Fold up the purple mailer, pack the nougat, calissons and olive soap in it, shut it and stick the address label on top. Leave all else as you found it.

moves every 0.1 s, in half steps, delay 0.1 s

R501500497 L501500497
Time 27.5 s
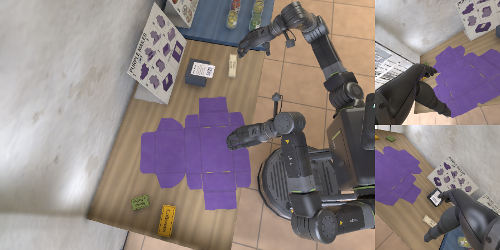C569 R554731415500600500400500499096t515488623i521606624m504606625r487607622l472604602e624736448 L537733321500600499600500501096t515512623i521394624m504394625r487393622l472396602e577706246

R503494497 L504494499
R506480498e497490499 L506480498e494504506
R506464498501500502500e497476497 L506464498501500502500e493500511
R506450498e499462496 L506450498e497490511
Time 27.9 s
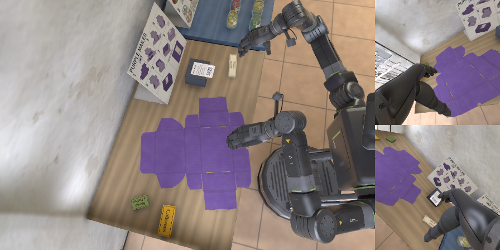C569 R554729415500600500400500499096t515488623i521606624m504606625r487607622l472604602e624736448 L537731321500600499600500501096t515512623i521394624m504394625r487393622l472396602e576706246

R506442498e491458492 L503444497e500484515
R503444497e491456492 L503446497e502480514
R501452497e498458494 L501454497e505476509
R499458498e503456497 L501458497e507470508
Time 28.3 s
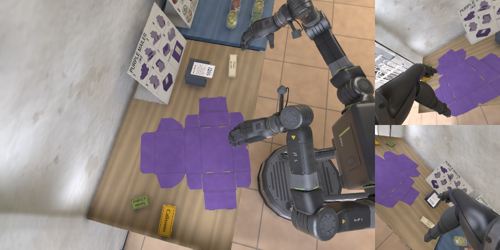C569 R555718415499600500400499499096t515488623i521606624m504606625r487607622l472604602e623728446 L538720321500600500600500501096t515512623i521394624m504394625r487393622l472396602e576703249

R501456497e503458495 L501456497e507472508
R501458497e501460496 L499460498e505474509
R499456498e501458496 L499460498e505474509
R499458498e503456497 L499458498e505472509
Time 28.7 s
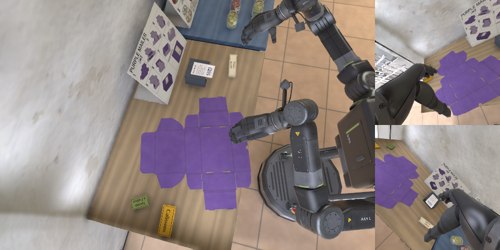C569 R555710415499600500400499499096t515488623i521606624m504606625r487607622l472604602e623720446 L537712321500600500600500501096t515512623i521394624m504394625r487393622l472396602e577698251

R499456496e503456497 L501456497e505472509
R499456496e501456496 L499458498e504474511
R499456498e498458494 L499460496e502480512
R499464498e501462497 L499466496e500486513
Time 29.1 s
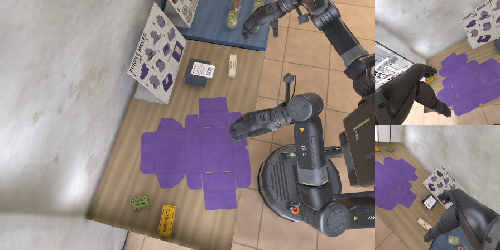C569 R554701415499600500400499499096t515488623i521606624m504606625r487607622l472604602e623711445 L537703321500600500600500501096t515512623i521394624m504394625r487393622l472396602e578692253

R499476498e506470500 L499478498e497496511
R499492498 L499494498499500498500e497508509
R499498498500500500500 L499500498e497510509
hold
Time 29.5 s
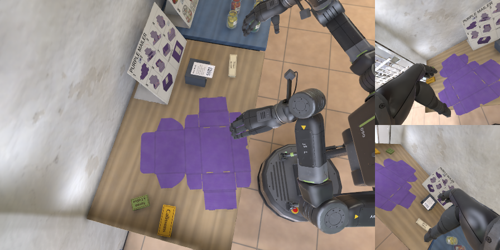C569 R554697415499600500400499499096t515488623i521606624m504606625r487607622l472604602e624705444 L537700321500600500600500501096t515512623i521394624m504394625r487393622l472396602e578691255

hold
hold
hold
B505501500
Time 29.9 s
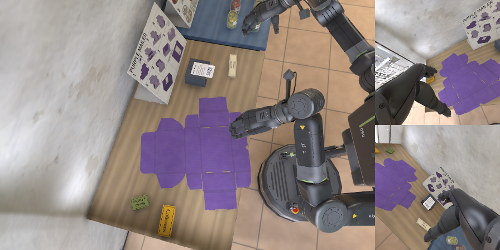C569 R554698415500600500400500499096t515488623i521606624m504606625r487607622l472604602e624705444 L537700321500600499600500501096t515512623i521394624m504394625r487393622l472396602e578692255

B516505499
B531509498
B543513498
B550515498
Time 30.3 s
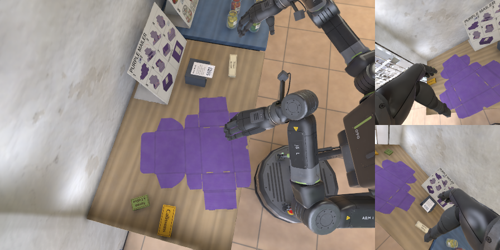C569 R547697413499600500400499499096t515488623i521606624m504606625r487607622l472604602e618705443 L529699319500600499600500501096t515512623i521394624m504394625r487393622l472396602e572692254

B551515498
B547514498
B539511498
B526507499
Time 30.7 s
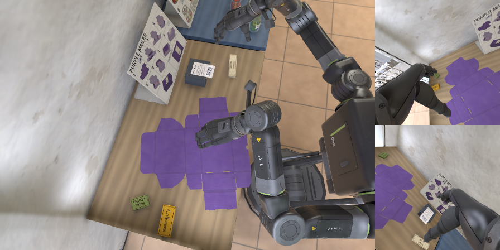C569 R525698407500600500400500500096t515488623i521606624m504606625r487607622l472604602e598705436 L507700313501600499600499500096t515512623i521394624m504394625r487393622l472396602e550692248

B511503500
hold
hold
hold
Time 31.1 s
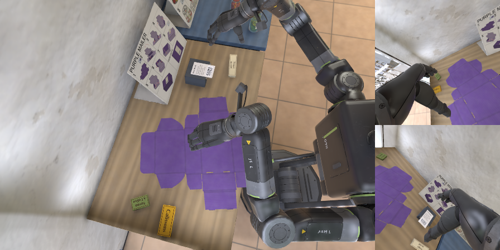C569 R521697406500600500400500500096t515488623i521606624m504606625r487607622l472604602e591705435 L504699312500600499600500500096t515512623i521394624m504394625r487393622l472396602e544692246

hold
hold
hold
hold
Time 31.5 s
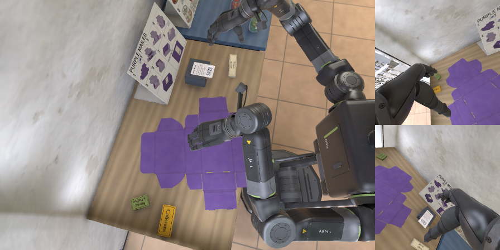C569 R521698406500600500400500500096t515488623i521606624m504606625r487607622l472604602e591705435 L503700312500600499600500500096t515512623i521394624m504394625r487393622l472396602e544692246

E501502
E505518
E511543
E517565
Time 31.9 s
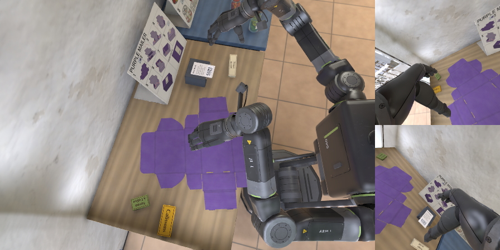C569 R521697406500600500400500500096t515488623i521606624m504606625r487607622l472604602e591705434 L503700312500600499600500500096t515512623i521394624m504394625r487393622l472396602e544692246

E518568
E513549
hold
hold
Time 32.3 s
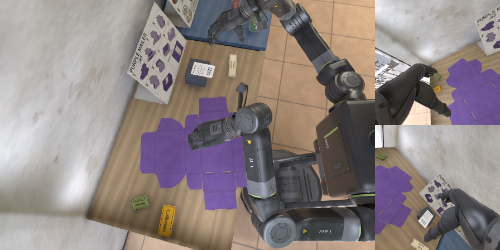C569 R521697406500600500400500500096t515488623i521606624m504606625r487607622l472604602e591705435 L503700312500600499600500500096t515512623i521394624m504394625r487393622l472396602e544692246

hold
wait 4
R501500496
R501500494496500501500
R497500488492502500500
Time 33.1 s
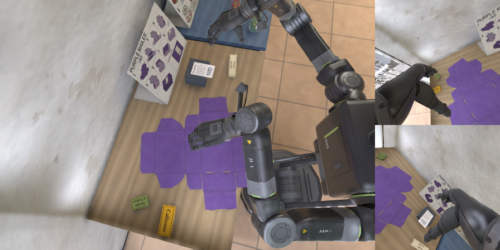C569 R521698406500600500400500500096t515488623i521606624m504606625r487607622l472604602e591705435 L503700312500600499600500500096t515512623i521394624m504394625r487393622l472396602e544692246

R496500484485504499500
R494502477479506499500
R493502473473506500500
R492500469469508499500
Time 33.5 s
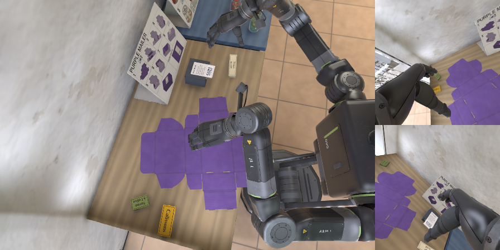C569 R520698402500599489400500502096t515488623i521606624m504606625r487607622l472604602e591706434 L503700312500600499600500500096t515512623i521394624m504394625r487393622l472396602e544692246

R491498465464510496500
R492494459458512496500e502506501
R491492455451512493500e509504504
R490488453446514491500
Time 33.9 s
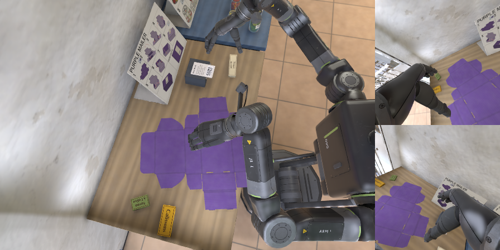C569 R518697395500593464400504509096t515488623i521606624m504606625r487607622l472604602e591707434 L503700312500600499600500500096t515512623i521394624m504394625r487393622l472396602e544692246

R490482453441516488500
R490478453437518485500
R489470455429520480500
R490462459424522475500
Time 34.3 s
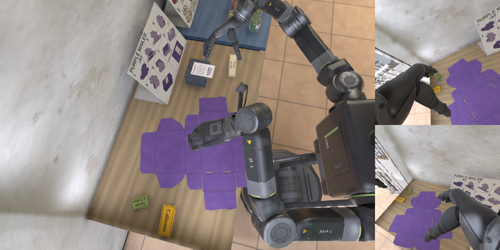C569 R516693384502571430403518516096t515488623i521606624m504606625r487607622l472604602e592709435 L503700312500600499600500500096t515512623i521394624m504394625r487393622l472396602e544692246

R489454464421522470500e509510504 L501500498
R487448472417522465500
R483442481411522458500
R482438494408520453500
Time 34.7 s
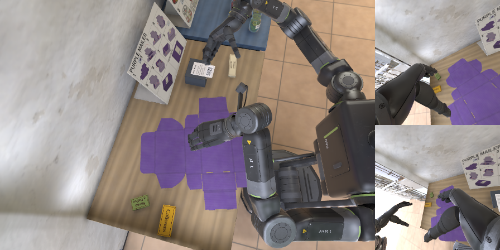C569 R513682377500524403412546512096t515488623i521606624m504606625r487607622l472604602e593711435 L503700312500600499600500500096t515512623i521394624m504394625r487393622l472396602e544692246

R481436505404518445500
R481436515401514440500
R482442521401508432500
R487448522401500425500e516508504
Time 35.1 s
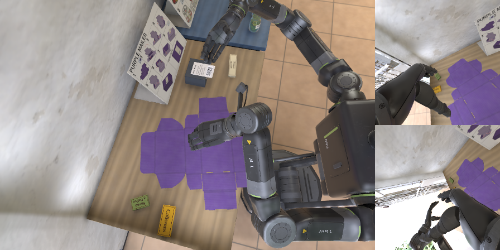C569 R509667379486463408436574481096t515488623i521606624m504606625r487607622l472604602e594714436 L503700312500600499600500500096t515512623i521394624m504394625r487393622l472396602e544692246

R496458516402488419500e518504506
R505470505405476414500e520500507
R515482492410466409500
R519486483415456406500
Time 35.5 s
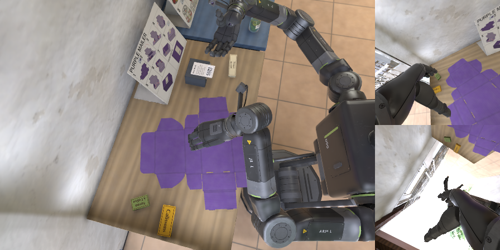C569 R507658383460428443483567428096t515488623i521606624m504606625r487607622l472604602e597715437 L503700312500600499600500500096t515512623i521394624m504394625r487393622l472396602e544692246

R522494480418450403500
R520500483420446402500e518494506
R517504486420444400500e522492507
R514504488419440398500e520494505
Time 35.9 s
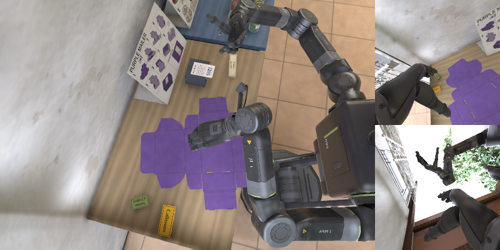C569 R509658381430440462539511409096t515488623i521606624m504606625r487607622l472604602e601715438 L503700312500600499600500500096t515512623i521394624m504394625r487393622l472396602e544692246

R508508490419440396500e517500504
R495512495418444394500e520496505
R475518500420456392500
R456526505432476397500
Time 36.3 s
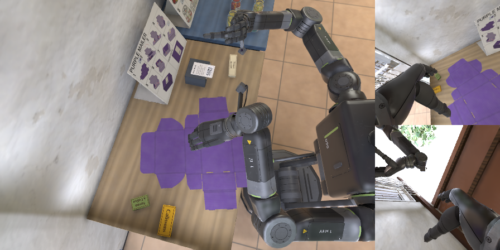C569 R508661380414476455548433444096t515488623i521606624m504606625r487607622l472604602e605714439 L503700312500600499600500500096t515512623i521394624m504394625r487393622l472396602e544692246

R446532507449494410500
R447538509462508423500
R451542512469514431500
R458548514472518435500
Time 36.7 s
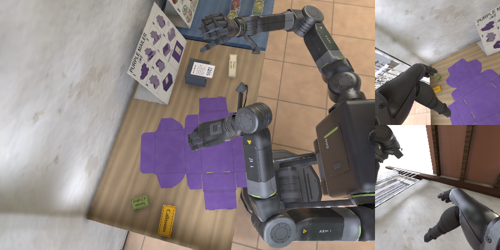C569 R498669382412513454499403475096t515488623i521606624m504606625r487607622l472604602e606713439 L503700312500600499600500500096t515512623i521394624m504394625r487393622l472396602e544692246

R463556517475520438500e498500500
R464570519479522439500e491500498
R460584522484524442500
R457606519490524443500
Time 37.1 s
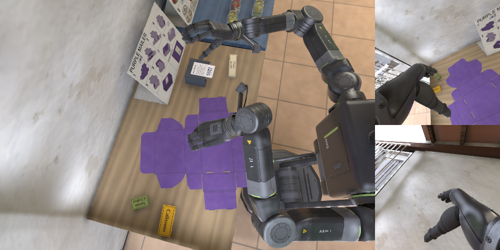C569 R491683386418542461457410495096t515488623i521606624m504606625r487607622l472604602e605713439 L503700312500600499600500500096t515512623i521394624m504394625r487393622l472396602e544692246

R459622516497524445500
R464636513505522443500
R473642509509520444500
R483640504513516445500
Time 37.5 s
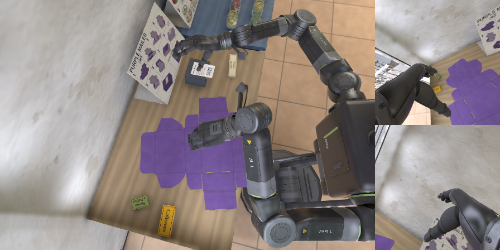C569 R484708390435570471426433505096t515488623i521606624m504606625r487607622l472604602e600716437 L503700312500600499600500500096t515512623i521394624m504394625r487393622l472396602e544692246

R494638501514512447500e463528482
R503630497515508451500e465530482
R513626493515504453500e467528481
R518620489517500453500e467524481
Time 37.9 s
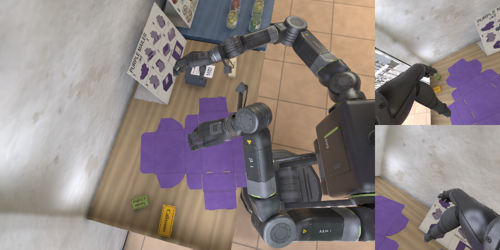C569 R483736390461590482408461507096t515488623i521606624m504606625r487607622l472604602e593721434 L503700312500600499600500500096t515512623i521394624m504394625r487393622l472396602e544692246

R523614486518496454500e468526479
R527614483518492456500e468530477
R528610479515488461500
R527600477514486466500
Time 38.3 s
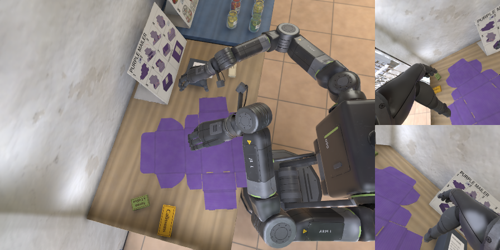C569 R489759389490599493400490501096t515488623i521606624m504606625r487607622l472604602e587726430 L503700312500600499600500500096t515512623i521394624m504394625r487393622l472396602e544692246

R523580478512486472500
R520564481509488479500
R517548486506490484500
R512530489503492489500
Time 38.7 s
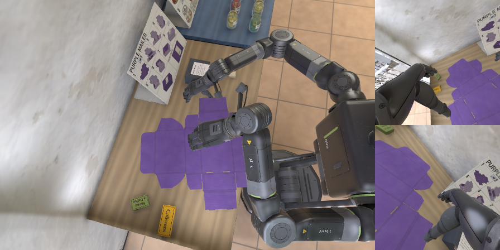C569 R494775385509600500401509492096t515488623i521606624m504606625r487607622l472604602e582731427 L503700312500600499600500500096t515512623i521394624m504394625r487393622l472396602e544692246

R507514494
hold
hold
hold
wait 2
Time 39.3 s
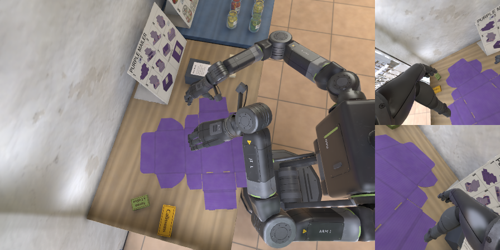C569 R495778384512599501401512489096t515488623i521606624m504606625r487607622l472604602e581732426 L503700312500600499600500500096t515512623i521394624m504394625r487393622l472396602e544692246

R503498497
hold
hold
hold
R495498497t500501500i500499500r500497500l500498501 L494534475t500499500i500501500r500503500l500502501e501506461
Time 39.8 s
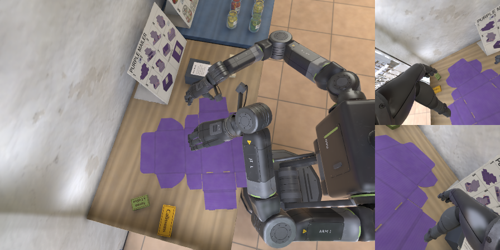C569 R495777384512599501401512489096t515488623i521606624m504606625r487607622l472604602e581732426 L503700312500600499600500500096t515512623i521394624m504394625r487393622l472396602e544692246

R489498497t500508502i500496501m500498500r500494500l500496502e492508492 L488570451500500498500t500492502i500504501m500502500r500506500l500504502e504508425
R486498495t500501500i500499500r500498500l500499500 L482594434501502496500t500499500i500501500r500502500l500501500e509512403
R487502497502500500500t500505501i500495501m500495500r500495500l500499501 L484596434501502494500t500495501i500505501m500505500r500505500l500501501e510526415
R487498499i500495500m500495500 L484592436t500496500i500506500m500505500r500505500e508544430
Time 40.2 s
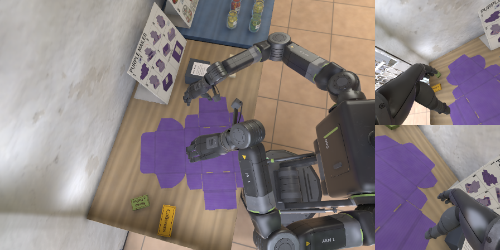C569 R493778384512599501401512489096t515492624i521603625m504605625r488603622l472602603e580733425 L500713303502600499600498500096t515508624i521397625m504396625r488397622l472398603e544693235

R487500499t500506500i500493500m500495500r500495500l500497502 L485592438501500496500t500494500i500507500m500505500l500503502e509556436
R487498499t500505500m500495500r500496500l500498501 L483592438501502496500t500495500i500505500m500505500r500504500e512558439
R487500499t500504500i500495500m500495500r500495500l500497502 L483592438501502496500t500495500i500505500m500505500r500505500l500504502e516556440
R489500497t500504500m500495500r500496500l500496502 L483594438501502496500t500496500m500505500r500505500l500504502e519554444
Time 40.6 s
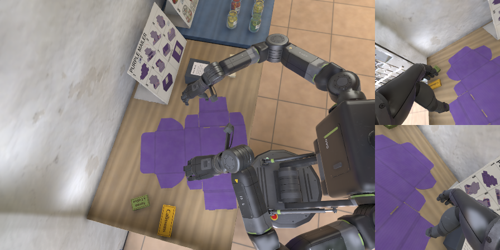C569 R490777384512599501401513489083t515499624i521595625m504598625r488596622l472599605e578733423 L497731292505600499600495499082t515501624i521406625m504403625r488404622l472401605e546703222

R489500499t500505500i500495500m500495500r500495500l500496502 L483592438501500496500t500494500i500505500m500505500r500505500l501504502
R491502498t500505500m500495500r500496500 L483594438499500496500m500505500r500505500l501504502
R492504500t500505500i500495500m500495500r500495500l501496502 L486594442499500496500t500495500i500505500m500505500r500505500l500504502
R494508499t500504500m500495500r500496500l501496502 L491600449t500496500i500504500m500505500r500504500l500504501
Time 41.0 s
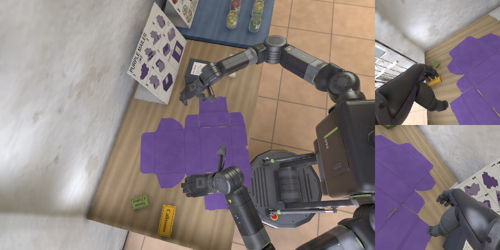C569 R488778384512599501401513489071t515504624i521590625m504591625r488590622l472594607e576734422 L493749280508600499600492498070t515495624i521411625m504409625r488411622l473406608e550713211

R498510499t500504500i500496500m500499500r500494500l500494502 L501608461501502496500t500495500i500506500m500505500r500505500l500504501
R510520498t501517499i500490500m500496500l500494501 L514618482t500496500i500504500m500505500r500504500l500505501e522554480
R522532499t500503500i500495500m500495500r500496500l500498500 L525624502t500495500i500504500m500505500r500505500l499502500e517554494
R537550501t500502500i500497500r500496500l500500499 L535626518500500498500i500503500m500505500l499499499e513556503
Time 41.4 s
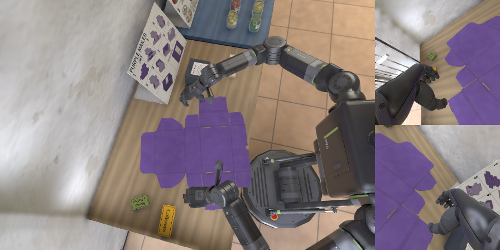C569 R488781383512599502401513489053t516515624i521581625m504587625r488584622l473585610e576734421 L494771274511599500599489497059t515490624i521417625m504415625r488416622l473416611e555723206

R548560503t499497500m500495500l499502499 L538620521499500496500t500493500i500504500m500501500l499500498e511556510
R537544501t500504500i500498500m500501500l499500498 L529580516t500499500i500501500m500502500l499494498
R516518500t499500500i500500501m500498500l499506498 L512532507l500503499
Rt500499500m500498500l500496499 Ll500501499
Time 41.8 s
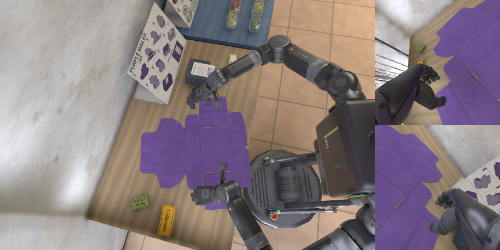C569 R495790384512599502401512489051t515515624i521579625m504583625r488581622l473583610e582737424 L500790277512599499599488497051t515485624i521421625m504419625r488419622l472415610e557733207

Ri500501500l500499499
hold
R504510499 L504512499
R506532501 L506532501
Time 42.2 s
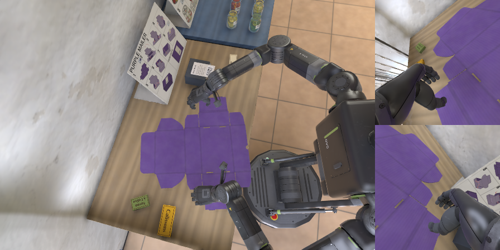C569 R495790384512599501401512489052t515513624i521580625m504580625r488581622l473583609e582737424 L500790277512599499599488497052t515487624i521420625m504420625r488419622l472417609e557734207

R509546502 L506546501
R507546502 L507544502
R504536501 L504536501
R504530501 L506532501
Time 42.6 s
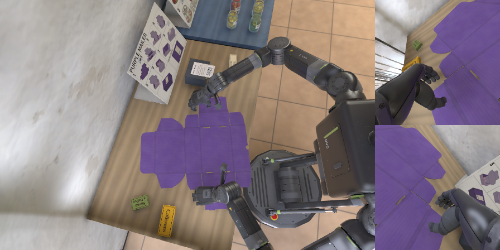C569 R496798384513599501401513489052t515513624i521581625m504580625r488581622l473583609e583739424 L501798278512599499599488497052t515487624i521420625m504420625r488419622l472417609e558737208

R504520499 L504522499
R504512499
hold
hold
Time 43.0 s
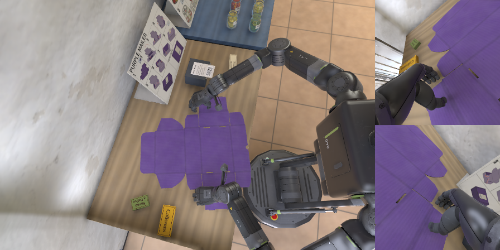C569 R496801384512599501401512489052t515513624i520580625m504580625r488581622l473583609e584741423 L501800278511599500599489497051t515487624i521421625m504420625r488419622l472417609e559739208

R525504500501504498500 L500508500500508498500
R548502501501510498500i501500500 L499506502500514498500i501498500
R563502503501518498500 L498504507500516498500i501498501
R565502503500522500500 L496502509501516498500i501497501m500498501
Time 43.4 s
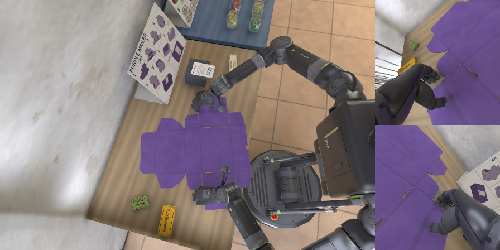C569 R502801384512599501401512494053t515513624i521582625m504580625r488581622l473583609e586740425 L500801278511599499599489492051t515487624i521421625m504421625r488419622l472417609e559739208

R565502503500522498500i500498500 L488502511501520498500i501497501
R564502501500522498500 L480504511500524498500m500499500
R562502501501522498500 L476504510500526500500i501496500e486486512
R558502500501522498500 L478504510500524500500
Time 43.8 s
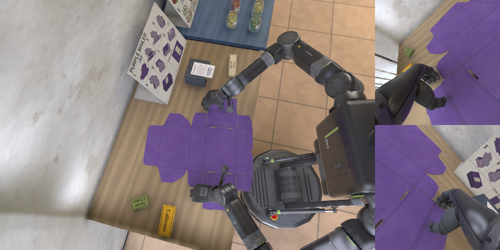C569 R514801385512599499401512508052t515513624i521581625m504581625r488581622l473583609e594739430 L498800280512599497597488479051t515487624i521422626m504420625r488419622l472417609e558738209

R539500501500514498500 L485504506500516500500i500495500
R518502500500506498500
hold
hold
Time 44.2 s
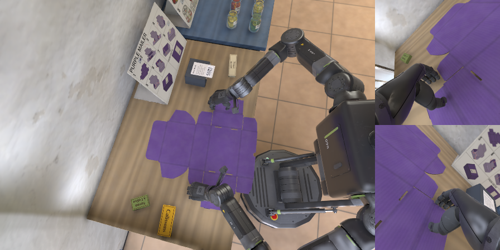C569 R520801385512599498402512517052t515513624i521580625m504581625r488581622l473583609e599737432 L495800281511599496595489470052t515487624i521421625m504420625r488419622l472417609e556736210

R489468505494508491500r500501500 L511468503506504507500m499500500r500501500l500501500
R476436512486518485500t500498500i499501501m500502500r500502500l500502500 L529440509515506519500t500498500i500499500m500502500r500502500l500502500
R467426518478528479500i499502500 L557442515525510533500t500495500i500504500m500501500
R472448519472532472500t500498500i500503500m500502500r500502500l500502500e467486492 L585476518531512544500t500488499i500509500m500503500r500503500l500502500
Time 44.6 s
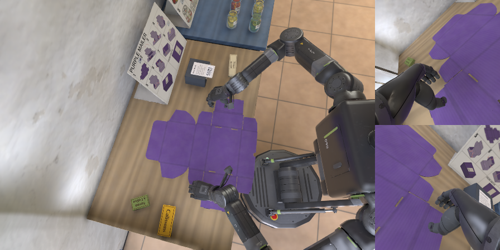C569 R517793386518598491405519523053t515512624i521581626m504581625r488582622l473584609e597736432 L498793283503600502594498467051t515486624i521419625m504421625r488420622l472419609e558735206

R473464523470536468500 L600498523537514549500t500499500i500504500
R471470524467536467500t500498500i500502500m500502500r500502500l500502500 L603502524539514550500t500495500i500503500m500503500r500503500l500503500
R473474523468536469500 L598502523537514549500t500503500i499500500
R474478519468534469500i500501500 L596502522536514547500t500501500i500501500l500503500
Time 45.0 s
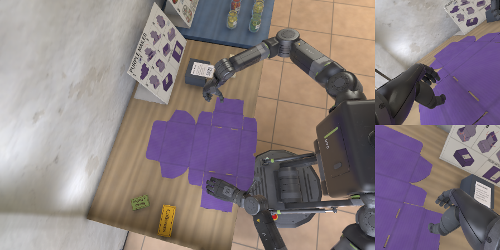C569 R513786390533588465419545538058t515511624i521583626m504583625r488584622l473587609e590734430 L515792288472592526586536463040t515479624i521425625m504423625r488423622l472421609e575746193

R477482516472532472500t500498500i500502500m500502500r500502500 L587502520533514543500i500501500m500502500r500502500e619574483
R479484513475528475500l500501500 L579504518530512538500e614566495
R481486513480526478500 L568504516528510536500t500499500i500502500l500502500
R482490509481524480500t500498500i500501500m500501500r500502500l500499501 L562506516524510531500t500498500r500502500
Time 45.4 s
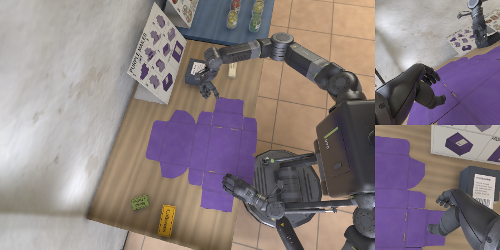C569 R508781392538573443438566542061t515509624i521585626m504585625r488586622l472588609e584735426 L530791293452574547568565467040t515481624i521426625m504426625r488425622l472424609e597760189

R483494504484520483500i500501500m500501500r500501500l500500501 L553508514519508528500t500492499i500504499m500502499e615560532
R484496502486518485500l500501500 L546510509516506525500t500499500i500501500m501500500e589542528
R482496502486518485500 L544512510516504523500m500501500e549520515
R477498497483520481500t500499500i500502500m500502500r500501500l500502499 L550518512519506526500t500502501m500499501r500501500l500501500e498498499
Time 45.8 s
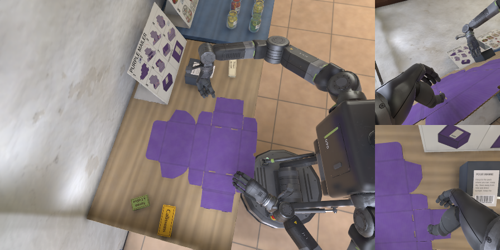C569 R505779392537561430452577542064t515507624i521586626m504586625r488587622l473587610e578735422 L539791295442557558553580474035t515477624i521428625m504426625r488427622l472425609e618771194

R464504488478526477500 L566528519528510536500t500496500i500502500m500501500e466496502
R452512473472532472500t500498500i500502500m500502500r500502500 L581546521534514545500t500498500m500503500r500502500l500502500
R441522453472534470500 L589564526537516549500t500495499i500503499m500502499
R441526444475530475500 L582568525533516543500t500501500i500501500m500502500e468548570
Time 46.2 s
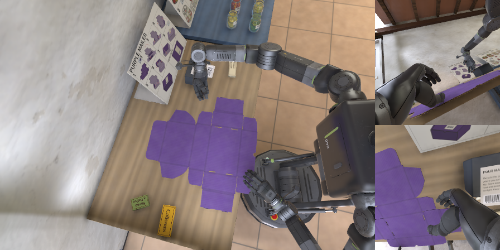C569 R497780389531542415473590535067t515506624i521588626m504588625r488588622l473587610e569736415 L552796299435530570530595487031t515475624i521430625m504428625r488429622l472427609e615771195

R463518460486518485500 L553548516519512526500e471532550
L518520506507504511500t499508502m500501501
R500502500 L500502502t500502500
hold
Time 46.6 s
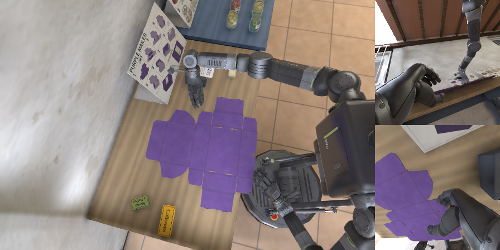C569 R490782382525532409485595529068t515505624i521588626m504588625r488589622l473587610e559735403 L561803302436511576514599498032t515477625i521430625m504429625r488429622l472427609e611778204

hold
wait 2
R500502500
L500502498
hold
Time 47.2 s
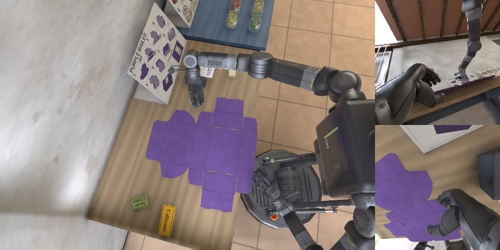C569 R491783382525532409485594529068t515505624i521588626m504588625r488589622l473587610e559735403 L561803302436511576514599498032t515476624i521430625m504430626r488429622l472427609e611778205

R500500500
L500500500
Li500501500m500502499r500501500l500501500
R500512500 L490502511500500502500t500499500m500501499r500503500l500503500e484504512
R502528500 L478504526501500506500t501492499i500504499m500503499r500505500l500505500e464508528
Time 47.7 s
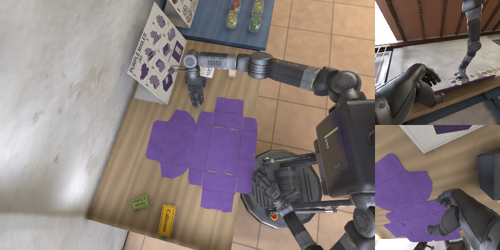C569 R491783382525532409485594529068t515505624i521588626m504588625r488589622l473587610e559735403 L561803302436511576514599497031t515476624i521431625m504431625r488430622l472428609e611778205

R502542500 L466506539501500506500t500498500i500503500m500503500r500503500l500503500
R501546498 L465506542t500497501i500503501m500504501r500502500l500503500
R501534498 L475504531500500502500t500494499i500503500m500501500
Lt500501500i500501500l501500500
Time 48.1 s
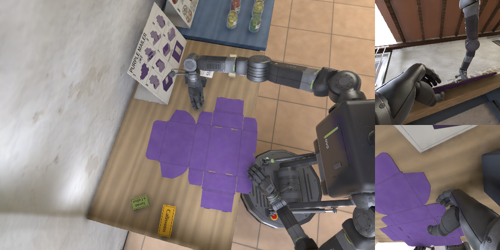C569 R491790382525532409485595529068t515505624i521588626m504589625r488589622l473587610e558737400 L555804309436508576511599498023t515472624i521434626m504434625r488434622l472432609e604780211

L499500502t499501500m500501500l501500500
Li500501500m500500501r500501500l500501500
Lt500497500i500505500m500504500r500505500l500504500
Rm500502500 Lt500496500m500505500l500504500
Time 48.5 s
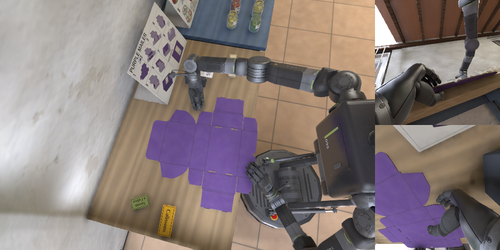C569 R491791382525532409485594529067t515505624i521588626m504587625r488589622l473587610e558737399 L554804310436508576510599498022t515472624i521436625m504434625r488435622l472433609e603780213

Lt500496500i500505500m500505500r500505500l500504500
Lt500497500i500505500m500505500r500505500l500504500
Rm499503500 Lt500497500i500505500m500505500r500505500l500504500
Lt500497500i500505500m500505500r500505500l500504500
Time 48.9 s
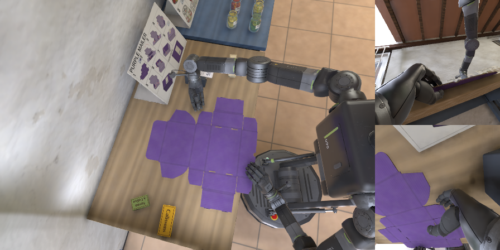C569 R491791382525532409485594529067t515505624i521588626m504587625r488589622l473587610e558737399 L554804310436508576510599498010t515467624i521443626m504441625r488442622l472439609e603780213

Lt500497500i500506500m500505500r500505500l500504500
Lt500496501m500505500r500505500l500504500
Rm500503500 Lt500496500i500502499m500505499r500500499l500505500
Lt500495500m500500499r500499499
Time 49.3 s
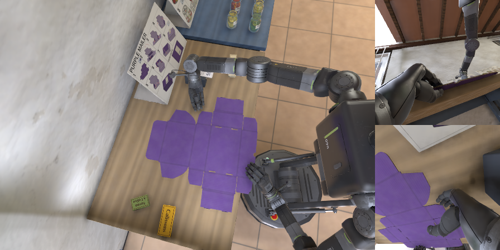C569 R491791382525532409485594529068t515505624i521588626m504588625r488589622l473587610e558737399 L554804310436508576510599499002t515464625i521448626m504446626r488446622l472444609e603780213

Rm500504501 L498480500498500492500t501490496i499508497m500503498r500502499l500506500
L496446501496500484500t502477490i498516494m500508496r500503499l501503500
L494418499497500478500t505466481i498522490m501512494r500504498
Rm500504500 L494410499497500478500t505464480m501510495r501504498l502503499
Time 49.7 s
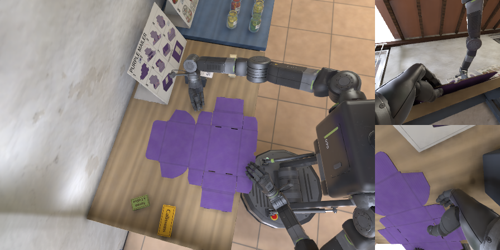C569 R491791382525532409485594529068t515505624i521588626m504588626r488589622l473587610e558737399 L554798311436513576517599497000t514462624i518450625m504448625r488447621l472448610e604779209

L492410500496500476500i501522490r501503499l501502499
Rm500503499 L490410500496500476500t505465481
L488410501498500476500i498522489r500502499
L488412503498500476500l500501500
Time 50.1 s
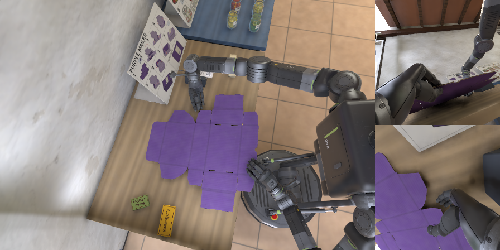C569 R491791382525532409485594529068t515505624i521588626m504588626r488589622l473587610e558737399 L552781311440526575532594494000t515461624i520450626m504449625r488448621l473449609e606774200

R494502483 L492434502498500482500
R485502463m499504500 L498468500
R476502444
R473502441 L500500498502500500500
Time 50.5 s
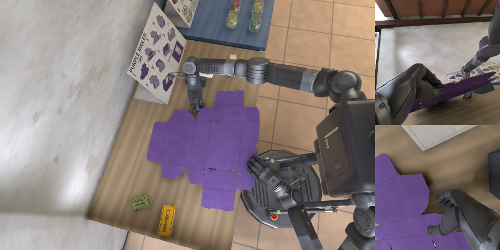C569 R489791378525533409485594530068t515505624i521588626m503588625r488589622l473587610e557737398 L551770311442533575541591492000t516461624i521450626m504449625r488448620l473449609e609772198

R475502438
R475502440m501504500
R481500455m501505500 Li497521490m500508496l499502499
R490500476
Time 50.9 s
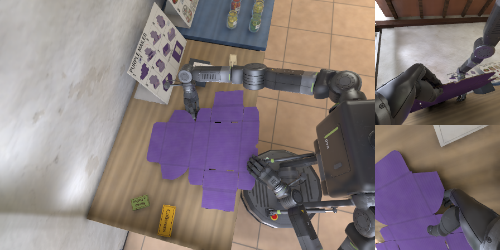C569 R484791368525533409485594530068t515505624i521588626m503588625r488589622l473587610e553736390 L551770311442532575541591493000t516461624i521450626m504449625r488448620l473449609e609772198

R498502492m501504500
hold
hold
Rm501504500 L504534499502500508500
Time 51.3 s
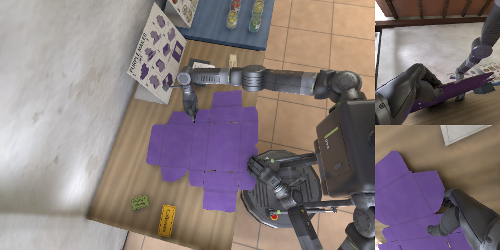C569 R484791366525533409485594530068t515505624i521588626m504589625r488589622l473587610e551735388 L551770311442532575541591493000t516461624i522450626m503449625r488448620l472450609e609772198

L508568498504500517500
L514590497504500524500
Rm501504500 L514588499504502524500m502508496r500501500l500501500
Rl500503499 L512588499504502524500
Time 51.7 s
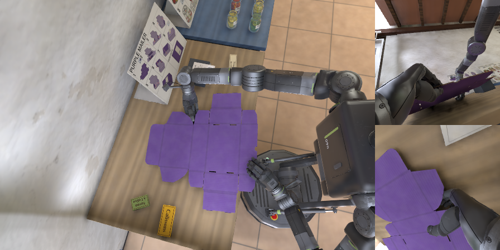C569 R484791366525533409485594530068t515505624i521589626m504588625r488589622l473587610e551735388 L552782310439524575530595495000t516461624i522450626m503449625r488449620l472450609e607774200

L508588500504500524500
Rl499503499 L506588499504500524500
Rl499504499 L504582499503500522500t502472487i498516492m500505497l501501500
Rl498505498 L502554500t500490497i499506498m500502499l501500500
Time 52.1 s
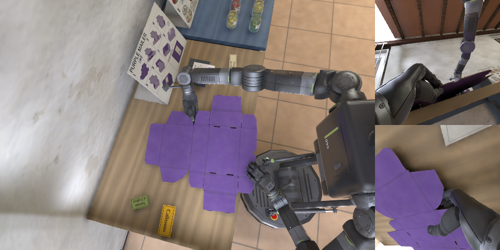C569 R484791366525533409485594530068t515505624i521589626m504588625r488589622l473588609e551735388 L554799310436511576514599498000t516461624i522450626m505449625r488449620l472451609e605778208

L500524500499500504500t500501500i501500500m500499500r500499500l500499500
Lt501501500i501499501r500499500
Rm501505500 Lt501501500i501498501m500499500r500498500l500499499
Lt501501499i500497500m500498499r500498500
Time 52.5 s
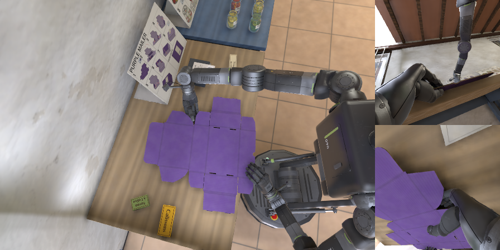C569 R484791366525533409485594530068t515505624i521589626m504588625r488589622l472590609e551735388 L554803310436508576510600498002t516465625i521448626m505447625r488447621l472449609e603780213

L500502500t500504499i500493500m500494500r500495500l499494500
Lt499510499i500486499m500488500r500491500l499485500
Rl499504499 Lt499510500i500484499m500488501r500490500l500482500
Lt499505500i500490499r500491501l501490500
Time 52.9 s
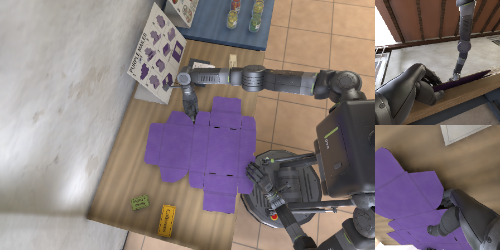C569 R484791366525533409485594530068t515505624i521589626m504588625r488589622l472590609e551735388 L554804310436508576510599498018t516471624i521439626m505438625r488439621l472438609e604780212

Rl500501499 Lt500501501l501496500
Rm500505500l501498501 Lm499499500
L503500495i500501500
Rl500498501 L518494479499500494500
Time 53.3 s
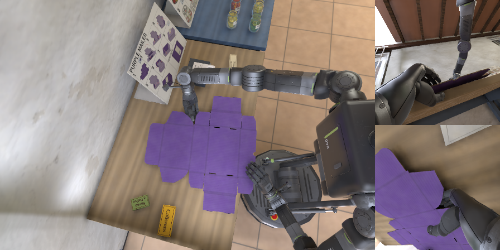C569 R484791366525533409485594530068t515505624i521589626m504588625r488589622l472592608e551735388 L554803310436508576510599498027t515474625i521432625m504433625r488433622l473430609e604780212

Rl500499500 L536486460498500490500t500498500i500502500m500502500r500502500l500502500
L546462462494498493500t500495499i500501500m500501500
L544440479492498500500t500489497i499503499m500502499r500504500l500504500
Rm500505500l500499501 L530424505484496502500t500497500i500504500m500503500
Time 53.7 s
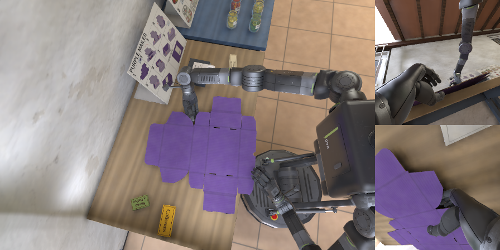C569 R484791366525533409485594530068t515505624i521589626m504589625r488589622l473591608e551735388 L561799304436513575515599495022t515471624i521434625m504434625r488434622l473432609e607777205

L514424523477496497500t500495499i500503500m500502500r500504500l500504500
L492444535472494486500t500503501i500499500r500502500l500501500
Rl500499500 L475468539470496479500t500500501i500503500m500504500r500502500l500502500e527504500
Rm501505500l500501500 L465484542471496472500t501491498i500505499m500503499e540520519
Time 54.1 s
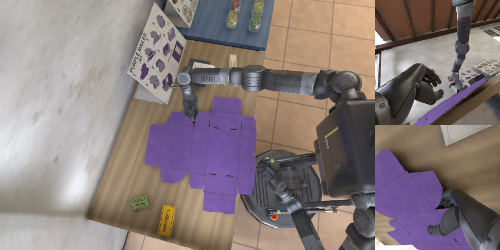C569 R483791366525533409485594530068t515505624i521589626m504589625r488589622l473590609e551735388 L562787309434528570520596480016t515467624i521436625m504436625r488438622l473436609e612773197

L463488542470496470500t500500501i500500501m500501500r500502500e564538544
L468490537475496473500t500499501i500503501m500503501r500503500l499503500e562542553
L472488529481496480500t499503501i500501501m500501501e528532547
L475490525484496483500t500491497i500505498m500502499e474516529
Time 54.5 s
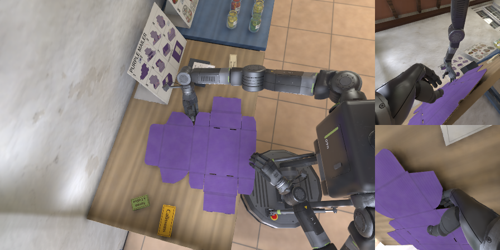C569 R484791366525533409485594530068t515505624i521589626m504589625r488589622l473591609e551735388 L555785316440552561538585464010t515465625i521440626m504440626r488441622l472438609e621778204

L473492525484498483500t500499500i500502500m500502500e436504516
L475498525481498482500
Rm500505500 L478496526481498482500
L478498526481496482500
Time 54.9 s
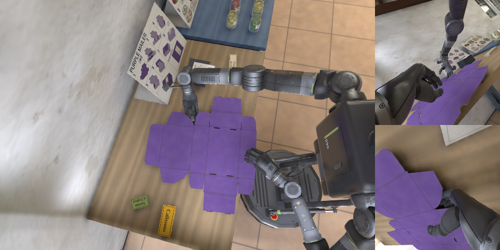C569 R484791366525533409485594530068t515505624i521589626m504589625r488589622l473591609e551735388 L551784321446565553547576455006t515463624i521442626m504442626r488442622l472440609e612780208

L473498531484496483500t500499500i500501500m500501500r500501500l500502500
L458504554486490487500
L442512574490484492500t500496500i500505500m500505500r500504500l500503500
L435520586498478499500t500495500i500506500m500506500r500505500l500504500e469528619
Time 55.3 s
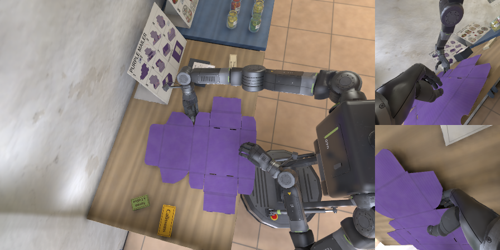C569 R483791366525533409485594530068t515505624i521589626m504589625r488589622l473591609e551735388 L544785329451575544557566451004t515463624i521443626m504443626r488443622l472441609e597780216

Ri501499500 L434524584503476505500t500495500i500506499r500505500l500504500
L436528582507474511500t500493498i500506498m500503499l500504500
L439534571510474514500t502482493i499511496m501505497r500502500
L450548549513476519500e532514587
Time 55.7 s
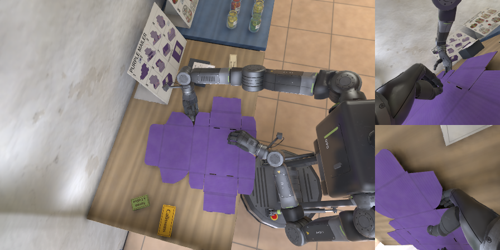C569 R483791366525533409485594530068t515505624i522588625m504589626r488589622l473591609e551735388 L531789345442573536562569461000t515458624i522448626m504449625r488448622l472446609e594785239

L465556527512480524500t501492497i499506497m500502499e531508558
Ri499500499 L482556511509488518500t501499499i499504498m499500500
Rm500505499 L493546504505494511500t500499499i500503499
L498544499503498503500i500503499m500501500
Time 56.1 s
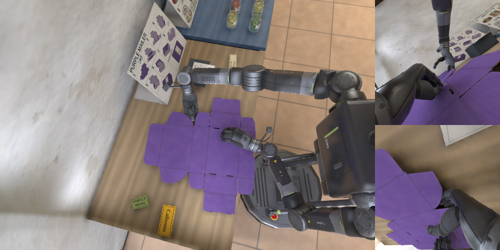C569 R483791366525533409485594530068t515505624i521588625m504588626r488589622l473591609e551735388 L524799350429562533556578473000t515457624i521448626m504450625r488449622l472447609e599787253

L500540498t501497499i500504499
Ri500499501 Lt502485493i498512495m501505497
Ri500498501 L499524496t504476487i497520491m501509495
Ri500497501 Lt504476486i497523489m501511494r500504500l500504500
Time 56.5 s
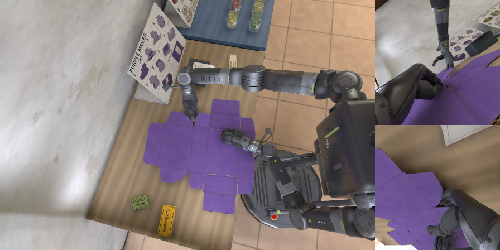C569 R484791366525533409485594530069t515505624i521591625m504588625r488589622l473592608e551735388 L524802350428561534555580475000t514449620i522446626m504447626r488449622l472447609e600787254

Lt504481490i498519492m501510496
Rt500501500m500503501r500499500l499498501 Lt504487493i498516493m502509496
R499502488499500502500t500504500m500500501r500495500 Lt504491497i500514495m502507497r501504498
R499502471498498507500t501510500i500494500m500498500l500498501 Lt504496499i502512496m501506498
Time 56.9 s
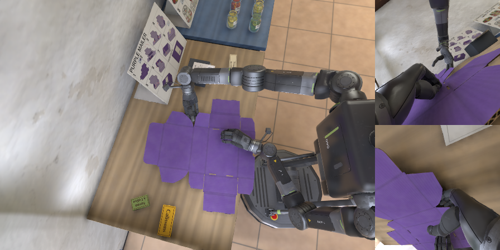C569 R484791366525533409485594530068t515506624i521590625m504588625r488589622l473591609e551735388 L524802351428560534555580474000t513449620i520446626m503447626r487451623l472451609e600787254

R500502459496494509500t501520499i500489500m500495499r500497500 Lt503502501i500508497m501504498r500503499
R499500455495494512500t502526496i500485500m500494499r500496500 Lm501504498r500502499
R500500459495494512500t501514498i500490500m500497500 Lt502502501r500500499l500499500
R500498467493496514500t499490501i501500500m500500501r500499500l499498500 L500518498r501499499l500496500
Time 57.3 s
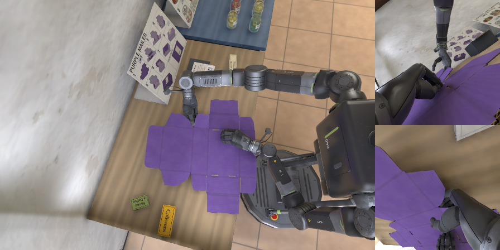C569 R484792360526533409478594528038t516529622i521582625m504582624r488583622l473590609e554740391 L524802350428560533555580474000t514449621i522446626m504447626r487451622l472451609e600787254

R501498479492498516500i500497500m500498501r500496500l499499500e519518528
R503500489492498516500t499491501i500499500m500499500r500499500l500493501e526520531
R505500495490498519500t500501500i500499500m500501500r500495500l500499500e528522530 Ll500503500
R505498497490500519500t501512499i500495500m500499500l500499500
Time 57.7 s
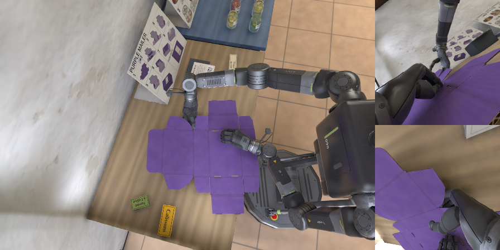C569 R484792357525532408468592523049t515517624i521583625m504581625r488581622l473586609e558744395 L524803350428561534555580475000t513448620i522445627m504446626r488450621l472447609e600787253

R504498499490500519500t501521496i500489499m500496499r500497500l499500500
R504500499490500519500t502528492i499483498m500493499r500496499
R504500499488498519500m500494499r500496499l499499500
R506500499489498521500t502514494i500486498m500495499r500496499
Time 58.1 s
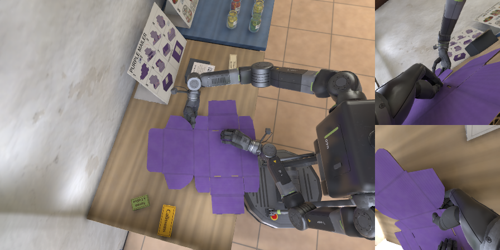C569 R485792357521529407457588518018t517543619i521576625m504576624r488576621l473584610e564748400 L524803350428561534555580475000t514448620i522445627m504446626r488450621l472451609e600787253

R512492499487494530500t500503499i500491499m500498500r500499500l500501500
R520480499486488543500t497474509i500499501m500498502r500498501l500499500
R529468499485484555500t497473509i500498501m500497502r500497501l500491500
R535462500486482561500l499491500
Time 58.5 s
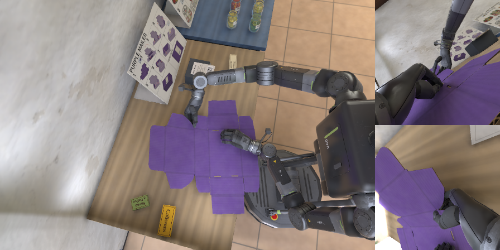C569 R487790357520527406438578509023t516536622i521575626m504573625r488574621l473582610e571753404 L524803350428561534555579475000t513448620i522445627m504446626r488450621l472451609e600787253

R543462498489482564500i500493500r500498500
R548464494493480564500i500493499m500497499l500498499
R554468493495478563500i500492499
R556474494497474563500
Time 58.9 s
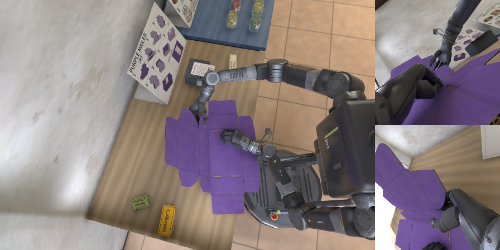C569 R495784357520530407411546496033t515524624i521572626m504571626r488571622l472573609e584759411 L524803350428561534555579475000t513448620i522445627m504446626r488450621l472451609e600787253

R556482494500472560500i501494499
R558488494504468559500i501495499
R560494493510468557500
R563502495516472556500e548510513
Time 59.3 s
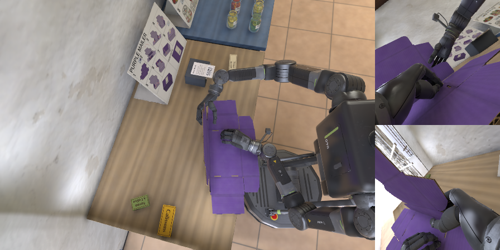C569 R506781357523540411403508478031t515523624i522569625m504570625r488571622l472573609e595764413 L524803350428561534555580475000t514448620i522445627m504446626r488450621l472451609e600787253

R565510494522478554500m501500500
R564518493524482556500m500501500
R562528491524488558500i499498499
R559534490524494558500
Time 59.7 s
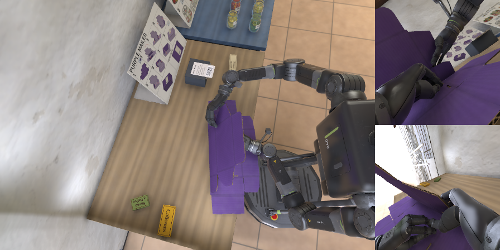C569 R518783357516560422410477464031t515523624i522569625m504571625r488571622l472573609e606766416 L524802350428561534555580475000t513448620i522445627m504446626r488450621l472451609e600787253

R545530491519498543500
R525520492510500524500t501501500i500498500m500499500
R493500498498500492500
R467482500487498464500i501498500m500498500
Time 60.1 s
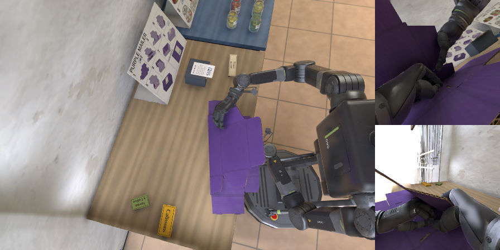C569 R525788356499570428419458460032t515523624i520570625m504572625r488571622l472573609e619769415 L524803350428561534555580475000t514448620i522445627m504446626r488450621l472451609e600787254

R447472503481500447500
R441474504478504444500m500498500
R439482505476512444500
R437488505478516446500
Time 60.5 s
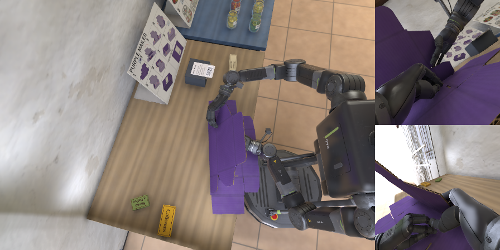C569 R517783356519556420408482465030t515524624i522569625m504570626r488571622l472573609e607766416 L524803350428561534555580475000t514448620i522445627m504446626r488450621l472451609e600787254

R439494505481522447500i499499500
R441500504485526448500m500501500
R443506504491528447500i499500500
R445510503495528448500
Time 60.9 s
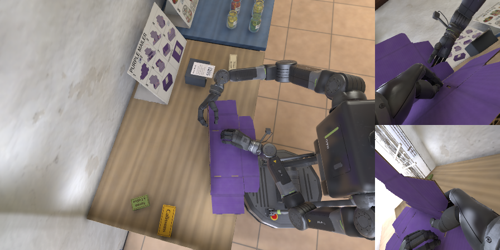C569 R505781357524537410403513480030t515524624i521569625m504570625r488571622l472573609e596764413 L524803350428561534555580475000t514448620i522445627m504446626r488450621l472451609e600787254

R447516503499526447500i500501500
R449520502501524444500
R461516501502516458500
R481508498501508479500
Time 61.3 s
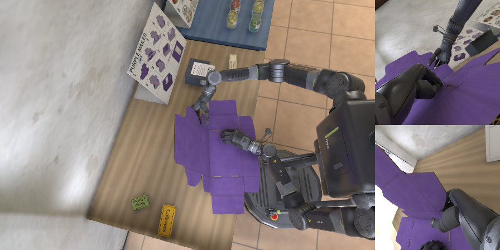C569 R495783357520528406412547495031t515524624i521570625m504570626r488571622l472573609e586760412 L524803350428561534555580475000t514448620i522445627m504446626r488450621l472451609e600787254

R496504499
hold
hold
R500502549 L508490492
R500502599e501474522 L519464483498502499500
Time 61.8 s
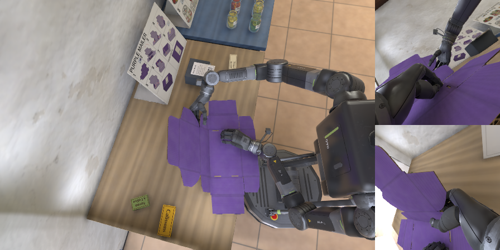C569 R494784357520527406414551497031t515524624i521570625m504570626r488571622l472573609e584759411 L524803350428561534555580475000t514448620i522445627m504446626r488450621l472451609e600787254

R509498630 L524446473500504498500t502504502i499506498m500503499r499498500l500498501
R523494620t500499500i500501500 L526444465500506500500t502507502i499502499m500499499r499496500l500495501
R554488584503492505500 L526462448500508500500t501512503i500495500m500495500r500493500l500493500e507502436
R576482543507484513500t500498500i500502500m500502500r500502500l500502500 L527474436500510500500t501509502i500499499m500498499r500497501l500496499e505498420
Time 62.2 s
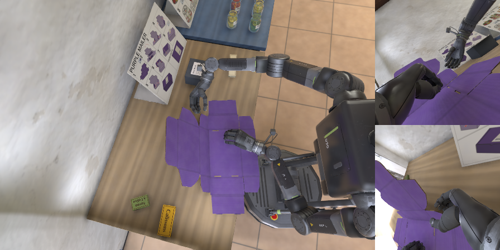C569 R496784378520527406414551497031t515524624i521570625m504570626r488571622l472573609e585754416 L528795346430562535556579473000t514452622i521446626m504448626r487448621l472448610e603788248

R570484483513470526500t500498500 L529484427500510498500t501511502i500495500m500495500r500494501l500493500e507494412
R544488436517460535500t500498500i500502500m500502500r500502500l500502500 L529486427500510498500t501504500i500499499m500498500r500498500l500495500e511488411
R522492404520452540500t500498500i500502500m500502500r500502500l500502500 L529488425500510500500t500506500i500495499m500495500r500495500l500493500e513482410
R516494399520450540500t500498500i500502500m500502500r500502500l500502500 L527488425500512500500t500502500i500498500m500498500r500498500l500497500
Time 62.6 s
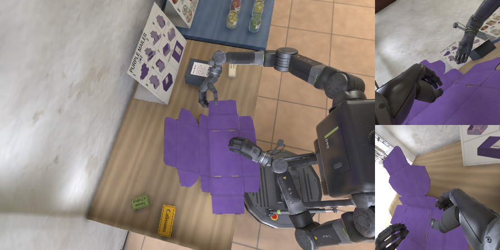C569 R508781379530538413409539485035t515522624i521572625m504572626r488573622l472575609e593753421 L534790334432563539554578469007t515464624i521442626m504442625r487442622l473440609e604787232

R515494400520450540500t500497500i500503500m500503500r500503500l500503500 L527488427500512500500t500505500i500495500m500495500r500495500l500496500
R517494401521452542500i500502500r500502500 L526488428500512498500r500497500l500497500
R517492401521452542500t500497500i500503500m500503500r500503500l500503500 L526490430500510498500t500504500i500496500m500496500r500496500l500496500
R517494403521452542500 L528490431500510498500t500503500
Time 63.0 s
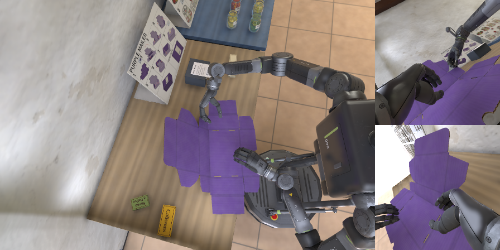C569 R512781361543559432411517459041t515519624i521575625m504575626r488576622l472578609e588756417 L540788320436563544552578464016t515469624i521438625m504438625r487437622l473435609e607782214

R516500414520452540500t500497500i500503500m500503500r500503500l500503500 L532492439500510500500t500504500i500497500m500497500r500497500l500497500e521460425
R514506424518452541500 L534494446500510500500i500497500m500497500r500497500l500497500
R513512437518452541500t500496500i500503500m500503500r500503500l500503500 L538502464500510498500t500503500i500497500m500497500r500497500l500497500
R512516448520452540500t500498500i500502500r500502500 L541508482500510498500t500503500i500497500m500497500r500497500l500497500
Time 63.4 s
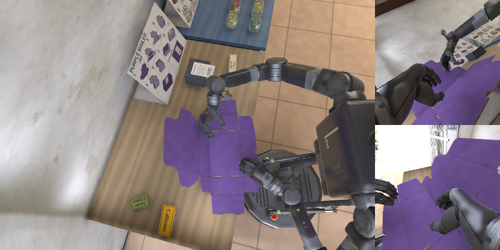C569 R515781344542579456426501432047t515516624i521578625m504578626r488579622l472581609e582757411 L546786308439563548550577461024t515473624i521434625m504434625r487434622l473431609e611774199

R512520456521454542500t500496500i500503500m500503500r500503500l500503500 L547516505500510500500i500497500m500497500r500497500
R511524460521452542500t500498500 L551520524500510500500t500503500i500497500m500497500r500497500l500497500
R512528464518452541500t500496500i500503500m500503500r500503500l500503500 L552524543500508500500
R512528466520452540500t500498500 L549526550500506500500t500502500i500498500m500498500r500498500l499498500
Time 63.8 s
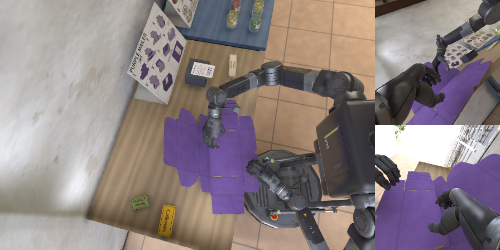C569 R517786336528594479452495412054t515512624i521582625m504582626r487582622l472584609e577758406 L555788307443564552547577457031t515476624i521430625m504430625r487430622l473428609e617773196

R511530469521452542500t500497500i500503500m500503500r500503500l501501500 L548530554500506498500e516528539
R511526470518454539500l501501500 L546528553500506498500l500499500e511524538
R507518480513470526500 L529518536
R502508491505488511500l500501500
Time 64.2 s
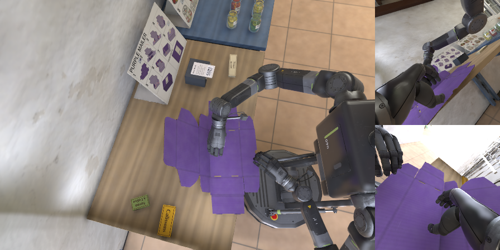C569 R518791330504600498484499401060t515509625i521585625m504585626r487585622l473587609e575759403 L564793317446564554546577455034t514477624i521428625m504428625r487428622l472426609e621778204

R500502498 L502502501
R500502500
hold
R500512500 L498516500
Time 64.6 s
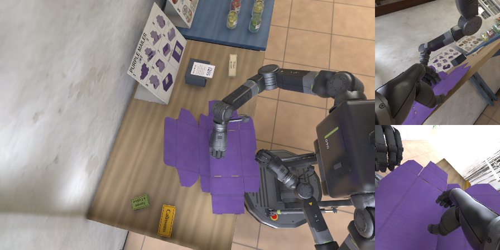C569 R518792329499600500490500401061t515509624i521585625m504585626r487586622l473588609e575759403 L566794319446564554546577455034t514477624i521428625m504428625r487428622l473426609e622779205

R498530500 L494542501
R498542500 L486554501
R498540500 L475544500
R500532500 L465522500
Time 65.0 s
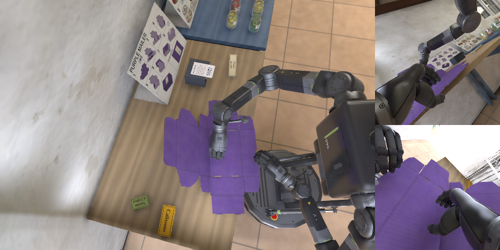C569 R518797330499600500490500401061t515509624i521585625m504585626r487586622l473588609e576760402 L565800320446564554546577455034t514477624i521428625m504428625r487428622l473426609e623780207

R500530500500498500500 L459504500
R500522500 L466480502500492500500e480506511
Rm500501500 L479454505498480499500e495512522
Ri500501500m500502500 L487438514494464493500e508524548
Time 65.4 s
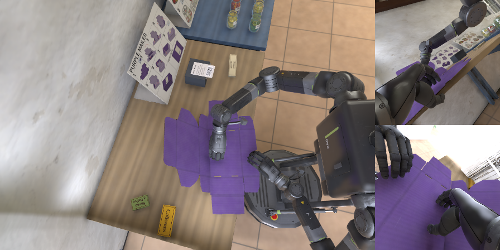C569 R518801329499600500490500400061t515508624i521585625m504584625r487586622l473588609e577761401 L558802320445564554546577456034t514477624i521428625m504428625r487428622l473426609e619781209

L480438519490450484500e513538587
L470446522486444475500t501496500
L460454522484444467500t501494500
L453460520484448461500t502492500
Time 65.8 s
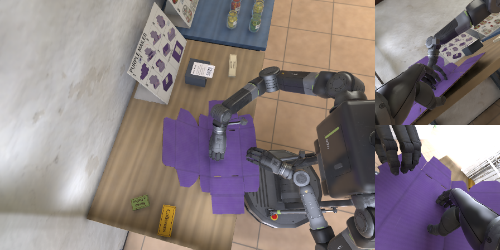C569 R518801329499600500490500400062t515508624i521585625m504586625r487586622l473588609e576761401 L554791322439572532564569468041t514484625i521428625m504428625r487428622l473426609e621787223

Ri501502500 L447468517485450454500t502489499e478514670
L442476514487460448500t502488499e431496649
L434482516490472441500t503487498e383478617
L442486514494484450500t503487498e385470578
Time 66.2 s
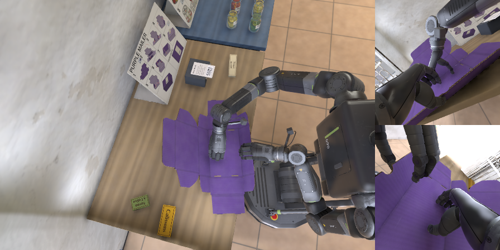C569 R517801329499600500490500400063t514508624i521585625m504586625r487586622l473588609e576761401 L546787324457590507589544487040t513484625i521428625m504428625r487428622l473426609e617791252

Rt501501500i500502501 L465492509495494470500t503487498e431478539
Rm500499501 L488496501498498490500t503488498e477490514
hold
Rt501502500i500503500 L496498499
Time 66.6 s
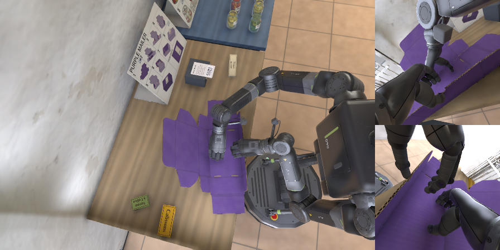C569 R517801329499600499490499400062t514508624i521585626m504586625r487586622l473588609e577761401 L540785326479598501597521491034t515477624i521428625m504428625r487428622l473426609e602787262

Lt502492499
Rt502502501 Lt501493499
Lt501494499
Lt501495499
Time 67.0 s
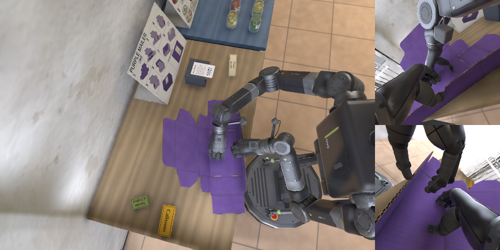C569 R517801329499600499491499400063t514508624i521585626m504586625r487586622l473588609e577761401 L540785326478598502597522491032t516475624i521428625m504428625r487428622l473426609e602787262

Rt502501500i500503500m501500500 L493514498506498492500t501496499e494500493
Rt501504500i500499500m500499500 L489534497516496480500e487500481
Rt501509500i500496500m500497500 L488550495517496477500t500498500e482500469
Rt501513500i500494500m500496500 L493556496510498483500e482500461
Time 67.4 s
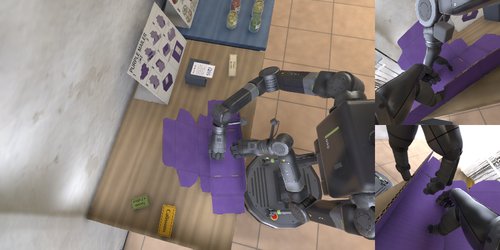C569 R517801329499600500491500400064t514508625i521587626m504586625r487586622l473588609e576761401 L540788326484599506598517493031t516474624i521428625m504428625r487428622l473426609e601787261

L501552496504500491500t499498500e482500461
Rt501511500m500497500 L503544497502500493500e479496464
Rt501508499m501500500 L510534498501498494500t499496499e486498475
Rt501505500i500497500m500501500 L516522498500498492500m500501500r500502500l500501500
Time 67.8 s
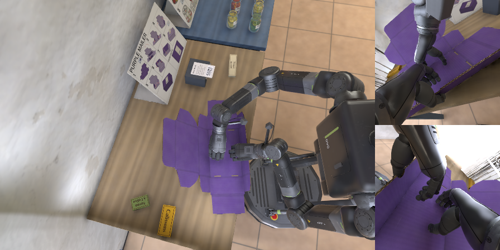C569 R518801330499600500490500400059t514510625i521586626m504583625r487586622l473588609e576761401 L540797326493599510599508494034t516477624i521428625m504428625r487428622l473426609e597787254

Rt501503500 L518514498500498490500t499501500i500504500m500505500r500506500l500505500
Rt501501500i500498500m500502500 L514506497500500492500
Rt501500500i500499500 L508502498501500494500i500504500m500505500r500506500l500505500
L504502499501500496500t500501500i500504500m500505500r500506500l500505500
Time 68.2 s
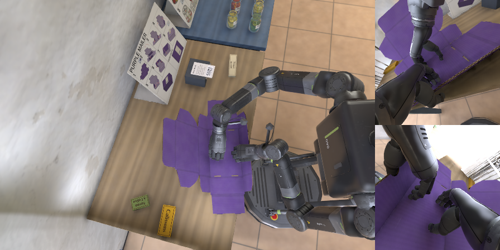C569 R518801329499600500490500400058t514511624i521585625m504583625r487586622l473588609e576761401 L544800326498599510600503495029t515476624i521431625m504432625r487433622l473430609e598787253

Rt501500500 L502502500501500496500i500504500m500505500r500506500l500505500
Li500504500m500505500r500506500l500505500
Rt501499500 L498502499i500504500m500505500r500506500l500505500
L498506499i500504500m500505500r500506500l500505500
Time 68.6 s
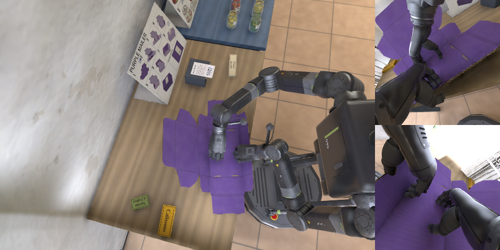C569 R517801329499600500491500400059t514510624i521585625m504584625r487586622l473588609e576761401 L545800326500599511600500494025t515477624i521436625m504438625r487440622l473436609e598787254

R503492503m500501500 Li500504500m500505500r500506500l500505500
R503458505i500501500 Li500504500m501500500r500501499l500505500
R500428527497510497500i501500500 Li500504500m500499500l500505500
R499420554495524495500t500502500i500499500m500499500r500499500l500498500e515464552 Li500505500l500505500
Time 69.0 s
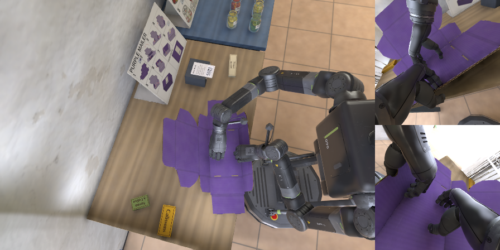C569 R518799330500600500491500400060t515509624i521585625m504585625r487586622l473588609e576761402 L544800326500599511600501494022t515478624i521441625m504442626r487445622l473442609e598787253

R500442591489542490500t500503500r500497500l500497500 Lt500495500i499501500m500501500l500501500
R500462615486554487500t500509500i499495500m500498500r500494500l500495500 Lt501481496i499508497m500505498r501502499
R499476632484562485500t500503500i500497500m500497500r500497500l500497500 Lt503468490i499515493m501509496r501503499
R498478636484564485500t500506500i500497500m500498500r500495500l500496500 Lt503467486i499520490m501511494r501505498
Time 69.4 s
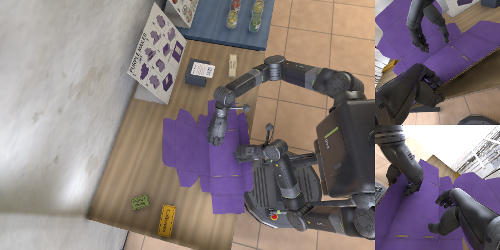C569 R518786345504600493467495406055t515513624i521583625m504584625r487582622l473584609e583754414 L544800326500599511600501494015t515473624i521443626m504442625r487444621l473445609e598787253

R498478634486564485500t500499500i500499500m500500501r500499500l500499500 Lt502481492i499520490m501511495r500503499
R499480630486562485500t500502500i500495500m500495500r500496500l500497500 Lt502479491i498522490m500513495l500503500
R488490612486562485500t500502500i500495500r500496500l500496500 Ll500504500
R472502585484564485500t500504500i500495500m500495500r500495500l500495500 L501506498t502477490i500522491m501513495r500502499l500504500
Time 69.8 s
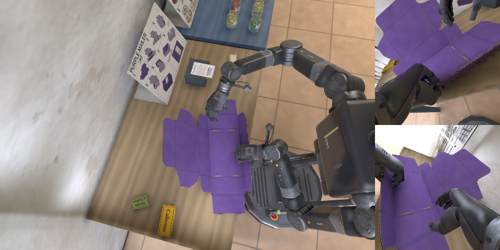C569 R518781371508598480430491429049t515516624i521579625m504581626r487579622l473581609e600746428 L544800326500599511600501494000t516461621i519447624m504446624r488447620l473446609e598787253

R453518553484564485500t500504500i500495500m500495500r500496500l500496500 Ll500503500
R440528531486566485500t500504500i500496500m500495500r500496500l500497500
R433538514486564485500t500504500i500496500m500495500r500496500l500497500
R430538509486564487500t500504500m500499500
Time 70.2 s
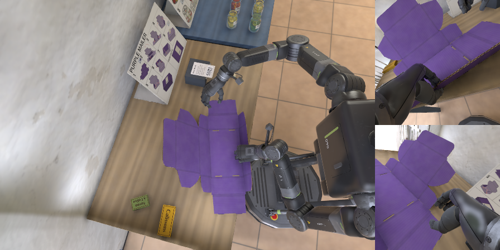C569 R510784383507594466406494466037t515521624i521572625m504574625r488573622l473575609e603745430 L544800325499599511600501495000t517462622i522449625m507448625r488449619l473450609e598787253

R448528505489548490500t500499500i500499500m500499500r500499500l500499500
R473514500t500503500i500498500m500499500l500499500
Rt501511498i500494499m500496499
Rt500501500i500501500m500499500 Lm498512493
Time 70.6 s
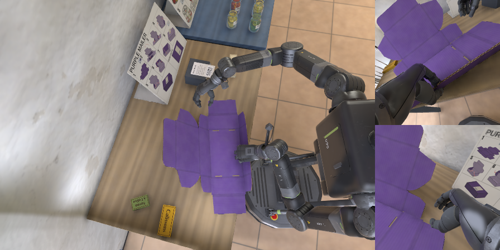C569 R500789385501591458400500498032t515523624i521570625m504571625r488570622l472573609e599750426 L544800325499599511600501495000t517463622i522449625m507448625r488449619l473450609e598787253

Ri500502500
hold
hold
R496522483
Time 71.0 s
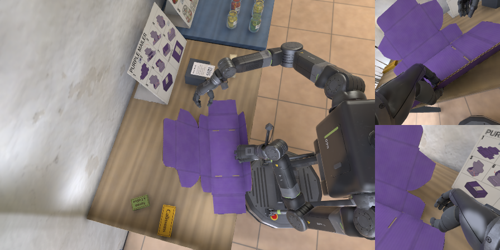C569 R500789385501591458400500498030t515525624i521570625m504570625r488570622l472573609e599750426 L544800325499599511600501495000t517463622i522449625m508449625r488449619l473450609e598787253

R490548461500498500500
R492554440
R500534434
R521500450
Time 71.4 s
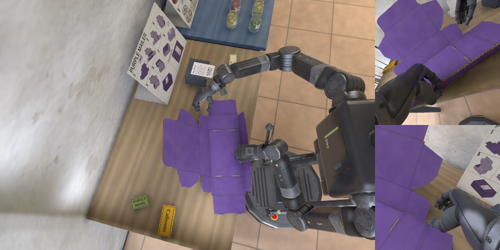C569 R499796379501591458400500497030t515524624i521570625m504570625r488570622l472573609e597754422 L544800325499599511600501495000t517463622i522449625m508449625r488449619l473450609e598787253

R545468474
R560452483
R565454472
R559470448
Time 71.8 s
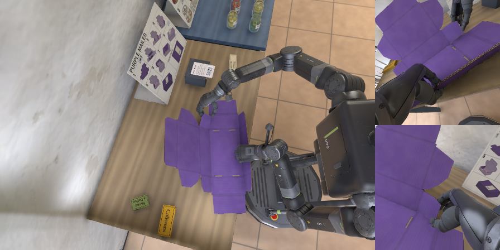C569 R505792372501591458400500498031t515524624i521570625m504570625r488570622l472573609e601753424 L544800326499599511600501495000t517463622i522450625m508449624r488449619l473450609e598787253

R547482433498500500500
R530496421493502506500
R514510416488504509500 Lm498513493
R495524419483508514500i501499500
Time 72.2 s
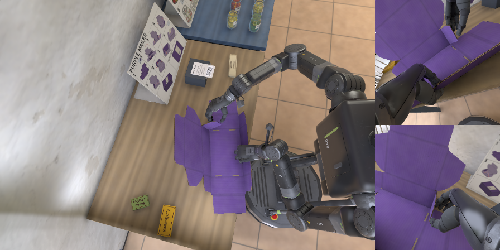C569 R515788360499590457400498498031t515524624i521571625m504570625r488570622l472573609e605754425 L544800326499599511600501495000t517463622i522450625m508449625r488449619l473450609e598787253

R480534427483508516500i501499500 Lm500511494
R477530448487508514500 Lm503508496
R486516475
R504494517505498495500 Lm499510494
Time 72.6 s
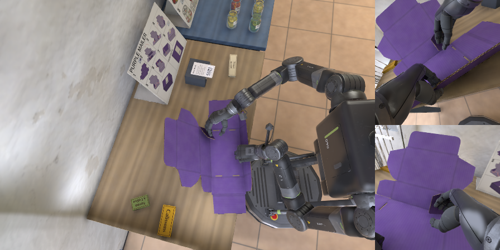C569 R512792346488585448401489504030t515524624i521569625m504570625r488570622l472573609e606766416 L544800325499599511600501495000t517463622i522450625m506450624r488449619l473450609e598787253

R522472556515492486500
R517466586519490483500 Lm502509495
R502474600517490484500i499501501
R500486607511494487500i499501500
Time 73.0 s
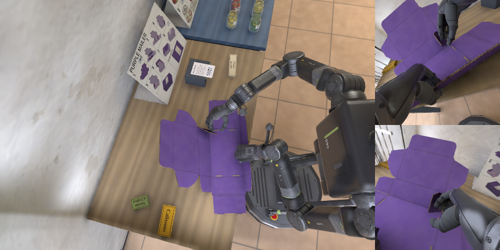C569 R515789355495589454400494500030t515524624i522569625m504570625r488570622l472573609e606758422 L544800326499599511600501494000t516463622i522450625m502450624r488449619l473450609e598787253

R512488608t500501500i500499500m500499500r500499500l500499500
R543500592e562410559
R569512570496500501500i500499500r500499500
R591524542494500499500t500502500i500499500r500498500l500498500 Lt500475489i497519489
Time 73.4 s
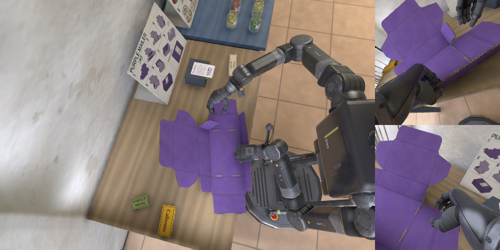C569 R518787375501591458400500498029t515525624i521569625m504570625r488570622l472572609e611743433 L544800326500599511600501495000t517463622i522450625m504450624r488449619l473450609e598787253

R599532519492500500500t500507499i500496499m500498500r500497500l500497500
R591530500492500500500t500502500i500497500m500497500l500497500
R573526488494498499500t500505499i500497500m500498500
R558522484493498498500t500498500i500501500
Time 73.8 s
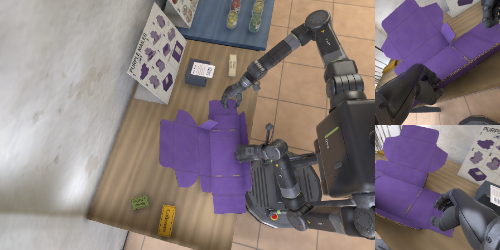C569 R536792381500589454400499498022t515529624i521566625m504568625r488567622l472569609e621718441 L544800326499599511600501495000t517463622i522450624m504450624r488449619l473450609e598787253

R548516476i500501500m500499500
R531510459496500499500t500498501i500501500
R500500451
R462490464e505574495
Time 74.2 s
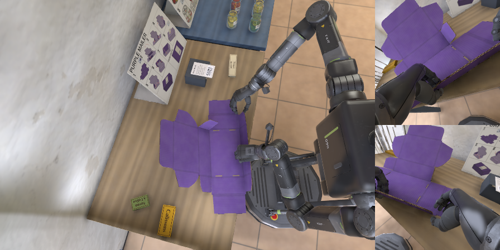C569 R545795376501587451400500497023t515528624i521566625m504566625r488567622l472568609e619710441 L544800326500599511600501495000t517463622i522450624m504450624r488449619l473450609e598787253

R434480475
R424474469 Lt499476490
R435478452496500499500
R451484436487500499500
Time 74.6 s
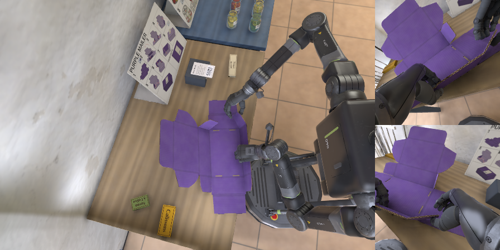C569 R535792370501587450400500497024t515526625i521566625m504566625r488567622l472568609e618726439 L544800326499599511600501495000t516463622i522450624m504450624r488449619l473450609e598787253

R470492427479498497500t501502499
R493502419475494492500
R511510421478490485500
R532518428483486481500t502501500
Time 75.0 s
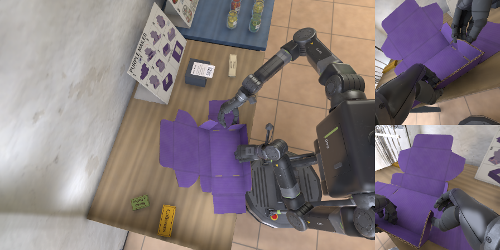C569 R529790356505580441400502495023t514528624i521566625m504566625r488567622l472568609e613741434 L544800326499599511600501495000t516463622i522450624m504450624r488449619l473450609e598787253

R538518443490486484500
R527512467493492489500
R503494495498500499500
R480466528501506506500
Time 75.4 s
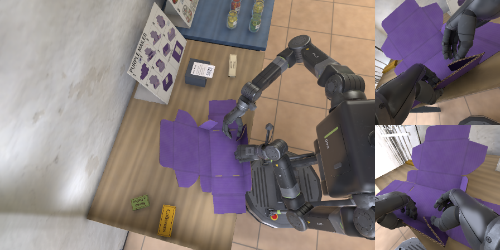C569 R535793345518574435402512486021t515529624i521566625m504566625r488567622l472568609e610747431 L544800326499599511600501495000t516463622i522450624m504450624r488449619l473450609e598787253

R467436551505510511500t500498500
R471412559507510511500
R483416547506506507500
R492446525
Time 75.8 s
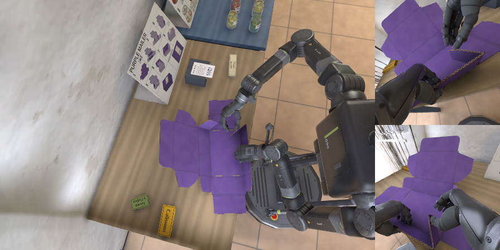C569 R530782353510576436401507492023t516528624i521566625m504566625r488567622l472568609e611739435 L544800326499599511600501495000t516463622i522450624m504450624r488449619l473450609e598787253

hold
R500498498500500500500
hold
hold
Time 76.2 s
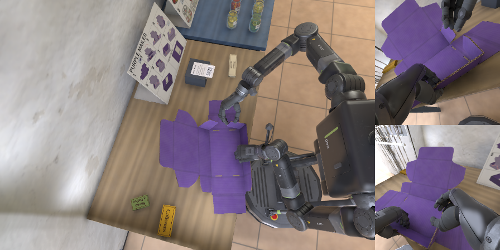C569 R529775356509577437400506493023t516528624i521566625m504566625r488567622l472568609e612734437 L544800326499599511600501495000t516463622i522450624m504450624r488449619l473450609e598787253

hold
R511496545499508513500t499498500i500502500m500502500r500502500l500502500
R523488587500514525500t499497500i500503500m500503500r500503500l500503500
R529484600501514531500t500496500i500504500m500504500r500504500l500504500 L504508499
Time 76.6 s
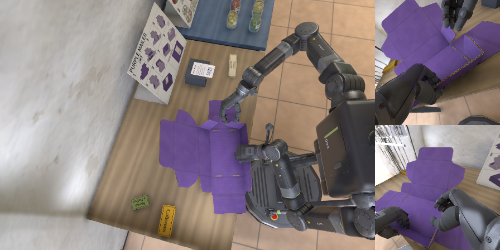C569 R530775358506577436400503494024t515527624i521567625m504566625r488567622l472569609e614730438 L544800326500599511600501495000t516463623i522450624m504450624r488449619l473450609e598787253

R524486581500512527500l500503500e526356506 Le502500500
R519488569499510523500e530414497
R522494571498514525500t500496500i500503500m500504500r500503500l500504500e536446495 L501500498499500496500e489496499
R527510576497518532500r500503500e530464495 L500486498500500492500t498476489i497520489e469490499
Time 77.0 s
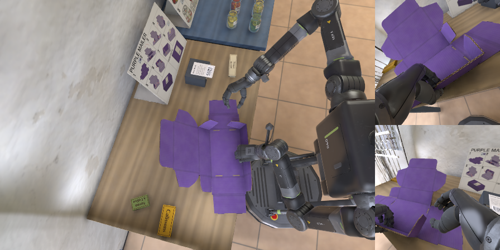C569 R534772376486576437401485503032t515523624i521570625m504570625r488571622l472573609e621701441 L544800326500599511600501495000t516463623i522450624m504450624r488449619l473450609e598787253

R527528578497522540500t500495500i500505500m500505500r500505500l500505500 L496470499500500490500e451482500
R525542568498522544500 L491460498502500489500t499474489i497522489m501511495l500501500e443476502
R524550556500522543500t500495500i500505500m500505500r500505500l500505500 L491460498502500489500e443472502
R523556550500524541500i500504500r500504500 L489462499501500487500e445470501
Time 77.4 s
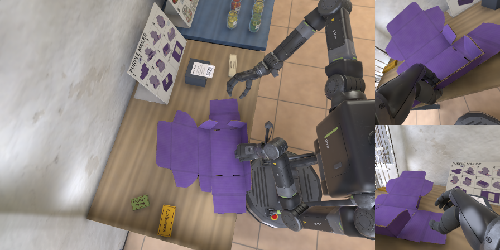C569 R538776391460569439409461516042t515519624i521575625m504576625r487576622l472578609e625697440 L544795326504599510600496495000t515463623i521450624m505450624r488449619l473451609e590784253

R518562541499520537500t500496500i500504500m500504500r500504500l500504500 L487462499499502488500t499472488m498511494e445468503
R509572527498514527500l500502500 L485462499501502487500e445466503
R493572506500508516500m500501500 L487470499500500490500t500471487e457474500
R477562489 L493484498501500494500
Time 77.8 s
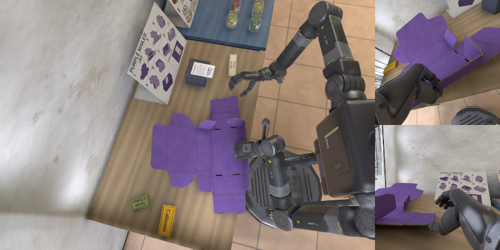C569 R541787400437556446424440527051t515514624i521580625m504580625r487581622l472583609e622711441 L542788326512599510599489494000t515464623i521451625m506451624r488449619l473451609e580778254

R461542477500502502500
R454522470
R451508469 L500500498
R449502467
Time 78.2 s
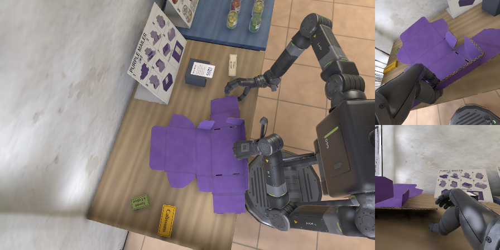C569 R535796397434553447427438529052t515514624i521580625m504580625r487581622l472583609e618724440 L542785326514598510599486494000t515464623i521451625m505451624r488449619l473451609e577776254

R459500475498500500500 L503508497499500506500
R480496486496500501500 L510522498500500516500
R498494499494500499500 L516534498500500525500
R504492501494498499500 L518540498500500527500
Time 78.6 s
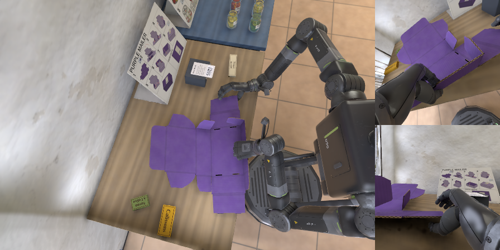C569 R527796393434553446427438529052t515514624i521580625m504580625r487581622l472583609e616728439 L542787326510599510599491494000t515464623i521451625m505451624r488449619l473451609e578777252

R504494501492498500500 L516540498500500527500
R502494501492498500500 L514542499500500527500
R502494501492498500500t500500501 L514542499500500527500
R502494501494498499500 L512544497500500527500e520510472
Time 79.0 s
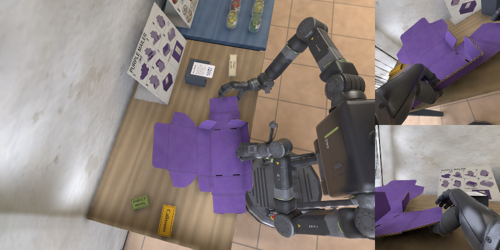C569 R528795393434550443427440532052t515513624i521580625m504580625r487581622l472583609e616728439 L544794326491599510599510495000t515464623i521451625m505451624r488449619l473451609e583780247

R497482497487498497500t500497501i500502500m500503500r500503500l500503500 L510536498499500523500t502472487m500510495
R485460487475496490500
R474442480465494482500t501495500i500505500m500505500r500505500l501502500
R470436479462494478500t501496499m500503500r500503500l501502500 Lm498512493
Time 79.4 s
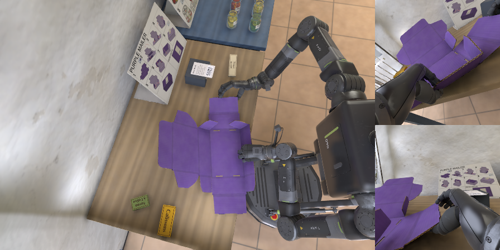C569 R527791392437545437425445536057t514510625i521582625m504583625r487583622l472586609e616726439 L545800326475596510597525495000t515464623i521451625m507451625r488449619l473451609e586782243

R467448475463492476500t501494499i500505500m500504500r500504500 L501508498
R464470470468488471500t501496499
R460486464472482468500t502495500i500504500m500504500r500504500l500505499 Lm500510494
R458496465473480467500m500503500r500503500
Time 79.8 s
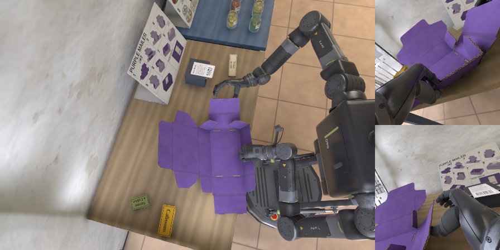C569 R522781387448538423415468542069t514504624i521587625m504587625r487588622l473588609e616721440 L545800326475596510597525495000t515464623i521451625m505451625r488449619l473451609e586782243

R458496465473480467500t503495500i500504500m500505500r500505500l500505498
R458498465473482465500 Lm501509495
R461502466477482466500t502495500i500505500m500505500r500505500l499504498
R463508468486478468500t502496500l499506498
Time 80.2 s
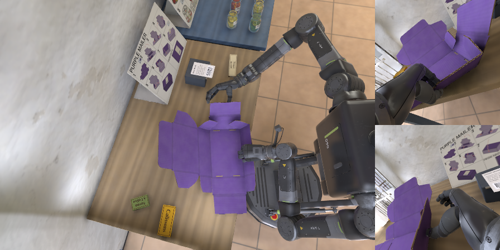C569 R515780380467532411406495533079t515498624i521592625m504592625r487593622l473591608e612724439 L545800326475596510597525495000t515464623i521451625m505451624r488449619l473451609e586782243

R468514469494472468500t502498501 Lm498513493
R467516467498468467500t502497500i500504500m500504500r500504500l499506497
R464518463500464465500t501499500
R463520460499464463500t501497499i500506500m500506500r500506500l500506497 Lm499511494
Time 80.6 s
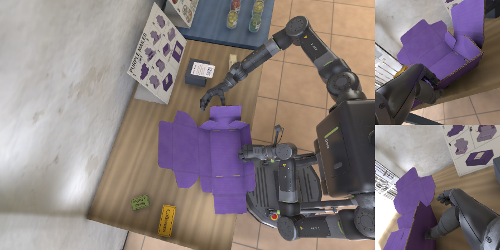C569 R509782374490531405403517516089t516492624i521597625m504596625r487597622l472596607e599724436 L545800326475596510597525495000t515464623i521451625m506451625r488449619l473451609e586782243

R461522460499464461500t501499500i500503500m500503500r500503500l500505498
R463522460499464461500t501496499i500504499m500506500r500506500l499507497
R465520459500462465500t501500500i500501500m500502500r500502500l499502499e388502422 Lm498514491
R471512449497450480500t501500500i500502500m500502500r500502500l500502499e390518403
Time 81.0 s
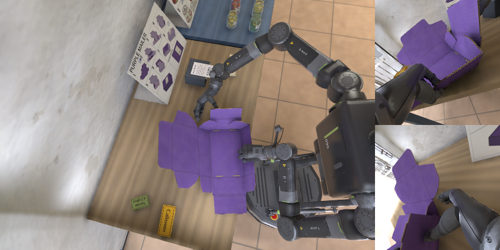C569 R503786367521528406409541491096t516488623i522602625m504602625r487603622l472601604e579723427 L545800326475596510597525495000t516464623i521451625m508451625r488449619l473451609e586782243

R479502441493442496500t501502500m500501500 Lm499512493
R491500455490458502500t501503500 L501508498t502472487m501507496
R498498476495480503500t501505501 Lm502505498
Rt501506502i500502499
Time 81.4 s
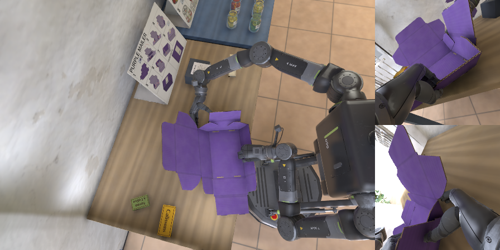C569 R500787358553522418421547462096t516488622i521603625m504605625r487605622l472603603e561728408 L545800326475596510597525495000t515464623i521451625m503452624r488449619l473451609e586782243

Rt502506502 Lm500508496
Rt501505502
Rt500504501i500504499
Rt500502500i500505498 Lm502505498
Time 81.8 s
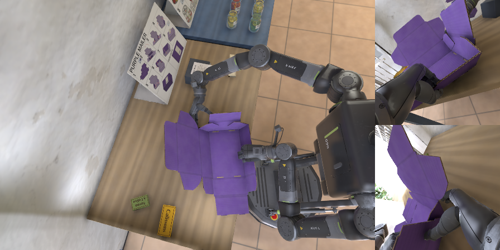C569 R500787358554522419421546460096t517491623i521601626m504605625r487605622l472603603e560728408 L545800326475596510597525495000t515464623i521451625m503451624r488449619l473451609e586782243

Rt499502500i500504499
R499502496i500502499
Lm501508496
hold
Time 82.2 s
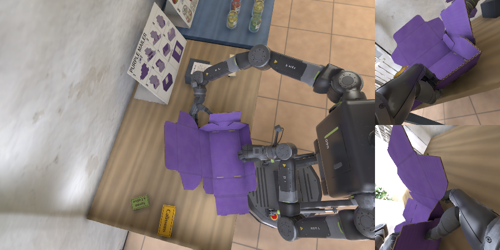C569 R500787358554522419421546460096t516492623i521604625m504605625r487605622l472603603e560728408 L545800326475596510597525495000t515463623i521450625m504451625r488449619l473451609e586782243

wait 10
Lt501473488i497522488
hold
hold
hold
Li497521489m501507497
hold
hold
Lt500473488i497522488m501508496
Rt501501500
hold
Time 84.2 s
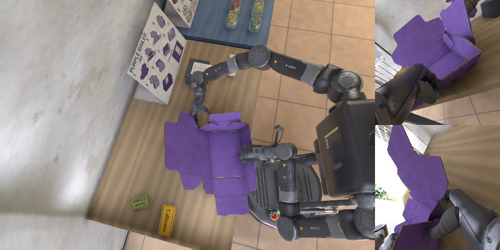C569 R500787358554522419421546460096t515492623i521605624m504605625r487605622l472603603e560728407 L545800325475596510597525495000t515464623i521450625m505451625r488449619l473451609e586782243

Lm500509495
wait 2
Lm500508496
hold
Lm501506497
Lm502505498
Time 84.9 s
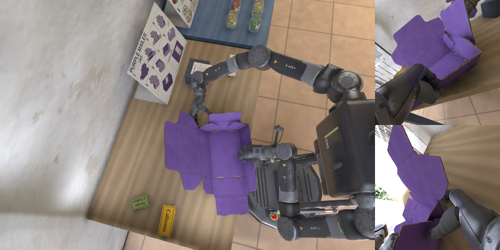C569 R500787358554522419421546460096t516493623i521605624m504605625r487605622l472603603e560728407 L545800326475596510597525495000t515464623i522451625m503451625r488449619l473451609e586782243

hold
Lm501507496
hold
R501500498t500503501i500497501m500497500r500497500l500498501 L500508500501502496500
R503496495499496502500 L498508500501504487500
R506492492497492505500t500504502i500495501m500499500r500499500l500499500 L496508499501504479500
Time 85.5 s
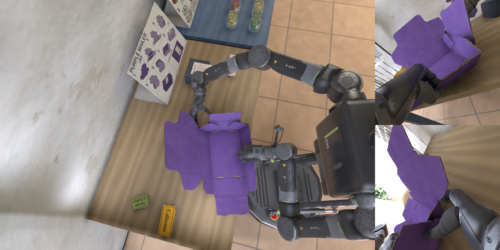C569 R500787357554522419421546460096t515493623i521604624m504604625r487604622l472603603e560728408 L545800325476596510597525495000t515464623i522451625m504451624r488449619l473451609e586782243

R507492488496488507500i500498501r500497500l500498501 L494508499502504473500
R507490488494488508500t500510501i500496501m500498500r500494500l500496502 L494508499501504471500
R507490488494488508500t501525500i500488502m500494500 L494508499501506469500
R508490490494488508500t501526500i500487502m500493501 L494508499501506469500
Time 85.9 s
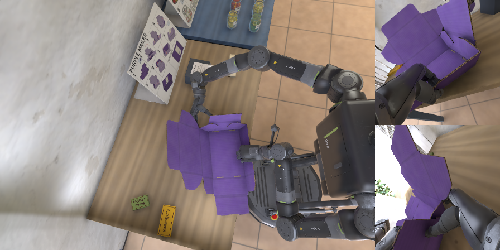C569 R501786356558522422422541453088t515498625i521600626m504602625r487599622l472599605e559729406 L545800325490599511599511494000t515464623i522451625m504451624r488449619l473451609e585781244

R512490491495488505500t501521499i500489501m500494500r500498500l500498501 L496510499501506471500
R515490492497490503500t501520495i500484498m500486499r500493500l500494503 L496510499501506471500
R519490493498490500500t501511497m500487499r500488500l500489503 L496510501501506471500
R519490495500488500500t501502499i500494499m500493500r500490500l500490502 L496510501499506469500
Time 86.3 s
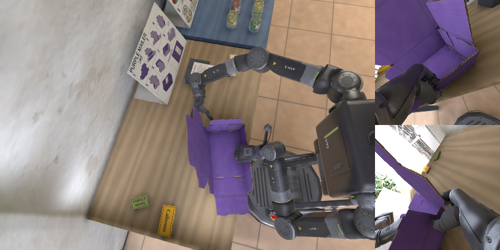C569 R504784355563522426424537446048t515524625i520584627m504591625r487594622l472595607e559729405 L544800325508599512599493491000t516464623i522450625m504452624r488449619l473451609e583780246

R523490492503486497500t501496501i500504501m500505500r500501500l500501499 L496512501499508469500e482490509
R524490490505486497500t501501502i500501500m500503500r500503500l500504498 L496512501501508471500e474484502
R520494489505504495500t501501501i500500501m500502500r500504500 L500510500501508479500e479486497
R511498487505524495500t501500501i500501500m500503500r500504500l500504499 L502510500499508488500
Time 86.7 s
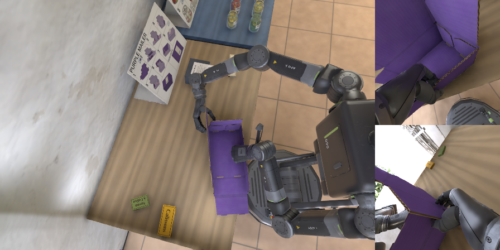C569 R507782354569522431429538441044t514526624i521582627m504588625r487589622l472590608e559727406 L543800325525596511596476487000t516464623i522451625m504452624r488449619l473451609e579778247

R510500483505536495500t501497501i500502501m500504501r500505500l500503500 L504510501499508494500
R509500479503540497500t501500501i500499500m500500501r500500499l499500500 L504510501501510496500t500471487m500505498
R511502477499546504500t502501500m500497500r500497500l500497500
R512508474493550514500t502500499i500507498m500496499r500497500l500490502
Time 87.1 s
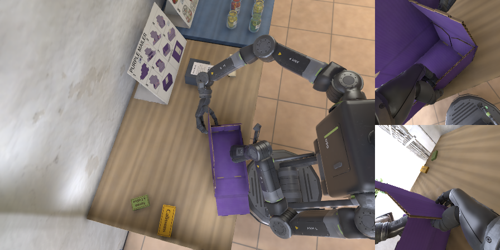C569 R508781353555522420420542456047t513525625i521584627m504591626r487592622l472593607e566723416 L543800325529595509595473483000t516464623i522451625m504453624r488449619l473451609e577776247

R515512478490546525500t502500499i500502498m500492499r500493500l501489502 Lm500503499
R513516485489538530500t500500499i500495499m500489500r500488500l501491501
R510514489493524522500t499498500i500490500m500495500r500489500l500497501
Rt498497500i500495500m500501500r500502500
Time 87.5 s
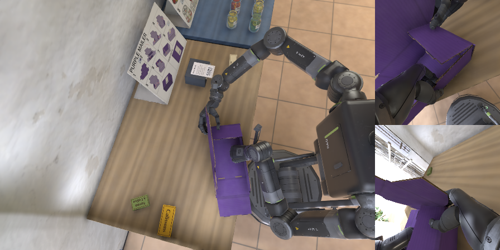C569 R509782349527522406406528479046t517522625i521584625m504582625r487584622l472583609e579726426 L543800325529595509595473482000t516464623i522450625m504453624r488449619l473451609e577776246

Rt498499500i501500500m500499500r500499500l500498500 L504510501
R503506495500500500500t498502500i500499500m500497500r500499500l500499500
Rt498507499i500496500m500495500r500499500
Rt498509498r500499500l500498500
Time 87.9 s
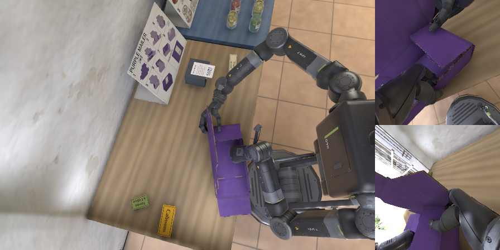C569 R509783348522521405404523483044t518520625i521579626m504580625r487582622l472583609e581728427 L543800325529595509595473482000t516464623i522450625m504453624r488449619l473451609e577776246

Rt498507499l500499500 Lt499471487m501502499
R501506496t497505499 L506510501500502498500
R496506491502496500500t497499500i500501500m500498500r500498500 L509508502498502509500
R495506487501496504500t497493500i500503500m500500499r500497500l500498500 L511508501499504513500m500503498
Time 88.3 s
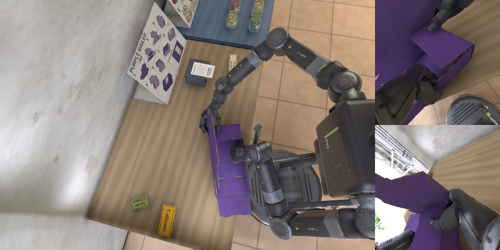C569 R509783348522521405404523483038t518524624i521575626m504578626r487582622l472583609e581728427 L543800325528596509595474482000t516464623i522450625m504453625r488449619l473451609e577776246

R499508488497502513500t497491500m500501500 L509508502499504511500
R506512490495510522500t496492500 L509508502499502506500
R511514493496514526500t495494500
R509514496497514521500
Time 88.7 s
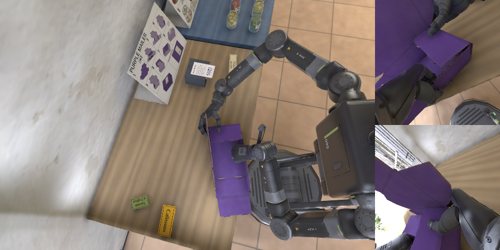C569 R508784346520521404403515483046t519517624i521578626m504579625r487580622l473581609e581731426 L543800325520598508597482482000t516464623i522450625m504453624r488449619l473451609e578777246

R506516499t494497500
R504518499t493497500
R501516498t492497500
R503516497t490497500
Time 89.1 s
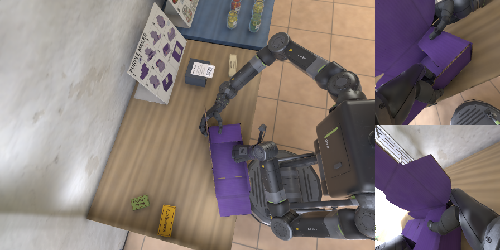C569 R509785346512521403401506489049t520515624i521579626m504579625r487579622l473581609e585736426 L543800325519598508597483483000t516464623i522450625m504453624r488449619l473451609e578777245

Rt489498500
R504510499t488499500
R504502499t487499500
R504498499t486499500
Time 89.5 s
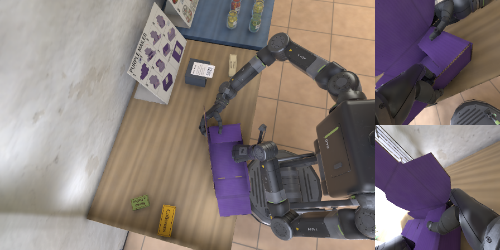C569 R509785346512521403401506489050t520514625i521579626m504579626r487579622l473581609e585736426 L543800325519598508597483483000t516464623i522450625m504453624r488449619l473451609e578777245

Rt487499499
Lt498471487m500502500
Rt489499498
Rt490499498
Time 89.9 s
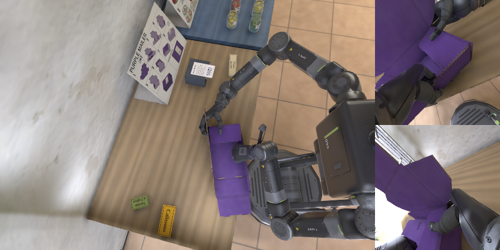C569 R509784346512521403401507489049t515514625i521579626m504579626r487579622l473581609e585735427 L543800325519598508597483483000t516464623i522450625m504453624r488449619l473451609e578777245

Rm500499499
L506506501
Ri501499499 L506502501t498477491i497518491m500501499
Rt491499499m500499500 Lt499491497i499507497
L504502501t500501500i499500500m500500499
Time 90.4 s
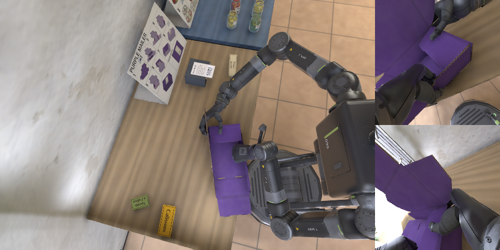C569 R509784346512520403401507490049t514514624i521579625m504579625r487579622l473581609e585736427 L543800325519598508597482483000t516464623i522450625m504453625r488449619l473451609e578777245

Rt492500499i500499500 L504502501t500501500i500499500m500499500r500498500l500498500
Rm500500501 Lt499502500i500499500m500498501r500497500l500497500
Lt499502499i500498499m500497500r500497500l500497500
Ri499499501 Lt499505500i500492501m500494500r500495501l500495500
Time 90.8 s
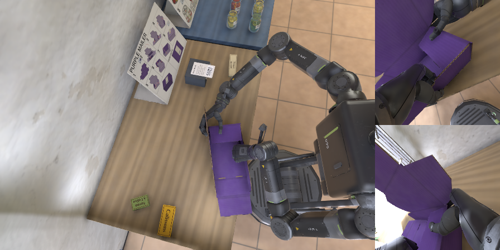C569 R509784346512520403401507489049t514514624i522578625m504579625r487579622l473581609e585736427 L544800325520598508597482482002t517466624i522448626m503451625r488447619l473450609e578777246

Rt493501500i499500501 Lt499508500i500485500m500488500r500489502l499486500
Lt499506501i500489499m500488500l499489500
Rm500500499 Lt500502501i500494499m500490500l500494500
L500494498t500499501r500497500l500495500
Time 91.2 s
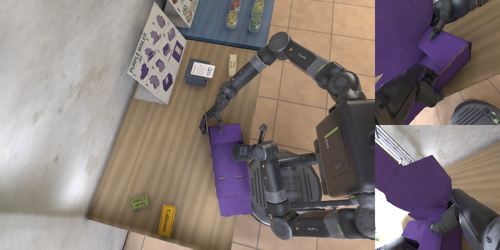C569 R509784346512520403401507489049t514514625i521579626m504579626r487579622l473581609e585736427 L544800326520598508597482482020t515473624i521436625m503440625r488437621l472438609e578777246

Rt494501500 L500454498502496501500m501496500r500498500l500495500
Rt494501499 L498404500505490505500t500501500i500498501m501496501r500497500l500494500e451464512
L491380506510484508500r500497500l500496500e422438511
Rt494502499 L481392513511478510500m500498500e414422509
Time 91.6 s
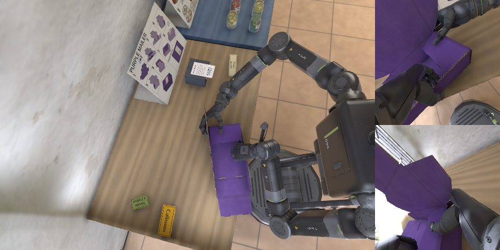C569 R509784346512520403401507489049t514514625i521579626m504579625r487579622l473581609e585735427 L544791326518598510597483484024t515473625i522434625m504434625r488434621l473432609e575775247

Rt495501499i500499499 L462434528515470513500t500504500i499496500m500496500r500496500l500496500e433432512
L445476542518464516500t500501500i499499500m500499500r500499500l500499500e462458522
L439510546518462516500t500505500i500495500m500495500r500495500l500495500e491488529
Rt495502500i501500500 L443522545518464516500e506506533
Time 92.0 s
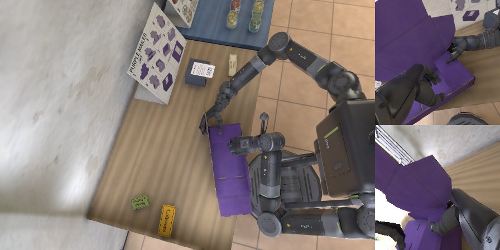C569 R509784346512520403401507489049t514515624i521578625m504579625r487579622l473581609e585735427 L537777331507597522600493502031t515476624i521430626m504430625r488430621l473428609e562762249

L462534530513476511500t500504500
L483546514
L495552503
R500504498t495499499i500502500m500502500r500502500l500503500 L499550502
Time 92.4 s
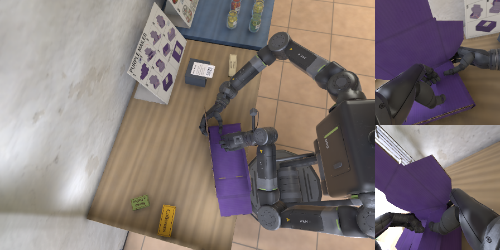C569 R509784346512521403401506489049t515515625i522579625m504579625r487579622l473581609e585735427 L528783338495595530598499518039t515480624i521427626m504426625r488426621l473424609e563764254

R498500500501500496500 L500534500
R494496501502500485500i499503500m500502500r500502500 L502516500
R493492504503500479500t498495500i499505500m500504500r500504500l500503500
R492490508503500479500t500495500l500502500 Lt499500500
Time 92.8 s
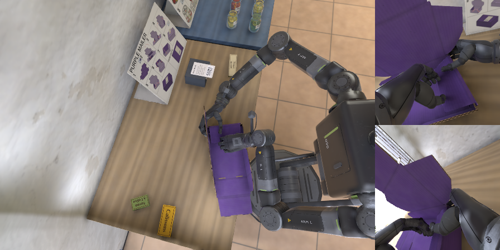C569 R509784346513521403401511489052t511514624i521581625m504581625r487581622l473584609e585734427 L528789339495595530598499518039t516480624i521426626m504426625r488426621l473424609e565766253

R491492531501500485500t503497500i500502500l500502500
R490494560t504500500i500499500
R489498581502500500500 Lt499500500
R493500582505500503500t502503500i500498500m500498500r500498500l500497500 Li500500499
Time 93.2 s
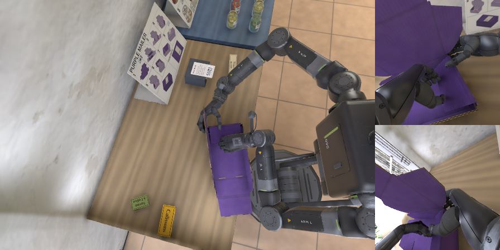C569 R507783352515520403403521490059t513510624i521584625m504584625r487585622l473587609e583729428 L528789339495595530598499518039t515480624i521426626m504426625r488426621l473424609e566766253

R510510559512500507500t501504500m500499500r500497500
R528520538522502513500t501511500i500495500m500498500r500494500l500494500
R542528519527502516500t500504500m500496500r500496500
R545530514529502518500t500503500i500495500m500495500r500495500l500495500
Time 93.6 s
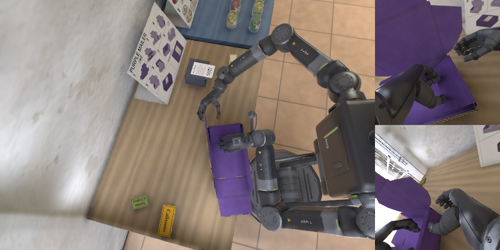C569 R508785365513528405402517491052t515515624i521581625m504583625r487581622l473583609e588727431 L528789339495595530598499518039t515480624i521427625m504426625r488426621l473424609e566766253

R551530506533502517500t500501500i500495500m500495500r500496500
R553526497536504514500t500503500i500495500m500495500r500495500l500496500
R557520480541504508500m500495500
R557512463544504504500t500503500m500499500 Lt500501500
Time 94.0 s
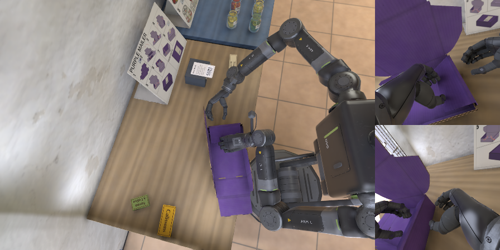C569 R517791367507549413400508496042t515519624i521575625m504576625r487575622l473577609e597724435 L528789339496595530598499518039t515480624i521427625m504426625r488426621l473424609e566766253

R543504465535504502500t501512498i500494499m500498499
R522500480t500501500i500499500m500499500
Rt500507499i500496500m500496500
R500502500500500500500t499494501i500503501m500499501
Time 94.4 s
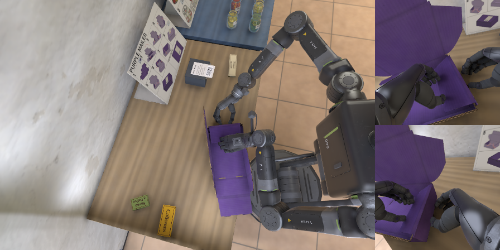C569 R525793362504567426400506501030t516526623i521570625m504573624r487574622l473576609e598716437 L528789339495595530598499518039t515480624i521427625m504426625r488426621l473424609e566766253

hold
R501500498
R501500496m500501500 L500504498500498500500
R499508488500498500500 L500510502500496500500
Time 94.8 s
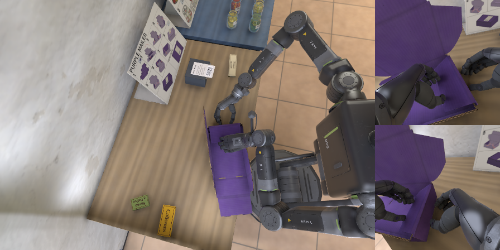C569 R525794362504567426400506501036t514521624i521573626m504572625r487574622l473576609e598717437 L528789339495595530598499518039t515480624i521427625m504426625r488426621l473424609e566766253

R499512480500496500500 L500518508e502500508
R500512482 L498530519e495492512
L498536527e485484516
Rt501500500 L498534533e481478521
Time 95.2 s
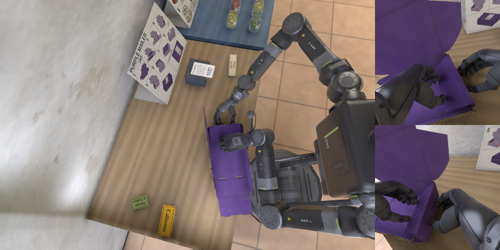C569 R525795360505567426400506499037t514521624i521573626m504573625r487574622l473576609e597718436 L528792341495595530598499520039t515480624i521427625m504426625r488426621l473424609e565766254

L498526533502498501500e481476523
R501500494 L497516530506498501500e486480518
R500500492 L497512523508500500500i500500501e492486510
R501500489t502500501 L498502519t502500501e492488510
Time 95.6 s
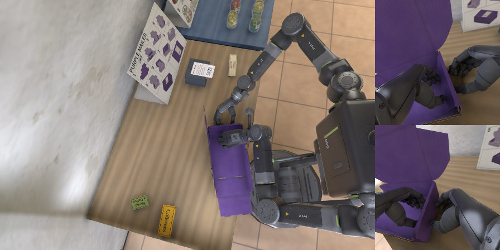C569 R525795360505567426400506499037t514521624i521573626m504573625r487574622l473576609e597718436 L527798347494595531598499521039t514480624i521427625m504426625r488426621l473424609e562762258

R502500485i501500500 L499498523e489484515
R504500483t504500501 L499494523i501499500e488482517
L500492518t504500500e487480515
Rt504500500 L500492510i501499500e488480509
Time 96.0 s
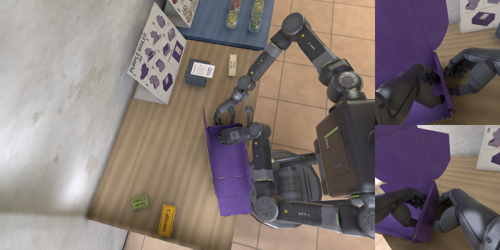C569 R525795359505567426400506499037t513521625i521573625m504573625r487574622l473576609e596718436 L527798351495594533598498521039t513480625i520427626m504426625r488426621l473424609e560759260

Lt505500500e489484505
Rt505499500i501499500 L502500508t506501500i502500501
R503502487 L501508506i503500500
L501512506t507501500i503500500
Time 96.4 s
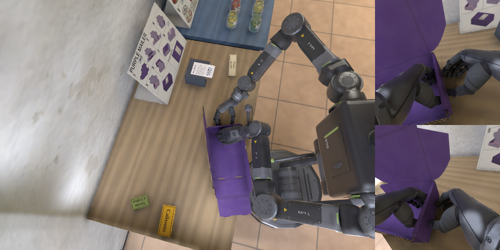C569 R525795359504568426400506500036t514522624i521574625m504573625r487574622l473576609e596718436 L527797351494594533598499521039t512480624i520426626m504426625r488426621l473424609e558756261

L501516506
Rt506499500 L503520505t507501500
R503500487 L503520505
R502500491t507499501 L505518503
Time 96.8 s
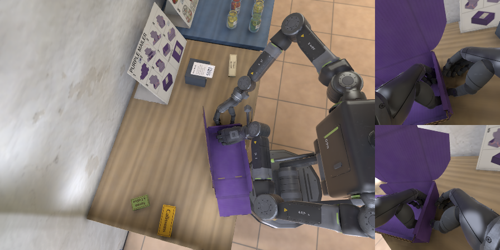C569 R525795359504568427400506500037t513521624i521573625m504573625r487574622l473576609e596718436 L526799351494594533598499521039t514480624i521427625m504426625r488426621l473424609e559757261

R502500500t507497501i502500500m500502500r500502500l500502500 L505518503t507500500i502499501r499499502
R502498508i502501500
R499498515t506496500i501501500 L504516501r498498502
Ri499501500 Lt507500501r498498502
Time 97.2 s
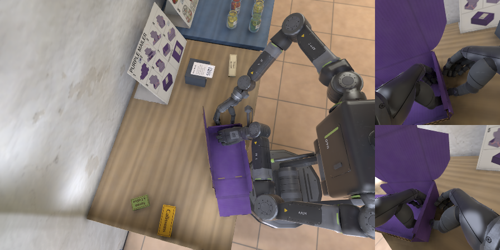C569 R525795360505567426400506499038t516520625i522573625m504574625r487575622l473577609e597718436 L526799351493594533598500520039t515481624i521427626m504426625r489427620l473424609e559757261

Rt500498500 Lt506500501r497497503
R500502500t496501500
Rt495501500 Li501499500
Lr497496503
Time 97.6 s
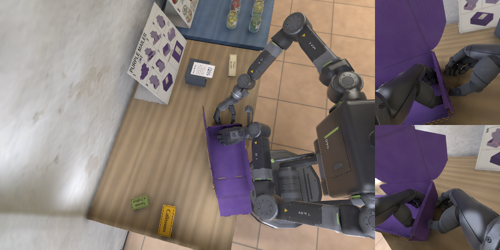C569 R525795361505567426400506499042t519518625i521574625m504575625r487575622l473577609e597718436 L527799351493594533598500520039t516480625i522426626m504426625r489427621l473424609e559757261

Lr496496503
Li501500499r496495502
Re491490498 Lr496495502
Lt505500500
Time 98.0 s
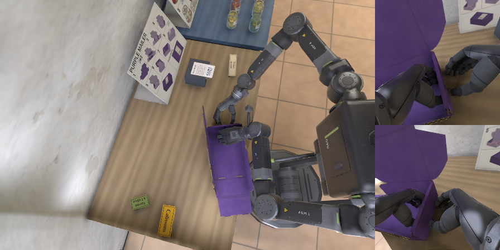C569 R525795361505567426400506499041t515518625i521574625m504575625r487575622l473577609e597718436 L527799351493594532598501520039t515480625i521426625m504426625r488427621l473424609e559757261

Lr496495502
Re491490498 Lr496494502
Li501501500
hold
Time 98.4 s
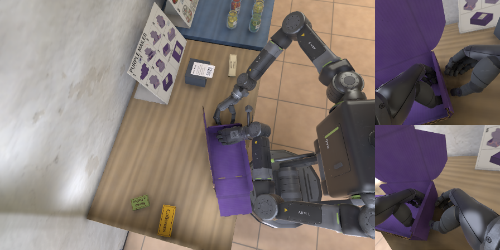C569 R525795361505567426400506499041t515518625i521574625m504575625r487575622l473577609e596716436 L527799351493594532598501520039t515480625i521425625m504426625r488427621l473424609e559757261

Re491488498 Lr495494503
Lt505501500r495493503
Re484482496 Li501502501
hold
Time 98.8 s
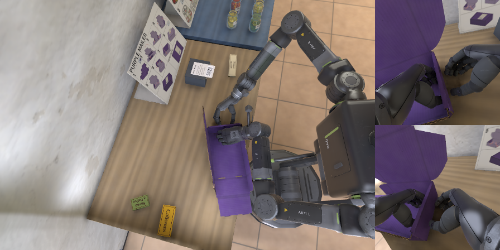C569 R525795362505567426400506499041t515518625i521574625m504575625r487575622l473577609e594714436 L527799351493594532598501520039t515480624i521425625m504426625r488427621l473424609e559757261

Re482480494 Lr495492502
Re482482492
Re477474491 Lr496492502
Lt506501500
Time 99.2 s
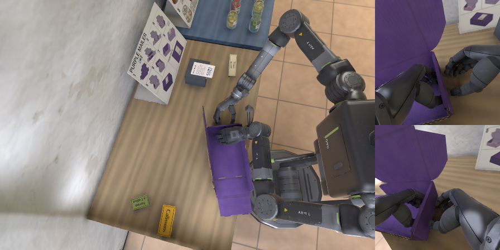C569 R525795361505567426400506499041t515518625i521574625m504575625r487575622l473577609e591711435 L527799351493594533598501520039t515480624i521426626m504426625r487427622l473424609e559757261

R498502500 Li501502499
Lr497492502
hold
Lr497491502
R500496498502500500500i500501500
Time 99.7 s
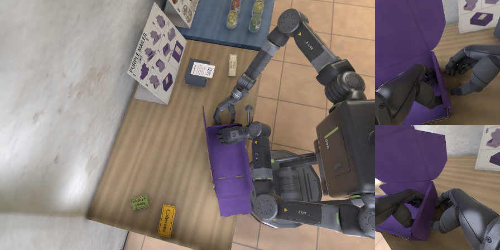C569 R525795362505567426400506499041t515518625i521574625m504575625r487575622l473577609e589709434 L527799351493594532598501520039t515480624i521426625m504426625r487426621l473424609e559757261

R502454493511500501500
R506410484521500503500 Li501503500
R510412473523498503500
R510456465517498502500 Lr497490503
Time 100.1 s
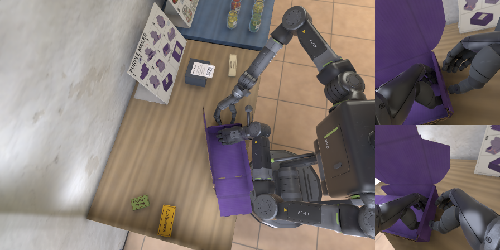C569 R526787360504572430400505499041t515518625i521575625m504575625r487575622l473577609e596709437 L527799351493594533598501520039t515480624i521426625m504426625r487426621l473424609e559757261

R503498468 Lt506502501
R500518484 Lr498491503
R501530494
R501538498
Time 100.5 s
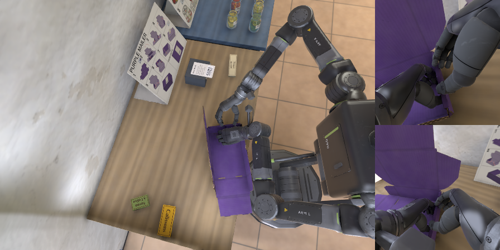C569 R527782356504577436400504499042t515517624i521575625m504574625r487575622l473577609e599711438 L527799351493594532598501520039t515479624i521426626m504426625r487426621l473424609e559757261

R501538498t498502500 Li501503499
Lr497491502
R503530497503500495500t494503499i498502501 Lt505503500i500503500
R503530497m500501500
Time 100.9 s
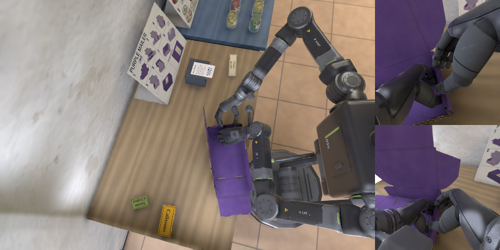C569 R526783356502576435400502499042t519517625i523573624m504574625r487575622l473577609e599713437 L527799351492594532598501520038t515479625i521427625m504426625r488426622l473424609e559757261

Rt493504500i497503502
Rt492504500m500502501 Li500502500
Rt491505500
Rt491505499i497504501 Lt505503500i500501500
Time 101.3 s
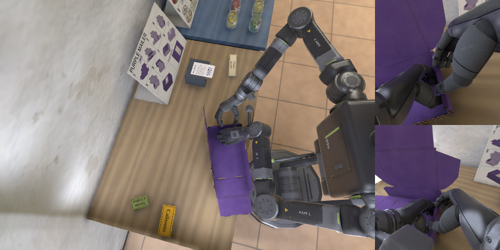C569 R526783356501576435400501500042t519517625i522573625m504575625r487575622l473577609e599713438 L527799351492594532598501520038t515480624i521428626m504426625r488425621l473424609e559757261

Rt490505498 L499512496
Ri497505501 L500506490
Rt489505498m501502500 L500500482i500500499e497498478
L500498473t504503500e495498472
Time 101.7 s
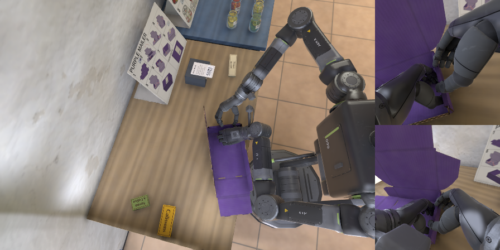C569 R526783356501576435400501500042t518517624i522573625m503575625r487575622l473577609e600713438 L528799350493594533598500520039t517481624i521428626m504426625r487423622l473424609e559758260

Rt488506499i496506501 L499498469t500501500i500498500r498496501e497500470
L499502469t496498500r500499501e499504469
Rt488506498m502501501 L499510478r500501501e501504477
Rt487506498i496506501m502501501 L499518486t497498500r501502500
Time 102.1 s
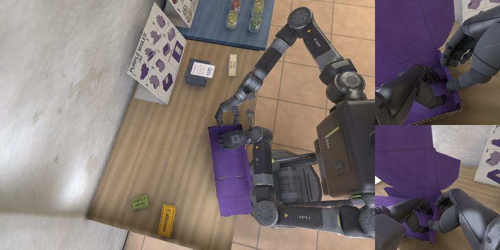C569 R527783356501576435400501500042t517518625i521574625m503575625r487575622l473577609e600713438 L528798345494594534598499520040t517482624i521426625m504426625r486418624l473424609e558757255

Ri496507501 L498518492r500503500
R502532500 L499518494r500504500
Rt486507498 Lr499505499
Lr499506499
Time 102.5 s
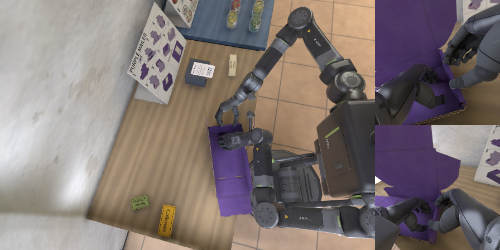C569 R527783356501576435400501500042t517518625i521574625m503576625r487575622l473577609e600713438 L528799344493594534598500520039t515480624i521426625m504426625r488420623l473424609e558758254

R501526498t485507498 Lr498507499
R501518498t485507497i496508501m503500501 Lr498509499
R501512496t485507497m503500502 Lr498509498
R501504496t485505497i496509500m503501501r500502500l500502500 Lr498509499
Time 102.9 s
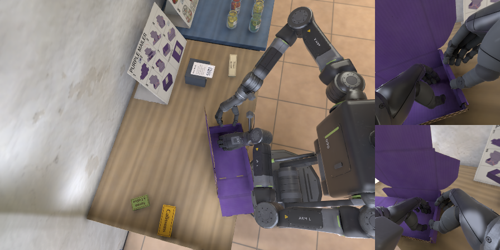C569 R527782356502576436400503501042t515519624i521575626m503577625r487575622l473577609e600713438 L527799344493594533598500520039t515480624i521426625m504426625r488423622l473424609e558758254

R500496502t487503498
R499486513t490501498m503499500 L503512497501498498500
R499476521t493499499i499500500m502499500r500502500l500501500e520488505 Lr500501501
R498472525t496498499i501497499m500499499e529494507 Lr500497502
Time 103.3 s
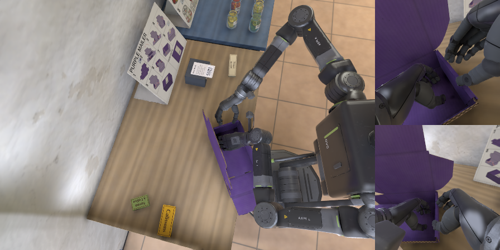C569 R527780358504577436400504500044t504522623i518582626m506579626r487577622l473579609e600711438 L527799344493594534598500520039t515480624i521426625m504426625r487433620l473424609e558758254

R499480515t508495502i502496500m499499499 L501510498r500496502
Rt511495502 L501510498r499494502
Rt510497502i502498500m499500500 Lr499493502
Lr499492503
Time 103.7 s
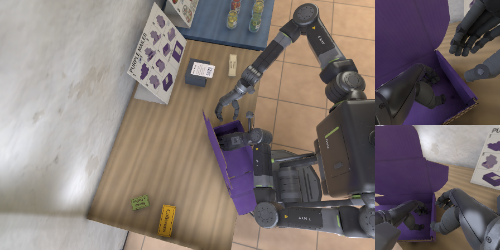C569 R527777360504577436400504499046t512516624i520578626m505578625r487579622l473580609e604710439 L528799344493594533598500521039t515480624i521426625m504426625r488432620l473424609e558758254

Lr499491503
Lr499490503
Lr499489503
R498502499 Lr499488503
Lr499487503
Lr499486503
Lr499485503
R498502500 Lr499485503
Lr499484503
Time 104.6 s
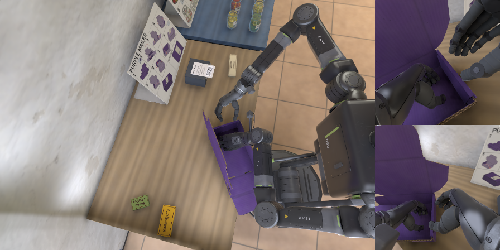C569 R527777360504577436400504499046t515516625i521577625m504578626r487579622l473580609e604710439 L528799344493594533598500521039t515480624i521426625m504426625r488430621l473424609e558758254

L497508497r499484502
L497500497r498484502
L498486492r498487502
L502464483
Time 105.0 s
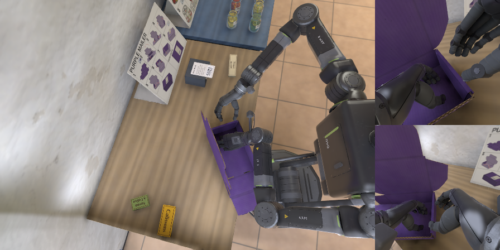C569 R526777361504577436400504499046t515516625i521577625m504578626r487579622l473580609e604710439 L528799344493594533598499521039t515480624i521426625m504426625r487418623l473424609e558758254

R506494492508496500500t500502500m500499500r500497500l500498500 L510434467r500504500
R521482485523484501500t501508499i500496500m500498500 L520408448r501511499e477470456
R533474473537474501500t500505500m500495500r500496500l500495500 L530398429502504500500t500498500i500501500m500501500r501498498l500501500e477466440
R540474463543468500500t500503500i500495500m500495500r500496500 L534404411504508499500t500493499i500503499r501500499e484470419
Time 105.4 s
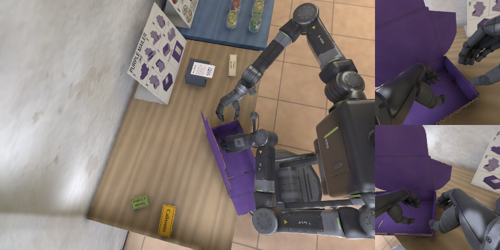C569 R529775360508582444400505493040t515521624i521575625m504576626r487576622l473578609e604710439 L530785337494594534598499521039t515480624i521426625m504426625r487421623l473424609e556755249

R545484450545468499500t500507498i500496499m500497499r500494500l500494500 L538428394506514499500t500497500i500503500m500503500r501506499l500503500e501480388
R553500429543468500500t500501500i500499500m500498500r500498500l500498500 L540464377510522500500t500494499i500504500r500512500e527490351
R559512411544468502500t500503500i500496500m500495500r500494500l500495500 L541492366513530501500t500501501i500499501r500501500l500501500e558490317
R562520400546468501500 L544508361515534501500t500501500i500500501r500501500l500503500e589482299
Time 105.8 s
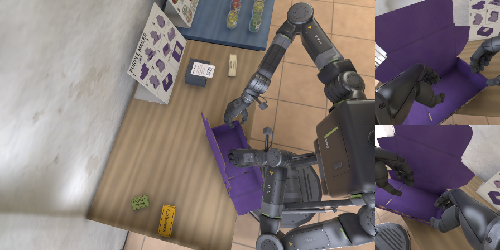C569 R538774350517595473404509474032t515525624i521572625m504571625r487571622l473572609e596706436 L538773317497592539600499510030t515474624i521430625m504429625r487426622l473427609e556750228

R551518415537474501500t500503500i500496500m500495500 L536508386513528501500t501490498i500506499m500504499r500506500e591472334
R531512451t500503500i500499500m500499500 L523506435t500499500i500503499m500501500r500502500l500501500e559478403
R511504487506496499500t501512497i500495499m500497499 L507502480t500496500i500504499m500501500r500505500l500501500
Rt500499500i500501500m500499500 Lt499505501i500498500
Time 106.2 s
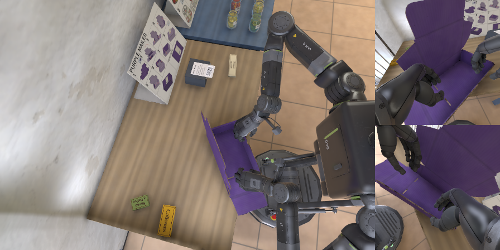C569 R547776337518598496408515463024t515528624i521567625m504566625r487566622l473569609e574703424 L544774298503589546600499494024t516471623i521433625m504431625r487428622l473429609e571747198

Rt500505499i500497500m500497500 L500502502i500499501
R500500498t499495502i500501501m500501501
Rt500501500i500499500m499500500 Lm500501500
Rt500496501m500501500
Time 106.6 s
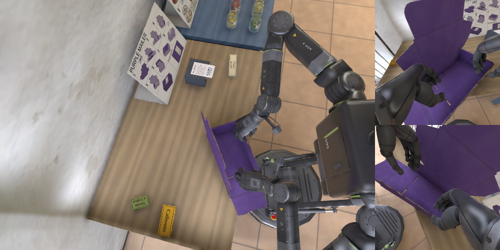C569 R547776338519598495408516463020t515530624i521566625m504565625r487566622l473569609e574703424 L544774298503589545600499495028t515475624i521432626m504431625r488431622l473430609e571746197

R501500498m500501500
hold
hold
hold
R500526500499498504500t500501500m500499500r500499500l499498500
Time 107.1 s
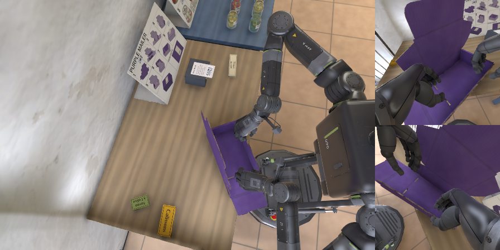C569 R547776338519598495408516463022t515528624i521565625m504566625r487566622l473569609e574703424 L544774299503589545600499495028t515475624i521432626m504432625r488431622l473430609e571746197

R498550500498498509500t500503500i500499501m500497500r500497500
R500568502497498511500t500504499i501500500m500499499l500497500
R502568501497500511500t500510497i500496499m500497499r500497500l500496500e500546502
R504566501496500509500t499500500i500498500m499500500e500542498
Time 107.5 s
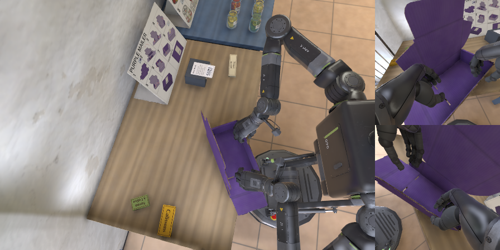C569 R546784338514599494408511462019t515530624i521565625m504564625r487564622l472567609e574709424 L544774299503589545600499495028t515475624i521432626m504432625r488431622l473430609e571746197

R504562501498500509500t500506499i500496499m500498500r500497500l500497500
R504550501t500497502i500500501m500499501
R504536501t501500500i500499500m501500500
R502520500t501512496i499493498m500496499
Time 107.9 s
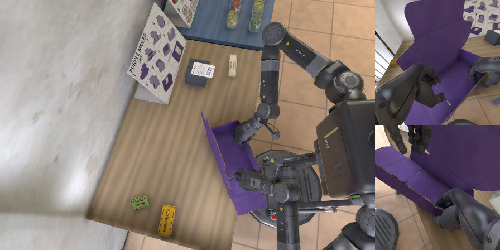C569 R547796338509599493408506462011t515535623i521561625m504562625r487561622l472563609e573717424 L544774299503589545600499495028t515475624i521432626m504432625r488431622l473430609e571746197

Rt499500500i500498500m500498500
Rt500503499i500498499m500499499
Rt501511496i500494498m500497499r500497500l500496500
Rt504527487i499485494m500492497r500496500l500495500
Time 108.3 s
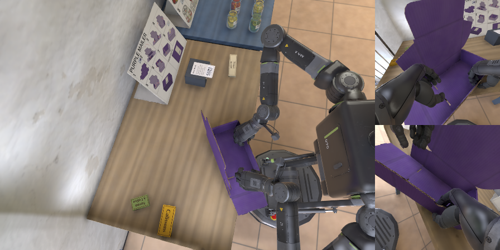C569 R547798338509599493408505462006t515538623i521559625m504560625r487560622l473562609e573718423 L544774299503589545600499495028t515475624i521432626m504432625r488431622l473430609e571746197

Rt504528486i499484494m500492497
Rt503525487i499483493r500498500
Ri500482492m501493497r500497499l500499500
R500506500t504525486i500481492m501492497r501494497l500498500
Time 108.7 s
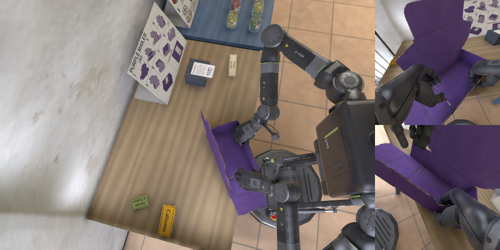C569 R547798338509599493408505462000t516545621i520557624m504557624r487557622l473558609e573718424 L544774299503589545600499495028t515475624i521432626m504432625r488431622l473430609e571746197

R502510500i500480492r501494497
R502504501t503526486m500492497r501495498
R502498501500502500500r500497499
R497498497500510498500
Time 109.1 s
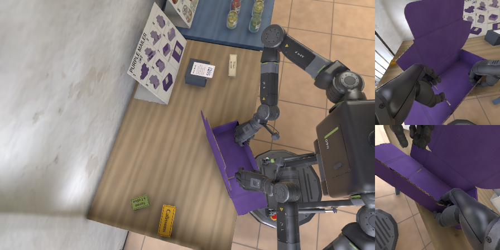C569 R547798338508599493408505462000t517544622i523556625m504556624r488555621l473556609e574719424 L544774299503589545600499495028t515475624i521432626m504432625r488431622l473430609e571746197

R492498492500518500500
R487500489500522500500
R487500491500524500500t502528484
R485500491500524500500
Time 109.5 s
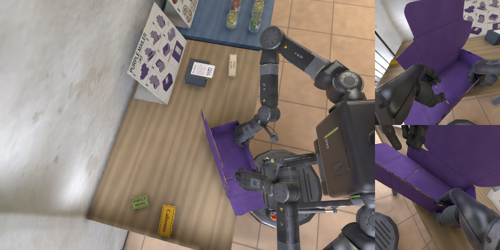C569 R546798337508599492404505471000t517543622i524555625m504556624r487556621l473556609e572720422 L544774299503589545600499495028t515475624i521432626m504432625r488431622l473430609e571746197

R485502491500524500500e476508477
R485502491500524500500
R485500491500524500500
R487500491500526500500
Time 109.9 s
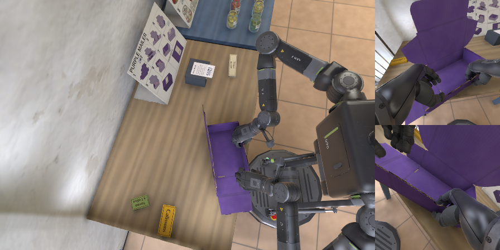C569 R543798335506599490401505487000t517543622i524555625m504556624r487556621l473556609e568722418 L544774299503589545600499495028t515475624i521432626m504432625r488431622l473430609e571746197

R487500491500526500500
R487500491500524498500
R488500493501522498500
R492500494500516500500
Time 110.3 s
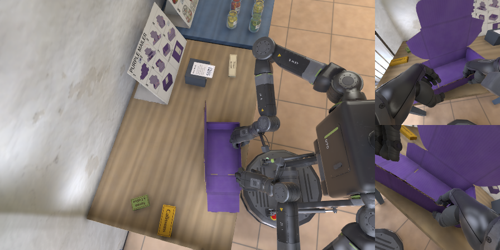C569 R540798333505599489400505503000t517543622i524555625m504556624r487556621l473556609e564725413 L544774299503589545600499495028t515475624i521432626m504432625r488431622l473430609e571746197

Ri496481490r501496499
R500508500
R500512500
hold
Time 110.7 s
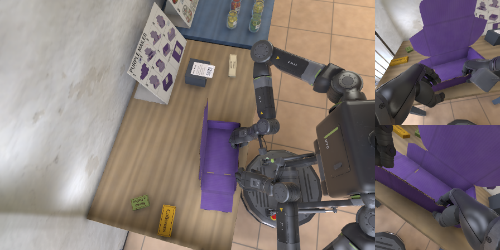C569 R539798333504599489401505510000t516543622i521555624m504556624r488556622l473556609e563727411 L544774299503589545600499495028t515475624i521432626m504432625r488431622l473430609e571746197

hold
R500510502501500498500
hold
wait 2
L461494468504504499500t500499500i500502499r500501500l500501500
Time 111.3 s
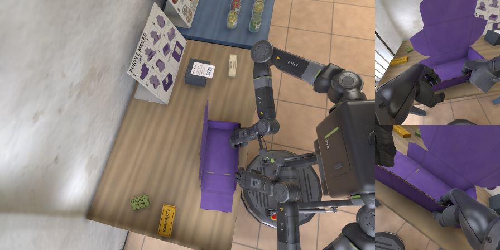C569 R539798332504599489401505510000t516543622i521555624m504556624r488555622l473556609e563727411 L544774298503589545600499495028t515475624i521432626m504432625r488431622l473430609e571746197

L424492434506508501500t500494499i500505499m500501500r500502500l500502500
L413504404506508501500t500499500i500501500m500499500
L434528399506508501500t500495499i500503500m500501500
L473558406506504501500t500501500i500499500
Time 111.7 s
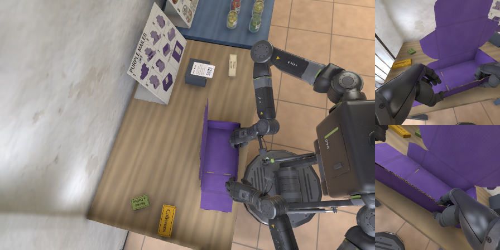C569 R539798332504599489401505510000t516543622i521555624m504556624r488555622l473556609e563727411 L532775286506588548599499490023t515472624i521435625m504432625r488433622l473431609e577740187

L504578417504502501500t500498500i500501500m500501500
L518562446t501493499i500503499m500502500
L509528477t501489497i500506498m500503499
Lt500503501i500498500m500501500
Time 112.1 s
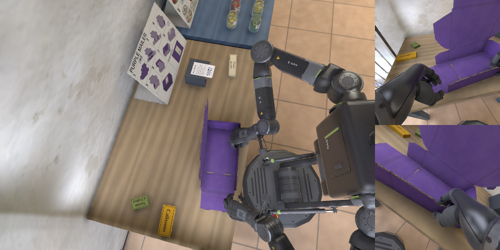C569 R539798332504599490401505510000t516543622i521555624m504556624r488555622l473556609e563727411 L532786272506586550599500488016t516467623i521438624m504434625r488433622l473431609e592736177

hold
Lt499508502
Rt502528485i499482491 Li500498501
hold
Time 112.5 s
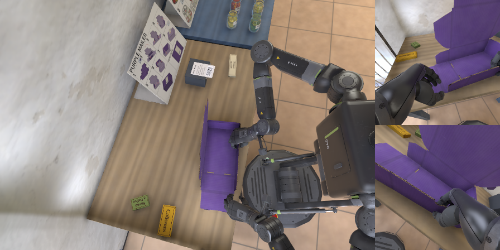C569 R539798332504599489401505510000t516543622i521555624m504556624r488555622l473556609e563727411 L532786272506587550599500488022t515471624i521435625m504435625r488433622l473431609e592736177

L499500502
hold
hold
Ri495481490r500497499
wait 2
L505530519e490516511
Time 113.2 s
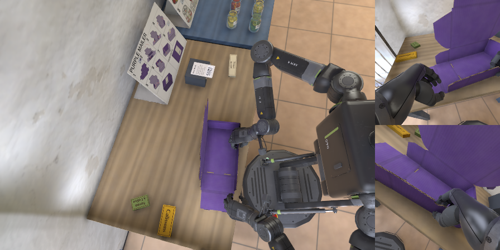C569 R539798333504599490401505510000t517543622i524555624m504556624r487555622l473556609e563727411 L532786273506587550599500488023t515472624i521434626m504435625r488433622l473431609e592736177

L510554539
L510550557
L500522560
L468502547
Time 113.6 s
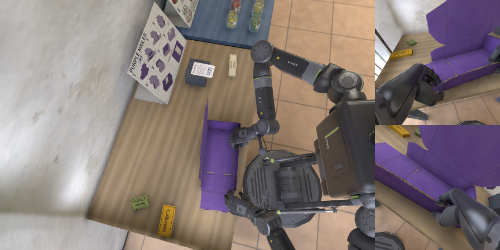C569 R539798333504599490401505510000t517543622i524555624m504555624r487555622l473556609e563727411 L533793279506587550599500488023t515472624i521434626m504435625r488433622l473431609e589742181

L436498532
L422496534
L430496550504500501500
Ri496480489m501493496 L451498568512500499500e453518553
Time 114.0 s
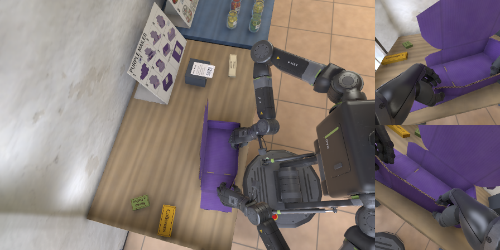C569 R539798333504599490401505510000t517543622i524555624m504555624r487555622l473556609e563727411 L523793287507587550599499488024t515474624i521434626m504435625r488433622l473431609e580746189

R502510500 L474500578521502495500t501498500
Ri497480490 L500504582524506488500t501497500
Ri500482492m500493497r501497499 L523508579522510482500t502497500
L546508569516514482500
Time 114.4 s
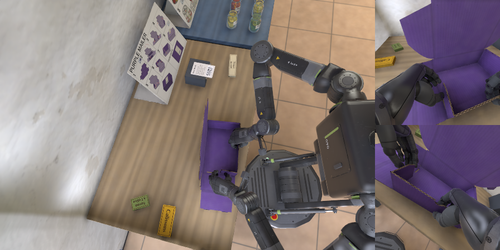C569 R539798332504599489401505510000t515543622i520555624m505556623r487555622l473556609e563727411 L517793301511580559599497486023t514473624i521434626m504435625r488433622l473431609e573750199

Ri498481491 L558508554510514483500
L545506532503510489500t502501500
Ri497480490 L517502510
Rt502529484i495479489 L480498484499496504500t501503500
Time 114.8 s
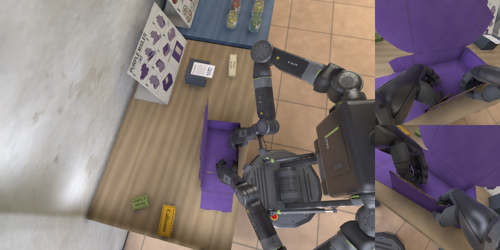C569 R539798333504599489401505510000t517543622i524555624m504555624r488555622l473556609e563727411 L527794312524573563597488477020t515469624i521434626m504435625r488433622l473431609e571753203

L455496466497488513500
Ri499481491 L447494445490484519500t500504501e510488475
L458494436484486520500
L476496426479490515500
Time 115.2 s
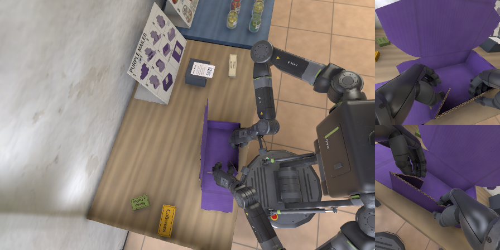C569 R539798332504599489401505510000t516543622i521555624m504556624r488555622l473556609e563727411 L520793307516576563598494482022t516472624i521434626m504435625r488433622l473431609e572752201

L491496420478494512500t499500500
L491494405t499499500
L479494398t499500500i500498500m500498501r500499500l500499500
L450498413506500499500
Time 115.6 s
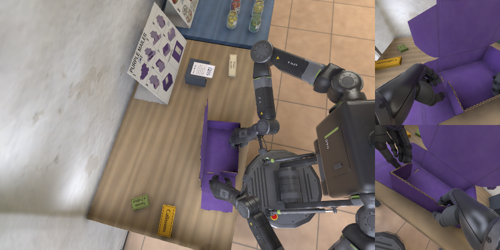C569 R539798332504599489401505510000t516543622i521555624m504556624r488555622l473556609e563727411 L517793291506585553599500488024t515473625i521434626m504435625r488433622l473431609e576747193

L424504441516500496500t500502500m500498500r500498500l500498500
L404508478524500496500t500503500i500498500m500497500r500497500l500497500e465476515
L401510506526500498500i500498500
L433510537518498500500
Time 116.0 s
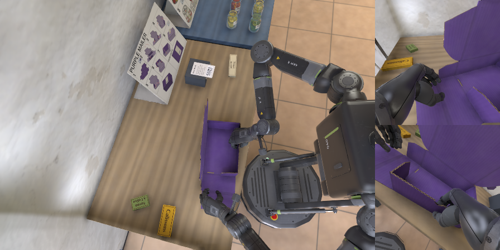C569 R539798332504599489401505510000t516543622i520555624m504556624r488556622l473556609e563727411 L504793279508580560599499487028t515475625i521432626m504432625r488431622l473429609e576740189

L482512552
L537508540502500500500
L570502518
L584498516
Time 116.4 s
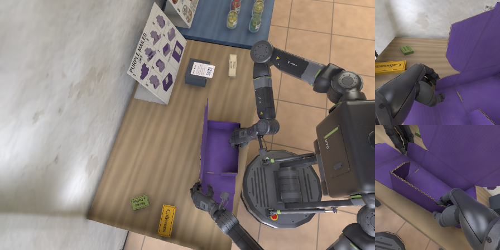C569 R539798332504599489401505510000t516543622i520555624m504556624r488556622l473556609e563727411 L498794287508574566599500488031t515476625i521430626m504430626r488430622l473428609e571743195

L583498537
L569496563501494506500
L548494579502486516500i500503499
L525496586505476528500i500503499e552622578
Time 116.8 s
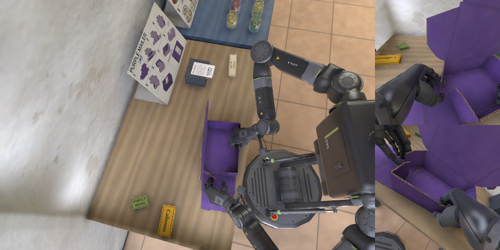C569 R539798332504599489401505510000t516543622i520555624m504556624r488556622l473556609e563727411 L513794292506574566599501489032t515476625i521428626m504430626r488430622l473428609e579750193

L505500587505468538500e580650616
L483506580505464538500i500501500e581638637
L462510571504468532500t501500499
L463508550503480522500
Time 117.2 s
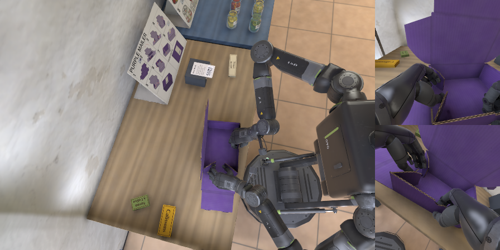C569 R539798332504599489401505510000t516543622i520555624m504556624r488556622l473556609e563727411 L514793308478571567597522508030t515476625i521432625m504430626r488430622l473428609e591775212

L481506525500492510500
L511500485499506494500t500501500i500499500
L536496452497518480500i500498500
L534494430496530468500m499499500
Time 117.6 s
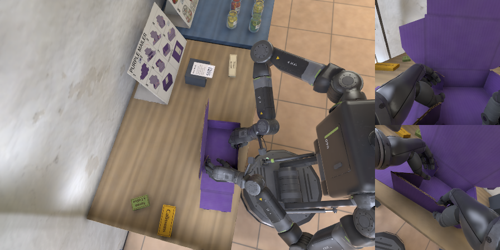C569 R539798332504599489401505510000t516543622i520555624m504556624r488555622l473556609e563727411 L510793314468568566594530516030t515476624i521432625m504431625r488430622l473428609e594781222

L520496423494536460500
L496500418495534462500
Ri499480490r500498499 L477506413497526470500
L473506432498516482500
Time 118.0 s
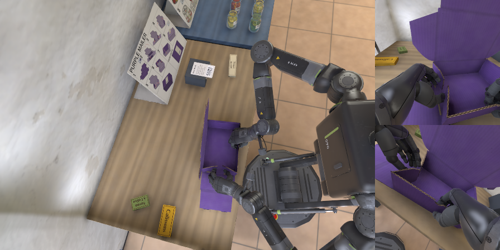C569 R539798332504599489401505510000t516543622i520555624m504556624r488555622l473556609e563727411 L516793300498574567600508495031t515476624i521430625m503430625r488430622l473428609e585763200

L483502463m501500500
hold
hold
hold
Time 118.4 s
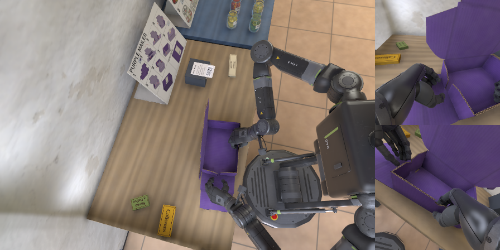C569 R539798332504599489401505510000t516543622i522555624m504556624r488556622l473556609e563727411 L513794291508574566599500488032t515476624i521430625m504430626r488430622l473428609e581754194

hold
L520476464501492514500t500502501i500498501m500498500r500498500l500498500
L540450428503486528500t500504501i500496501m500497500r500496500l500496500
L555436404503482536500t500503500i500497500m500497500
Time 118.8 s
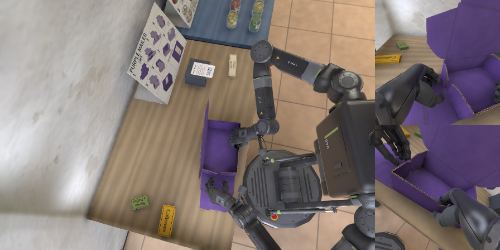C569 R539798332504599489401505510000t516543622i522555624m504556624r488556622l473556609e563727411 L514792289505575566599503489033t515477624i521429625m504429626r488429622l473427609e584754192

R502508501 L553440405503482538500e617474432
R499500502500500490500 L543464415503480538500t500504500i500497500m500496500r500497500l500496500e616486453
R494488501498500484500 L532488430504480540500i500497500e614510478
R490476502497500480500t504528484i498479489r500498500 L526508440504482542500t500504500i500496500m500496500r500496500l500496500e619540508
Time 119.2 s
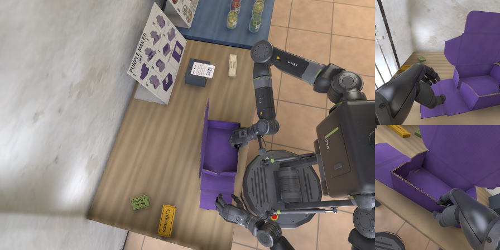C569 R539798333505599489401507510000t516543622i522555624m504556624r488556622l473556609e563727411 L522781271478571567596528502040t515481624i521426625m504426626r487425622l473423609e606750179

R490468502497500478500 L523518443505482544500t500504500i500496500m500497500r500496500l499497500e638574542
R488468503497500478500 L519528442504480542500t500501500i500499500m500499500r500499500l499499500e653602586
R486468503496500476500 L513548452502480534500t500502500i500498500m500498500r500498500l500498500
R482464502495500472500i499480490r501496499e496462501 L503568468502484524500
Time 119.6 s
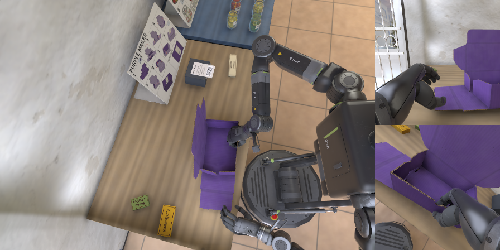C569 R538793333519597487403520510000t516543622i520555624m504556624r487556622l473556609e562721413 L525783260451559564583553514049t515485625i521421626m504421626r487421622l472419609e631762185

R480464503497500470500e493462498 L488570495501492512500
R478466501497500470500e493470498 L473554515i500499500
R486478501497500480500i497479489r500497499e495480495 L462532528
R494490499498500490500e497492497 L457516533
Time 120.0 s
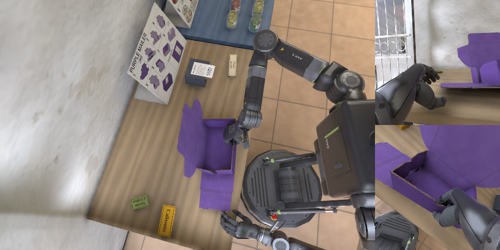C569 R535786333537592485408538509000t517543622i523555624m504556624r488555623l473556609e561714413 L523794257441553561576562520051t515486625i521420625m504420626r487420622l473417609e642777206

R500498500 L455506536
R500502500500500500500 L457502533
R506514501502500510500 L472500521502500500500
R514526499503500520500 L490496509504500499500
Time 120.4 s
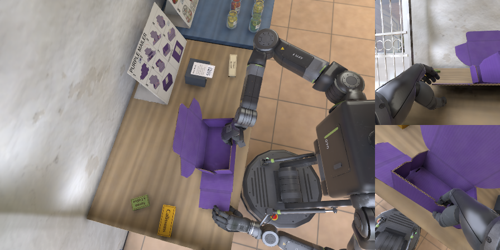C569 R534784333541590484410542509000t516543622i522555624m504556624r488555623l473556609e561713412 L515796263441553561576562520051t515486625i521420625m504420626r487420622l473417609e633781209

R520534499504500526500 L502494500506502501500
R520536499503500528500 L503494497508502500500
R518538498503500528500 L503496495508502500500
R518540498503500528500 L503494495508502498500
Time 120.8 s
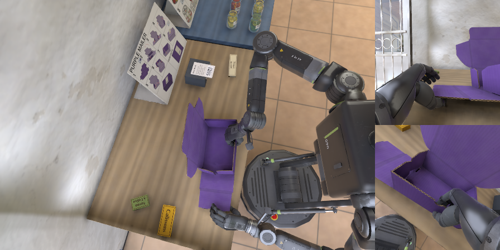C569 R536790333526596487404527510000t516543622i522555624m504556624r488555623l473556609e562717413 L514795264441551563576561522051t515486625i521420625m504420626r487420622l473417609e632782210

R516542496505500528500 L503494497508502498500
R514540499504500526500 L504490499508502498500t500502500i500499500m500499500r500498500l500499500
R510528498502500518500e498526490 L499472511510504498500
L493450522511506495500t501502500i500498500m500498500l500498500
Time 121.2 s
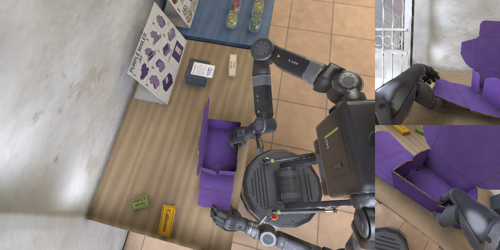C569 R539798333508599489401509510000t516543622i522555624m504556624r488555622l473556609e562725411 L514794264443548567577559524053t515487625i521420625m504420626r487419622l473417609e632781209

L491436531513508493500r500499500
L492436533512508491500t501501500
L493444539512510491500
L494456543512510491500t502499500
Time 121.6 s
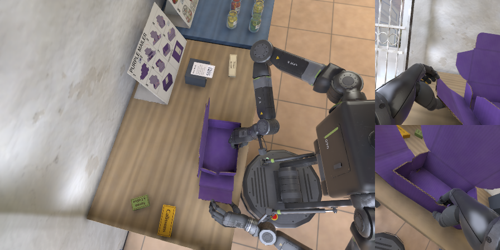C569 R539798333503599489401504510000t516543622i522555624m504555624r488555622l473556609e562726411 L513783269448544573580554525058t514490624i521418625m504418626r487418622l473415609e624776200

Rt502527485 L495464547512512491500
L495468548510512491500t502497500i500501500m500501500r500501500l500501500
L496474552506512492500t501496500i500502500e446480489
L499482554505510495500t501491500i500504500m500503500l500502500e448486496
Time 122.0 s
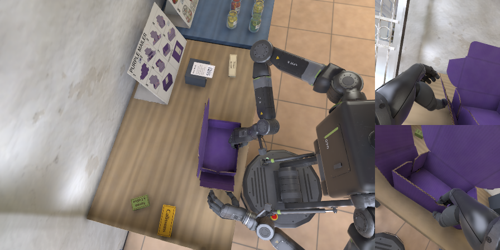C569 R539798333503599489401504510000t516543622i522555624m504555624r488555622l473556609e562726411 L512775278456541580585547523057t514490624i521418625m504418626r487418622l473415609e614771195

L499486556503510495500t501486499i500507499m500505499r500501500e451490504
L500488558501512496500t501487498i500508499m500505499r500503500l500503500
L499492572497514503500t501503500i500499500m500501500
L498504585492516510500t501507501i500499501m500501501r500504500l500503500
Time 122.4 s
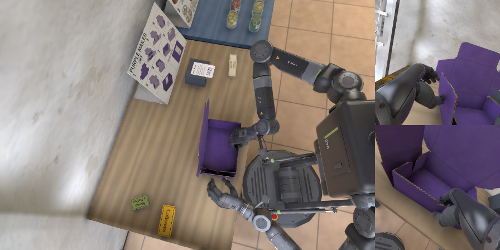C569 R539798333503599489401504510000t516543622i522555624m504555624r488555622l473556609e562726411 L513771289464541584588544517038t514477623i521425625m504423625r487419622l473418609e604769195

L503514580488514511500t501508501
L505520561486510512500t500503501i500502500m500502500l500501500
L506528542488508509500t501496500r500502500l500502500
L506532533490506511500t501500501
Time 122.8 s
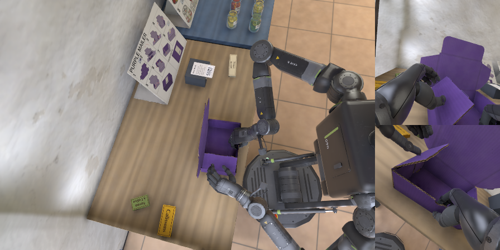C569 R539798333503599489401504510000t516543622i522555624m504555624r488555622l473556609e562726411 L513773303469544584586550506043t514482624i521424626m504424626r487423622l473421609e596772202

L505526519494504508500
Lt499505501
L500506500t499506500
Ri498478488m500494497r500497499 Lt499507500
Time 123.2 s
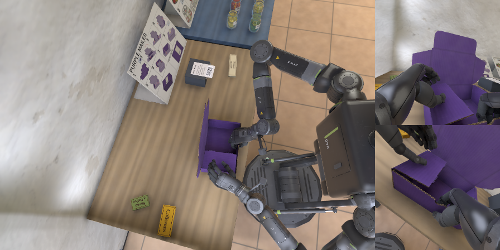C569 R539798333503599489401504510000t516543622i522555624m504555624r488555622l473556609e562726411 L514777307469547583584555501038t516478624i521425625m504425625r487424622l473422609e596774206

hold
Lt498507501
R502502501 Lt498507501
R502500501t501516493i499488495m501496499r500499500
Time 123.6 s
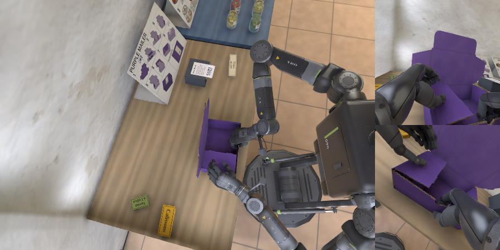C569 R539798332503599489401504510000t516543622i520555624m504555624r487555622l473556609e562726411 L514777308469547583584555501040t516479624i521425625m504425625r487424622l473422609e596774206

Rt500501500i500499500m500499500r500499500 Lt498506500
Rt500499500i500501500m500501500r500501500l500501500 Lt497506500
Rt500499500i501501500r500502500l500502500
Rt500499499i500501499m500502499r500503500l500503500
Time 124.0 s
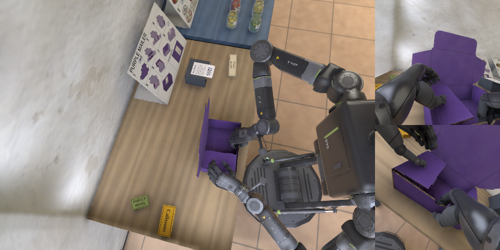C569 R539798333504599489401505510000t516542623i520557625m504557624r487555623l473556609e562725411 L514777308469547583584555501042t516482624i521425625m504425625r487424622l473422609e596774206

Rt500498500i500502500m500503500r500503500l500503500 Lt497505500
Rt500491500i500507500m500507500r500508499l500508500
Rt500490502i500507501m500506501r500508499l500508500
Ri500504501l500506500 Lt497505500
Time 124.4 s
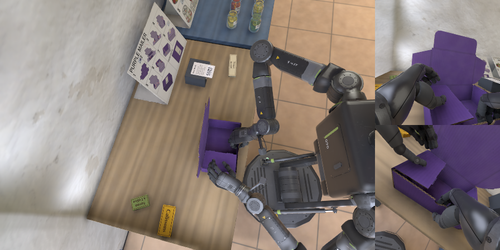C569 R539798333504599489401505510007t516538622i520561625m504561624r487560622l473561609e562726411 L514777308469546583584555501042t516482624i521425625m504425625r487424622l473422609e596774206

Rt499496502r500502500
R500476500t499497501i500501500m500502501r501501500l500502500 Lt496504500
R500430500496502501500
R495394495493506504500t500496500i501503500m500503500r500503500l500504500e501446514
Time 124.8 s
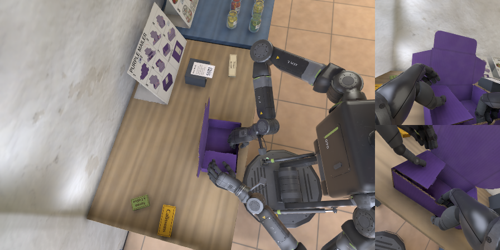C569 R539797333504599489401505510020t515530625i520565625m504565625r487566622l473567609e562725411 L514777308469546583584555501043t515483624i521425625m504425625r487424622l473422609e596774206

R482390484489510505500e493440506 Lt497503500
R463416468487512505500t500496500i500503500m500503500r500503500l500503500e482460486
R440454449485514506500t500496500i500504500m500504500r500503500l500503500e472490468
R425486438483514506500m500504500r500503500l500503500e466512453
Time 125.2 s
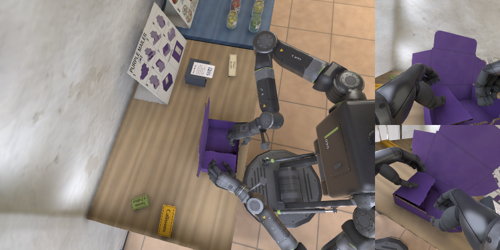C569 R536778330500598482401503515027t515526625i521568625m504568625r487569622l473571609e561715412 L514777308469546583584554501042t514482624i521425625m504425625r487424622l473422609e596774206

R420504435481514507500t500495500i500504500m500504500r500504500l500504500e467522448 Lt498503500
R436518448483512506500m500503500e475526457
R464534472r500502500e487528474
R490546492497504503500e497528488 Lt498502500
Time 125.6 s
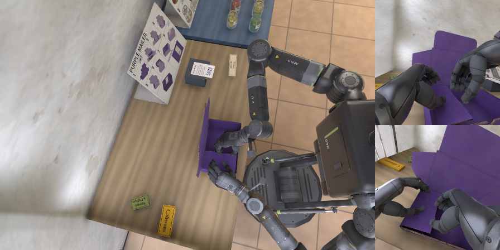C569 R521777318495596472403502524037t515521625i521573625m504573625r487573622l473575609e555718403 L514777308469547583584554501043t515482624i521425625m504425625r487424622l473422609e596774206

R500550502e503530495
R503540503e504522499 L499504478498500492500t501498500i500501500m500501500
R500524502 L492506436494502477500t502492499i500503499m500502499
L490518410490504457500t502498500i500501500m500501500r500501500
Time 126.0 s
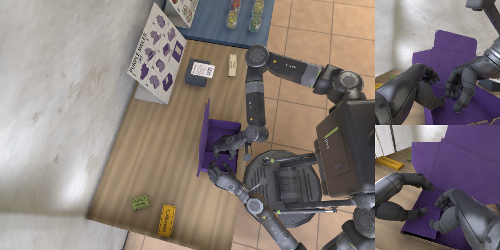C569 R520785317493595470403501526039t515520625i521573625m504574625r487574622l473576609e555723402 L514778307470547583585553501044t513484624i521425625m504425625r487424622l473422609e596773205

L495536423486504442500t501498500i500501500m500501500l499502500
Rt500501500 L504558456483502432500t500495500i500503500m500502500r500502500
L509570487480502429500t500489498i500506499m500504499l500502500e402380487
L511564501483502440500t500501500i500499500m499500500e413404507
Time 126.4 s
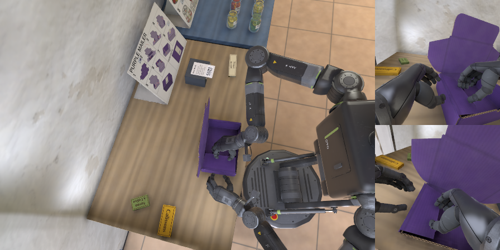C569 R520786317493595470403501526039t515519625i521573625m504574625r487574622l473576609e555724402 L514785293490561579598521495036t515478624i521428625m504427625r488426622l472424609e584750189

L507536502489502466500i500497501e447444511
Rt499501499 Lm500498501
R502502500
hold
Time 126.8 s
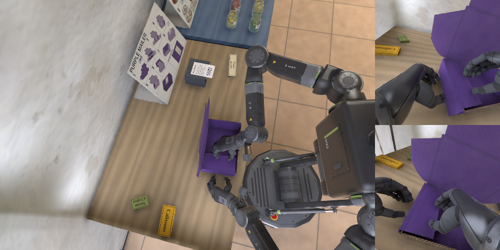C569 R520786317493595470403501526039t515519625i521573625m504574625r487574622l473576609e555724402 L516793293509566574600494494036t515478624i521427626m504427625r488427622l473425609e573738190

hold
Rt499501500
hold
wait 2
R501520494500502500500 L502508510500502500500
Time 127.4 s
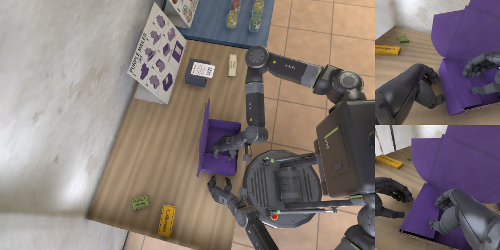C569 R520786317493595470403501526038t515520624i521573625m504574625r487574622l473576609e555724402 L516793293509567574600494494037t515479624i521427626m504427626r488427622l473425609e573738190

R501540485500504500500t499501501 L503514520500504500500
R498552476 L502512518
R496548468 L502504508500502500500
R495538464e486522460
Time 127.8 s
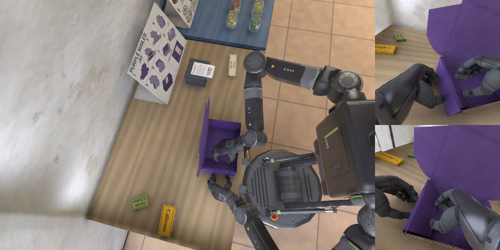C569 R520793314493595470404502527038t514521625i521573625m504574625r487574622l473576609e554728399 L516795296510567574599494492037t515479624i521427626m504427626r488427622l473425609e572740192

R495526464 L502500500
R494518468497500503500t501499500 L501500504
R496514476492500502500 L502502508
R498506476 L503500512
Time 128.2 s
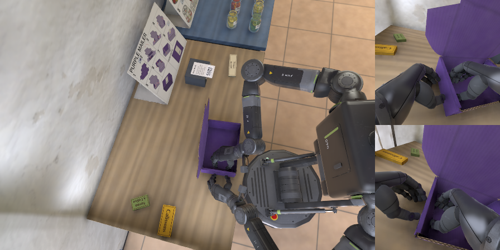C569 R518798308492595470404501528037t512521625i520573625m504574625r487574622l473576609e552732392 L516795295510567574599494492037t514479624i520427626m504427626r488427622l473425609e572739192

R499500471t504499500i502501500 L506500517t502501501i501500500
R499496469t506499500i502501500 L507502519
R499494471t507498500i502501501
R499494480t508498500 L507502519t504501501
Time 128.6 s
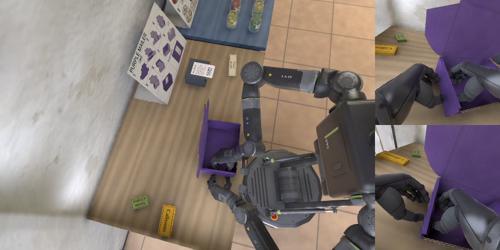C569 R518798305492595469404501528038t511521624i519574625m504574625r487574622l473576609e551733390 L516795296510567573600494493037t513479624i520428625m504427626r488427622l473425609e572740192

Ri503500500 Li502500500
R502500491t508499500i503500500 Lt504501500
R502506491t508498501
R500512492t508498501i503499500 Lt505501500
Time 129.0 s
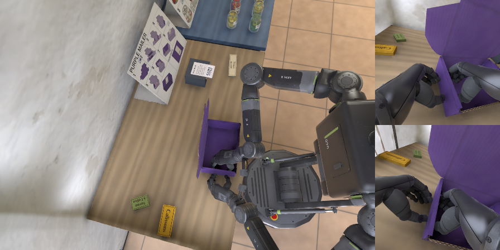C569 R518798304492595468404501528039t513520624i520575625m504574625r487574622l473576609e551733389 L516795296510567573600494493037t513479624i521428625m504427626r488427622l473425609e572740193

R502518491t508498501
R501522489498498500500t508499501e498508492 Li501499501
R501520489t508499501i502499501
R504518491 L506500507t506501501
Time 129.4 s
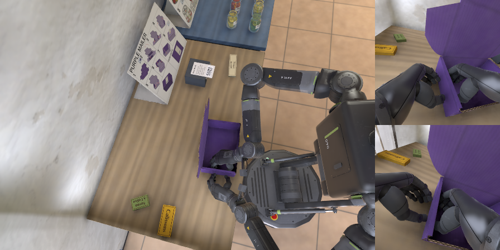C569 R517800305491594468404500528039t514519624i521573625m504574625r488573621l473576609e551734389 L516795296509567573600494493037t514479624i521428625m504427626r488427622l473425609e572740193

R504516493t509500500r500502501 L504500501t506503500i501497500m500499499r500498500l500498500
Ri501501500 L501500494t506504500m500499500
R505516495r499503502 L499500486i501498500
Rt508501500 Lt505504500i500499500
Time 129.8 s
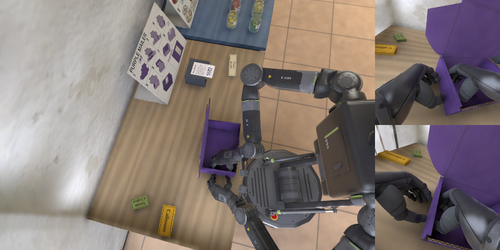C569 R517800304491594469404500527039t515519625i522573626m504574625r489572620l473576609e551734389 L516795295510567574599494492040t516480624i522425625m504426625r487425622l473423609e572740192

Rt507501500r498504502 L499500494i499500500
Lt499501501i499501500
Rt506501500i499500500r497505502
Rr497505503 Lt497499500
Rt505501500 Lt497498500
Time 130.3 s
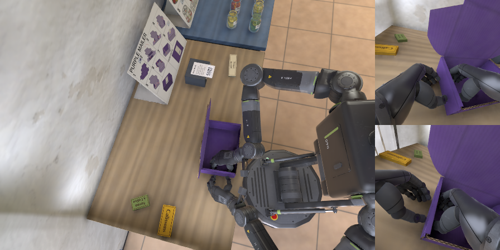C569 R517800304490594469404499527039t516520624i521574626m504574625r488573620l473576609e551734388 L516795294510567574599494492042t518483625i521425626m504426626r487425622l473423609e572739191

Rr497506503
Rr496506503 Lt499499500
hold
R504516501r496507503
L500502500
Rt505500500
Rr497508503
L500474500492500502500m500499500
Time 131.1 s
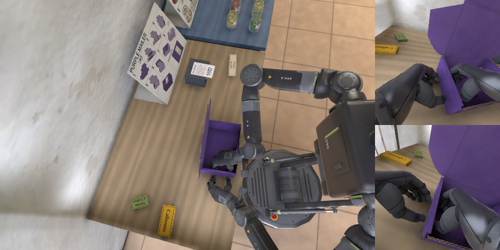C569 R517800304490594469404499527038t515520624i521574626m504574625r487573621l473576609e551734388 L516795294510567574599494492041t516481625i521425626m504426626r487425622l473423609e572739191

L503424503481502505500
L506406515477502506500e469430499
Ri500499499r497509502 L511434528482502502500
L510482533490500500500
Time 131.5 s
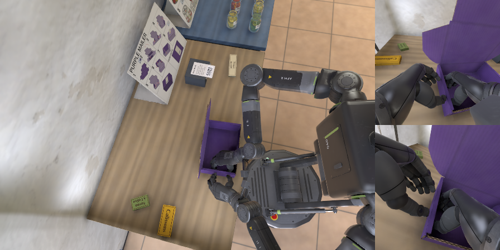C569 R518800304490594469404499527038t515520624i521574626m504574625r487573622l473576609e551734388 L517783295509575566600496492041t516481625i521426626m504425626r487425622l473423609e570731190

Rt505499500 L505512521
Rr497509502 L502524508
L500534500t499500500
L500536502
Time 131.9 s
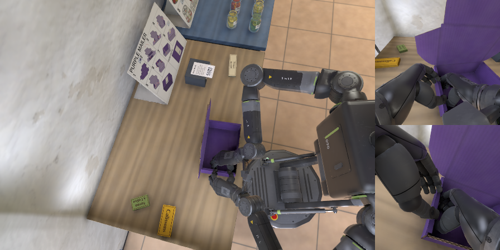C569 R518800304490595469404499527037t515521624i521574625m504574625r487574621l473576609e551734388 L518782298509576564600496492042t518482625i521426626m504425626r487425622l473423609e567730193

Lt495500500
Rt505497501i500500501 L503534503t494499500i499498500
Lt492498499i498498500
Lt491498499i498497500
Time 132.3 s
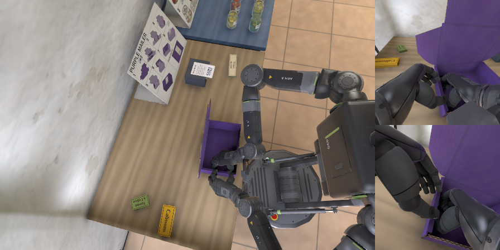C569 R518800303490595469404499527038t515521624i521574625m504574625r487574621l473576609e551734388 L518783297508575565600496491042t520483625i522427625m504425626r487425622l473423609e567731193

hold
Rr497508503 Lt490497500i498497501
Rt505496500 Lt494497500i499500501m500501500
R501512506 Lt496493499i499502500m500502499
R502506510 Lt496490499i499504500m500503499
R502500516 Lt496491499i499503500
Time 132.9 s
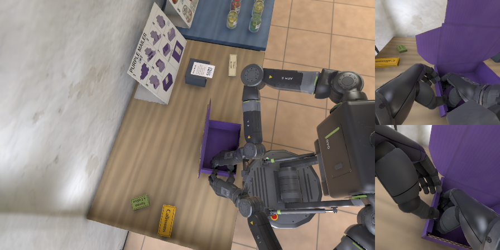C569 R518799304490594469404499527038t515520624i521574626m504574625r487575622l473576609e551734388 L518783298508575565600497492042t520483624i522426625m504426625r487425622l473423609e567731193

R502498524 L503532503495500497500t495493499
R501498531 Li498500500m500499500
R504500532t497501500r499504500 Lt495499500i498499501
R502504526t496502500r500501500 Lt495500500i498498501
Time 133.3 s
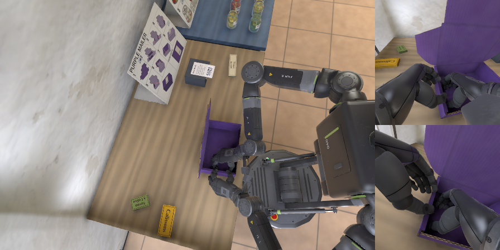C569 R519799307491594468404501527041t520518624i521574626m504574625r485581624l473576609e552734392 L517783298507576565600498492035t521478624i523429624m504427625r487425622l473423609e567732193

R502514516t496502500r501498500 Lt495501500m500499500
R500518508r502496499 Li498497501
Rr501495499e500500500 Lt495502500
Rr500493498
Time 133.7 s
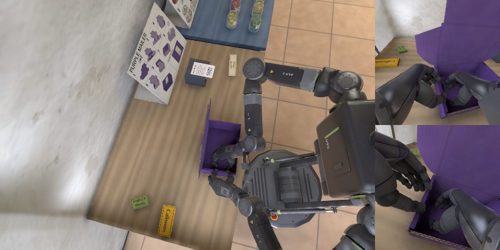C569 R519799310491594468404500527039t515519624i521574626m504574625r487581623l473576609e554734395 L517783298507576565600498492036t521478624i523429624m504426625r487425622l473423609e567732193

Rr500492498
Rr500491498 L506526501
Rr499492499 L507518502
Rr499493500 L507510502
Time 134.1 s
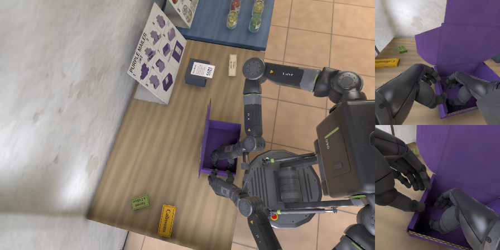C569 R519800311491594468404500527039t515520624i521574626m504574625r488576621l473576609e554733395 L517783298507576565600498492036t521478624i523429624m504426625r487425622l473423609e567732193

L505504505
L504496499t496503501m500499501
L501486489i499497501r500499500l500499500
L497476480t497505500i500496500m500497500r500497500l500497500
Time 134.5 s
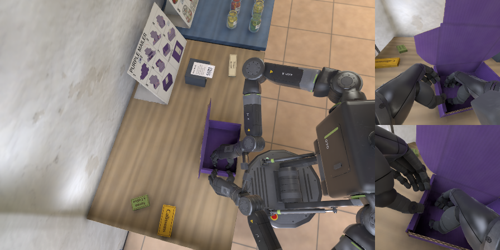C569 R518800311491594468404500527039t515519625i521574626m504574625r488573621l473576609e554733395 L518782298508576564600496492038t518479624i521427625m504425625r487425622l473423609e567731193

Rr499498501 L496468474
L497474478i500498500
Rr499499501 Lt500501500
Rr499500501
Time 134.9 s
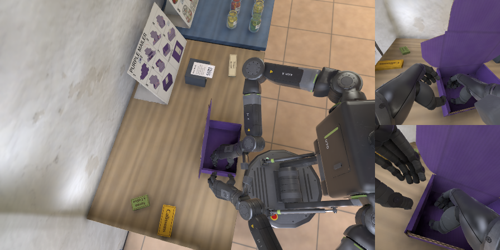C569 R518800311491594468404500527039t515520625i521574626m504574625r487572621l473576609e554733395 L517777294509577564600496492046t515484624i521423625m504422625r487422622l473420609e568726190

hold
Rr499501501
L499500494t500502500i500498500m500498500r500498500l500498500
R504502501r499502502 L488494466494500501500e509474485
R505490503 L474488434488502503500t500503500i500497500m500497500r500497500l500497500e518454473
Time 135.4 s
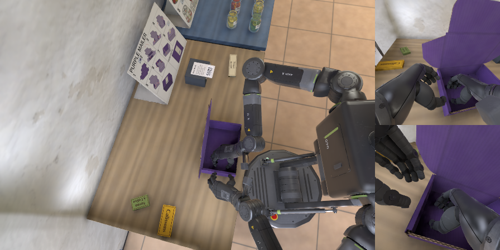C569 R519800311491594468404500527039t515520625i521574626m504574625r487572621l473576609e554733395 L517777293509577564600495492048t515484624i521422625m504422625r487421622l473419610e569726189

R505470513 L458488420483502506500e517446475
R506446525r500501500 L448494424481502507500t500502500i500498500m500498500r500498500l500498500
R510422543r501500499 L441502434477502506500t500503500i500497500m500497500r500497500l500497500
R516410558r501501499l500501500e526442564 L435508444477502506500m500498500l500498500
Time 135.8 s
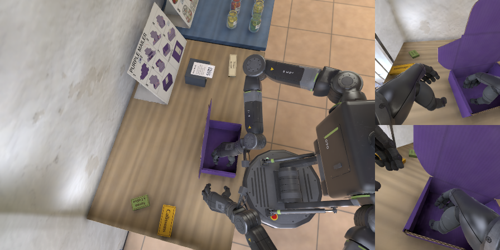C569 R520794313492594468404501527039t515520625i521574626m504574625r486574623l473576609e554730398 L510775280507583556600498491053t515487624i521419625m504419625r487419622l473416609e571717185

R518408572e537434575 L429512456477502506500t500504500i500496500m500496500r500496500l500497500
R520418582502498500500t500499500i500502500m500502500r500502500l499502500 L427516462477502508500t500502500i500498500m500498500r500498500l500499500
R520444598504494501500 L423520465475502508500t500505500i500496500m500496500r500496500l500496499
R521472610509490502500t500498500m500502500r500502500l500502500 L424518467475502508500t500502500i500498500m500498500r500498500l500498500e465490535
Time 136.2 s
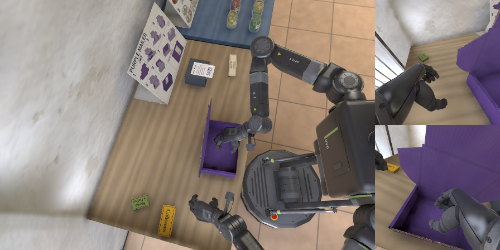C569 R523777326492594468404501527040t515519625i521574626m504574625r487575622l473577609e561718412 L496778269504590542599500490061t515491624i521415625m504415625r487415622l473412609e567713188

R521496618511488501500t500498500i500501500m500502500l500502500 L424520467475502508500t500505500i500495500m500495500r500495500l500497499e461490543
R521504618511488501500t500498500i500502500r500502500l500502500 L424520467477502508500t500502500i500498500m500498500r500498500
R519508621509488502500t500497500m500502500r500502500l500502500 L424520465477502508500t500505500i500495500m500495500r500495500l500495498
R519510621509488502500i500502500 L424520465475502508500t500502500i500498500m500498500r500498500l499495499
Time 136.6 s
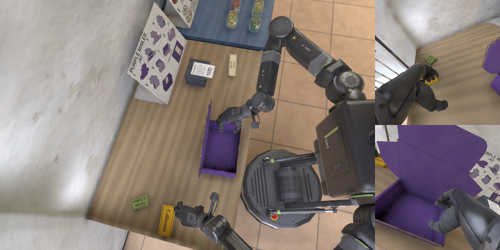C569 R527774348493596473402498520044t515517624i521576626m504577625r487577622l472579609e581713429 L481781262501596527599503487070t515495624i521411625m504411625r487410622l473412609e560711196

R519510621511488501500t500497500i500502500m500502500r500502500l500502500 L424520465475502508500t500505500i500495500m500495500r500495500l499493498
R519510619511488501500i500502500m500502500l500502500 L424522467475502508500t500502500i500498500m500498500r500498500l499497499
R519510619511488503500t500498500i500503500m500503500r500503500l500503500 L424522465477502508500t500506500i500495500m500495500r500495499l500495498
R519510611509490504500t500498500m500502500 L428520468477502508500t500504500
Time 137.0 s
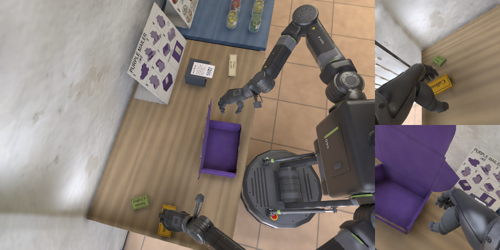C569 R530776372493597479401496512050t515514624i521579626m504579625r487579622l473582609e606711439 L466786255497599512599505485078t515500624i521406625m504406625r487406622l472406607e554713205

R514506575507494502500 L453514477485500506500r500497500e479510542
R506502532 L479506491
R501500504
hold
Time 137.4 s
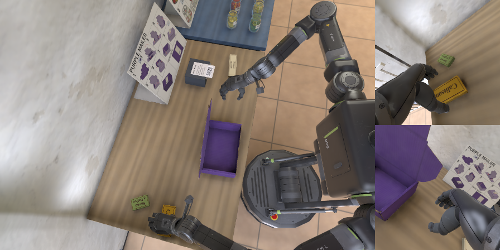C569 R533777387493598483400494507053t515513625i521581626m504581625r487582622l473584609e621711441 L456788250493600501598507484086t515504624i521403625m504403625r487402622l473402605e550716214

hold
hold
hold
R502502500 L501500498
hold
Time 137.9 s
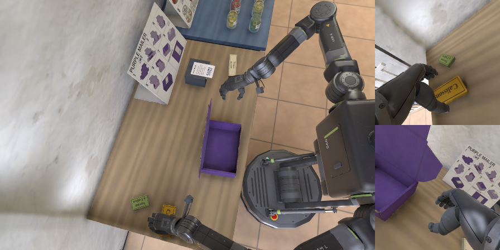C569 R533777387493598483400494507053t515513625i521581626m504581625r487582622l473584609e621711441 L455788251493600501598507484086t515504624i521403625m504403625r487402622l473402605e550716214

hold
hold
L499528496
L496554493500502500500
L499568494
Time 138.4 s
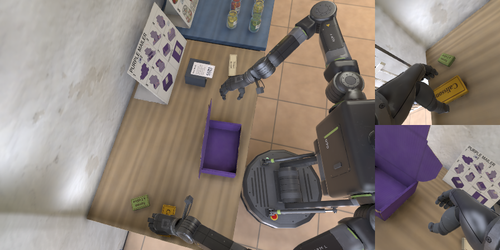C569 R533777387493598483400494507053t515513625i521581626m504581625r487582622l473584609e621711441 L455791250493600501598507484086t515504624i521403625m504403625r487402622l473402605e550717214

L499556496
L501536498
hold
hold
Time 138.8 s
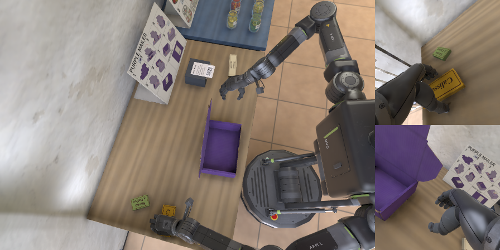C569 R533777387493598483400494507053t515513625i521581626m504581625r487582622l473584609e621711441 L455801249493600501598507483086t515504624i521403625m504403625r487402622l473402605e549724217

Lt500496500i500503500m500503500r500502500l500502501
Lt500491500i500508500m500509500r500508500l500507503
Lt500487500i500512500m500512500r500511500l500510504
Lt500488500i500512500m500512500r500511500l500511502
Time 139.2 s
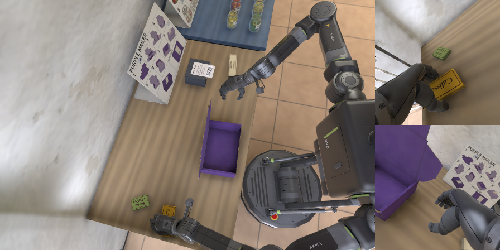C569 R533777387493598483400494507053t515513625i521581626m504581625r487582622l473584609e621711441 L455801249493600501598507483073t515497624i521409625m504409625r487407622l473406608e549724217

Lt500488500i500512500m500512500r500511500l500512501
Lt500498500i500501500m500501500l500506500
Lt501493500i500501500m501500500
Lt501486499i500504500m501501500
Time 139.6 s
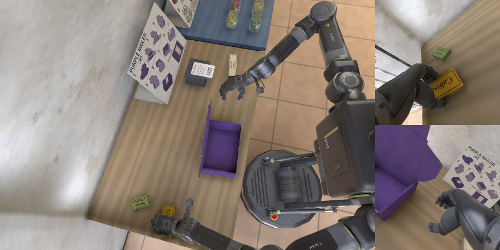C569 R533777387493598483400494507053t515513625i521581626m504581625r487582622l473584609e621711441 L455801249493600501598507483057t515489624i521418626m504418625r487419622l473419609e549724217

Lt501483498i500507499m500503499
Lt500483498i500510499m500506499r501503499
Lt500483498i500511499m500507499l500504500
hold
Lr500503500
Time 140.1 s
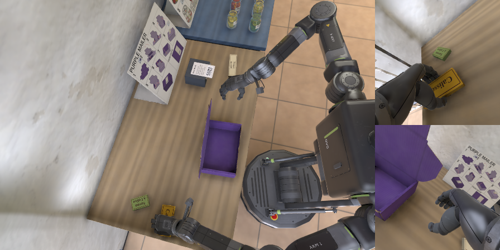C569 R533777387493598483400494507053t515513625i521581626m504581625r487582622l473584609e621711441 L455801249493600501598507483053t516487625i521419625m504419625r488419621l473421610e549724217

hold
L500488500
L500464500
L500442500e500460484
L500432500e503454481
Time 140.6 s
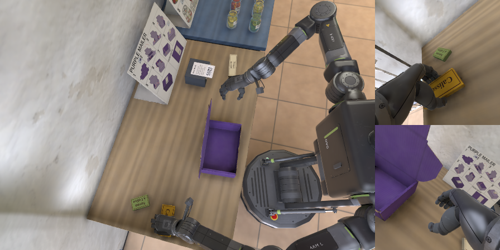C569 R533777387493598483400494507053t515513625i521581626m504581625r487582622l473584609e621711441 L455798249493600501598507483053t516487625i521419625m504419625r487419622l473422610e549723216

L524440506e508450467
R502500500 L568454518
L607464531
L622468536
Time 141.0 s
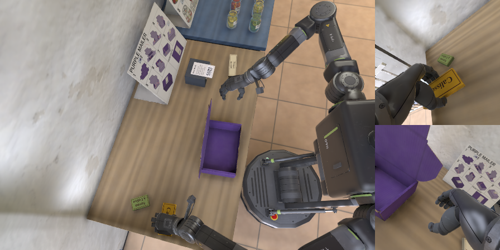C569 R533777388493598483400494507053t515513625i521581626m504581625r487582622l473584609e621711441 L460787251493600501598507483053t516487625i521419625m504419625r487419622l473422610e551713209

L625468537
L625468539e540476447
L625468539e537478456
L625466539t499482497m500505499e531480466
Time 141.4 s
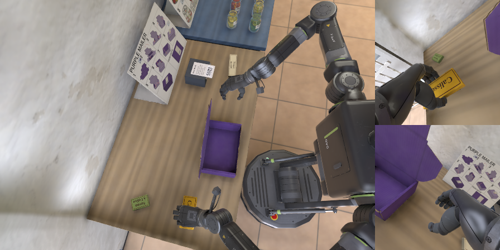C569 R533777387493598483400494507053t515513625i521581626m504581625r487582622l473584609e621711441 L484781258492600501598508483053t516487625i521419625m504419625r487419622l473422610e560708196

L622470542e522486474
L618472553e505490497
L603478574e482494519
L572486600e451496559
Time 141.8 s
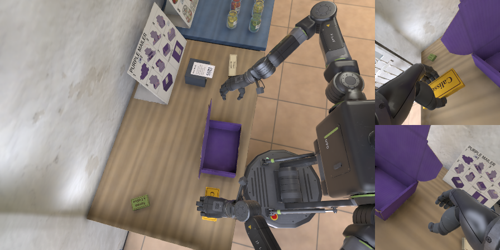C569 R533777387493598483400494507053t515513625i521581626m504581625r487582622l473584609e621711441 L507774267492600501598508483053t515487624i521419625m504419625r487419622l473422610e564705191

L544500619499502496500e429502596
L522502633e425504613
L512508633e432516626
L510508633e443516627
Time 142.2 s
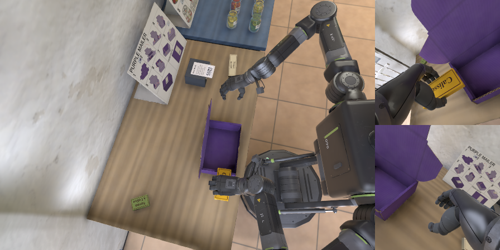C569 R533777388493598483400494507053t515513625i521581626m504581625r487582622l473584609e621711441 L518773288493600501598507483053t515487624i521419625m504419625r487419622l473422610e553705207

L508508634e454516631
L508506634e466518630
L508506609e480514610
L507502560
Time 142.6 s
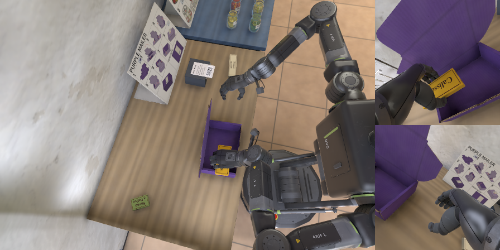C569 R533777388493598483400494507053t515513625i521581626m504581625r487582622l473584609e621711441 L519774314494600501598506483053t515487624i521419625m504419625r487419622l473422610e543708232

L502500518
hold
hold
hold
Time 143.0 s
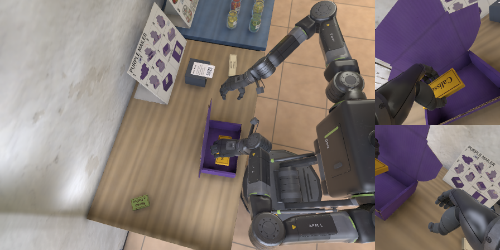C569 R533777388493598483400494507053t515513625i521581626m504581625r487582622l473584609e621710441 L520775322493600501598507483053t515487624i521419625m504419625r487419622l473422610e542709240

hold
L501530498t500478496i499511499m500506499r500504500
L501560498t501470494i499516498m500509499
L501580498t502469493r500505499
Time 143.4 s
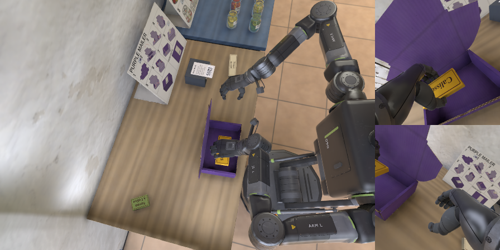C569 R533777388493598483400494507053t515513625i521581626m504581625r487582622l473584609e621710441 L520778322493600501598507483053t515487624i521419625m504419625r487419622l473422610e542710240

L500578498t501468492i500517497m500510498l500501500e502544510
L501574498t501469493e503540512
L501568498e503536514
L501554498t501471494i500516498m501509498r501504500
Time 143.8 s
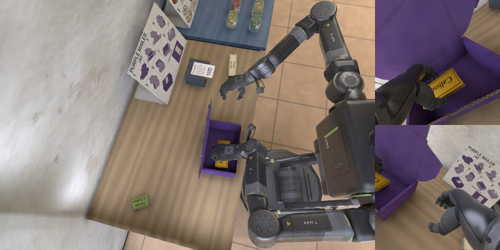C569 R533777388493598483400494507053t515513625i521581626m504581625r487582622l473584609e621710441 L520793322493600501598507482052t515487625i521419625m504419625r487419621l473423610e543719242

L500538498t500479496i500511499m501506499r501503500
L501520498t500493500i500504500m500502500r500501500
Lt500501500i500499500m499500500r499500500l500499500
Lt500501500i500499500m499499500r500499500l500498500
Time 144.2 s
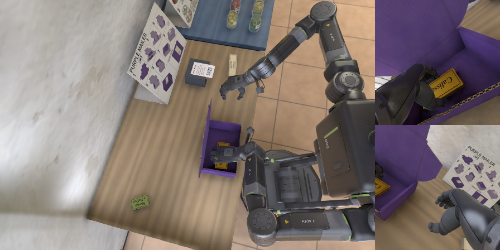C569 R533777388493598483400494507053t515513625i521581626m504581625r487582622l473584609e621711441 L520800322493600501598507483054t515488625i521419625m504419625r487419622l473423610e543724243

Lt500501500i500498500m500498500r500498500l500497500
Lt500501500i500498500m500497500r500497500l500497500
L500500498t500506500i500495500m500495500r500494500l500493500
Lt500504500r500496500l500492500
Li500498500m500499500
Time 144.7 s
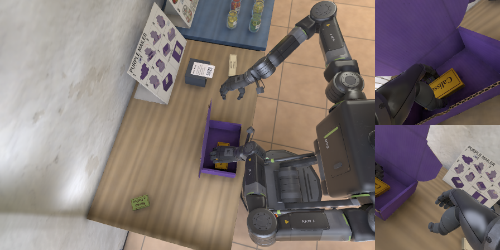C569 R533777388493598483400494507053t515513625i521581626m504581625r487582622l473584609e621711441 L520800322493600501598507482061t515491625i521415625m503415625r487415622l473418610e543724243

Li500501500l500498500
L500498498t500499500i500501500l500499500
L500478498
L500456498
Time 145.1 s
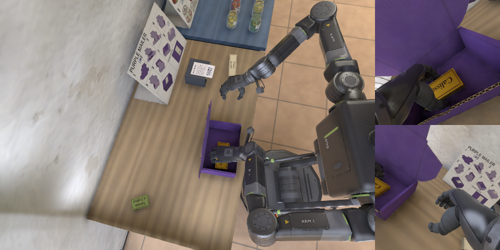C569 R533777388493598483400494507053t515513625i521581626m504581625r487582622l473584609e621711441 L520799322493600501598507483065t515493625i521414625m503414625r487413622l473411609e543724243

L500428498m501500500e494454491
L501412498e494442491
L500402500e496438491
L502406500e498444492
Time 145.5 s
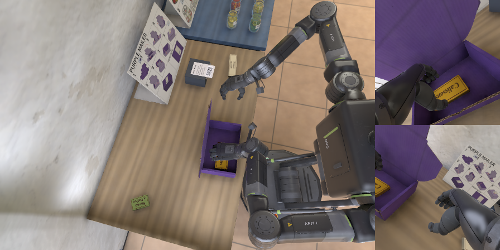C569 R533777388493598483400494507053t515513625i521581626m504581625r487582622l473584609e621711441 L520785322493600501598507483064t515493625i521414625m504414625r487413622l473411609e542717241

L501438498
L500474498
hold
hold
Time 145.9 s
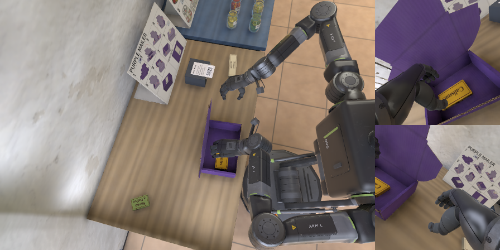C569 R533777388493598483400494507053t515513625i521581626m504581625r487582622l473584609e621711441 L520775322493600501598507482064t515493625i521414625m504414625r487413622l473411609e542709240

hold
L498498449500494500500t500501500i500499500m500498500r501499500l500499500
L496496400500488500500t500503500i500497500m500497500r501497500l500498499e514488414
L492492366500484500500e525486383
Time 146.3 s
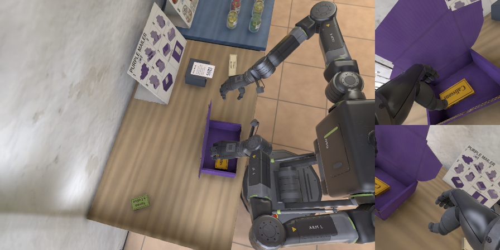C569 R533777388493598483400494507053t515513625i521581626m504581625r487582622l473584609e621711441 L520775317493600501599507485065t515493625i521413625m504413625r488413622l473411609e542709238

L492492368500486500500t500503500i500497500m500497500r500497500l499496499e532484389
L493494370500486498500e541486389
L493496370500484498500t500503500i500497500m500497500r500497500l499494498e549488389
L487496371500484500500i500498500e556490394
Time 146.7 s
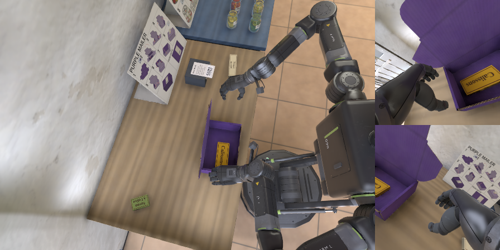C569 R533777388493598483400494507053t515513625i521581626m504581625r487582622l473584609e621710441 L518773292493600501600507495072t515496625i521410625m504409625r488409622l472409609e548706216

L477498372500482500500t500503500i500497500m500497500r500497500l500496499e561492403
L455506383500480500500t500503500e553498423
L435514394500478498500t500503500i500497500m500497500r500497500l500497499e540502447
L414522410500476498500t500503500i500497500m500497500r500497500l500496498
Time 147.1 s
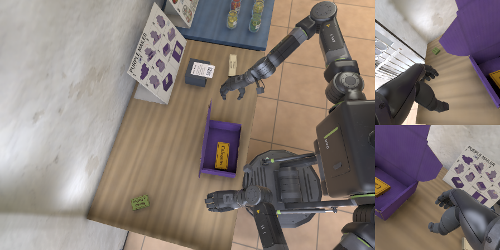C569 R533777387493598483400494507053t515513625i521581626m504581625r487582622l473584609e621711441 L512773268493600500600507507079t515500625i521406626m504406625r488406622l473406607e559705197

L402526421500474500500t500503500i500496500m500496500r500496500
L396528427500474500500t500504500i500496500m500496500r500496500l500497499
L396530427498474500500i500497500m500497500r500497500l500498499e487514515
L396530427498474500500t500504500i500497500m500496500r500496500l500497499e480512526
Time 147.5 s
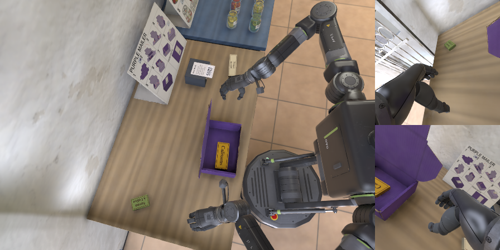C569 R533777387493598483400494507053t515513625i521581626m504581625r487582622l473584609e621711441 L493778252495600499597505524089t515505625i521401625m504402626r488401622l472401605e562707194

L394528429500474500500i500497500m500496500e475514533
L395530431500474500500t500503499i500497500m500496500r500496500l499496498e471524540
L394528429500474502500t500503499i500498499m500497499r500497500l499497498e467526549
L396530431499476502500t500504499i500497499m500496500r500496500l500497498
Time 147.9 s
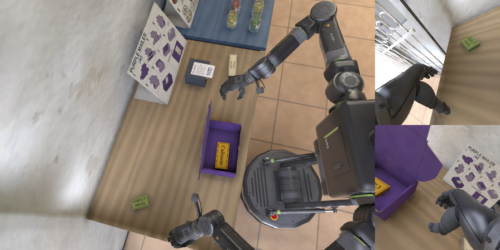C569 R533777387493598483400494507053t515513625i521581626m504581625r487582622l473584609e621711441 L473784238496600498591504540096t515509624i521398625m504397626r488396622l472398603e557711200

L401526434499476502500m500497500l500498499
L436518458499484502500
hold
hold
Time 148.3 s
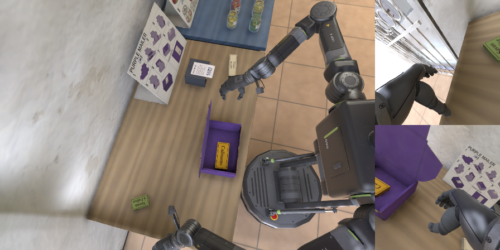C569 R533777388493598483400494507053t515513625i521581626m504581625r487582622l473584609e621711441 L457788227496600497585505552096t515512623i521394624m504394625r488393622l472396602e550717212

L500500502
hold
hold
B502501495
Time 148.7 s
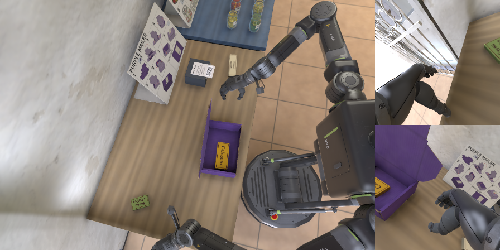C569 R533777387493598483400494507053t515513625i521581626m504581625r487582622l473584609e621711441 L457788228495600497585506552096t515512623i521394624m504394625r488393622l472396602e550717212

B508504482
B517507464
B524510449
B529512440
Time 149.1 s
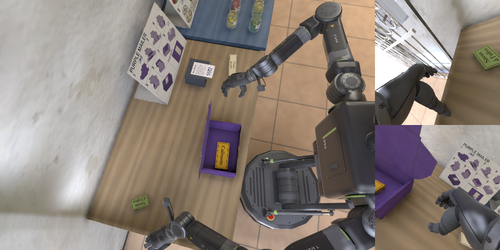C569 R535777392491598483401494514053t515513625i521581626m504581625r487582622l473584609e625711440 L448788238495600497589506546096t515512623i521394624m504394625r488393622l472396602e543717215

B529512439
B526510444
B520508457
B511505475
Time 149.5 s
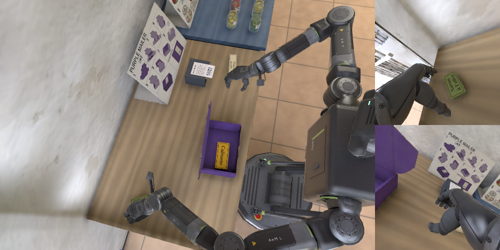C569 R539777402489598485405494530053t515513625i521581626m504581625r487582622l473584609e636711434 L427789265495600498595505530096t515512623i521394624m504394625r488393622l472396602e517717227

hold
hold
hold
hold
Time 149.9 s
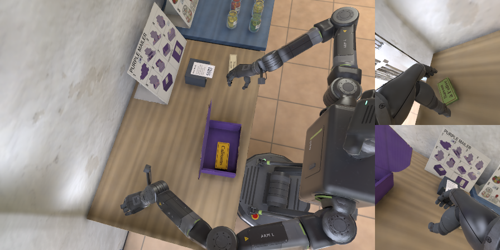C569 R540777404488598485406494533053t515513625i521581626m504581625r487582622l473584609e639711432 L425788270495600498596506528096t515512623i521394624m504394625r488393622l472396602e511717230

hold
hold
hold
R500510541504494500500t500498500i500502500m500502500r500502500l500502500
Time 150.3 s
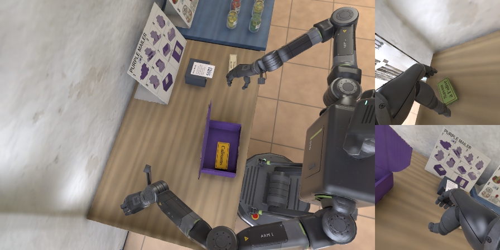C569 R540777404489598485406494533053t515513625i521581626m504581625r487582622l473584609e639711432 L425788270495600498596506528096t515512623i521394624m504394625r488393622l472396602e511717230

R498522583511488499500i500503500m500503500
R498528611513484499500t500497500i500503500m500503500r500503500l500503500
R498528611513484499500m500502500
R498528611514486501500t500497500i500503500m500503500r500503500
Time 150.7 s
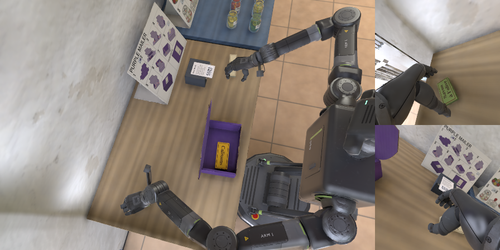C569 R540781419490599490403493525059t515510625i521584626m504584625r487584622l473587609e641710432 L425788270495600498596506528096t515512623i521394624m504394625r488393622l472396602e511717230

R498528611514484501500t500497500r500503500l500502500
R498528611513484499500t500496500i500503500m500503500r500504500l500502500
R497524605513486499500
R498516567510490501500l500501500
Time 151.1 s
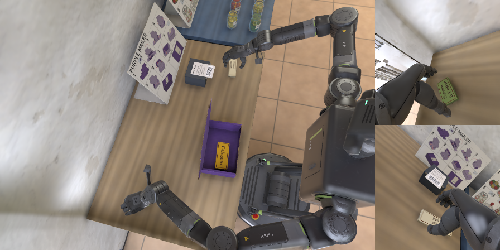C569 R539787441491600498401492514066t515506625i521587626m504587625r487588622l472589609e639711432 L425788270495600498596506528096t515512623i521394624m504394625r488393622l472396602e511717230

R500506530m500501500
Rl500501500
hold
hold
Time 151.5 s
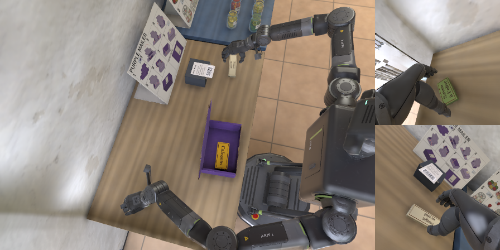C569 R539788448490600501401490511067t515505625i521588626m504588625r487589622l472591609e637711433 L425788270495600498596506528096t515512623i521394624m504394625r488393622l472396602e511717230

R507528501 L496528500
R514554504 L492554502
R514568504 L495568503
R505556502 L498556501
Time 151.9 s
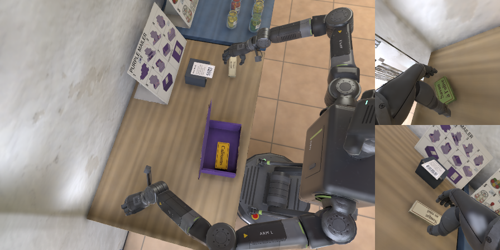C569 R540795448491600501401490511068t515505625i521588626m504588625r487589622l472591609e636712433 L424795270495600498596505528096t515512623i521394624m504394625r488393622l472396602e511720233

R502534499 L501534497
hold
hold
Rt500502500i500499500m500497500r500498500l500497501 Lt500498501i500503501m500503500r500503500l500502501
Rt500508500i500493500m500492500r500492500l500492500 Lt500492501i500508501m500508500r500508500l500506503
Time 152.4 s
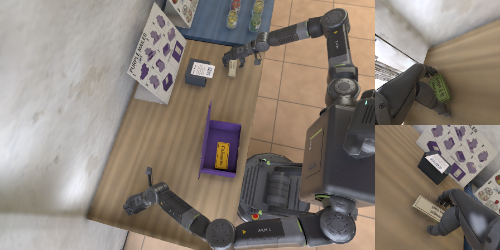C569 R541801449490600501401490511068t515505625i521588626m504588625r487589622l472591609e633713434 L424801270495600498596505527096t515512623i521394624m504394625r488393622l472396602e511725236

Rt500511500i500490500m500488500r500489500l500489500 Lt500488501i500511501m500512500r500511500l500508504
R499500498500500500500t500511500i500490500m500488500r500488500l500490499 Lt500487501i500512500m500512500r500511500
Rt500510500i500489500m500488500r500488500l500490500 Li500511500m500512500r500511500l500505502
Rt500510500i500494500m500495500r500494500l500495500 Lt500502500i499500500m499500500r500505500l500505502
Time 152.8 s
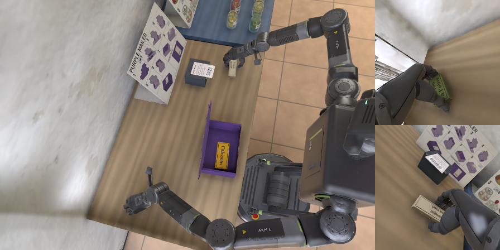C569 R541801449491600501401491511047t515515625i521578626m504576625r487578622l473579609e633713434 L424801270495600498596506528081t515502626i521406625m504405625r488405622l472403606e511725236

Rt500509500i500493500m500502500r500494500l500495500 Lt500498501i500501501m500499500r500500499
Rt500502499i500497499m500499499r500494500l500495500 Lt500487503i500504501m501500500r500500499
Rt501507498i500493498m500496499r500497499 Lt500485502i500507501m500503500r500502500
Rt501515497i500491498m500494499r501496499 Li500508500r500504501
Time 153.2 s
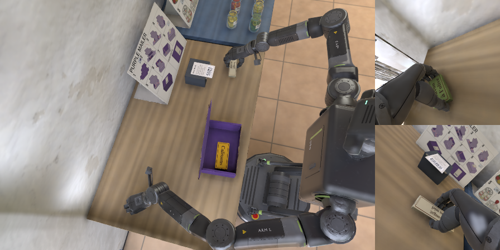C569 R541801449491600501401491511038t515520625i521572626m504573625r487571622l473571609e633713434 L424800270495600498596506528079t515501626i521408626m504407625r488408621l472408608e511725235

Rt501517496 Lt500489501m500504500
Rt501518496i500491498m500495499l500497500 Ll500501501
Rt500518496i499490498m500494499 Lt500488501i500509501m500504500
Rr500497499 Lt500487501l500502501
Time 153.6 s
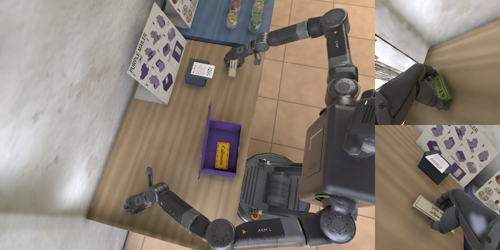C569 R541801449491600501401491511035t516520624i521571626m504570625r488570622l473568609e633713434 L424800270495600498596506528077t515500626i521409626m504408625r487409622l472408608e511725235

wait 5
R500498500
hold
hold
hold
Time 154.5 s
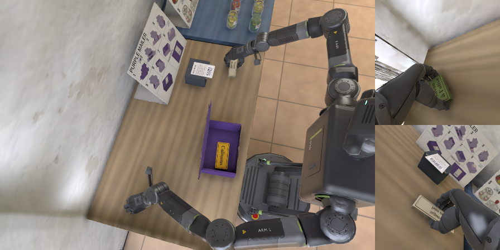C569 R540801449491600501401491511035t516520624i520570626m503570625r487569622l473566609e633713434 L424800270495600498596506528076t516500626i521409626m504408626r487409622l472410609e511725236

R502474499 L502478499
R502450499 L502452499t499487501i499508500
R502434499t498517496i500490498m501494498 L499434498e496458481
R501438497 L501438497
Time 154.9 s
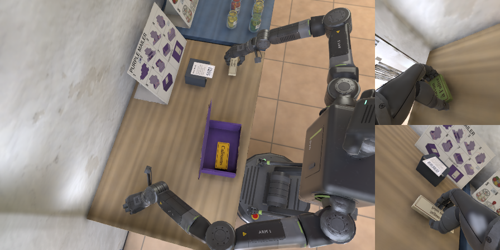C569 R541795449491600501401491511035t516520624i520570626m503570625r487569622l473566609e635712433 L424795270494600498596506528076t515500626i521409626m504409626r487409622l472410609e511723234

R502460499 L501460497
R499480498
L500498500
hold
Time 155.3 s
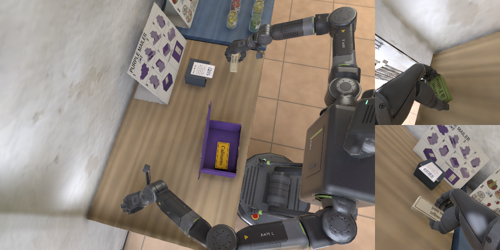C569 R541788449491600501401491511035t515519624i521570626m504570625r487570622l473566609e638711433 L424788270495600498596506528076t515500626i521409626m504409626r487409622l472410609e511718231

R502500499
B496500501
B485499505
L503498498 B470498509
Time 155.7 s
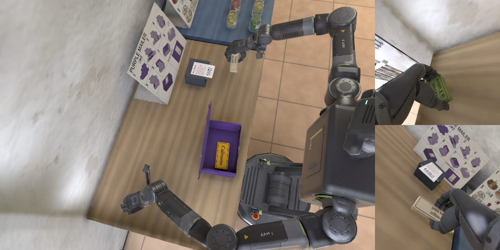C569 R541788448491600501401491511035t515519624i521570626m504570625r487570622l473566609e639711432 L424789270495600498596505528076t515500626i521409626m504409626r487409622l472410609e511718231

Rt500518496i500491498 B456498514
B446497517
B441497519
B442497518
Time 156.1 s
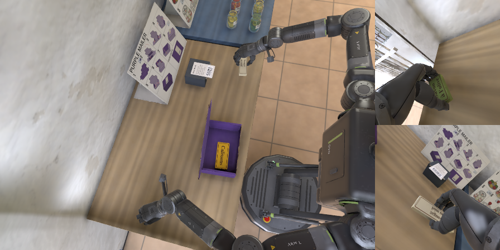C569 R554788441491600500401491507035t515519624i521570626m504570625r487570622l473566609e650710430 L445788258495600498595506532076t515500626i521409626m504409626r487409622l472410609e530717224

Lt498487501 B448497516
B457497513
B471498509
B487499504
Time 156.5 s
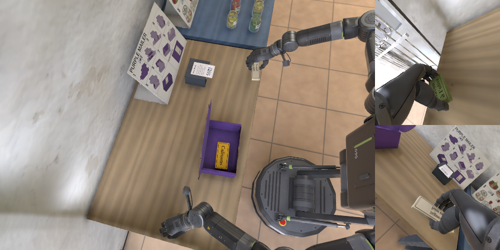C569 R568788435490600500400490502035t515519624i521570626m504570625r487570622l473566609e665711428 L468788246494600498593506536076t514500626i521409626m504409626r487409622l472410609e555718216

hold
hold
hold
hold
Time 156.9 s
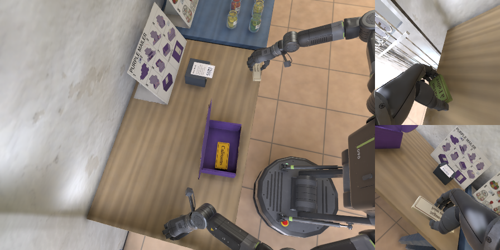C569 R568788434491600500400491502035t515519624i521570626m504570625r487570622l473566609e668711427 L468789246495600498593505536076t514500626i521409626m504409626r487409622l472410609e559718216

Rt501518496r500498500 Lt500486501i500508500r501502500
hold
hold
hold
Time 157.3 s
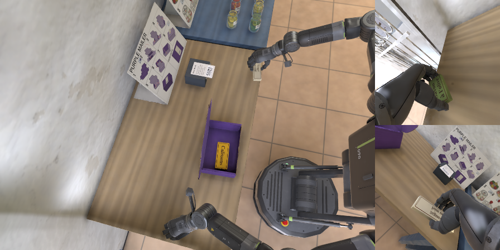C569 R569788434491600500400491502035t515520624i521570626m504570625r487570622l473566609e668711427 L469788246495600498593506536076t514500626i521409626m504409626r488409622l472410609e559718216

hold
L541486519500504500500
L580472539500508500500t501487501r500502500
L609460550500510500500
L617460553500512500500e517462449
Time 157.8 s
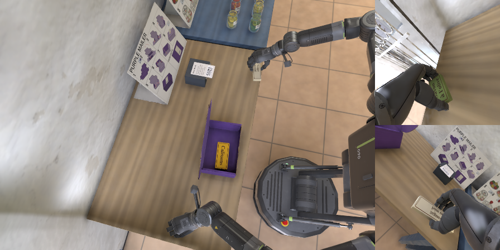C569 R569788434491600500400491502035t515520624i521570626m504570625r487570622l473566609e668711427 L476786249495600498594506534076t514500626i521409626m504409626r488409622l472410609e560715210

L619460557501512497500t501485501i500509501m500504500l500501500e516464458
L619460557501512497500e513468470
L615462563501512497500e508476483
L609464570499514498500e499478503
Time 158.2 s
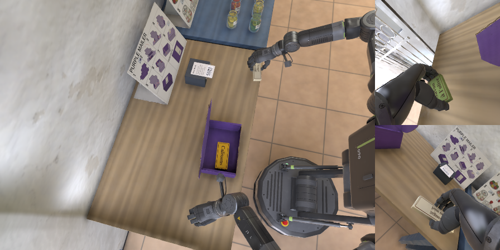C569 R569788434491600500400491502035t515520624i521570626m504570625r487570622l473566609e668711427 L498778260494600499596506527076t515500626i521409626m504409626r488409622l472412609e564709201

L590476589499516498500e485486535
L566484611499518498500e474492564
L541494628499518498500e468500591
L526502633499518498500e469506603
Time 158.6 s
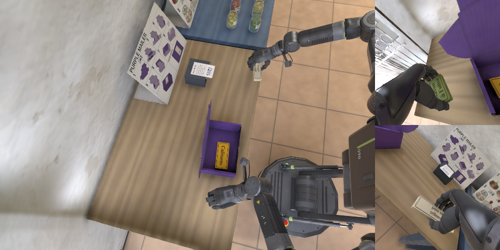C569 R569788434491600500400491502035t515520624i521570626m504570625r487570622l473566609e668711427 L516772277494600499598506517076t515500626i521409626m504409626r488409622l472411609e562705206

L518504634502518499500e476506609
L515506633502520499500t499486501i500510500e482510613
L512504632502520499500e490510611
Rr500497499 L514506631500520500500e497514613
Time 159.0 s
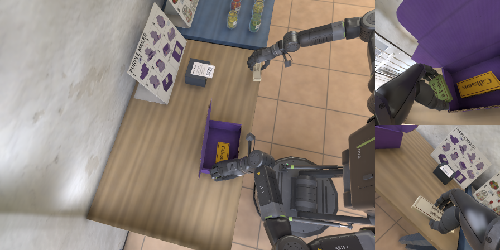C569 R569788434491600500400491502035t515520624i521570626m504570625r487570622l473566609e668710427 L520773303495600500600505504076t515500626i521409626m504409626r488409622l472411609e556707227

L513504634501518502500e505514611
L515504633501518502500e513516614
L515504633503520501500e521530611
L513502630503520501500e529554601
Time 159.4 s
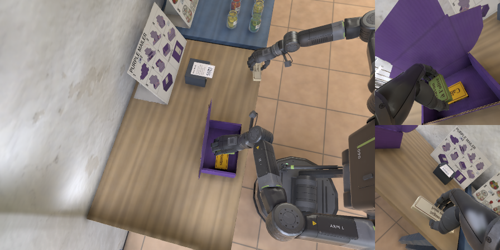C569 R569788435491600500400491502035t515519624i521570626m504570625r487569622l473566609e668711427 L522774329495600500600505492076t515500626i521410626m504409626r488409622l472411609e557709250

L509504590e525554572
L504502540500506500500
hold
L500498496
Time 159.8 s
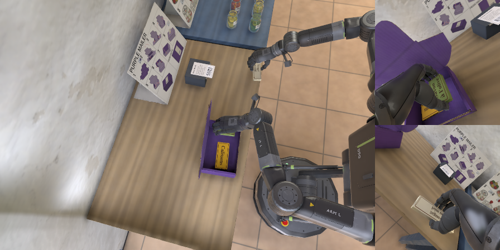C569 R569788435491600500400491502035t515519624i521570626m504570625r487569622l473566609e668711427 L524775348495600500598505483076t515500626i521410626m504409626r488409622l472411609e561717264

hold
hold
L501530497e504534500
L501558497e512568501
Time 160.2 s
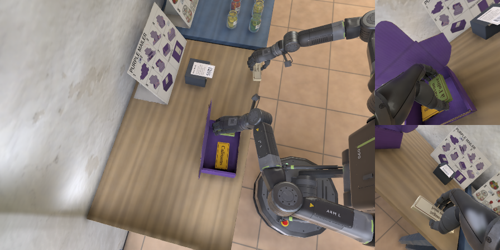C569 R569788435491600500400491502035t515519624i521570626m504570625r487569622l473566609e668711427 L524775348495600501598505482076t515500626i521410626m504409626r488409622l472411609e561717264

L503580497e517582504
L502578499
L504576498501500502500
Rm500493497 L501568497
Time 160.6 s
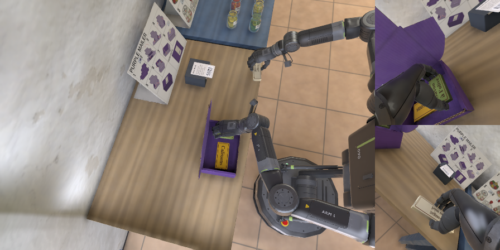C569 R569788434491600500400491502035t515519624i521570626m504570625r487569622l473566609e668711427 L524788348495600501598505482076t515500626i521410626m504409626r488409622l472411609e564730265

L501554497e518540505
L501538497t500489501i500507501m500503500r500502500e515536504
L501520497t500496500i500502500m500501500r500501500
Lt500501500i500499500m500499500r500499500
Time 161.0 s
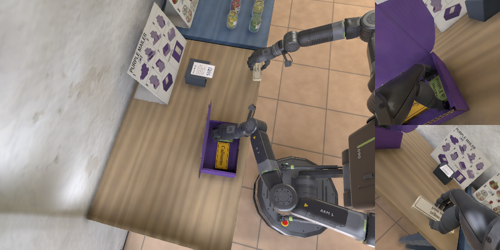C569 R569788435491600500400491502035t515519624i521570626m504569625r487569622l473566609e668711427 L524799348495600501598505482076t515500626i521409626m504409626r488409622l472411609e567738266

Lt500501500i500499500m500498500r500498500l500498500
Lt500501500i500498500m500498500r500497500l500497499
Lt500502500i500498500m500497500r500497500
Lt500504499i500494500m500494500r500494500l500495498
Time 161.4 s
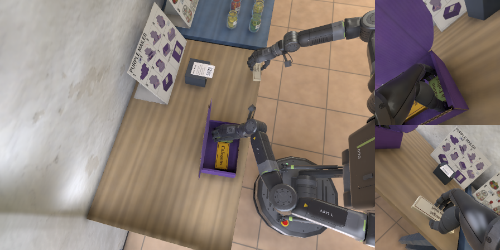C569 R569788434491600500400491502035t515519624i521570626m504569625r487569622l473566609e668711427 L524800348495600501598506482080t515502625i521407626m504407626r488407622l472409609e567739266

Lt500505499i500493500m500492500r500492500l500493497
Li500494500l500492497
hold
L499496498l500497499
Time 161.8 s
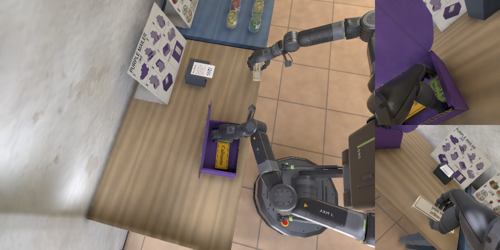C569 R569788434491600500400491502035t515519624i521570626m504569625r487569622l473566609e668711427 L524800348495600501598505482094t515508624i521399626m504399626r488399622l472402605e567739266

L499478498
L499456498
L501430497
L501412497
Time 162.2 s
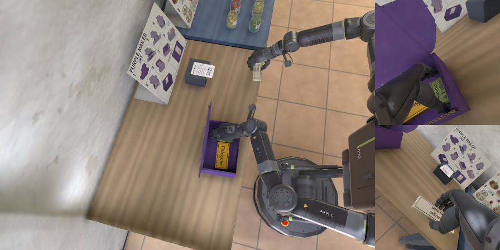C569 R569788435491600500400491502035t515519624i521570626m504569625r487569622l473566609e668711427 L524796348495600501598506482095t515508624i521399626m504398626r488398622l472399604e567737265

L500402500e482450495
L500406500e485450500
L502438499e491464500
L501472497e496484502
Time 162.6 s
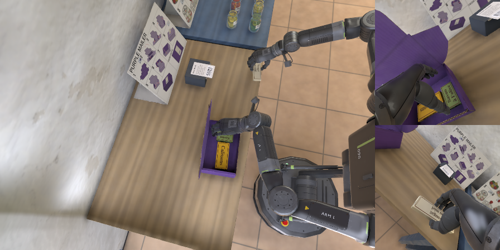C569 R569788434491600500400491502035t515519624i521570626m504569625r487569622l473566609e668711427 L524778348494600501598506482095t515508624i521399626m504398626r488398622l472399604e563729264

hold
Rt499517497i500492498
hold
R491494474 L499500478
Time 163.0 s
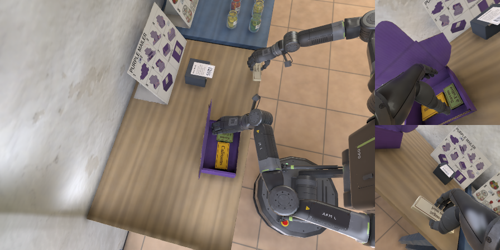C569 R569788434491600500400491502035t515519624i521570626m504569625r487569622l473566609e668711427 L524775348495600501598505482095t515508624i521399626m504398626r488398622l472399604e563727264

R473486433500502500500t500519496m500494498 L496498445
R456478395500504500500 L492498416
R449474380500506500500 L489498406
R448476381 L491498406
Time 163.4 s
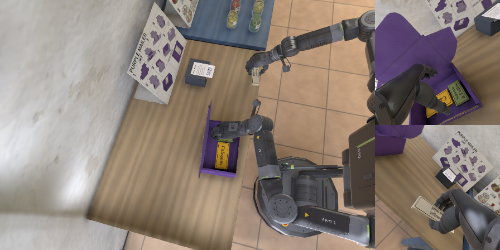C569 R564786424491600500400491503035t515519624i521569625m504569624r487569622l473566609e665711428 L524774340494600501598506482095t515508624i521399626m504398626r488398622l472399604e560727255

R448478383500504500500 L492496407e489496411
R451478384500506500500 L492496407e494492411
R450476382 L491496406e498492411
R450476382501504502500 L491498406e504496411
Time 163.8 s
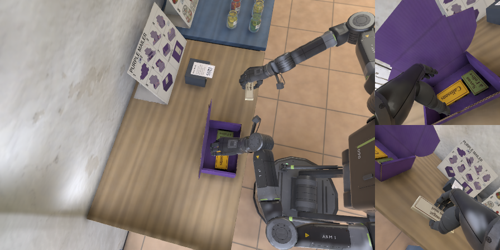C569 R555782402491600500401491506035t515519624i521569625m504569624r487569622l473566609e653714428 L522774322494600501598506482095t515508624i521399626m504398626r488398622l472399604e558727237

R450476382500504500500 L492498407
R449476380500506500500e389510472 L492496407
R450476382e388508464 L491496406
R450476382501504502500e389508457 L491496406
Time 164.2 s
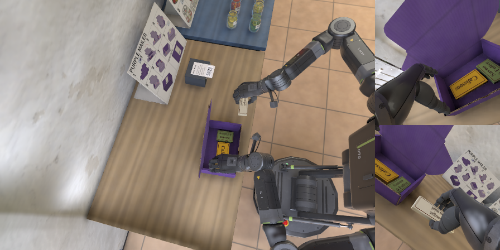C569 R545778379491600500401491510035t515519624i521569625m504569624r487569622l473566609e635717425 L520773304494600501598506482095t515508624i521399626m504398626r488398622l472399604e560727220

R450478382500504500500e389510446 L493498405
R450482382500504500500e389510435 L494498407
R450486382500504500500e391508426 L492496407
R452494381501506502500e395508415 L488494409
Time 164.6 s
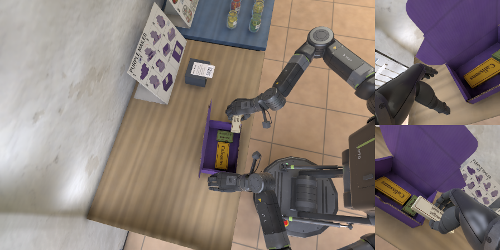C569 R535773356491600501401491512035t515519624i521569625m504569624r487569622l473566609e613718415 L518773286494600501598506482095t515508624i521399626m504398626r488398622l472399604e565725203

R450502382 L486492410
R452508381500504500500 L480488410
R451512384500504500500 L477486412
R463508405500504500500 L478486431
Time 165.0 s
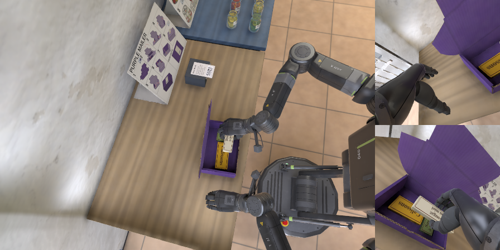C569 R525773333491600501402491516035t515519624i521569625m504569624r487569622l473566609e594721397 L515771268495600501598506482095t515508624i521399626m504398626r488398622l472399604e572723189

R480504450 L488490464
hold
R502500504 L502498504
hold
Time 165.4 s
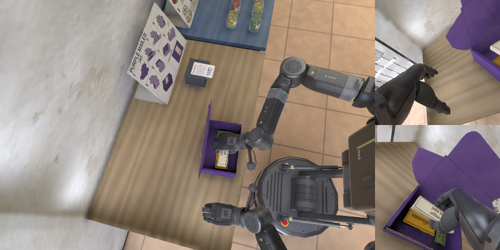C569 R520775321491600502402491517035t515519624i521569625m504569624r487569622l473566609e586723386 L512769259495600501598505482095t515508624i521399626m504398626r488398622l472399604e576722183

hold
hold
R502532499t501527493i499488497m501492497e500510496
R502566499t501530492i499487497m501491497r501497499e500526491
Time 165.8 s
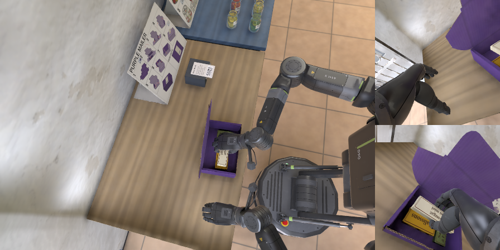C569 R520775321491600502402491517035t515519624i521569625m504569624r487569622l473566609e587723386 L512769259495600501598505482095t515508624i521399626m504398626r488398622l472399604e576722184

R502588499t501531491i500485496m501490496l500499500e503540488
R500582500t501530492m500490497e506544489
R500564500t501528492i500486497e504534489
R503546501t501521495i499490498m500493498r500498500e503524492
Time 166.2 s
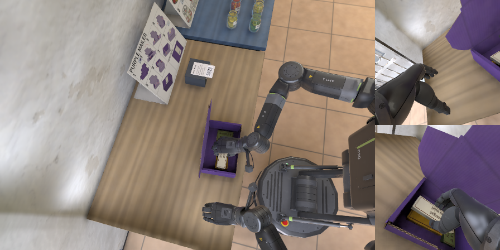C569 R519789321491600502402491517034t515520625i522569625m504569624r488569621l473565609e587729384 L512769259495600501598505482095t515508624i521399626m504398626r488398622l472399604e576721184

R503524501t500507499i500497499m500497499r500499500
Rt500499500i500501500m501500500r500501500l500501500
Rt500499500i500501500m500501500l500502500
Rt500499500i500502500m500502500r500502500l500503500
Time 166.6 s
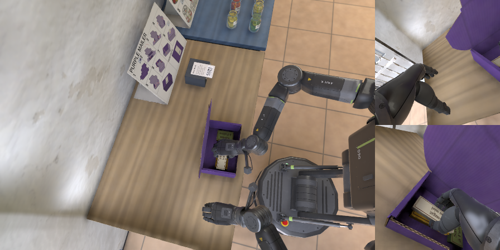C569 R519795321491600502402491517037t515518625i521570626m504570625r488570622l473565609e588733383 L512769259495600501598505482095t515508624i521399626m504398626r488398622l472399604e576721184

Rt500499500i500502500m500503500r500503500l500503500
Rt500496500i500506500m500505500r500507500l500507500
Rt500498500l500512500
Rt500500499m500503500
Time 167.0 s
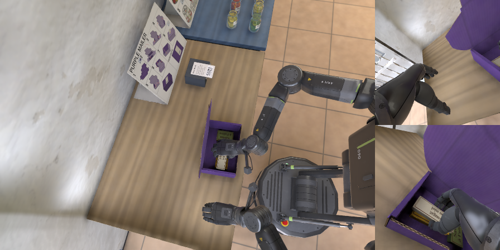C569 R520795321491600501402491517042t515516625i521574626m504574625r488574622l473570609e588733383 L512769259495600501598505482095t515508624i521399626m504398626r488398622l472399604e576721184

hold
R501494502t500501500m500501500
R501468502
R500436500
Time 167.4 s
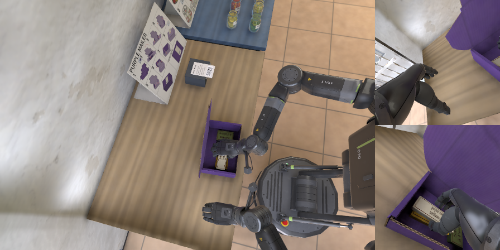C569 R520795321491600502402491517046t515516624i521577626m504577625r488578622l473580609e588733383 L512769259495600501598505482095t515508624i521399626m504398626r488398622l472399604e576721184

R502402499e491448510
R502392499e491442510
R503422501
hold
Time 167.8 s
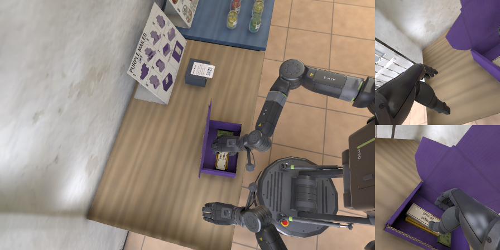C569 R519779321490600501402490517046t515516624i521577626m504577625r488578622l473580609e587724385 L512769259495600501598505482095t515508624i521399626m504398626r488398622l472399604e576721184

hold
R500500500
hold
R509490525501500502500t500501500i500499500l499499500 L503500507504498498500t500497500i500502500m500503500r500503500l500501501
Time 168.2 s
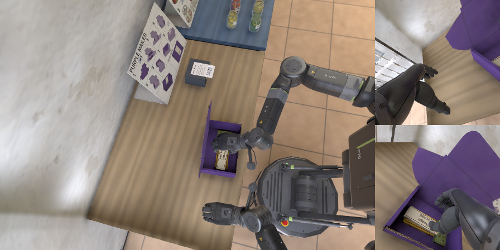C569 R519775321491600502402491517046t515516624i521577626m504577625r488578622l473580609e586722386 L512769259495600501598505482095t515508624i521399626m504398626r488398622l472399604e576721184

R521474567501500506500 L508504518512498497500
R530458607501500508500m500499500r500499500e561476593 L511506530520498496500t500495500i500503500m500504500r500504500l500503501
R535454620501500508500e574470599 L513506534522498495500i500503500m500504500r500504500l500503502e500506500
R537454619501498508500t500501500e583468595 L513506534522496495500t500495500i500503500m500504500r500504500l500504502
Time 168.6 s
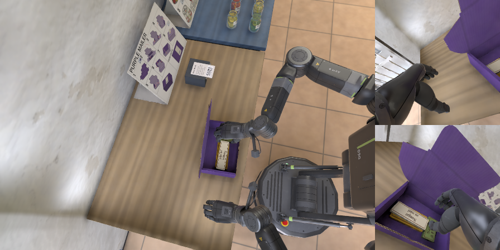C569 R523769335487599502402487517044t515517625i521576626m504576625r488577622l472579609e592720395 L513770263497599510599505484086t515503624i521402626m504402626r488402622l473403606e576723184

R536456617501498506500 L512506532522496495500t500496500i500503500m500504500r500504500
R535454620501498508500i500499500r500499500l500499500 L512508532524498494500t500495500i500503500m500504500r500504500l500503501
R535454620501500508500 L510508533524498494500t500496500m500504500r500504500l500503501
R535454618501500508500t500501500 L512508532523498492500t500495500i500507500m500505500r500505500l500503501
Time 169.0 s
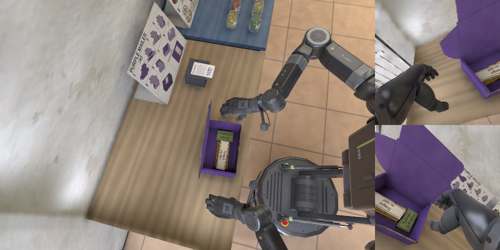C569 R530761358482598503403481516043t515517625i521576626m504576625r488576622l472578609e610715413 L516771270501597524599503486076t515498624i521406626m504407626r488407622l473407608e576724184

R534452616501498508500e608476553 L512508532521498493500t500496500i500503500m500505500r500505500l500504501
R521444587501498513500t500502499i500498499r500498500l500498500e583476535 L512508532522496495500t500496500i500506500m500505500r500505500l500506501
R495432533502496519500t500507499i500495499m500498500e537480514 L512508532522496495500t500496500i500502500m500505500r500505500
R470432472503496523500t499500500i500499500m500500501r500498500l500498500 L512510532524496494500t500496500i500507500m500505500r500505500l500505500
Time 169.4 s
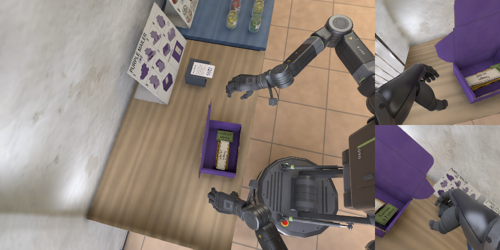C569 R534750377474597503405474515040t516519624i521574625m504576625r488575622l472577609e630711423 L518773277504592538599501489065t515493624i521413626m504414626r488413622l473413609e577727185

R450436426504496524500t500506500i500497500m500498500 L509508531524498494500t500496500i500502500m500505500r500505500
R445448400503496523500t500500501i500499500m500498500r500498500l500498500 L509510531524498494500t500496500i500507500m500505500r500505500l500505500
R442450392503498523500t500503500i500498500e401494449 L510508533522498495500t500496500i500503500m500505500r500505500
R444452393503498523500t500508498i500495499m500497499r500498500l500498500e406492445 L512510532522496495500t500496500i500508500m500506500r500505500l499505500
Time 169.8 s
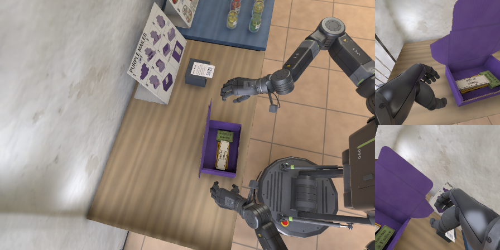C569 R525738364460591504409459511034t515523624i521571625m504574625r488573622l472575609e621710420 L520774284507585552599498490054t515488624i521419626m504420626r488420622l473419609e578731186

R444452393503496523500t500501500i499500500m500499500e409492437 L512510532522496495500t500496500i500505500r500504500
R444452393503496523500t500504500i500499500m500499500r500498500l500498500e413494431 L512508532524498494500t500496500i500506500m500506500r500505500l500505500
R444450393503496523500t500496501i500501501m500499501e417492425 L512508532524498494500t500496500i500505500r500504500l500504500
R456462415502498519500m500498500e438492438 L509508526517498495500t500496500r500503500
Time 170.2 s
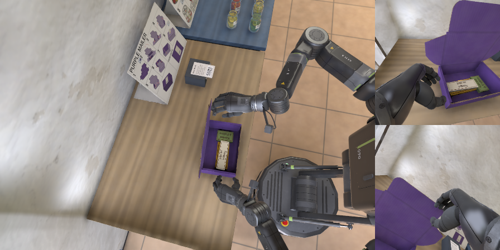C569 R513728343447584505416446508028t515527624i521569625m504572625r488571622l472573609e603708408 L522775291509576564600495491042t515483624i521426626m504427626r488426622l472424609e578736187

R477478453e467498464 Lt500496500
Li500503499m500501499
L503500501t500498500i500500499m500500499
hold
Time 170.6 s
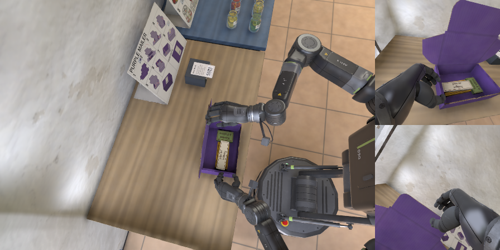C569 R508724334441581506420441508031t515524624i521570626m504570625r488570622l472572609e595707399 L523776294510572569599494492035t515479624i521430625m504429625r488428622l472426609e579739188

Lt500499500i500499500m500499500
hold
hold
R502502504
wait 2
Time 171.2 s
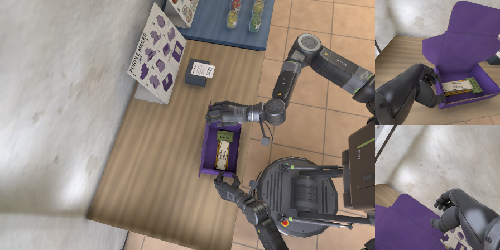C569 R508725335441581505420441508031t515524624i521570626m504570625r488570622l472572609e595707400 L523776294510572568599494492035t515478624i521429625m504429625r488428622l472426609e579739188

R502500499
hold
R500502500501500502500t500502500i500498500m500498500r500498500l500497500 L501502502
R492516501501500506500t500503499i500497499m500499500 L503518512
R481532502500500511500t501510498i500494499m500498500r500496500l500496500 L507536521
R473544503502498514500t500503500i500497500m500496500 L507542521
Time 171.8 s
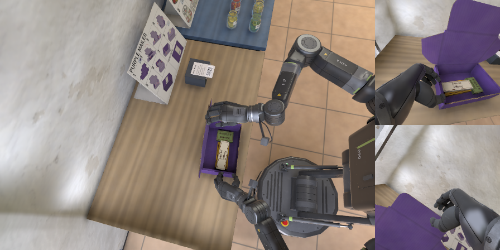C569 R507726335439579506421439507026t515527624i521567625m504569625r488568622l472570609e595708400 L523778295510572568599494492034t515478624i521429625m504428625r488428622l472426609e579739189

R473540503502498514500t500506499i500497499m500498499r500495500l500496500 L504536509
R483526501500500511500t499497501i500500501m500499500r500498500l500498500 L501520502
Rt499501501i500501500r500495500l500495500
R498514501i500501500m500501500r500499500l500495500 L503514501t496499500
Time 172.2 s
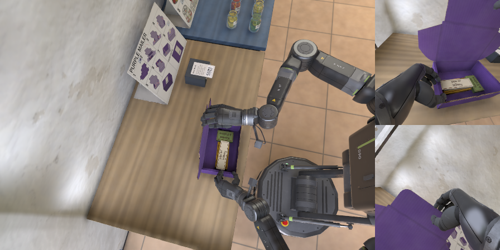C569 R502731335432573506427432507022t515530624i521567626m504568625r488565622l472566609e594715399 L523782297510572569600495492035t518478625i521429625m504429625r488428622l472426609e579743191

Rt500503501l500495500
Rt500504500l500494500 Lt495499500
Rt500505500i500499500l500495500 Lt494499499
Rt500505500i500499500m500499500r500498499l500494500
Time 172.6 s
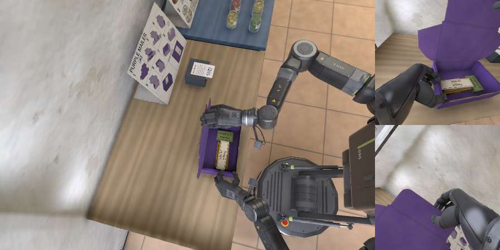C569 R502731335432573506427432507021t515534625i521569625m504570625r488566622l472559609e594715399 L524782297510572569599495492035t518478625i521428625m504428625r488428622l472426609e579743191

Rt500505500m500499500l500495500 Lt493499499
Rt500505500i500499500m500499500 Lt495499500
Rt500505500m500499500r500499500 Lt497495500i499502500m500501500
Rt500504499i500497500l500505500 Lt498490499i499504500m500502500
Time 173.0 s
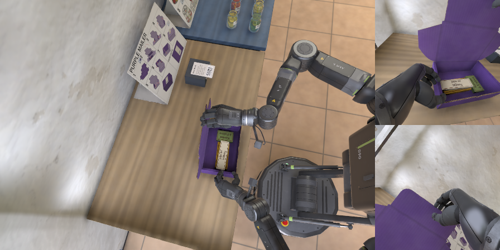C569 R502731335432573506427432507015t515540625i521570626m504570625r488566622l472553609e594715399 L523782297510572569600495492035t518478624i521429625m504429625r488428622l472426609e579743191

Rt501506497i500495499m500498499r500498499l500513500 Lt498488498i499506499
Lt498490498m500502500
R500510500 L504514500499500498500t497498499i499503499m500501500
Rm500498500r500499500 Lt497502500m500499500
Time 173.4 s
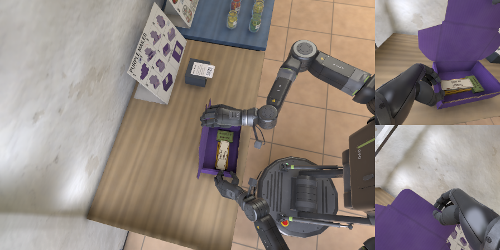C569 R502731335432573506427432507008t516546622i521569625m504570625r488566621l472565609e594715399 L523782297509572569600495492024t518469623i521430625m504431625r488428622l472426609e579743191

Rt499499500 Lt497504501i499501500
Lt497505501
Lt497506501i499500500
hold
hold
Lt497505501
hold
Lt497505501
hold
hold
Lm500499501
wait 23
R504512500500500500500
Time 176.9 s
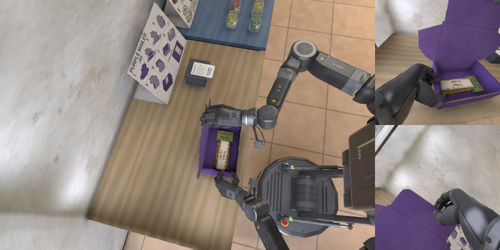C569 R502731335432573506427432507009t515545622i521569625m504570625r488566622l472566609e594715399 L523782297509571570600495492027t518472623i521430625m504430625r488428622l472426609e579744191

R527520497502500514500e510518509
R555530491505500531500e520540515
R573536487504500540500e524558516
R573540487503500542500e524566509
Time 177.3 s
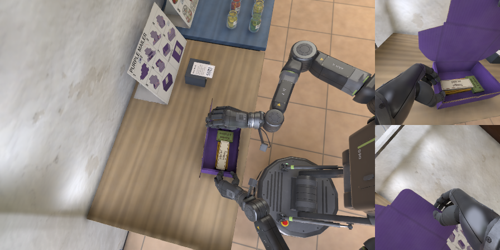C569 R508732334422562508438422505010t515545622i521570625m504570625r487567622l472566609e596718400 L523782297509571570600495492028t518472623i521429625m504430625r488428622l472426609e579744191

R557544490502500539500e519562503
R541546493503500536500r500498499
R531546495503500531500
R527550497503500531500t500501500r500497499
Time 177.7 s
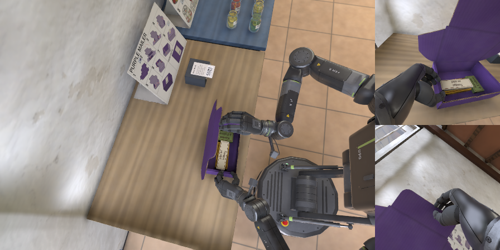C569 R519736332408538509463407503011t515545622i521570626m504573626r487570622l472566609e600729401 L524782297509571570600495492028t518472623i521429625m504429625r488428622l472426609e579744191

R529564496502500534500t500502500i500493499r501497499
R529580496504500538500t501503499m500493498e508562474
R523588497505500535500t501503499i500491498r500496499e503558468
R513576499503500531500t501504498r500497499e500550465
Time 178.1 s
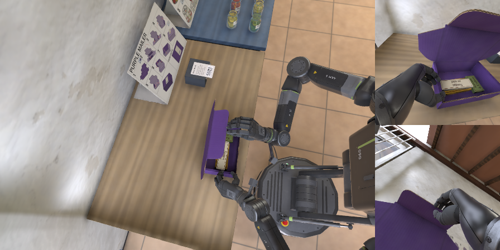C569 R525746331401513509487401501007t516548621i521569626m504571625r488570622l472566609e602740398 L524782297509571570600495492029t518473623i521429625m504429625r488428622l472426609e579744191

R501564502502500523500i499494498r500498499e498540466
R488550503501500517500t500504499i499494499m500497500r500498500
R480540504501500513500t500503499m501497500r500499500
R478528505500502509500t500503498i500494498m501497499r500499500
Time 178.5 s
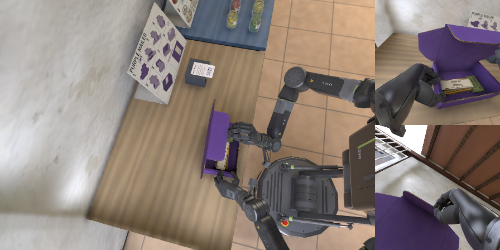C569 R525756331400496509504400499000t516552620i521565625m504568625r488567621l472566609e602748392 L523782297509571570600495492029t518473623i521429625m504430625r488428622l472426609e579744191

R485496505499502492500t500503498r500498500
R493460503498502475500t500504498i500494498m500497499
R501434502495500465500t500501500i500497499m500499500e506450548
R503436501496500467500t500496502i500499500m500501500e503450542 Lt497504501i499500500
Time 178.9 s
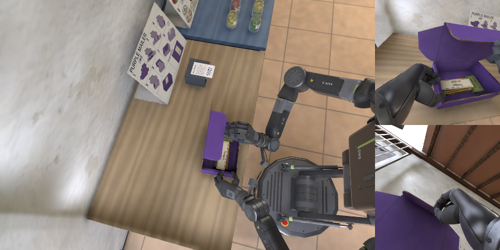C569 R522754332401504510496400500000t516553619i521563624m504566624r488565621l472566609e601748392 L523782297509571570600495492029t518473623i521430625m504430625r488428622l472426609e579744191

R503458501498498477500t500491503i500500501r500501500l500501500 Lt497505501i500499500m500498500r500499500l500499500
Rt499482504i500502501m500501501r500502500l500503500 Lt497507501i500497500m500496500r500498500l500498500
Rt499478504i500503501r500502500l500504500 Lt496508501i499496501r500497500l500497500
Rt499482502r500502500 Lt496509501i499496501m500497500
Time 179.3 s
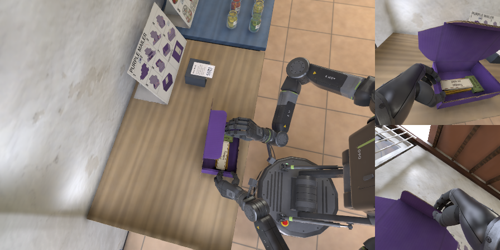C569 R523747332402518509482402501011t516540623i521565625m504568625r488566621l472568609e602741398 L523783297509571570600495492032t519475624i522429625m504427625r488426622l472425609e579744191

Lt495507500i499495501
Rm499499500 Lt495505500i499494501l500499500
Rm499498500 Lt495504500
R504500500t500498500i500503500m499500500r500502500l500502500 L501510497t494503500i499493501
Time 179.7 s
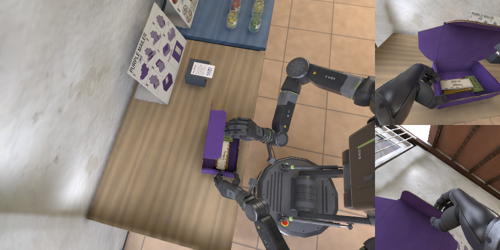C569 R523747332402517509483402501026t515526624i521567625m504569626r487568621l472570609e602741398 L524782297509571570600495492040t518481624i521429625m504425625r488425622l472423609e579744191

R531496502497500499500 L498498481i499492501
R557490510493498494500t500498501m500501500r500502500l500502500 L497482464499500498500t493503500e507470471
R552490538479488483500m501500499 L493468450t495501499i499493500
R529494570466480471500t500499500e570454580 L492458451503500501500t501499500i500499500r500501500l500501500
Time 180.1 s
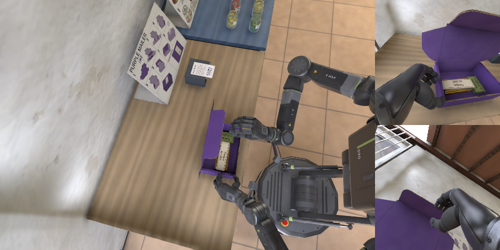C569 R530746333402520507480402504030t515524625i521570625m503569626r487570621l472572609e604741400 L523781293509571569600494492046t512484624i521421626m504425625r488425622l472423609e580742188

R506498593456476465500e585436589 L481458458508500503500t504493499i500505499m500501500
R496500600453476462500m500501500e596430584 L467456464513498505500t503497500i501502499m500502500l500502500
R489502599454474461500e601432571 L459456468516496506500t502500500i500502500m500499500l500501500
R485504596455474463500e597434558 L458456470518496505500t501497500i500502500m500501500r500501500l500501500
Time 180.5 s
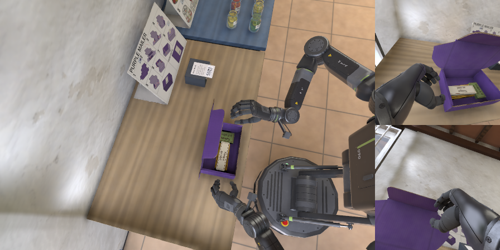C569 R531746349410541483456414526031t515524624i521570625m504570625r487570621l472572609e620731416 L518772285507567574600497493040t515480624i521423625m504426625r488426622l472424609e582735182

R480504589455474463500 L456456475518498507500t500499500i500501500m500502500l500501500
R471504583454474461500 L453454482518498507500t500501500i500502500m500500501r500502500l500502500
R461506570454474461500 L452456484518496507500t500496500i500502500m500501500
R451508563454476461500 L451456489518496507500t500499500i500501500m500502500r500502500l500502500
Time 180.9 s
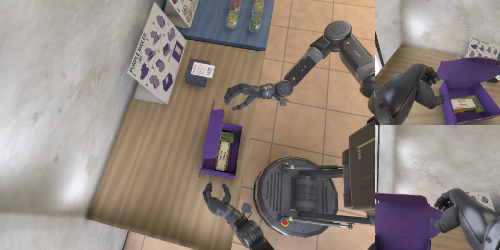C569 R527748365428552454431439538031t515523624i521570625m504570625r487570621l472572609e636720425 L509763281503558581600502495039t515480624i521425625m504426626r488427622l472425609e583732180

R446510556454476461500e488500497 L451458498518496507500t500500501m500501499l500501500
R445510555454474461500 L450460511518498507500t500496500i500503500m500502500r500502500l500501500
R445510553454474461500 L449462518518498505500t500499500i500501500m500502500l500501500
R447506549459476466500 L452462519516498506500t500498499m500501500
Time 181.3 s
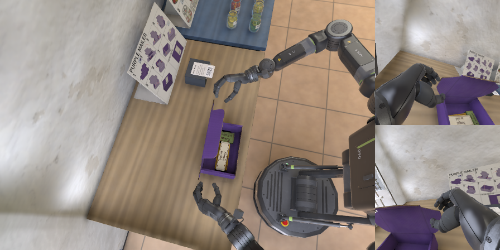C569 R517750375452549427412472539031t515523624i521570625m504570625r487570621l472572609e635719425 L500754281499548588600507497033t515476624i521428625m504429625r488429622l473427609e580730182

R466504532472484477500e447476484 L468474512511496504500t500492499i500503500m500502500
R487502515e474486492 L488490503t500501500i500499500m501500500
R501498502e497492499 Lt500496500i500503500m500502500
Lt500504501i500501500m500500501
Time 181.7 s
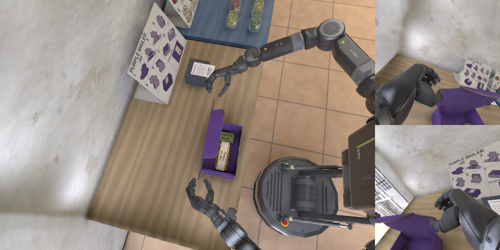C569 R512750381466542416406490533031t515523624i521570625m504570625r487570621l472572609e626714422 L494750284497542590600509499029t515473624i521428625m504430625r488430622l473427609e577731186

Lm499500500
R500502500500500500500 Lm500499500
R500502496t500502500i500498500m500498500r500498500l500498500 L501502502t500499500i500502500m500502500r500502500l500502500
R503506481500502500500t501505499i500497499m500499500 L499506513500502500500t500496499i500501500m500502500
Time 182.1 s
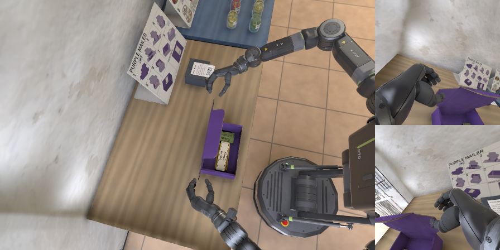C569 R512750381465542416406490534031t515524624i521570625m504570625r487570621l472572609e626714422 L494750284497542590600509499031t515475625i521430625m504430625r488430622l473428609e577731186

R503512468500504500500t500502500i500498500m500499500l500498500 L494514527500504500500t500492498i500503499m500503499r500503500l500503500
R500516461500504500500t500503500i500498500r500498500l500498500 L494518536500504500500t500499500i500503500m500502500
R494518461t501510498i500494499m500497499r500497500l500497500 L495518537500504500500t500498500i500501500m500501500r500503500l500503500
R489518461t500502500i500497500m500496500 L499518538t500502501i500499501m500501500e483504525
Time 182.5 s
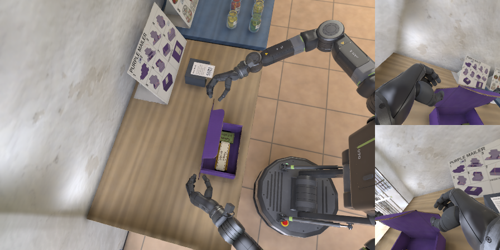C569 R512752375464542417407490536025t515528624i521567625m504569625r487568621l472570609e626715422 L493752289499542591600509497023t515471624i521433625m504433625r488433622l473431609e575732189

R488518464t500505499i500497500m500498500r500495500l500495500 L499518533t500498500i500503500m500505500r500504500l500504500
R491512475t499497502i500501501m500500501r500499500l500498500 L502510523t500497500i500504500r500505500l500505500
Rt500501501i500496500m500496500r500495500l500494500 Li500505500m500505500r500505500l500505500
R502500499t500502501i500496500m500496500r500496500l500494500 Lt500497500i500504500m500505500r500505500l500505500
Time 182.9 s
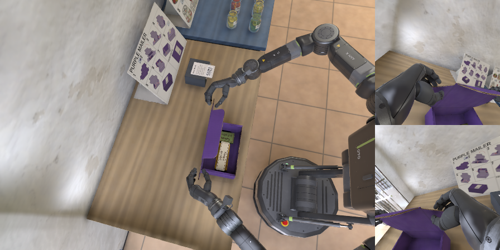C569 R509755369464542417407490536018t515531624i521564625m504566625r487564621l472565609e622718420 L493755295500542591600509496017t515469624i521436625m504438625r488438622l473436609e572733194

Rt500505500i500495500m500495500r500495500l500494500 L502500499t500497500i500504500m500505500r500505500l500505500
Rt500505500i500495500m500496500r500495500l500494500 Li500505500m500505500r500505500l500505500
Rt500505500i500495500m500496500r500495500l500494500 Lt500497500i500504500m500505500r500505500l500505500
Rt500505500i500495500m500495500r500495500l500495500 Lt500497500i500505500m500505500r500505500l500505500
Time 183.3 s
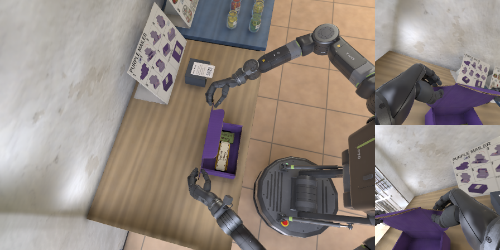C569 R509755369464542417407490536007t515536625i521557625m504560625r487557622l472557610e622718420 L493755295500542591599509496008t515466624i521442625m504444625r488445622l472442609e572733194

Rt500505500i500495500m500495500r500495500 Lt500497500i500505500m500505500l500504500
Ri500495500m500495500r500496500l500500499 Lt500496500i500505500
Rt500500499i500499499m500495500r500499500 Lt500499500i500502500m500501500l500503500
R501500497t501510497i500494498m500499500r500498499l500499500 Lt500493497i500503498m500502498r500502499l500503500
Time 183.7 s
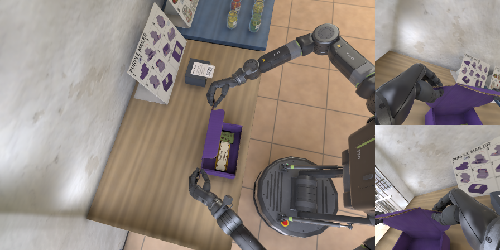C569 R510755369464542417407490536000t515538625i521554627m504554625r487553622l472554609e622718420 L493755295500542591599509496001t515464625i521447626m504448626r488448622l472447609e572733194

Rt502525490i499487494m500496497r501496498l501500500 Lt501486495i500505497m500504497r500503499l500503500
Rt505537481i498482491m500494495r501495498l501499500 Lt502483494i500506497l501501500
R501500497500502500500t505539479i498480490m501493496l500498499 L502500499l501501499
R505500498500508500500t505539479i497478489m501492496l500499500 L506502499500494500500m501504498r500503499l501502499
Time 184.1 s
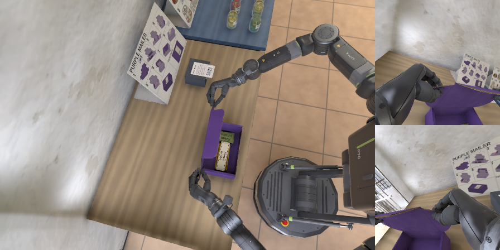C569 R509755369464542417407490536000t516541624i522553626m504553624r488552622l473554609e622718420 L493755295500543590599509496000t516462624i521449624m503449625r487449622l472449610e572733194

R509500496501512502500t504537480r501495498 L511502500501488502500i499507497m501505498l500501500e514526496
R511502495501516502500i498476488l501499500 L515502500501484502500e522548499
R509502496501518502500 L513504501501482502500t501485494r501503499
R509502496498518501500 L513504499503482501500
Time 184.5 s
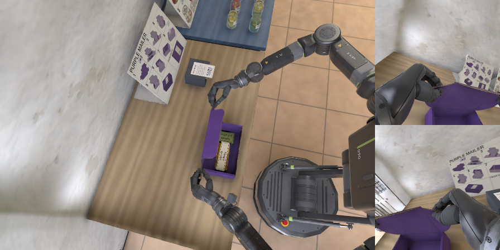C569 R510755369456542421410489543000t516542624i521553626m505553625r488552622l473553609e624719421 L494755295492543590599511504000t516462624i521448624m504449625r487450622l472449609e574738193

R513504494499524503500e523536503 L518506501503476501500
R518506492499534503500e526552499 L524508500501466502500
R524508490499544503500e524556496 L530510500502458504500
R527510488497546503500e516556491 L533510501503454503500
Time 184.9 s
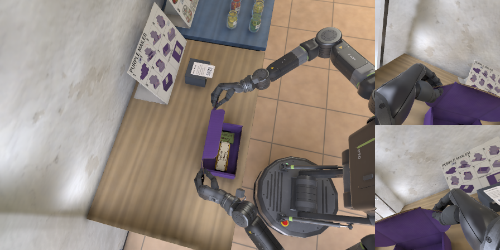C569 R513755368442541430420488559000t516541624i521553626m505553625r488553622l473554609e628725421 L497755294475541588597512522000t516461624i521448624m504449625r488449622l472449609e581752197

R527512486496546506500e508564483 L534512503506452504500
R528512485494548507500 L535514504508452503500
R528512479492548506500e488570468 L536514508510454502500t500485495l501502499
R525514473488546507500i498478489r501493497l501497499e482584455 L536514513513456501500
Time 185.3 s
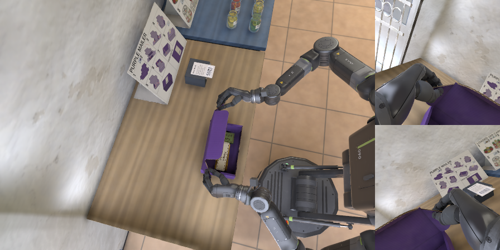C569 R518756365422537450442486580000t515541625i521552626m505553625r488553622l473555610e630736419 L503756294448536577585514551000t516462624i521449624m504449625r488449622l472449610e591771209

R522514466488546507500e476598436 L536514523512456501500i500505498e545552596
R521514458490546507500e464596424 L538514531510454502500e527532591
R515514450495540504500 L536514541505460502500e506512578
R510514443499532503500 L534516546501468502500e501504572
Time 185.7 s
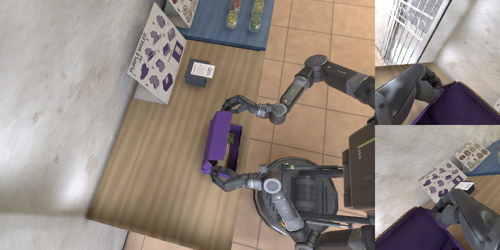C569 R522757360408530473469489594000t516542624i522553626m505553625r488552622l473552609e626753408 L509757297426530561566511574000t516461624i521448624m504449625r488450622l473451609e599781226

R515522450506518504500 L534522537495482504500i499508497e510506542
R528532464511506506500i497474487r500497498l499500500 L539532520491496508500
R536540473516496506500i497474488r500499500 L542542506488506512500t498486494i499509497m500504498l500499500
R538544477516490506500 L542546501488508512500
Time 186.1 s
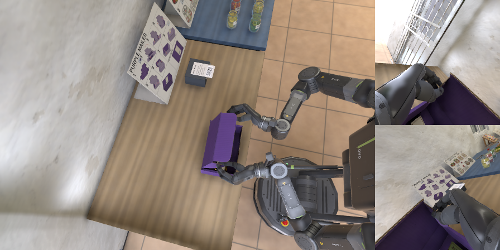C569 R526761355405527487482483597000t517542624i522556627m505553625r488548620l473552609e621761398 L515760301418527551556517581000t517461624i521445625m504449625r488452621l473451609e601782234

R533548481521488508500 L538550501485510515500
R530554484525486511500t501534481r500498499 L534554498481514521500t497487495m501504498e534510454
R527556488528486514500 L529558496478514525500
R525556493528486514500t500530484i497475489m500492496 L525558493480512524500
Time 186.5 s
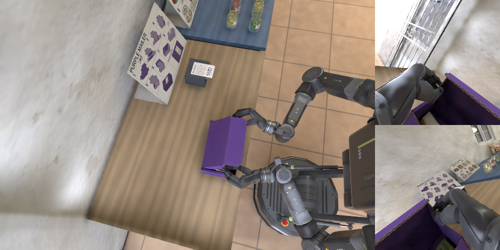C569 R533768354403521486480468593000t518543624i522558628m505553625r488547620l473552609e628764400 L522768299417521552556532576000t517461624i521443626m504449625r488452621l473450609e608784226

R520544496519488509500t499515494i499488496m500497499e517498510 L518546496485510515500
R509526496510492502500t499501500i499500500m500502501r500501501 L509528500
Rt498500500i499500500m500504501r500502501l500501500
Rt498499499i500500499m500504500r500503500l500502500
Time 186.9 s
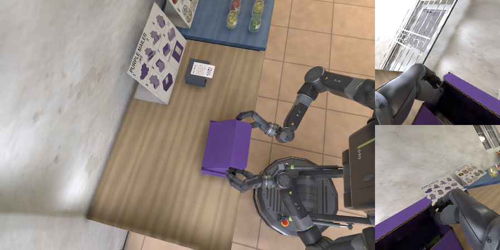C569 R537774353403516484478457588001t519541625i522561628m504553625r488547620l473552609e631764401 L525774298417516554555543572000t517461624i521443626m504450625r488452621l473450609e611785220

Rt498499499i500500499m500504500r500504500l500503500 Lm500502499
Rt499497499i500502499m500504500r500505500l500505500
Rt498490500i499507499m500509501r500509500l499511500
Rt497486500i499510498m500512500r500512501l498513501
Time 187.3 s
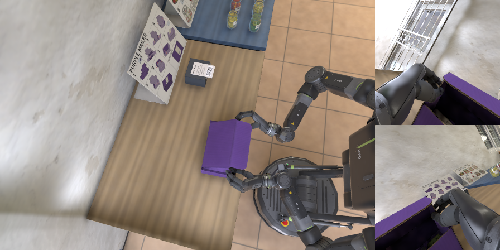C569 R537775353403517483477457587007t518538624i522564627m504558625r488553620l473556609e632764401 L525774298417516554555543572000t517461624i521443626m504450625r488452621l473450609e611785220

Rt498489500i499506497m500508500r500510501l499511501
Rt498495500i500500499m500503500r499509501l501506500
Ri500497500
Lt496488495i499513495m500501500
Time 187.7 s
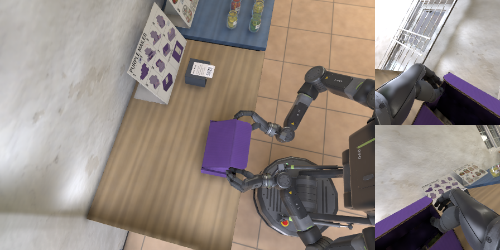C569 R536775353403518482476457587027t515526624i521570625m504568625r488566621l472569609e632764401 L525774298417516554555543572000t517461624i521443626m504450625r488452621l473450609e611785220

Ri500498500
hold
hold
R500500500
hold
R498500501
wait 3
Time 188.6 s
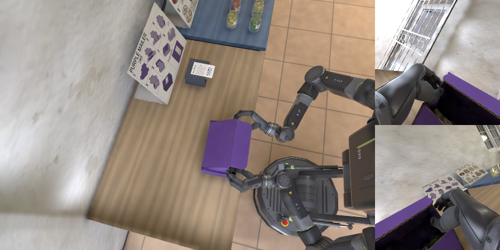C569 R536775353403518482476457587026t515526624i521567625m504567625r487568621l473570609e632764401 L525774298417516554555543572000t516462624i521443626m504450625r488452621l473450609e611785220

R529488511t500497500i500503500m500503500r500503500l499503500
R558474527502500499500
R566454545509496490500t500495500i500505500m500505500r500505500l500505500
R551440552519490479500t500498500i500502500m500502500r500503500l500503500
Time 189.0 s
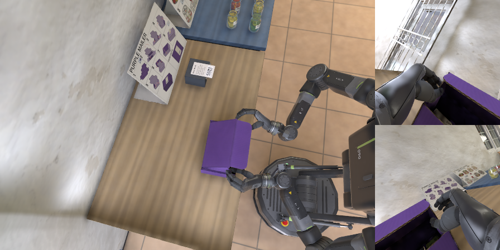C569 R541773355403518483476457587030t515524624i521570625m504570625r487570621l472572609e635762405 L525774298418516554555543572000t516462624i521444626m504450625r488452621l473450609e611785220

R528432538528484464500t500496500i500504500m500504500r500504500l500504500e532396578
R511436515537480455500i500502500m500502500l500502500
R498442496539476450500t500496500i500504500m500504500r500504500l500504500
R493446488541476449500i500502500m500502500r500502500l500502500
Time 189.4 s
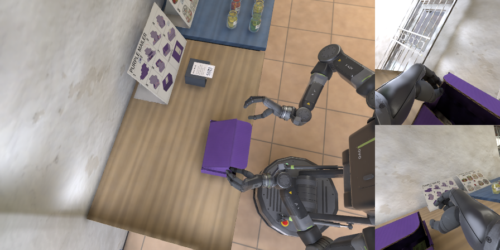C569 R549762362411541479459450576039t515520624i521574625m504574625r487574621l472576609e642745418 L525774298417516554555543571000t516462624i521444626m504450625r488452621l473450609e611785220

R488452477541476449500t500496500i500504500m500504500r500503500l500504500
R479458463541476449500t500498500i500502500m500502500l500502500 Lt496487495i499514495m500499500
R466472432539478450500t500496500i500504500m500504500r500504500l500504500e386478469
R451486404538478453500t501498500i500502500m500502500r500502500l500502500e346492439
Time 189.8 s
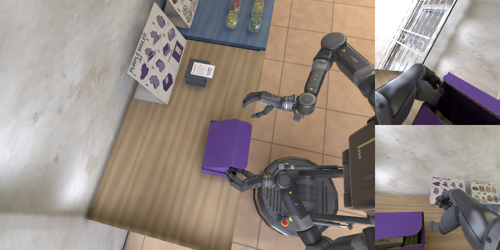C569 R547753358434573482431451553046t514516624i521578625m504578625r487578621l473580609e636733422 L525774298417516554555543572000t516462624i521444626m504450625r488452621l473450609e611785220

R442500379535480456500t501495500i500504500m500504500r500505500l500504500e327492410 Lt496488496m500504498
R438506374532480459500t500498500i500502500m500502500r500502500l500502500 L501508502
R437506372531482462500t500495500i500505500m500505500r500505500l500504500
R442510379530484465500 Lt497490496i500510496m500501499
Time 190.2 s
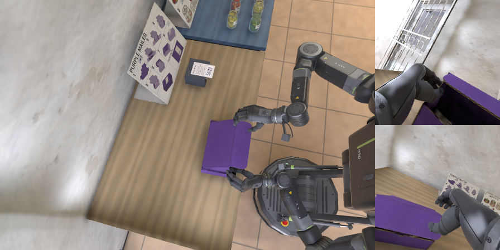C569 R538752338460592495413464532054t515512624i521581625m504581625r487582621l473585609e606731406 L525774298417516554555543572000t516463624i521444626m504451624r488452621l473450609e611785220

R463514420520490476500 Lt499496499i500503499m500501500
R485518465 Lt500501500i500499500m500499500
R499522498 Lm500498500r500499500l500499500
R502524504e507508506 Lt499499500m500499500
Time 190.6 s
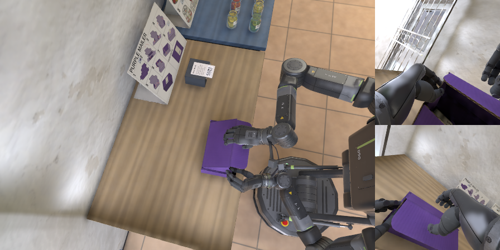C569 R530755322477597506405476521061t515509624i521585625m504585625r487586621l473587609e589729388 L525774298418516554556543571002t517464625i521443626m504451624r488452621l473450609e611785220

R501516502 Lt499500499i500501499m500499500r500498500l500499500
Lt499504499i499498499m500496500r500496500l500496500
Lt499511500i499492499m500488501r500490500l499486501
Li500491499m500487501r500485501
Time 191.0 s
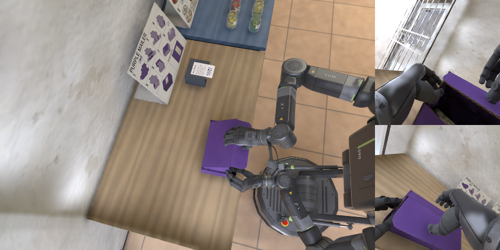C569 R530758322477597506405476521061t515509624i521585625m504585625r487586621l473587609e590730389 L525775298418517555556543571005t516465624i521440626m504449624r488450621l473448609e611784220

Lt499505501i501495500m500490501l500492500
Lt499500500r499492500l500494500
Li500501500m500498500
L504498494t500499500l500497500
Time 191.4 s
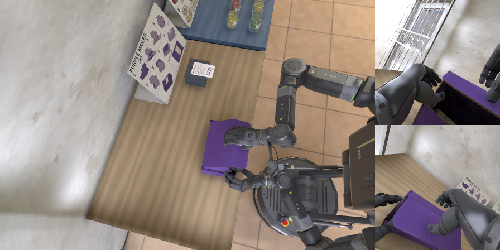C569 R530758322477597505405476521061t515509624i521585625m504585625r487586621l473587609e590730389 L525775299418518555556543571024t515473625i521433625m504435625r488435622l473435609e611784220

L525488458i500501500
L542480422499504498500t500501500i500499500m500498500r500499500l500499500
L530480410492518486500i500499500e517462375
L505486426483534472500t500501500i500498500m500498500r500498500l500498500e483432361
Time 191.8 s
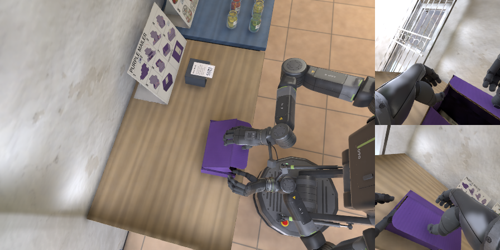C569 R530758322477597505405476521061t515509624i521585625m504585625r487586621l473587609e590730389 L529773291419518555557543570024t515473625i521434625m504434625r487433621l473432609e615784212

L484492448479546461500t500501500i500499500e455408367
L477496468477550458500t500502500i500498500m500498500r500498500l500498500e441392386
L475500483477552458500i500499500e429382409
L473502494477550458500t500502500i500498500m500498500r500498500l500498500e423376429
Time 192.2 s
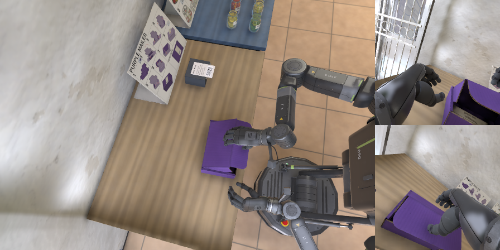C569 R531758322477597505405476521062t515508624i521585625m504585625r487586621l473587609e590730389 L529772281442542570582535546028t515474625i521432625m504432625r487431621l472430609e609768187

L472508510477548458500
L469512529478546460500t500501500
L467516545480546461500t500502500i500499500m500498500r500499500l500498500
L467516554481542462500i500499500
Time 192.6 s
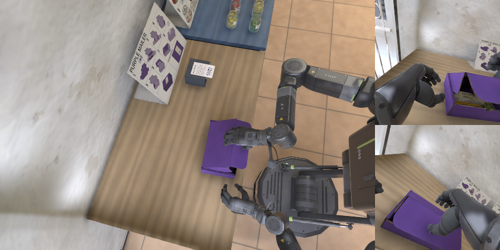C569 R530758322476597506405476521061t515508624i521585625m504585625r487586621l473587609e590730389 L525774283481564575598514512031t515476625i521430625m504430625r487429621l472428609e593747179

L474516555483536470500
L490522552
L503526542495508493500
L508528527
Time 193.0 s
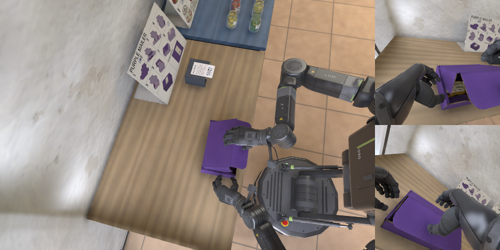C569 R530758322477597505405476521062t515508624i521585625m504585625r487586621l473587609e590730389 L521778292511572569599495489034t515478624i521429625m504428625r487429621l472426609e578735187

L503526512500500500500
L502526505
L503526503
hold
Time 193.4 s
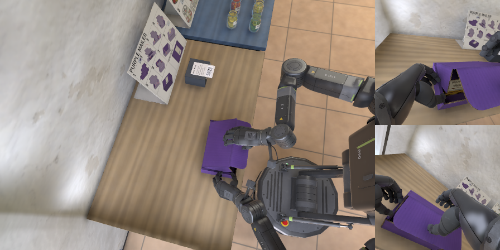C569 R530758322477597505405476521061t515508624i521585625m504585625r487586621l473587609e590730389 L522782296512571569599494488034t518478625i521429625m504428625r487429621l472426609e577739190

hold
Lt495499500
Lt494499500i499499501
Lt493499500
Lt492499499
Lt492499499i499498500
R499502503 Lt491499499
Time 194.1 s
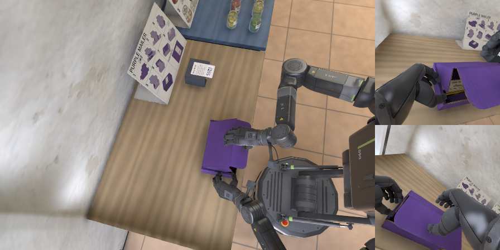C569 R531758322476597505405476521061t515508624i521585625m504585625r487586621l473587609e590730389 L522782296512571569599495488035t518479624i521430625m504428625r487429621l472426609e577739190

Lt491498499i499497500
Lt490498500
Lt491500500
Rt499500500 Lt496496499i500501500m500501499
R499504503 Lt497493499i500504500m500503500
R497512503501498502500 Lt498493499i500503500
R494522507502496504500 Li499503500
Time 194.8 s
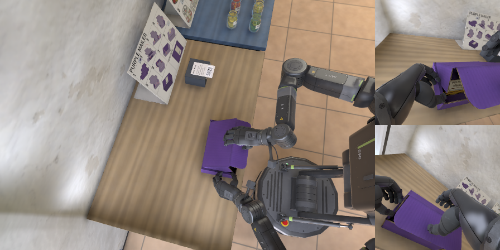C569 R531758322476597505405476521061t515508624i521585625m504585625r487586621l473587609e590730389 L522782296512571569599495488034t518478624i521429625m504429625r487429621l472426609e577739190

R490530507501498506500t499501500
R488532507501500506500 Lt496497500i499501500m500499500
R485530505501500508500 Lt496499500
R483530505501500508500 Lt496500500
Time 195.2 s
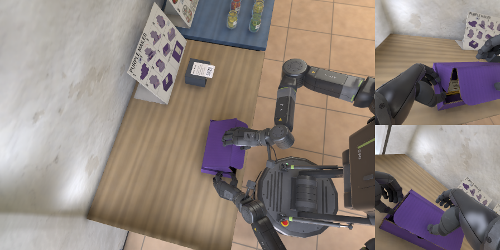C569 R529763323473596506406473520062t515508624i521585625m504585625r487586621l473587609e592733390 L522782296512571569599496488029t519475624i522430625m504431625r487429621l472426609e577739190

R481532506501500508500 Lt496501500i499500500m500499500
R479532507501500508500
R489536505503500512500e507516501 Lt496502500
R501546502504500514500t499503501e512522501
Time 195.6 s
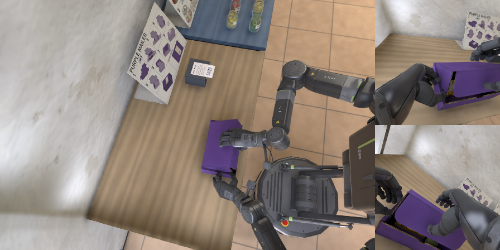C569 R526768324469595506407468519063t515507624i521585625m504585625r487586621l473587609e593736390 L522783296512571569599496488030t519474624i522430625m504430625r487429621l472426609e577739190

R511552500503500516500t500504501e513530501
R514550498504500518500t500505501
R513540499t501503500i500498500m500499500r500497500l500497500
R508528499502500504500t501506500i500493500m500495500r501499500l500495500 Lt496501500i499501500m500501500r500507500l500508500
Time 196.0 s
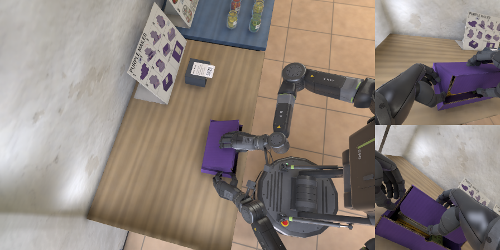C569 R527775324459591509411458519065t514507625i521588625m504588625r487586621l473587609e595740390 L522783296512571569599496488030t519475624i522430625m504429625r487429621l472426609e577740190

R504524500499500498500r501499500
Rl500498500
hold
hold
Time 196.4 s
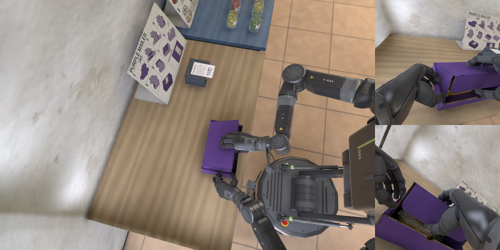C569 R527776324454589509413454518065t514509625i521589625m504590625r488588621l473582609e596742390 L522783296511571569599496488030t519475624i522430625m504430625r487435621l472434609e577740190

R498504501499500487500
R493490503496500482500 L503520501497502493500
R492488501497500484500 L500516500493506479500e478466510
Rr500499500 L497512499489514465500e465446520
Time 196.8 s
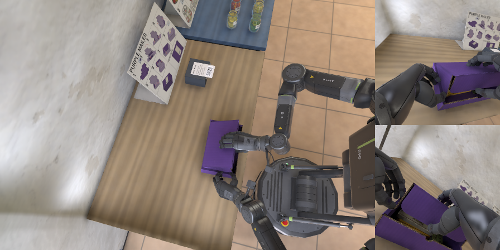C569 R527775324459591509411458518063t515509625i521587625m504588625r488587621l473582609e595741390 L522783296512571569599495488030t519475624i522430625m504430625r487436621l472434609e577739190

L495510498488524464500t497501500i499499501m500498500r500494500l500493500e464452527
Rr500499500 L497510497492528471500t499502500i499498501r500493500l500492500e474476529
Rl500499500 L501512497495522483500i499496501e485492520
hold
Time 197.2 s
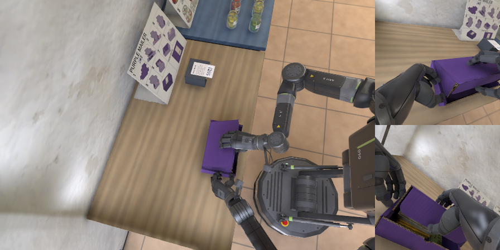C569 R526774324462592508410461519062t515508625i521585625m504585625r488586621l473582609e595739390 L521782296534570563594476476031t515476624i522432624m504429625r487431621l472428610e571731194

Rt500505500m500497500r500499500 L506514499498504495500i498495501
hold
Li498495502
Rr500499500
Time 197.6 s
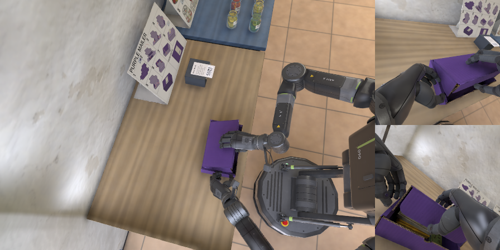C569 R526774324462592508410461519062t515508625i521585625m504585625r488585621l473581609e595739390 L521781295539569561592473472033t515477624i522431625m504428625r487429621l472426609e570731195

R503506501 Li498494502
R506514499500500504500 Li498493501
R508522499501500508500r500499500
R511528500501500508500t499505499 Li498492501
R510524498501500506500
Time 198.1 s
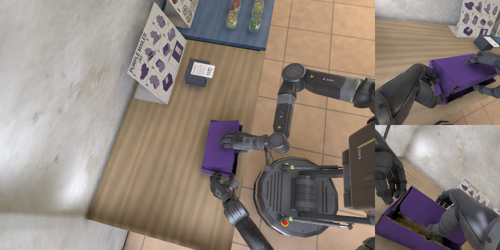C569 R527775324459591509411458519062t514508625i521585625m504585625r488585621l473581609e595741390 L521781295539569561592473472033t515477624i521431625m504428625r487429621l472426609e570730195

Li498492501
R503510501t500504500i500496500m500498500
Rt500502500i500497500 Li499491501
Rt500501500i500498500
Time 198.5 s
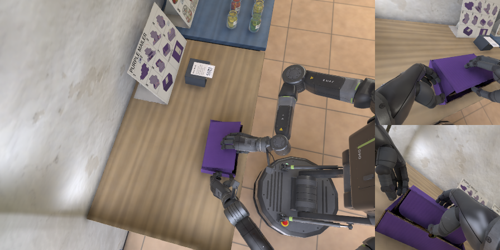C569 R528777323456589509412455518062t514509624i521585625m504586625r488584621l473581609e596743390 L521781295539569561592473471033t515477624i521431625m504428625r487429621l472426609e570730195

Rm500498500 Li499490501
Rt501501500
Ri500498500
Li499490501
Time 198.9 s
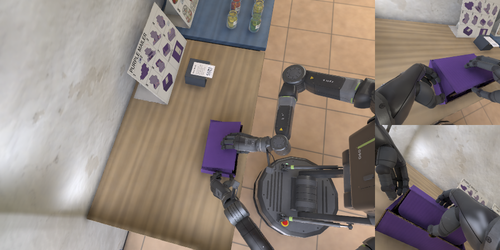C569 R528778323456590509412455518064t514506624i521585625m504586625r488584621l473581609e597743390 L521781295539569561592473471033t515477624i521430625m504428625r487429621l472426609e570730195

Rt501504501
R498506501501500497500t500503500m500499500
R496508500499500492500t500501500i500499500 Li499489501
R493510499498500486500t500498500i500501500m500501500r500501500l500501500e492490497
R493510499497498484500t500498500i500502500m500502500r500502500l500502500e490486498
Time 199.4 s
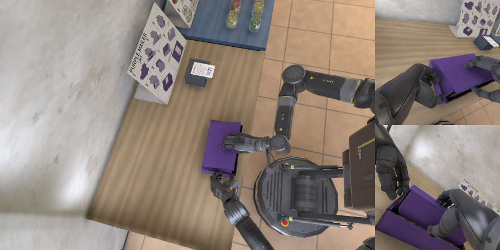C569 R528778323458590509412457518065t514506624i521586625m504586625r488584621l473581609e596743390 L521781295539569561592473471033t515477624i521430625m504428625r487429621l472426609e570730195

R493512499496498482500t500499500i500501500m500500501r500501500l500501500
R497510499496500480500t501499500m500500501r500501500l500501500
R501510497494500476500t501495500i500504500m500503500r500506500l500504500
R505508498496500476500t502490500i500510500m500509500r500513500l500515497 Li499489501
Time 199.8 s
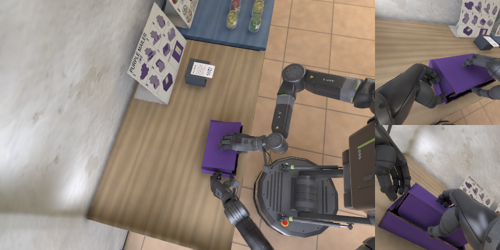C569 R527778323467594507408467519070t513504624i521588625m504590626r488586621l473583609e595740389 L521781295539569561592473471034t515477624i521429625m504428625r487429621l472426609e570731195

R508508499496500476500t502497500i500505500m501503499r500506500l500507499
R511512500495500478500t501496500i500507500m501505500r500506500l500506498
R511520500496500480500t500497500i500507500m501505500r500505500l500506497 L503512497i498489502
R509524500l499507497 L501496488i498488502
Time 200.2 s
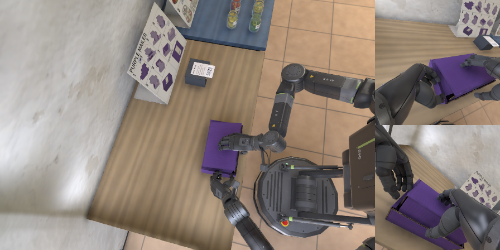C569 R529779322481598504404480520087t515496624i521598625m504599625r488595622l473592608e594739389 L521781295539569561592473471034t515477624i521429625m504428625r487429621l472426609e570731195

R504524500l499505498 L498480477
R504524500i500498501m500499501 L493472464
R504520500i500496500 L493468464i501505499
Rm500498501 L498482475i501510499
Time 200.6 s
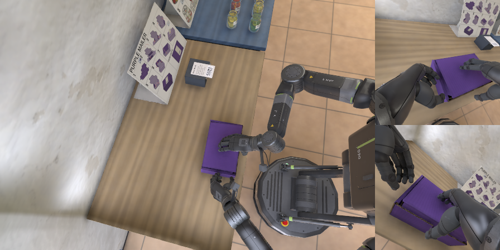C569 R530782322485599503403485520095t514493624i521604625m504604625r488600622l472599605e594740388 L521778292540569560592472472039t515477624i519418627m504428625r487429621l472426609e571729193

R503510501i500498500m500497501 L500492491i501509499
Ri500500499m500496501
Ri500501498
Ri500502498m500496501
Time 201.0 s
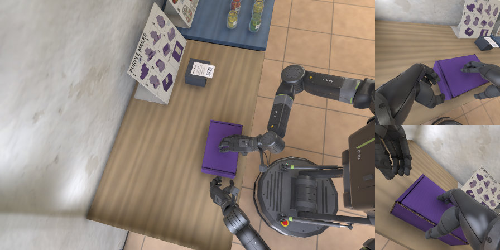C569 R531783322485599503403485520093t514493624i521599626m504603625r488600622l472600605e594741388 L520776288540569560592472472034t515477624i521428626m504428625r487429621l472426609e572728191

Ri500502497m500495500
R503482503i500501499 L499494494
R503450503i500500501m500494501e490470507 L500484485
R506424513e492458517 L498476477
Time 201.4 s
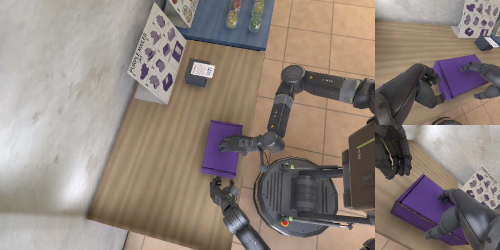C569 R531783322486599503403485520092t514493624i521601624m504601625r488600622l472600605e594741388 L520775288540569560592472472034t515477624i521428626m504428625r487429621l472426609e572728190

R513424525i500499501m500501500e501458526 L499474474
R523442547 L499474474
R530462563m500502499 L500474476
R537478573 L500474476
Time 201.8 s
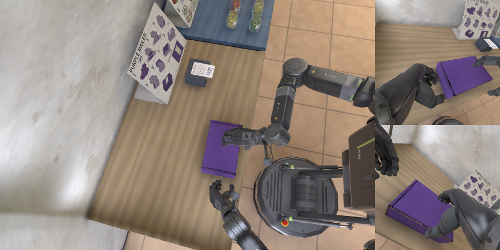C569 R533769326486599503403485520091t514493624i521600625m504599626r488600622l472600605e594733393 L519771283540569560592472472034t515477624i521428626m504428625r487429621l472426609e574725187

R538484577 L499474474
R529488557 L501480482
R515494528
hold
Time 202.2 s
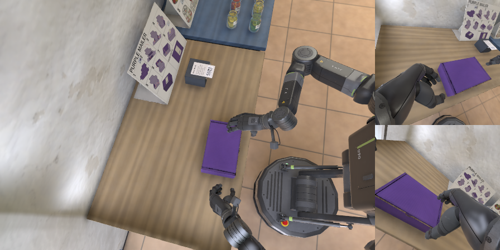C569 R539765340486599503403485520092t514493624i521600625m504600625r488600622l472600605e604731405 L519766279540569560592472472034t515477624i521428626m504428625r487429621l472426609e576723184

L499502498
hold
hold
L503500501
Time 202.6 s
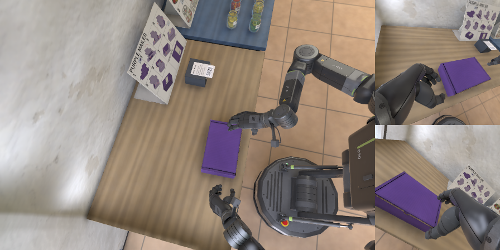C569 R540765341486599503403486520092t514493624i521600625m504600625r488600622l472600605e605731406 L519766278540569560592472472034t515477624i521428626m504428625r487429621l472426609e576723184

hold
R502500499
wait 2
R498506529502500510500t501503500i500498500m500498500r500499500e525496522
R492512560504500518500t501506501i500497500r500494500l500496502e550496539
R490518581506502524500t501518502i500491501m500495500e568502551
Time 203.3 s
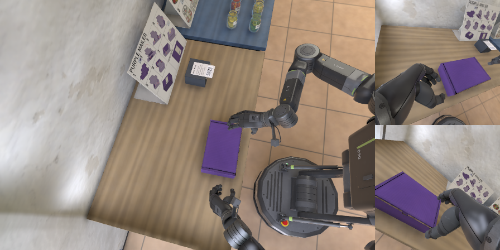C569 R539766344482598504404482520089t515495624i521599625m504599625r488600622l472600605e606731407 L519766278540569560592472472034t515477624i521428626m504428625r487429621l472426609e576723184

R490518581506502524500t500504500i500496500m500495500r500497500l500498501e568504544
R489518579507502525500t500501499i500496500m500494500r500496500l500496502e567504538
R487518580505502526500t500501499i500498500m500498500r500495500l500495502e568502536
R487518580505502526500t500518499i500490500m500494500r500495500l500495502e567502532
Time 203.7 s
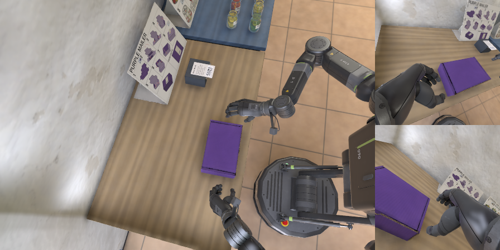C569 R536769359467594508408466520075t515503625i521592626m504593625r488593622l472595607e619731415 L519766278540569560592472472034t515477624i521428626m504428625r487429621l472426609e576723184

R487520580505502526500t499503500i500496500l500498501e562502527
R486518578506500524500t499500500i500497500m500495501r500495500l500496501
R487520580506502524500t500503500i500499500m500499500r500493500l500493501
R487518580507502525500t501516499i500493500m500497500
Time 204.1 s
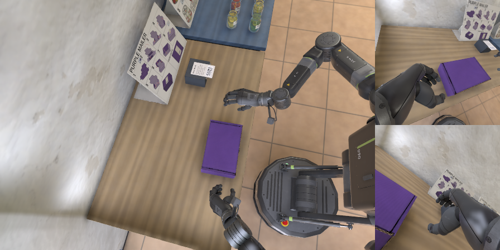C569 R533773375452587512415451519062t515510625i521586626m504587626r488587622l472589609e631731421 L519766278540569560592472472034t515477624i521428626m504428625r487429621l472426609e576723184

R487518580505502526500t500502500i500497500m500495500
R487518580505502526500t500498500i500496500m500495500r500496500l500497500
R487520580504502524500t500498500i500495500m500495500r500495500l500496500
R487520580507502525500m500495500r500495500e521508502
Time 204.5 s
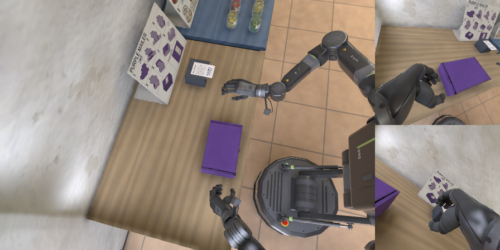C569 R529776391438577515425436518051t515515624i521581626m504582625r488581622l472583610e639732423 L519766278540569560592472472034t515477624i521428626m504428625r487429621l472426609e576723184

R486518578507502525500t500504500i500495500m500495500r500495500l500497500
R486518578507502525500i500495500m500495500r500495500l500496500
R486520578504502524500t500503500i500494500m500495500r500495500
R486520578507502525500t500504500m500495500r500496500l500496500
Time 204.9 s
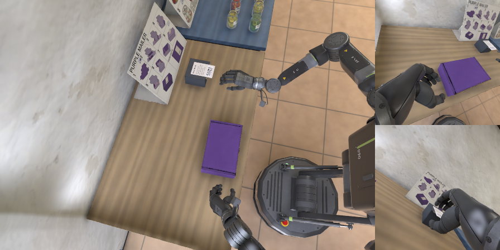C569 R526779407427565519437424516041t515519624i521574626m504576625r488574622l472578610e643735423 L519766278540569560592472472034t515477624i521428626m504428625r487429621l472426609e576723184

R486520578507502525500t500504500i500494500m500495500r500495500l500496500
R485520579507502525500t500504500m500495500r500496500l500496500e483526486
R487518574504502524500t500504500m500496500l500496500
R490510548503500516500t500506499i500496499l500496500
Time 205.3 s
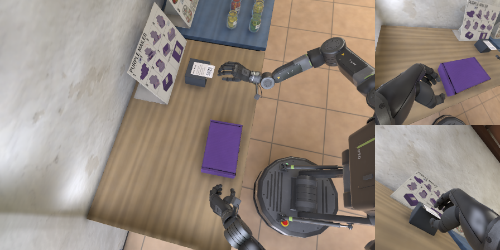C569 R523782423417551523450414513030t515524624i521568626m504569625r488569622l472573610e642740420 L519766279540569560592472472034t515477624i521428626m504428625r487429621l472426609e576723184

Rt500501500i500500499l500499500
Rt499500500i500501500m500499500l500499500
Rt500499500
hold
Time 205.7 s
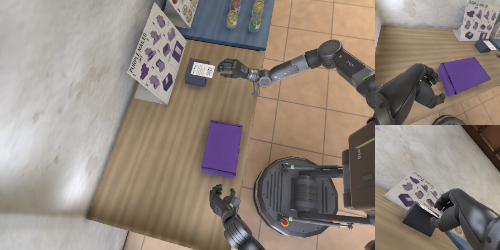C569 R522783427415547523455412512026t515526624i521567625m504568625r488568622l473570610e640742419 L519766278540569560592472472034t515477624i521428626m504428625r487429621l472426609e576723184

hold
R488506503t500501500i500499500m500499500r499498500l500498500
R477512508500502500500t500504499i500497499r499497500l500497500
R467514510t500501500i500497500m500498500r500498500
R466512508t500503500i500498500r500497500l500497500
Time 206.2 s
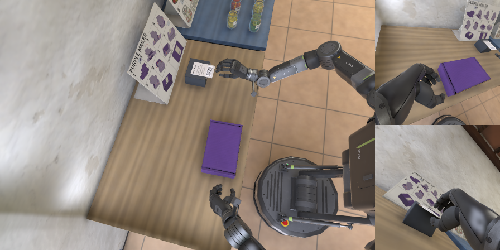C569 R520784428415547523455412512024t515527624i521566625m504567625r487567622l473569610e638743418 L519766279540569560592472472034t515477624i521428626m504428625r487429621l472426609e576723184

R465506509t501513497i500493499m500496499
R469504509t500502501i500499500m500498500
R479502507t500505499i500496499m500497499
R492500501t499495502i500502501m500500501
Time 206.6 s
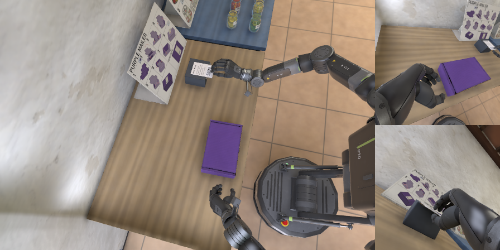C569 R513786430415547523455412513011t516536623i521561625m504563625r487564622l473566610e631746415 L519766279540569560592472472034t515477624i521428626m504428625r487429621l472426609e576723184

hold
Rt500499501i500500501m500498501r500497500l500496500
Rt500505500i500495500m500494500r500495500l500494500
Ri500494500r500495500l500494500
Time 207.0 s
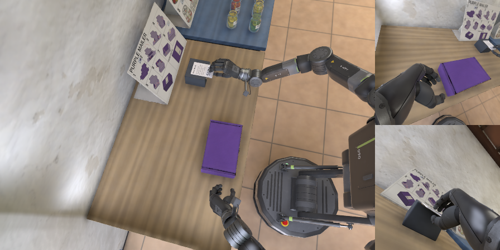C569 R512786430415547523455412513016t515532625i521562626m504563626r487563622l473565610e630746414 L519766279540569560592472472034t515477624i521428626m504428625r487429621l472426609e576723184

Rt500505500i500494500m500494500r500495500l500494500
Rt500504500i500494500m500494500r500495500l500494500
Rt500504500i500494499m500494499r500495500l500494500
Rt500505500i500499499m500500499r500495500
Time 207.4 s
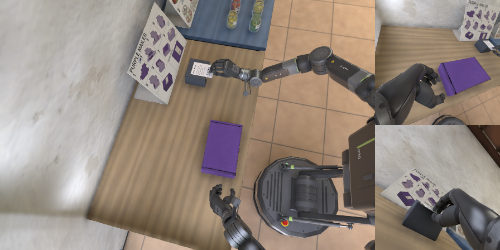C569 R512786430415547524455412513002t515538624i521556626m504556626r487556622l472556610e630746414 L519766278540569560592472472034t515477624i521428626m504428625r487429621l472426609e576723184

Rt500507498i500494498m500496498r500493500l500496499
Rt502521491i499487495m500492496r500494500l500496499
Rt504533483i498479491m501488495r501494497
Rt505536479i498479490m501488494r502492496l500498500
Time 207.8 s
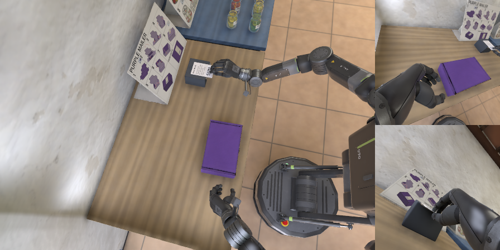C569 R512785430415547524455411512000t515539625i521553626m504554626r486551623l472551609e630746414 L519766278540569560592472472034t515477624i521428626m504428625r487429621l472426609e576723184

R500508500499500498500t505534481i498479490
R504502498
R511494495
R517484495
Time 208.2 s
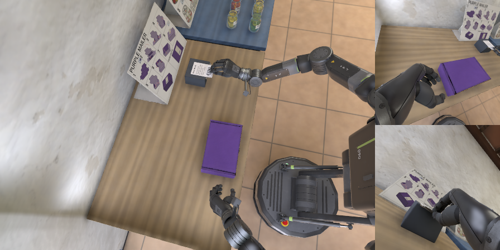C569 R512785430415546524456411512000t515542624i521552626m505553625r487551622l472549609e630746414 L519766278540569560592472472034t515477624i521428626m504428625r487429621l472426609e576723184

R525474493r502492496
R529466492
R527462492
R525458493t504529484i499478489r500500501
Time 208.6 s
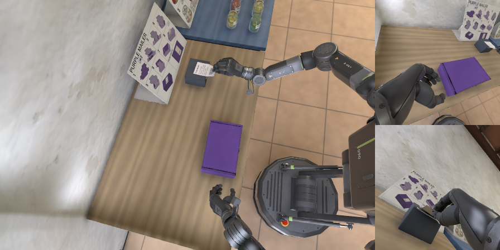C569 R516781429415547524455412512000t515544623i520553626m505552625r488544619l472549609e636743417 L519766279540569560592472472034t515477624i521428626m504428625r487429621l472426609e576723184

R527456492
R525450491
R523440492
R519430494e526456519
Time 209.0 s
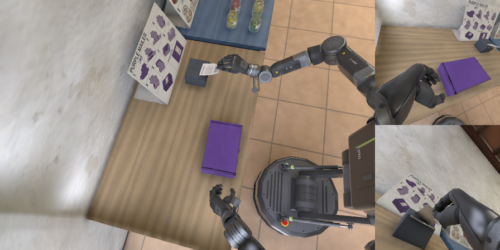C569 R521772427415547524455412513000t515544623i520553626m505553625r488545620l472549609e642738421 L519766279540569560592472472034t515477624i521428626m504428625r487429621l472426609e576723184

R515424495
R512436497
R507466497
hold
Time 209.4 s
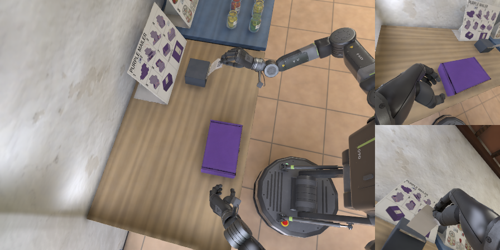C569 R524759427415547524455412513000t515544623i520553626m505553625r488545620l472549609e647730425 L519766278540569560592472472034t515477624i521428626m504428625r487429621l472426609e576723184

hold
R501498454 L495500518494514511500
R503498407500498500500i499477488r500499499 L488500538490530522500t500501501i500501500
R504500376 L484502553486540528500t500497500i500503500m500501500
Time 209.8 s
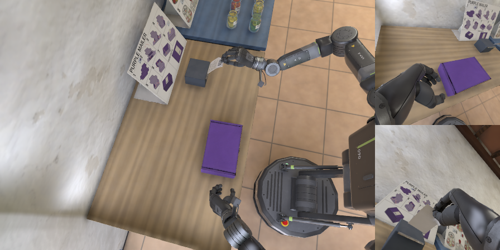C569 R524757424415547524455412513000t515544623i520553626m505553625r488545620l472549609e648729425 L519766279540570559591473470034t515477624i521428626m504428625r487429621l472426609e576723185

R503502378500498500500e474522490 L484504553486540528500t500499500i500501500
R504500376500496500500e466526487 L486502552486540528500
R504498376e461532482 L488502551487540530500l500501500e466492557
R504500376500496500500e459540477 L489502551487540530500
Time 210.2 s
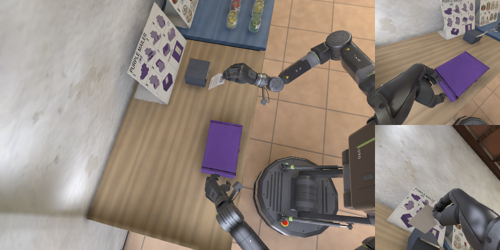C569 R525757400415547522454412512000t515544623i520553626m505553625r488544619l472549609e643734423 L516767289539582541584486447032t515476624i521430626m504429625r487429621l472426609e568724196

R504500376e452544471 L489502551488540527500
R505500378500496500500e450546465 L488502551488540527500
R504500376e445548459 L488502551486540528500
R505500378e441550451 L488502551487540530500
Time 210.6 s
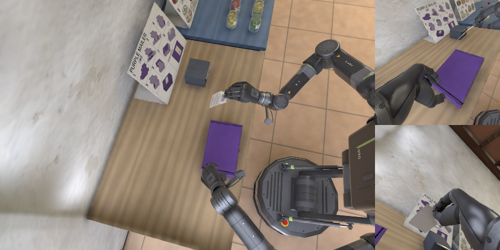C569 R525757376414547521454412511000t515544623i520553626m505553625r488544619l472549609e634742418 L513768298532592523568495427032t515477624i521430626m504429625r487429621l472427609e562723208

R504500376501496502500e440552443 L489502551487540530500
R504498376e439550437 L489504551487540530500
R504498376500496500500e440548428 L490504552486540528500i500501500r500501500
R504498376e441546421 L492504552488540527500m500501500
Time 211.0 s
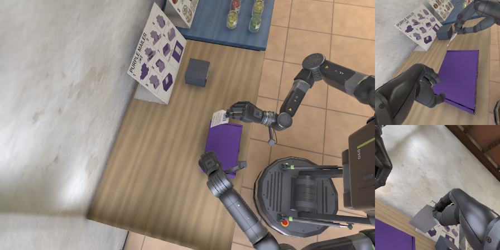C569 R526757352414547519454412510000t515544623i520553626m505553625r488544619l472549609e623752407 L510768308517598508546499411032t515477624i521430626m504429625r487429621l472427609e558721220

R506502384500498500500t504528485m500489494e447542420 L492504547488538527500
R506500423 L495502528493524518500
R503500468 L499500512497510508500
R502500495500498500500
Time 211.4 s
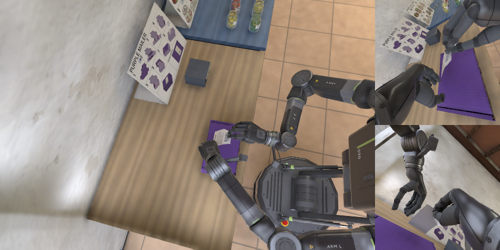C569 R527757331413547518454412509000t515544623i520553626m504552625r488544619l472549609e613760392 L508769316502600498524497403031t515477624i521431626m504430625r487430621l472427609e557720232

R502500499
hold
R496510502
R487530501
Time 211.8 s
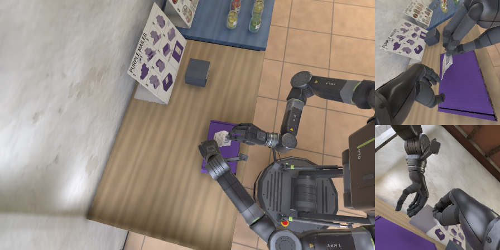C569 R527757330413547517454412509000t515544623i520553626m503552625r488544619l472549609e613760392 L508769316501600497524497403031t515477624i521431626m504430625r487430621l472427609e557720232

R486544502
R494546501
R506540499
R518534496501502502500e509512496
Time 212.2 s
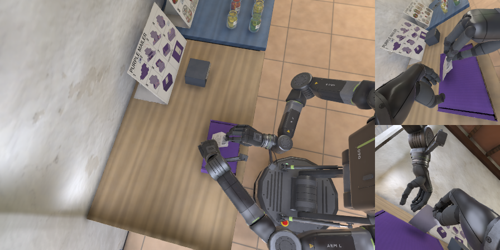C569 R525764331413547517454412509000t515544623i520553626m503552625r488544619l472549609e614762391 L508769316501600497524497403031t515477624i521431626m504430625r487430621l472427609e557720232

R524532494500502504500e509512496
R525534493500500504500t503527486i498476488
R522534495501500506500
R521536497502500505500
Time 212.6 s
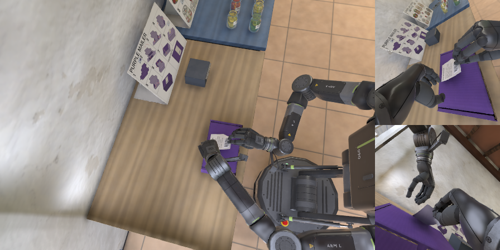C569 R528771330413545518456411509000t515544623i521552626m503552625r488544619l472549609e616764390 L508769316501600498524497403031t515477624i521431626m504430625r487430621l472427609e557720232

R518538496503500507500
R514538498501500508500
R512532497501500508500 L510508517
R506520499 L528522549502500495500
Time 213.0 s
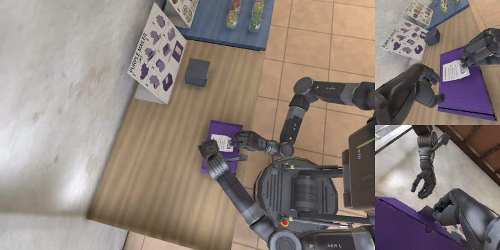C569 R531777329410540518460409508000t515543623i522552626m503553625r488545620l472549609e619768389 L508769316501600498524497403031t515477624i521431626m504430625r487430621l472427609e557720232

L542536575502502490500
Ri497477488r501496498 L546542580502500490500
L538542562501500493500
L527540532
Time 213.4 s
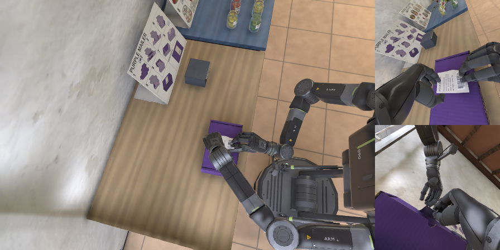C569 R532779329410538519462408507000t515543623i522552626m503553625r488546620l472549609e620769388 L514775328506600499523497403031t515477624i521431626m504430625r487430621l472427609e557724240

L514538507
L507536497
L503526497e500506500
Ri498478488m501491495r501494497
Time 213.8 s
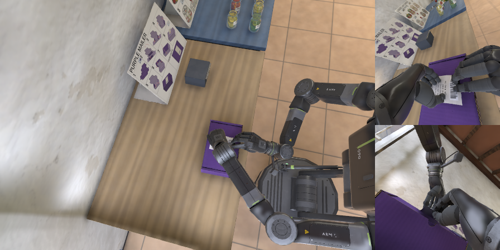C569 R532780329410539519462408507000t515542623i521551626m503552625r488547621l472549609e620769388 L518781332507600499523498403032t515477624i521431626m504431625r487430621l472427609e558727243

Rm501492496r502491495 Lt500498500i500499500m500498501
L500520496
hold
R500496500 Lt500497500i500501500m500499501
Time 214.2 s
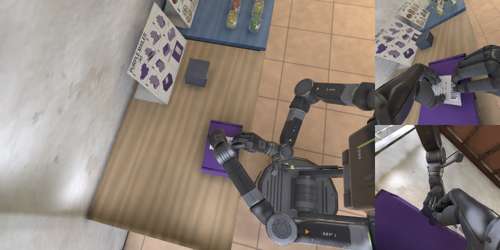C569 R532780329410539519462408507000t515542624i521551625m503551625r488549621l472549609e620769388 L518781333507600500523498403032t515478624i521431625m504432624r487430621l472427609e558727243

R498490501 Lt500492499i500503499m500500501
R496484502t501523489i499484492m501494497r501493496 Lt500491498i500504499
R497484503t500508497i500495498m500498499r500497499
R501488502t500500499i501501500m500501500r500501500l500501500 Lt500493499i500501500m500500501
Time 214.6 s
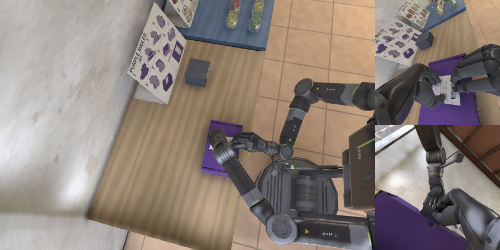C569 R532779329410539519461408507000t515541624i520551625m503551625r488549621l472549609e619768388 L518782333507600500523498403028t515476624i521434624m504432624r487430621l472427609e558727243

Rt500499500i501502500m500502500r500502500l500502500 Lt500498500i500499500
Ri500503500m500503500r500502500l500503500 Lt500501501i500498501m500498502
Rt499500499i500503500m500503500r500503500l500503500 Lt500503501i500497501
Rt499497499i500507500m500507500r500507500l499507500
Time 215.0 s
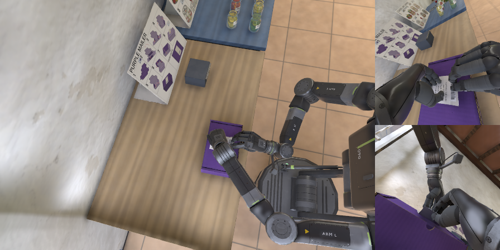C569 R532778329410539519462408507001t516537625i521553625m503553625r488551621l473551609e619768389 L518782333507600500523499403022t515471623i521435624m504433623r487430621l472427609e558727243

Rt499491499i500511500m500511500r500513500l500514500 Lt500504501
Rt499490499 Li500496501m500497502
R500500500t498491500r500507500l500508500
R502500499r500503500l500504500 Lt500505501
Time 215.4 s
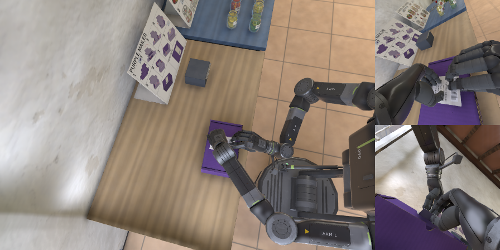C569 R532778329410539519462408508019t516529624i521563625m503563625r488562621l472563609e619768389 L518782333507600500523499403022t515471623i521435625m504433623r487430621l472427609e558727243

R510500498m501500500
R518500496499500498500e504498505
R528502494t498500500e507500506
R534500494t498501500
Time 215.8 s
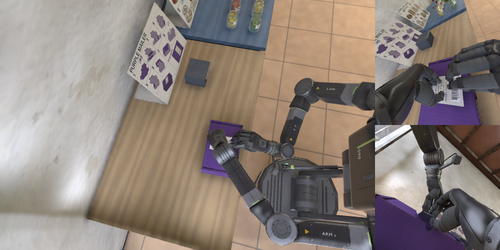C569 R533777329410539519462408508025t516524624i521565625m504565625r488565621l473567609e620768389 L518782333507600500523499403023t516472623i521434625m504434623r487430621l472427609e558727243

R538500492
R537500490498498496500t498502499
R528498490t498503499
hold
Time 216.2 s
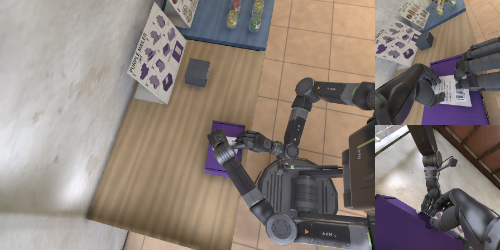C569 R538778329410540519461408508026t515524625i521565625m504565625r488565621l473567609e622769390 L518782333507600500523499403025t517475624i521435625m505435623r487430621l472427609e558727243

R502500499t501503500
hold
hold
hold
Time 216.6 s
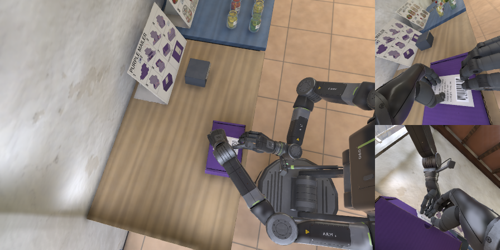C569 R540777328410541518460409508021t515528624i521565625m504565625r488565621l473567609e622769390 L518782333507600500523499403026t516475624i521434625m504434623r487430621l472427609e558727243

hold
R497502499
hold
R497502499
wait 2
R517488528t500499500i500501500m500501500r500501500l500501500 L501504493497498499500
R536476556t500497500i500503500m500503500r500503500l500503500 L508492492497496499500
R543474584e545456578 L516484493497496499500t499501501i500496501
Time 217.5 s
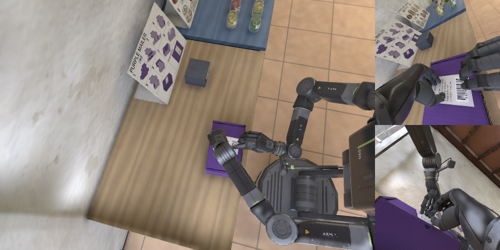C569 R540777329410541518460409508021t515528624i521565625m504565625r488565621l473567609e623768391 L518782333507600500523499403027t516475624i521433625m504434624r487430621l472427609e558727243

R538480590t500497500i500503500m500503500r500503500l500503500 L525480493m499498501
R533484595t500497500i500503500m500503500r500503500l500503500 L532484493i500499500m500499500
R531488589 L540494491
R519492559 L557500490
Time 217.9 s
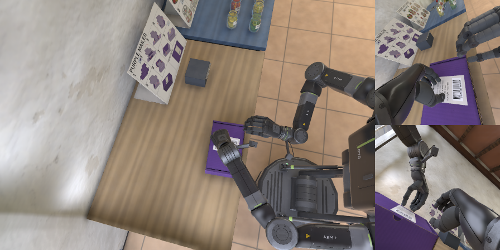C569 R548772346410541518460409508029t515525624i521569625m504569625r488569621l473571609e633759406 L522779331507600499525497403032t515476625i521430626m504430625r487430621l472427609e558725238

R509496525 L566504486
L550504489
hold
hold
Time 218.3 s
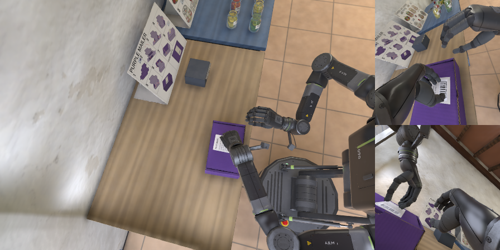C569 R550771354410541517460409508031t514524624i521570625m504570625r488571622l473572609e638754412 L533779329507600499525498403032t515476625i521430626m504430625r487430621l472427609e558725232

hold
hold
hold
R504500498
hold
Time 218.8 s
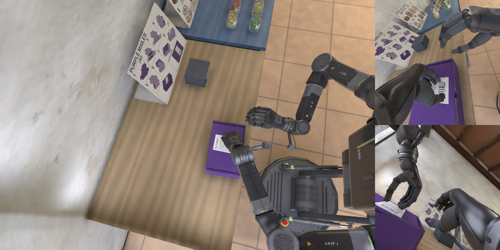C569 R550771354410541518460409508031t514524624i521570625m504570625r488571622l473572609e638755411 L533779329507600499525497403032t515476625i521430626m504430625r487430621l472427609e558725232

hold
hold
L502512499
L504524498
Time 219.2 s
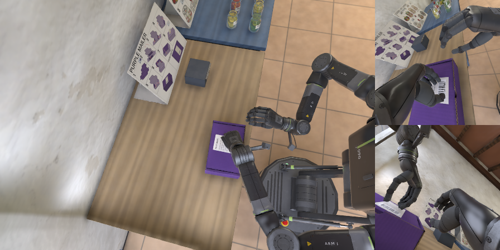C569 R551771354410541518460409508031t514524624i521570625m504570625r488571622l473572609e638755412 L533779329507600499525497403032t515476625i521430626m504430625r487430621l472427609e558725232

L505530496
L503526497e502506499
hold
L502520495
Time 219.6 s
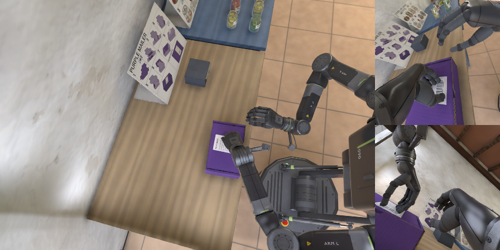C569 R551771354410541518460409508031t514524624i521570625m504570625r488571622l473572609e638754412 L534782330507600501525499403030t515476625i521431625m504431624r487430621l472427609e558727232

Lt500500499m500498502
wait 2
R504494514 L501490493m499497503
R508488529 L501462487i501499500
R512484538e519464529 L490440463
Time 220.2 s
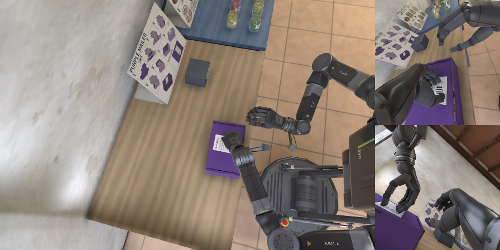C569 R551771354410541518460409508031t515524624i521570625m504570625r488571622l473572609e639754412 L534782329507600500525499403031t515476624i521430625m504430625r487430621l472427609e558726232

R514484537 L482436434m500501499
R514484537 L473444403
R512486538 L470452387i499500500e514474408
R512486538 L466456379e521476408
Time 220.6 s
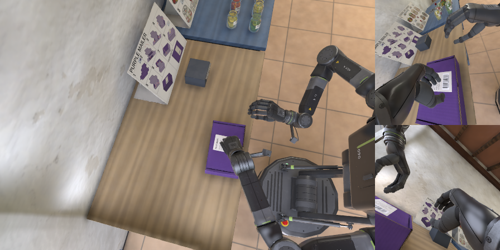C569 R553768362410541518460409508031t515524624i521570625m504570625r488571622l473572609e643747417 L531771318507600499525498403031t515476624i522430625m503430626r487430621l472427609e558721222

R512486538 L467460379e524478415
R513484540 L467460379
R512486536 L468462387
R508490523 L480474426
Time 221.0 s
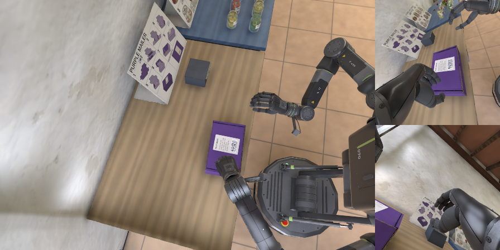C569 R556765370410541518460409508031t515524624i521570625m504570625r488571622l473572609e648740421 L524762295507600499525498403031t515476624i521430625m503430625r487430621l472427609e563717204

R505496511 L490490467
hold
hold
hold
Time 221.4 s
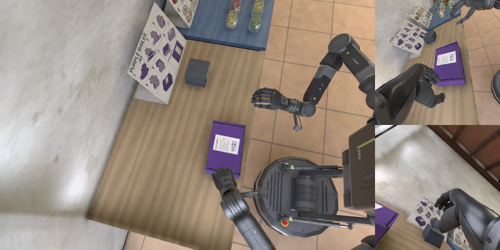C569 R557764373410541518460409508031t515524624i521570625m504570625r488571622l473572609e651737423 L521759286507600499525498403031t515476624i521430625m503430625r487430621l472427609e565716199

L502500499
hold
hold
hold
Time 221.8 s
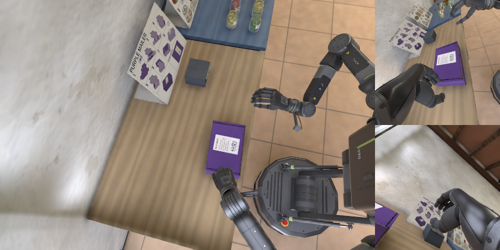C569 R557764373410541518460409508031t515524624i521570625m504570625r488571622l473572609e651737423 L521759286507600499525497403031t515476624i521430625m503430625r487430621l472427609e565716199

hold
hold
hold
hold
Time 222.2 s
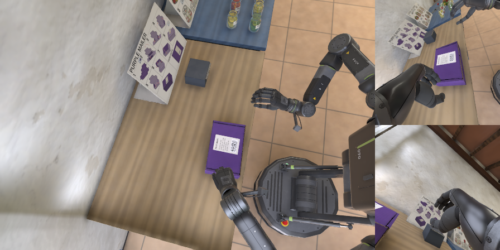C569 R557764373410541518460409508031t515524624i521570625m504570625r488571622l473572609e651737423 L521759286507600499525497403031t515476624i521430625m503430625r487430621l472427609e565716199

done
